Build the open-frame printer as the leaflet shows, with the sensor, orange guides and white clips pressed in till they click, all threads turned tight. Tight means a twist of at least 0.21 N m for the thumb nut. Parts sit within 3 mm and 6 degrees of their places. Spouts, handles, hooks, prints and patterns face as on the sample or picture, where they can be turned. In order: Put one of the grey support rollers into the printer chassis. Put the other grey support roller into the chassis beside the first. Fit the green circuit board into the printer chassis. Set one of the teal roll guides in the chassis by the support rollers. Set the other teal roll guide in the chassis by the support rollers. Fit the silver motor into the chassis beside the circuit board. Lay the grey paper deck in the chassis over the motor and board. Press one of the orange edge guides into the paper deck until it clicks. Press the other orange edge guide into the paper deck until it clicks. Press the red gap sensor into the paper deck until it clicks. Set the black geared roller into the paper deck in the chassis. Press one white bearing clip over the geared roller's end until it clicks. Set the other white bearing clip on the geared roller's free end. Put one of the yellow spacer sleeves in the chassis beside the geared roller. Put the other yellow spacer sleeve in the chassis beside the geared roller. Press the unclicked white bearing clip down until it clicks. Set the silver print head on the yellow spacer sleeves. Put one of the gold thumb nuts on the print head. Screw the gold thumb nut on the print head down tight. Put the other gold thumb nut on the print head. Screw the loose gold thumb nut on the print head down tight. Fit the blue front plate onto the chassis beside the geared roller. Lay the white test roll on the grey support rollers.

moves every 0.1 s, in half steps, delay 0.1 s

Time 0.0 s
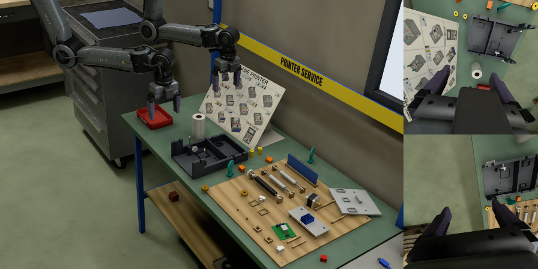C532 R475720622500600500584500554094e387670646 L534719680500600500416500446094e456674726

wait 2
R499502494498498500500
R497504485492496498500
R498504475488494497500
R496506464485490494500
R496506456481486493500
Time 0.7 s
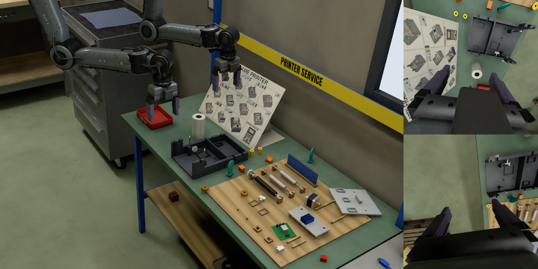C532 R474721616503600492581503558094e384671641 L534719680500600500416500446094e456674726

R491508451479484493500
R491508444477480492500
R487508441475476492500
R483510441475474494500
R476512439474470496500
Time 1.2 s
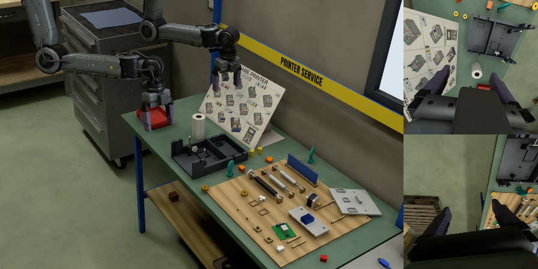C532 R471723603512596473570511571094e376670630 L534719680500600500416500446094e456674725

R470514437474468496500e442478424
R459516439478466497500e438470422
R448518442482464500500e433464427
R436522448485464505500e430458432
R423526451488466507500e429450436
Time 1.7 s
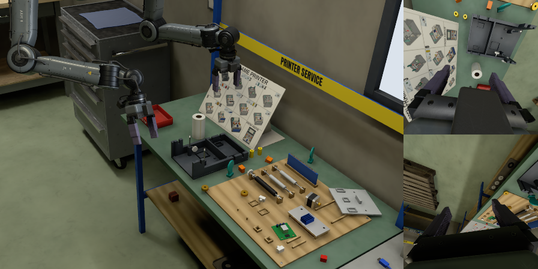C532 R460728586525588459544528585094e360663610 L534719680500600500416500446094e456674725

R409528452492466508500e426442439
R393530456495468513500e423438445
R381528463500470516500e425434451
R370524469505474515500e425428460
R359520472508480518500e425426470
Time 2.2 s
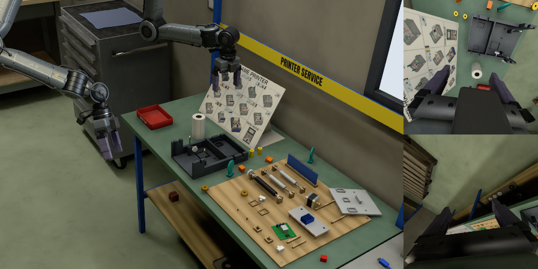C532 R431735575527589463513535593094e339647594 L534719680500600500416500446094e456674725

R352516481512484519500e429428479
R352510490514488518500e431428488
R353504498516492518500e435428495
R356500507519494517500e442432501
R365494513517498514500e445438507
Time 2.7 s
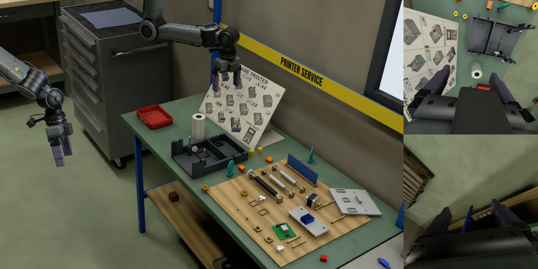C532 R389738572515596477495523597094e319626589 L534719680500600500416500446094e456674725

R373490517517502514500e450442511
R388488523518502512500e457450515
R404486524516504510500e463456516
R415486527514506510500e468460515
R431486523511504507500
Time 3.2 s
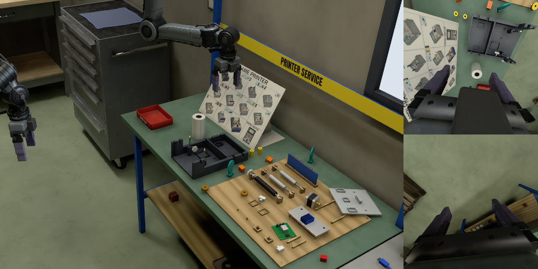C532 R355734579503600494496506600094e304609593 L534719680500600500416500446094e456674725

R448488520509504504500
R463492516507504504500
R479496509
R491498504502500500500
R498500501502500500500
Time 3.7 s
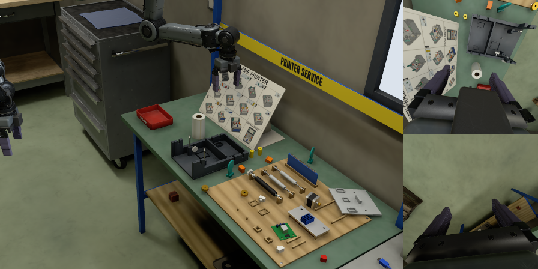C532 R346732583500600500498500600094e300605596 L534719680500600500416500446094e456674725

hold
R502500499
hold
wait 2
B501499503
B501497508
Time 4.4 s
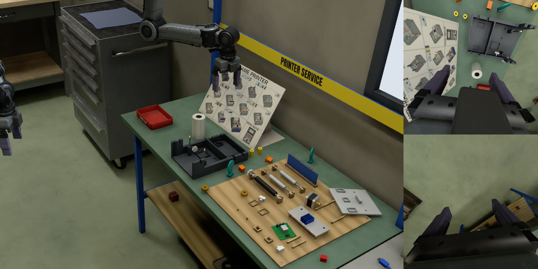C532 R347732582500600500498500600094e300605595 L534719680500600500416500446094e456674725

B502494514
B503492519
B505491524
B506489529
B506487533
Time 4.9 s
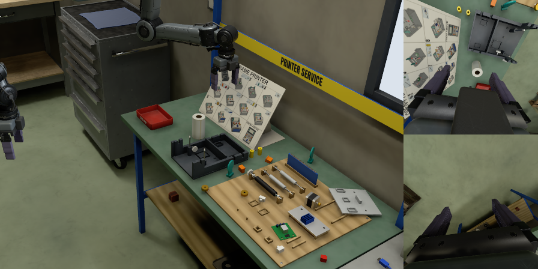C532 R352732574500600500491500600094e306605583 L532719685500600500420500440094e451674725

B507486538
B508484543
B509482547
B510480551
B511479555
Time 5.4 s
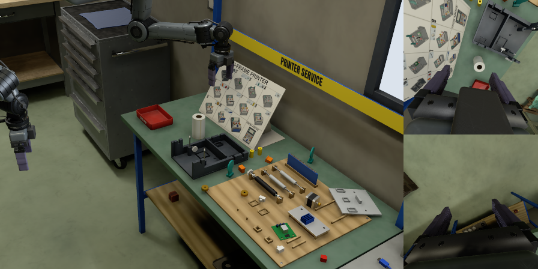C532 R368732558500600500475500597094e322605558 L527719697500600500431500428094e440674723

B511478559
B512476562
B513475566
B514474569
B514473572
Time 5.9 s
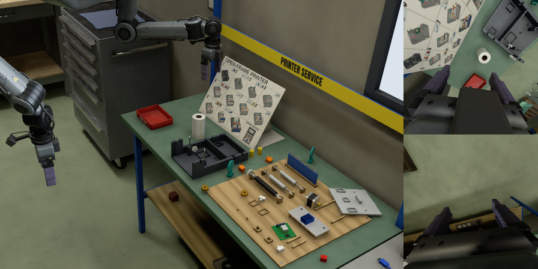C532 R392732541500600500455500589094e344605533 L518719710500600500448500415094e428674718

B515472574
B515471577
B516471578
B516470580
B517469582
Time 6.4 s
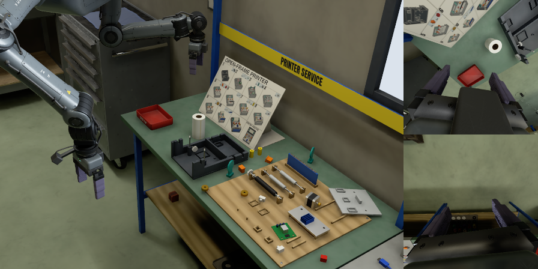C532 R429732526500600500431500573094e386605505 L501719725500600500475500403094e413674706

B517469582
B517469583
B517469583
B517469584
B517469584
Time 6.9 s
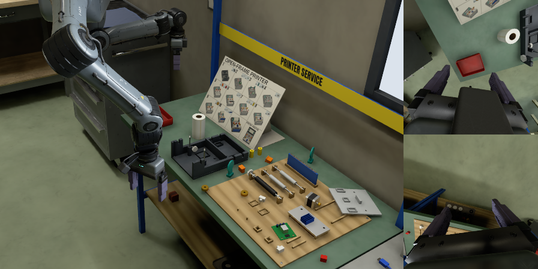C532 R474732524500600500412500547094e439605490 L478719735500600500507500400094e401674689

B517469583
B516469582
B516469581
B516470580
B516471578
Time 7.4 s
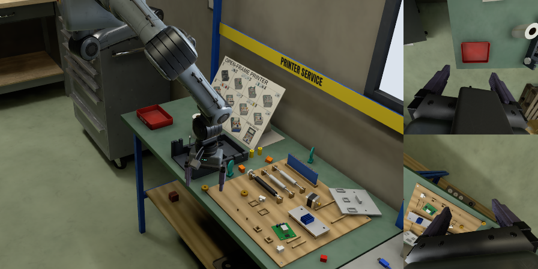C532 R520732537500600500401500513094e505605495 L451719737500600500541500409094e394674665

B515472576
B515472573
B514473570
B513474568
B513475565
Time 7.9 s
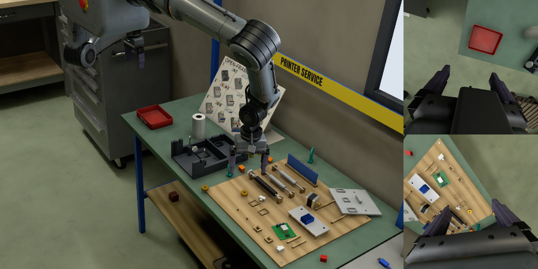C532 R553732560500600500401500484094e550605514 L430719731500600500566500424094e396674646

B512477562
B511478558
B510480554
B510481550
B509482546
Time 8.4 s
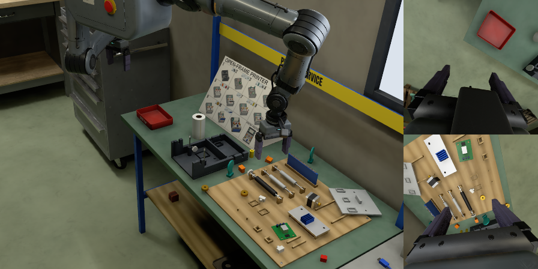C532 R573732584500600500407500462094e580605538 L414719723500600500581500441094e400674633

B508484541
B507486536
B506488532
B505490528
B504492522
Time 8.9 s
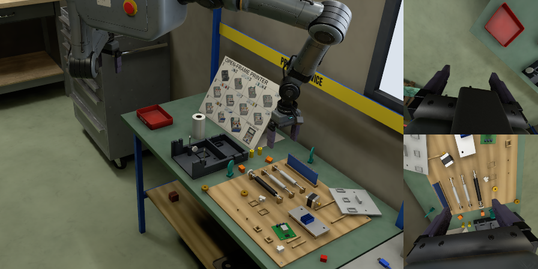C532 R583732601500600500414500449094e596605556 L406719716500600500589500454094e405674625

B503493517
B502495512
B501497507
hold
hold
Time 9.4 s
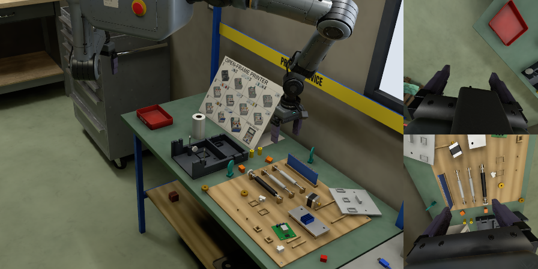C532 R586732608500600500417500445094e600605561 L403719713500600500591500458094e406674623

hold
R500504500 L500504500
R500514500e500514500 L500514500e500514500
R500528500e500528500 L500528500e500530500
R500538500e500538500 L500538500e500540500
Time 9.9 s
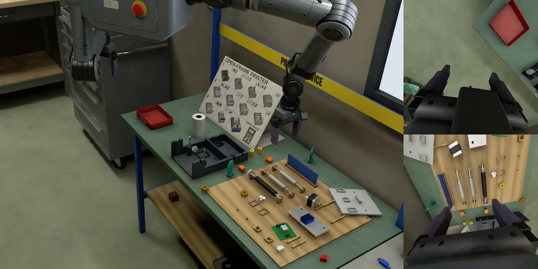C532 R586735608500600500417500445094e600606561 L403722713500600500591500458094e406675623

R500546500e500544502 L500546500e500540500
R500550500e499546504 L500550500e500540498
R500544500e500542502 L500544500e500540498
R500538500e500540500 L500540500e500540500
R500538500e500540498 L500538500e500540500
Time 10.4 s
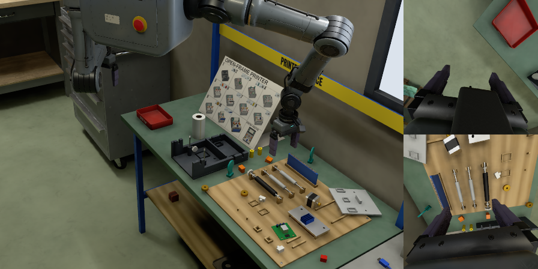C532 R586748608500600500417500445094e600620562 L403735713500600500591500458094e406688623

R500540500e500540500 L500540500e500540500
R500540498e500540500 L500540500e500540500
R500540500e500540500 L500540500e500540500
R500538500e500538500 L500538500e500540500
R500538500e500540500 L500538500e500540500
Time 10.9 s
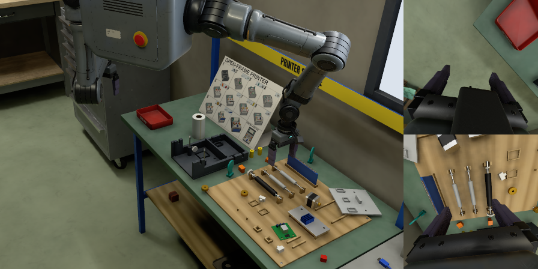C532 R586760608500600500417500445094e600632562 L403747713500600500591500458094e406699623

R500540500e500540500 L500540500e500540500
R500540500e500540500 L500540500e500540500
R500538500e500538498 L500538500e500540500
R500530500e499534496 L500530500e500540500
R500520500e499524494 L500518500e500532500
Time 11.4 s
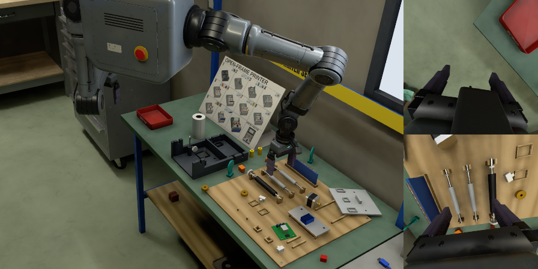C532 R586770608500600500417500445094e600642562 L403757713500600500591500458094e406711623

L500508500
hold
hold
R500502500
hold
R498504500500500500460 L496500501
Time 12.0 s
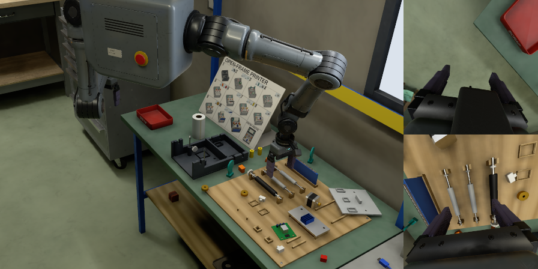C532 R586771608500600500417500445094e600644561 L403758713500600500591500458094e406712623

R495522495500502500460 L471498508
R494534492500502500460 L447494516
R495524495 L429492520
L421492522
R500500498500500500460 L421492522
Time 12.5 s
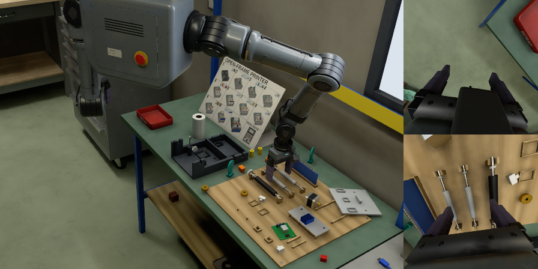C532 R585776606500600500416500446070e600646563 L388756717500600500591500458094e407713629

R500500500500500500462 L418492524
L416492523
L418490524
L418490524
L421492522
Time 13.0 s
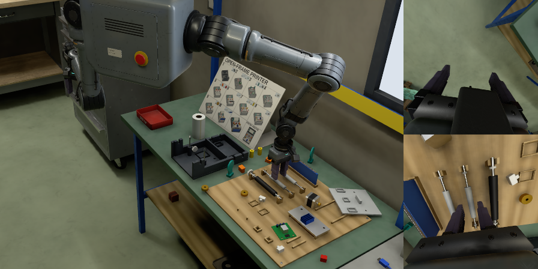C532 R585776606500600500416500446032e600646563 L365754724500600500591500458094e403713643

L434494517
L454494514
L476498507
hold
hold
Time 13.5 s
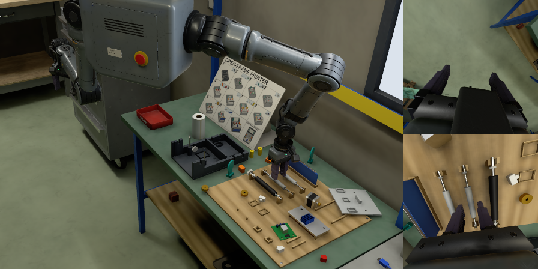C532 R585776607500600500416500446032e600646563 L354753727500600500591500458094e399711649

hold
R500520500
R500536502
R498540500
R498534500
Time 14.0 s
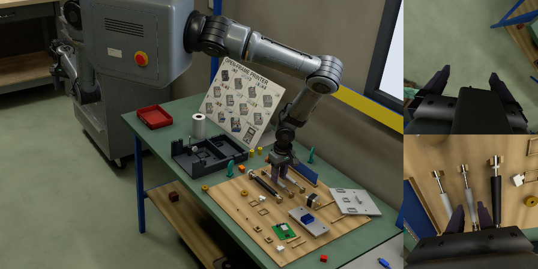C532 R585782607500600500416500446032e599650566 L354753727500600500591500458094e399711649

R500520500
hold
R500500500
R500500500500502500468
hold
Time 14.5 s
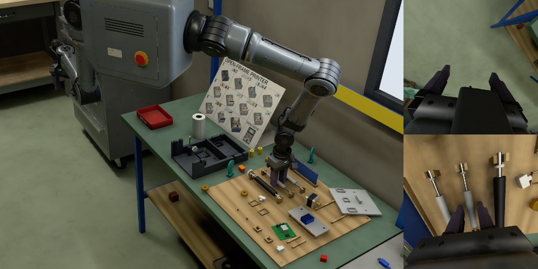C532 R585785606500600500416500446032e599652567 L355753727500600500591500458094e399711649

R500500500500500500500
hold
hold
hold
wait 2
R500482502
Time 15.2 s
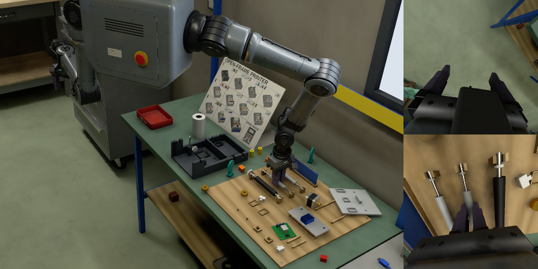C532 R585785606500600500416500446014e599652567 L354753727500600500591500458094e399711649

R494464507
R481460526
R463464551
R447470574
R437478584
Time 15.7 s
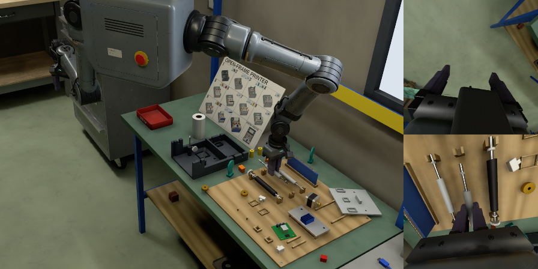C532 R578775617500600500416500446014e600651569 L355753727500600500591500458094e399711649

R434484589e496536577
R434490589
R435492591
R434498589
R434500589
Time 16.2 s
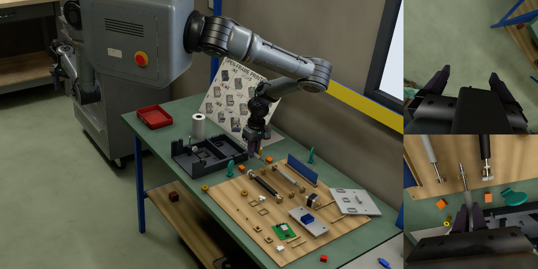C532 R559773642500600500416500446014e596662592 L354753727500600500591500458094e399712649

R434504587
R439510584e460530591
R443514577
R458518556
R474520533
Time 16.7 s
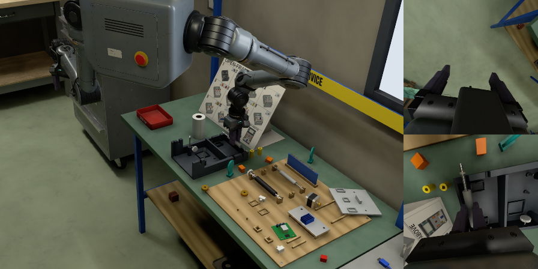C532 R543776664500600500416500446014e586671614 L354753727500600500591500458094e399712649

R489514514
hold
hold
hold
R500506498
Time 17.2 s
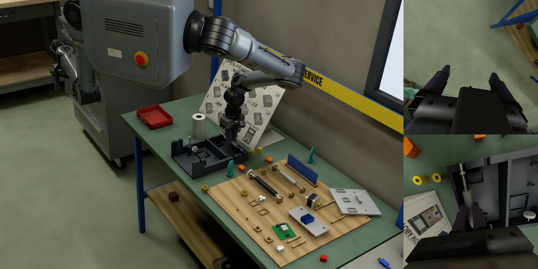C532 R542777665500600500416500446014e584672616 L354753727500600500591500458094e399712649

R499514496
R499516498
R500514500
R500512500
R500514500
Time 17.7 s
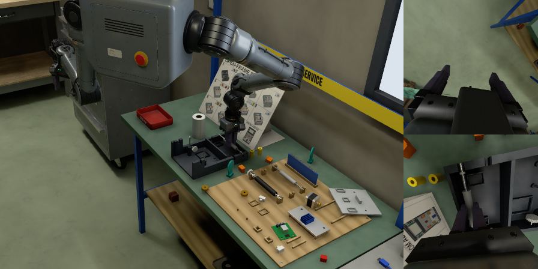C532 R542781665500600500416500446014e583674616 L354753727500600500591500458094e399712649

R500516500
R500516500
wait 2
R500502500500500500510
R500502498500500500506
hold
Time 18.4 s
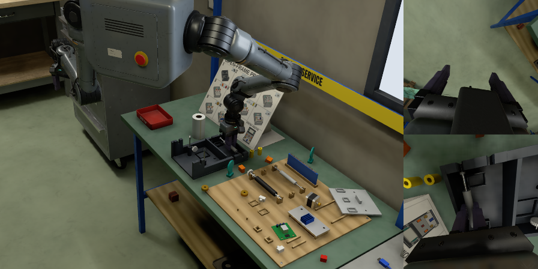C532 R542784665500600500416500446014e582675616 L354753727500600500591500458094e399712649

hold
hold
R500500500
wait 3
R500476500
R503454497
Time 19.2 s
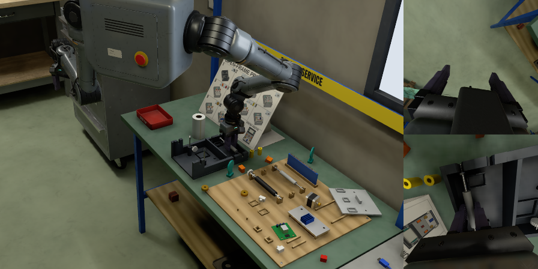C532 R542784665500600500416500446020e582675616 L354753727500600500591500458094e399712649

R523454483
R541462465500500500511
R563472443
R579480428e547456423
R585486421e545450416
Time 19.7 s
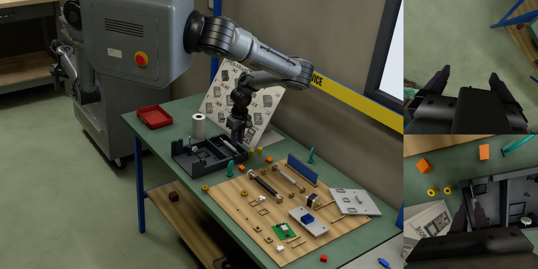C532 R550773657500600500416500446020e591668606 L354753727500600500591500458094e399712649

R585490421
R586496422
R587500420
R587502420
R585504421
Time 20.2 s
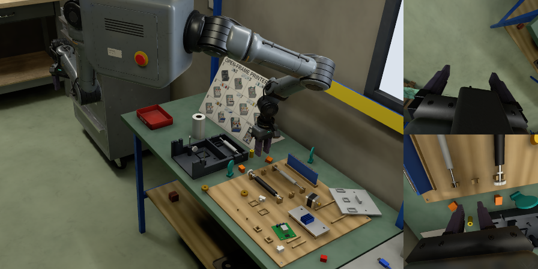C532 R577771633500600500416500446031e600653577 L354753727500600500591500458094e399712649

R582510425
R573514433
R555520449
R534522469
R516514485
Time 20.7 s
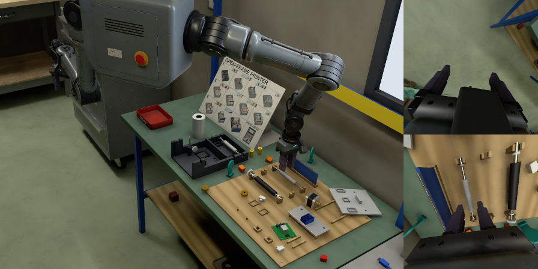C532 R596775615500600500416500446031e600648567 L355753727500600500591500458094e399712649

hold
hold
hold
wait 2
R500500502
hold
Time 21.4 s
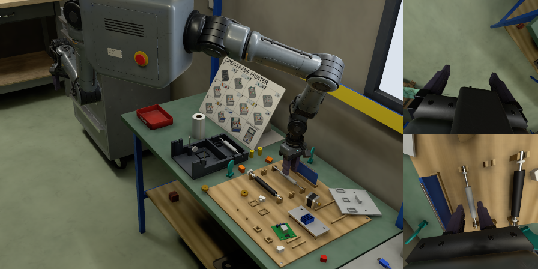C532 R597776614500600500416500446031e600648566 L354753727500600500591500458094e399712649

R500500502
hold
hold
R500518500
R499536498
R497540497
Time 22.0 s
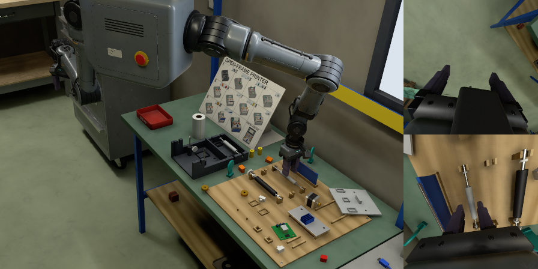C532 R597780614500600500416500446031e600651568 L355753727500600500591500458094e399712649

R500536500
R502522500
R500506500
hold
R500498500500498500468
hold
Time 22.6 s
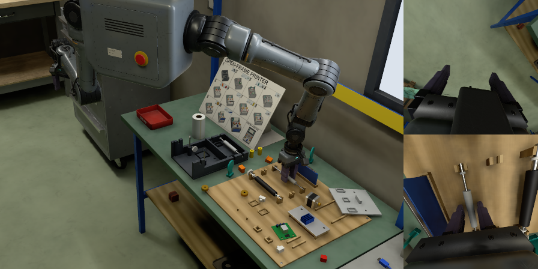C532 R597785614500600500416500446031e599654570 L354753727500600500591500458094e399712649

R500500500
hold
hold
hold
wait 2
R498482501e504486499
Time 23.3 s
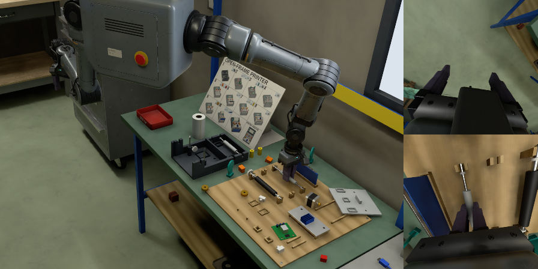C532 R597785614500600500416500445014e599654570 L355753727500600500591500458094e399712649

R490464506
R468458523
R441462539
R421470557
R409478565
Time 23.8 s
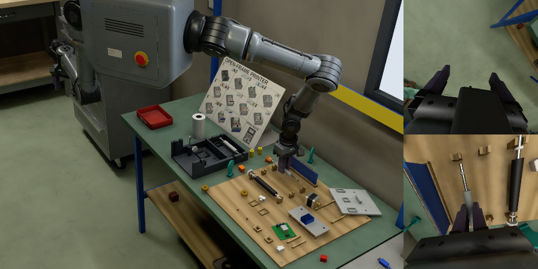C532 R590776619500600500416500445014e600650570 L355753727500600500591500458094e399712649

R404486566
R404490566e491534572
R404494568
R406496568
R404500566
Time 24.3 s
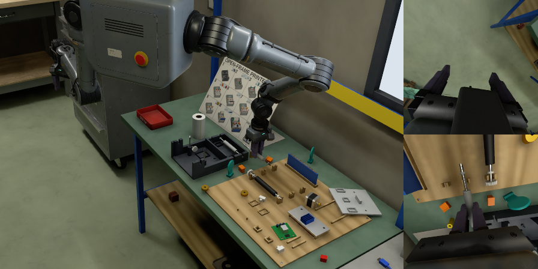C532 R561772639500600500416500445014e597662591 L355753727500600500591500458094e399712649

R404504566
R407510562
R416514558e452536581
R436518542
R462520528
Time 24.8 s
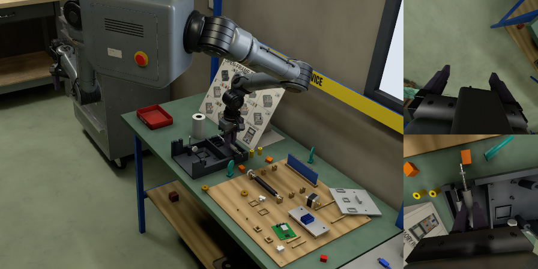C532 R536775657500600500416500445014e585673613 L354753727500600500591500458094e399712649

R483514510
hold
hold
hold
hold
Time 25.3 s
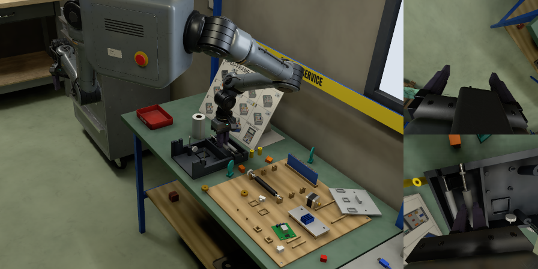C532 R533777659500600500416500445014e583675615 L354753727500600500591500458094e399712649

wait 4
R502508500
R502514500
R500514498
R500514500
R500514500
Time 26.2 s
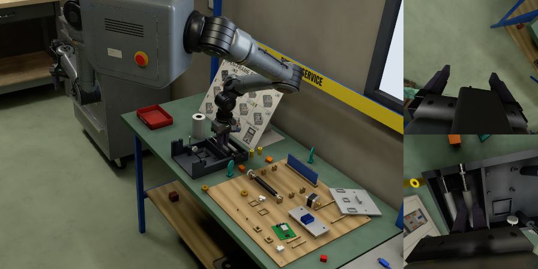C532 R533780659500600500416500445014e582676614 L354753727500600500591500458094e399712649

R500514500
R500516500
R500516500
hold
R500502500
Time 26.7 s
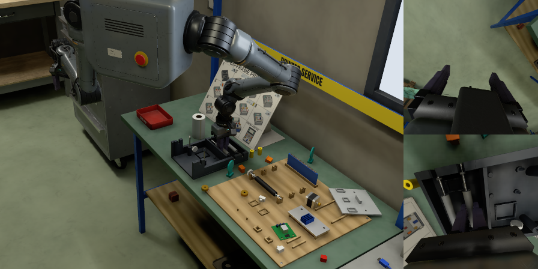C532 R533784659500600500416500445014e581677614 L354753727500600500591500458094e399712649

hold
hold
R500502500500500500510
hold
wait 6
R500474500
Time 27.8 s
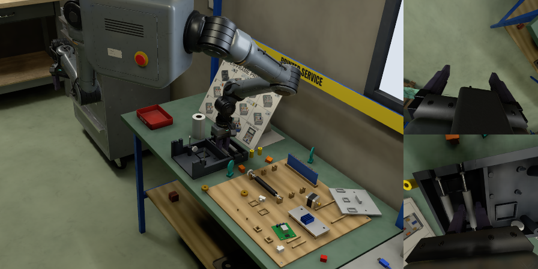C532 R533784659500600500416500445024e581677614 L354753727500600500591500458094e399712649

R501448494
R512434474500490500500
R525430448500480500515e545454466
R535440422498472500500
R544452403498466500500
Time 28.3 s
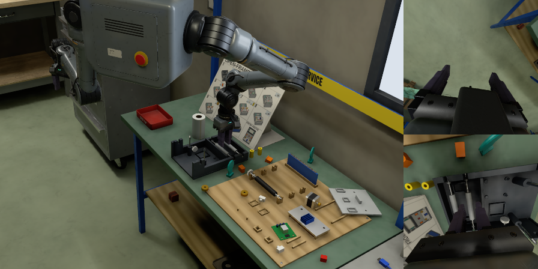C532 R536769651500600501422500437024e591668606 L354753727500600500591500458094e399712649

R546466394500464500500
R546474392500464500500
R546480392498464500500
R548484392500466500500
R549488390500466502500
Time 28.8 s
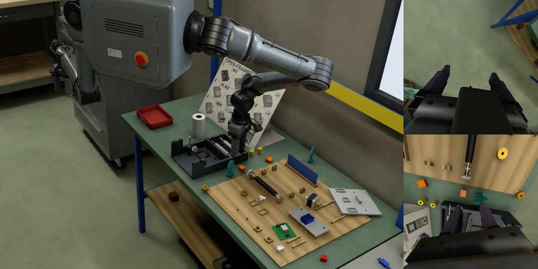C532 R549760621500600500448500414039e600653575 L354753727500600500591500458094e399712649

R549492390500466502500
R546494392500466500500
R548498392500466500500
R548500392500464500500
R549504390500464500500
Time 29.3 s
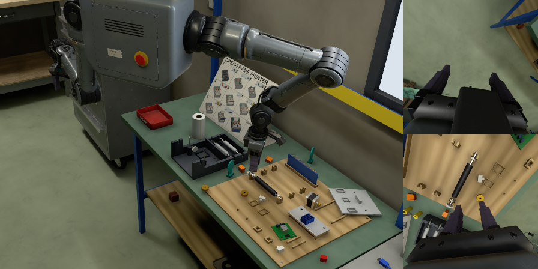C532 R562759591500600499478499402039e596632547 L354753727500600500591500458094e399712649

R548508392500464500500
R548510392500464500500e477450460
R548516394502464500500
R547522396502464500500 L500500500
R543532399500464500500
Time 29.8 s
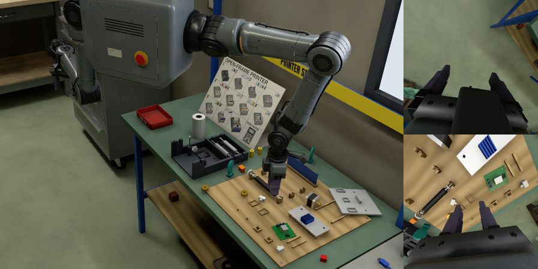C532 R576762560500600500512500401039e591620538 L354753727500600500591500458094e399711649

R538538410500466500500
R527542441500476500500
R514538468500488498500
R505524489
R500508498498498500500
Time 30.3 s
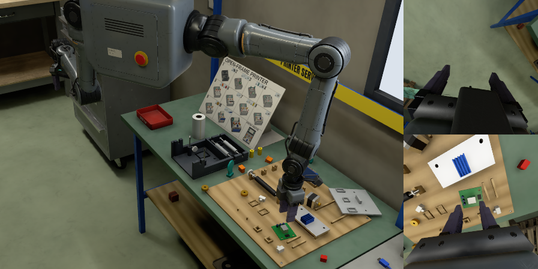C532 R583771543500600500534500406039e593626542 L355753727500600500591500458094e399711649

hold
hold
R498516501
R496532501
R496538501502500500500
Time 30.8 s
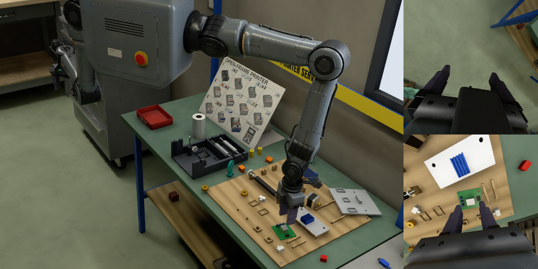C532 R583774543500600500535500406039e594629543 L355753727500600500591500458094e399711649

R498536500
R500534500
R500530500
R500518500
hold
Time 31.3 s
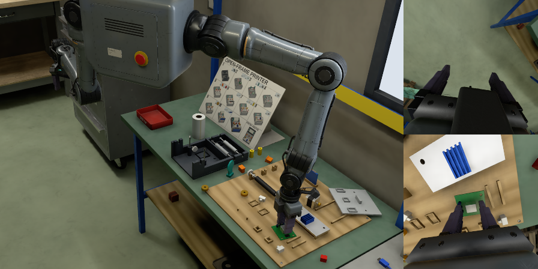C532 R582784543500600500535501406039e596640548 L354753727500600500591500458094e399711649

hold
R500500500500500500460
hold
hold
hold
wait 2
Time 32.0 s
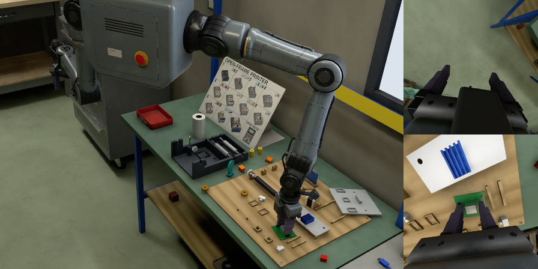C532 R582784543500600500534501406024e596640548 L354753727500600500591500458094e399711649

hold
hold
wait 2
R500476502
R501450504
R506426516
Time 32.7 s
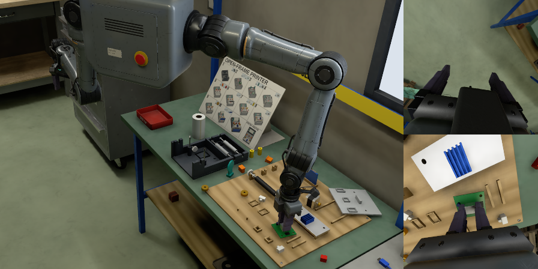C532 R582779543500600500534500406023e595634546 L354753727500600500591500458094e399711649

R510410537
R511408558
R514414577
R515424592500510502500
R515436602500520502500
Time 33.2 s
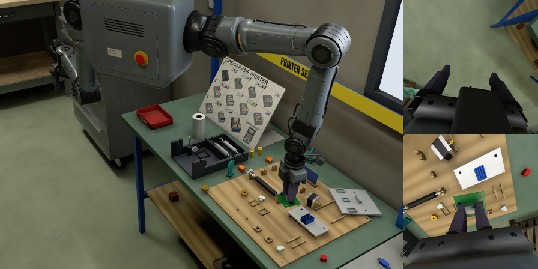C532 R586755561500600500532500405023e589613536 L354753727500600500591500458094e399711649

R509446609500528500500
R505454610498536500500
R495462614500542500500
R487468616500546500500
R473478615500552500500
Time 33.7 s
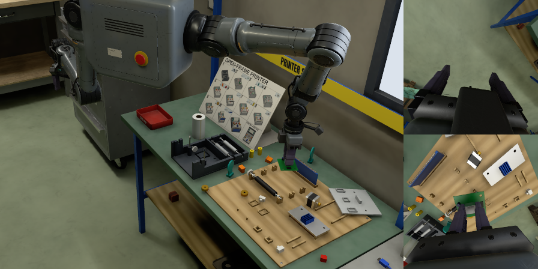C532 R586742592500600500497500400023e592618540 L355753727500600500591500458094e399711649

R459486612500556500500
R444494604500556500500
R430500596500556500500
R418508587500556500500
R408518577498554501500
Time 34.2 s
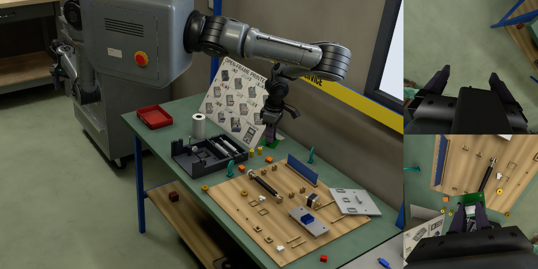C532 R570741620500600500446500416023e600640561 L355753727500600500591500458094e399711649

R400526565500548502500e500582611
R397532554500544500500e490578611
R395540545500540500500e479570614
R394550539500532500500e472558619
R402560532500520500500e462556608
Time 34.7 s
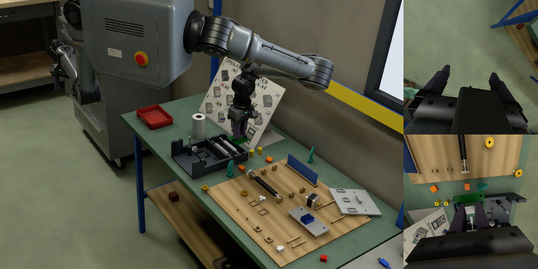C532 R541751635500600500418500443023e597660593 L354753727500600500591500458094e399711649

R410570524e451564583
R424580517
R441586513
R468574507
R487554503e480532491
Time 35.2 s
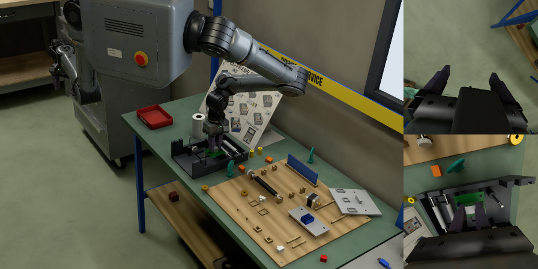C532 R523771640500600499416500445023e586675607 L354753727500600500591500458094e399712649

R498528501502502500500
hold
R502500499500500500500
hold
hold
R500508498498500500500
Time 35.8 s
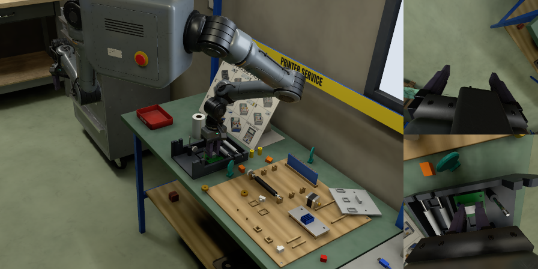C532 R522776640500600500416500446023e583679606 L354753727500600500591500458094e399712649

R500514498497500497500
R499516498
R498516500
R500516500
R500514500
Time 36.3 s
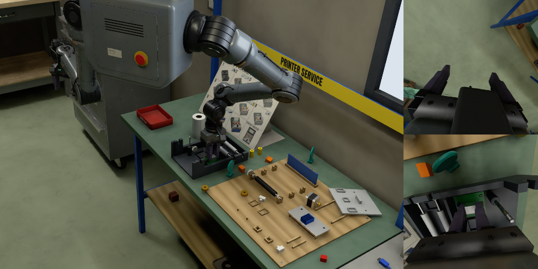C532 R522780640501600498416500446023e582681606 L354753727500600500591500458094e399712649

R500510500
hold
hold
R502504500498500500510
R502504500498500500509
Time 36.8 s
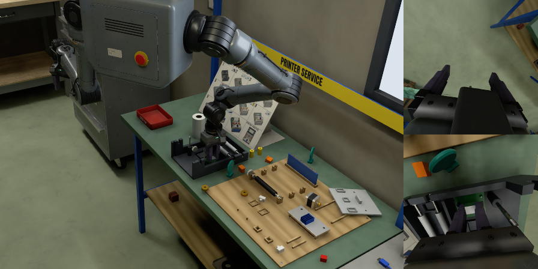C532 R522781640501600499416500446023e581681606 L355753727500600500591500458094e399712649

hold
hold
hold
hold
hold
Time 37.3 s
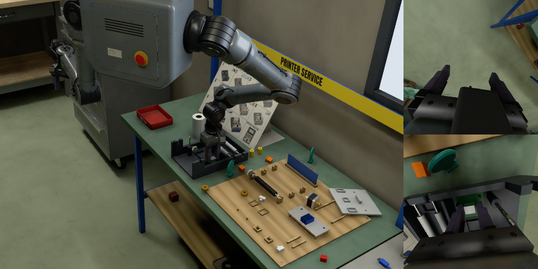C532 R522781640501600498416500446031e581681606 L354753727500600500591500458094e399712649

hold
R504478501500492500500
R506456499500478500500
R512452493500458500500
R514458485500442500490
R519468482500436500500e525466498
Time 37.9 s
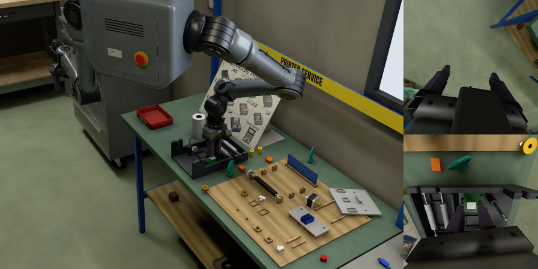C532 R524772638501600499436500423032e585676606 L354753727500600500591500458094e399712649

R521476482500434502500
R523480481500434502500
R524484477500434500500
R524488477500434500500
R524490479500434500500
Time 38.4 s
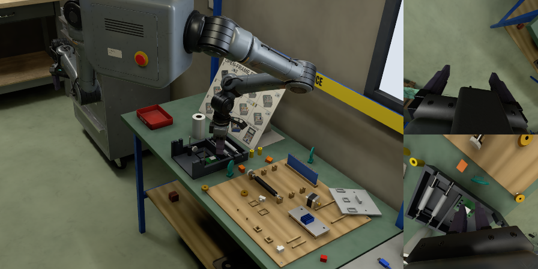C532 R530767633501600500488500401022e591669603 L355753727500600500591500458094e399712649

R524492479500434500500
R524494479500434502500e520470478
R524496477500434502500
R524498479500434500500
R519502480500432500500
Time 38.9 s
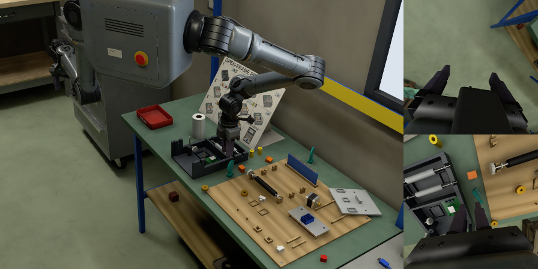C532 R537765626500600500555500417022e597661595 L355753727500600500591500458094e399712649

R518506484500434500500
R513506489500446500500
R508508494500460500500
R502506499500478500500
hold
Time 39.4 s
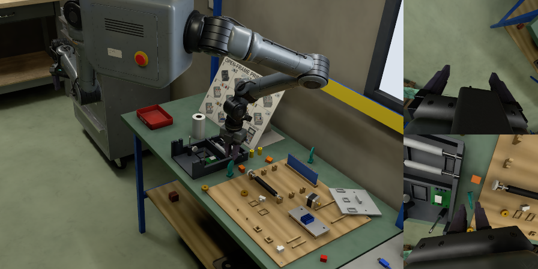C532 R540767623500600500586500449022e598659592 L354753727500600500591500458094e399712649

hold
R499520498500506502500
R499542498500512502500
R499548498500510500500e489520512
R498542500
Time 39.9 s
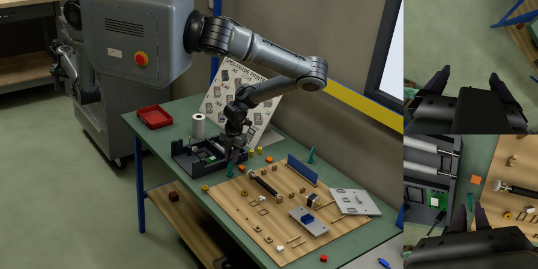C532 R540773623500600500583500444022e597661592 L354753727500600500591500458094e399712649

R500524502
R500508500
hold
R500500500500500500478
hold
hold
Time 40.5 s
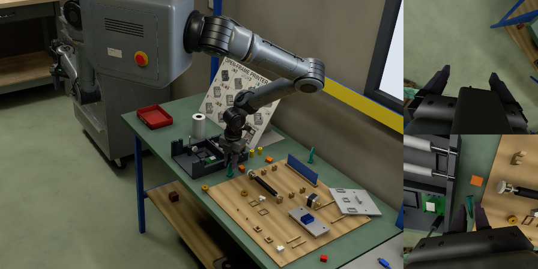C532 R540777623500600500583500444022e596663594 L354753727500600500591500458094e399711649

hold
hold
hold
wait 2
R502478500
R501454504500502500500
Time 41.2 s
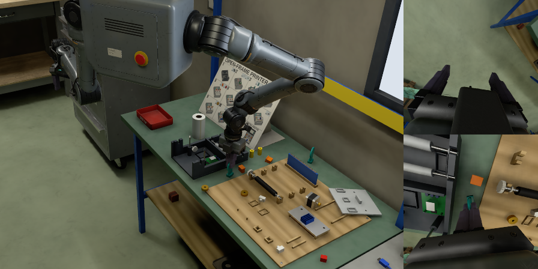C532 R540777623500600500583500444005e596663594 L354753727500600500591500458094e399711649

R505434522500510500500
R508424543500518500500
R514438571498530500500
R517464592498538500500
R517504594500540500500e486502560
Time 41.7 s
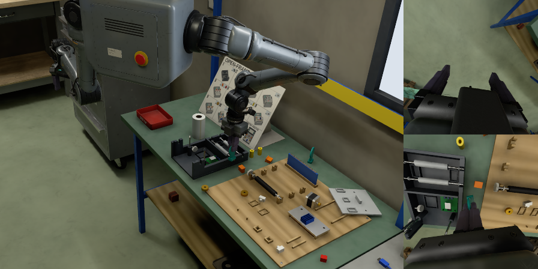C532 R542760635500600500571500430005e597657600 L355753727500600500591500458094e399711649

R514538579500534500500e479518553
R509550549500522500500
R504546519500510500500
R501526504
R500508500
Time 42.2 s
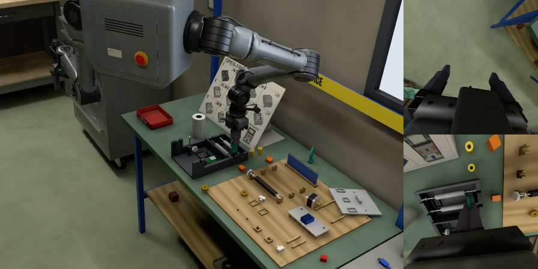C532 R545769650500600499554499416005e593662608 L354753727500600500591500458094e399712649

hold
hold
R500506498
R500514498502500500500
R498516500
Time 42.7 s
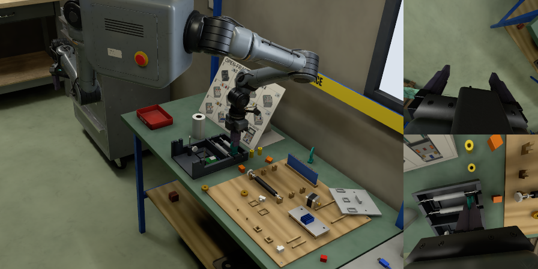C532 R545770650500600499554500416005e593662608 L354753727500600500591500458094e399712649

R498514500
R500512502
R500514500
hold
hold
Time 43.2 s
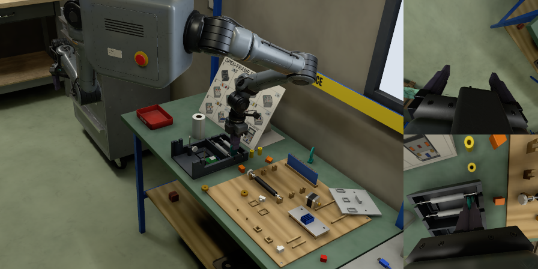C532 R545774650499600500554501416005e592664608 L354753727500600500591500458094e399712649

R500502500500500500510
R500502500500500500509
hold
hold
hold
hold
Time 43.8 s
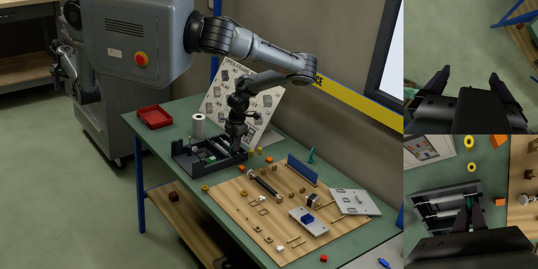C532 R545775650499600500554501416014e592664608 L354753727500600500591500458094e399712649

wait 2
R500474500
R502450500500504500500
R508452500498518501500
R518466500497534503500
R535476500499550506500
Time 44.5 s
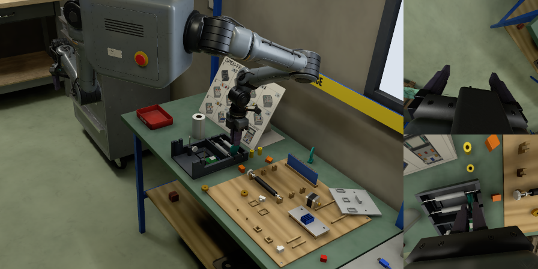C532 R546767650499600500549500413014e594661606 L355753727500600500591500458094e399712649

R554482498499562506508e519474461
R566486499499566506500e518474457
R571488503499568506500
R576492500500566508500
R580494501503566507500
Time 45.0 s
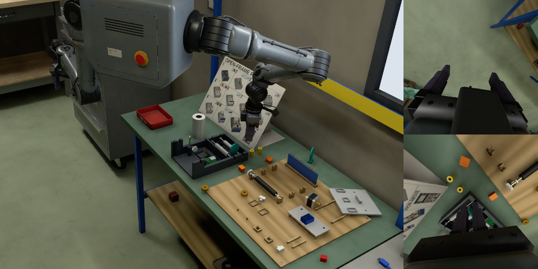C532 R563761650493600501486500401019e600654592 L354753727500600500591500458094e399711649

R582496501501566504500
R582498503503566507500
R583498503505566505500
R586500502505566503500
R586500502505566503500
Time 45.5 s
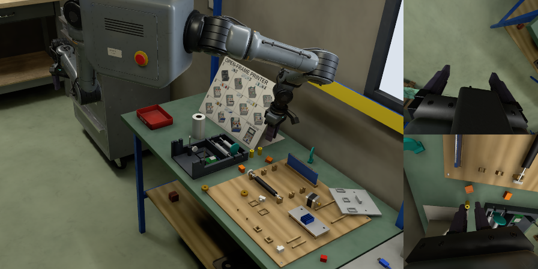C532 R586761650491599510429500429022e601650581 L355753727500600500591500458094e399711649

R584502501505566505500
R583504503505566503500
R584506501506566501500
R580506501506566499500e501496494
R578508502506566499500
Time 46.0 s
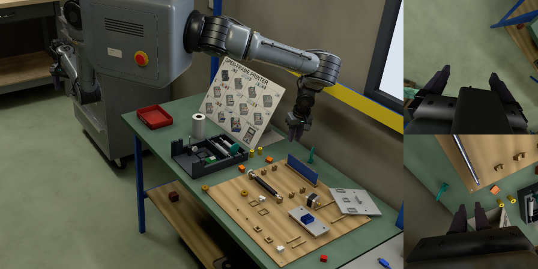C532 R610762650497598519401500486022e601650577 L354753727500600500591500458094e399712649

R573510503506566499500
R561514502507564497500
R543516500505554497500
R525516498504540499500
R512508501502522499500
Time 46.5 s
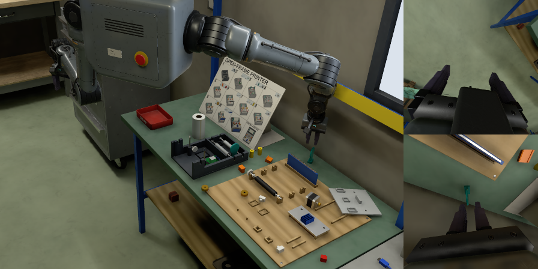C532 R626765651511597522410500543022e600653578 L354753727500600500591500458094e399712649

hold
hold
R500500500500500500500
R500504500
R498522500
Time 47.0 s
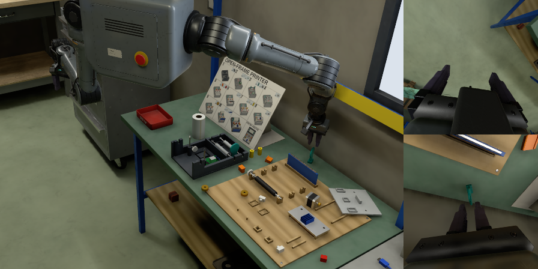C532 R627766651512597522412500548022e600653578 L354753727500600500591500458094e399712649

R498542500
R500548500
R500542500
R500524500
R500508500
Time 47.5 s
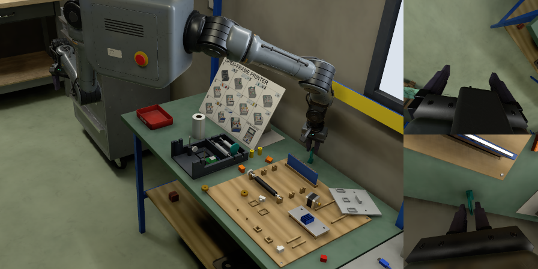C532 R627776651512597522412500548022e598659582 L354753727500600500591500458094e399712649

hold
R500500500500500500478
hold
hold
hold
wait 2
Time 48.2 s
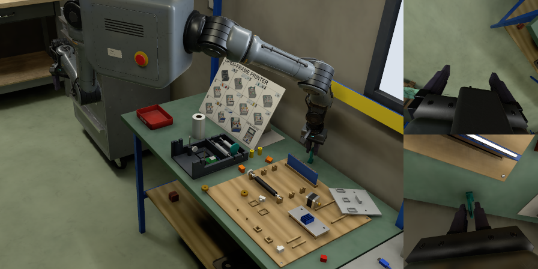C532 R627777651512597522412500548013e598660582 L354753727500600500591500458094e399712649

hold
hold
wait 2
R496480501500490500500
R489462504500478500500
R471454510500462500500
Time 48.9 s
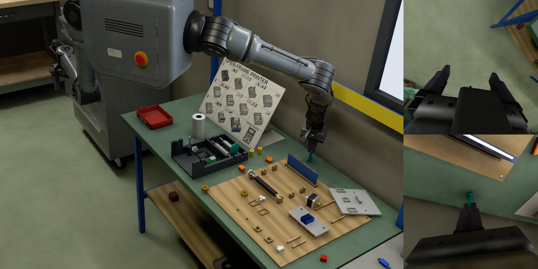C532 R626774651511597523410500543005e598659582 L354753727500600500591500458094e399712649

R447456516500446500500
R428464518500438500500e508470492
R421472520500438500500
R414478523500438502500
R410482522500438502500
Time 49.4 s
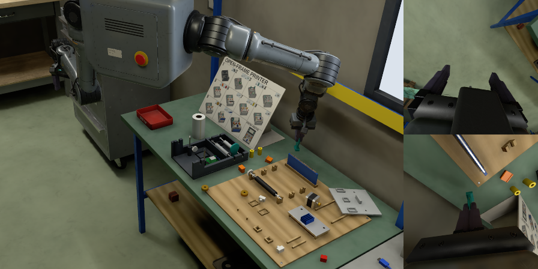C532 R609763656498597526400501491005e601651579 L355753727500600500591500458094e399712649

R408486523500438500500
R406488523500438500500
R404492522500438500500
R404494522500438500500
R404496522500438502500e493508554
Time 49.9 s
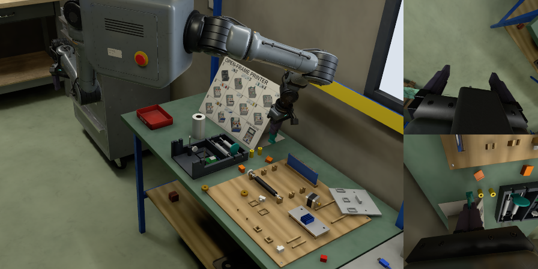C532 R582760662484597520423501436005e601652585 L355753727500600500591500458094e399712649

R404498522500438502500
R406500523500438500500
R407502521500438500500
R411504520500438500500
R413508518500438500500
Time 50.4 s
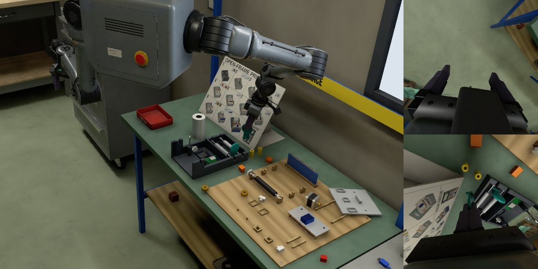C532 R554760669475597506480500402005e596657605 L354753727500600500591500458094e399711649

R415512519500440500500e464514584
R420516518500440500500e459510585
R428520516500438500500
R439524512500440500500
R459528509500450498500
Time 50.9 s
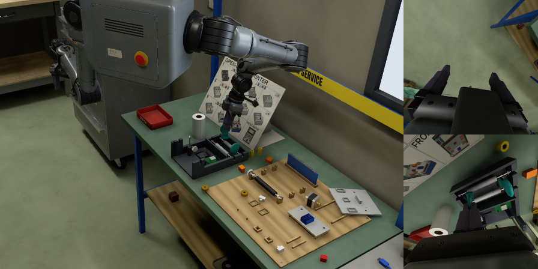C532 R533765673476597490539500408005e584660627 L354753727500600500591500458094e399712649

R478526505500464498500
R491514502500480500500
hold
hold
R500508498
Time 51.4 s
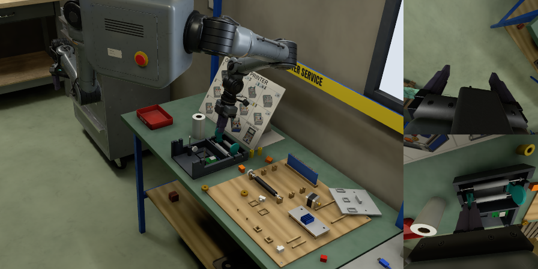C532 R530769674478597486554500416005e579662632 L355753727500600500591500458094e399712649

R500514498
R500516498
R500514500
R500514500
R500512500
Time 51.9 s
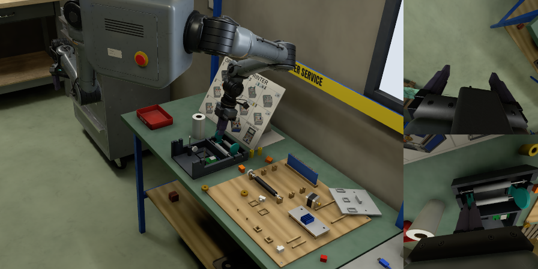C532 R530773674478597486554500416005e578664633 L354753727500600500591500458094e399712649

R500508500
hold
hold
R500502500500500500510
R500502500500500500509
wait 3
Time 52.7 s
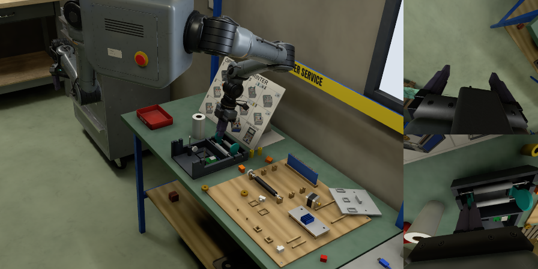C532 R530774674478597486554500416014e578664633 L354753727500600500591500458094e399712649

hold
hold
hold
R500474500
R502452499500502500500
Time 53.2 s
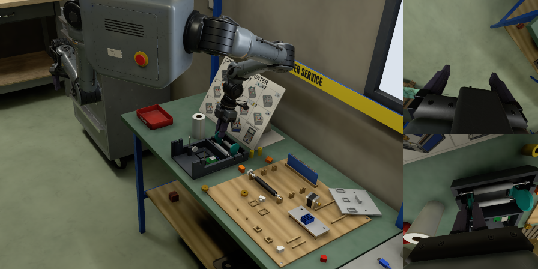C532 R530773674478597486554500416014e579663632 L354753727500600500591500458094e399712649

R513452491500510498500
R523464475501520496500
R543476451503528497500
R562484430503534495540e560478412
R575490417501534494540
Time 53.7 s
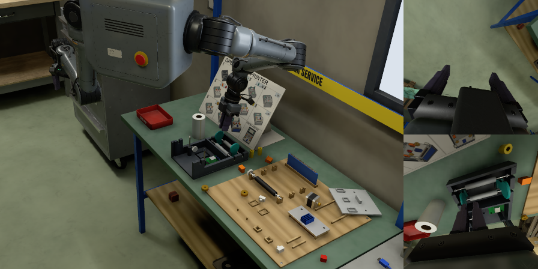C532 R537763666479597492538500408014e591657617 L354753727500600500591500458094e399712649

R580494414501534494540
R579496412501532494540
R579498410501532494540
R581500412499532494533
R581500410499530494500
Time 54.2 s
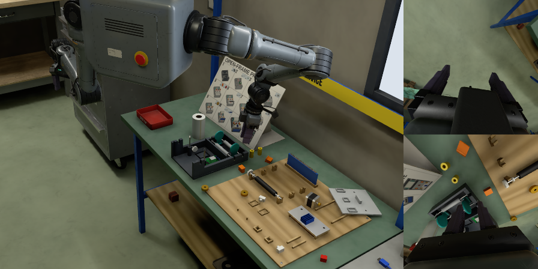C532 R559761641484599499507500400046e601650586 L354753727500600500591500458094e399712649

R581502412499530496500
R581504410499530496500
R581504412499530494500
R579504410499530494500
R579506410497530493500
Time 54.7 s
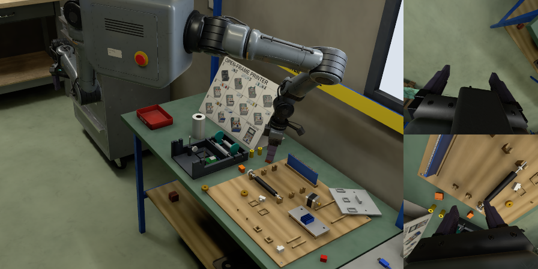C532 R581762616490599503478500403058e600639560 L354753727500600500591500458094e399712649

R581508410497530493500
R581510412497532495500
R581512410497534495500
R578516414497534493500
R570520422497534493500
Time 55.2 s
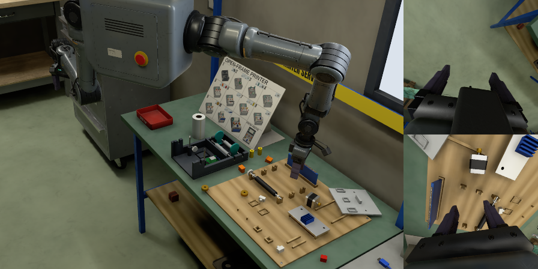C532 R604765591496600502449500414058e597632549 L355753727500600500591500458094e399712649

R551524440497532495500
R534522463497526495500
R516514483497514497500
hold
hold
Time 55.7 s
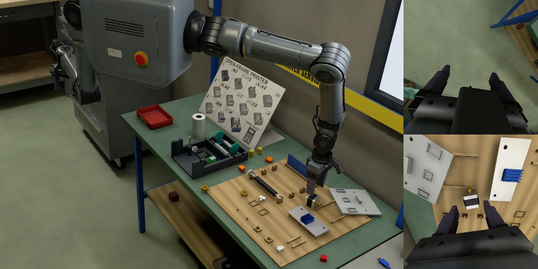C532 R614770579500600500431500428058e597633549 L354753727500600500591500458094e399712649

hold
hold
hold
R500502502
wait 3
R499516498500498500500
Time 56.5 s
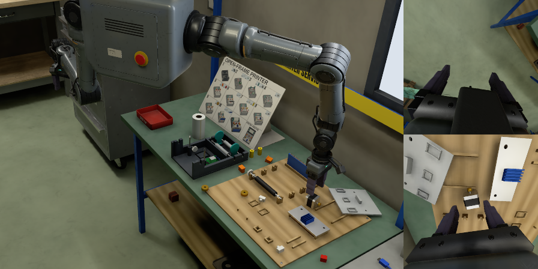C532 R614770580500600500431500428058e597633549 L354753727500600500591500458094e399712649

R497534497
R496542499502498500500
R499542498
R500538498
R500532500e506522526
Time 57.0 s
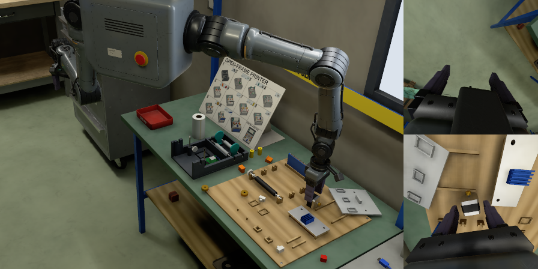C532 R613779579499600500432500427058e598641555 L354753727500600500591500458094e399712649

R500518502
hold
hold
R500500498500500500460
R500500500500500500460
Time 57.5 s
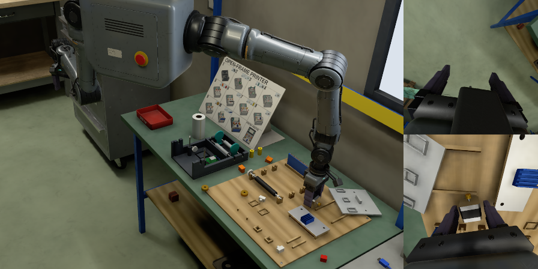C532 R614783579500600500432500427058e599642557 L355753727500600500591500458094e399712649

R500500500500500500460
hold
hold
R500500500500500500460
R500500500500500500490
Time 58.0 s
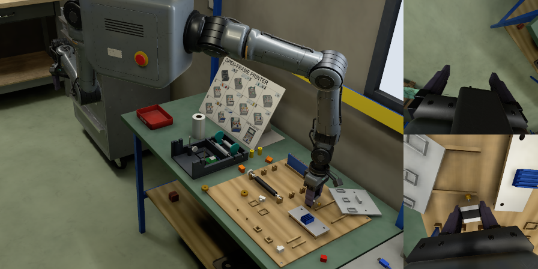C532 R614783579500600501432500427042e599642557 L354753727500600500591500458094e399712649

R500500500500500500490
R500500500500500500490
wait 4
R495476503500498500500
R488454507500492500500
R472446522500470498500
R449444539500448500500
R432452552500438500500
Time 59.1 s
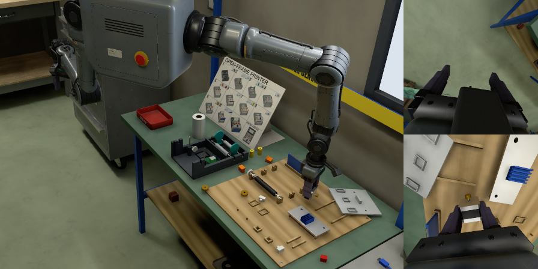C532 R607772584500600500450500413042e597635551 L354753727500600500591500458094e399712649

R425464556500434500500
R421472557500434500500
R418478561500434502500
R418482561500434502500
R415486562500436500500
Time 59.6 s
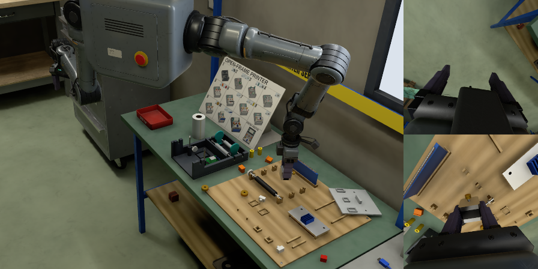C532 R585764600500600500512500401042e599636554 L354753727500600500591500458094e399712649

R415488562500436500500
R413490564500434500500
R413494564500434500500e510540580
R413496564500436500500e506540594
R414498566500436502500e499544600
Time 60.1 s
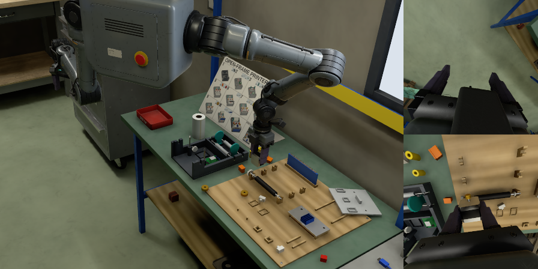C532 R561762618500600500569500428042e601647574 L354753727500600500591500458094e399712649

R413500562500436502500e491542605
R413502562500434500500
R413506562500434500500
R415508562500436500500
R418510561500436500500
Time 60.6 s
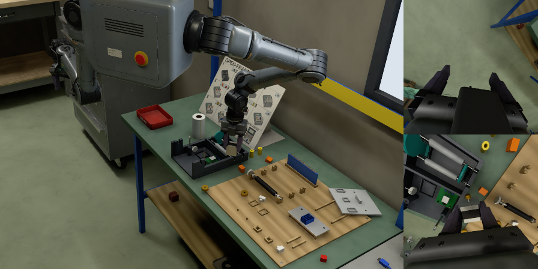C532 R537764636500600499599500483042e595659605 L354753727500600500591500458094e399712649

R420516559500436500500
R421520557500436500500
R426526552500436500500e435520589
R435534548501440502500
R455538534501456502500
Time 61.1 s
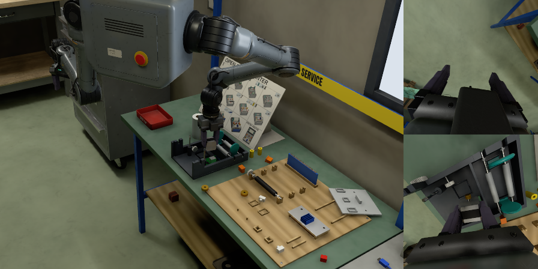C532 R516771651500600500590500543042e578667630 L354753727500600500591500458094e399712649

R473536518500474500500
R490522508500488500500
hold
hold
hold
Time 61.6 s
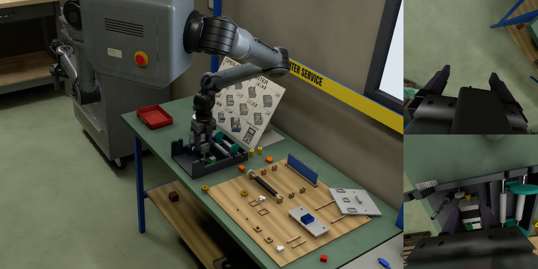C532 R512776654500600500584500554042e574669633 L355753727500600500591500458094e399712649

hold
hold
R500508500
R499516498
R499516498
R500514500
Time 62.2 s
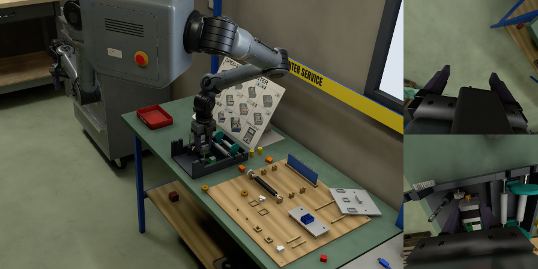C532 R512779653500600500584500554042e573671633 L354753727500600500591500458094e399712649

R502514500
R500514500
hold
R500502500
hold
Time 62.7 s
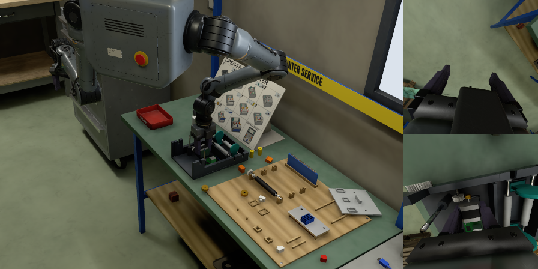C532 R512782654500600500584500554042e572672633 L355753727500600500591500458094e399712649

R500502500500500498500
hold
hold
R500502500500500500510
R500502500500500500508
hold
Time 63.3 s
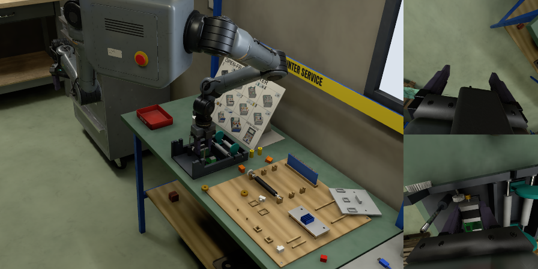C532 R512782654500600500584500554042e572672633 L355753727500600500591500458094e399712649

hold
hold
hold
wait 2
R500476500
R502450499500502500500
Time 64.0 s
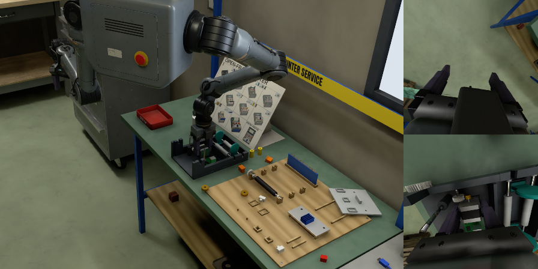C532 R512782654500600500584500554050e572672633 L354753727500600500591500458094e399712649

R516440494498512500500
R534442486498526500500
R554454474496544499500
R569464467496558499476
R577472461496562499500
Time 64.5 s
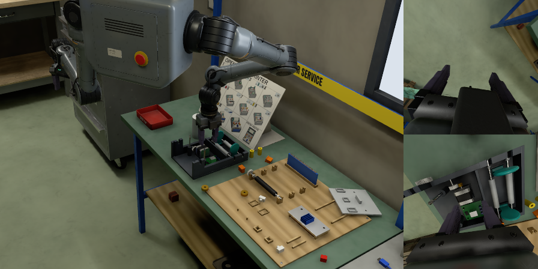C532 R519767650500600498593500536050e581665628 L354753727500600500591500458094e399712649

R584478458496564499500
R586482457496564501500e553464414
R588484457496562501500
R590488458496562501500
R591490456498562501500
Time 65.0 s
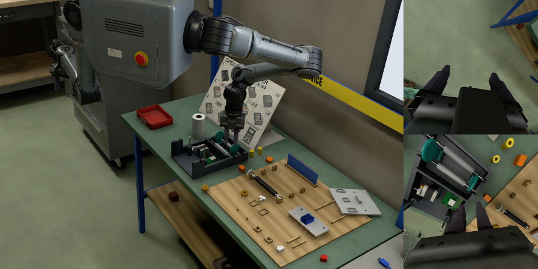C532 R545761637498600495595501470026e598654599 L355753727500600500591500458094e399712649

R593490454498562501500
R593492454498564501500
R593494456497564503500
R595496457497564503500
R595498457498562501500
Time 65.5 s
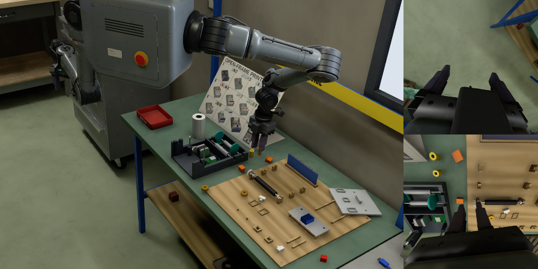C532 R571759625492600495560501420026e602644572 L354753727500600500591500458094e399712649

R595498455500562502500
R595500455499564504500
R597500457499564504500
R596502459501562504500
R595504457501562502500
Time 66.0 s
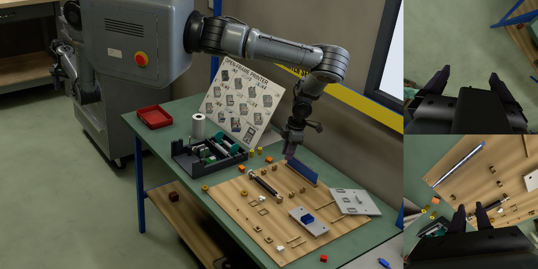C532 R597758612487599501502501400026e600637558 L355753727500600500591500458094e399712649

R595504457501564502500
R594506459501564502500
R594508459501562502500
R592510460501562502500
R592512460501562502500
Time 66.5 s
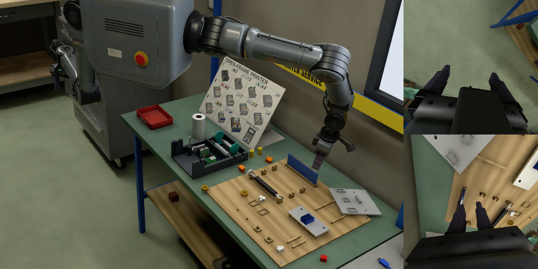C532 R624760600487599510443501418026e599636555 L354753727500600500591500458094e399712649

R589514462504562501500
R587518461504564501500
R585522463504564501500
R580526466504562501500e503532530
R573532470502558500500
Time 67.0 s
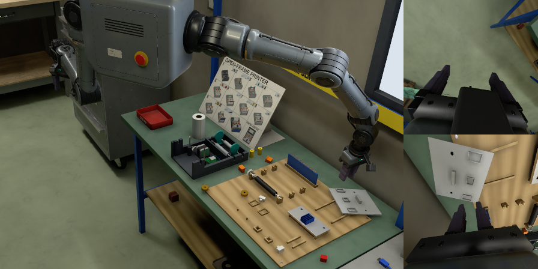C532 R648765589494598520406501465026e600643561 L355753727500600500591500458094e399712649

R554534480502542499500
R530536487500524498500
R512524493500510498500
hold
hold
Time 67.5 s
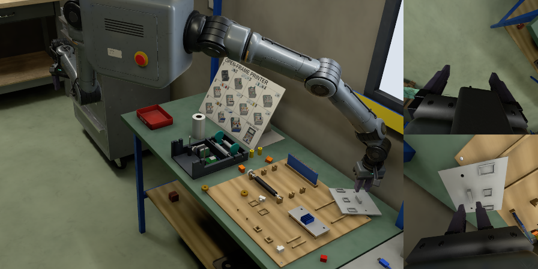C532 R658773585500598522400502493026e599652566 L354753727500600500591500458094e399712649

hold
R498514500500500502500
R497530497499500504500
R496538499
R500538498
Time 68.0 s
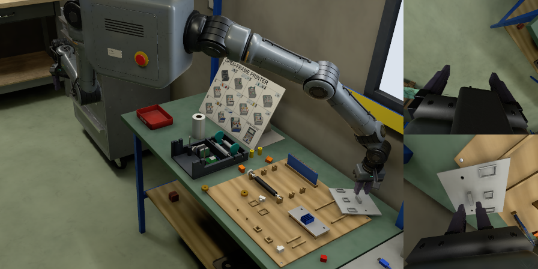C532 R658777584499598521400500492026e597659570 L355753727500600500591500458094e399712649

R500534498
R500530500
R500518500
hold
R502500499500500500474
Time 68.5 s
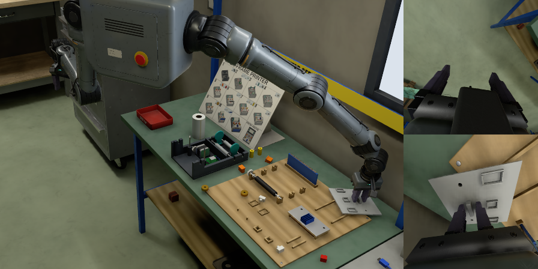C532 R658784584499598521400500492026e594668574 L354753727500600500591500458094e399712649

hold
hold
hold
hold
hold
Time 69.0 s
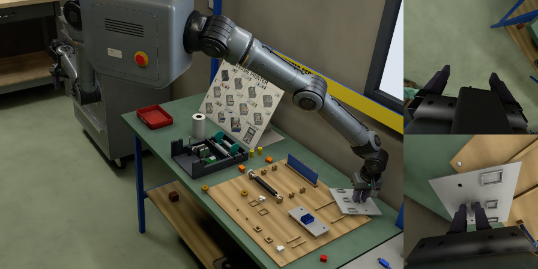C532 R658784584498598521400500492011e593669574 L354753727500600500591500458094e399712649

hold
R500502502
hold
hold
hold
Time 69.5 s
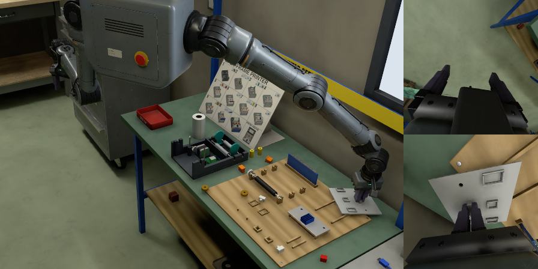C532 R658784584498598522400499492009e593669574 L355753727500600500591500458094e399712649

R498480501
R493454504499498498500
R477428509498480500500
R450416519500456502500
R424422527501442502500
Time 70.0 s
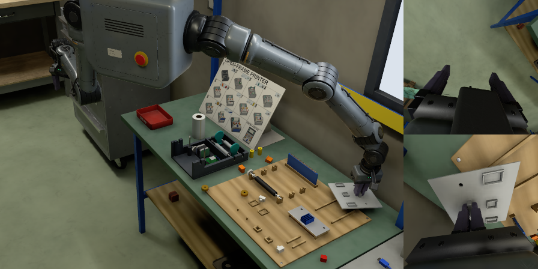C532 R654772586497598520402501481009e600647563 L355753727500600500591500458094e399712649

R410434532501436502500
R403446535501432502500
R400454538501432502500
R398462539501432504500
R398466539501432504500
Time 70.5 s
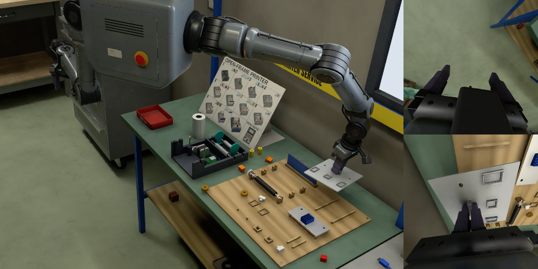C532 R629756595485598515431501428009e598633551 L354753727500600500591500458094e399712649

R396470539501432502500
R396474539500432502500
R394478539500434502500
R394480540501434502500
R394484539500432502500
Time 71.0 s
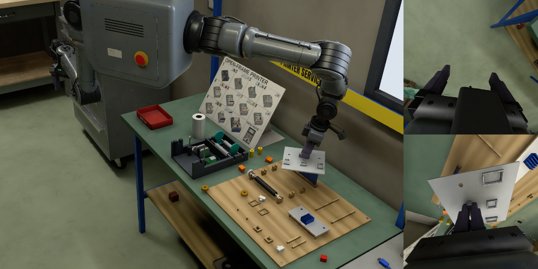C532 R600749606478597503489500401009e598632552 L354753727500600500591500458094e399712649

R396486539500434502500
R396488539500434502500
R397490537500434502500
R396492539498434501500e515534586
R398494539498434501500e511536601
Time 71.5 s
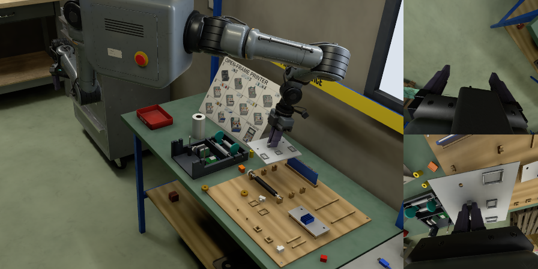C532 R571745617480597488552500415009e602640568 L354753727500600500591500458094e399712649

R402494540500434502500e502538612
R399498538500434502500e492534628
R399500538498434501500e483518650
R402502540498436501500e467504663
R406504539500434502500e445492670
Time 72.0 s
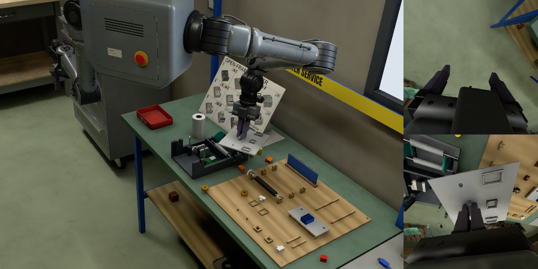C532 R543745628491597477593500463009e598647607 L354753727500600500591500458094e399712649

R407508537500434500500e425484669
R409512538498436500500e406494654
R413516537498436501500e389494636
R418522534500434502500e387502611
R427528532500438500500e391514585
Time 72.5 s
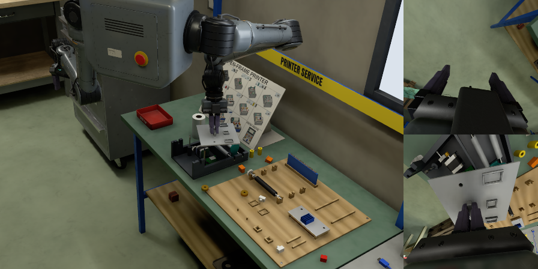C532 R518748639507596474596500526009e572645647 L354753727500600500591500458094e399712649

R445534522500456500500e418526550
R466532514500474500500
R486520505500488500500
R497506503
hold
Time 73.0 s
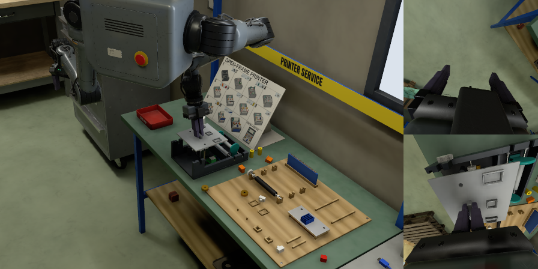C532 R508756643514596477584500554009e559650655 L354753727500600500591500458094e399712649

hold
R499506498501500502500
R499514496501500504500
R501514494
R500512498
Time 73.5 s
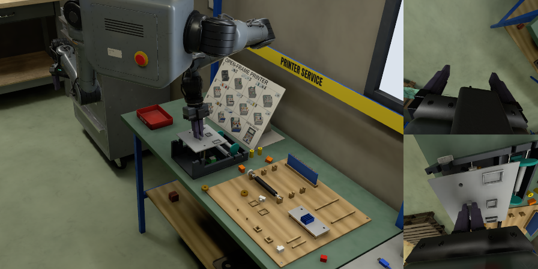C532 R507757643513597478584501554009e560651654 L354753727500600500591500458094e399712649

R500512502
R500512500
R500514500
R500514500
R500508500
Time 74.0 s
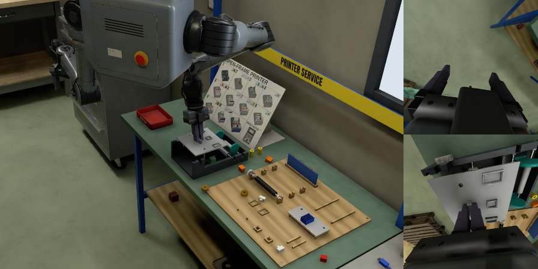C532 R507762643512597478584502554009e559654653 L355753727500600500591500458094e399712649

hold
hold
hold
hold
R500514500
R500528500
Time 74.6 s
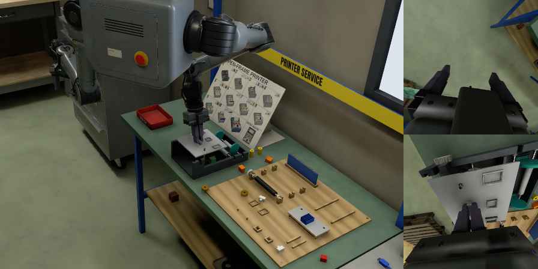C532 R508764643512597478584502554009e559655653 L355753727500600500591500458094e399712649

R500532500
R500532500
R500532500
R500528500
R500516500
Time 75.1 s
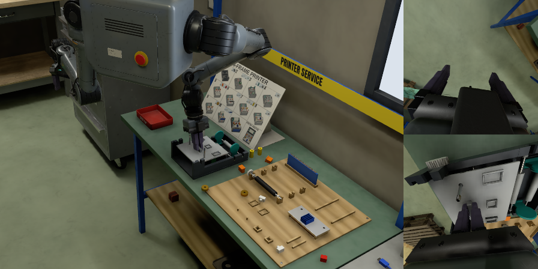C532 R507773643512597478584502554009e557661652 L354753727500600500591500458094e399712649

hold
hold
R500504500500500500510
R500504500500500500509
hold
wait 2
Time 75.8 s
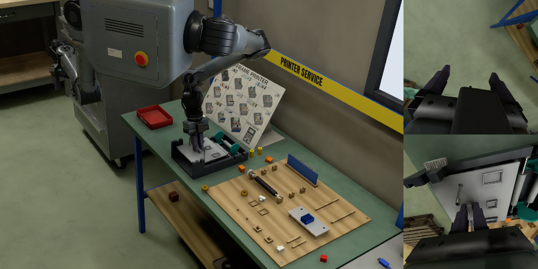C532 R507773643513597478584501554018e556661652 L354753727500600500591500458094e399712649

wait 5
R500500498
hold
R500500498
hold
hold
R500476500
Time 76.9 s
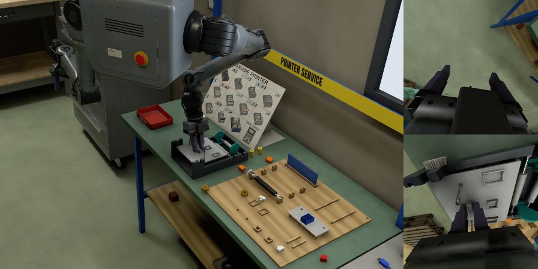C532 R507773642512597478584502554018e557661652 L354753727500600500591500458094e399712649

R506452499498498500500
R536446504495492495500
R568452506492484492524
R597466509488482489500
R615480509489482487500
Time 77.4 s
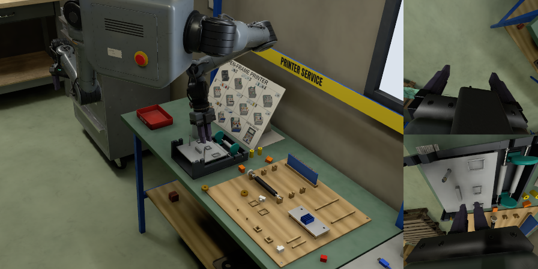C532 R521761643520594474578500562019e564650652 L354753727500600500591500458094e399712649

R620492512489480487500e534464487
R622502513489480487500e528472488
R620510512491482487500e524482487
R621516510491482487500
R618524514491482486500e519510482
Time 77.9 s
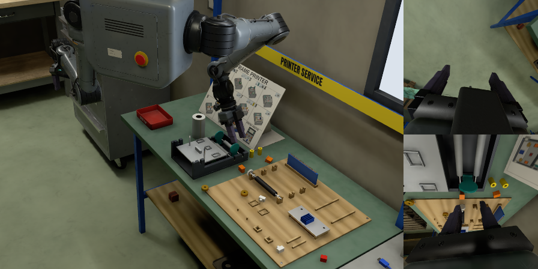C532 R555762646536588470566499575042e572644648 L355753727500600500591500458094e399712649

R614532513493482486500e518528477
R602546510493482486500e512542476
R588556511495484488500e504560474
R556554507496488491500e497560477
R526544502497492493500
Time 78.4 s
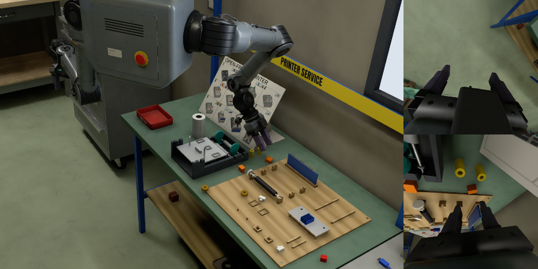C532 R581774649550581470554498584042e574656641 L355753727500600500591500458094e399711649

R506526501499494496500
hold
R500502502
hold
R500504500
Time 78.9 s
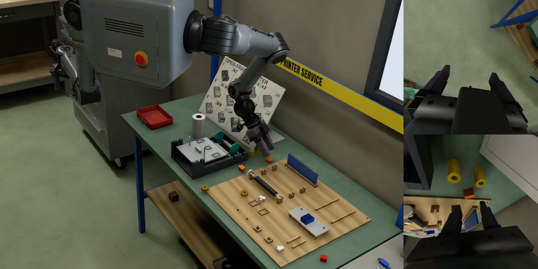C532 R582778649553580471551497586042e572660642 L355753727500600500591500458094e399712649

R500518502498502501500e496520493
R501534502496502501500e486540490
R500540500e479542493
R498536500e483534492
R500522500e492522492
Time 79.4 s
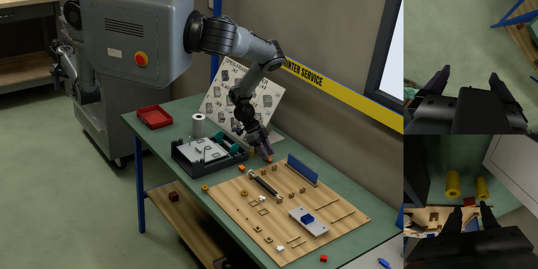C532 R582786650552580469552499585042e568668640 L354753727500600500591500458094e399712649

R502506500500500500500
hold
R500500500500500500460
R498500500500500500460
R498500500500500500460
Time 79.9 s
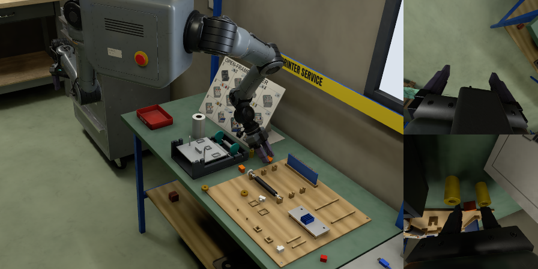C532 R582787649552580469552499585042e568669639 L354753727500600500591500458094e399712649

hold
R500500500500500500463
hold
hold
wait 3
R498480500503502503500
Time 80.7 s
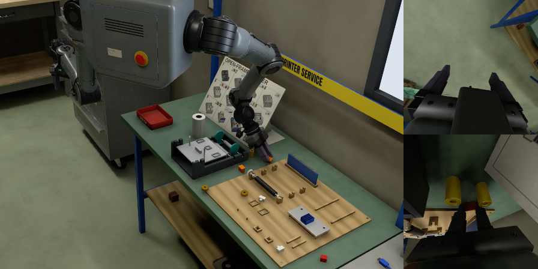C532 R582787649552580469552499585025e568669639 L354753727500600500591500458094e399712649

R494458499506504510500
R483438494512508519500
R462428487519512531500
R437432481527514541500
R419444477533516545500
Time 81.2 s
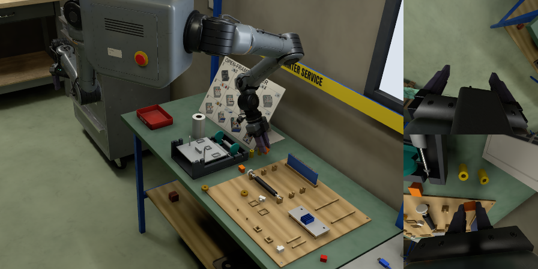C532 R574770647530593479559499580025e588652626 L355753727500600500591500458094e399711649

R409456474536518546500
R405466475538518546500
R405476475538518546500
R405484477541518545500
R405492477543518543500
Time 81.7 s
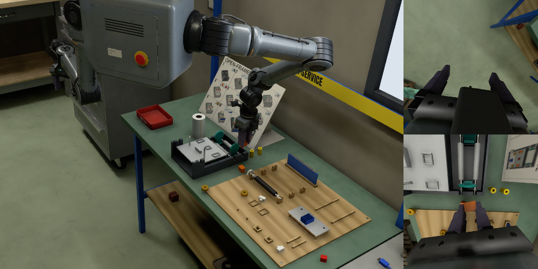C532 R548761641488598513573499569025e601647592 L355753727500600500591500458094e399712649

R411500477544518541500
R419510479547518538500
R430518483547518534500
R455526489539516528500
R475528492528510519500
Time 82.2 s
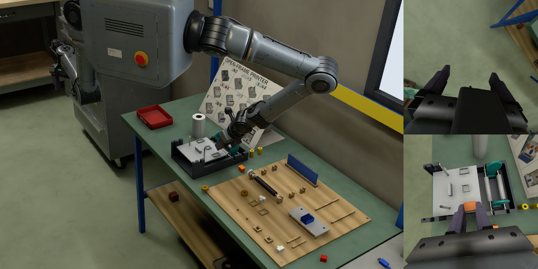C532 R527764636464576553583501556025e599656573 L354753727500600500591500458094e399712649

R489520495516506510500
hold
hold
hold
R500508500
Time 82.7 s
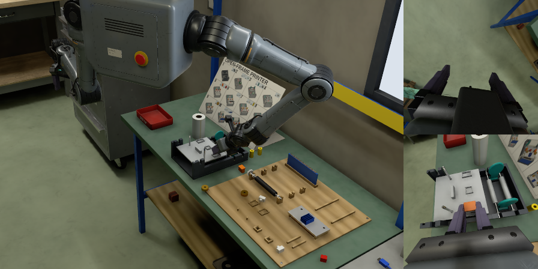C532 R526767636462571560585500553025e597660573 L355753727500600500591500458094e399712649

R500516500500498498500
R500516502
R500514500
R500514502
R497514503
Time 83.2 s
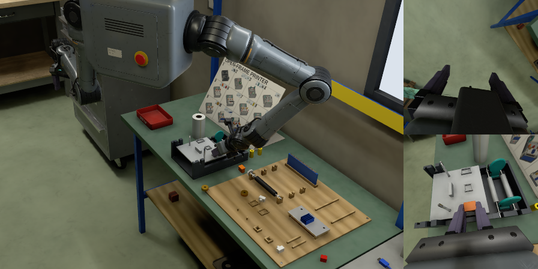C532 R526771636462571560584500554025e596663575 L355753727500600500591500458094e399711649

R497518503
R497524503
hold
hold
R498516501
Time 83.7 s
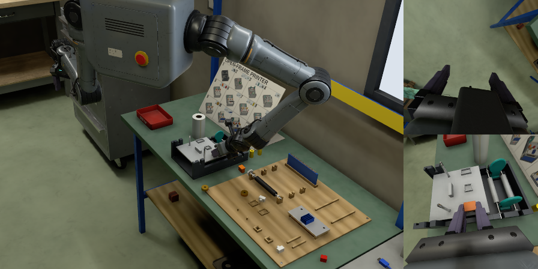C532 R526771636461569561584500554025e596663575 L355753727500600500591500458094e399711649

R498508501
R500502500
R500494498
hold
hold
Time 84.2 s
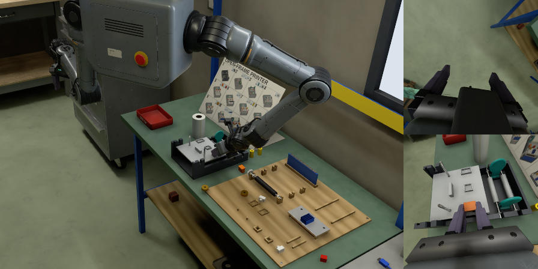C532 R526770636462571560584499554025e596662575 L354753727500600500591500458094e399712649

hold
R500496500
hold
R500496500
R500498500
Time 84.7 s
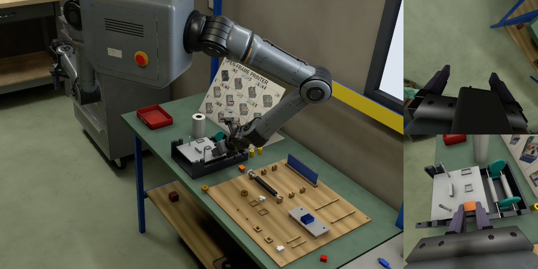C532 R526769636462571560584500554025e597662574 L354753727500600500591500458094e399712649

hold
hold
R500506500
R500510500
hold
R500502500
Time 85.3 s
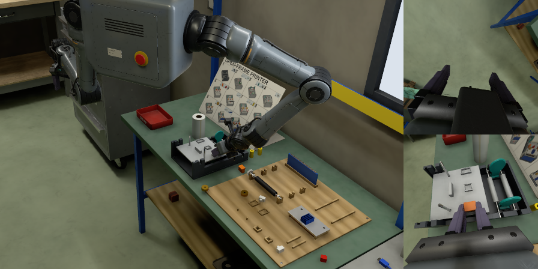C532 R526770636462571560584499554025e596663575 L354753727500600500591500458094e399712649

hold
hold
R500502500500500500510
R500502500500500500509
R500500500
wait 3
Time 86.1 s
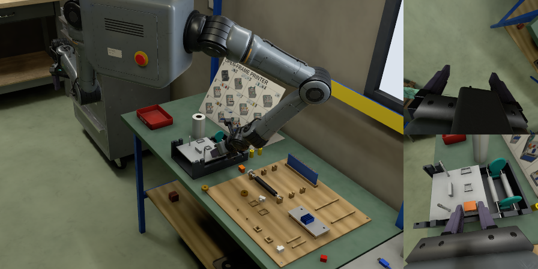C532 R526770636462571560584499554034e596663575 L354753727500600500591500458094e399712649

R500500500498500500500
R500500500484500490500
R498500501468502480500
R497502503459500474500
R496504501454500470500
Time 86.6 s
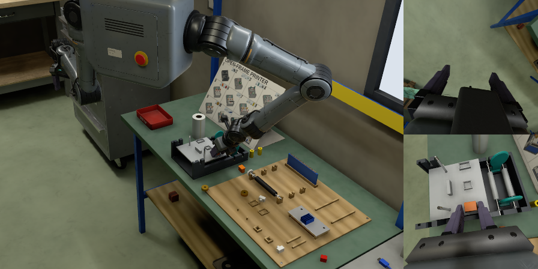C532 R525771636472586543584500554034e597661580 L355753727500600500591500458094e399712649

R498504501452500470500e493504605
R499504504456500471500
R503504505459500472500e465518629
R502504500464500477500
R501502502474500481466
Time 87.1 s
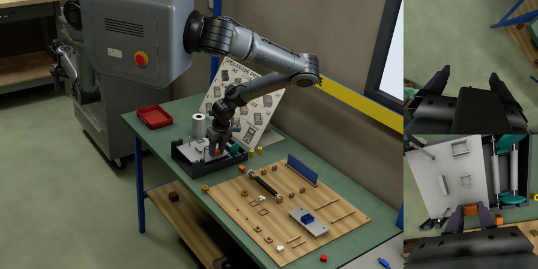C532 R525772637494599509584500554034e593663604 L354753727500600500591500458094e399712649

hold
hold
R503500497498500500500
hold
hold
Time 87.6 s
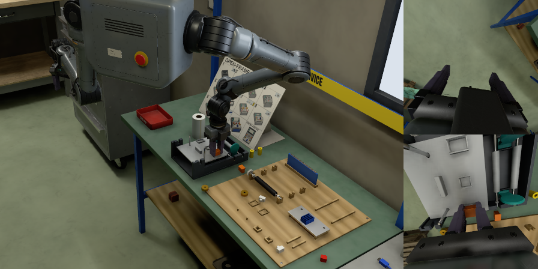C532 R526772637500600501584500554025e588666615 L354753727500600500591500458094e399712649

hold
hold
R500490500
R500480500
R500484500
hold
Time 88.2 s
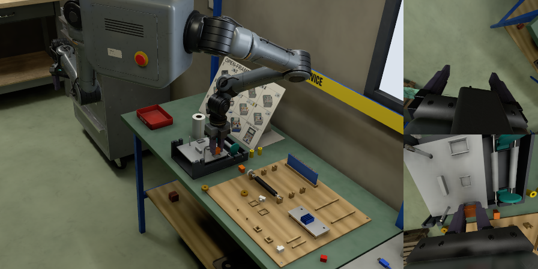C532 R526769637500600501584499554025e589665615 L355753727500600500591500458094e399712649

hold
hold
R498506500
R498512501
R500514500
R500512500
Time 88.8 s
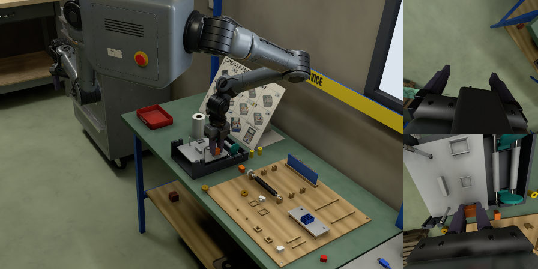C532 R525771637500600500584500554025e588665615 L354753727500600500591500458094e399712649

R500512500
R500514500
R500520500
R500526500
R500532500
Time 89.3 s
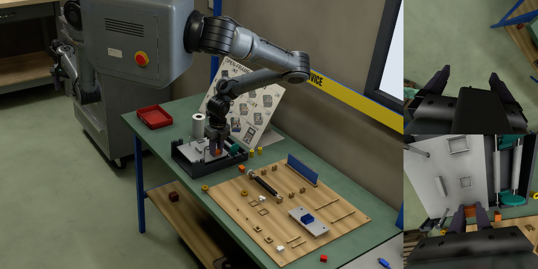C532 R525772637500600500584500554025e588666615 L355753727500600500591500458094e399711649

R500538500500502500500
R500540500
R500536500
R500526500
R500514500
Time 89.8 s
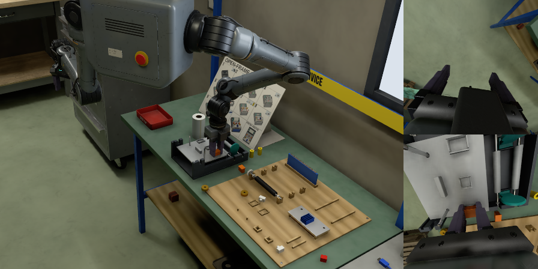C532 R525773637500600500584500554025e588666615 L355753727500600500591500458094e399712649

R500504500
R500494500
R500492500
hold
hold
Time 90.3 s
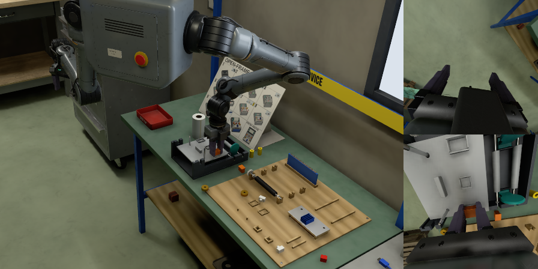C532 R525772637500600500584500554025e588666615 L354753727500600500591500458094e399712649

hold
R500496500
hold
R500498500
hold
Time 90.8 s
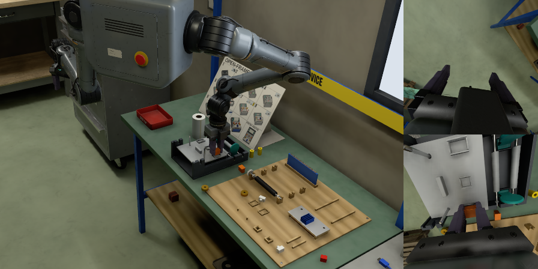C532 R525771637500600500584500554025e588665615 L354753727500600500591500458094e399712649

hold
R500506500
R500510500
hold
R500502500
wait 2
R500500500500500500510
R500500500500500500509
hold
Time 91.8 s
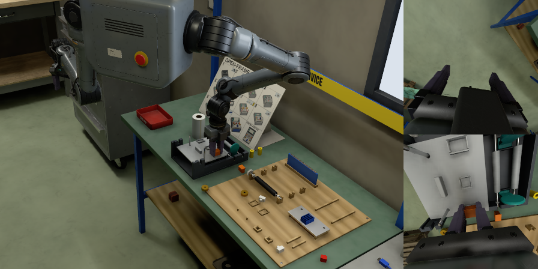C532 R525772637500600500584500554025e588666615 L354753727500600500591500458094e399712649

hold
hold
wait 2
R500500498
R501498496500500500466
hold
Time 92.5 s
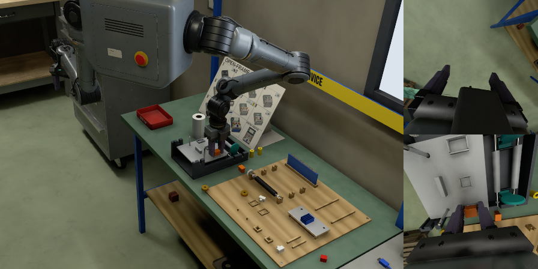C532 R525772636500600500584500554025e588666614 L354753727500600500591500458094e399712649

R500500500
hold
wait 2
R500488500
R500478500
hold
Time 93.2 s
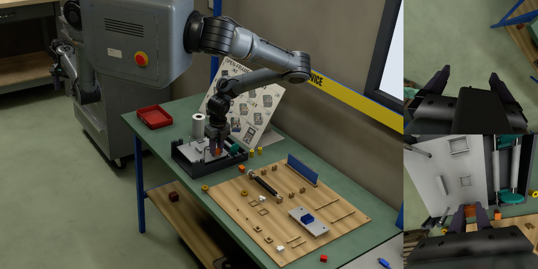C532 R525770636500600501584500554025e589665614 L354753727500600500591500458094e399712649

R500496502
hold
hold
R502508500
R502514500
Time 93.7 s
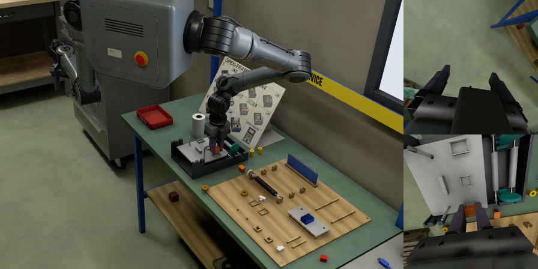C532 R526770637500600500584500554025e589665615 L355753727500600500591500458094e399712649

R500514500
R500514500
R500516498
R499518498
R499526498
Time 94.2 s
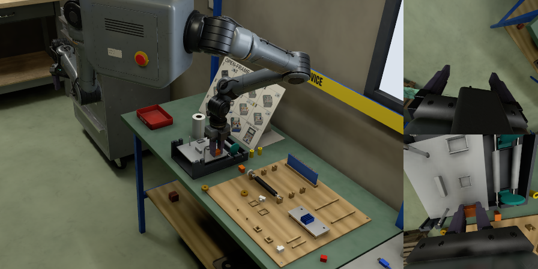C532 R526772637500600501584500554025e588666614 L355753727500600500591500458094e399711649

R500532498
R500534498
hold
hold
R500524498
R500516498
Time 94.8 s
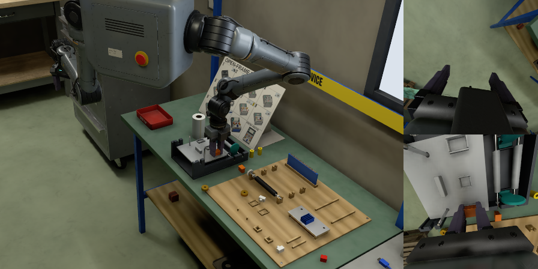C532 R526772637500600500584500554025e588666614 L355753727500600500591500458094e399712649

R500508498
R500500498
R500496500
R500494500
R500494500
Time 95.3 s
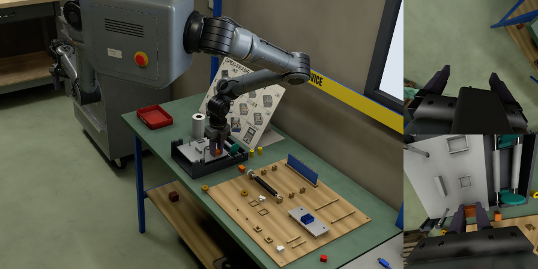C532 R526772637500600500584500554025e588666614 L354753727500600500591500458094e399712649

hold
hold
hold
R500504500
R500508500500500500510
R500504500500500500509
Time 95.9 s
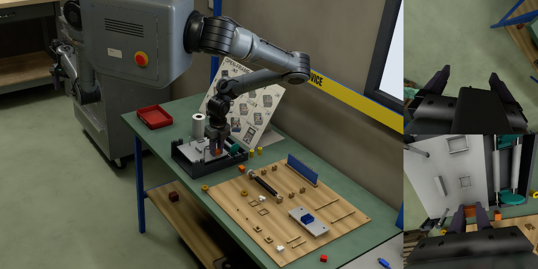C532 R525772637500600500584500554025e588666614 L354753727500600500591500458094e399712649

hold
hold
hold
hold
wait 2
R500476500500502500500
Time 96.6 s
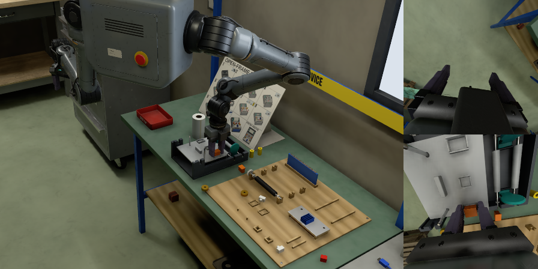C532 R526772637500600500584500554034e588666614 L354753727500600500591500458094e399712649

R502454500500508500500
R513454499500530500500
R524464495500552500497
R533478491500562500500
R537488490500564500500
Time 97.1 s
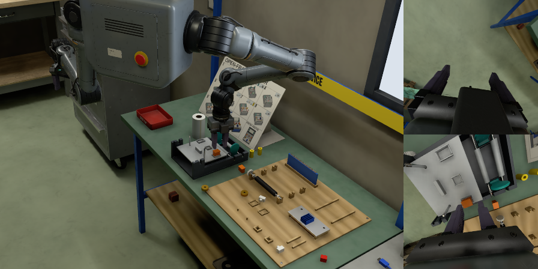C532 R529762636500600501596500528034e592662611 L354753727500600500591500458094e399712649

R542498489500564500500e520484460
R543506492500564500500
R543512492500564500500
R543516492500564502500
R544524490500564502500
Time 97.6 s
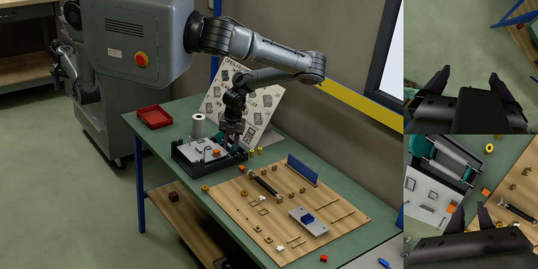C532 R542764633500600500592500460031e597658596 L354753727500600500591500458094e399712649

R543530492500564500500
R539540491500564500500
R532548493500560500500
R524552495500548500500
R513546499500534500500
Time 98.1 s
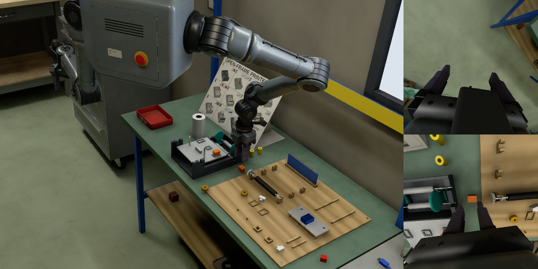C532 R552775631500600500555500417031e597662589 L355753727500600500591500458094e399712649

R504526499500518500500
hold
hold
R500500500
hold
R500510500e498500510
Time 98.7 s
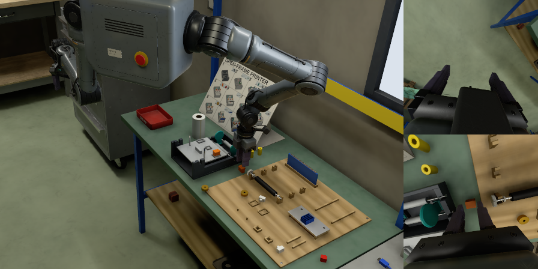C532 R552779631500600500548500412031e596663589 L354753727500600500591500458094e399712649

R498528501500496500500
R496538501
R498538500
R500528498
hold
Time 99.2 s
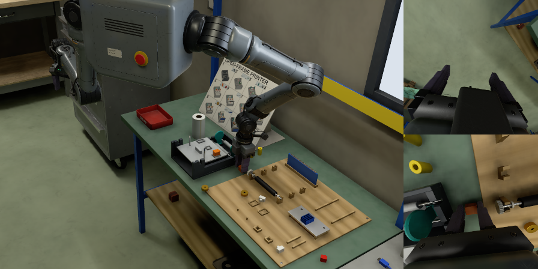C532 R552787631500600500550500413031e594667592 L354753727500600500591500458094e399711649

R500502500
hold
R500500500500500500469
hold
hold
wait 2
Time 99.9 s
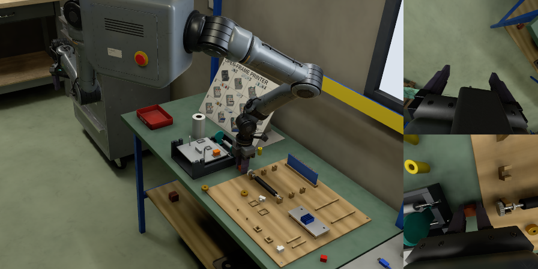C532 R552788631499600500550500413025e594667592 L354753727500600500591500458094e399711649

hold
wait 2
R498478501500494500500
R495452505500488500500
R485432513500472500500
R468422523500454500500
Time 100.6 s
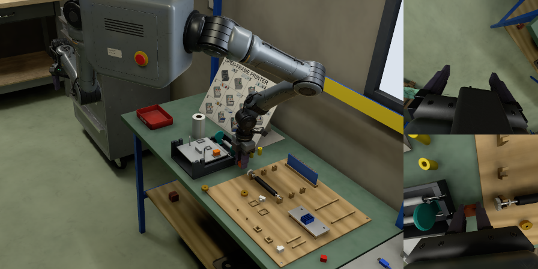C532 R551781631500600500556500417025e595665591 L355753727500600500591500458094e399711649

R452428536500444500500
R440440543498440500500
R434454546498436500500e479500588
R431468549500436500500e470502592
R431478549500438500500
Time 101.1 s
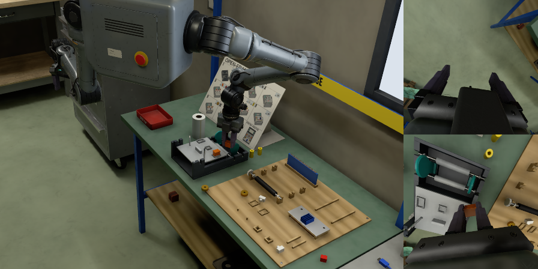C532 R534763644500600500594500466025e592661610 L355753727500600500591500458094e399712649

R431486549500438500500
R431494549500436500500
R433502548500436500500
R438514545500438500500
R445524540500440500500
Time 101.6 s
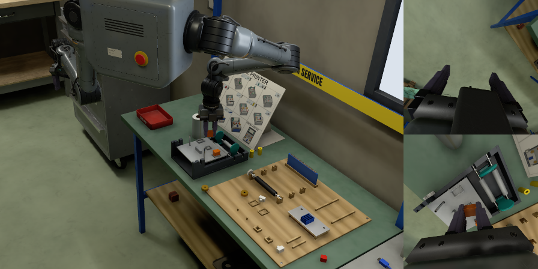C532 R516763657500600500596500527025e578664632 L354753727500600500591500458094e399712649

R460532530500450500500
R477532517502464500500
R491520504502480500500
R500506500
hold
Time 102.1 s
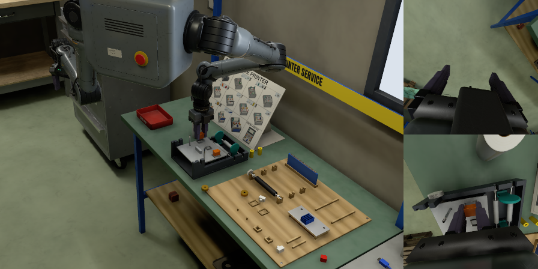C532 R509769662500600500584500554025e571667638 L354753727500600500591500458094e399712649

R500500500
R500502500
R500508500
R500514498
R500514498
R500512500
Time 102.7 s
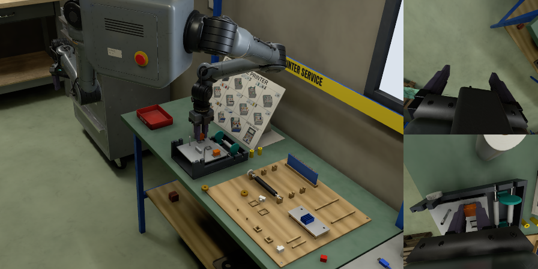C532 R510771662500600500584500554025e571668637 L354753727500600500591500458094e399712649

R500512500
R500512500
R500516500
R500524500
R500530500
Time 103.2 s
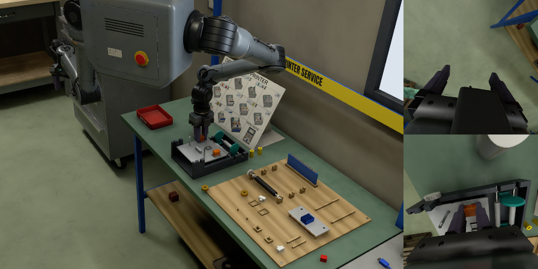C532 R510772662500600500584500554025e571668637 L355753727500600500591500458094e399711649

R498536500
R498536500
R496500501500500500500
hold
hold
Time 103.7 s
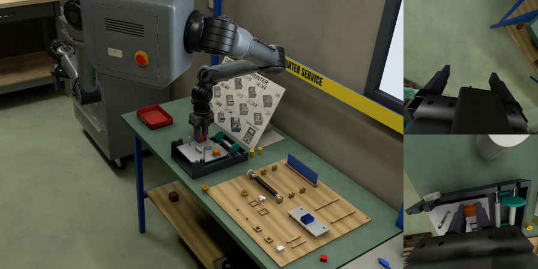C532 R510772662500600500584500554025e570669637 L355753727500600500591500458094e399712649

hold
hold
R502486499
R503474497500502500500
R502480499
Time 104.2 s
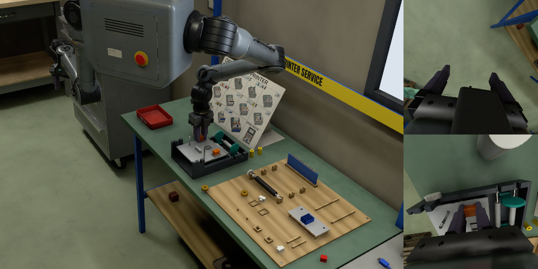C532 R509771662500600500584500554025e571667637 L354753727500600500591500458094e399712649

hold
hold
R500508500
R500514500
R500516498
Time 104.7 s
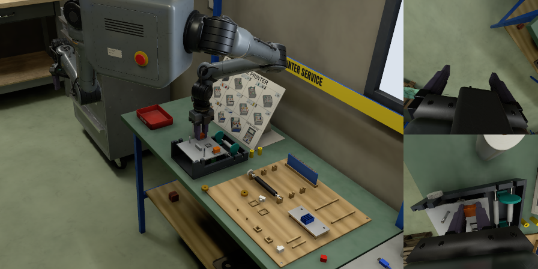C532 R510770662500600500585500553025e571667637 L354753727500600500591500458094e399711649

R500514500500500500510
R500510500500500500509
hold
hold
hold
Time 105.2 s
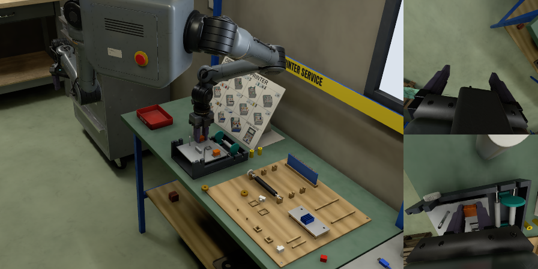C532 R510773662500600500585500553034e571669637 L355753727500600500591500458094e399711649

hold
R499480498
R501460496500502500500
R514460483500508500500
R528474459498512500500
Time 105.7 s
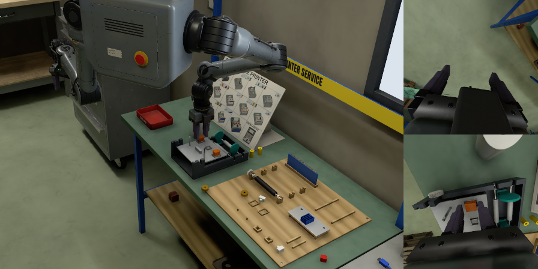C532 R511766660500600500586500551034e574666636 L354753727500600500591500458094e399712649

R545484433498516500500 L500502498
R559490415500516500500
R566496405500516500500
R567498401500516500500
R564498402500514500500
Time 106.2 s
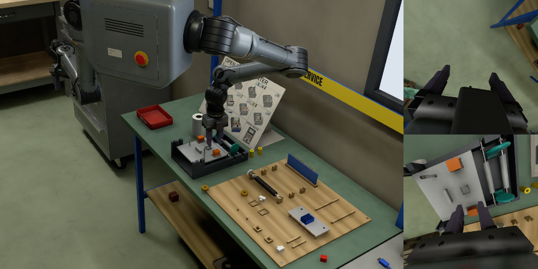C532 R527763637500600500593500538034e590662614 L355753727500600500591500458094e399712649

R567500401500512500500e553464383
R569502401500514500500
R566502403500514500500
R564502402500512502500
R566504403500512500500
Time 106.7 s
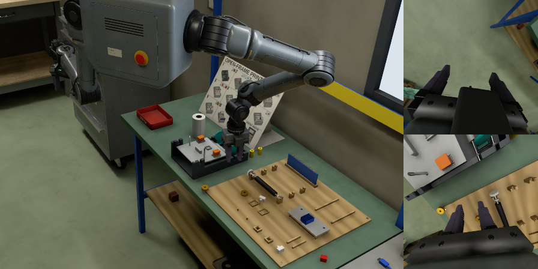C532 R545764609500600500597501525034e601650578 L354753727500600500591500458094e399711649

R569504401500512500500
R566504403500512500500
R566506403500514500500
R566506403500514500500
R569508401500512500500
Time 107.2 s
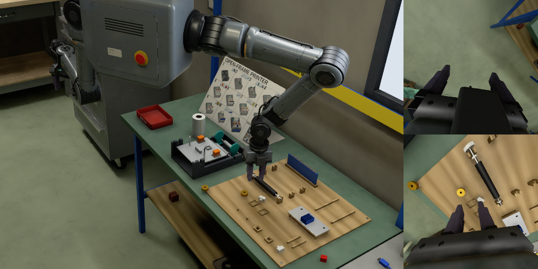C532 R563765581500600499599500513034e596634548 L354753727500600500591500458094e399711649

R568508403500512500500
R566508403500512500500
R564510402500512500500
R566510403500514500500
R566512403500514500500e500486502
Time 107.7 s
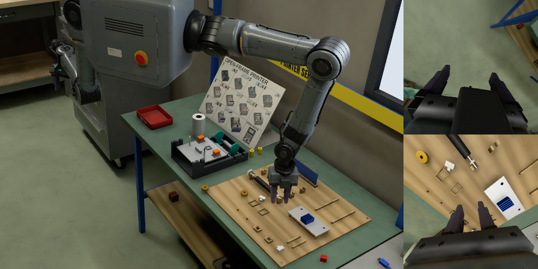C532 R582767554499600499600501501034e591624538 L354753727500600500591500458094e399711649

R566514403500514500500e506498510
R564514404500514500500e507510512
R566518405500514498500e513524522
R564522404499514498500e516538527
R562526412498516500500
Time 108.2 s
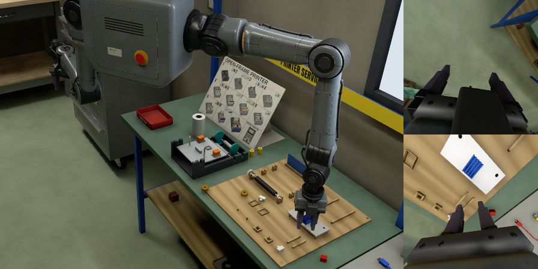C532 R600772526500600499599500487034e594628543 L354753727500600500591500458094e399711649

R556530419500516500500
R541532440500514498500e499564514
R523530464500510498500
R509520481498506500500
R505506497
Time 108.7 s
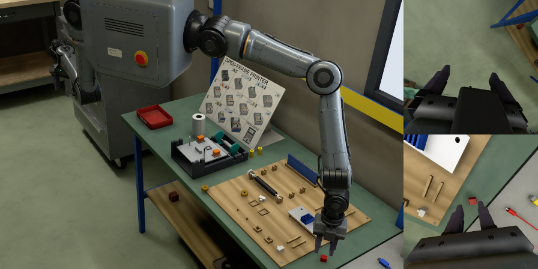C532 R609780512499600499597501476034e594643547 L354753727500600500591500458094e399711649

hold
hold
R504518501500502498500
R507536504502504499500
R503542505
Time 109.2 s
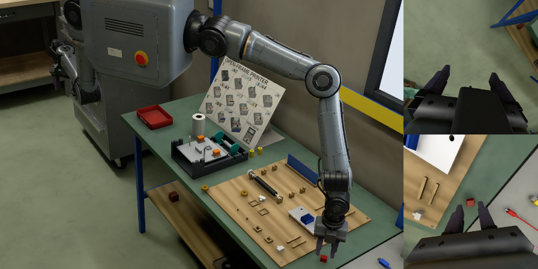C532 R611784513500600500597500474034e594648547 L355753727500600500591500458094e399711649

R500538500
R500522500
hold
hold
R500500500500500500466
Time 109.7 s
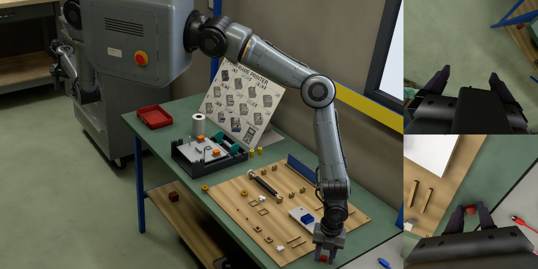C532 R611789513500600500597500474034e592654548 L355753727500600500591500458094e399711649

hold
hold
hold
hold
hold
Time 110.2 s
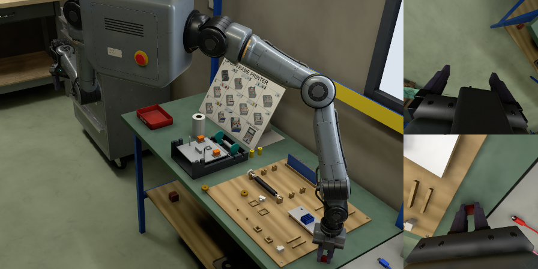C532 R611789513500600500597500474019e592654548 L354753727500600500591500458094e399711649

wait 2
R495482503500502500500
R485466511500506500500
R464466530500510500500
R437474551500512500500
R419486565500514500500
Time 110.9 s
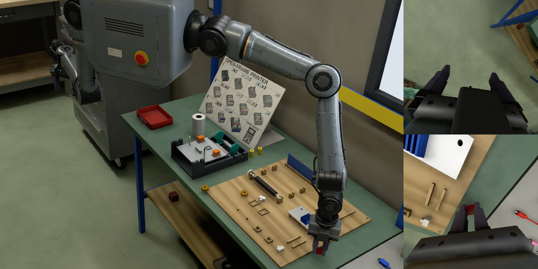C532 R605783518500600500595500469019e594645547 L355753727500600500591500458094e399711649

R416494566500514502500
R419504563500514502500
R429512557500514500500
R449518541502512500500
R470520522502508500500
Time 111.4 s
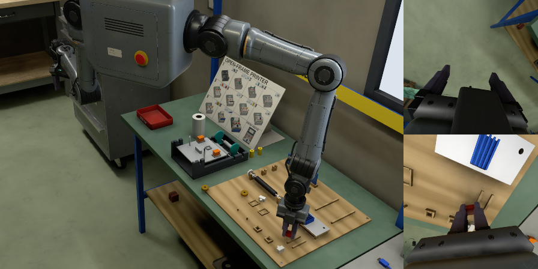C532 R583783535500600500590500456019e595639547 L354753727500600500591500458094e399711649

R488520507500504500500
R497518503500502500510
R500510500500500500508
hold
hold
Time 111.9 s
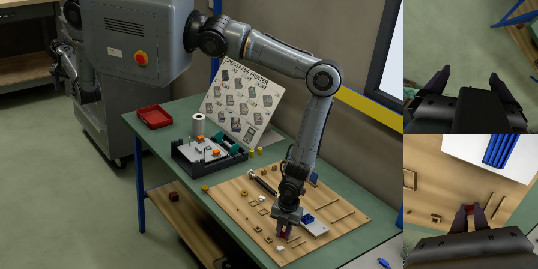C532 R581787537500600500589500454019e595644548 L354753727500600500591500458094e399711649

hold
R500500500
hold
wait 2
R502480500
R502462500502496500500
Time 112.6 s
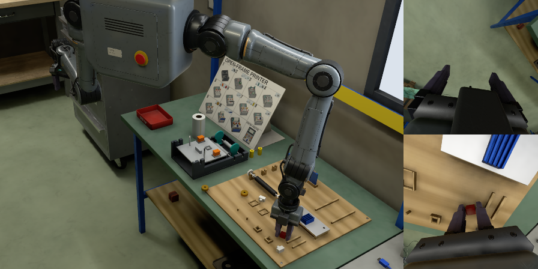C532 R581787537500600500589500454027e595644548 L354753727500600500591500458094e399711649

R504468501509480496500
R503482505518464492505
R503488505526454494500
R505488503530448495500
R507488504532446497500
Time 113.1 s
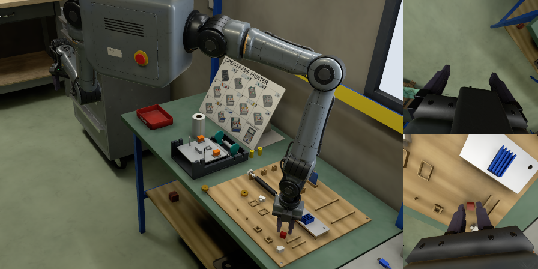C532 R582780538502599516598501482027e595640546 L354753727500600500591500458094e399711649

R505492503531446499500
R501494502530446503500
R500494502531444507500
R500492500531444509500
R500494500528446513500
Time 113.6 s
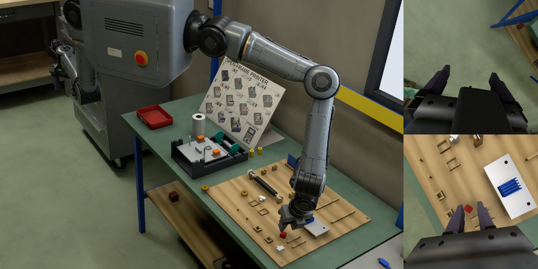C532 R583778538487591540595501530032e593648545 L354753727500600500591500458094e399711649

R500496500525448516500
R498496500524448518500
R495496497521452517500
R495498497515460516500e457554475
R499498496513464515500e453548472
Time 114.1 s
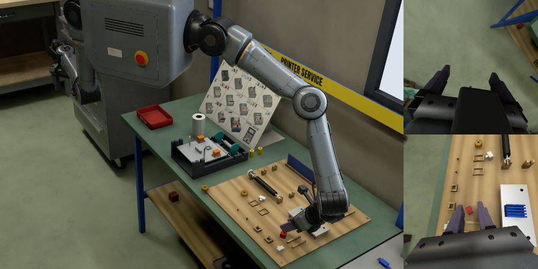C532 R582776538449574544566500575032e583667542 L354753727500600500591500458094e399711649

R500498492509466514500
R498498491507472514500
R500498498506484510500
hold
hold
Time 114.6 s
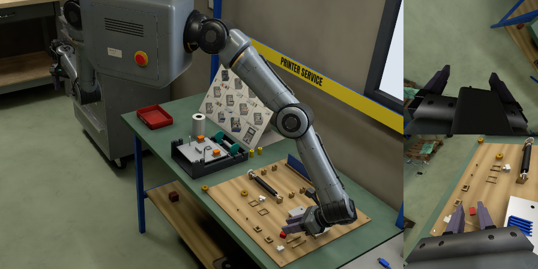C532 R582776536432564535546500589032e576674540 L354753727500600500591500458094e399711649

hold
hold
hold
R500518502500502498500
R498536501
R496540501498502500500
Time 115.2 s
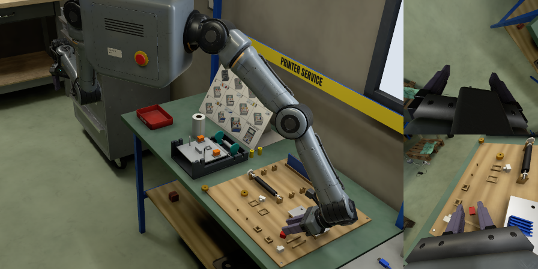C532 R582778536432564536547500588032e573678540 L355753727500600500591500458094e399711649

R498534501
R502520500500500500500
hold
hold
R500500498500500500468
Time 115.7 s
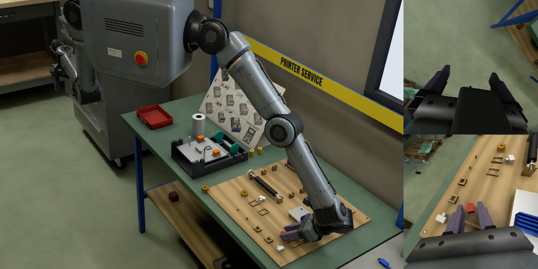C532 R581784537432564536547500588032e570683542 L354753727500600500591500458094e399711649

hold
hold
hold
hold
hold
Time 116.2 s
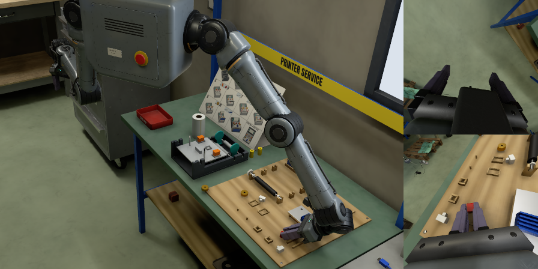C532 R581784537432564536547500588015e570683542 L354753727500600500591500458094e399711649

hold
hold
R500480502
R499462506499500498500
R501466506497502497500
R498480510499506498500
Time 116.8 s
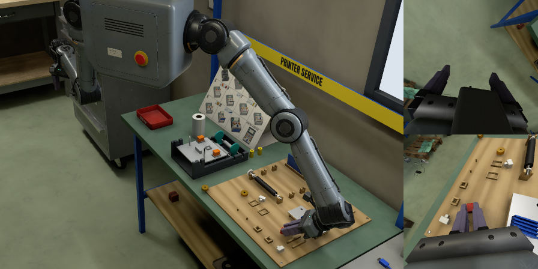C532 R581779537433566535547500588014e573678541 L355753727500600500591500458094e399711649

R493486513500508498500
R493490511499506496500
R498488510497506495500
R496484518499506498500e516498518
R490488526502506500500e531484532
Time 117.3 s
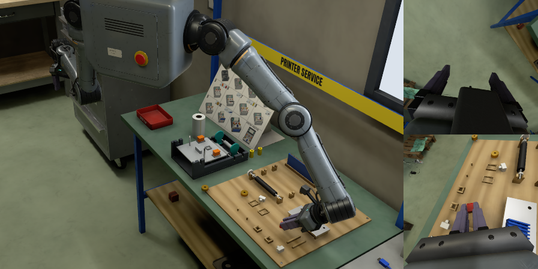C532 R580776540438569538553500585014e577675542 L354753727500600500591500458094e399711649

R491488520500506500500e547474544
R504484499495506495500e549460543
R517484488492506490500e549446528
R507486496494506492500e544432515
R490486514497508497500e538422505
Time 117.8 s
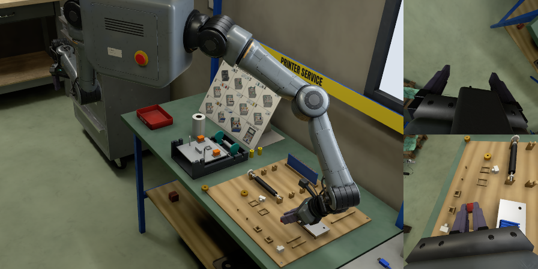C532 R581772543444573540558500581014e588666552 L355753727500600500591500458094e399711649

R487482530495512495500e537406501
R487480536492516492500e528396488
R485480538490520491500e510402467
R483482537490520491500e496416458
R482480543488522489500
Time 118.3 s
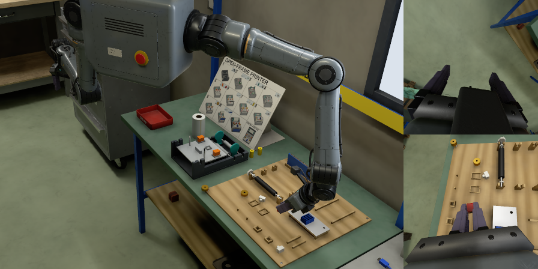C532 R578767553457580543571500570014e595636546 L354753727500600500591500458094e399711649

R476476568481532485500e482422457 Le500500502
R470474592474544481500e484428473
R464476600467548482500
R458478599467548484500
R456482598466548486500
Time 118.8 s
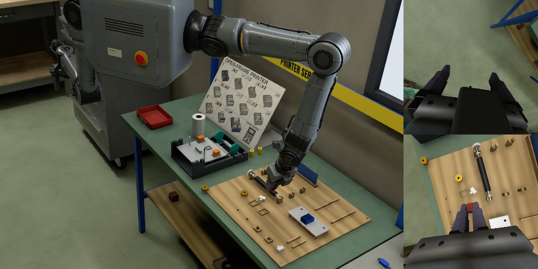C532 R569760577487594531593501537014e592621539 L354753727500600500591500458094e399711649

R453486592465546490500
R456490582468542495500
R460494573472538497500
R461496569472536497500
R459496568471536499500
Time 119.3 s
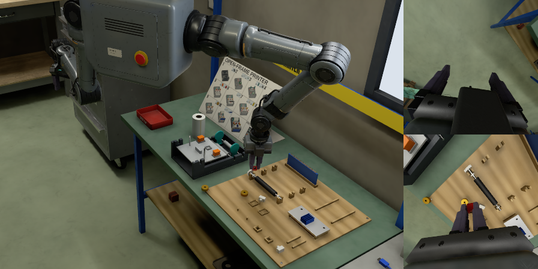C532 R557757599499600505600501498014e598637553 L355753727500600500591500458094e399711649

R457498568471536501500
R452500573468540505500e506580658
R441502583465546508500e490568670
R435504589462550512500e475556656
R428506588461550515500e467536640
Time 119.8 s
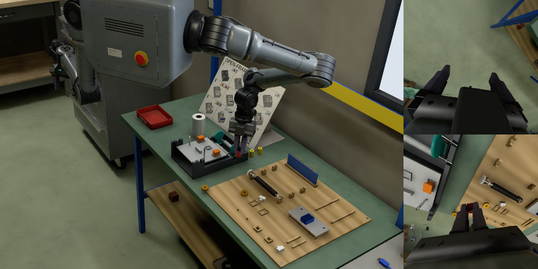C532 R543757622489597477591500459014e598658593 L354753727500600500591500458094e399711649

R426510587465550518500e462526614
R428516588470550522500e458528589
R429522582473550526500e461526569
R437528575475548527500e459534552
R454534557483536521500e463536532
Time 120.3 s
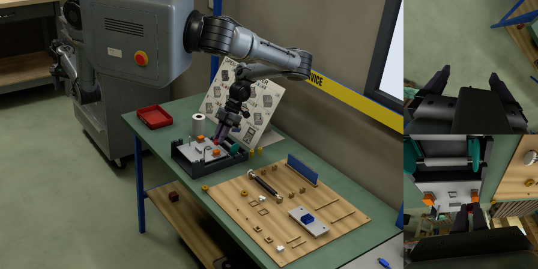C532 R525761643458583463566500424014e589664615 L354753727500600500591500458094e399711649

R472538532493522513500e473530518
R489528514499510506500
R497512503500504502500
hold
hold
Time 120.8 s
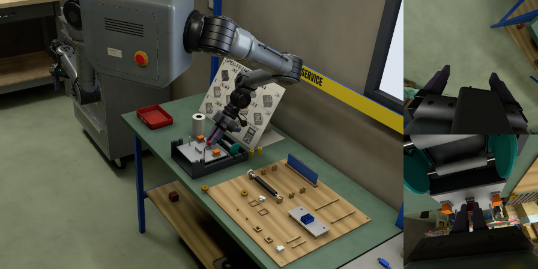C532 R519768650446577465553500415014e583670620 L354753727500600500591500458094e399711649

R498506500
R498514500
R499514498
R499512498
R498514500
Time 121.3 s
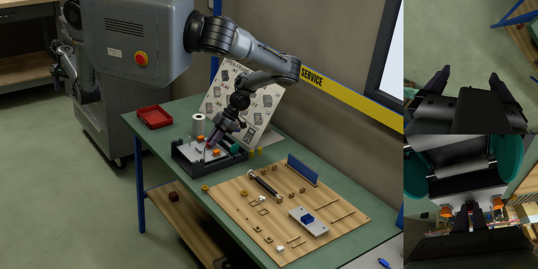C532 R519770650446577465553500415014e581672621 L354753727500600500591500458094e399711649

R498516500
R497520497
R495526497503500497500
R493526496
hold
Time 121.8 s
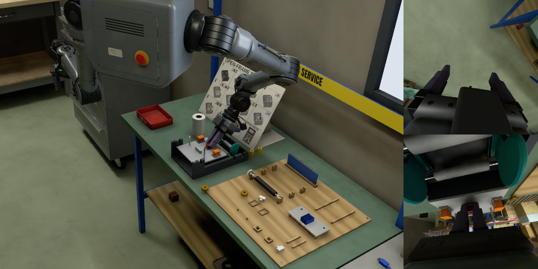C532 R519771650445575464554499416014e580672622 L355753727500600500591500458094e399711649

hold
R495518497
R496508499
R498500500
R500494502
R501492502
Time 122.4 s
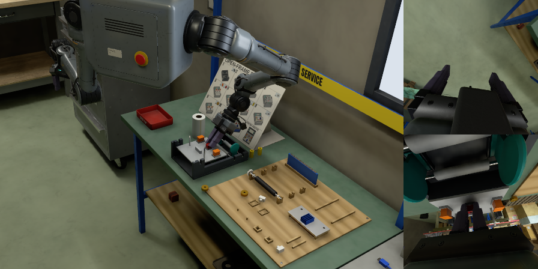C532 R519771650446577466554500416014e581672621 L354753727500600500591500458094e399712649

hold
hold
hold
R500502500
R500506500500500500510
hold
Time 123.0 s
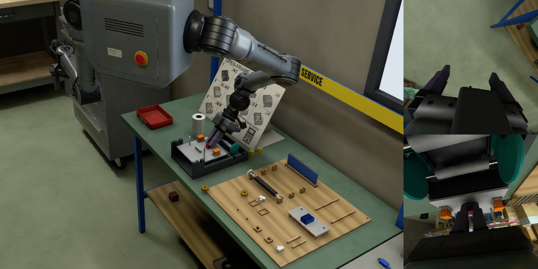C532 R519771650447577466554500416014e581672621 L354753727500600500591500458094e399711649

hold
hold
hold
hold
R500480500
R502460499500502498500
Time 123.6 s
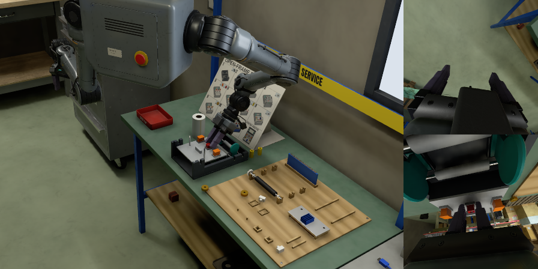C532 R519771650446577466554500416024e581672621 L354753727500600500591500458094e399711649

R514462493504518493500
R527474480507536487500
R545484459509548481500
R558490446508554477511
R568496438506554477500
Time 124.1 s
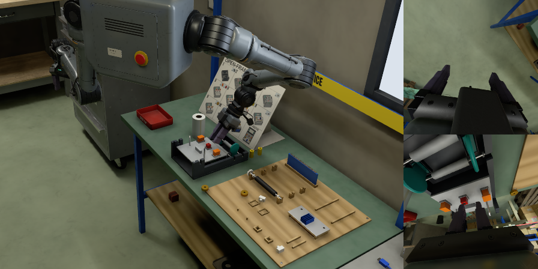C532 R526762643449585485527499404024e595664596 L355753727500600500591500458094e399711649

R573500433503554478500
R576504430499556477500
R579506428497556477500
R579510426495554476500
R580512424493554476500
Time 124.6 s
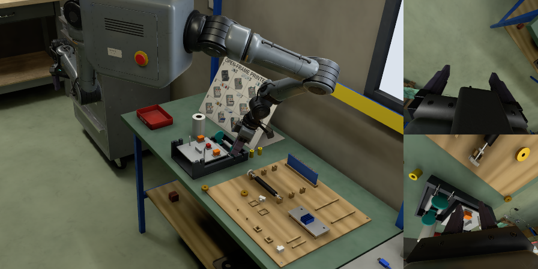C532 R547763624469595508473499404035e599650566 L354753727500600500591500458094e399711649

R578516424491554477500
R575520425489554479500
R570526430486554480500
R562530439483552484500
R543532457484542488500
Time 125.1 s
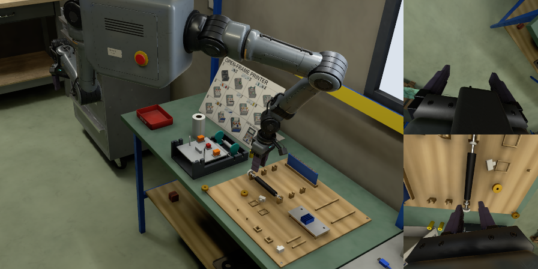C532 R568769603494600506428500430035e598642556 L354753727500600500591500458094e399711649

R524530475490532491500
R511518488493518494500
hold
hold
R500520502
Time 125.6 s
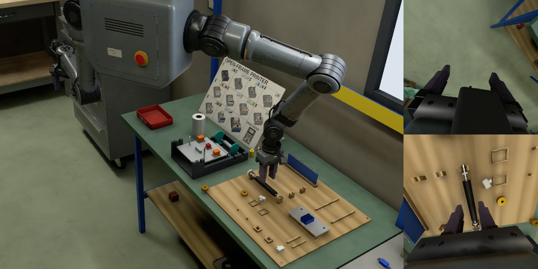C532 R573774598500600500416500446035e598645557 L354753727500600500591500458094e399711649

R498542501e500528525
R496548501
R501540502
R500524498
hold
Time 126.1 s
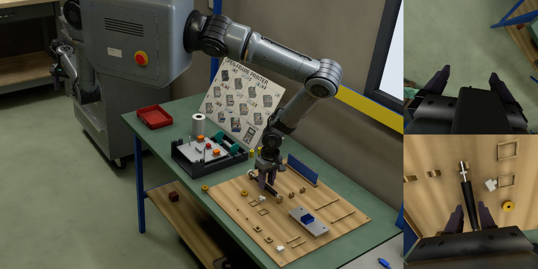C532 R573784599500600500416500446035e598652562 L354753727500600500591500458094e399711649

R500500500
R500500500500500500464
hold
hold
hold
hold
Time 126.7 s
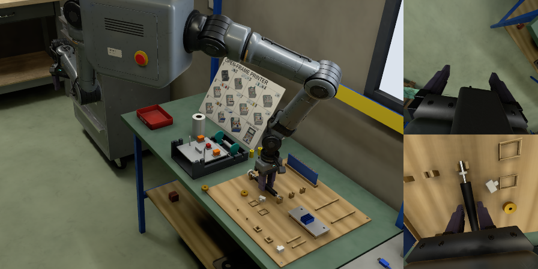C532 R573784599500600500416500446019e598652562 L354753727500600500591500458094e399711649

hold
hold
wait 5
R502482500
R501462502
R496444507
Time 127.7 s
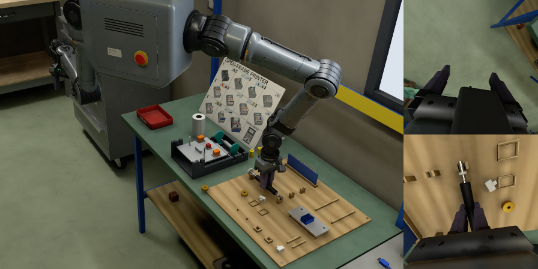C532 R573780599500600500416500446019e598649561 L354753727500600500591500458094e399711649

R484434517
R461428534
R443428550
R428440559500500500500
R419452563
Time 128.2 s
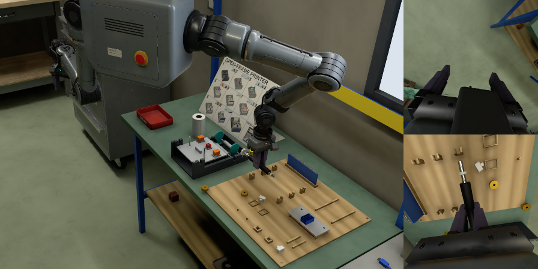C532 R563762608500600500416500446019e599644560 L354753727500600500591500458094e399711649

R413464564
R409474563e493564599
R402482557e483570615
R399488552e471564631
R392494546e460546651
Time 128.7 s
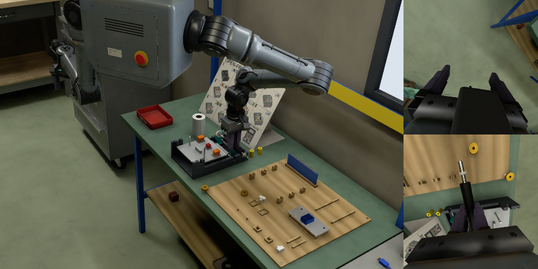C532 R538754624500600500416500446019e598660583 L355753727500600500591500458094e399711649

R392500540e448520668
R393510534e431504671
R393520528e413496660
R400532521e407506622
R414542516e417528573
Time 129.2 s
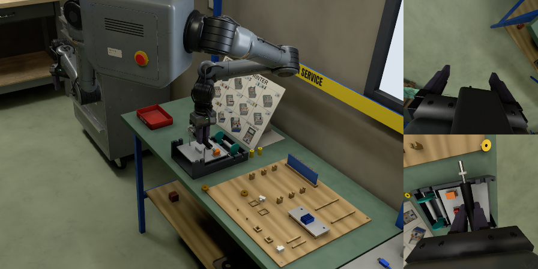C532 R508757635501600500416501446019e581666627 L354753727500600500591500458094e399711649

R443544507
R471538501
R490522500
R498506501
hold
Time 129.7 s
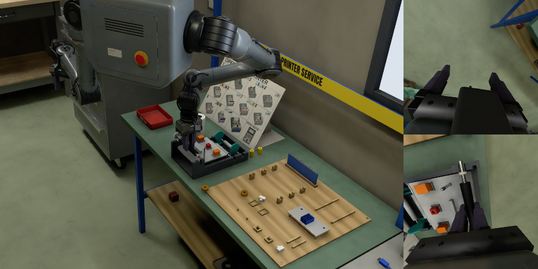C532 R497766636500600500416500446019e567673637 L354753727500600500591500458094e399711649

hold
R500508500
R500516500
R500516500
R502512500
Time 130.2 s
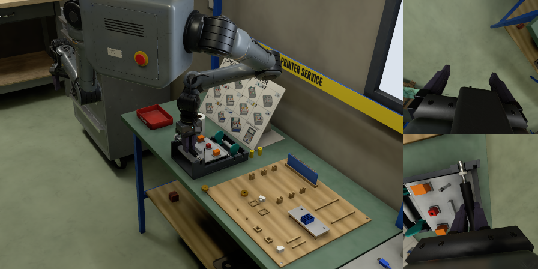C532 R497769636500600500416500446019e567674636 L354753727500600500591500458094e399711649

R502512500
R500514500
R500516500
R500516500
hold
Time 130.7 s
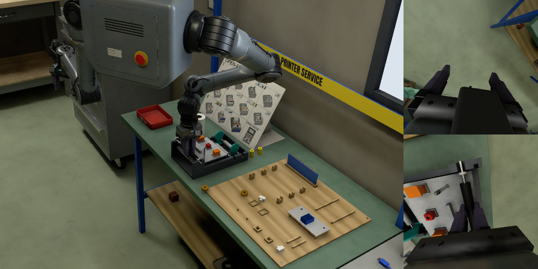C532 R498773636500600500416500446019e567676634 L354753727500600500591500458094e399711649

R500502502
hold
hold
R500502500500500500510
hold
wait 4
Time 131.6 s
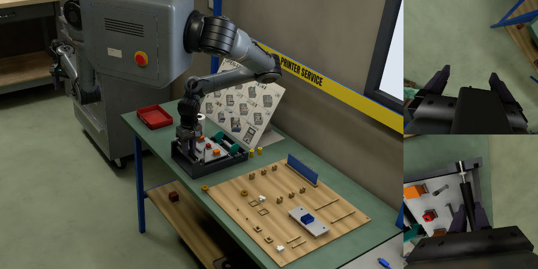C532 R498774637500600500416500446029e567676634 L354753727500600500591500458094e399711649

hold
hold
R500476500
R502452499e505476515
R514438493497506497500e507462524
R530434478489516493500e510442535
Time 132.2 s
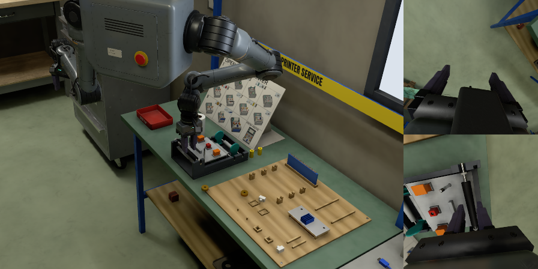C532 R499765636501600499415500447029e568671637 L354753727500600500591500458094e399711649

R557444458481528491500e525428526
R584458442476538488511e549438493
R597472431472542489500e569460453
R595484428471542491500e579472426
R593492428473542494500e576472413
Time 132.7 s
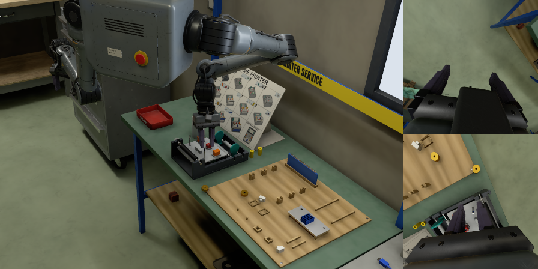C532 R521754620505597476402500480040e583657631 L355753727500600500591500458094e399711649

R593498430472540497500
R592506432471540499500
R592512432473540500500
R588518431472538504500
R586524432472538506500e525482420
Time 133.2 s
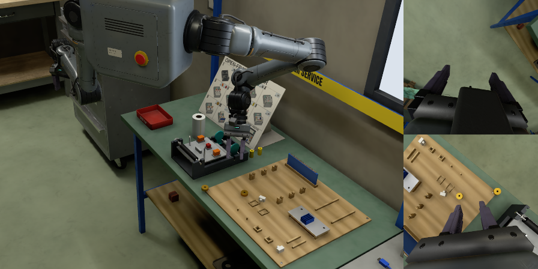C532 R544755602493588453401500515040e597651607 L354753727500600500591500458094e399711649

R585534438474540506500e515490438
R579542443476538507500e504508456
R568554448477534509500e496524483
R552564461481530510500e487540501
R532560477490520506500e484546506
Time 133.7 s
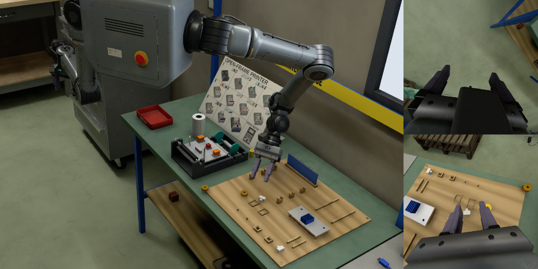C532 R566769585464572441414500551040e599654592 L355753727500600500591500458094e399711649

R515548489496508501500e484538506
R505526497e492520508
hold
hold
hold
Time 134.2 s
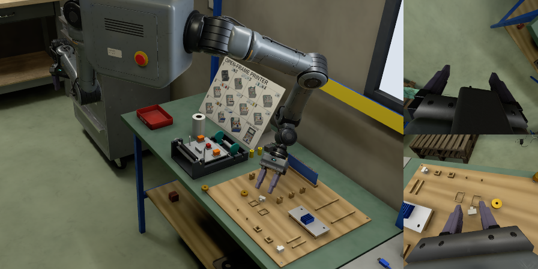C532 R568775583462571440416500554040e597659594 L355753727500600500591500458094e399711649

R500518500
R500536498
R499542498
R500536500
R500520500
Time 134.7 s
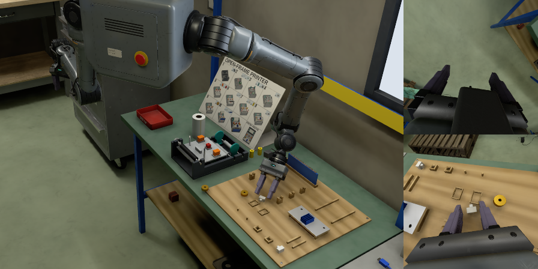C532 R568784583462570440416500554040e594665597 L354753727500600500591500458094e399711649

hold
R502500500
R502500500500502500460
hold
R500500500500500500500
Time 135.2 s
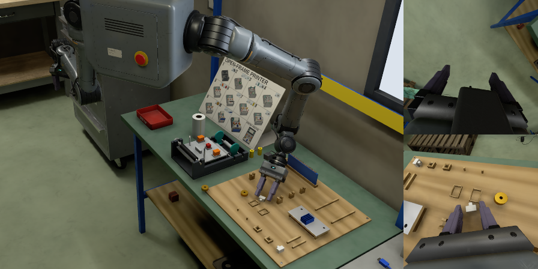C532 R568784583461571441416500555039e594666598 L354753727500600500591500458094e399711649

hold
hold
hold
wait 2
R498480501505496497500
R494460509510492494500
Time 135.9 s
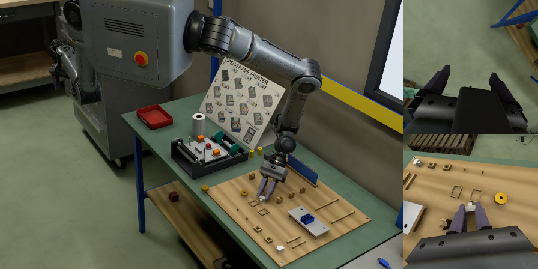C532 R568783583463572441416500554022e595664596 L354753727500600500591500458094e399712649

R478450530519484490500
R457448551528476486500
R440454570535472484500e514460491
R430462578536472486500e505478514
R423468580538470488500e497496528
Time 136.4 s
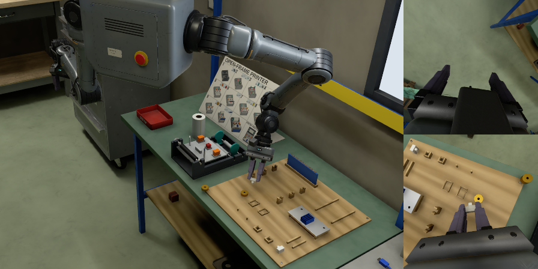C532 R555770599485589458406500534022e600653592 L354753727500600500591500458094e399711649

R419474579540470489500e493506537
R415476579543468492500
R414478574547466495500
R420482561548466497500
R425486548548466499500e495522497
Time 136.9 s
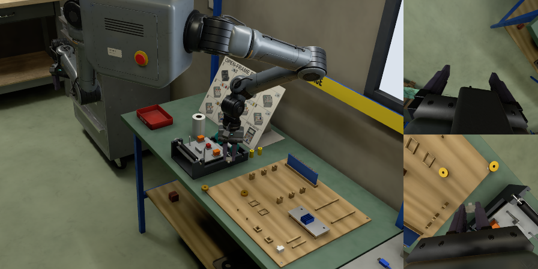C532 R535764618499600492400500506022e597656601 L354753727500600500591500458094e399711649

R442490527540470503500e503510472
R460494513532478504500e512502449
R468494507528480505500e508506432
R468496503525480506500e505510425
R474498498525482506500e501514426
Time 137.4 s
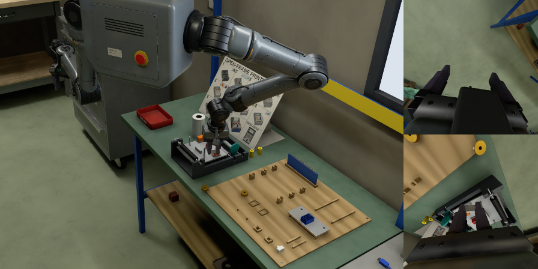C532 R519761624493596526402499480022e597660589 L354753727500600500591500458094e399711649

R481498493527482506500e495516433
R483498492527482506500e492518440
R482502490529478507500e490518440
R476504482538472513500e488512429
R475506476541468518500e486504429
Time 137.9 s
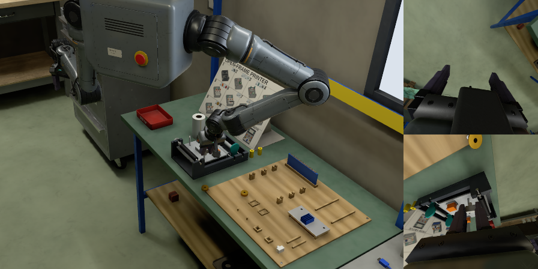C532 R512760621478585549408499460022e595665572 L354753727500600500591500458094e399711649

R482510479537472517500e490500446
R491512487526480512500e493500470
R497508495513490507500
R500502498
hold
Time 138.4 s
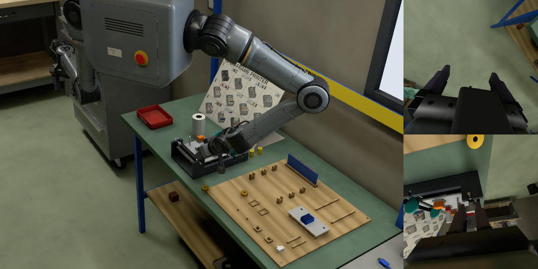C532 R510762618462571560416500446022e593665564 L354753727500600500591500458094e399711649

hold
R500508500
R498516500
R498518500500498500500
R500516500
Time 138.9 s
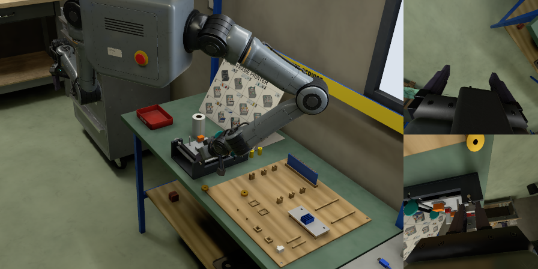C532 R509765618461571559416500446022e592667565 L354753727500600500591500458094e399711649

R500514502
R500514502
R497520503
R497528505
hold
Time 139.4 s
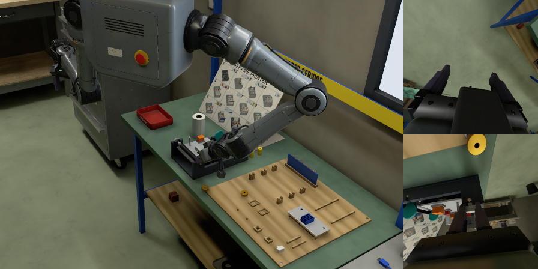C532 R509766618461569560416500446022e592668566 L355753726500600500591500458094e399711649

hold
hold
hold
R500512502
R500500500
R502498499
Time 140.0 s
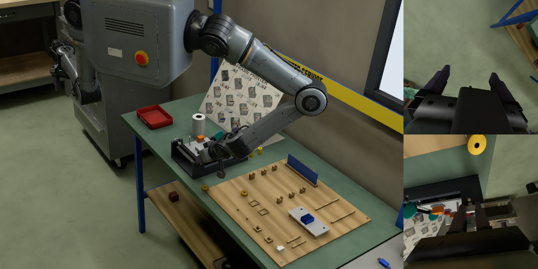C532 R509766618461570560416500445022e592668565 L354753727500600500591500458094e399711649

hold
hold
hold
R502500499
R502502499498500500510
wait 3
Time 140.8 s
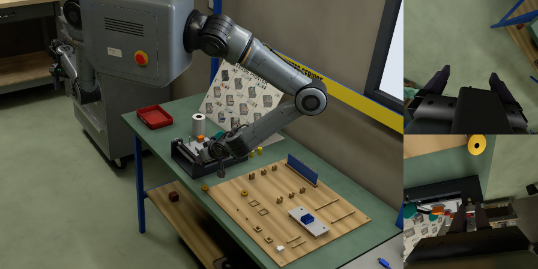C532 R509766618461571559416500445022e592667565 L354753727500600500591500458094e399711649

hold
hold
hold
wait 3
R498502500
hold
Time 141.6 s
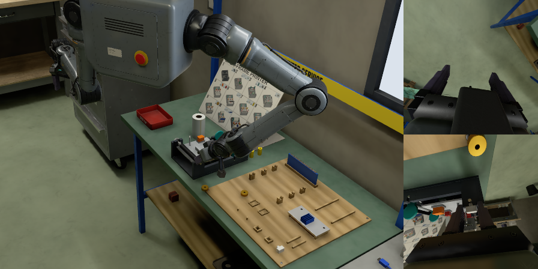C532 R510767618461571559416500445032e592668565 L354753727500600500591500458094e399711649

R498500500
hold
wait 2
R500478500
R503456497
R518460476
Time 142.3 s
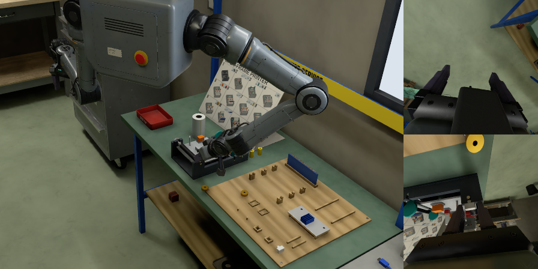C532 R509763618461571559416499446032e593666565 L354753727500600500591500458094e399711649

R532474452502500500507
R550484428
R563492408
R571498400
R569502399
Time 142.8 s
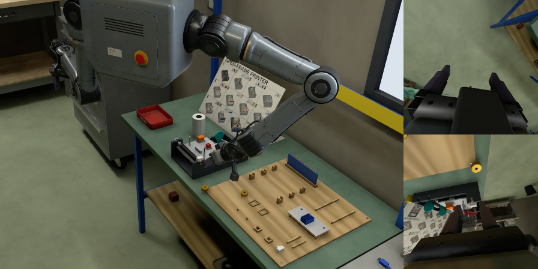C532 R524757597461571559416500446039e595648551 L355753727500600500591500458094e399711649

R569504399500498500500
R571506400
R571508400
R569510399
R569514401
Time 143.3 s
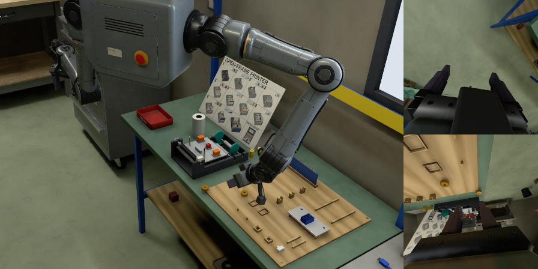C532 R544759568461571559417500445039e595640546 L354753727500600500591500458094e399711649

R569516401e490524489
R569518401e486540490
R567520399e478558489
R562520414500500498500
R553522424
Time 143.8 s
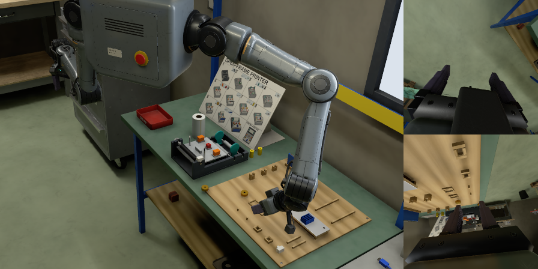C532 R561763543460571559417500444039e591649544 L355753727500600500591500458094e399711649

R543522438500500500500
R528516459
R518514476e466524471
R516514483e468518472
R515512481500500498500e464522471
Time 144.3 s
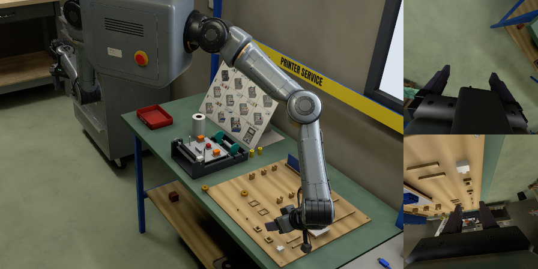C532 R570768530460571558417499444039e580663535 L354753727500600500591500458094e399711649

R514512483e458528469
R513512480e451528466
R514514483502500500500e437530464
R516516477500500500500e434534468
R519524474499500498500e447530481
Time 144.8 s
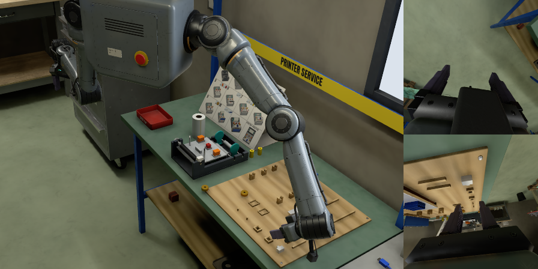C532 R573771524460570559418500443039e567670527 L355753727500600500591500458094e399711649

R518530477e464526496
R511520490e481518502
R504508499
R503502503500500500500
hold
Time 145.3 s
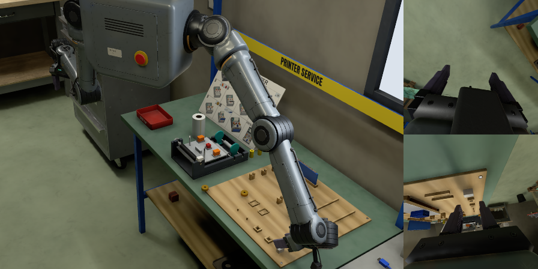C532 R576776520460571558417500443039e558676524 L354753727500600500591500458094e399711649

R501504502
R501518504500506500500
R499534506500510500500
R497540503500508500500
R500536502
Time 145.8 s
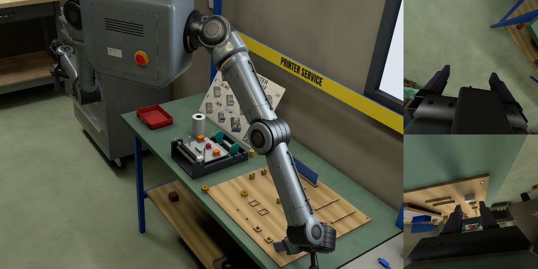C532 R576782521463570561415500448039e555681527 L354753727500600500591500458094e399711649

R502522500
hold
hold
R500500498498500500460
hold
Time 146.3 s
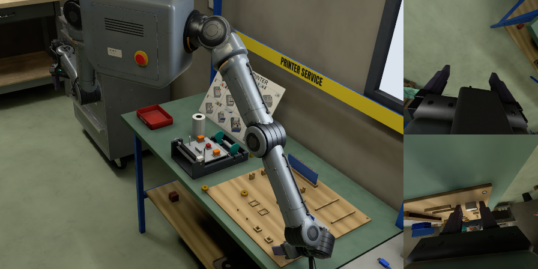C532 R576785521463571560415500448039e554683528 L354753727500600500591500458094e399711649

hold
hold
hold
hold
hold
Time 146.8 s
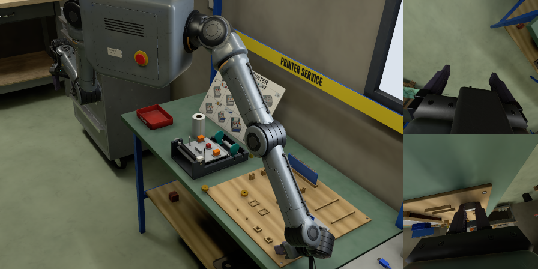C532 R576785521463571560415500448023e554683528 L354753727500600500591500458094e399711649

hold
R501478502
R503458507
R504458509500498500500e518472486
R504470517e513486497
R503476523e510496502
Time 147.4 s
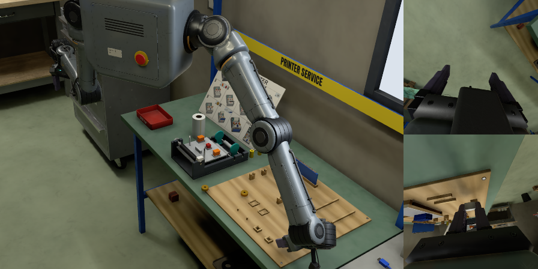C532 R577777523463572559415500447023e558677525 L355753727500600500591500458094e399711649

R502478527502498500500e521490507
R502478525502496500500e551466510
R503476521e572450519
R505474515498498500500
R506476520497492497500
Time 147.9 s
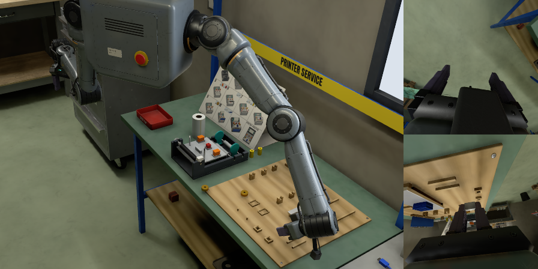C532 R578771530462571559416500446023e573668530 L355753727500600500591500458094e399711649

R508478527493486494500
R508478529491484494500
R505476530491482496500e563408540
R502478533493480496500
R504480542493478494500
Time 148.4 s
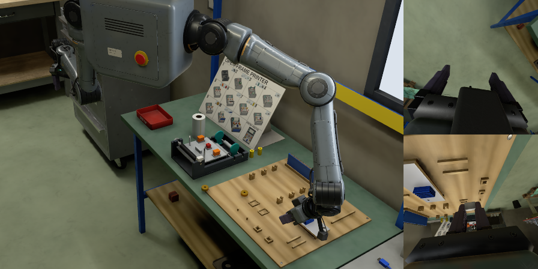C532 R580764538458577548425501434023e592646543 L354753727500600500591500458094e399711649

R508480553490474491500
R508476560490472491500
R509474566490468489500
R511476583487458485500
R511474599486450480500
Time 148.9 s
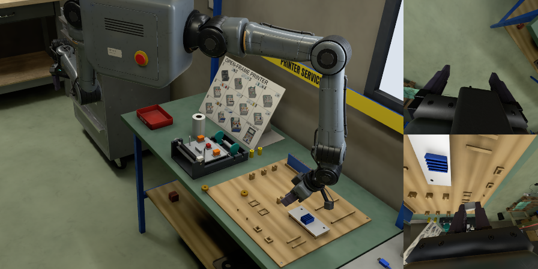C532 R582759553456585531444501417023e595625545 L354753727500600500591500458094e399711649

R510474605489444477500
R506476606490442473500
R498480604492442471500
R494482601496444472500
R487484598501444471500
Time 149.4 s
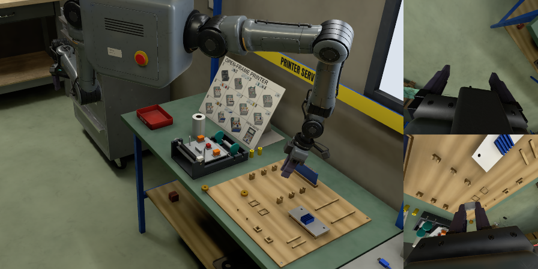C532 R583751585473596500501500400023e596618549 L354753727500600500591500458094e399711649

R482486594503442472500
R474490592506442473500
R466492591510444474500
R457492586514444475500
R449494584516442475500
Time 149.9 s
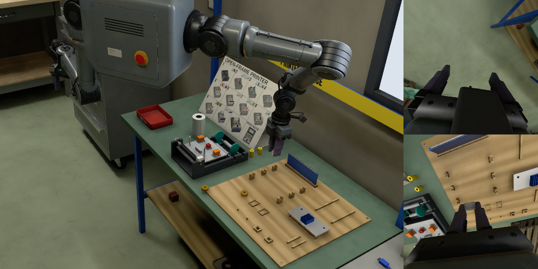C532 R575748611500600501554501416023e598636554 L354753727500600500591500458094e399711649

R442496581518442476500
R432496576522444478500
R424498570525444483500e492550523
R416500566526442488500
R409502561525444490500
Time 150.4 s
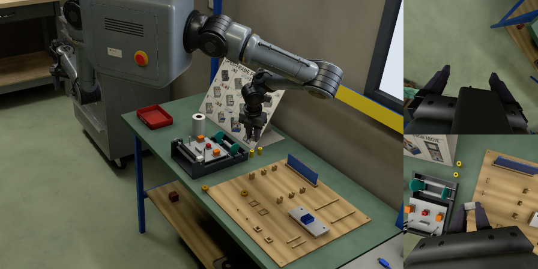C532 R556747632512596526591500458023e597653560 L354753727500600500591500458094e399711649

R401504554527446492500e489534504
R398506548528448496500e488530505
R400504542527450498500e486538507
R394508539527450500500
R384512536528446503500
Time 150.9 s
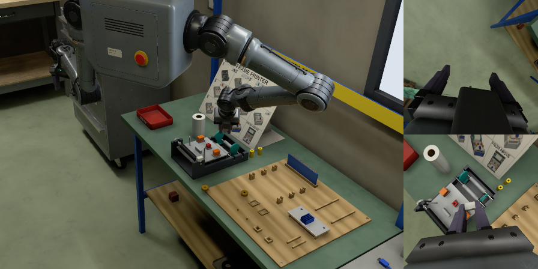C532 R527749645496586551600500507023e592666563 L355753727500600500591500458094e399711649

R375518532529446507500
R374522528527448508500e469560534
R382530521522454509500
R391538519518464510500
R415544511511476507500
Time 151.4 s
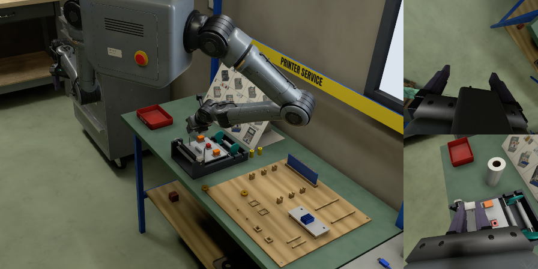C532 R494756653465572560587500550023e582684572 L355753727500600500591500458094e399711649

R450544504
R479532503
hold
hold
hold
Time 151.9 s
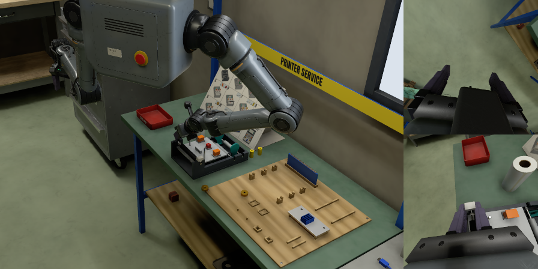C532 R487763654462570560584500554023e577689574 L354753727500600500591500458094e399711649

hold
R499508498
R497514493
R495514495500500502500
R499512498
R502512500
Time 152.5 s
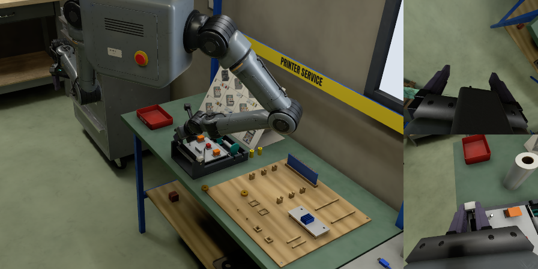C532 R486765653461570560584500554023e576690574 L354753727500600500591500458094e399711649

R500510500
R498512501
R498514501
R497520503
R497526505
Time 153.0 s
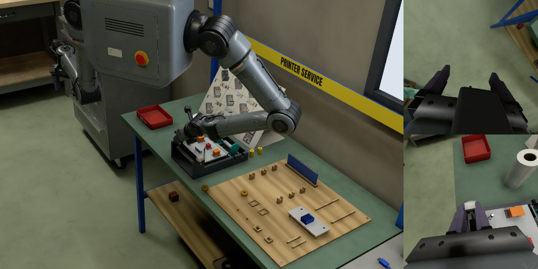C532 R486767653461569561584501554023e575691574 L355753727500600500591500458094e399711649

hold
hold
hold
hold
R498512501
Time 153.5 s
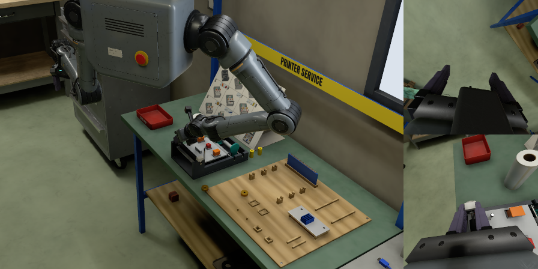C532 R486767653460568561584501554023e575691574 L355753727500600500591500458094e399711649

R500500500
R500498498
R500498500
hold
hold
R500502500
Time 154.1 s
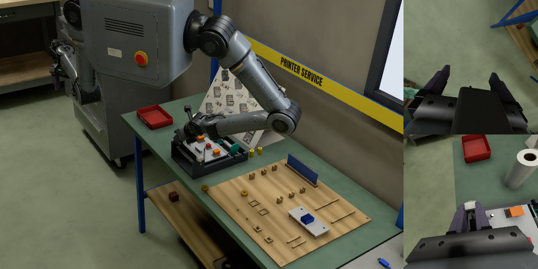C532 R487766653461570560584501554023e576691574 L354753727500600500591500458094e399711649

R500506500500500500510
R500504500500500500509
hold
hold
hold
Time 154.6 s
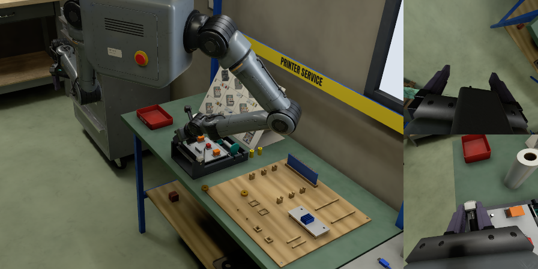C532 R487767653461570560584500554032e576691574 L354753727500600500591500458094e399711649

hold
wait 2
R500476500
R504452501499500498500
R530448503491504494500
R558456508482506490503
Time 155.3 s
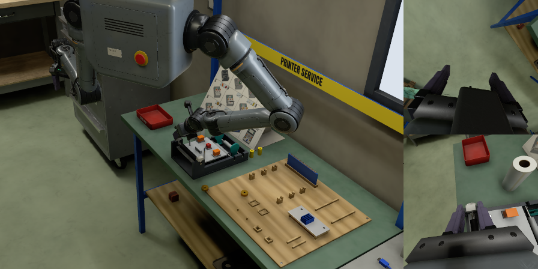C532 R489759653464573558585500553032e579687574 L354753727500600500591500458094e399711649

R591470514477508486500
R616484515475510486500
R624496515473510485500
R626504516473510485500
R626510516474510488500
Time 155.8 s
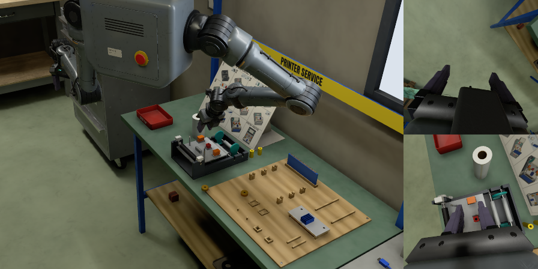C532 R519755657479588542589500545035e591673579 L355753727500600500591500458094e399711649

R626516516474508488500
R624522513474508488500
R622526515474510488500
R618534514474510490500
R614542513474508490500
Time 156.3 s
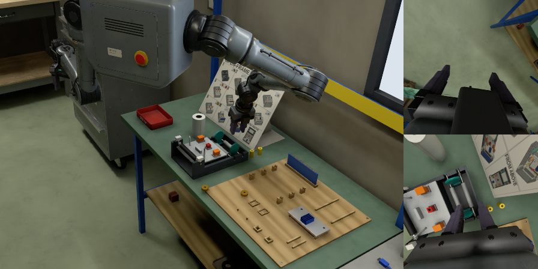C532 R550760660491597523593500538035e594667584 L354753727500600500591500458094e399711649

R602552510474508490500e491506553
R588560509476508490500
R556558505481506491500
R527548500489504495500
R509528498495502497500
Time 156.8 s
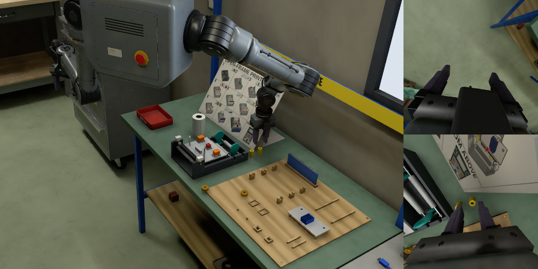C532 R573776662499600501595501531035e590671599 L354753727500600500591500458094e399711649

hold
hold
hold
R500518500
R500536500
R498542500
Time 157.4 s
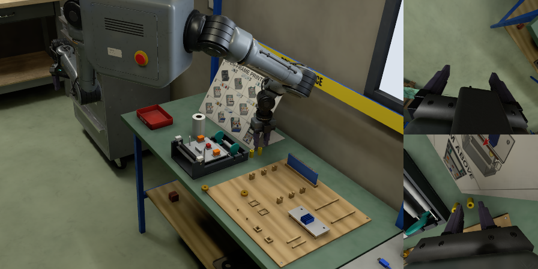C532 R574780662500600500595500531035e589673601 L355753727500600500591500458094e399711649

R498536500
R500520500500502500500
hold
R502500500500500500500
R500500500500500500465
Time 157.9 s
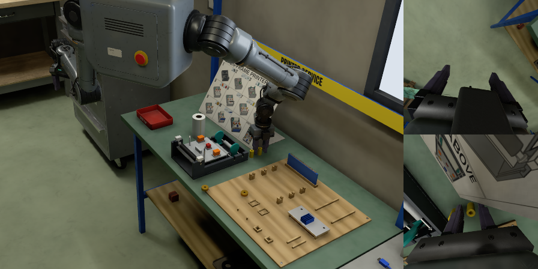C532 R574786662500600500595500530035e587675602 L354753727500600500591500458094e399711649

R500500500
hold
hold
hold
hold
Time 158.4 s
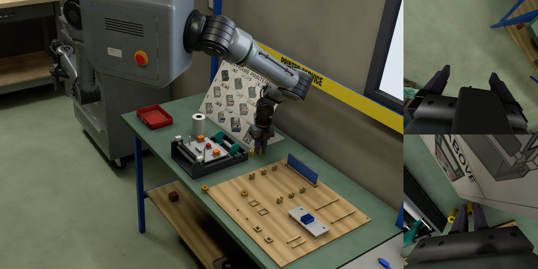C532 R574786662500600500595500530016e587675602 L354753727500600500591500458094e399711649

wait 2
R498478500500498500500
R494454499500494500500
R483434492500488500500
R466422480500482500500
R444422468498476500500
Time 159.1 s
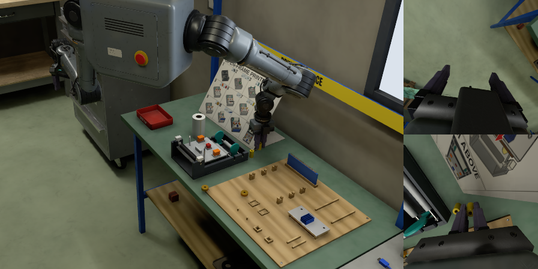C532 R571775661500600501593500537016e592670598 L355753727500600500591500458094e399711649

R425428460498472501500
R413442452500472502500
R407452449500470500500e505488503
R404462446498468500500e505478530
R401470448498470501500e502474550
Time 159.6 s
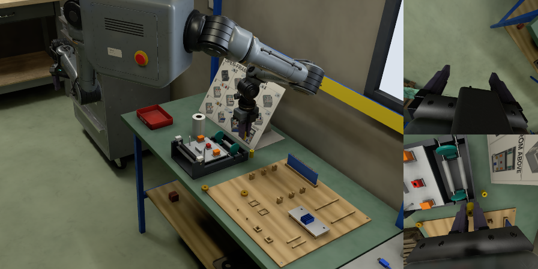C532 R548757649500600501580499560016e594664597 L354753727500600500591500458094e399711649

R399478447498470501500e493484562
R398486445500468502500e481486580
R402494446500466500500e470488593
R413500452500468500500e456494598
R435510464498472501500e459508570
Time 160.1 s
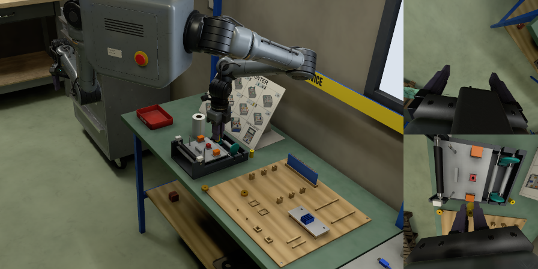C532 R524753635500600501560500580016e591661615 L354753727500600500591500458094e399711649

R458518476498478500500e469522536
R480514487500488500500e483516510
hold
hold
hold
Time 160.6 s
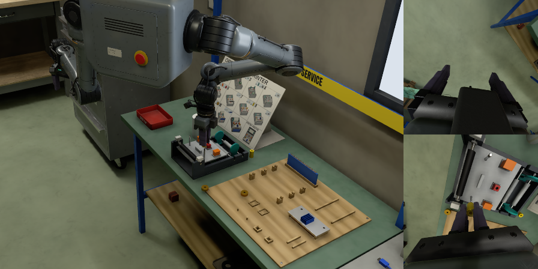C532 R513756630500600500546500589016e584664625 L354753727500600500591500458094e399711649

R500508500
R502516500
R502518500
R500516500
R500516500
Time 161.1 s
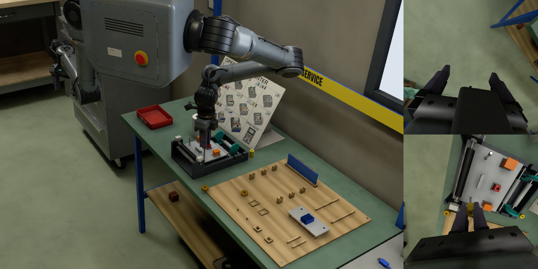C532 R514759630500600500546500589016e584665623 L354753727500600500591500458094e399711649

R500516500
R500510500
R500504500
hold
hold
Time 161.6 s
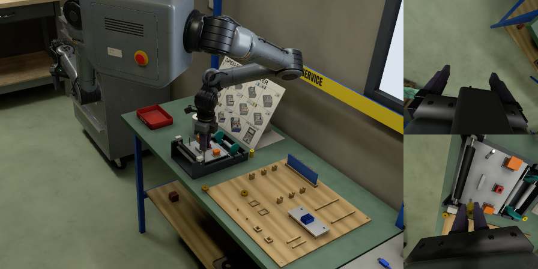C532 R513762630500600500546500589016e584666622 L354753727500600500591500458094e399711649

R500512500
R500524500
R498530500
R500530500
R500528500
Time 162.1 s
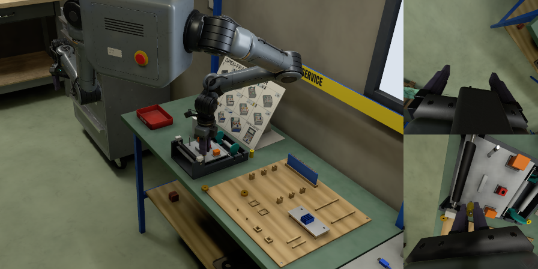C532 R513768630500600500546500589016e583669621 L354753727500600500591500458094e399711649

R500524500
R500514500
hold
hold
R500502500500500500510
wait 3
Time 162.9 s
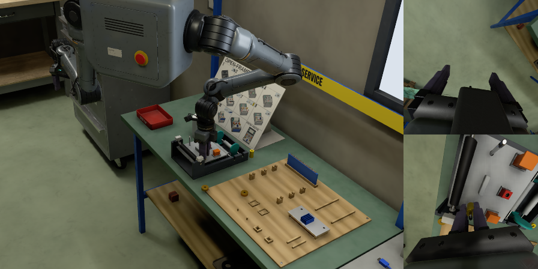C532 R513771630500600500546500589016e582670620 L355753727500600500591500458094e399711649

hold
hold
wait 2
R500476500
R504450501500502500500
R515436508500514500500
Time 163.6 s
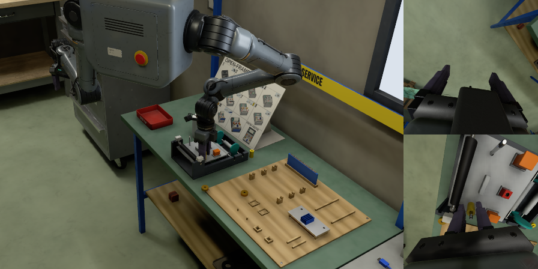C532 R513768630499600500546500589026e583668621 L354753727500600500591500458094e399711649

R529432517498530500500
R547446526498546500500
R564464534500558500508
R573478538500562500500
R575490540500562500500
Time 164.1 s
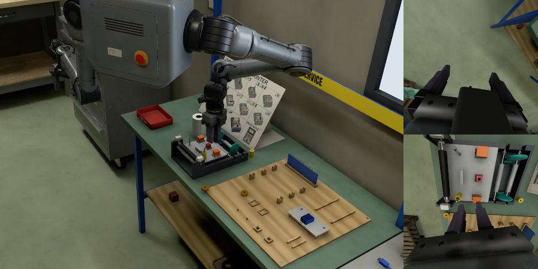C532 R526753636499600500577500564026e593657613 L354753727500600500591500458094e399711649

R574502542500562500500
R576510543500562500500e515480471
R577518541500562498500
R574524542500562498500
R573536540500562500500
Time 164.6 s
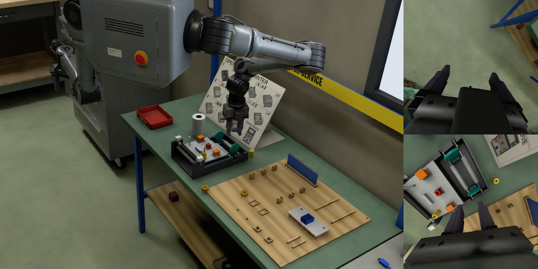C532 R547755648500600500600500508034e597653604 L355753727500600500591500458094e399711649

R569550537500562500500
R560564533500558500500
R547574526500548500500
R529566515500530498500
R513550507500512498500
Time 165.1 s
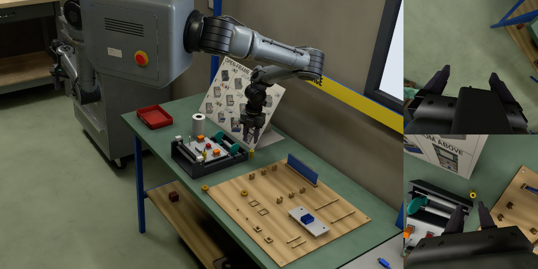C532 R564772657500600499590500457034e594660605 L354753727500600500591500458094e399711649

R503528503
R500508500502500500500
hold
hold
R500520502
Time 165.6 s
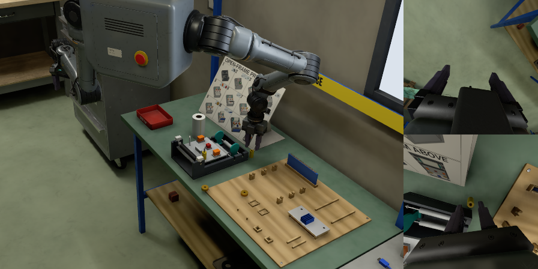C532 R564777657500600500589500454034e593662605 L355753727500600500591500458094e399711649

R500538502
R499542498
R500536500
R500520500
R500506500
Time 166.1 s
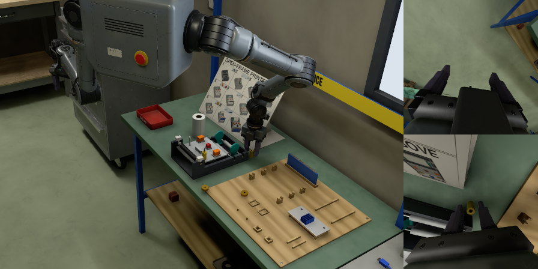C532 R564786657500600500589500454034e590667607 L354753727500600500591500458094e399711649

hold
R500500500500500500466
hold
hold
hold
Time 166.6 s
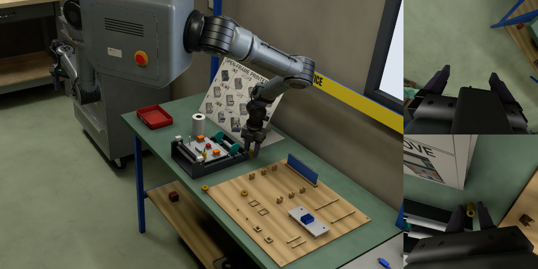C532 R564786657500600500589500454017e590667607 L354753727500600500591500458094e399711649

hold
hold
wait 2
R500478500e508484502
R500456500
R504436501
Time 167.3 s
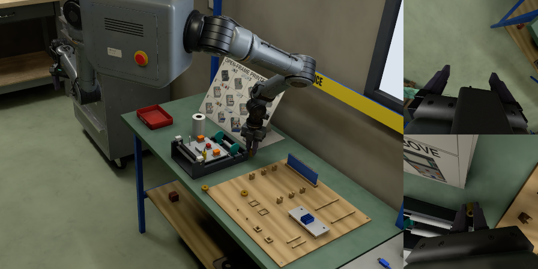C532 R564783657500600500589500454016e591666607 L354753727500600500591500458094e399711649

R498424500500496500500
R480412497498488500500
R459406499498480500500
R434416499500474500500
R415432494500472500500
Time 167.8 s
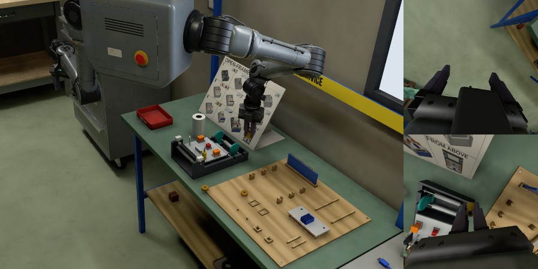C532 R556758657500600501594500467016e597654605 L355753727500600500591500458094e399711649

R399448492498470501500e483494554
R392460495498468501500e473498572
R388472496500468500500e462490590
R386482493500468500500e448480605
R384492493500466500500e433486607
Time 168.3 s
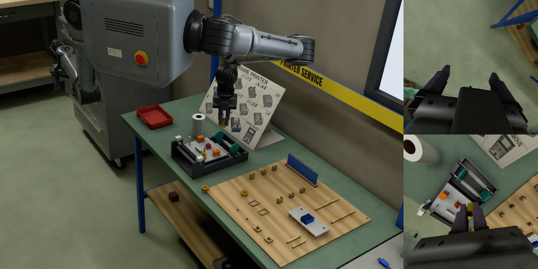C532 R526747655500600500600500497016e588651627 L354753727500600500591500458094e399711649

R387504492498466501500e420494602
R395518491498468501500e416510585
R407528494500468500500
R435534495500474500500
R468534496500482500500
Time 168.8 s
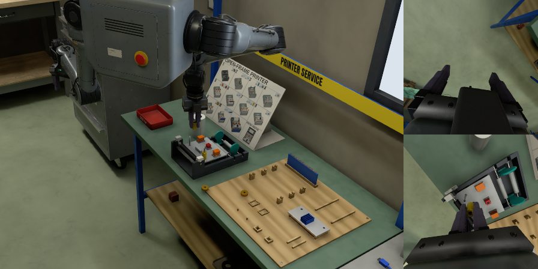C532 R500753654500600499596500527016e567655647 L354753727500600500591500458094e399711649

R490522500
hold
R500500500
hold
R500502500
R500508498
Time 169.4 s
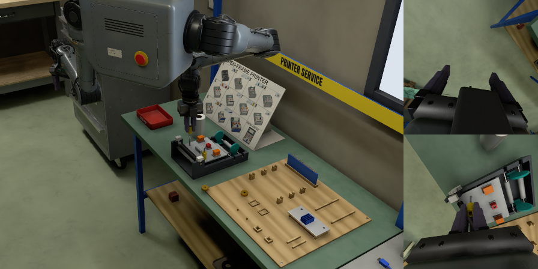C532 R498756653500600500595500530016e565657648 L354753727500600500591500458094e399711649

R500516498
R500518498501500502500
R500516500
R500516500500500500500
R500518500
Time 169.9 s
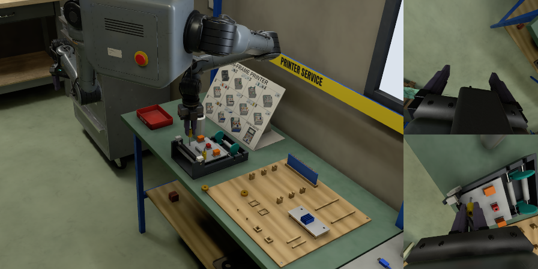C532 R498760653500600500595500530016e565660647 L355753727500600500591500458094e399711649

hold
R500502500
hold
hold
R500514500
R500526500
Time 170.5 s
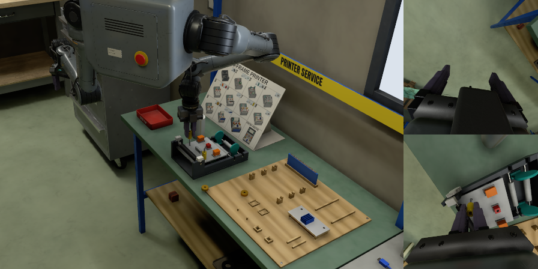C532 R498762653500600500595500530016e565662646 L354753727500600500591500458094e399711649

R500530500
R500530500
R500528500
R500524500
R500514500
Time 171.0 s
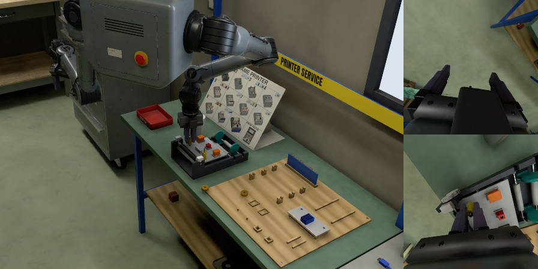C532 R498770653500600500595500530016e563666645 L354753727500600500591500458094e399711649

hold
hold
R500504500500500500510
hold
hold
hold
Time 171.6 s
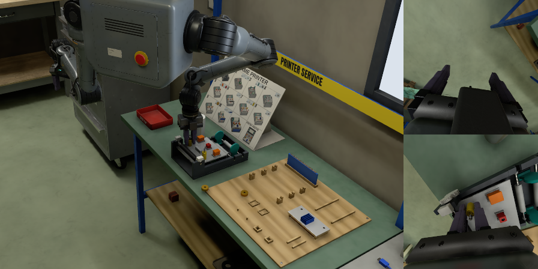C532 R498772653500600500595500530026e563666645 L354753727500600500591500458094e399711649

hold
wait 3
R500478500
R498456500500498500500
R493440503500494500500
R481436502500486500500
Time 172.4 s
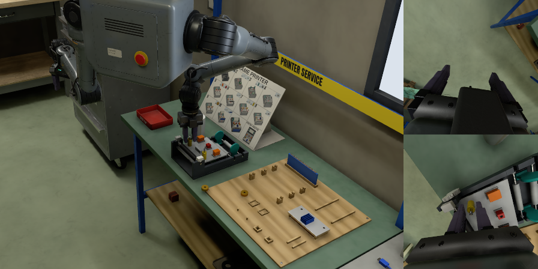C532 R498767653500600500595500531026e564664645 L354753727500600500591500458094e399711649

R456452502500474500500
R438478502500466500510
R450508502500472500500
R475526500500484500500
R494522499500494500500
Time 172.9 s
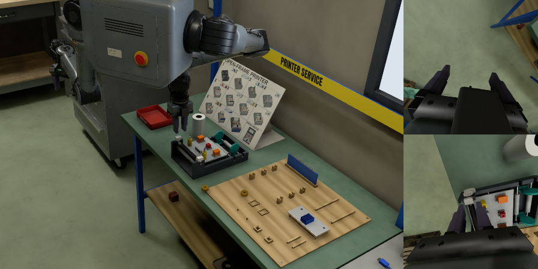C532 R487758654499600500586500552033e555660653 L354753727500600500591500458094e399711649

R498508501500498500500
hold
hold
hold
hold
R500514500
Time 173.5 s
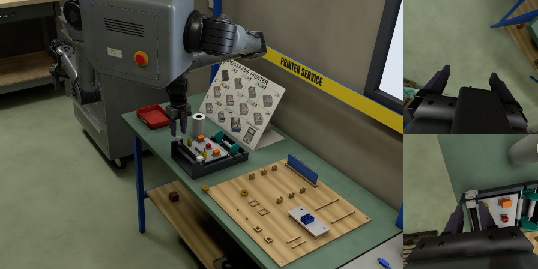C532 R486760654500600500584500554036e554662653 L354753727500600500591500458094e399711649

R502528500
R502530499
R500526498
R500516500
hold
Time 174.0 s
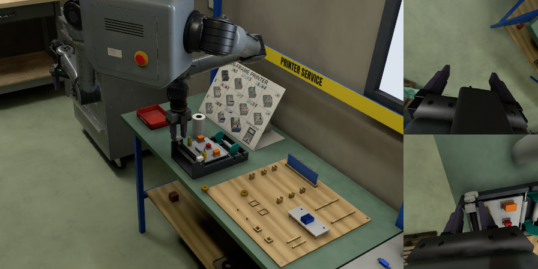C532 R486766654500600500584500554036e553665651 L354753727500600500591500458094e399711649

hold
R500500500500500500464
hold
hold
hold
hold
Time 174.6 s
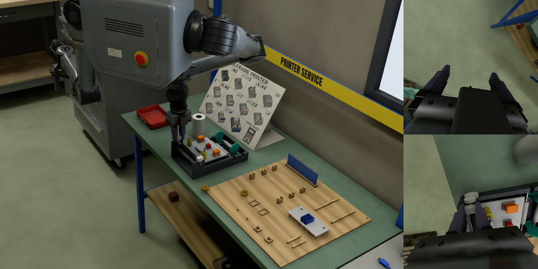C532 R486767654500600500584500554023e553665651 L354753727500600500591500458094e399711649

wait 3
R500496500
hold
R500498500
hold
hold
R500490500
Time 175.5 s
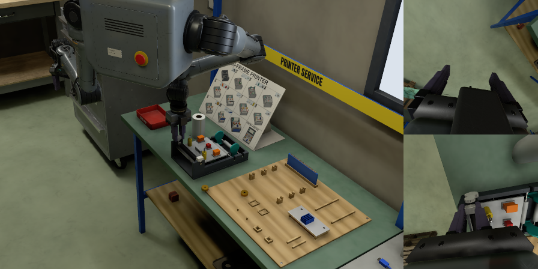C532 R486767654500600500584500554023e553665651 L354753727500600500591500458094e399711649

R500482500
R500494500
R500510500
R500516500e494502501
R500516500
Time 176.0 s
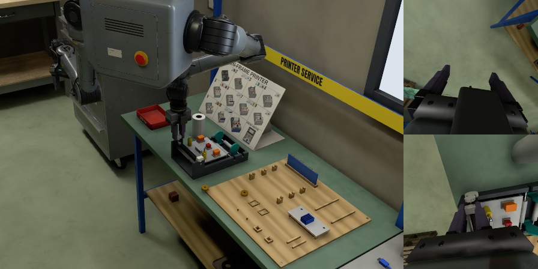C532 R486766654500600500584500554023e553665652 L354753727500600500591500458094e399711649

R500516500
R500518500
R500528500
R500534498
R500534500
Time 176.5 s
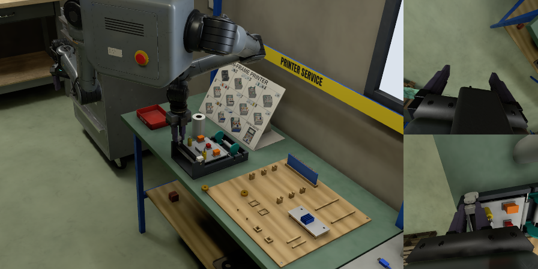C532 R486767654500600500584500555023e552665652 L355753727500600500591500458094e399711649

hold
hold
R500526500
R500516500
R500508500
R500500500
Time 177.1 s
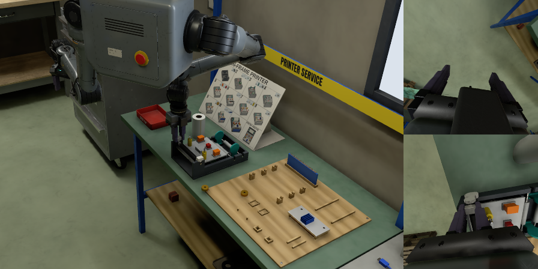C532 R486768654500600500584500554023e553665652 L355753727500600500591500458094e399711649

R500496500
R500494500
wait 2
R500496500
R500498500500500500510
hold
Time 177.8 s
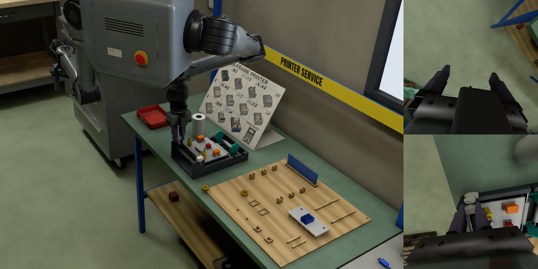C532 R486768654500600500584500554023e553665652 L354753727500600500591500458094e399711649

hold
R500500500
hold
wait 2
R502474499
R509448498500502500500
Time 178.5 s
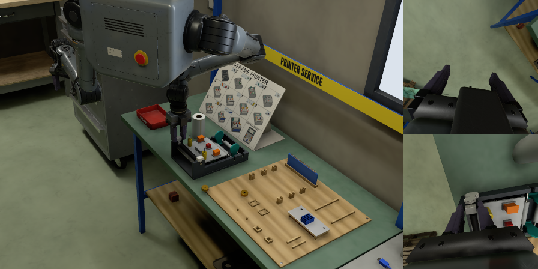C532 R486767654500600500584500554033e553664652 L354753727500600500591500458094e399711649

R538438495500506500500
R571438486500512500511
R596448478500520500500
R607460474498528500500
R610472469498532500500
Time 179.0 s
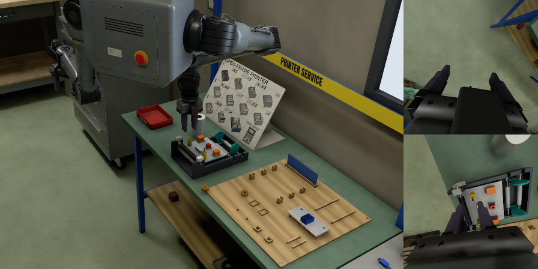C532 R503751650499600500590500544035e574652643 L355753727500600500591500458094e399711649

R613480465500534500500e596462406
R612484461500534500500
R611488459500534500500
R609492450500534500500
R608494445498534500500
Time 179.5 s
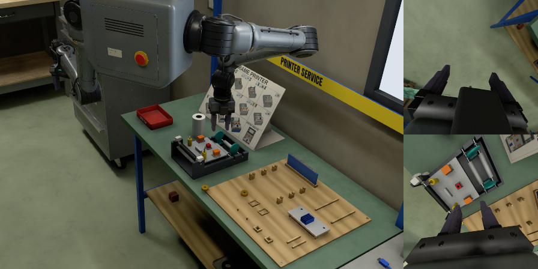C532 R531746640499600500599501515044e595644618 L355753727500600500591500458094e399711649

R603498440498536500500
R600502435500536498500e523472351
R596504426500536498500e507472351
R592504423500536500500
R587508418500536500500
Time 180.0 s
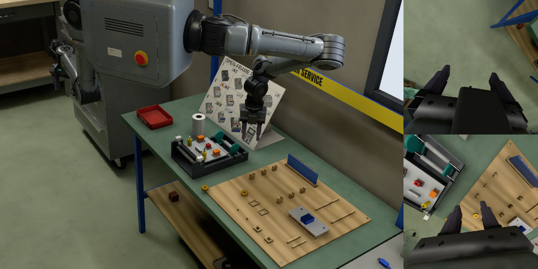C532 R562745621500600500597500477044e602636568 L355753727500600500591500458094e399711649

R582512413500536500500
R575514409500536500500
R572516406500534500500
R566520403500534500500e451482410
R561522399500534498500e449486422
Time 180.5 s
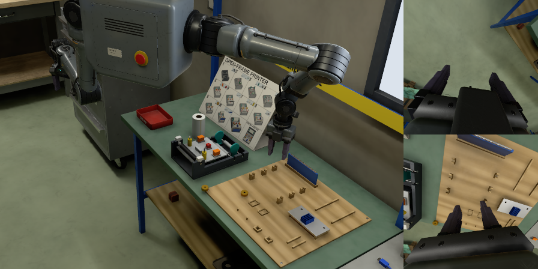C532 R584749595499600500584501446044e591630537 L354753727500600500591500458094e399711649

R555526398499534498500e458488436
R551532397498532500500e473480467
R547538398500532500500e487478485
R545544398500530500500e501482502
R536554408500524500500e520490527
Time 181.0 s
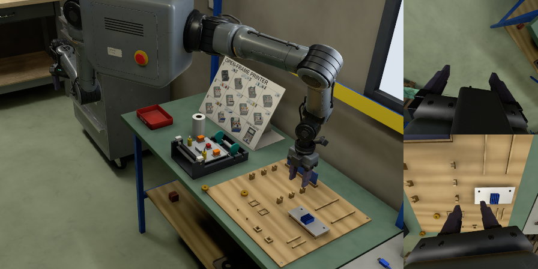C532 R598758566499600500563500422044e584625529 L355753727500600500591500458094e399711649

R530562425500516498500e537504550
R517558453500508498500e538520556
R509546478e532524549
R502528492
hold
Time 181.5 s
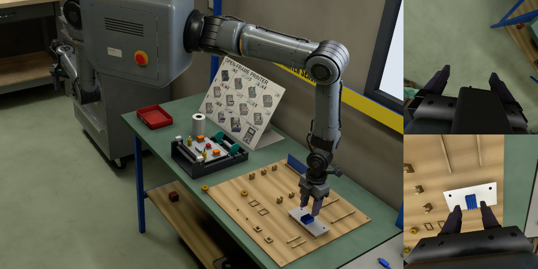C532 R604773552500600500554500416044e593629541 L354753727500600500591500458094e399711649

hold
hold
R501518502
R500536502
R499540504
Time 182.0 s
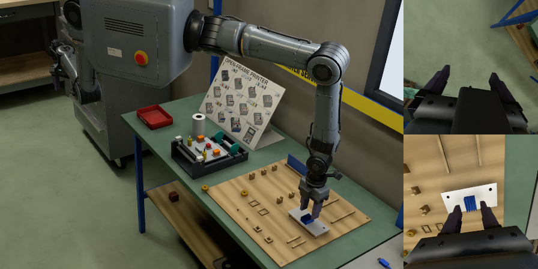C532 R604775551500600500554500416044e594630542 L355753727500600500591500458094e399711649

R500534500
R500520500
hold
R500500498
R500500498500500500460
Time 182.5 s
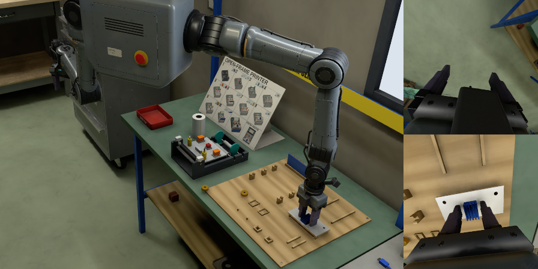C532 R604782552500600500554500416044e597637549 L354753727500600500591500458094e399711649

R500500500500500500460
R500500502500500500460
hold
R500500500500500500470
hold
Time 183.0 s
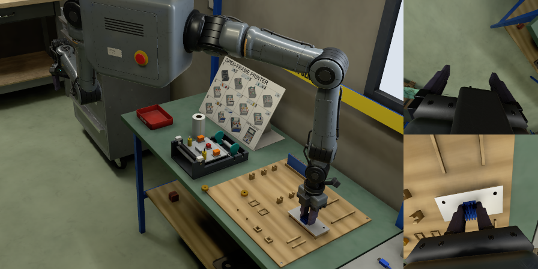C532 R604782552500600500554500416028e597637549 L354753727500600500591500458094e399711649

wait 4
R499478504
R495452511
R490436533e480448454 Le500500498
R481428561e479452466
R471434586e485466476
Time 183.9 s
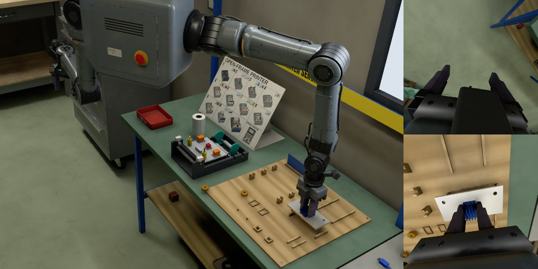C532 R602771557500600500554500416028e593626540 L354753727500600500591500458094e399711649

R466446601
R458456605
R452462606
R446468606
R440472603
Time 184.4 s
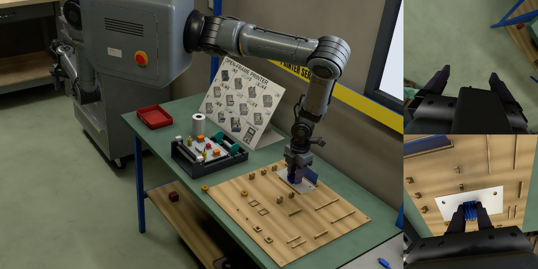C532 R592758582500600500554500416028e593626541 L354753727500600500591500458094e399711649

R433476599
R428480594
R421484590
R412486584
R406488576e519546601
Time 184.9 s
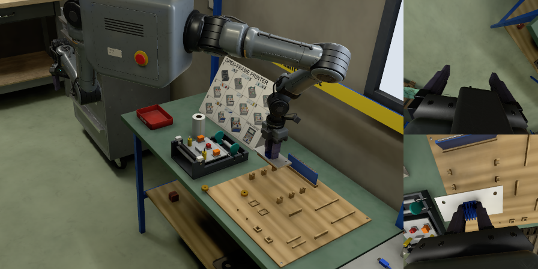C532 R571752612500600500554500416028e601639561 L354753727500600500591500458094e399711649

R401490569
R397492562
R389496552e486550635
R385498543e473548640
R386500539e457550638
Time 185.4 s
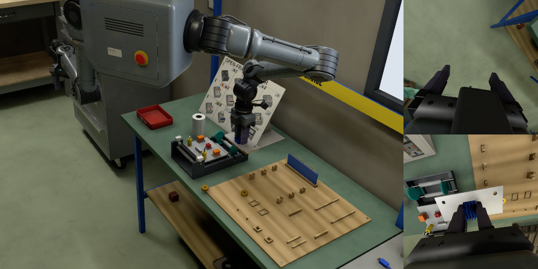C532 R542750629500600500554500416028e599653597 L354753727500600500591500458094e399711649

R381504531e440540646
R380508527500500502500e423514659
R386512522e409504649
R395518516e403506623
R422524510e422512578
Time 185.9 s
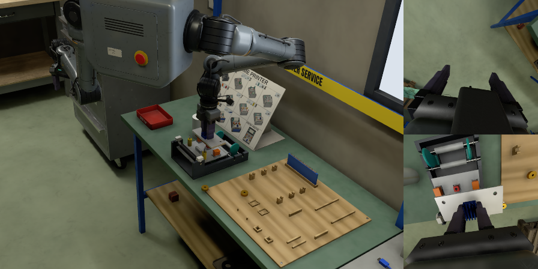C532 R513752637500600500554500416028e582658630 L354753727500600500591500458094e399711649

R453526507
R479516501
hold
hold
hold
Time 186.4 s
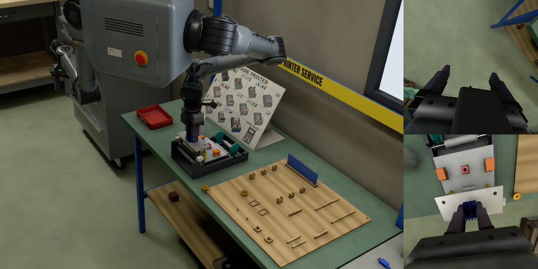C532 R501757638499600500554500416028e570662641 L354753727500600500591500458094e399711649

hold
R500506500498500500500
R498514500498500501500
R498516500
R500514498
R500514500
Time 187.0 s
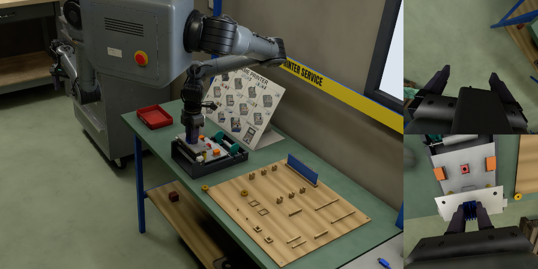C532 R501760638499600499554500416028e570664640 L354753727500600500591500458094e399711649

R502516500
R504516501
R503514503
R503508503
hold
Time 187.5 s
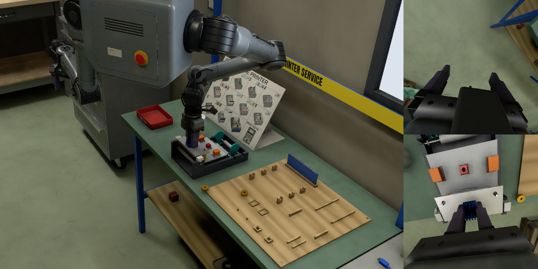C532 R501764638499600499554500416028e570665639 L354753727500600500591500458094e399711649

hold
R503504503500500500510
R503504503500500500508
hold
hold
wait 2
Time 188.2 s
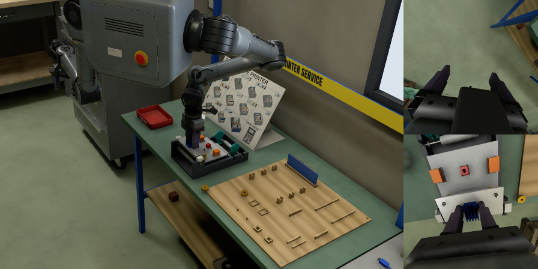C532 R501764639499600499554500416036e571665639 L354753727500600500591500458094e399711649

hold
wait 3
R500480498
R505458497
R524458487
R548472470500500500508
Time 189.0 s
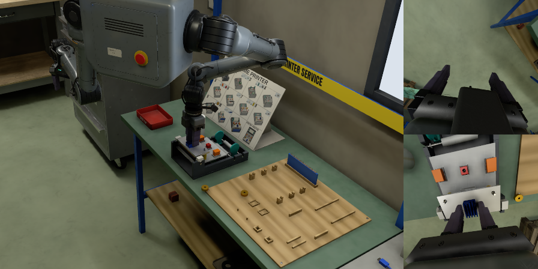C532 R502758638499600499554500416036e574662638 L354753727500600500591500458094e399711649

R575490452e570470439
R591500439
R594508432
R592516425
R587522420500500498500
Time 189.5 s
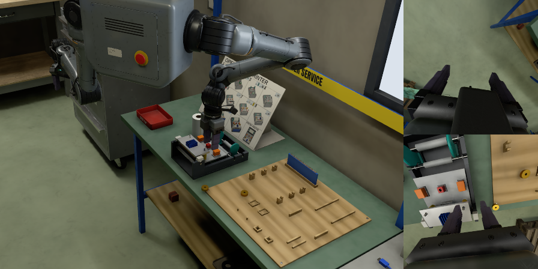C532 R524757623499600499554500416044e595654610 L355753727500600500591500458094e399711649

R581526419e544478334
R574534415500500500500e523484316
R570542412e504478335
R563552416e494478386
R551560432e490492430
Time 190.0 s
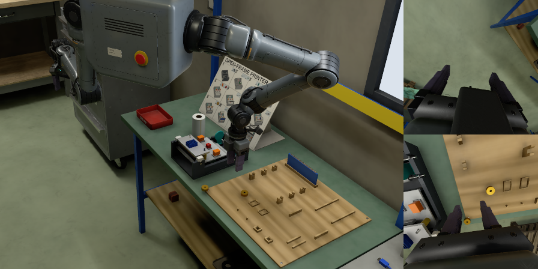C532 R545766599499600499554499416044e600648568 L354753727500600500591500458094e399711649

R533556456
R516546477
R503526495
R498508500
R500500498500500498500
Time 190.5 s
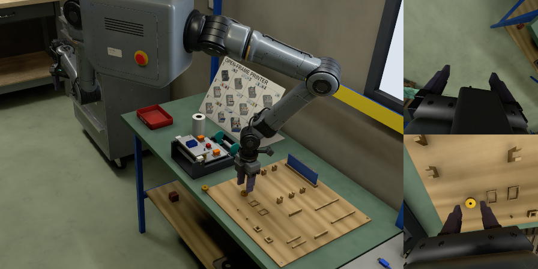C532 R552778590499600500554500416044e599651565 L354753727500600500591500458094e399711649

hold
R500500500
R500504502
R500518502
R500534502
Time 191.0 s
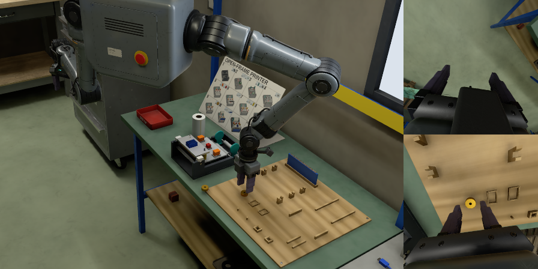C532 R552779590500600500554500416044e599652566 L354753727500600500591500458094e399711649

R498540501
R500534500
R500520498
R500506500
hold
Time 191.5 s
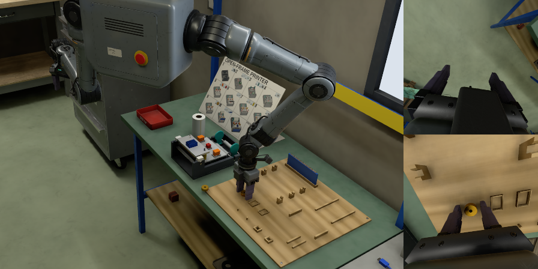C532 R552787590500600500554500416044e598657570 L354753727500600500591500458094e399711649

R500500500500500500460
R500500500500500500460
R500500500500500500460
hold
R500500500500500500467
hold
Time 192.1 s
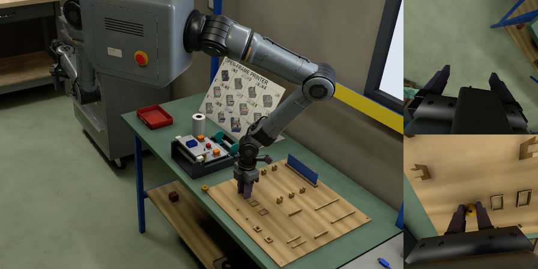C532 R552787590500600500554500416027e598657570 L354753727500600500591500458094e399711649

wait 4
R500478502500494500500
R499454504500484500500
R496436518500468500500
R489430530500450500500
R483436543500442500500
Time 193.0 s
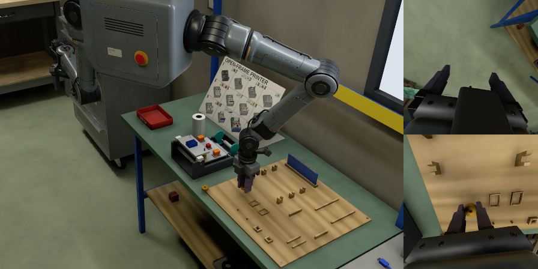C532 R551778592500600500565500424027e599652567 L355753727500600500591500458094e399711649

R480446549500440500500
R475454552500438502500e506498543
R473462553500438500500
R471470553500438500500
R466474549498438500500
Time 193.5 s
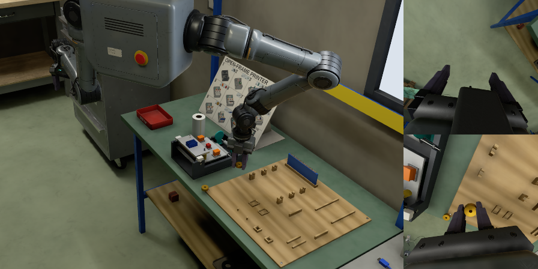C532 R544763607500600500598500479027e601650577 L355753727500600500591500458094e399711649

R462476547500438500500
R460482546500438500500
R457486541500438500500e485516589
R452488538500438500500
R450490535500438500500
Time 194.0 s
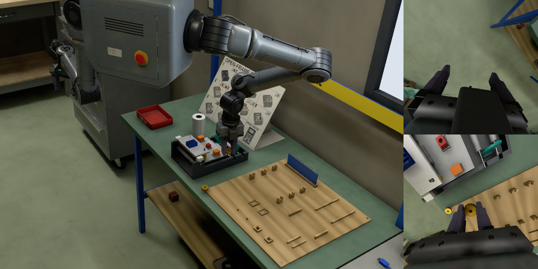C532 R533757620500600500592500539027e598655600 L354753727500600500591500458094e399711649

R449492533500438500500
R448496529500440500500
R449500525500440500500
R452504521500438500500
R457508516500440502500e459508558
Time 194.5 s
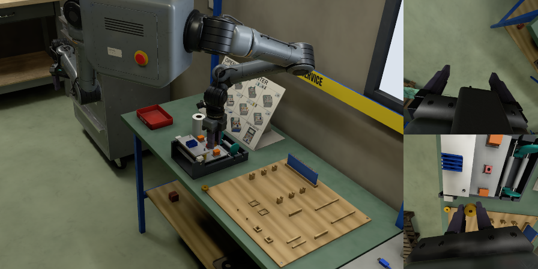C532 R521756627500600500559500581027e590659618 L354753727500600500591500458094e399711649

R471512511500452500500
R484514506500464500500
R494510501500480500500
hold
hold
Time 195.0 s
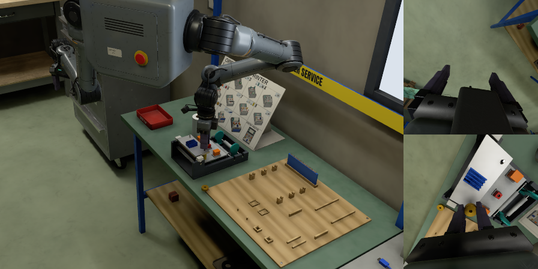C532 R514759630500600500521500598027e583661628 L354753727500600500591500458094e399711649

R500508500
R500516498
R500518498
R500516500
R500510500
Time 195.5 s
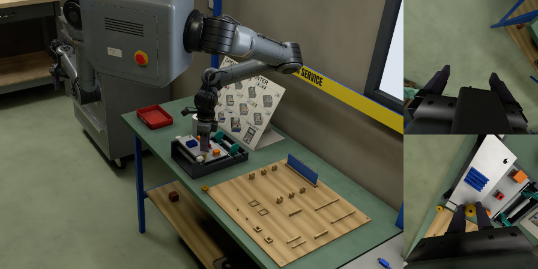C532 R514762630500600500522500598027e583663627 L354753727500600500591500458094e399711649

hold
hold
R500502500500516502500
R500502500500538502500
R500502500500566500500
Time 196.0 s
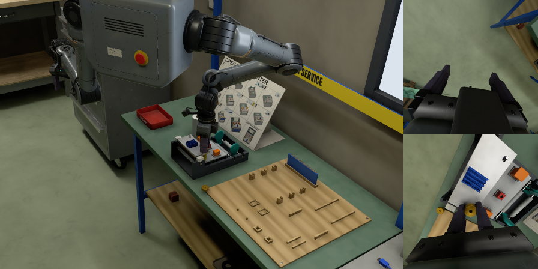C532 R514763630499600500534500594027e583664625 L355753727500600500591500458094e399711649

R500502500498590500500
R500502502498600500500
R500502502498602500500
R500502502500602500500
R500502502500602500500e502514482
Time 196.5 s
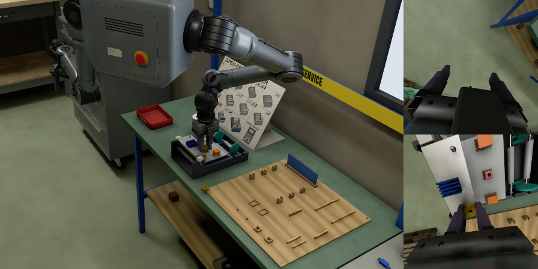C532 R513763630500600500592500539027e583668621 L354753727500600500591500458094e399711649

R500502502500604500500
R501502502500604500500
R501502502500604500500
R501502502500602500500
R501502502500602500500
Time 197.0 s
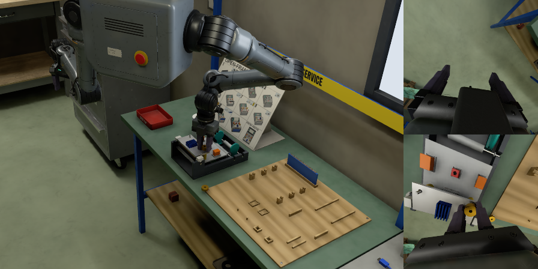C532 R513763630500600500578500438027e583673614 L354753727500600500591500458094e399711649

R502502500500602500500e500506492
R502502500500604500500e501494506
R502502500498604500500
R502502500498602500500e499504494
R502502500500602500500e501496502
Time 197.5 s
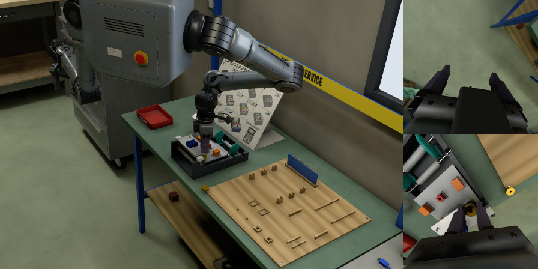C532 R513763630500600500492500400027e583674613 L354753727500600500591500458094e399711649

R502502500498602500500
R502502500498602500500e501498504
R502502499500602500500e503494505
R502500499498600500500
R502500499498602500500e501502496
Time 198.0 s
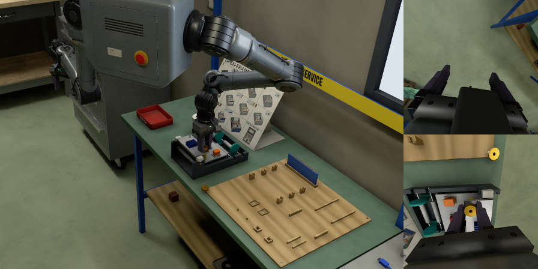C532 R513763630500600500413500450027e583674613 L354753727500600500591500458094e399711649

R502502499500594500510e501494502
R502502499500558500507
hold
R500500500
R498498501500498500500
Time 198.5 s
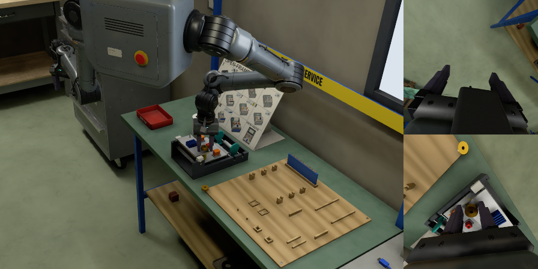C532 R514763630500600500400500494034e584674613 L355753727500600500591500458094e399711649

R498498501500484500500
R500498500500464500500
R500500500500434500500
R500500500500406502500e502482519
R500500500500396502500
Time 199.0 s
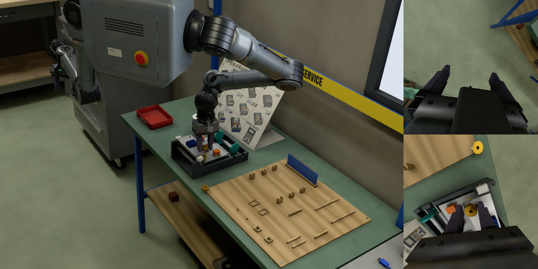C532 R513763630500600500410500456034e583673615 L354753727500600500591500458094e399711649

R502500500500394500500
R500500500500394500500e499482522
R498500500500394500500
R500500500502394500500
R500500500502396500500e499480522
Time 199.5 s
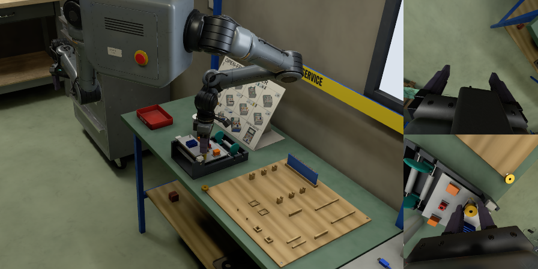C532 R513763630499600500501500400034e583667622 L354753727500600500591500458094e399711649

R502500499500396500500
R500500502500394500500
R500500500500394500500
R500500500500394500500e494478527
R500500500500396500500
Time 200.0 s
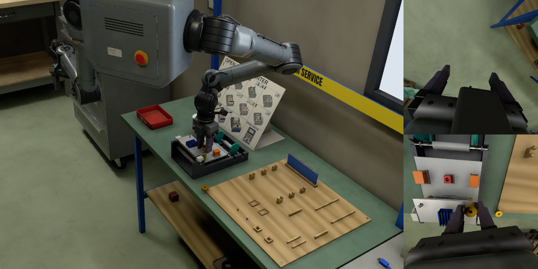C532 R514763630500600500580500440034e582663627 L354753727500600500591500458094e399711649

R500500500500396500500
R500500500500394502500e498490508
R500500500500394502500
R500500500500394500500e503504497
R500498502502394500500
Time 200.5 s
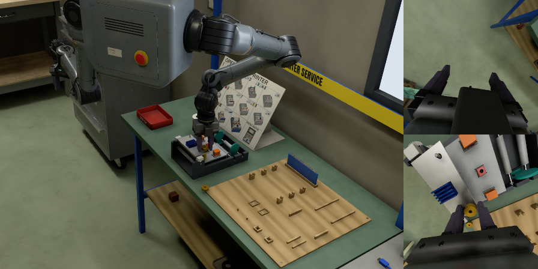C532 R514763630500600499589500545034e581659632 L355753727500600500591500458094e399711649

R500500498500394500500e502500499
R500500500500396500500e500500500
R500500500500396502500e503500497
R500500500500394500500e502502499
R500500500502394500500
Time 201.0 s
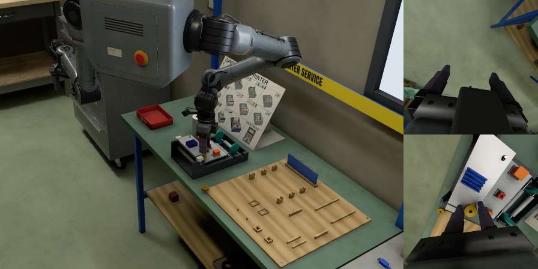C532 R514763630500600499509501600034e581659632 L355753727500600500591500458094e399711649

R500500500500394500500e500500500
R500500500500394500500
R499500498500402502500
R500500502500440500500
R501500502500480500500
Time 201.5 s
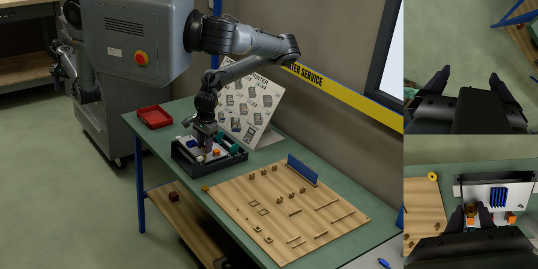C532 R513763630500600499431500573034e580657634 L354753727500600500591500458094e399711649

R500500500
R500500498500500500466
hold
hold
hold
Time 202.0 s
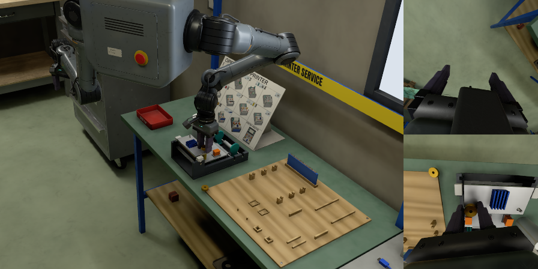C532 R513763630500600500428500570027e580657634 L354753727500600500591500458094e399711649

hold
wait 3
R500500500500516500500
R500500500500538500500
R500500500500568500500
R500500500500592500500
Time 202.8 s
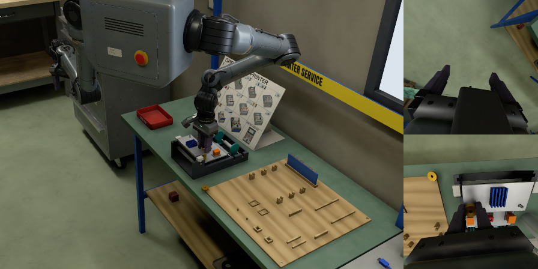C532 R513763630500600500445500583026e581659632 L354753727500600500591500458094e399711649

R500500500500602500500
R500500500500606500500
R500500500500606500500
R500500500498606500500e504516482
R500500500498606500500
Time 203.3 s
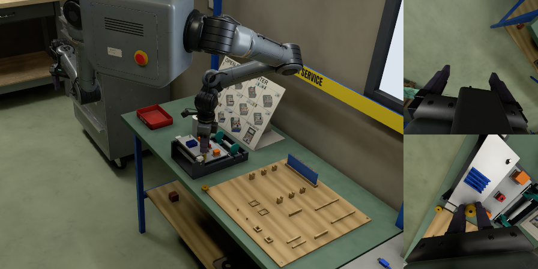C532 R513763630499600500530500595026e583664625 L354753727500600500591500458094e399711649

R500500500500604500500
R500500500500606500500
R500500500498606500500
R500500500498606500500
R500500500500606500500e502512482
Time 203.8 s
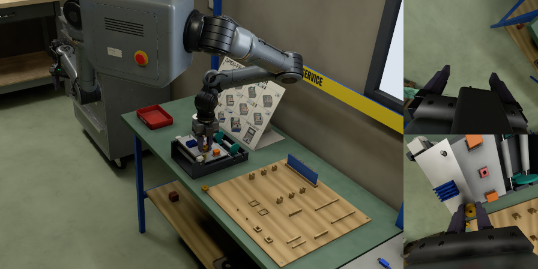C532 R513763630500600500599500514026e584670618 L354753727500600500591500458094e399711649

R500500500500606500500
R502500500498606500500
R502500500500606500500
R502500500500606500500
R502500500498606500500e498502501
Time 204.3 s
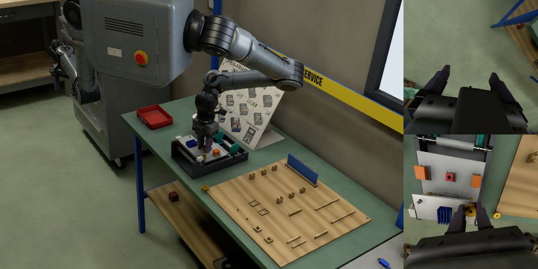C532 R513763630499600500564500423026e584674612 L354753727500600500591500458094e399711649

R502498500498606500500e500494510
R502498500498606500500
R502498500498604500500e499498506
R502498500498606500500e500494508
R502498500498606500500
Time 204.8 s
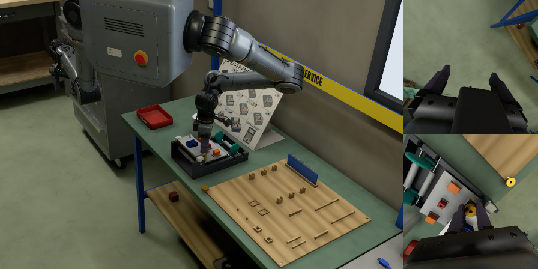C532 R513763630499600500469500405026e584674613 L354753727500600500591500458094e399711649

R502498500498606500500e499498504
R502498500498606500500e500496508
R502498500498606500500
R500498500500598500510
R502498500500560500508
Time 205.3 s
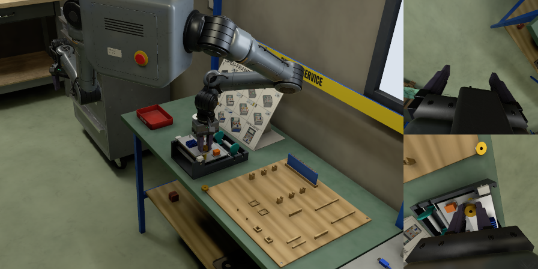C532 R513763630500600500403500477026e583676611 L354753727500600500591500458094e399711649

hold
hold
hold
hold
R499500498500498500500
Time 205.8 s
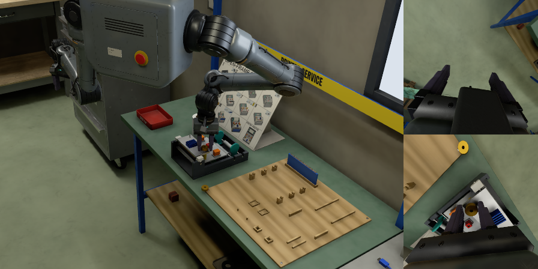C532 R514763630500600500400500494034e583676611 L355753727500600500591500458094e399711649

R498502500500484500500
R500502500500464500500e502492511
R500500500500434500500
R500500500500408500500
R500500500500398500500
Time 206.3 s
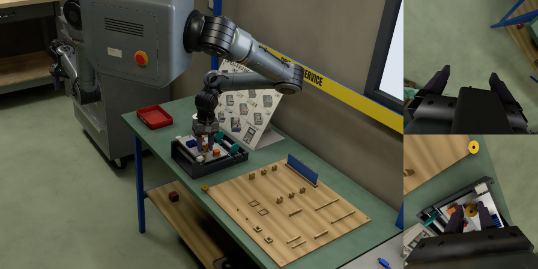C532 R514763630500600500410500456034e583674613 L355753727500600500591500458094e399711649

R500500500500394500500e501482521
R500500500500394502500
R500500500500394502500
R500500500500394500500e498482524
R500500502502394500500
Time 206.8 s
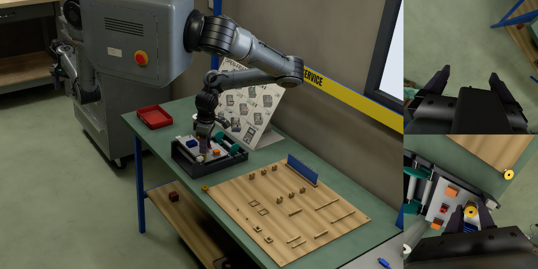C532 R514763630499600499490499401034e584669619 L354753727500600500591500458094e399711649

R500500502502394500500
R500500498500396500500e496482526
R500500498500396500500
R500498502500394500500
R500498500500394500500
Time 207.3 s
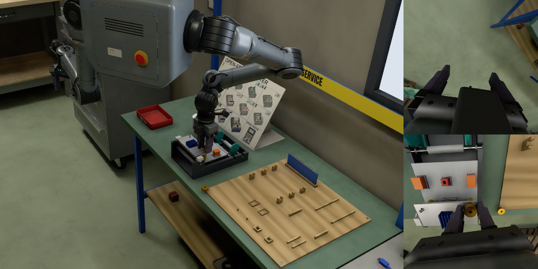C532 R514763630500600500579500439034e583664625 L354753727500600500591500458094e399711649

R500500500500394500500e495476528
R500500500500394500500
R500500502500396500500
R500500500500396502500e497488512
R500500500500394502500e501494502
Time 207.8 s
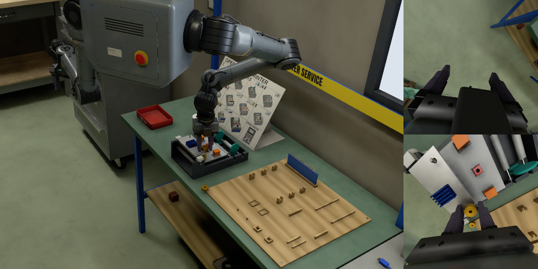C532 R513763630500600500593500536034e581659632 L354753727500600500591500458094e399711649

R500500498500394500500e503502497
R500500500502394500500e500500498
R500500500500394500500e504500499
R500500500500396500500e502500500
R500500500500394502500e499494504
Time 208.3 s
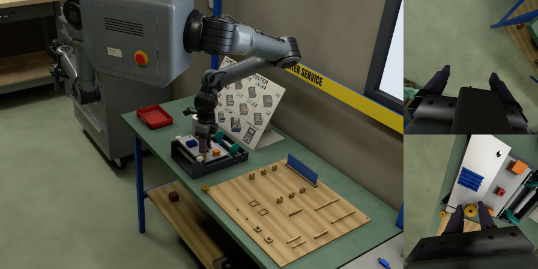C532 R514763630500600500528500596034e581659632 L354753727500600500591500458094e399711649

R500500500500394500500e502500499
R500500502502394500500
R500500500500402500500
R500500500500440500500
R500500500500480500500
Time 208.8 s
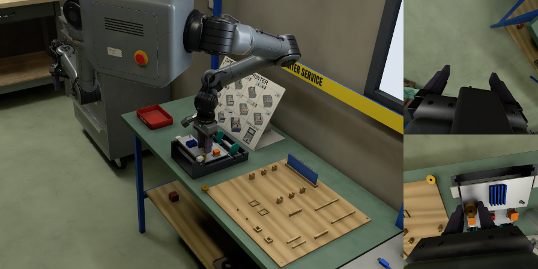C532 R514763630500600500431500572034e580657634 L354753727500600500591500458094e399711649

hold
R500500500500500500466
hold
hold
hold
hold
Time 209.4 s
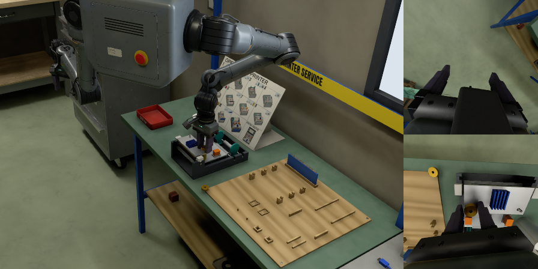C532 R513763630500600500428500570027e580657634 L354753727500600500591500458094e399711649

hold
hold
hold
R500500500500518500500
R500500500500538500500
R500500500500566500500
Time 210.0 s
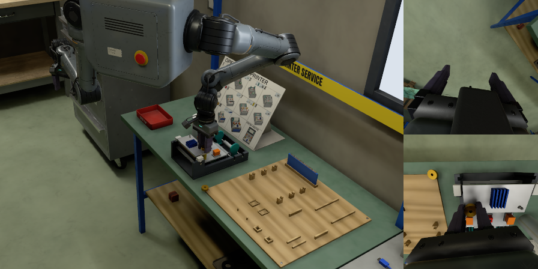C532 R513763630500600500439500579027e580658633 L354753727500600500591500458094e399711649

R500500500500592500500
R500500500500604500500
R500500500498606500500
R500500500498606500500
R500500500500606500500
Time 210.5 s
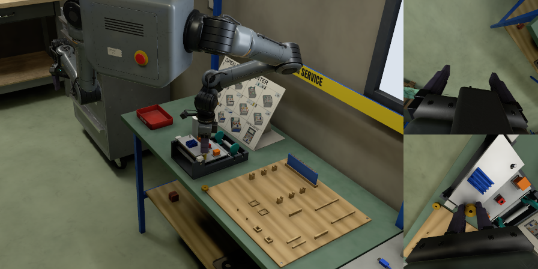C532 R513763630500600500530500595027e583664626 L354753727500600500591500458094e399711649

R500500500500606500500e505516481
R500500500500606500500
R500500500498606500500
R500500500498606500500
R500500500500606500500
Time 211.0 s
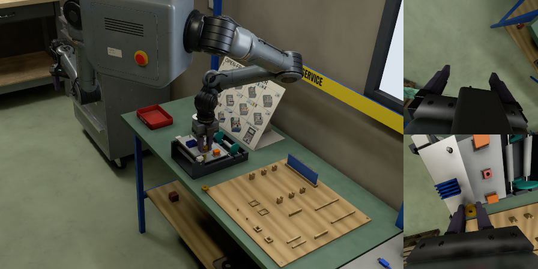C532 R513763630500600500597500524027e583669620 L354753727500600500591500458094e399711649

R500500500500606500500
R500500500500606500500e502512482
R502500500500604500500
R502500500500606500500
R502498500500606500500
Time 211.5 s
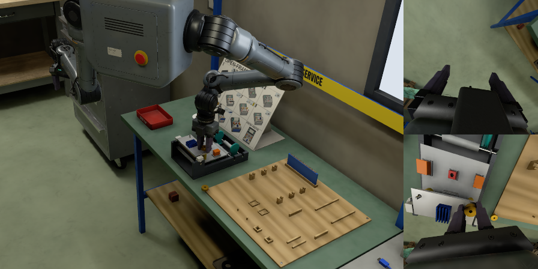C532 R513763630500600500578500438027e584673615 L354753727500600500591500458094e399711649

R502498500500604500500e500502498
R502498500500606500500e500494508
R502498500498606500500
R502498500498606500500e500498502
R502498500498606500500e501494504
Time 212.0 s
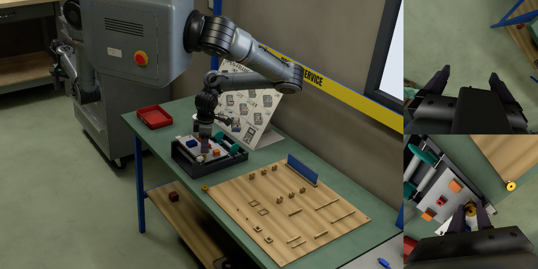C532 R513763630500600500478500402027e583674613 L354753727500600500591500458094e399711649

R502498500498606500500
R502498500498606500500e501498504
R502498500498604500500e500496508
R502498500498606500500
R502498500500600500510
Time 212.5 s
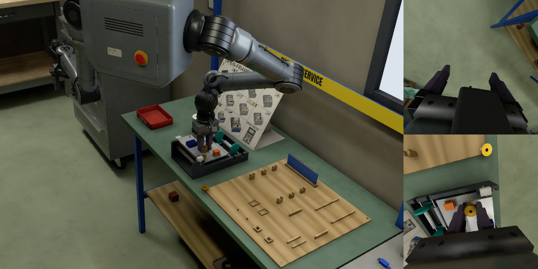C532 R513763630500600500409500458027e583674613 L354753727500600500591500458094e399711649

R502498500500560500507e499504494
hold
hold
hold
R499502498500484502500
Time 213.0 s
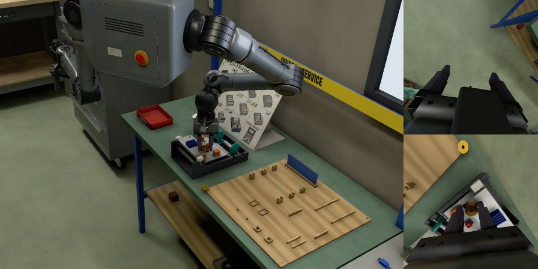C532 R514763630500600500400500494034e583676611 L355753727500600500591500458094e399711649

R499502498500462500500
R500500500500434500500
R500500502500408500500
R500500500500396500500e501484523
R500500500500394500500
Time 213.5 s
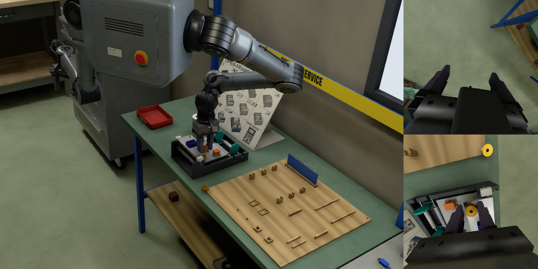C532 R514763630500600500420500439034e583674613 L354753727500600500591500458094e399711649

R500500500500394500500
R500500498500394500500e501482521
R500500500500394502500
R500500502500394500500
R500500500502394500500e498480524
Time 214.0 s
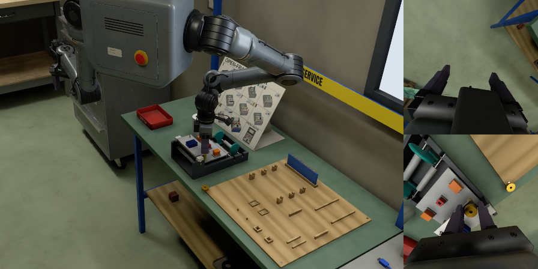C532 R514763630500600499520499402034e583669620 L355753727500600500591500458094e399711649

R498498500500396502500
R502498500500396500500
R500500500502394500500
R500500500500394500500
R500500500500394500500e493478529
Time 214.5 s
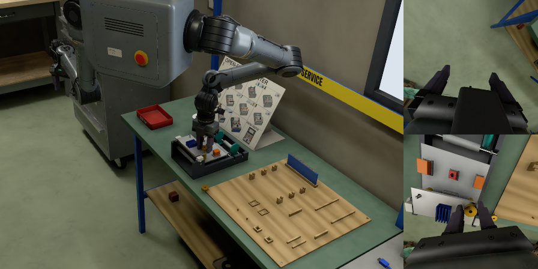C532 R513763630500600500594500466034e583664626 L354753727500600500591500458094e399711649

R500500502500394500500
R500500500500394500500
R500500500500396502500e498486510
R500500500500396502500e501494502
R500500498500394500500e502500499
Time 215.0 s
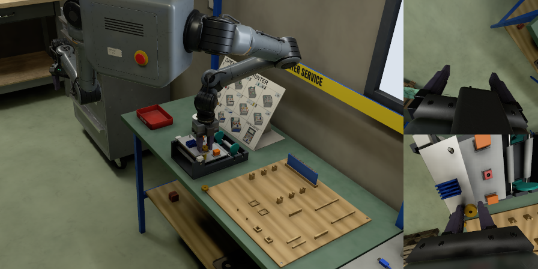C532 R514763630500600499578501562034e581659631 L354753727500600500591500458094e399711649

R500500500502394500500e500500498
R500500500500394500500e501496504
R500500500500394500500e500500502
R500500500500396502500e500498500
R500500500500396500500e503502497
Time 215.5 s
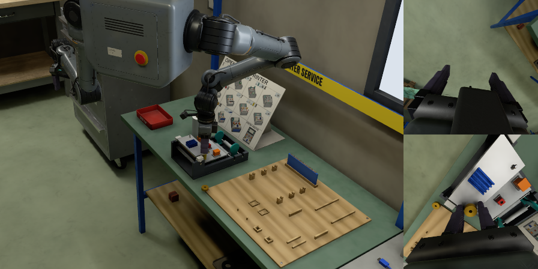C532 R513763630499600499488501599034e581659632 L354753727500600500591500458094e399711649

R500500500502394500500
R500500500500402500500
R500500502500438500500
hold
hold
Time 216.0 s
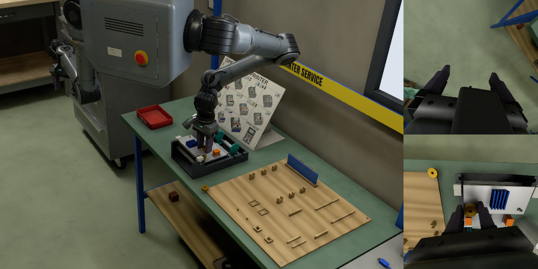C532 R513763630500600500428500570034e580657634 L354753727500600500591500458094e399711649

R502500499500500500466
hold
hold
hold
hold
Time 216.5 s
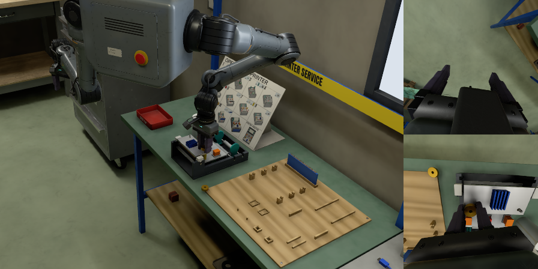C532 R513763630499600500428500570027e580657634 L354753727500600500591500458094e399711649

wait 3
R500500500500518500500
R500500500500538500500
R500500500498566500500
R500500500498592500500
R500500500498604500500
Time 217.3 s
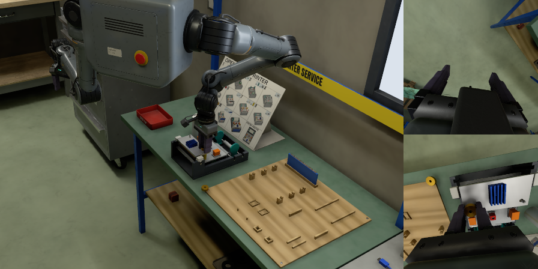C532 R513763630499600500460500592027e582660630 L354753727500600500591500458094e399711649

R500500500498606500500
R500500500498606500500
R500500500498606500500
R500500500498606500500
R500500500500606500500
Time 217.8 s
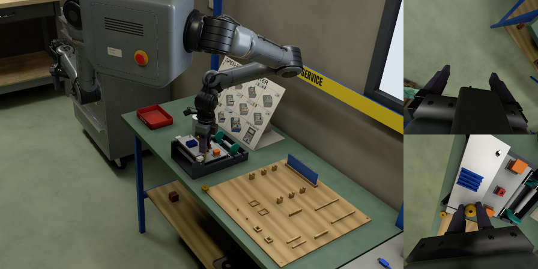C532 R513763630500600500549500587027e583665624 L354753727500600500591500458094e399711649

R500500500500604500500e502514482
R500500500500604500500
R500500500500606500500
R500500500500606500500
R502498500498606500500
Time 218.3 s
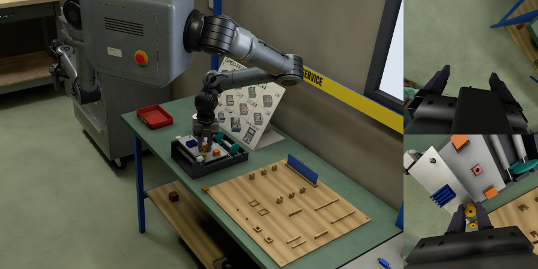C532 R513763630500600500600500494027e584671616 L354753727500600500591500458094e399711649

R502498500498606500500e499512485
R502498500500606500500
R502498500500606500500
R502498500498606500500e499504498
R502498500498604500500e500496508
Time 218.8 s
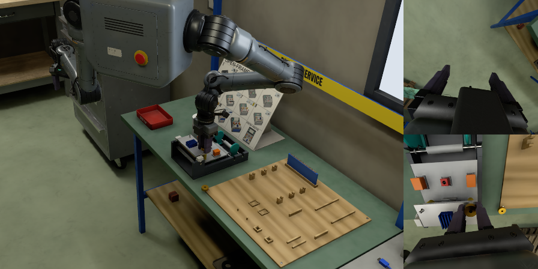C532 R513763630499600500547500412026e583675612 L354753727500600500591500458094e399711649

R502498500498604500500
R502498500498606500500e499496506
R502498500498608500500
R502498500498606500500e499504498
R502498500498606500500e500496508
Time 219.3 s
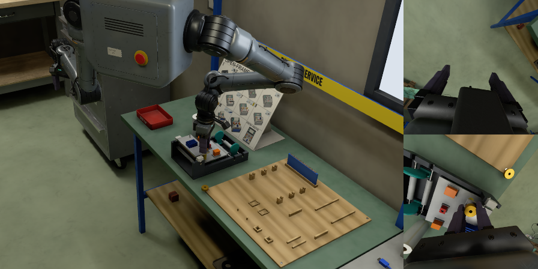C532 R513763630499600500450500414026e583675612 L354753727500600500591500458094e399711649

R502498500498606500500e499496506
R502498500498606500500
R502498500498598500510e501498504
R502498500500560500507
R500498500500520500500e502492509
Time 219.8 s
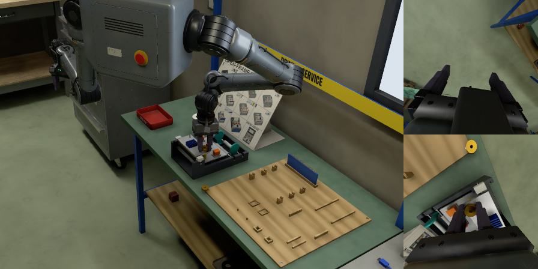C532 R513764630500600500401500490026e583675613 L354753727500600500591500458094e399711649

hold
hold
R500500498
R500500498500496500500
R500500500500484500500
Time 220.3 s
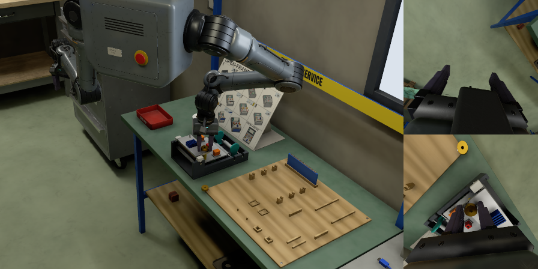C532 R513763630500600500400500494033e583674613 L354753727500600500591500458094e399711649

R500502500500464500500
R500502500500434500500
R500500500500410500500
R500500500500400500500e501482523
R500500500500398500500
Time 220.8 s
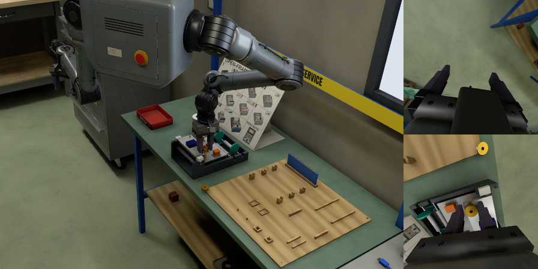C532 R514764630500600500414500448033e583672615 L354753727500600500591500458094e399711649

R500500500500398500500
R498500500500398502500
R500498500500398502500e499480522
R500498500500398500500
R500500500502396500500
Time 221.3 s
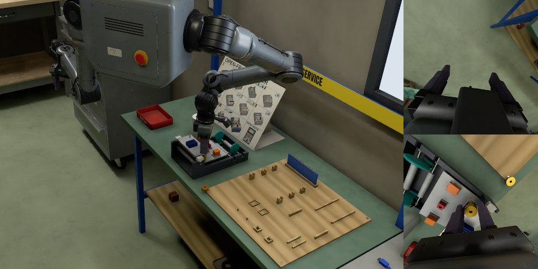C532 R514763630500600499506499400033e583667623 L354753727500600500591500458094e399711649

R500500500502396500500e496478524
R502500500500398500500
R500500502500398500500
R498500500500398500500
R500500498500398500500e492478527
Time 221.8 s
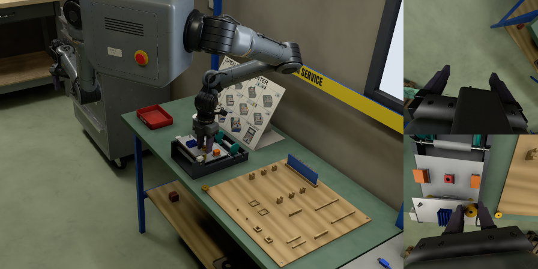C532 R513763630500600500587500450033e582661629 L354753727500600500591500458094e399711649

R500500500500398500500e499490512
R501500502500398500500
R500500498500398502500e502498499
R500500500500398502500e503500495
R500500500500398500500e501506494
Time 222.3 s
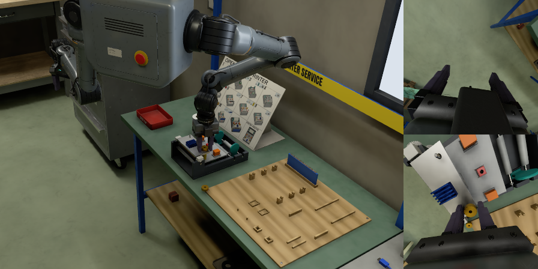C532 R513763630499600499589501545033e581659631 L354753727500600500591500458094e399711649

R500500500502396500500
R500500498502398500500e499494506
R500500500500398500500e500502498
R500500502500398500500e500502498
R500500500500398500500e503502497
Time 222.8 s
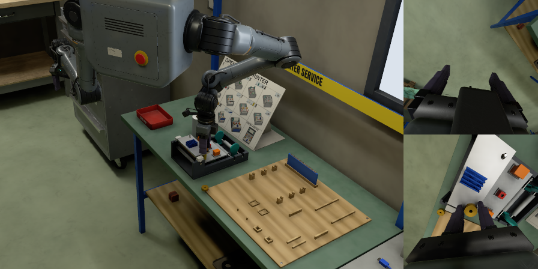C532 R513763630500600500512500599033e581659632 L354753727500600500591500458094e399711649

R500500500500396500500
R500500500500404500500
R500500502500442500500
R500500500500480500500
hold
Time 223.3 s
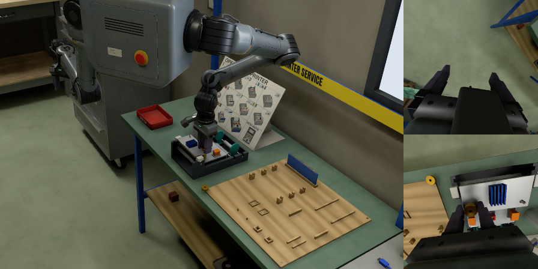C532 R513764630500600500440500580033e580657634 L354753727500600500591500458094e399711649

R500500500500502500466
R500500500
hold
hold
hold
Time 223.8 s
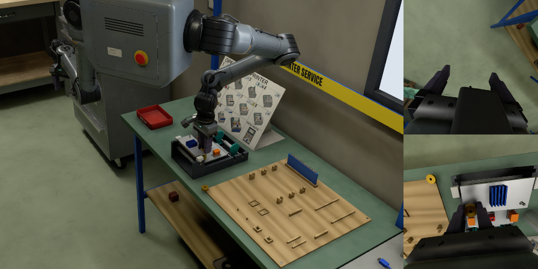C532 R513764630500600500440500580027e580657634 L354753727500600500591500458094e399711649

hold
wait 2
R500500500500516500500
R500500500500536500500
R500500500500566500500
R500500500500592500500
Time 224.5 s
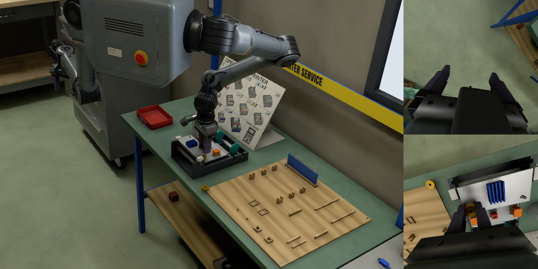C532 R513764630500600500466500594026e581659632 L354753727500600500591500458094e399711649

R500500500500602500500
R500500500500604500500
R500500500500606500500
R500500500500604500500
R500500500500604500500
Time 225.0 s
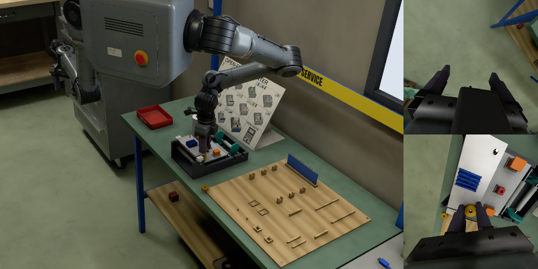C532 R513764630500600500552500585026e583665625 L354753727500600500591500458094e399711649

R500500500500606500500e503516480
R500500500498604500500
R500500500498604500500
R500498500500606500500
R500498500500604500500
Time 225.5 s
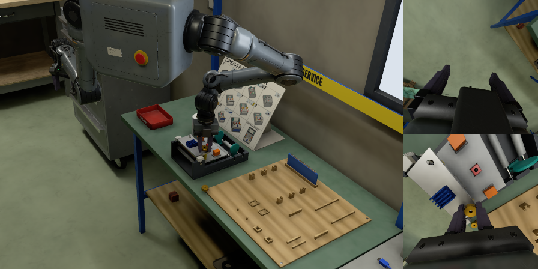C532 R513764630500600499600500501026e583670619 L354753727500600500591500458094e399711649

R502498500500604500500
R502498500500604500500e499510485
R502498500500604500500
R502498500498606500500
R502498500498604500500e499504498
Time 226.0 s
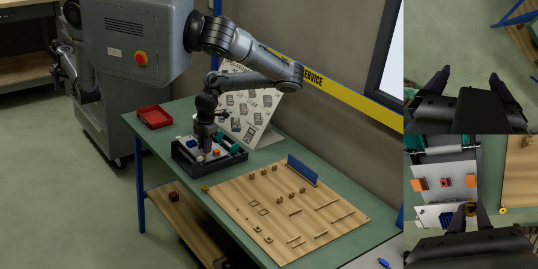C532 R513764630499600500545500411026e583675612 L354753727500600500591500458094e399711649

R502498500498604500500e499496506
R502498500498606500500
R502498500498606500500e498502501
R502498500498604500500e500494510
R502498500498604500500
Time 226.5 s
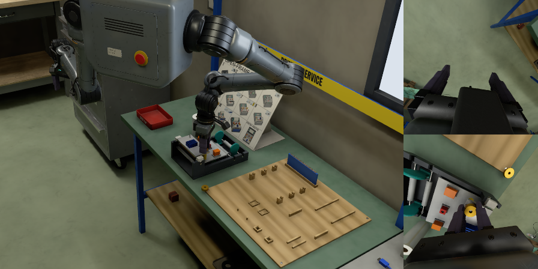C532 R513764630499600500449500414026e583675612 L354753727500600500591500458094e399711649

R502498500498606500500e499498504
R502498500498598500500e500494508
R502498500498562500500
R500498500500524500500
hold
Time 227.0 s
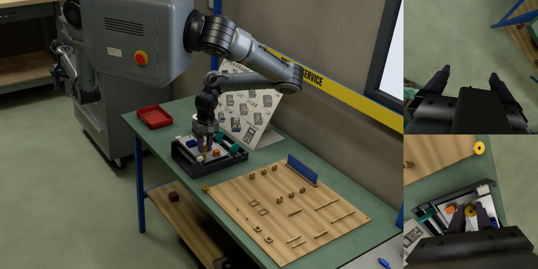C532 R513764630500600499407499463027e583675612 L354753727500600500591500458094e399711649

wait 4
R501496502
hold
hold
hold
R501496502500518500500
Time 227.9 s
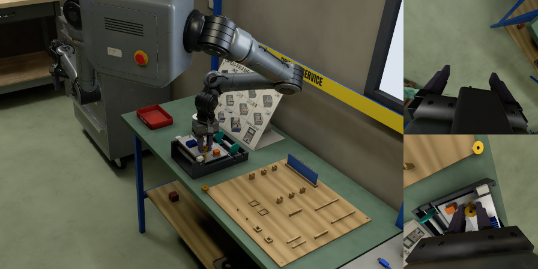C532 R513764630500600500407500464027e583675612 L354753727500600500591500458094e399711649

R501496502500532500500
R502496500500532500500
R502498500500524500500
R502498500500512500500
hold
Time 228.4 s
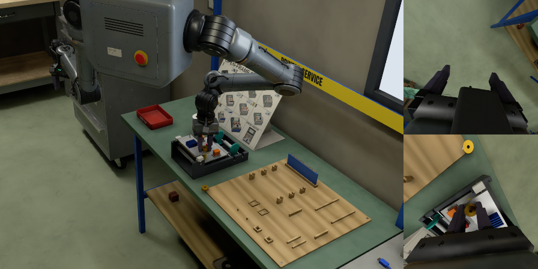C532 R513764630499600500401499485027e583676611 L354753727500600500591500458094e399711649

hold
R502498500500518500500
R502498500500532500500
R502498500500530500500
R502498500500524500500
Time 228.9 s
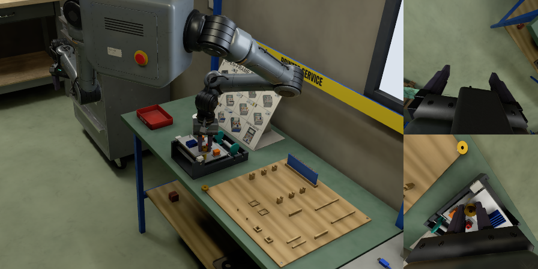C532 R513763630499600500400499497027e583676610 L354753727500600500591500458094e399711649

hold
R502498500500508500500
hold
hold
R502498500500502500510
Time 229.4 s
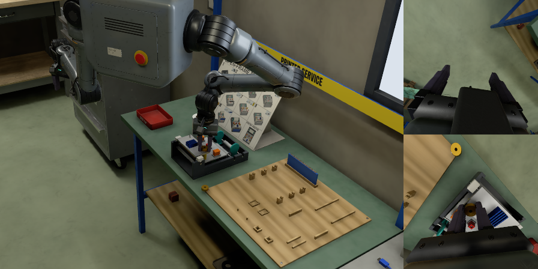C532 R513763630499600500400499507026e583677609 L354753727500600500591500458094e399711649

hold
hold
hold
hold
hold
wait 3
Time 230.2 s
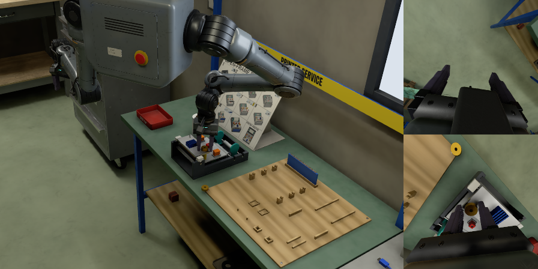C532 R514763630499600500400499508036e583677609 L354753727500600500591500458094e399711649

hold
hold
R498502500
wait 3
R500494500500482500500e504486519
R500486500500460500500e506470536
R501482502500448500500e505460547
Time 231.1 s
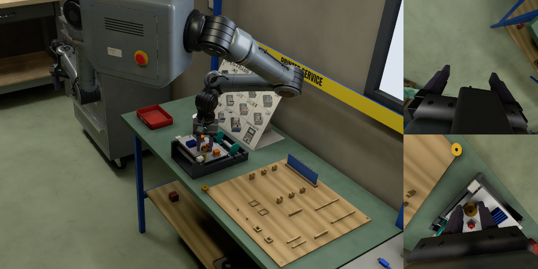C532 R513763630499600500400499498036e584674613 L354753727500600500591500458094e399711649

R502480500500444500500e504460542
R507476497500458500500e509470523
R520474494500480500500e517474496
R553478486500498500500e540466452
R583480481500512500507e562452414
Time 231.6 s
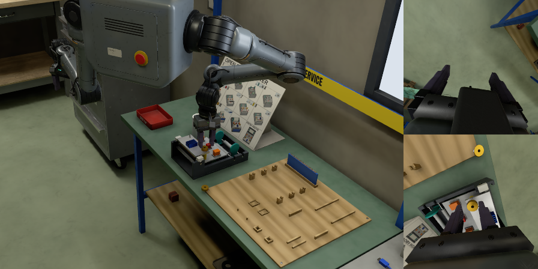C532 R517756629499600500407499463036e589664614 L354753727500600500591500458094e399711649

R603486471500518500500e565442384
R611494467500520500500
R609502458500522500500
R594508450500524500500
R553516443500528500500
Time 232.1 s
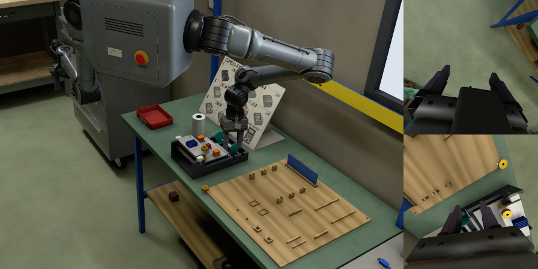C532 R545754619500600500402500481043e601649579 L355753727500600500591500458094e399711649

R506524440500528500500
R454532444500526498500
R418536448500524498500e489548522
R400538456500522500500e482566541
R396542461500520500500e472580549
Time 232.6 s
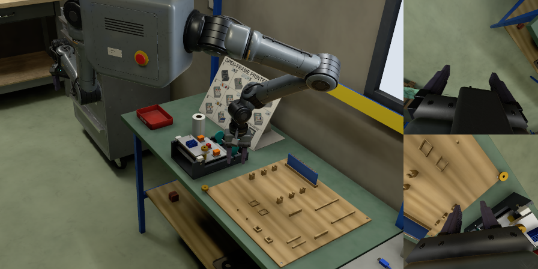C532 R537762604500600500400500506043e599657577 L354753727500600500591500458094e399711649

R401548468502518500500e464584547
R412552473502516500500
R441550482500512500500
R469542493500508500500
R490524500
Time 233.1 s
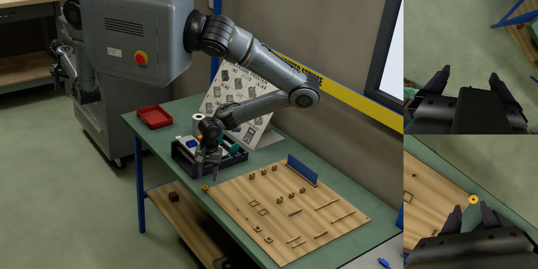C532 R516775597500600500402500520043e590674585 L354753727500600500591500458094e399711649

hold
hold
hold
R500500500
R500504500
R500518500
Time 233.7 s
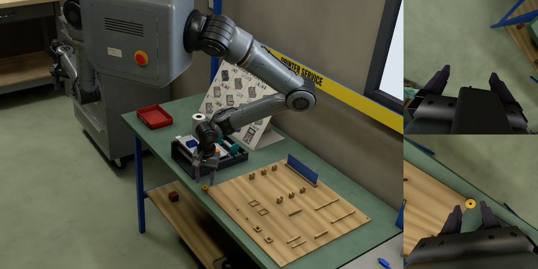C532 R514778597500600500402500521043e589676586 L354753727500600500591500458094e399711649

R500534500
R502540500
R500536500500500502500e490512514
R500520500
hold
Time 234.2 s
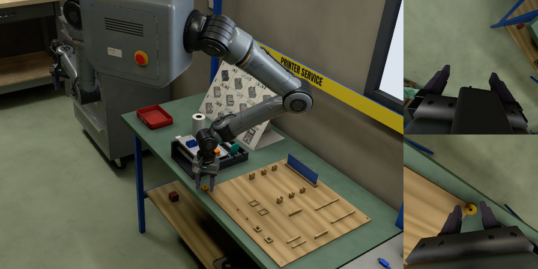C532 R514787597500600500402500521043e587679588 L354753727500600500591500458094e399711649

hold
R500500500500500500460
R500500502500500500460
R500500500500500500460
hold
R496500501500500500471
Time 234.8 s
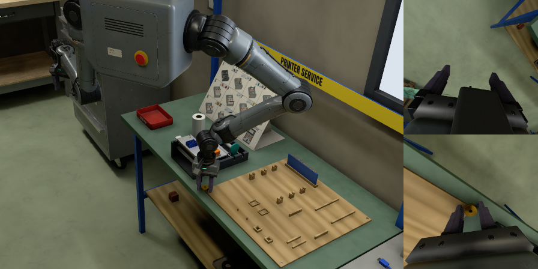C532 R515787597500600500402500522028e587679588 L355753727500600500591500458094e399711649

hold
hold
hold
hold
R494500501500500502500
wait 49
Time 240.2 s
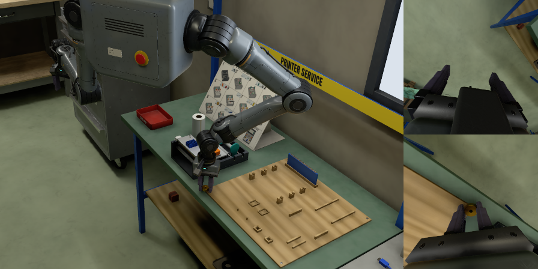C532 R515787597501600500402501521028e587679588 L355753727500600500591500458094e399711649

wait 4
R496478501500494502500
R499452506500488502500
R514422520500474498500
R529416536500458498500e524458518
R539418559500446498500e524454537
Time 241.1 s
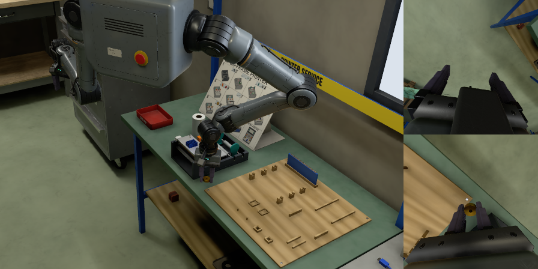C532 R517772601499600500400499502026e591672589 L354753727500600500591500458094e399711649

R548428575500440498500e522450546
R547442579498438500500
R538452581498436500500
R524462582500436498500
R510468580500436498500
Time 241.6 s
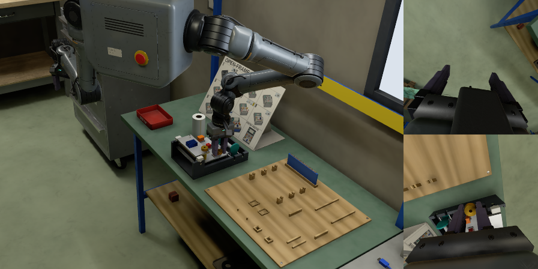C532 R528757623499600500417500444026e595660602 L355753727500600500591500458094e399711649

R493476574500436500500e485480572
R477480571500436500500
R459486566500438500500
R442492560500438500500
R430500553500438500500e439496599
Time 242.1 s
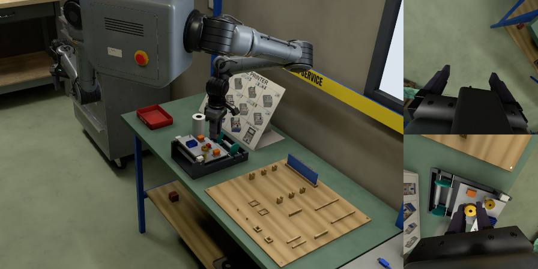C532 R520752642500600500465500406026e587658624 L355753727500600500591500458094e399711649

R422504549500438500500e428486604
R420512543500436500500e421498588
R422522533500438500500e425514564
R442528521502450500500e443518540
R469528511502464500500e464514520
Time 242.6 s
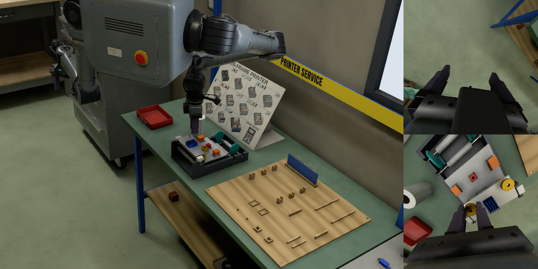C532 R500757653500600500521500402026e567659645 L354753727500600500591500458094e399711649

R489518504500480500500
hold
hold
R500498500500500500500
R500500500
R500508502
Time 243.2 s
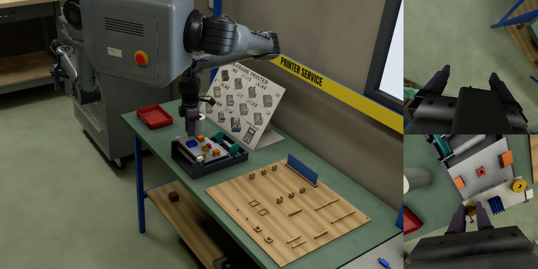C532 R498759653500600500530500405026e565660646 L354753727500600500591500458094e399711649

R498516500
R498516500
R500514500
R500508500
hold
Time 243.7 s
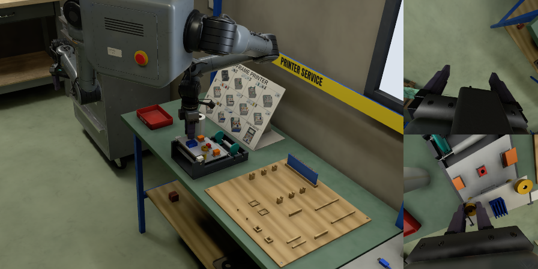C532 R498762653500600500530500405026e565662646 L355753727500600500591500458094e399711649

hold
R500502500500516500500
R500502500500536500500
R500502500500566500500
R500502500500590500500
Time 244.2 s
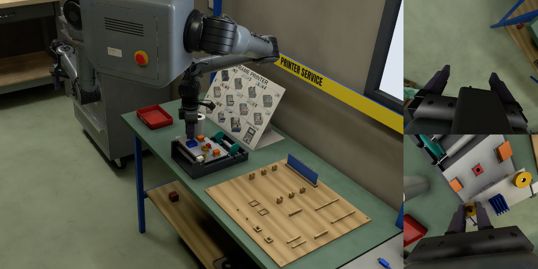C532 R498762653500600500502500400026e565664644 L354753727500600500591500458094e399711649

R500502500500600500500e507524481
R500502500500602500500
R500502500500602500500e501506494
R500502500500602500500e500500498
R500502500500602500500e500500500
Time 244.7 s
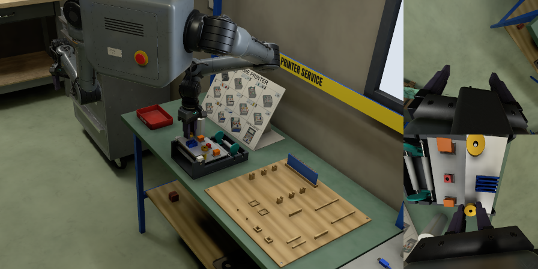C532 R498762653500600500425500434026e566668641 L354753727500600500591500458094e399711649

R498502500500594500510e502500500
R498502500500558500508
R498502500500520500500
hold
hold
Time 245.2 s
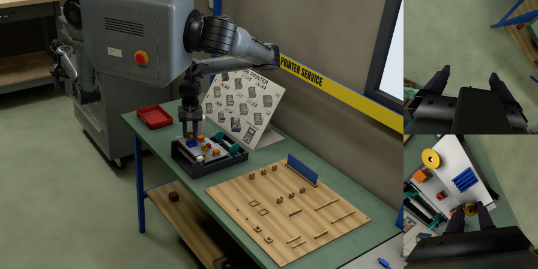C532 R498763653500600500401500483036e566669641 L354753727500600500591500458094e399711649

hold
R500500500500498500500
R500498500500484500500
R500498500500464500500
R500498500500434500500e498478516
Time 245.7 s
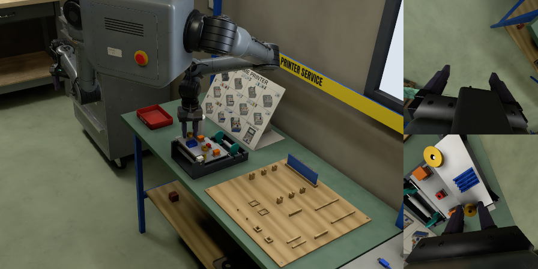C532 R498762653500600500405500470034e566668641 L354753727500600500591500458094e399711649

R500500500500406500500
R500500500500396500500
R500500500500396500500e494470523
R500498500500396500500
R502498500500394500500
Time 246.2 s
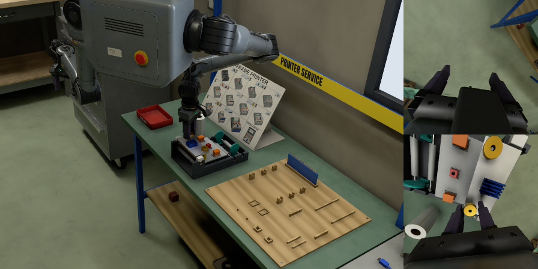C532 R498762653500600500470500405034e564660647 L354753727500600500591500458094e399711649

R500500500500394500500e489468522
R500502500500394500500
R500500500500394500500
R500500498500394500500e482466523
R500500500500394500500
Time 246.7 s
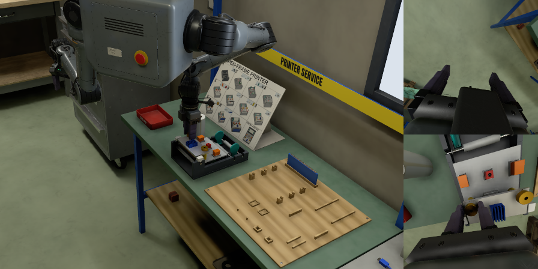C532 R498762653500600500566500425034e560651654 L354753727500600500591500458094e399711649

R500500500500396500500e494486509
R500500500500396500500e505504497
R500500500500394500500e502502499
R500500502500394500500e502502499
R500500500500394500500
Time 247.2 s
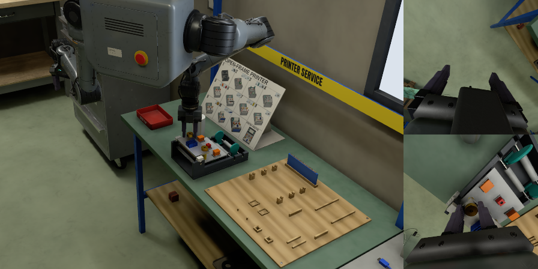C532 R498762653500600500600500507034e559650655 L354753727500600500591500458094e399711649

R502500499500394500500e500498500
R500498500500394500500e505502497
R500500500500394500500e502502499
R500500502500394500500e502502499
R500500500500396500500e500500500
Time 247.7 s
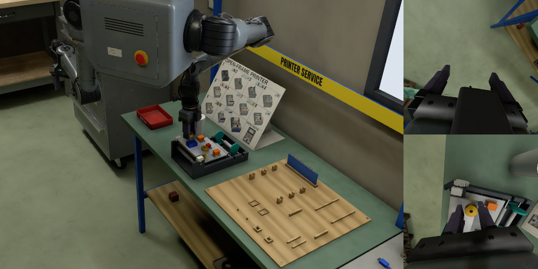C532 R498762653500600500547500589034e559649655 L354753727500600500591500458094e399711649

R500500500500394500500e502502499
R500500500500394500500
R500500500500396500500e502498500
R500500500500394500500
R500500498500402500500
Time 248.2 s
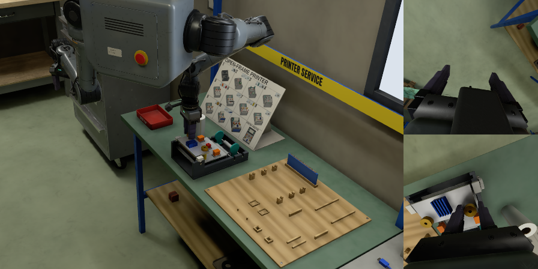C532 R498762653500600500441500581034e558648655 L354753727500600500591500458094e399711649

R500500502500440500500
R500500500500480500500
hold
R500500500500500500466
hold
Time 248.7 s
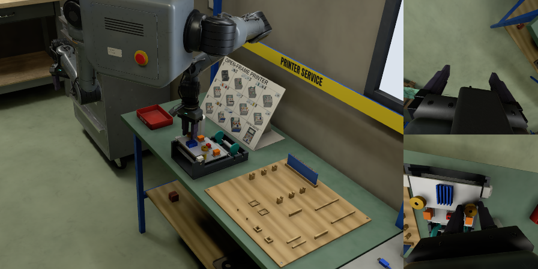C532 R498762653500600500421500561034e556646657 L354753727500600500591500458094e399711649

hold
hold
hold
hold
R498500501500504500500
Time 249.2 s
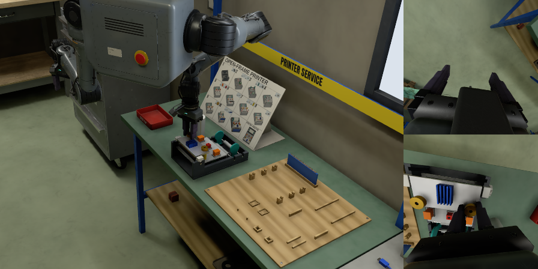C532 R498762653500600500421500562027e556646657 L355753727500600500591500458094e399711649

R498500501500518502500
R498500501500536502500
R498500501500566500500
R498500501500592500500
R498500501500604500500
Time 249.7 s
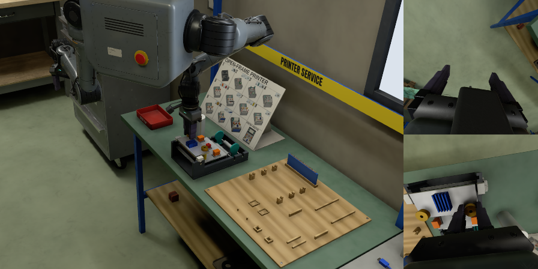C532 R498762653500600500459500591027e559650654 L355753727500600500591500458094e399711649

R498500500500606500500
R500500500500606500500
R498500500500608500500
R498500500500608500500
R498500500500606500500
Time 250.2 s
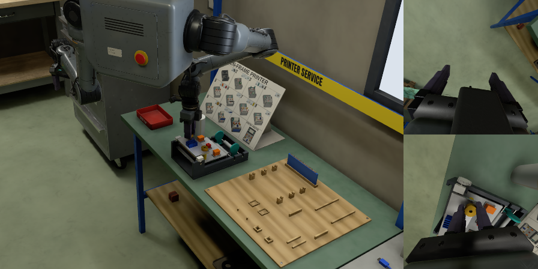C532 R498762653500600500557500582027e564660648 L355753727500600500591500458094e399711649

R498500500500604500500
R498500500500604500500
R498500500500606500500
R498500500500606500500
R498500500500606500500e502510492
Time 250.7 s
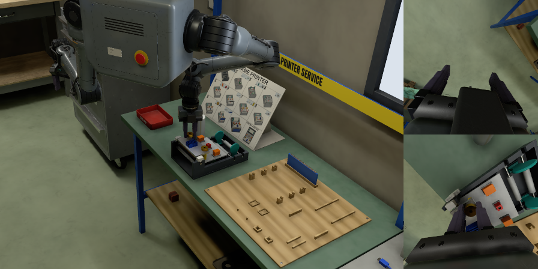C532 R498762653500600500600500505027e566666642 L355753727500600500591500458094e399711649

R498500500500606500500e500500500
R498500500500606500500e500504498
R498500500500606500500e500500500
R498500500500606500500e500500502
R498500500500606500500e499496504
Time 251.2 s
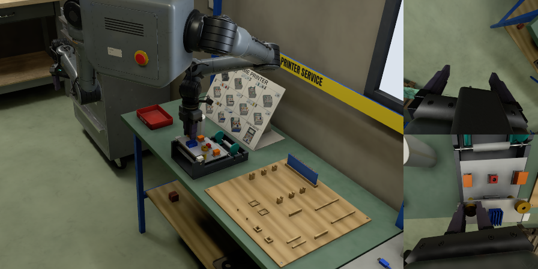C532 R498763653500600500557500418027e566668641 L355753727500600500591500458094e399711649

R498500500500606500500e500498502
R498500500500604500500e497498503
R498498500500606500500
R498498500500606500500e500500500
R498498501500606500500e500496502
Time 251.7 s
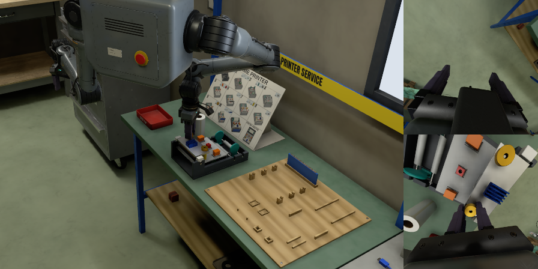C532 R498763653500600500450500413027e566668641 L355753727500600500591500458094e399711649

R498498501500606500500e499494506
R498498501500606500500e500500500
R498498501500598502510
R498498501500560502507
R498498501500520500500
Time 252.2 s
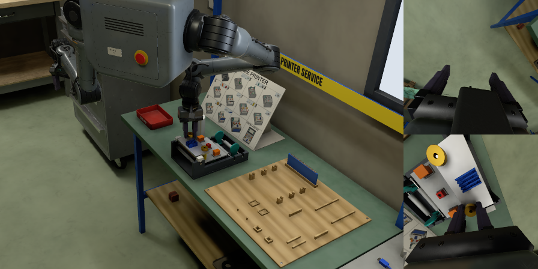C532 R498763653500600500402500482027e566670639 L355753727500600500591500458094e399711649

hold
hold
hold
hold
hold
R500502500500484500500
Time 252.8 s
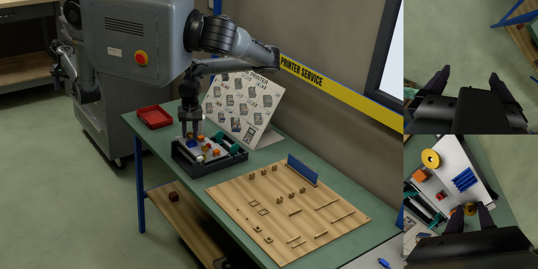C532 R498762653500600500401500483034e566670639 L354753727500600500591500458094e399711649

R500502500500462500500
R500500500500434500500e498480516
R500500498500408500500
R500500500500396500500
R500500500500394500500e494470523
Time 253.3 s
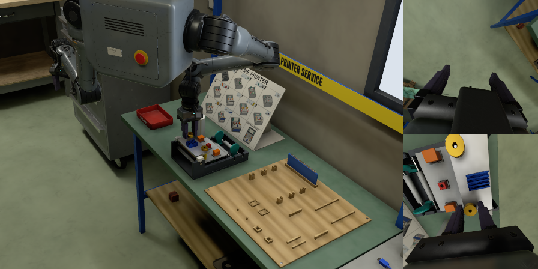C532 R498763653500600500428500431034e565665643 L354753727500600500591500458094e399711649

R500500500500396500500
R500500500500396500500
R500500500500394500500e490468524
R500500500500394500500
R500498500500394500500
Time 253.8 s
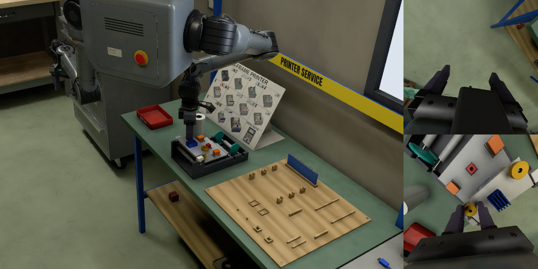C532 R498763653500600500521500402034e563657650 L354753727500600500591500458094e399711649

R500498500500394500500e485468521
R500500500500396500500
R500500500500396500500
R500500498500394500500e492488508
R500500500500394500500e504500499
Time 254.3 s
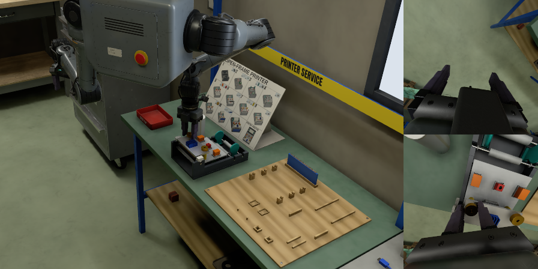C532 R498763653500600500594500467034e559650655 L354753727500600500591500458094e399711649

R502500500500396500500e500498500
R500500502500394500500e502502499
R500500502500394500500
R500500498500394500500e500498502
R500500500500394500500e504500499
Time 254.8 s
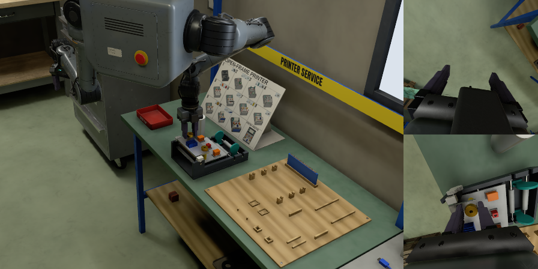C532 R498763653500600500584500554034e558649655 L354753727500600500591500458094e399711649

R500500500500396500500e502500499
R500500502500394500500e502502499
R500500500500394500500e502500500
R500500498500394500500e502502499
R500500500500394500500
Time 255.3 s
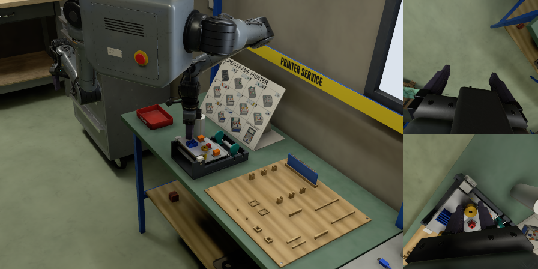C532 R498763653500600500487500599034e559650655 L354753727500600500591500458094e399711649

R500500502500394500500
R500500502500402500500
R500500498500440500500
hold
hold
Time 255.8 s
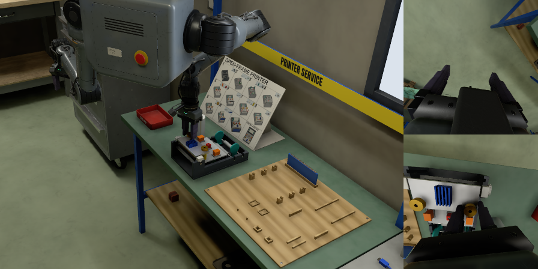C532 R498763653500600500421500562034e555645658 L354753727500600500591500458094e399711649

R500500502500500500466
hold
R500500500
hold
hold
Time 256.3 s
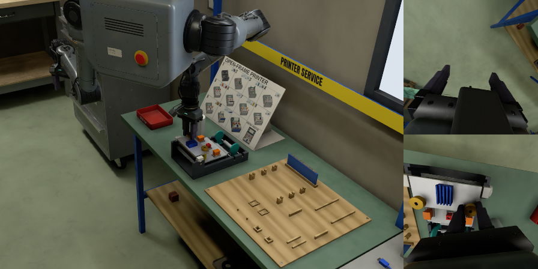C532 R498763653500600500421500561027e555645658 L355753727500600500591500458094e399711649

hold
R498500501500504502500
R498500501500516502500
R498500501500536500500
R498500501500566500500
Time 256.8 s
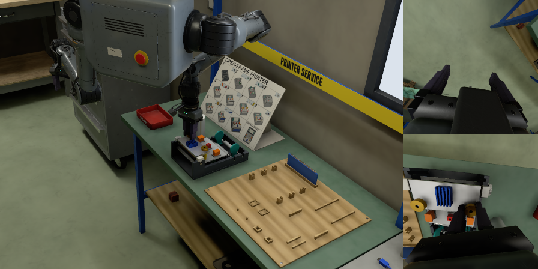C532 R498763653500600500431500572026e556646657 L355753727500600500591500458094e399711649

R498500501500592500500
R498500501500604500500
R500500500500606500500
R500500500500606500500
R500500500500606500500
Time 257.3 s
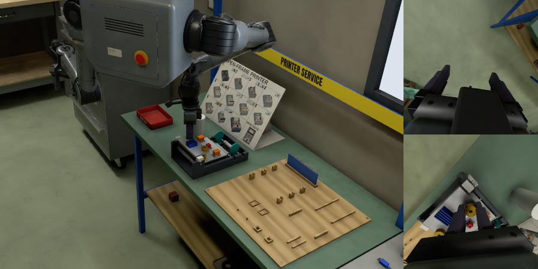C532 R498763653500600500509500600026e561653652 L354753727500600500591500458094e399711649

R498500500500606500500
R498500500500606500500
R498500500500606500500
R498500500500606500500
R498500500500606500500
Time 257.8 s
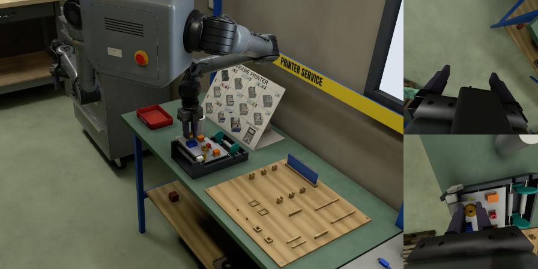C532 R498763653500600500590500544026e565662646 L355753727500600500591500458094e399711649

R498500500500606500500
R498500500500606500500
R498500500500604500500e500504498
R498500500500604500500e500498502
R498500500500606500500e498500501
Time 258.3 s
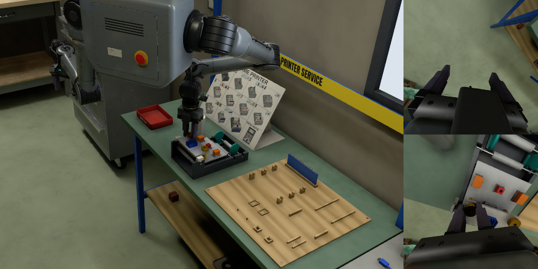C532 R498763653500600500585500447026e566668641 L355753727500600500591500458094e399711649

R498500500500606500500e498500500
R498498500500606500500e497498503
R498498500500606500500e500500502
R498498500500604500500e499504498
R498498500500606500500e498498501
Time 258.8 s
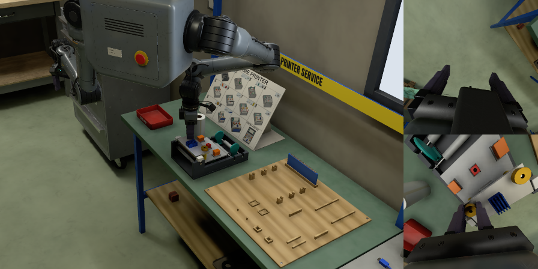C532 R498763653500600500489500401026e566669640 L355753727500600500591500458094e399711649

R498498500500606500500e500500502
R498498501500606500500e499498504
R498498501500606500500e500504498
R498498501500606500500e500498500
R498498501500598500510e500500500
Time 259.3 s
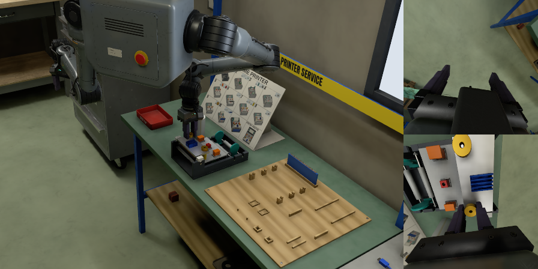C532 R498763653500600500414500449026e566669640 L355753727500600500591500458094e399711649

R498498501500560500508
hold
hold
R500500500500500500500
hold
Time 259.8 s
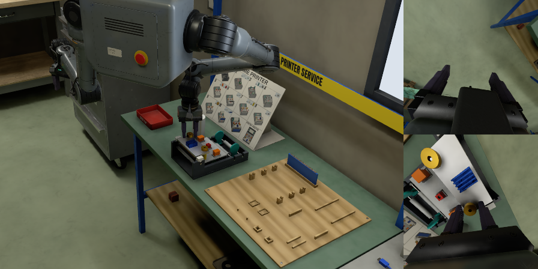C532 R498763654500600500401500483034e566669640 L354753727500600500591500458094e399711649

hold
hold
R500500500500484500500
R500500500500462500500
R500500500500432500500e496480516
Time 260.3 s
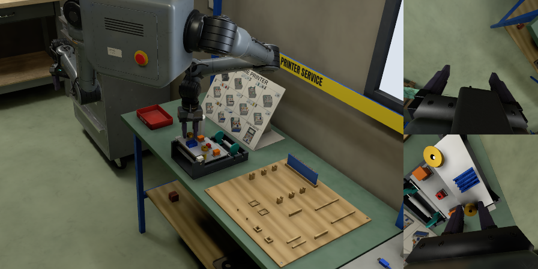C532 R498763653500600500405500470034e566669641 L354753727500600500591500458094e399711649

R500500500500408500500
R500500500500398500500
R500500500500394500500e492470525
R500500500500394500500
R500500500500394500500
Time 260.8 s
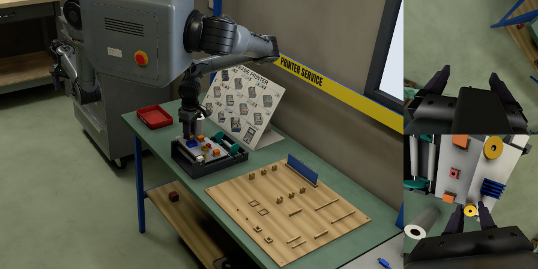C532 R498763653500600500470500405034e564661647 L354753727500600500591500458094e399711649

R500500500500394500500e488466524
R500500500500394500500
R500498502500394500500
R500498500500396500500e482468523
R500500500500396500500
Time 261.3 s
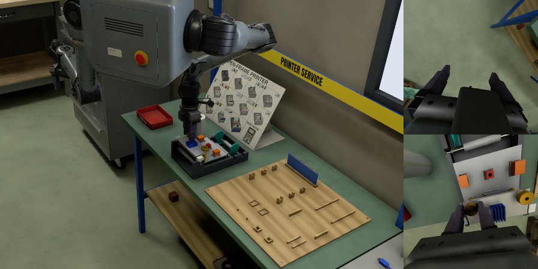C532 R498763653500600500566500425034e560652653 L354753727500600500591500458094e399711649

R500500500500394500500e489486510
R500500500500394500500e498496501
R500500498500394500500e502500499
R500500500500394500500e505504497
R500500500500396500500e500498502
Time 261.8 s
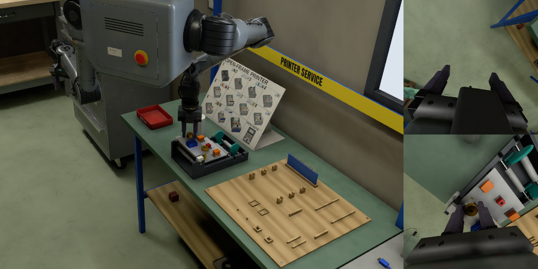C532 R498763653500600500599500517034e559650654 L354753727500600500591500458094e399711649

R500500500500396500500e504500499
R500500500500394500500
R500500500500394500500e502498500
R500500502500394500500e502502499
R502500500500394500500e502500499
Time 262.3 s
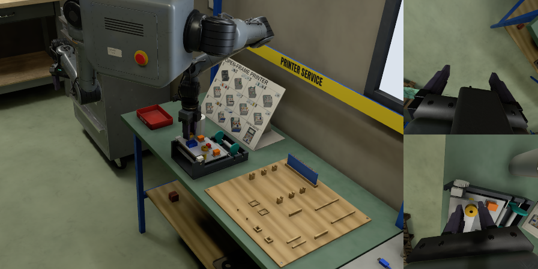C532 R498763653500600500537500593034e559650655 L354753727500600500591500458094e399711649

R500500500500394500500e502502499
R500500500500394500500e500500500
R500500500500394500500e502502499
R500500500500396500500
R500500500500402500500
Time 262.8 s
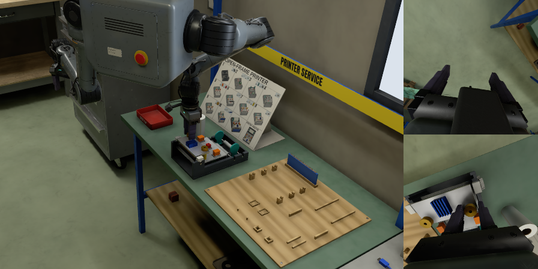C532 R498763653500600500441500581034e558649655 L355753727500600500591500458094e399711649

R500500502500438500500
R500500500
hold
R500500500500500500466
R500500500
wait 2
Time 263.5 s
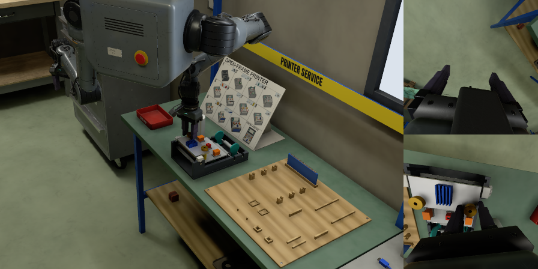C532 R498763653500600500421500561034e556647657 L354753727500600500591500458094e399711649

hold
hold
R498500501500504502500
R498500501500518502500
R498500501500536500500
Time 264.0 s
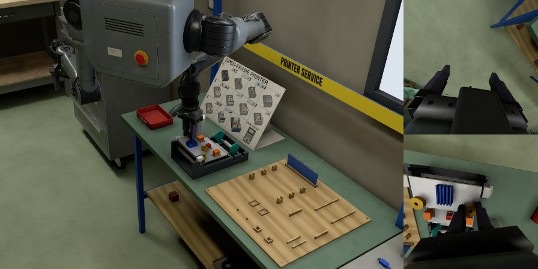C532 R498763653500600500422500562026e556647657 L355753727500600500591500458094e399711649

R500500502500566500500
R500500502500592500500
R500500502500604500500
R500500500500606500500
R500500500500606500500
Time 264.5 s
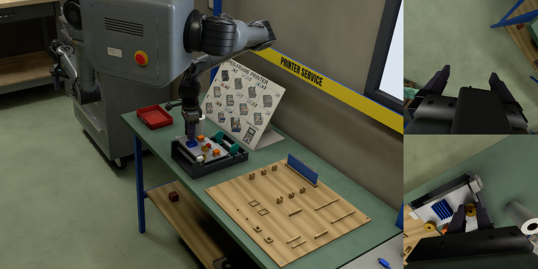C532 R498763653500600500489500599026e562655651 L354753727500600500591500458094e399711649

R500500500500606500500
R500500500500604500500
R500500500500606500500
R498500500500606500500
R498500500500604500500
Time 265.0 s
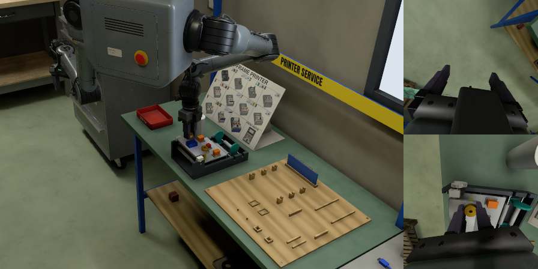C532 R498763653500600500579500561026e565664644 L354753727500600500591500458094e399711649

R498500500500606500500
R498500500500606500500
R498500500500604500500e499510494
R498500500500604500500e500498502
R498500500500606500500e499496504
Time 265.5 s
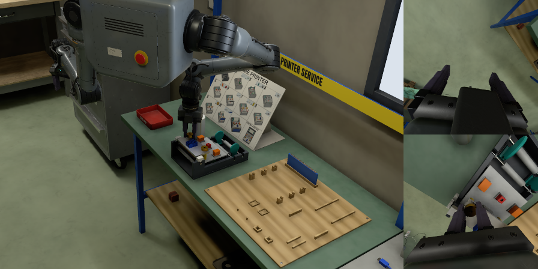C532 R498763653500600500594500465026e566669640 L355753727500600500591500458094e399711649

R498500500500606500500e500500502
R498500500500606500500e501506496
R498500500500606500500e500500500
R498500500500606502500e498500500
R498500500500606502500e500498502
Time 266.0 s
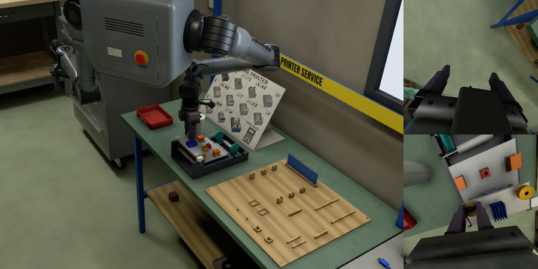C532 R498763653500600500519500402026e566669640 L355753727500600500591500458094e399711649

R498498500500606500500e500500502
R498498500500606500500e500498502
R498498501500606502500e501504494
R498498501500606502500e500498500
R498498501500606500500e500500500
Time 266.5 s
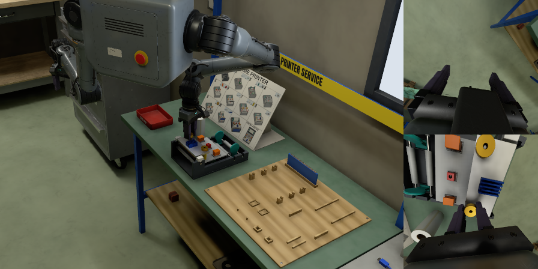C532 R498763653500600500427500432026e566669640 L355753727500600500591500458094e399711649

R498498501500598500510
R498498501500560502508
R498498501500520502500
R498498501500504500500
hold
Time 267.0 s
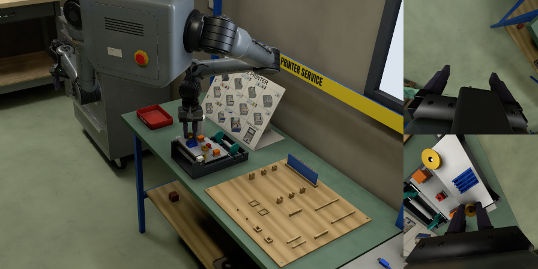C532 R498763653500600500401500483030e566671639 L355753727500600500591500458094e399711649

hold
hold
hold
hold
R500502500500484500500
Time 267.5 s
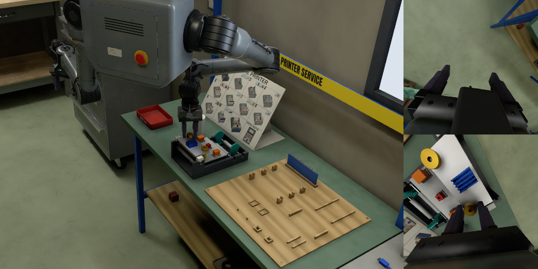C532 R498763653500600500401500483034e566671639 L354753727500600500591500458094e399711649

R500502500500462500500
R500500500500432500500e500480516
R500500500500408500500
R500500500500398500500
R500500500500394500500e497470522
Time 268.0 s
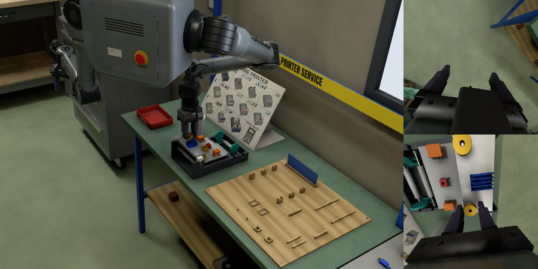C532 R498763653500600500435500424034e565666643 L354753727500600500591500458094e399711649

R502500500500394500500
R500500500500394500500
R500500498500394500500e492468523
R500498500500394500500
R500498502500394500500
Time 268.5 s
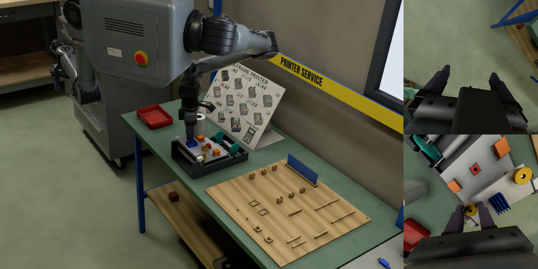C532 R498763653500600500531500405034e563658649 L354753727500600500591500458094e399711649

R500500500500394500500e484464525
R500500500500394500500
R500500500500394500500
R500500500500396500500e492488508
R500500500500396500500e500496502
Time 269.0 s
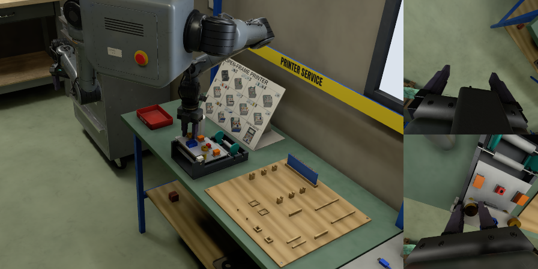C532 R498763654500600500597500476034e559650655 L354753727500600500591500458094e399711649

R500500498500394500500e502500499
R500500500500394500500e502502499
R500500500500394500500e502498500
R500500500500394500500e502502499
R500500502500394500500e502498500
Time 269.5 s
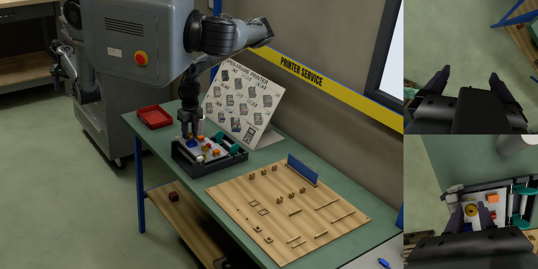C532 R498763653500600500578500563034e559650655 L354753727500600500591500458094e399711649

R500500500500394500500e502502499
R500500500500394500500e495496503
R500500500500396500500e498496501
R500500502500396500500e502502499
R500500500500394500500e500500500
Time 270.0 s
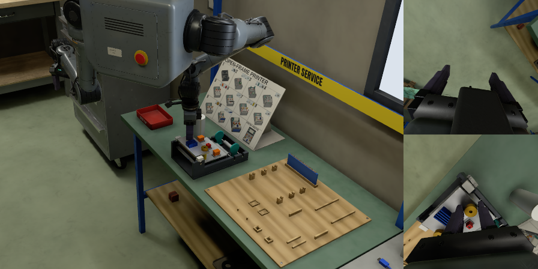C532 R498763653500600500488500599034e558650655 L354753727500600500591500458094e399711649

R500500498500394500500
R500500500500402500500
R500500502500440500500
R500500500500480500500
hold
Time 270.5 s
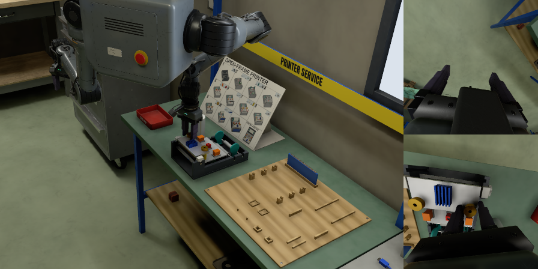C532 R498763653500600500421500562034e556646657 L354753727500600500591500458094e399711649

R500500500500500500465
hold
hold
hold
hold
hold
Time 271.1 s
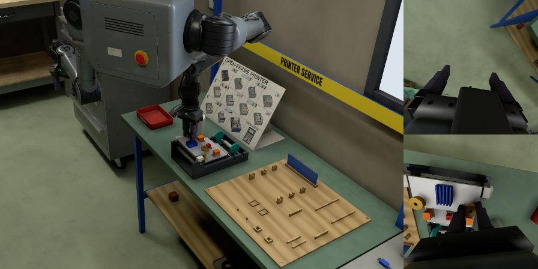C532 R498763653500600500421500561027e556646657 L355753727500600500591500458094e399711649

R498500501500504500500
R498500501500518500500
R498500501500536500500
R498500501500566500500
R498500501500594500500
R498500501500604500500
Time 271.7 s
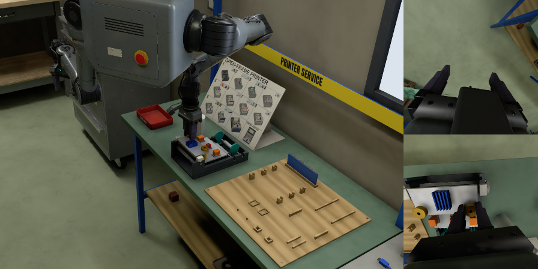C532 R498763653500600500442500582027e558649655 L355753727500600500591500458094e399711649

R498500500500606500500
R498500500500608500500
R498500500500608500500
R498500500500606500500
R498500500500606500500
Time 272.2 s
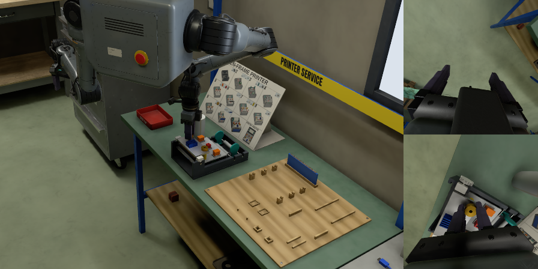C532 R498763653500600500539500592027e563658649 L355753727500600500591500458094e399711649

R498498500500606500500
R498498500500608500500e509526480
R498498500500608500500
R498498500500606500500
R498498500500606500500
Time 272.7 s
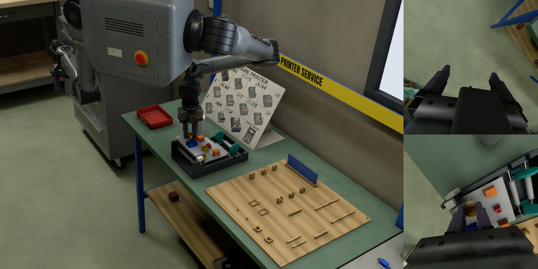C532 R498763653500600500600500505027e566668641 L355753727500600500591500458094e399711649

R498498500500606500500e501504496
R498498500500606500500e500498502
R498498500500606500500e500500500
R498498500500606500500e500502500
R498498500500606500500e499496504
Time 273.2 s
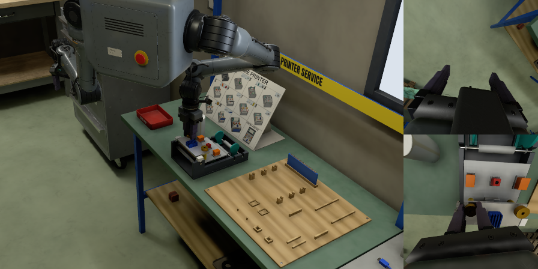C532 R498763653500600500557500418027e566669640 L355753727500600500591500458094e399711649

R498498500500606500500e498498501
R498498500500604500500e498498501
R498498500500606500500e498500501
R498498500500606500500e499506498
R498498501500606500500e498500501
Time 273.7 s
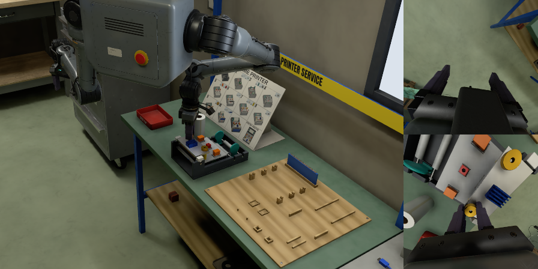C532 R498763653500600500460500409027e566669640 L355753727500600500591500458094e399711649

R498498501500606500500e498500501
R498498501500606500500e499498504
R498498501500598500510
R498498501500560500507
R498498501500520500500
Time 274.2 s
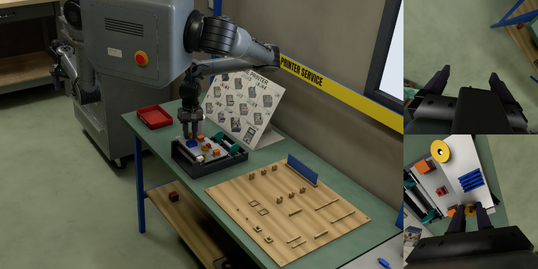C532 R498763653500600500403500474027e566670640 L355753727500600500591500458094e399711649

R498498501500504500500
R500500500500498500500
R502500499500482500500e501490506
R502502499500464500500
R500502500500434500500
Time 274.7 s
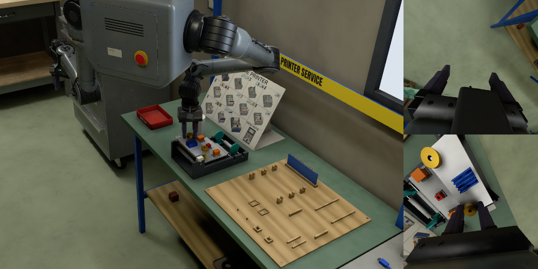C532 R498763653500600500403500478034e566670640 L354753727500600500591500458094e399711649

R500500500500408500500
R500498500500398500500e494470523
R500500500500396500500
R500500502500396500500
R500500500500396500500e490468524
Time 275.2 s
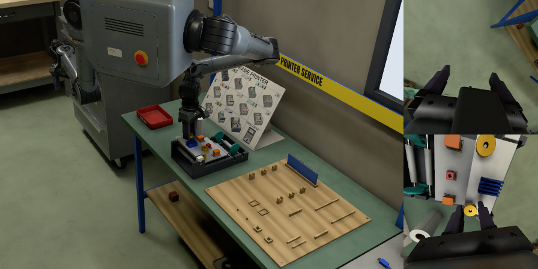C532 R498763653500600500460500408034e565662646 L354753727500600500591500458094e399711649

R500500500500396500500
R500500500500396500500
R500500500500396500500e484468523
R500498500500396500500
R500498500500396500500
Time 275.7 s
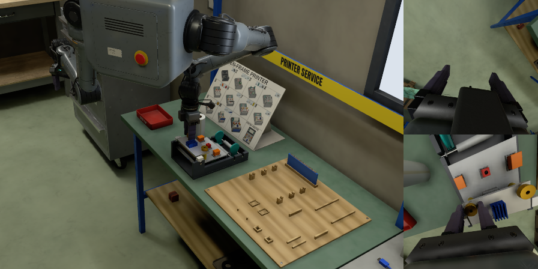C532 R498763653500600500556500417034e561653652 L354753727500600500591500458094e399711649

R500500500500402500500
R500500500500440500500
R500500500500480500500
Re503506497
R500500500500500500466
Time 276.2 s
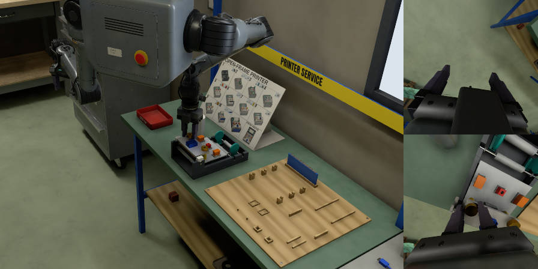C532 R498763653500600500592500461034e558650655 L354753727500600500591500458094e399711649

hold
hold
hold
hold
hold
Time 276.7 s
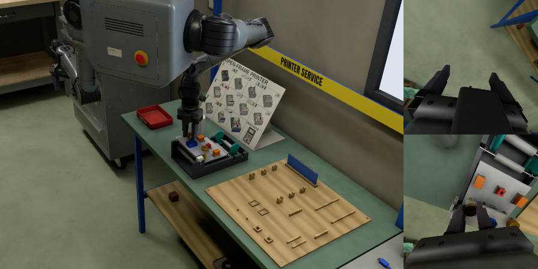C532 R498763653500600500592500461027e559650655 L355753727500600500591500458094e399711649

hold
hold
R498500500501518502500
R498500500501538502500
R498500500500560500500
R498500500500580500500
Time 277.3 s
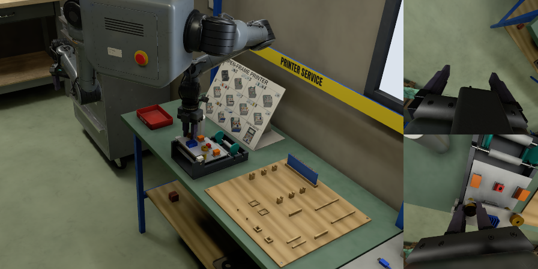C532 R498763653500600500578500437027e560653652 L355753727500600500591500458094e399711649

R498500500500590500500e515526481
R498500500500592500500
R498500500500592500500
R498500500500592500500e510524482
R498500500500592500500
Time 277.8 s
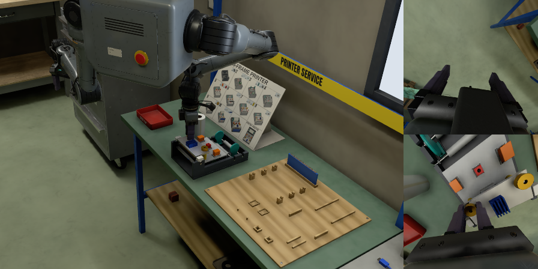C532 R498763653500600500502500400027e564661647 L355753727500600500591500458094e399711649

R498500500500592500500
R498500500500592500500
R498500500500592500500e506522483
R498500500500592500500
R498500500500586500500
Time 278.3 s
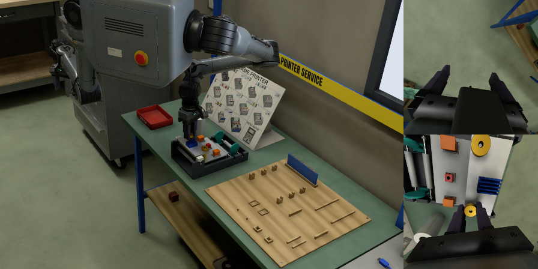C532 R498763653500600500430500428027e565666643 L355753727500600500591500458094e399711649

R500500500500554500500
R500500498500520500500
hold
hold
R499500498500502500510
hold
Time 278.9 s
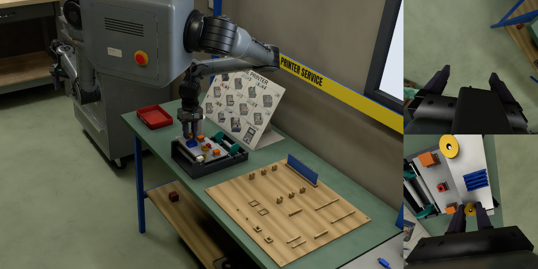C532 R498763654500600500411500454026e566670640 L354753727500600500591500458094e399711649

hold
hold
R500500500
hold
hold
hold
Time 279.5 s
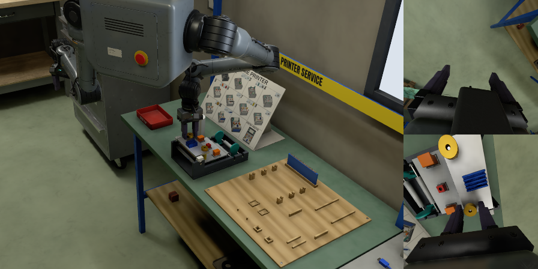C532 R498763653500600500411500455036e566670640 L354753727500600500591500458094e399711649

R500488500500482500500
R502474499500466500500e503464521
R511470498500470500500e508448527
R524474493500482500500e523458508
R554478482e551468475
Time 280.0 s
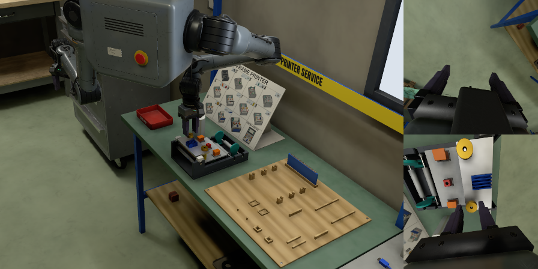C532 R501758653500600500422500437036e568661643 L354753727500600500591500458094e399711649

R582482474500500500482e574470448
R602488469500502500500e588468424
R611492465500504500500e590464408
R613494465e582464396
R615496466500502500500e572462388
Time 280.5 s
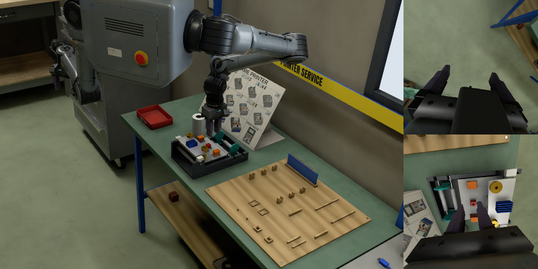C532 R528754644500600501421500439018e591652621 L354753727500600500591500458094e399711649

R614498463498504500500e562460385
R613498465e547462388
R613500465500502500500e535464387
R613502465500504500500e524468391
R616502464e514472397
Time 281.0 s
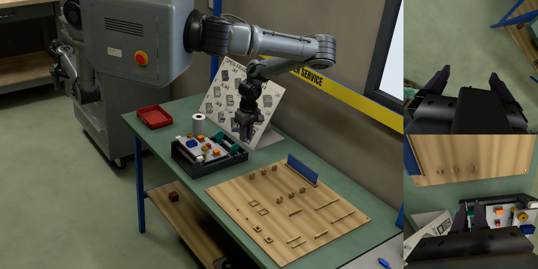C532 R560754634500600500419500441018e603642590 L354753727500600500591500458094e399711649

R613504465500502500500e508474407
R613506465500502500500e501480420
R613506467500504500500e496484437
R613508465e496486450
R611510465500504498500e495490460
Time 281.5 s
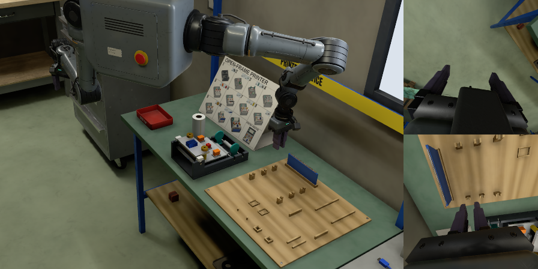C532 R592755624499600500418499443018e602636569 L354753727500600500591500458094e399711649

R607512466e496494474
R599516472500502500500
R575520479500504500500
R546520486
R522512493
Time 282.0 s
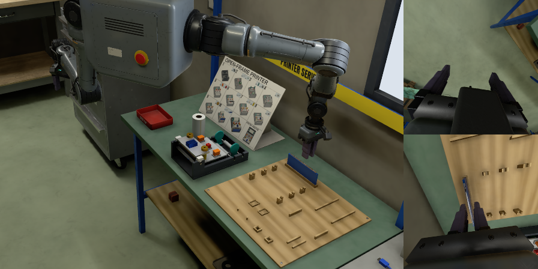C532 R614760617499600500416499446018e602636566 L355753727500600500591500458094e399711649

hold
R500500500
hold
R498504500
R499518496
R499532494500502498500
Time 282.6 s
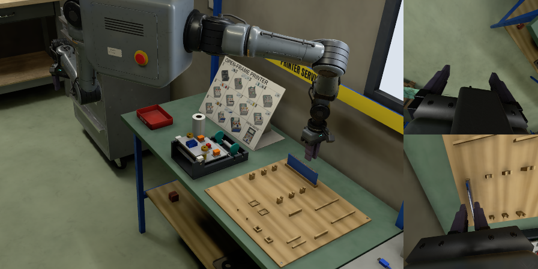C532 R616761616499600500416500446018e602637567 L354753727500600500591500458094e399711649

R499536496
R500534498500500500500
R500520500
hold
hold
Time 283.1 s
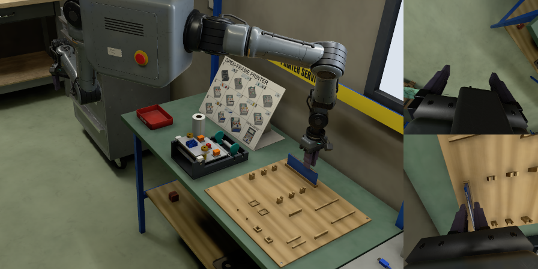C532 R616769615500600500416500446018e602640571 L354753727500600500591500458094e399711649

R500500500500500500482
hold
hold
hold
hold
hold
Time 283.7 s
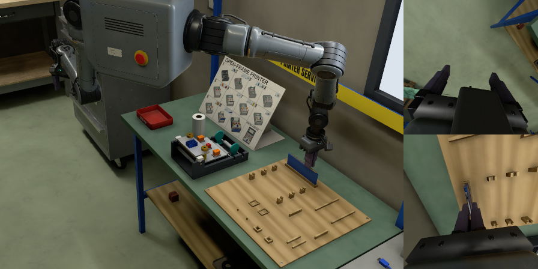C532 R616769615500600500416500446000e602640571 L354753727500600500591500458094e399711649

hold
hold
R500500500500500500518
hold
hold
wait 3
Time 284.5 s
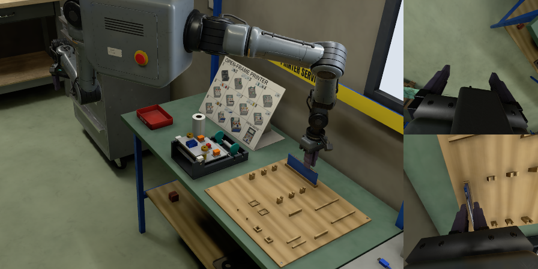C532 R616769615500600500416500446018e602640571 L354753727500600500591500458094e399711649

hold
hold
R500482500
R502464500
R502460500
R500466500
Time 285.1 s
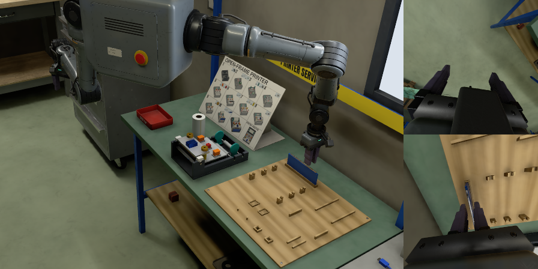C532 R616763615500600500416500446018e602638567 L355753727500600500591500458094e399711649

R500480500
hold
hold
R501492494509500498500
R501484488515498495500
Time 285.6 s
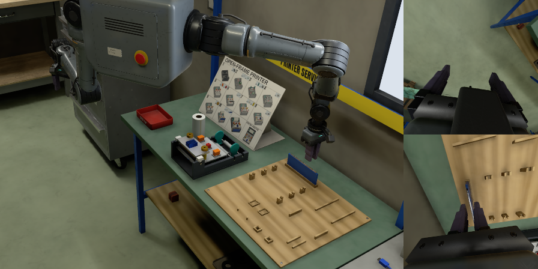C532 R616760615501600503416502446018e601636563 L354753727500600500591500458094e399711649

R501488488511498496500
hold
hold
hold
hold
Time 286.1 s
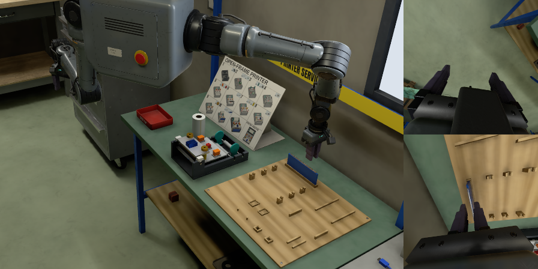C532 R616758614502600508416506446018e600635559 L354753727500600500591500458094e399711649

hold
R499518498500502500500
R499536496500504500500
R499540496
R498534500
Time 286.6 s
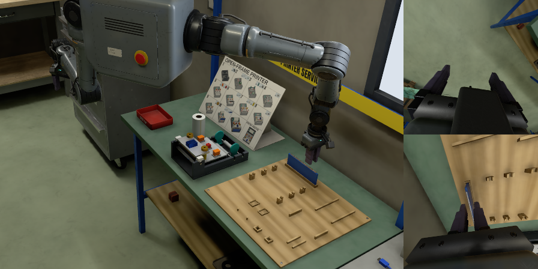C532 R616763613502600508415506447018e601636561 L354753727500600500591500458094e399711649

R500520500
hold
R500500500
R500500500500500500482
hold
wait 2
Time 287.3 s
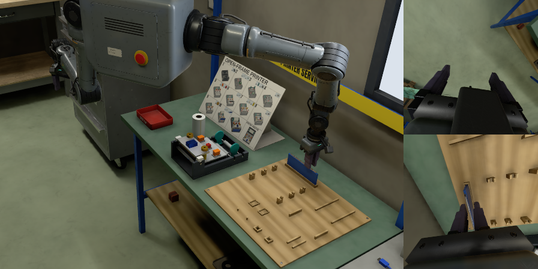C532 R616767613502600508415506447018e601638564 L354753727500600500591500458094e399711649

hold
hold
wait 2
R500500500500500500518
hold
hold
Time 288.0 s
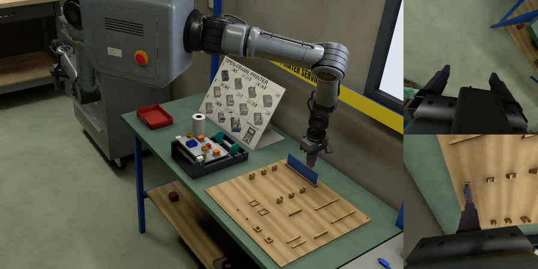C532 R616767613502600508415506447000e601638564 L354753727500600500591500458094e399711649

hold
hold
hold
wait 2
R500482500
R500464500
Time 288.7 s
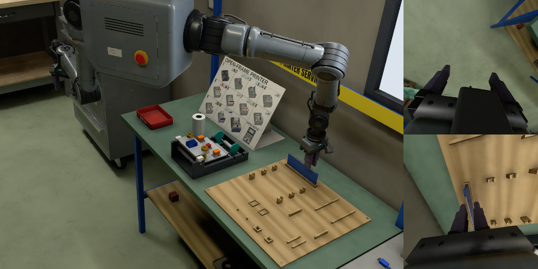C532 R616767613502600507415506447018e601638564 L354753727500600500591500458094e399711649

R502460500
R500466500
R500480502
R500494500
hold
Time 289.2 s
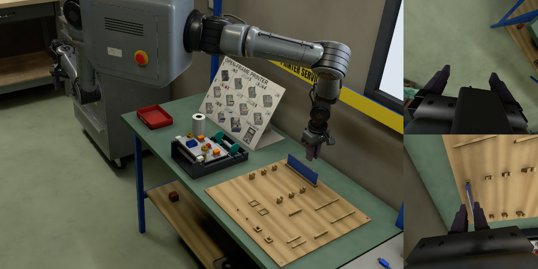C532 R616758613502600508415506447018e600635558 L354753727500600500591500458094e399711649

hold
R503512507493498503500
R505524512486496505500
R505532514489498504500e512514561
R503536505493500503500
R502534500
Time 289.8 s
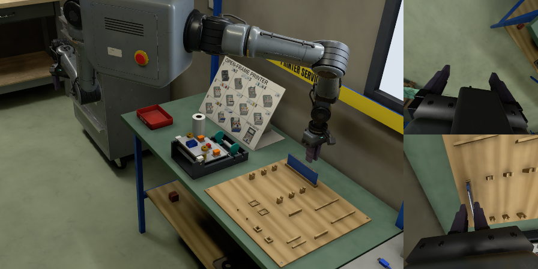C532 R617764615499600500416500446018e602638570 L354753727500600500591500458094e399711649

R499530498
R500516500
hold
hold
R500500502500500500482
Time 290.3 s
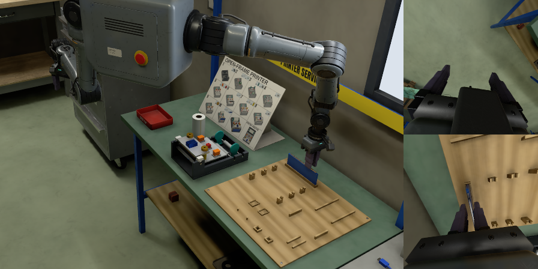C532 R617769615499600500416499446018e602640572 L354753727500600500591500458094e399711649

hold
R500500500
hold
hold
hold
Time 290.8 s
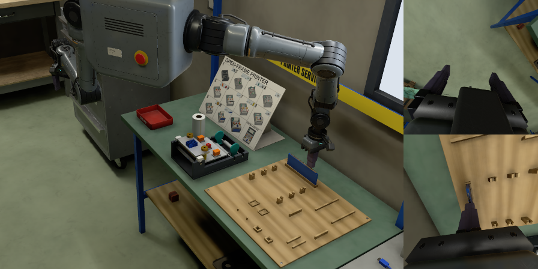C532 R617769615499600500416499446000e602640572 L354753727500600500591500458094e399711649

hold
hold
R500500500500500500518
hold
hold
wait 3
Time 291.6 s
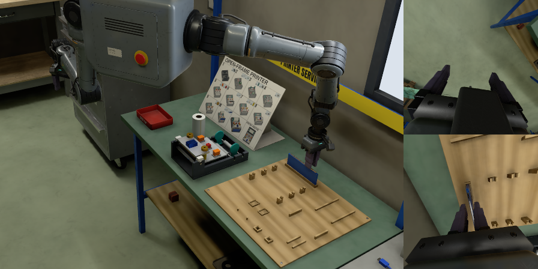C532 R617769615499600500416499446018e602640572 L354753727500600500591500458094e399711649

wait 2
R500482500
R500464500
R502460500
R500466498
R498480500
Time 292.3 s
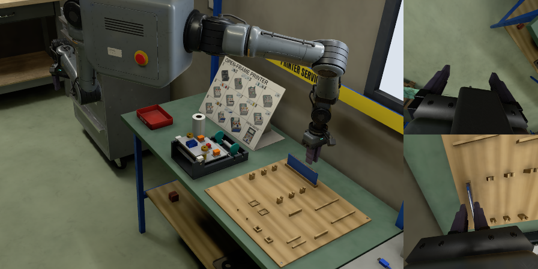C532 R617762615499600500416499446018e602637567 L355753727500600500591500458094e399711649

hold
R500500500
hold
R500504498502500500500
R498516500508500502500
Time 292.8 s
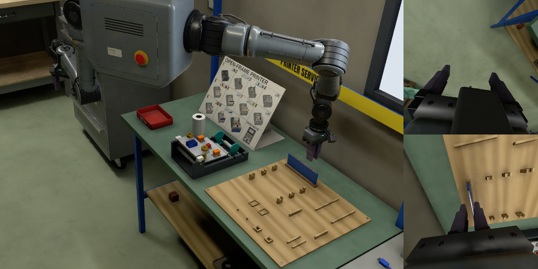C532 R617760615499600500416499446018e602636566 L354753727500600500591500458094e399711649

R494528499512500503500
R496534499508500502500
R500532500
R500518502
hold
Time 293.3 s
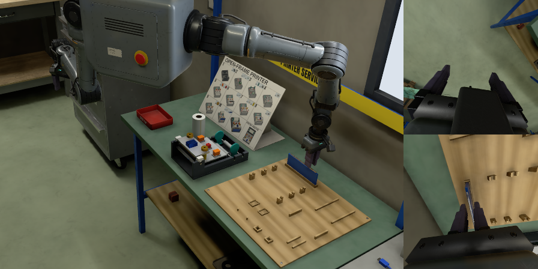C532 R616768615497600506416501446018e602639568 L354753727500600500591500458094e399711649

hold
R500500500500500500482
hold
hold
hold
hold
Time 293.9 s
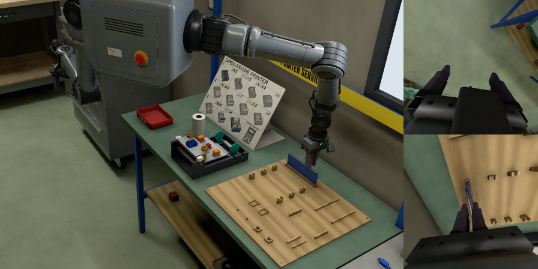C532 R616768615498600506416501446000e602639568 L354753727500600500591500458094e399711649

hold
hold
hold
R500500500500500500518
hold
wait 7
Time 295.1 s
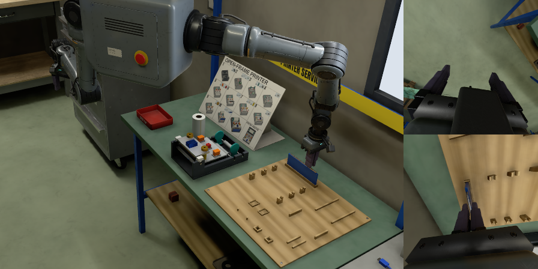C532 R616768615498600506416501446018e602639568 L354753727500600500591500458094e399711649

hold
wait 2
R500482500
R500464500
R502460499
R500464500
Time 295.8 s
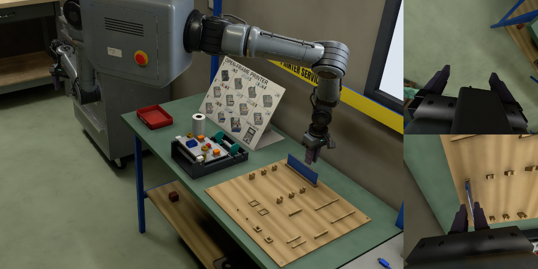C532 R616762615498600506416501446018e601636564 L355753727500600500591500458094e399711649

R498480500
R500494500
hold
hold
R499516506494500499500
R496532509491500496500
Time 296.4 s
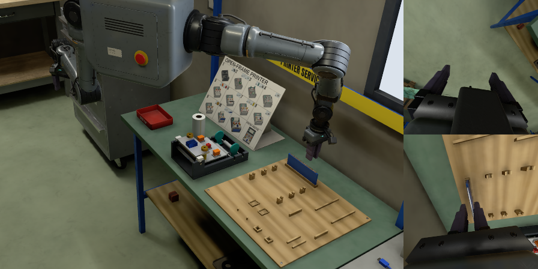C532 R616760615498600504416500446018e601636564 L355753727500600500591500458094e399711649

R496540509493500496500
R500542502
R502538500498500500500
R500532500
R500518502
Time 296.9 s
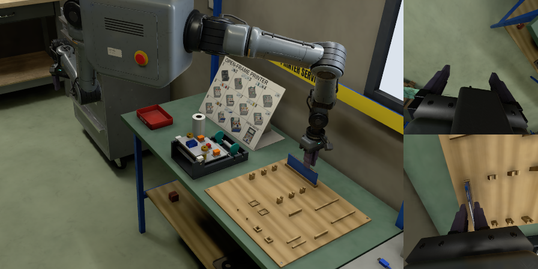C532 R616771616499600500416500446018e602642573 L354753727500600500591500458094e399711649

R500506500
hold
R500500500500500500482
hold
hold
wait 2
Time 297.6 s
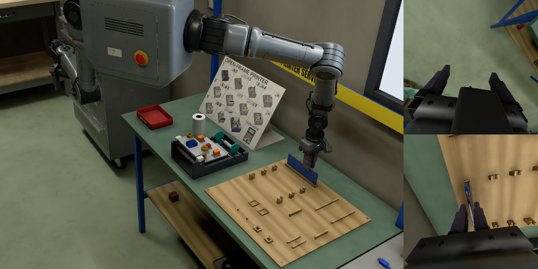C532 R616772616500600500416500446017e602642574 L354753727500600500591500458094e399711649

hold
hold
hold
R500480500
R498458501
R492440515
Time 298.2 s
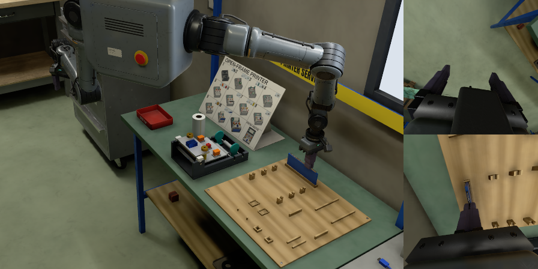C532 R615769617500600500416500446002e602640571 L354753727500600500591500458094e399711649

R482428531
R469426554
R458430572
R447438586e508484545
R441446591
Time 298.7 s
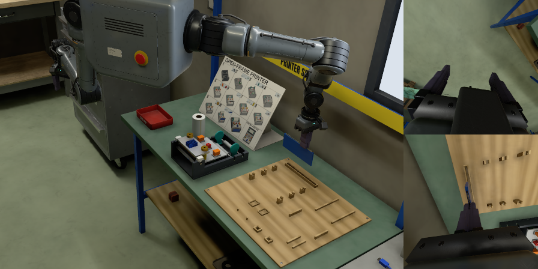C532 R608750630500600500416500446002e603635573 L354753727500600500591500458094e399711649

R439454592
R434462589
R428464586
R422466584
R416470577e488492586
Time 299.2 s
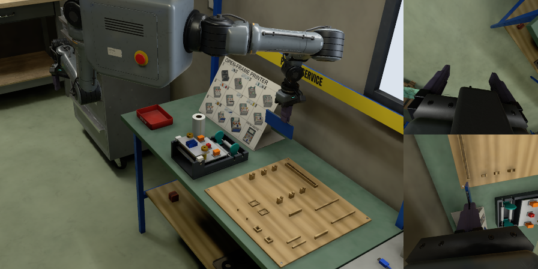C532 R589738655500600500416500446002e603634594 L354753727500600500591500458094e399711649

R410472569
R401476554
R392480540
R386482520
R385486499e476500556
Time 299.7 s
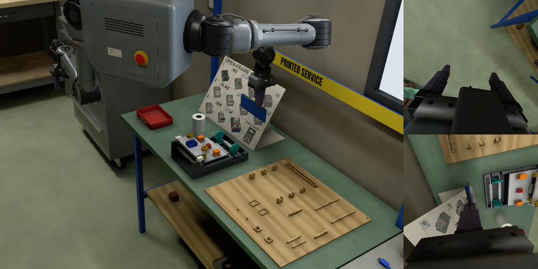C532 R565731670500600500416500446002e599634612 L354753727500600500591500458094e399711649

R388492479e474488556
R392496460e473490551
R396500444e474492547
R400504435e469488552
R408508429e463502553
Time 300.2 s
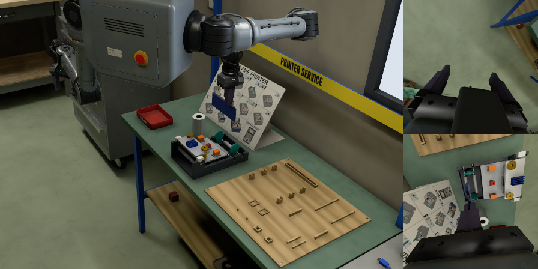C532 R531729661500600500416500446002e589631631 L354753727500600500591500458094e399711649

R414510422e461520550
R417514417e449522558
R420518415e430518570
R423526416e420534569
R431534420e416554558
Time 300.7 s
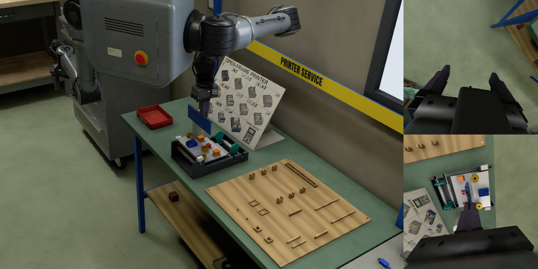C532 R507734639500600500416500446002e572638648 L355753727500600500591500458094e399711649

R449546438
R468556462
R486558482
R497548495e507548479
R502526500e510530482
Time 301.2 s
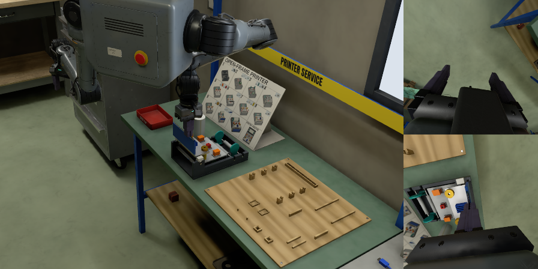C532 R497746627500600500416500446002e562652652 L354753727500600500591500458094e399711649

R502508500
hold
hold
R500508500
R500516500
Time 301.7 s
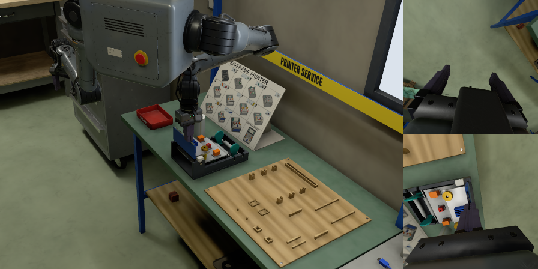C532 R497750627500600500416500446002e563656650 L354753727500600500591500458094e399711649

R500518500
R500514500
R500508500
hold
hold
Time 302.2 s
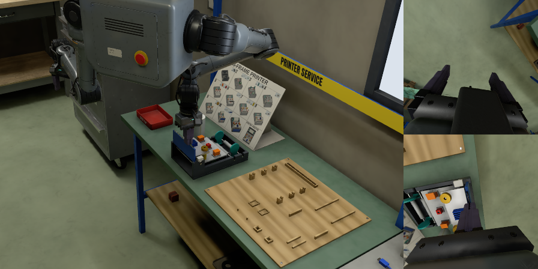C532 R497754627500600500416500446002e564658648 L354753727500600500591500458094e399711649

hold
R500508500
R498518500500502502500
R499522498496502507500
R498520500490500514500
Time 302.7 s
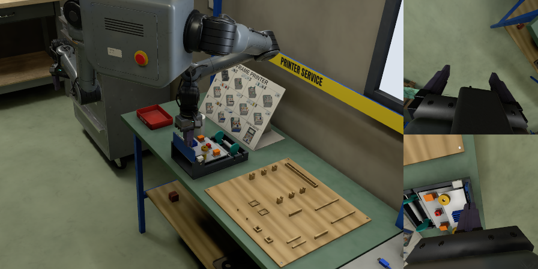C532 R497757626498600499416497446002e566660646 L354753727500600500591500458094e399711649

R497518497484500523500
R497516497481500528500
R497512497480500532500
R496508499482502533500e549490450
R496506499485502527500
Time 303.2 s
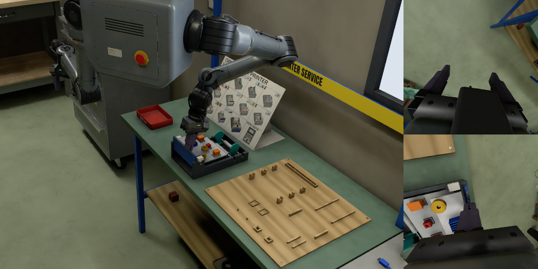C532 R497761626474595483420469449003e581659632 L355753727500600500591500458094e399711649

R498504500489500520500
R496504499493500511500
R496504499
R496504499
R498504500
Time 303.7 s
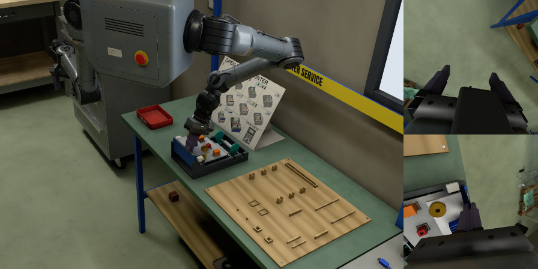C532 R497762626466591478423459450003e583659629 L355753727500600500591500458094e399711649

R498506500
R498508500
R498508500
R498508500
hold
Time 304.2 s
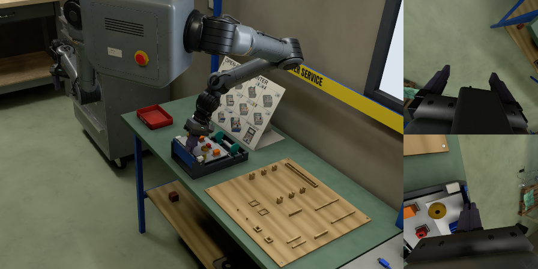C532 R497764626465591478423459451003e583660629 L355753727500600500591500458094e399711649

hold
hold
R498506500502502499500
R498508500505502495500
R498508500509500488500
R498508500510500482500
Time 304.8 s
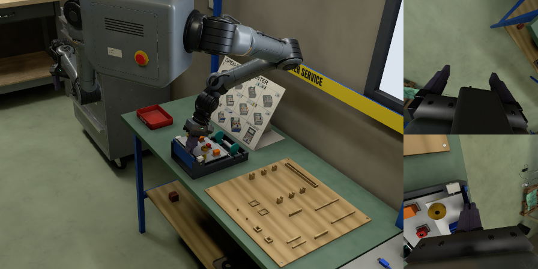C532 R497764626470594482421465449003e581660631 L355753727500600500591500458094e399711649

R498508500513500480500
R499508498513502479500
R499506498513502479500
R499506498513500479500
R499506498513500480500
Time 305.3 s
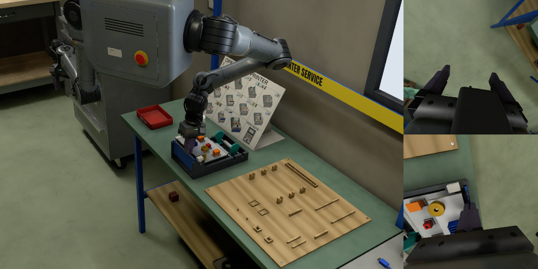C532 R497765627489599493416487447002e574663637 L354753727500600500591500458094e399711649

R499504498510500484500e447512533
R499502498506500491500
hold
hold
hold
R499508498504502493500
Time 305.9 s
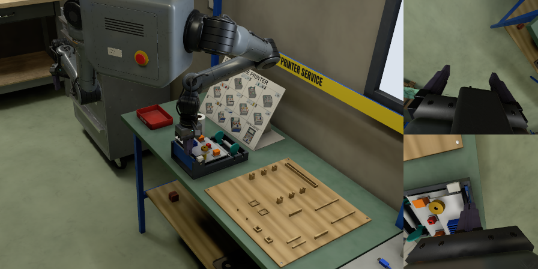C532 R497766627499600500416499446002e565666644 L355753727500600500591500458094e399711649

R500516498508502485500
R500524498510500486500
R500530498508500485500
R499532498505502489500
R498524500504502491500
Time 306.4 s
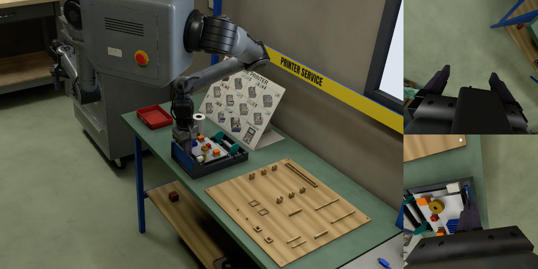C532 R497769627511599508417513446002e553672647 L355753727500600500591500458094e399711649

hold
hold
hold
R498502500
R496500499500500500510
R496500499500500500506
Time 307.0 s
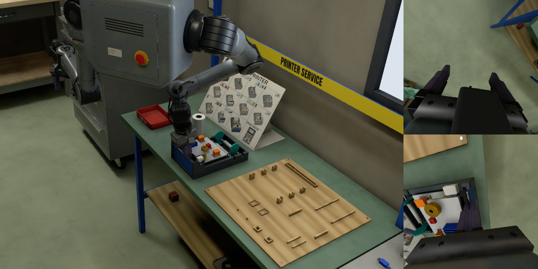C532 R497770627514599509417517447002e551673647 L355753727500600500591500458094e399711649

hold
hold
R501498502
hold
hold
hold
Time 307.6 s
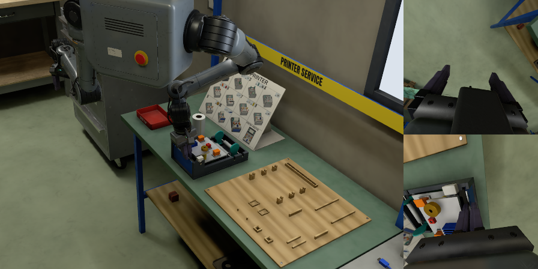C532 R497770626514599509417517447006e550673648 L354753727500600500591500458094e399711649

hold
R497476497
R493452496500498500500e475472529
R495448503495490497500e465448545
R500454516489478493500e466432549
R506462543482462488500e463412553
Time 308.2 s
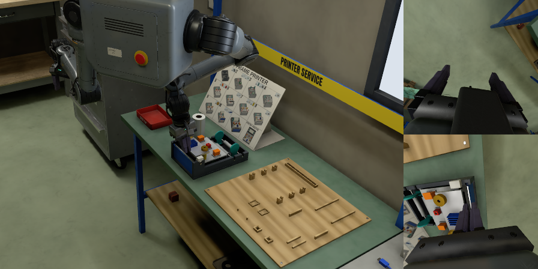C532 R496759627515599507422516439006e544663656 L354753727500600500591500458094e399711649

R513470567477450482540e462404548
R514476588478446480540e467422533
R516484596480446479540e468448521
R519488601481446477540e455458518
R519490603483444475540
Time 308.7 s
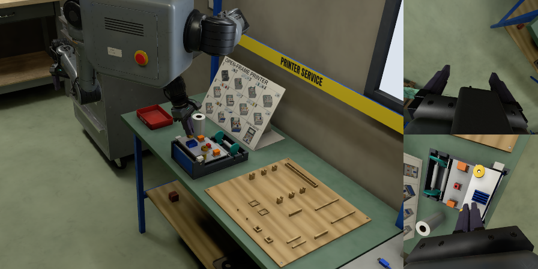C532 R500754648530595499460512409010e536646664 L355753727500600500591500458094e399711649

R518494607488444472540
R518496607492444471540
R518498607494444472528
R518502607497444470500e441510498
R515508600501446469500e463542491
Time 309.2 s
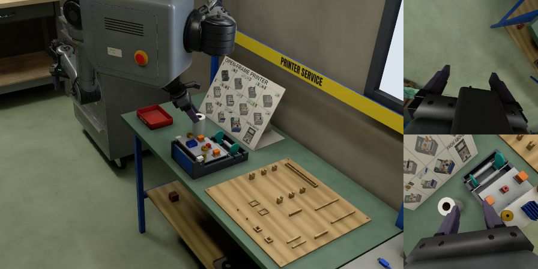C532 R506753681554583515520505402067e516641667 L354753727500600500591500458094e399711649

R512512589505446472500e489560487
R509516564506454477500e495552486
R507518539506466483500e496540489
R500512516504480491500e497524493
hold
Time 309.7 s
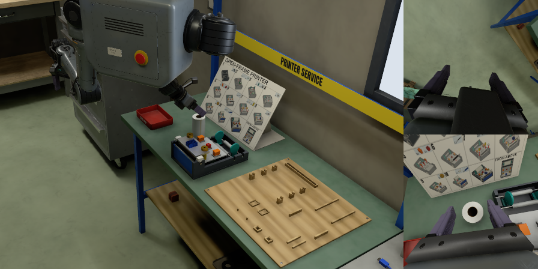C532 R508756697559571537553500415074e514652664 L354753727500600500591500458094e399711649

hold
R500522498
R500544498e501542486
R499554498e503554480
R500554498e503554478
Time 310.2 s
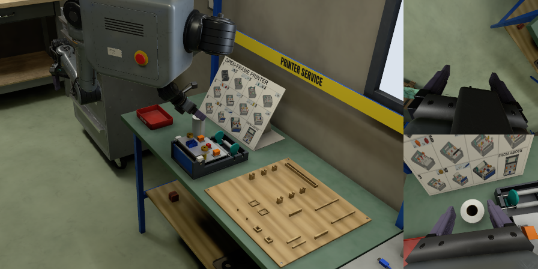C532 R508764696559571538554500416074e513660661 L354753727500600500591500458094e399711649

R500552500e504552476
R500552500e500550475
R500550500e498544475
R500544500e499538477
R500524500
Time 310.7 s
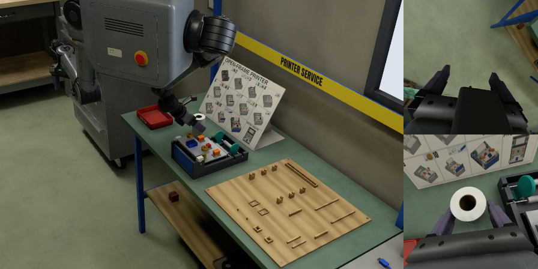C532 R508778696559571538554500416074e513673654 L354753727500600500591500458094e399711649

hold
R500500500
R502500500502500500476
hold
R500500500
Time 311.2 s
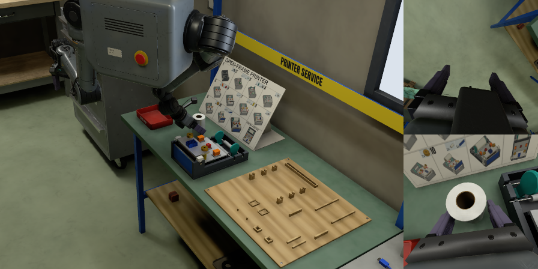C532 R508779696559571539554501416074e513674654 L354753727500600500591500458094e399711649

hold
hold
hold
hold
hold
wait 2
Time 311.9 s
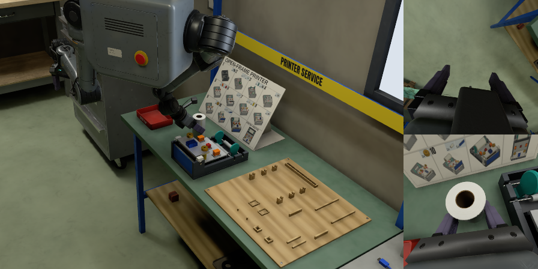C532 R508779696559571539554501416058e513674654 L355753727500600500591500458094e399711649

R501480496497504503492e521492507
R502456492493512511500e548480514
R512440484488526524500
R523434473483538535500e595444525
R529442464484544539500e604428523
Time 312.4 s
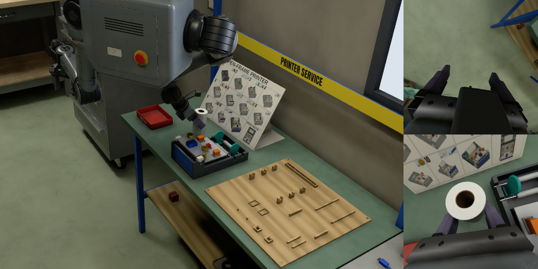C532 R510767692551583522538502407058e529666658 L354753727500600500591500458094e399711649

R531454458485546544500e608422511
R532464454489546547500e617428493
R532470454493546548500e632448466
R532478454497546547500
R531482456501546548500e640502406
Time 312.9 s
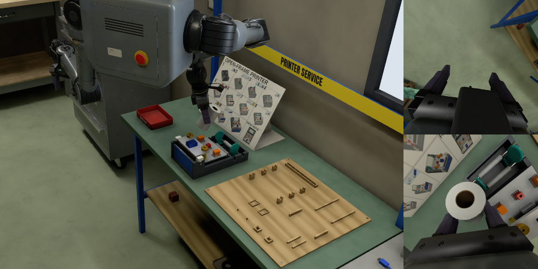C532 R518758680515599501494502400058e563651652 L355753727500600500591500458094e399711649

R533486458507546549500
R534490461512548546500
R534494463514548544500
R533498465518546543500
R534502469523546542500
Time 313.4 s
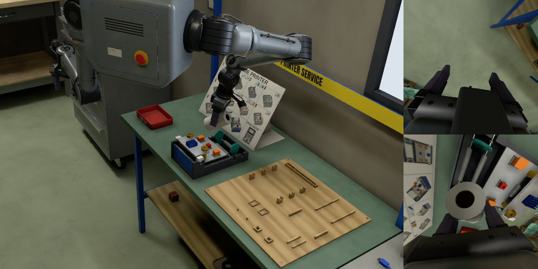C532 R526755671478597512455501411058e589653623 L354753727500600500591500458094e399711649

R534506471528546539500
R533512475530546536500
R532518479531544534500
R524522487529538525500
R516524494524530518500
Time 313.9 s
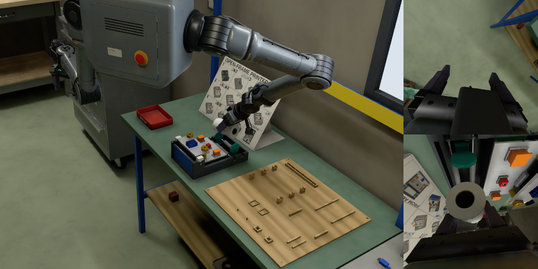C532 R535759664461576552420500440058e599657582 L355753727500600500591500458094e399711649

R509516498514516510500
hold
hold
hold
R498508501
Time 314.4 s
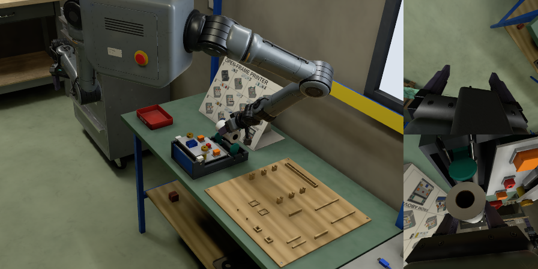C532 R536761664462571559416500446057e598659579 L354753727500600500591500458094e399711649

R496512501
R498512501
R500512500e500502510
R500512498
R500510500
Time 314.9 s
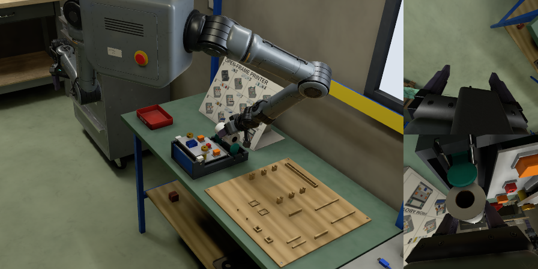C532 R536765664462571560416500446057e597661581 L354753727500600500591500458094e399711649

hold
hold
R502500500
hold
R500502500
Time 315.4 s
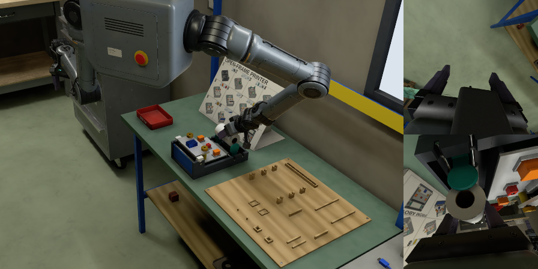C532 R536766664462571559416500446057e597662582 L354753727500600500591500458094e399711649

R500512500
R500524500
R498530500
R500532500
R502528500
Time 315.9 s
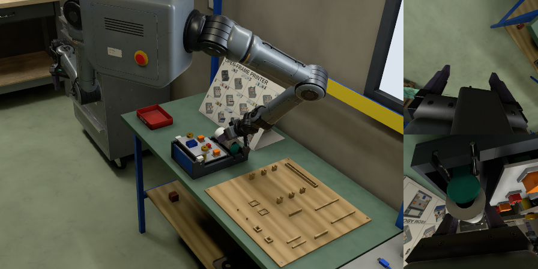C532 R536772664462571559416500446057e595666584 L354753727500600500591500458094e399711649

R500526500
R500514500
hold
R500504498
hold
R500506498498500500510
R500506498498500500508
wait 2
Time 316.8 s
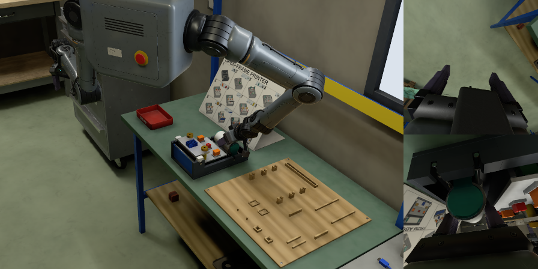C532 R536775664462570560416500446057e594668585 L355753727500600500591500458094e399711649

hold
R498500500500500500500
hold
hold
R500500500
hold
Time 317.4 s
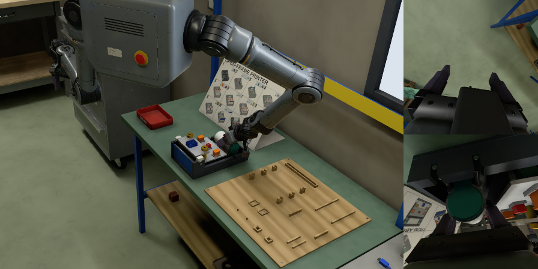C532 R536776664462571560416500446065e594668585 L354753727500600500591500458094e399711649

hold
R500476500
R500452500
R502440500498498500500
R500434500497494497500e519456488
R497426493490480491500e523442497
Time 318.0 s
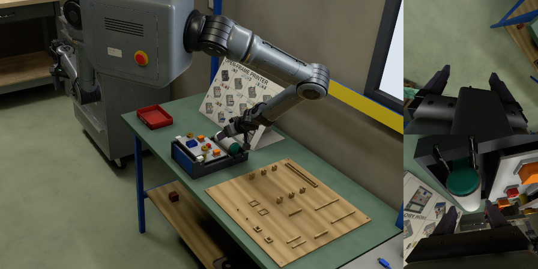C532 R536765664462571558416500445065e596663582 L354753727500600500591500458094e399711649

R493422486479466485529
R492432480475456477500
R493446476475450474500
R494460474476450470500
R496470474479450468500
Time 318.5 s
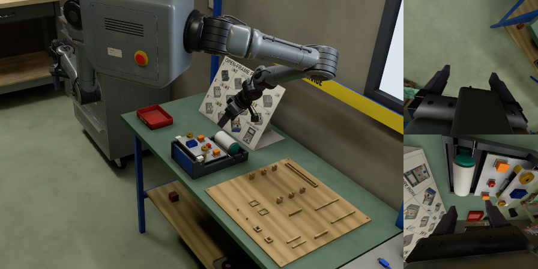C532 R534746658463589525446501416065e601648589 L355753727500600500591500458094e399711649

R497476477483450467500
R499480477486450464500e485480591
R501486480488450462500
R500492484492452463500
R501498488495460470500
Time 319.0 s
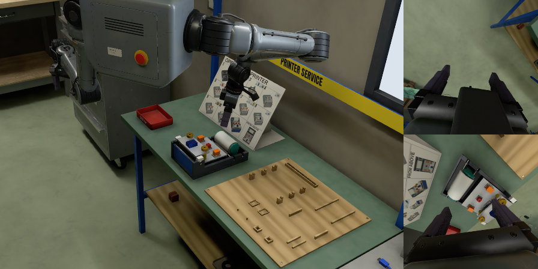C532 R534741652489599502490501400094e597643612 L355753727500600500591500458094e399711649

R501500494497470477500
R503502497499484487500
hold
R500500500
R498500500500500500500
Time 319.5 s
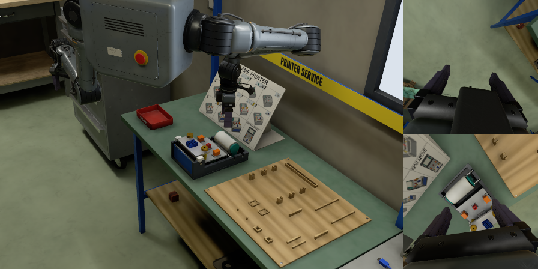C532 R535741651499600500504500400094e594643619 L355753727500600500591500458094e399711649

hold
R500500500
hold
hold
hold
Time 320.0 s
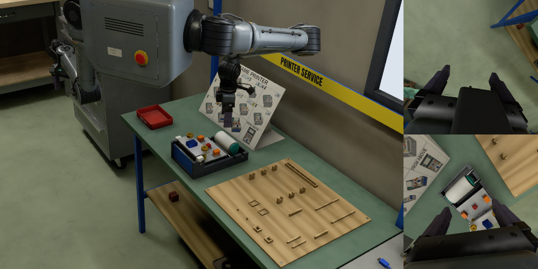C532 R534741651499600500504500400094e594643619 L354753727500600500591500458094e399711649

hold
hold
hold
hold
hold
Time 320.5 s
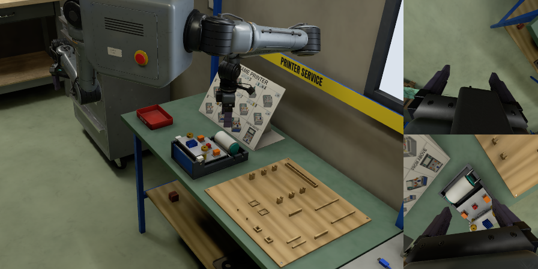C532 R534741651499600500504500400094e594643619 L354753727500600500591500458094e399711649

done
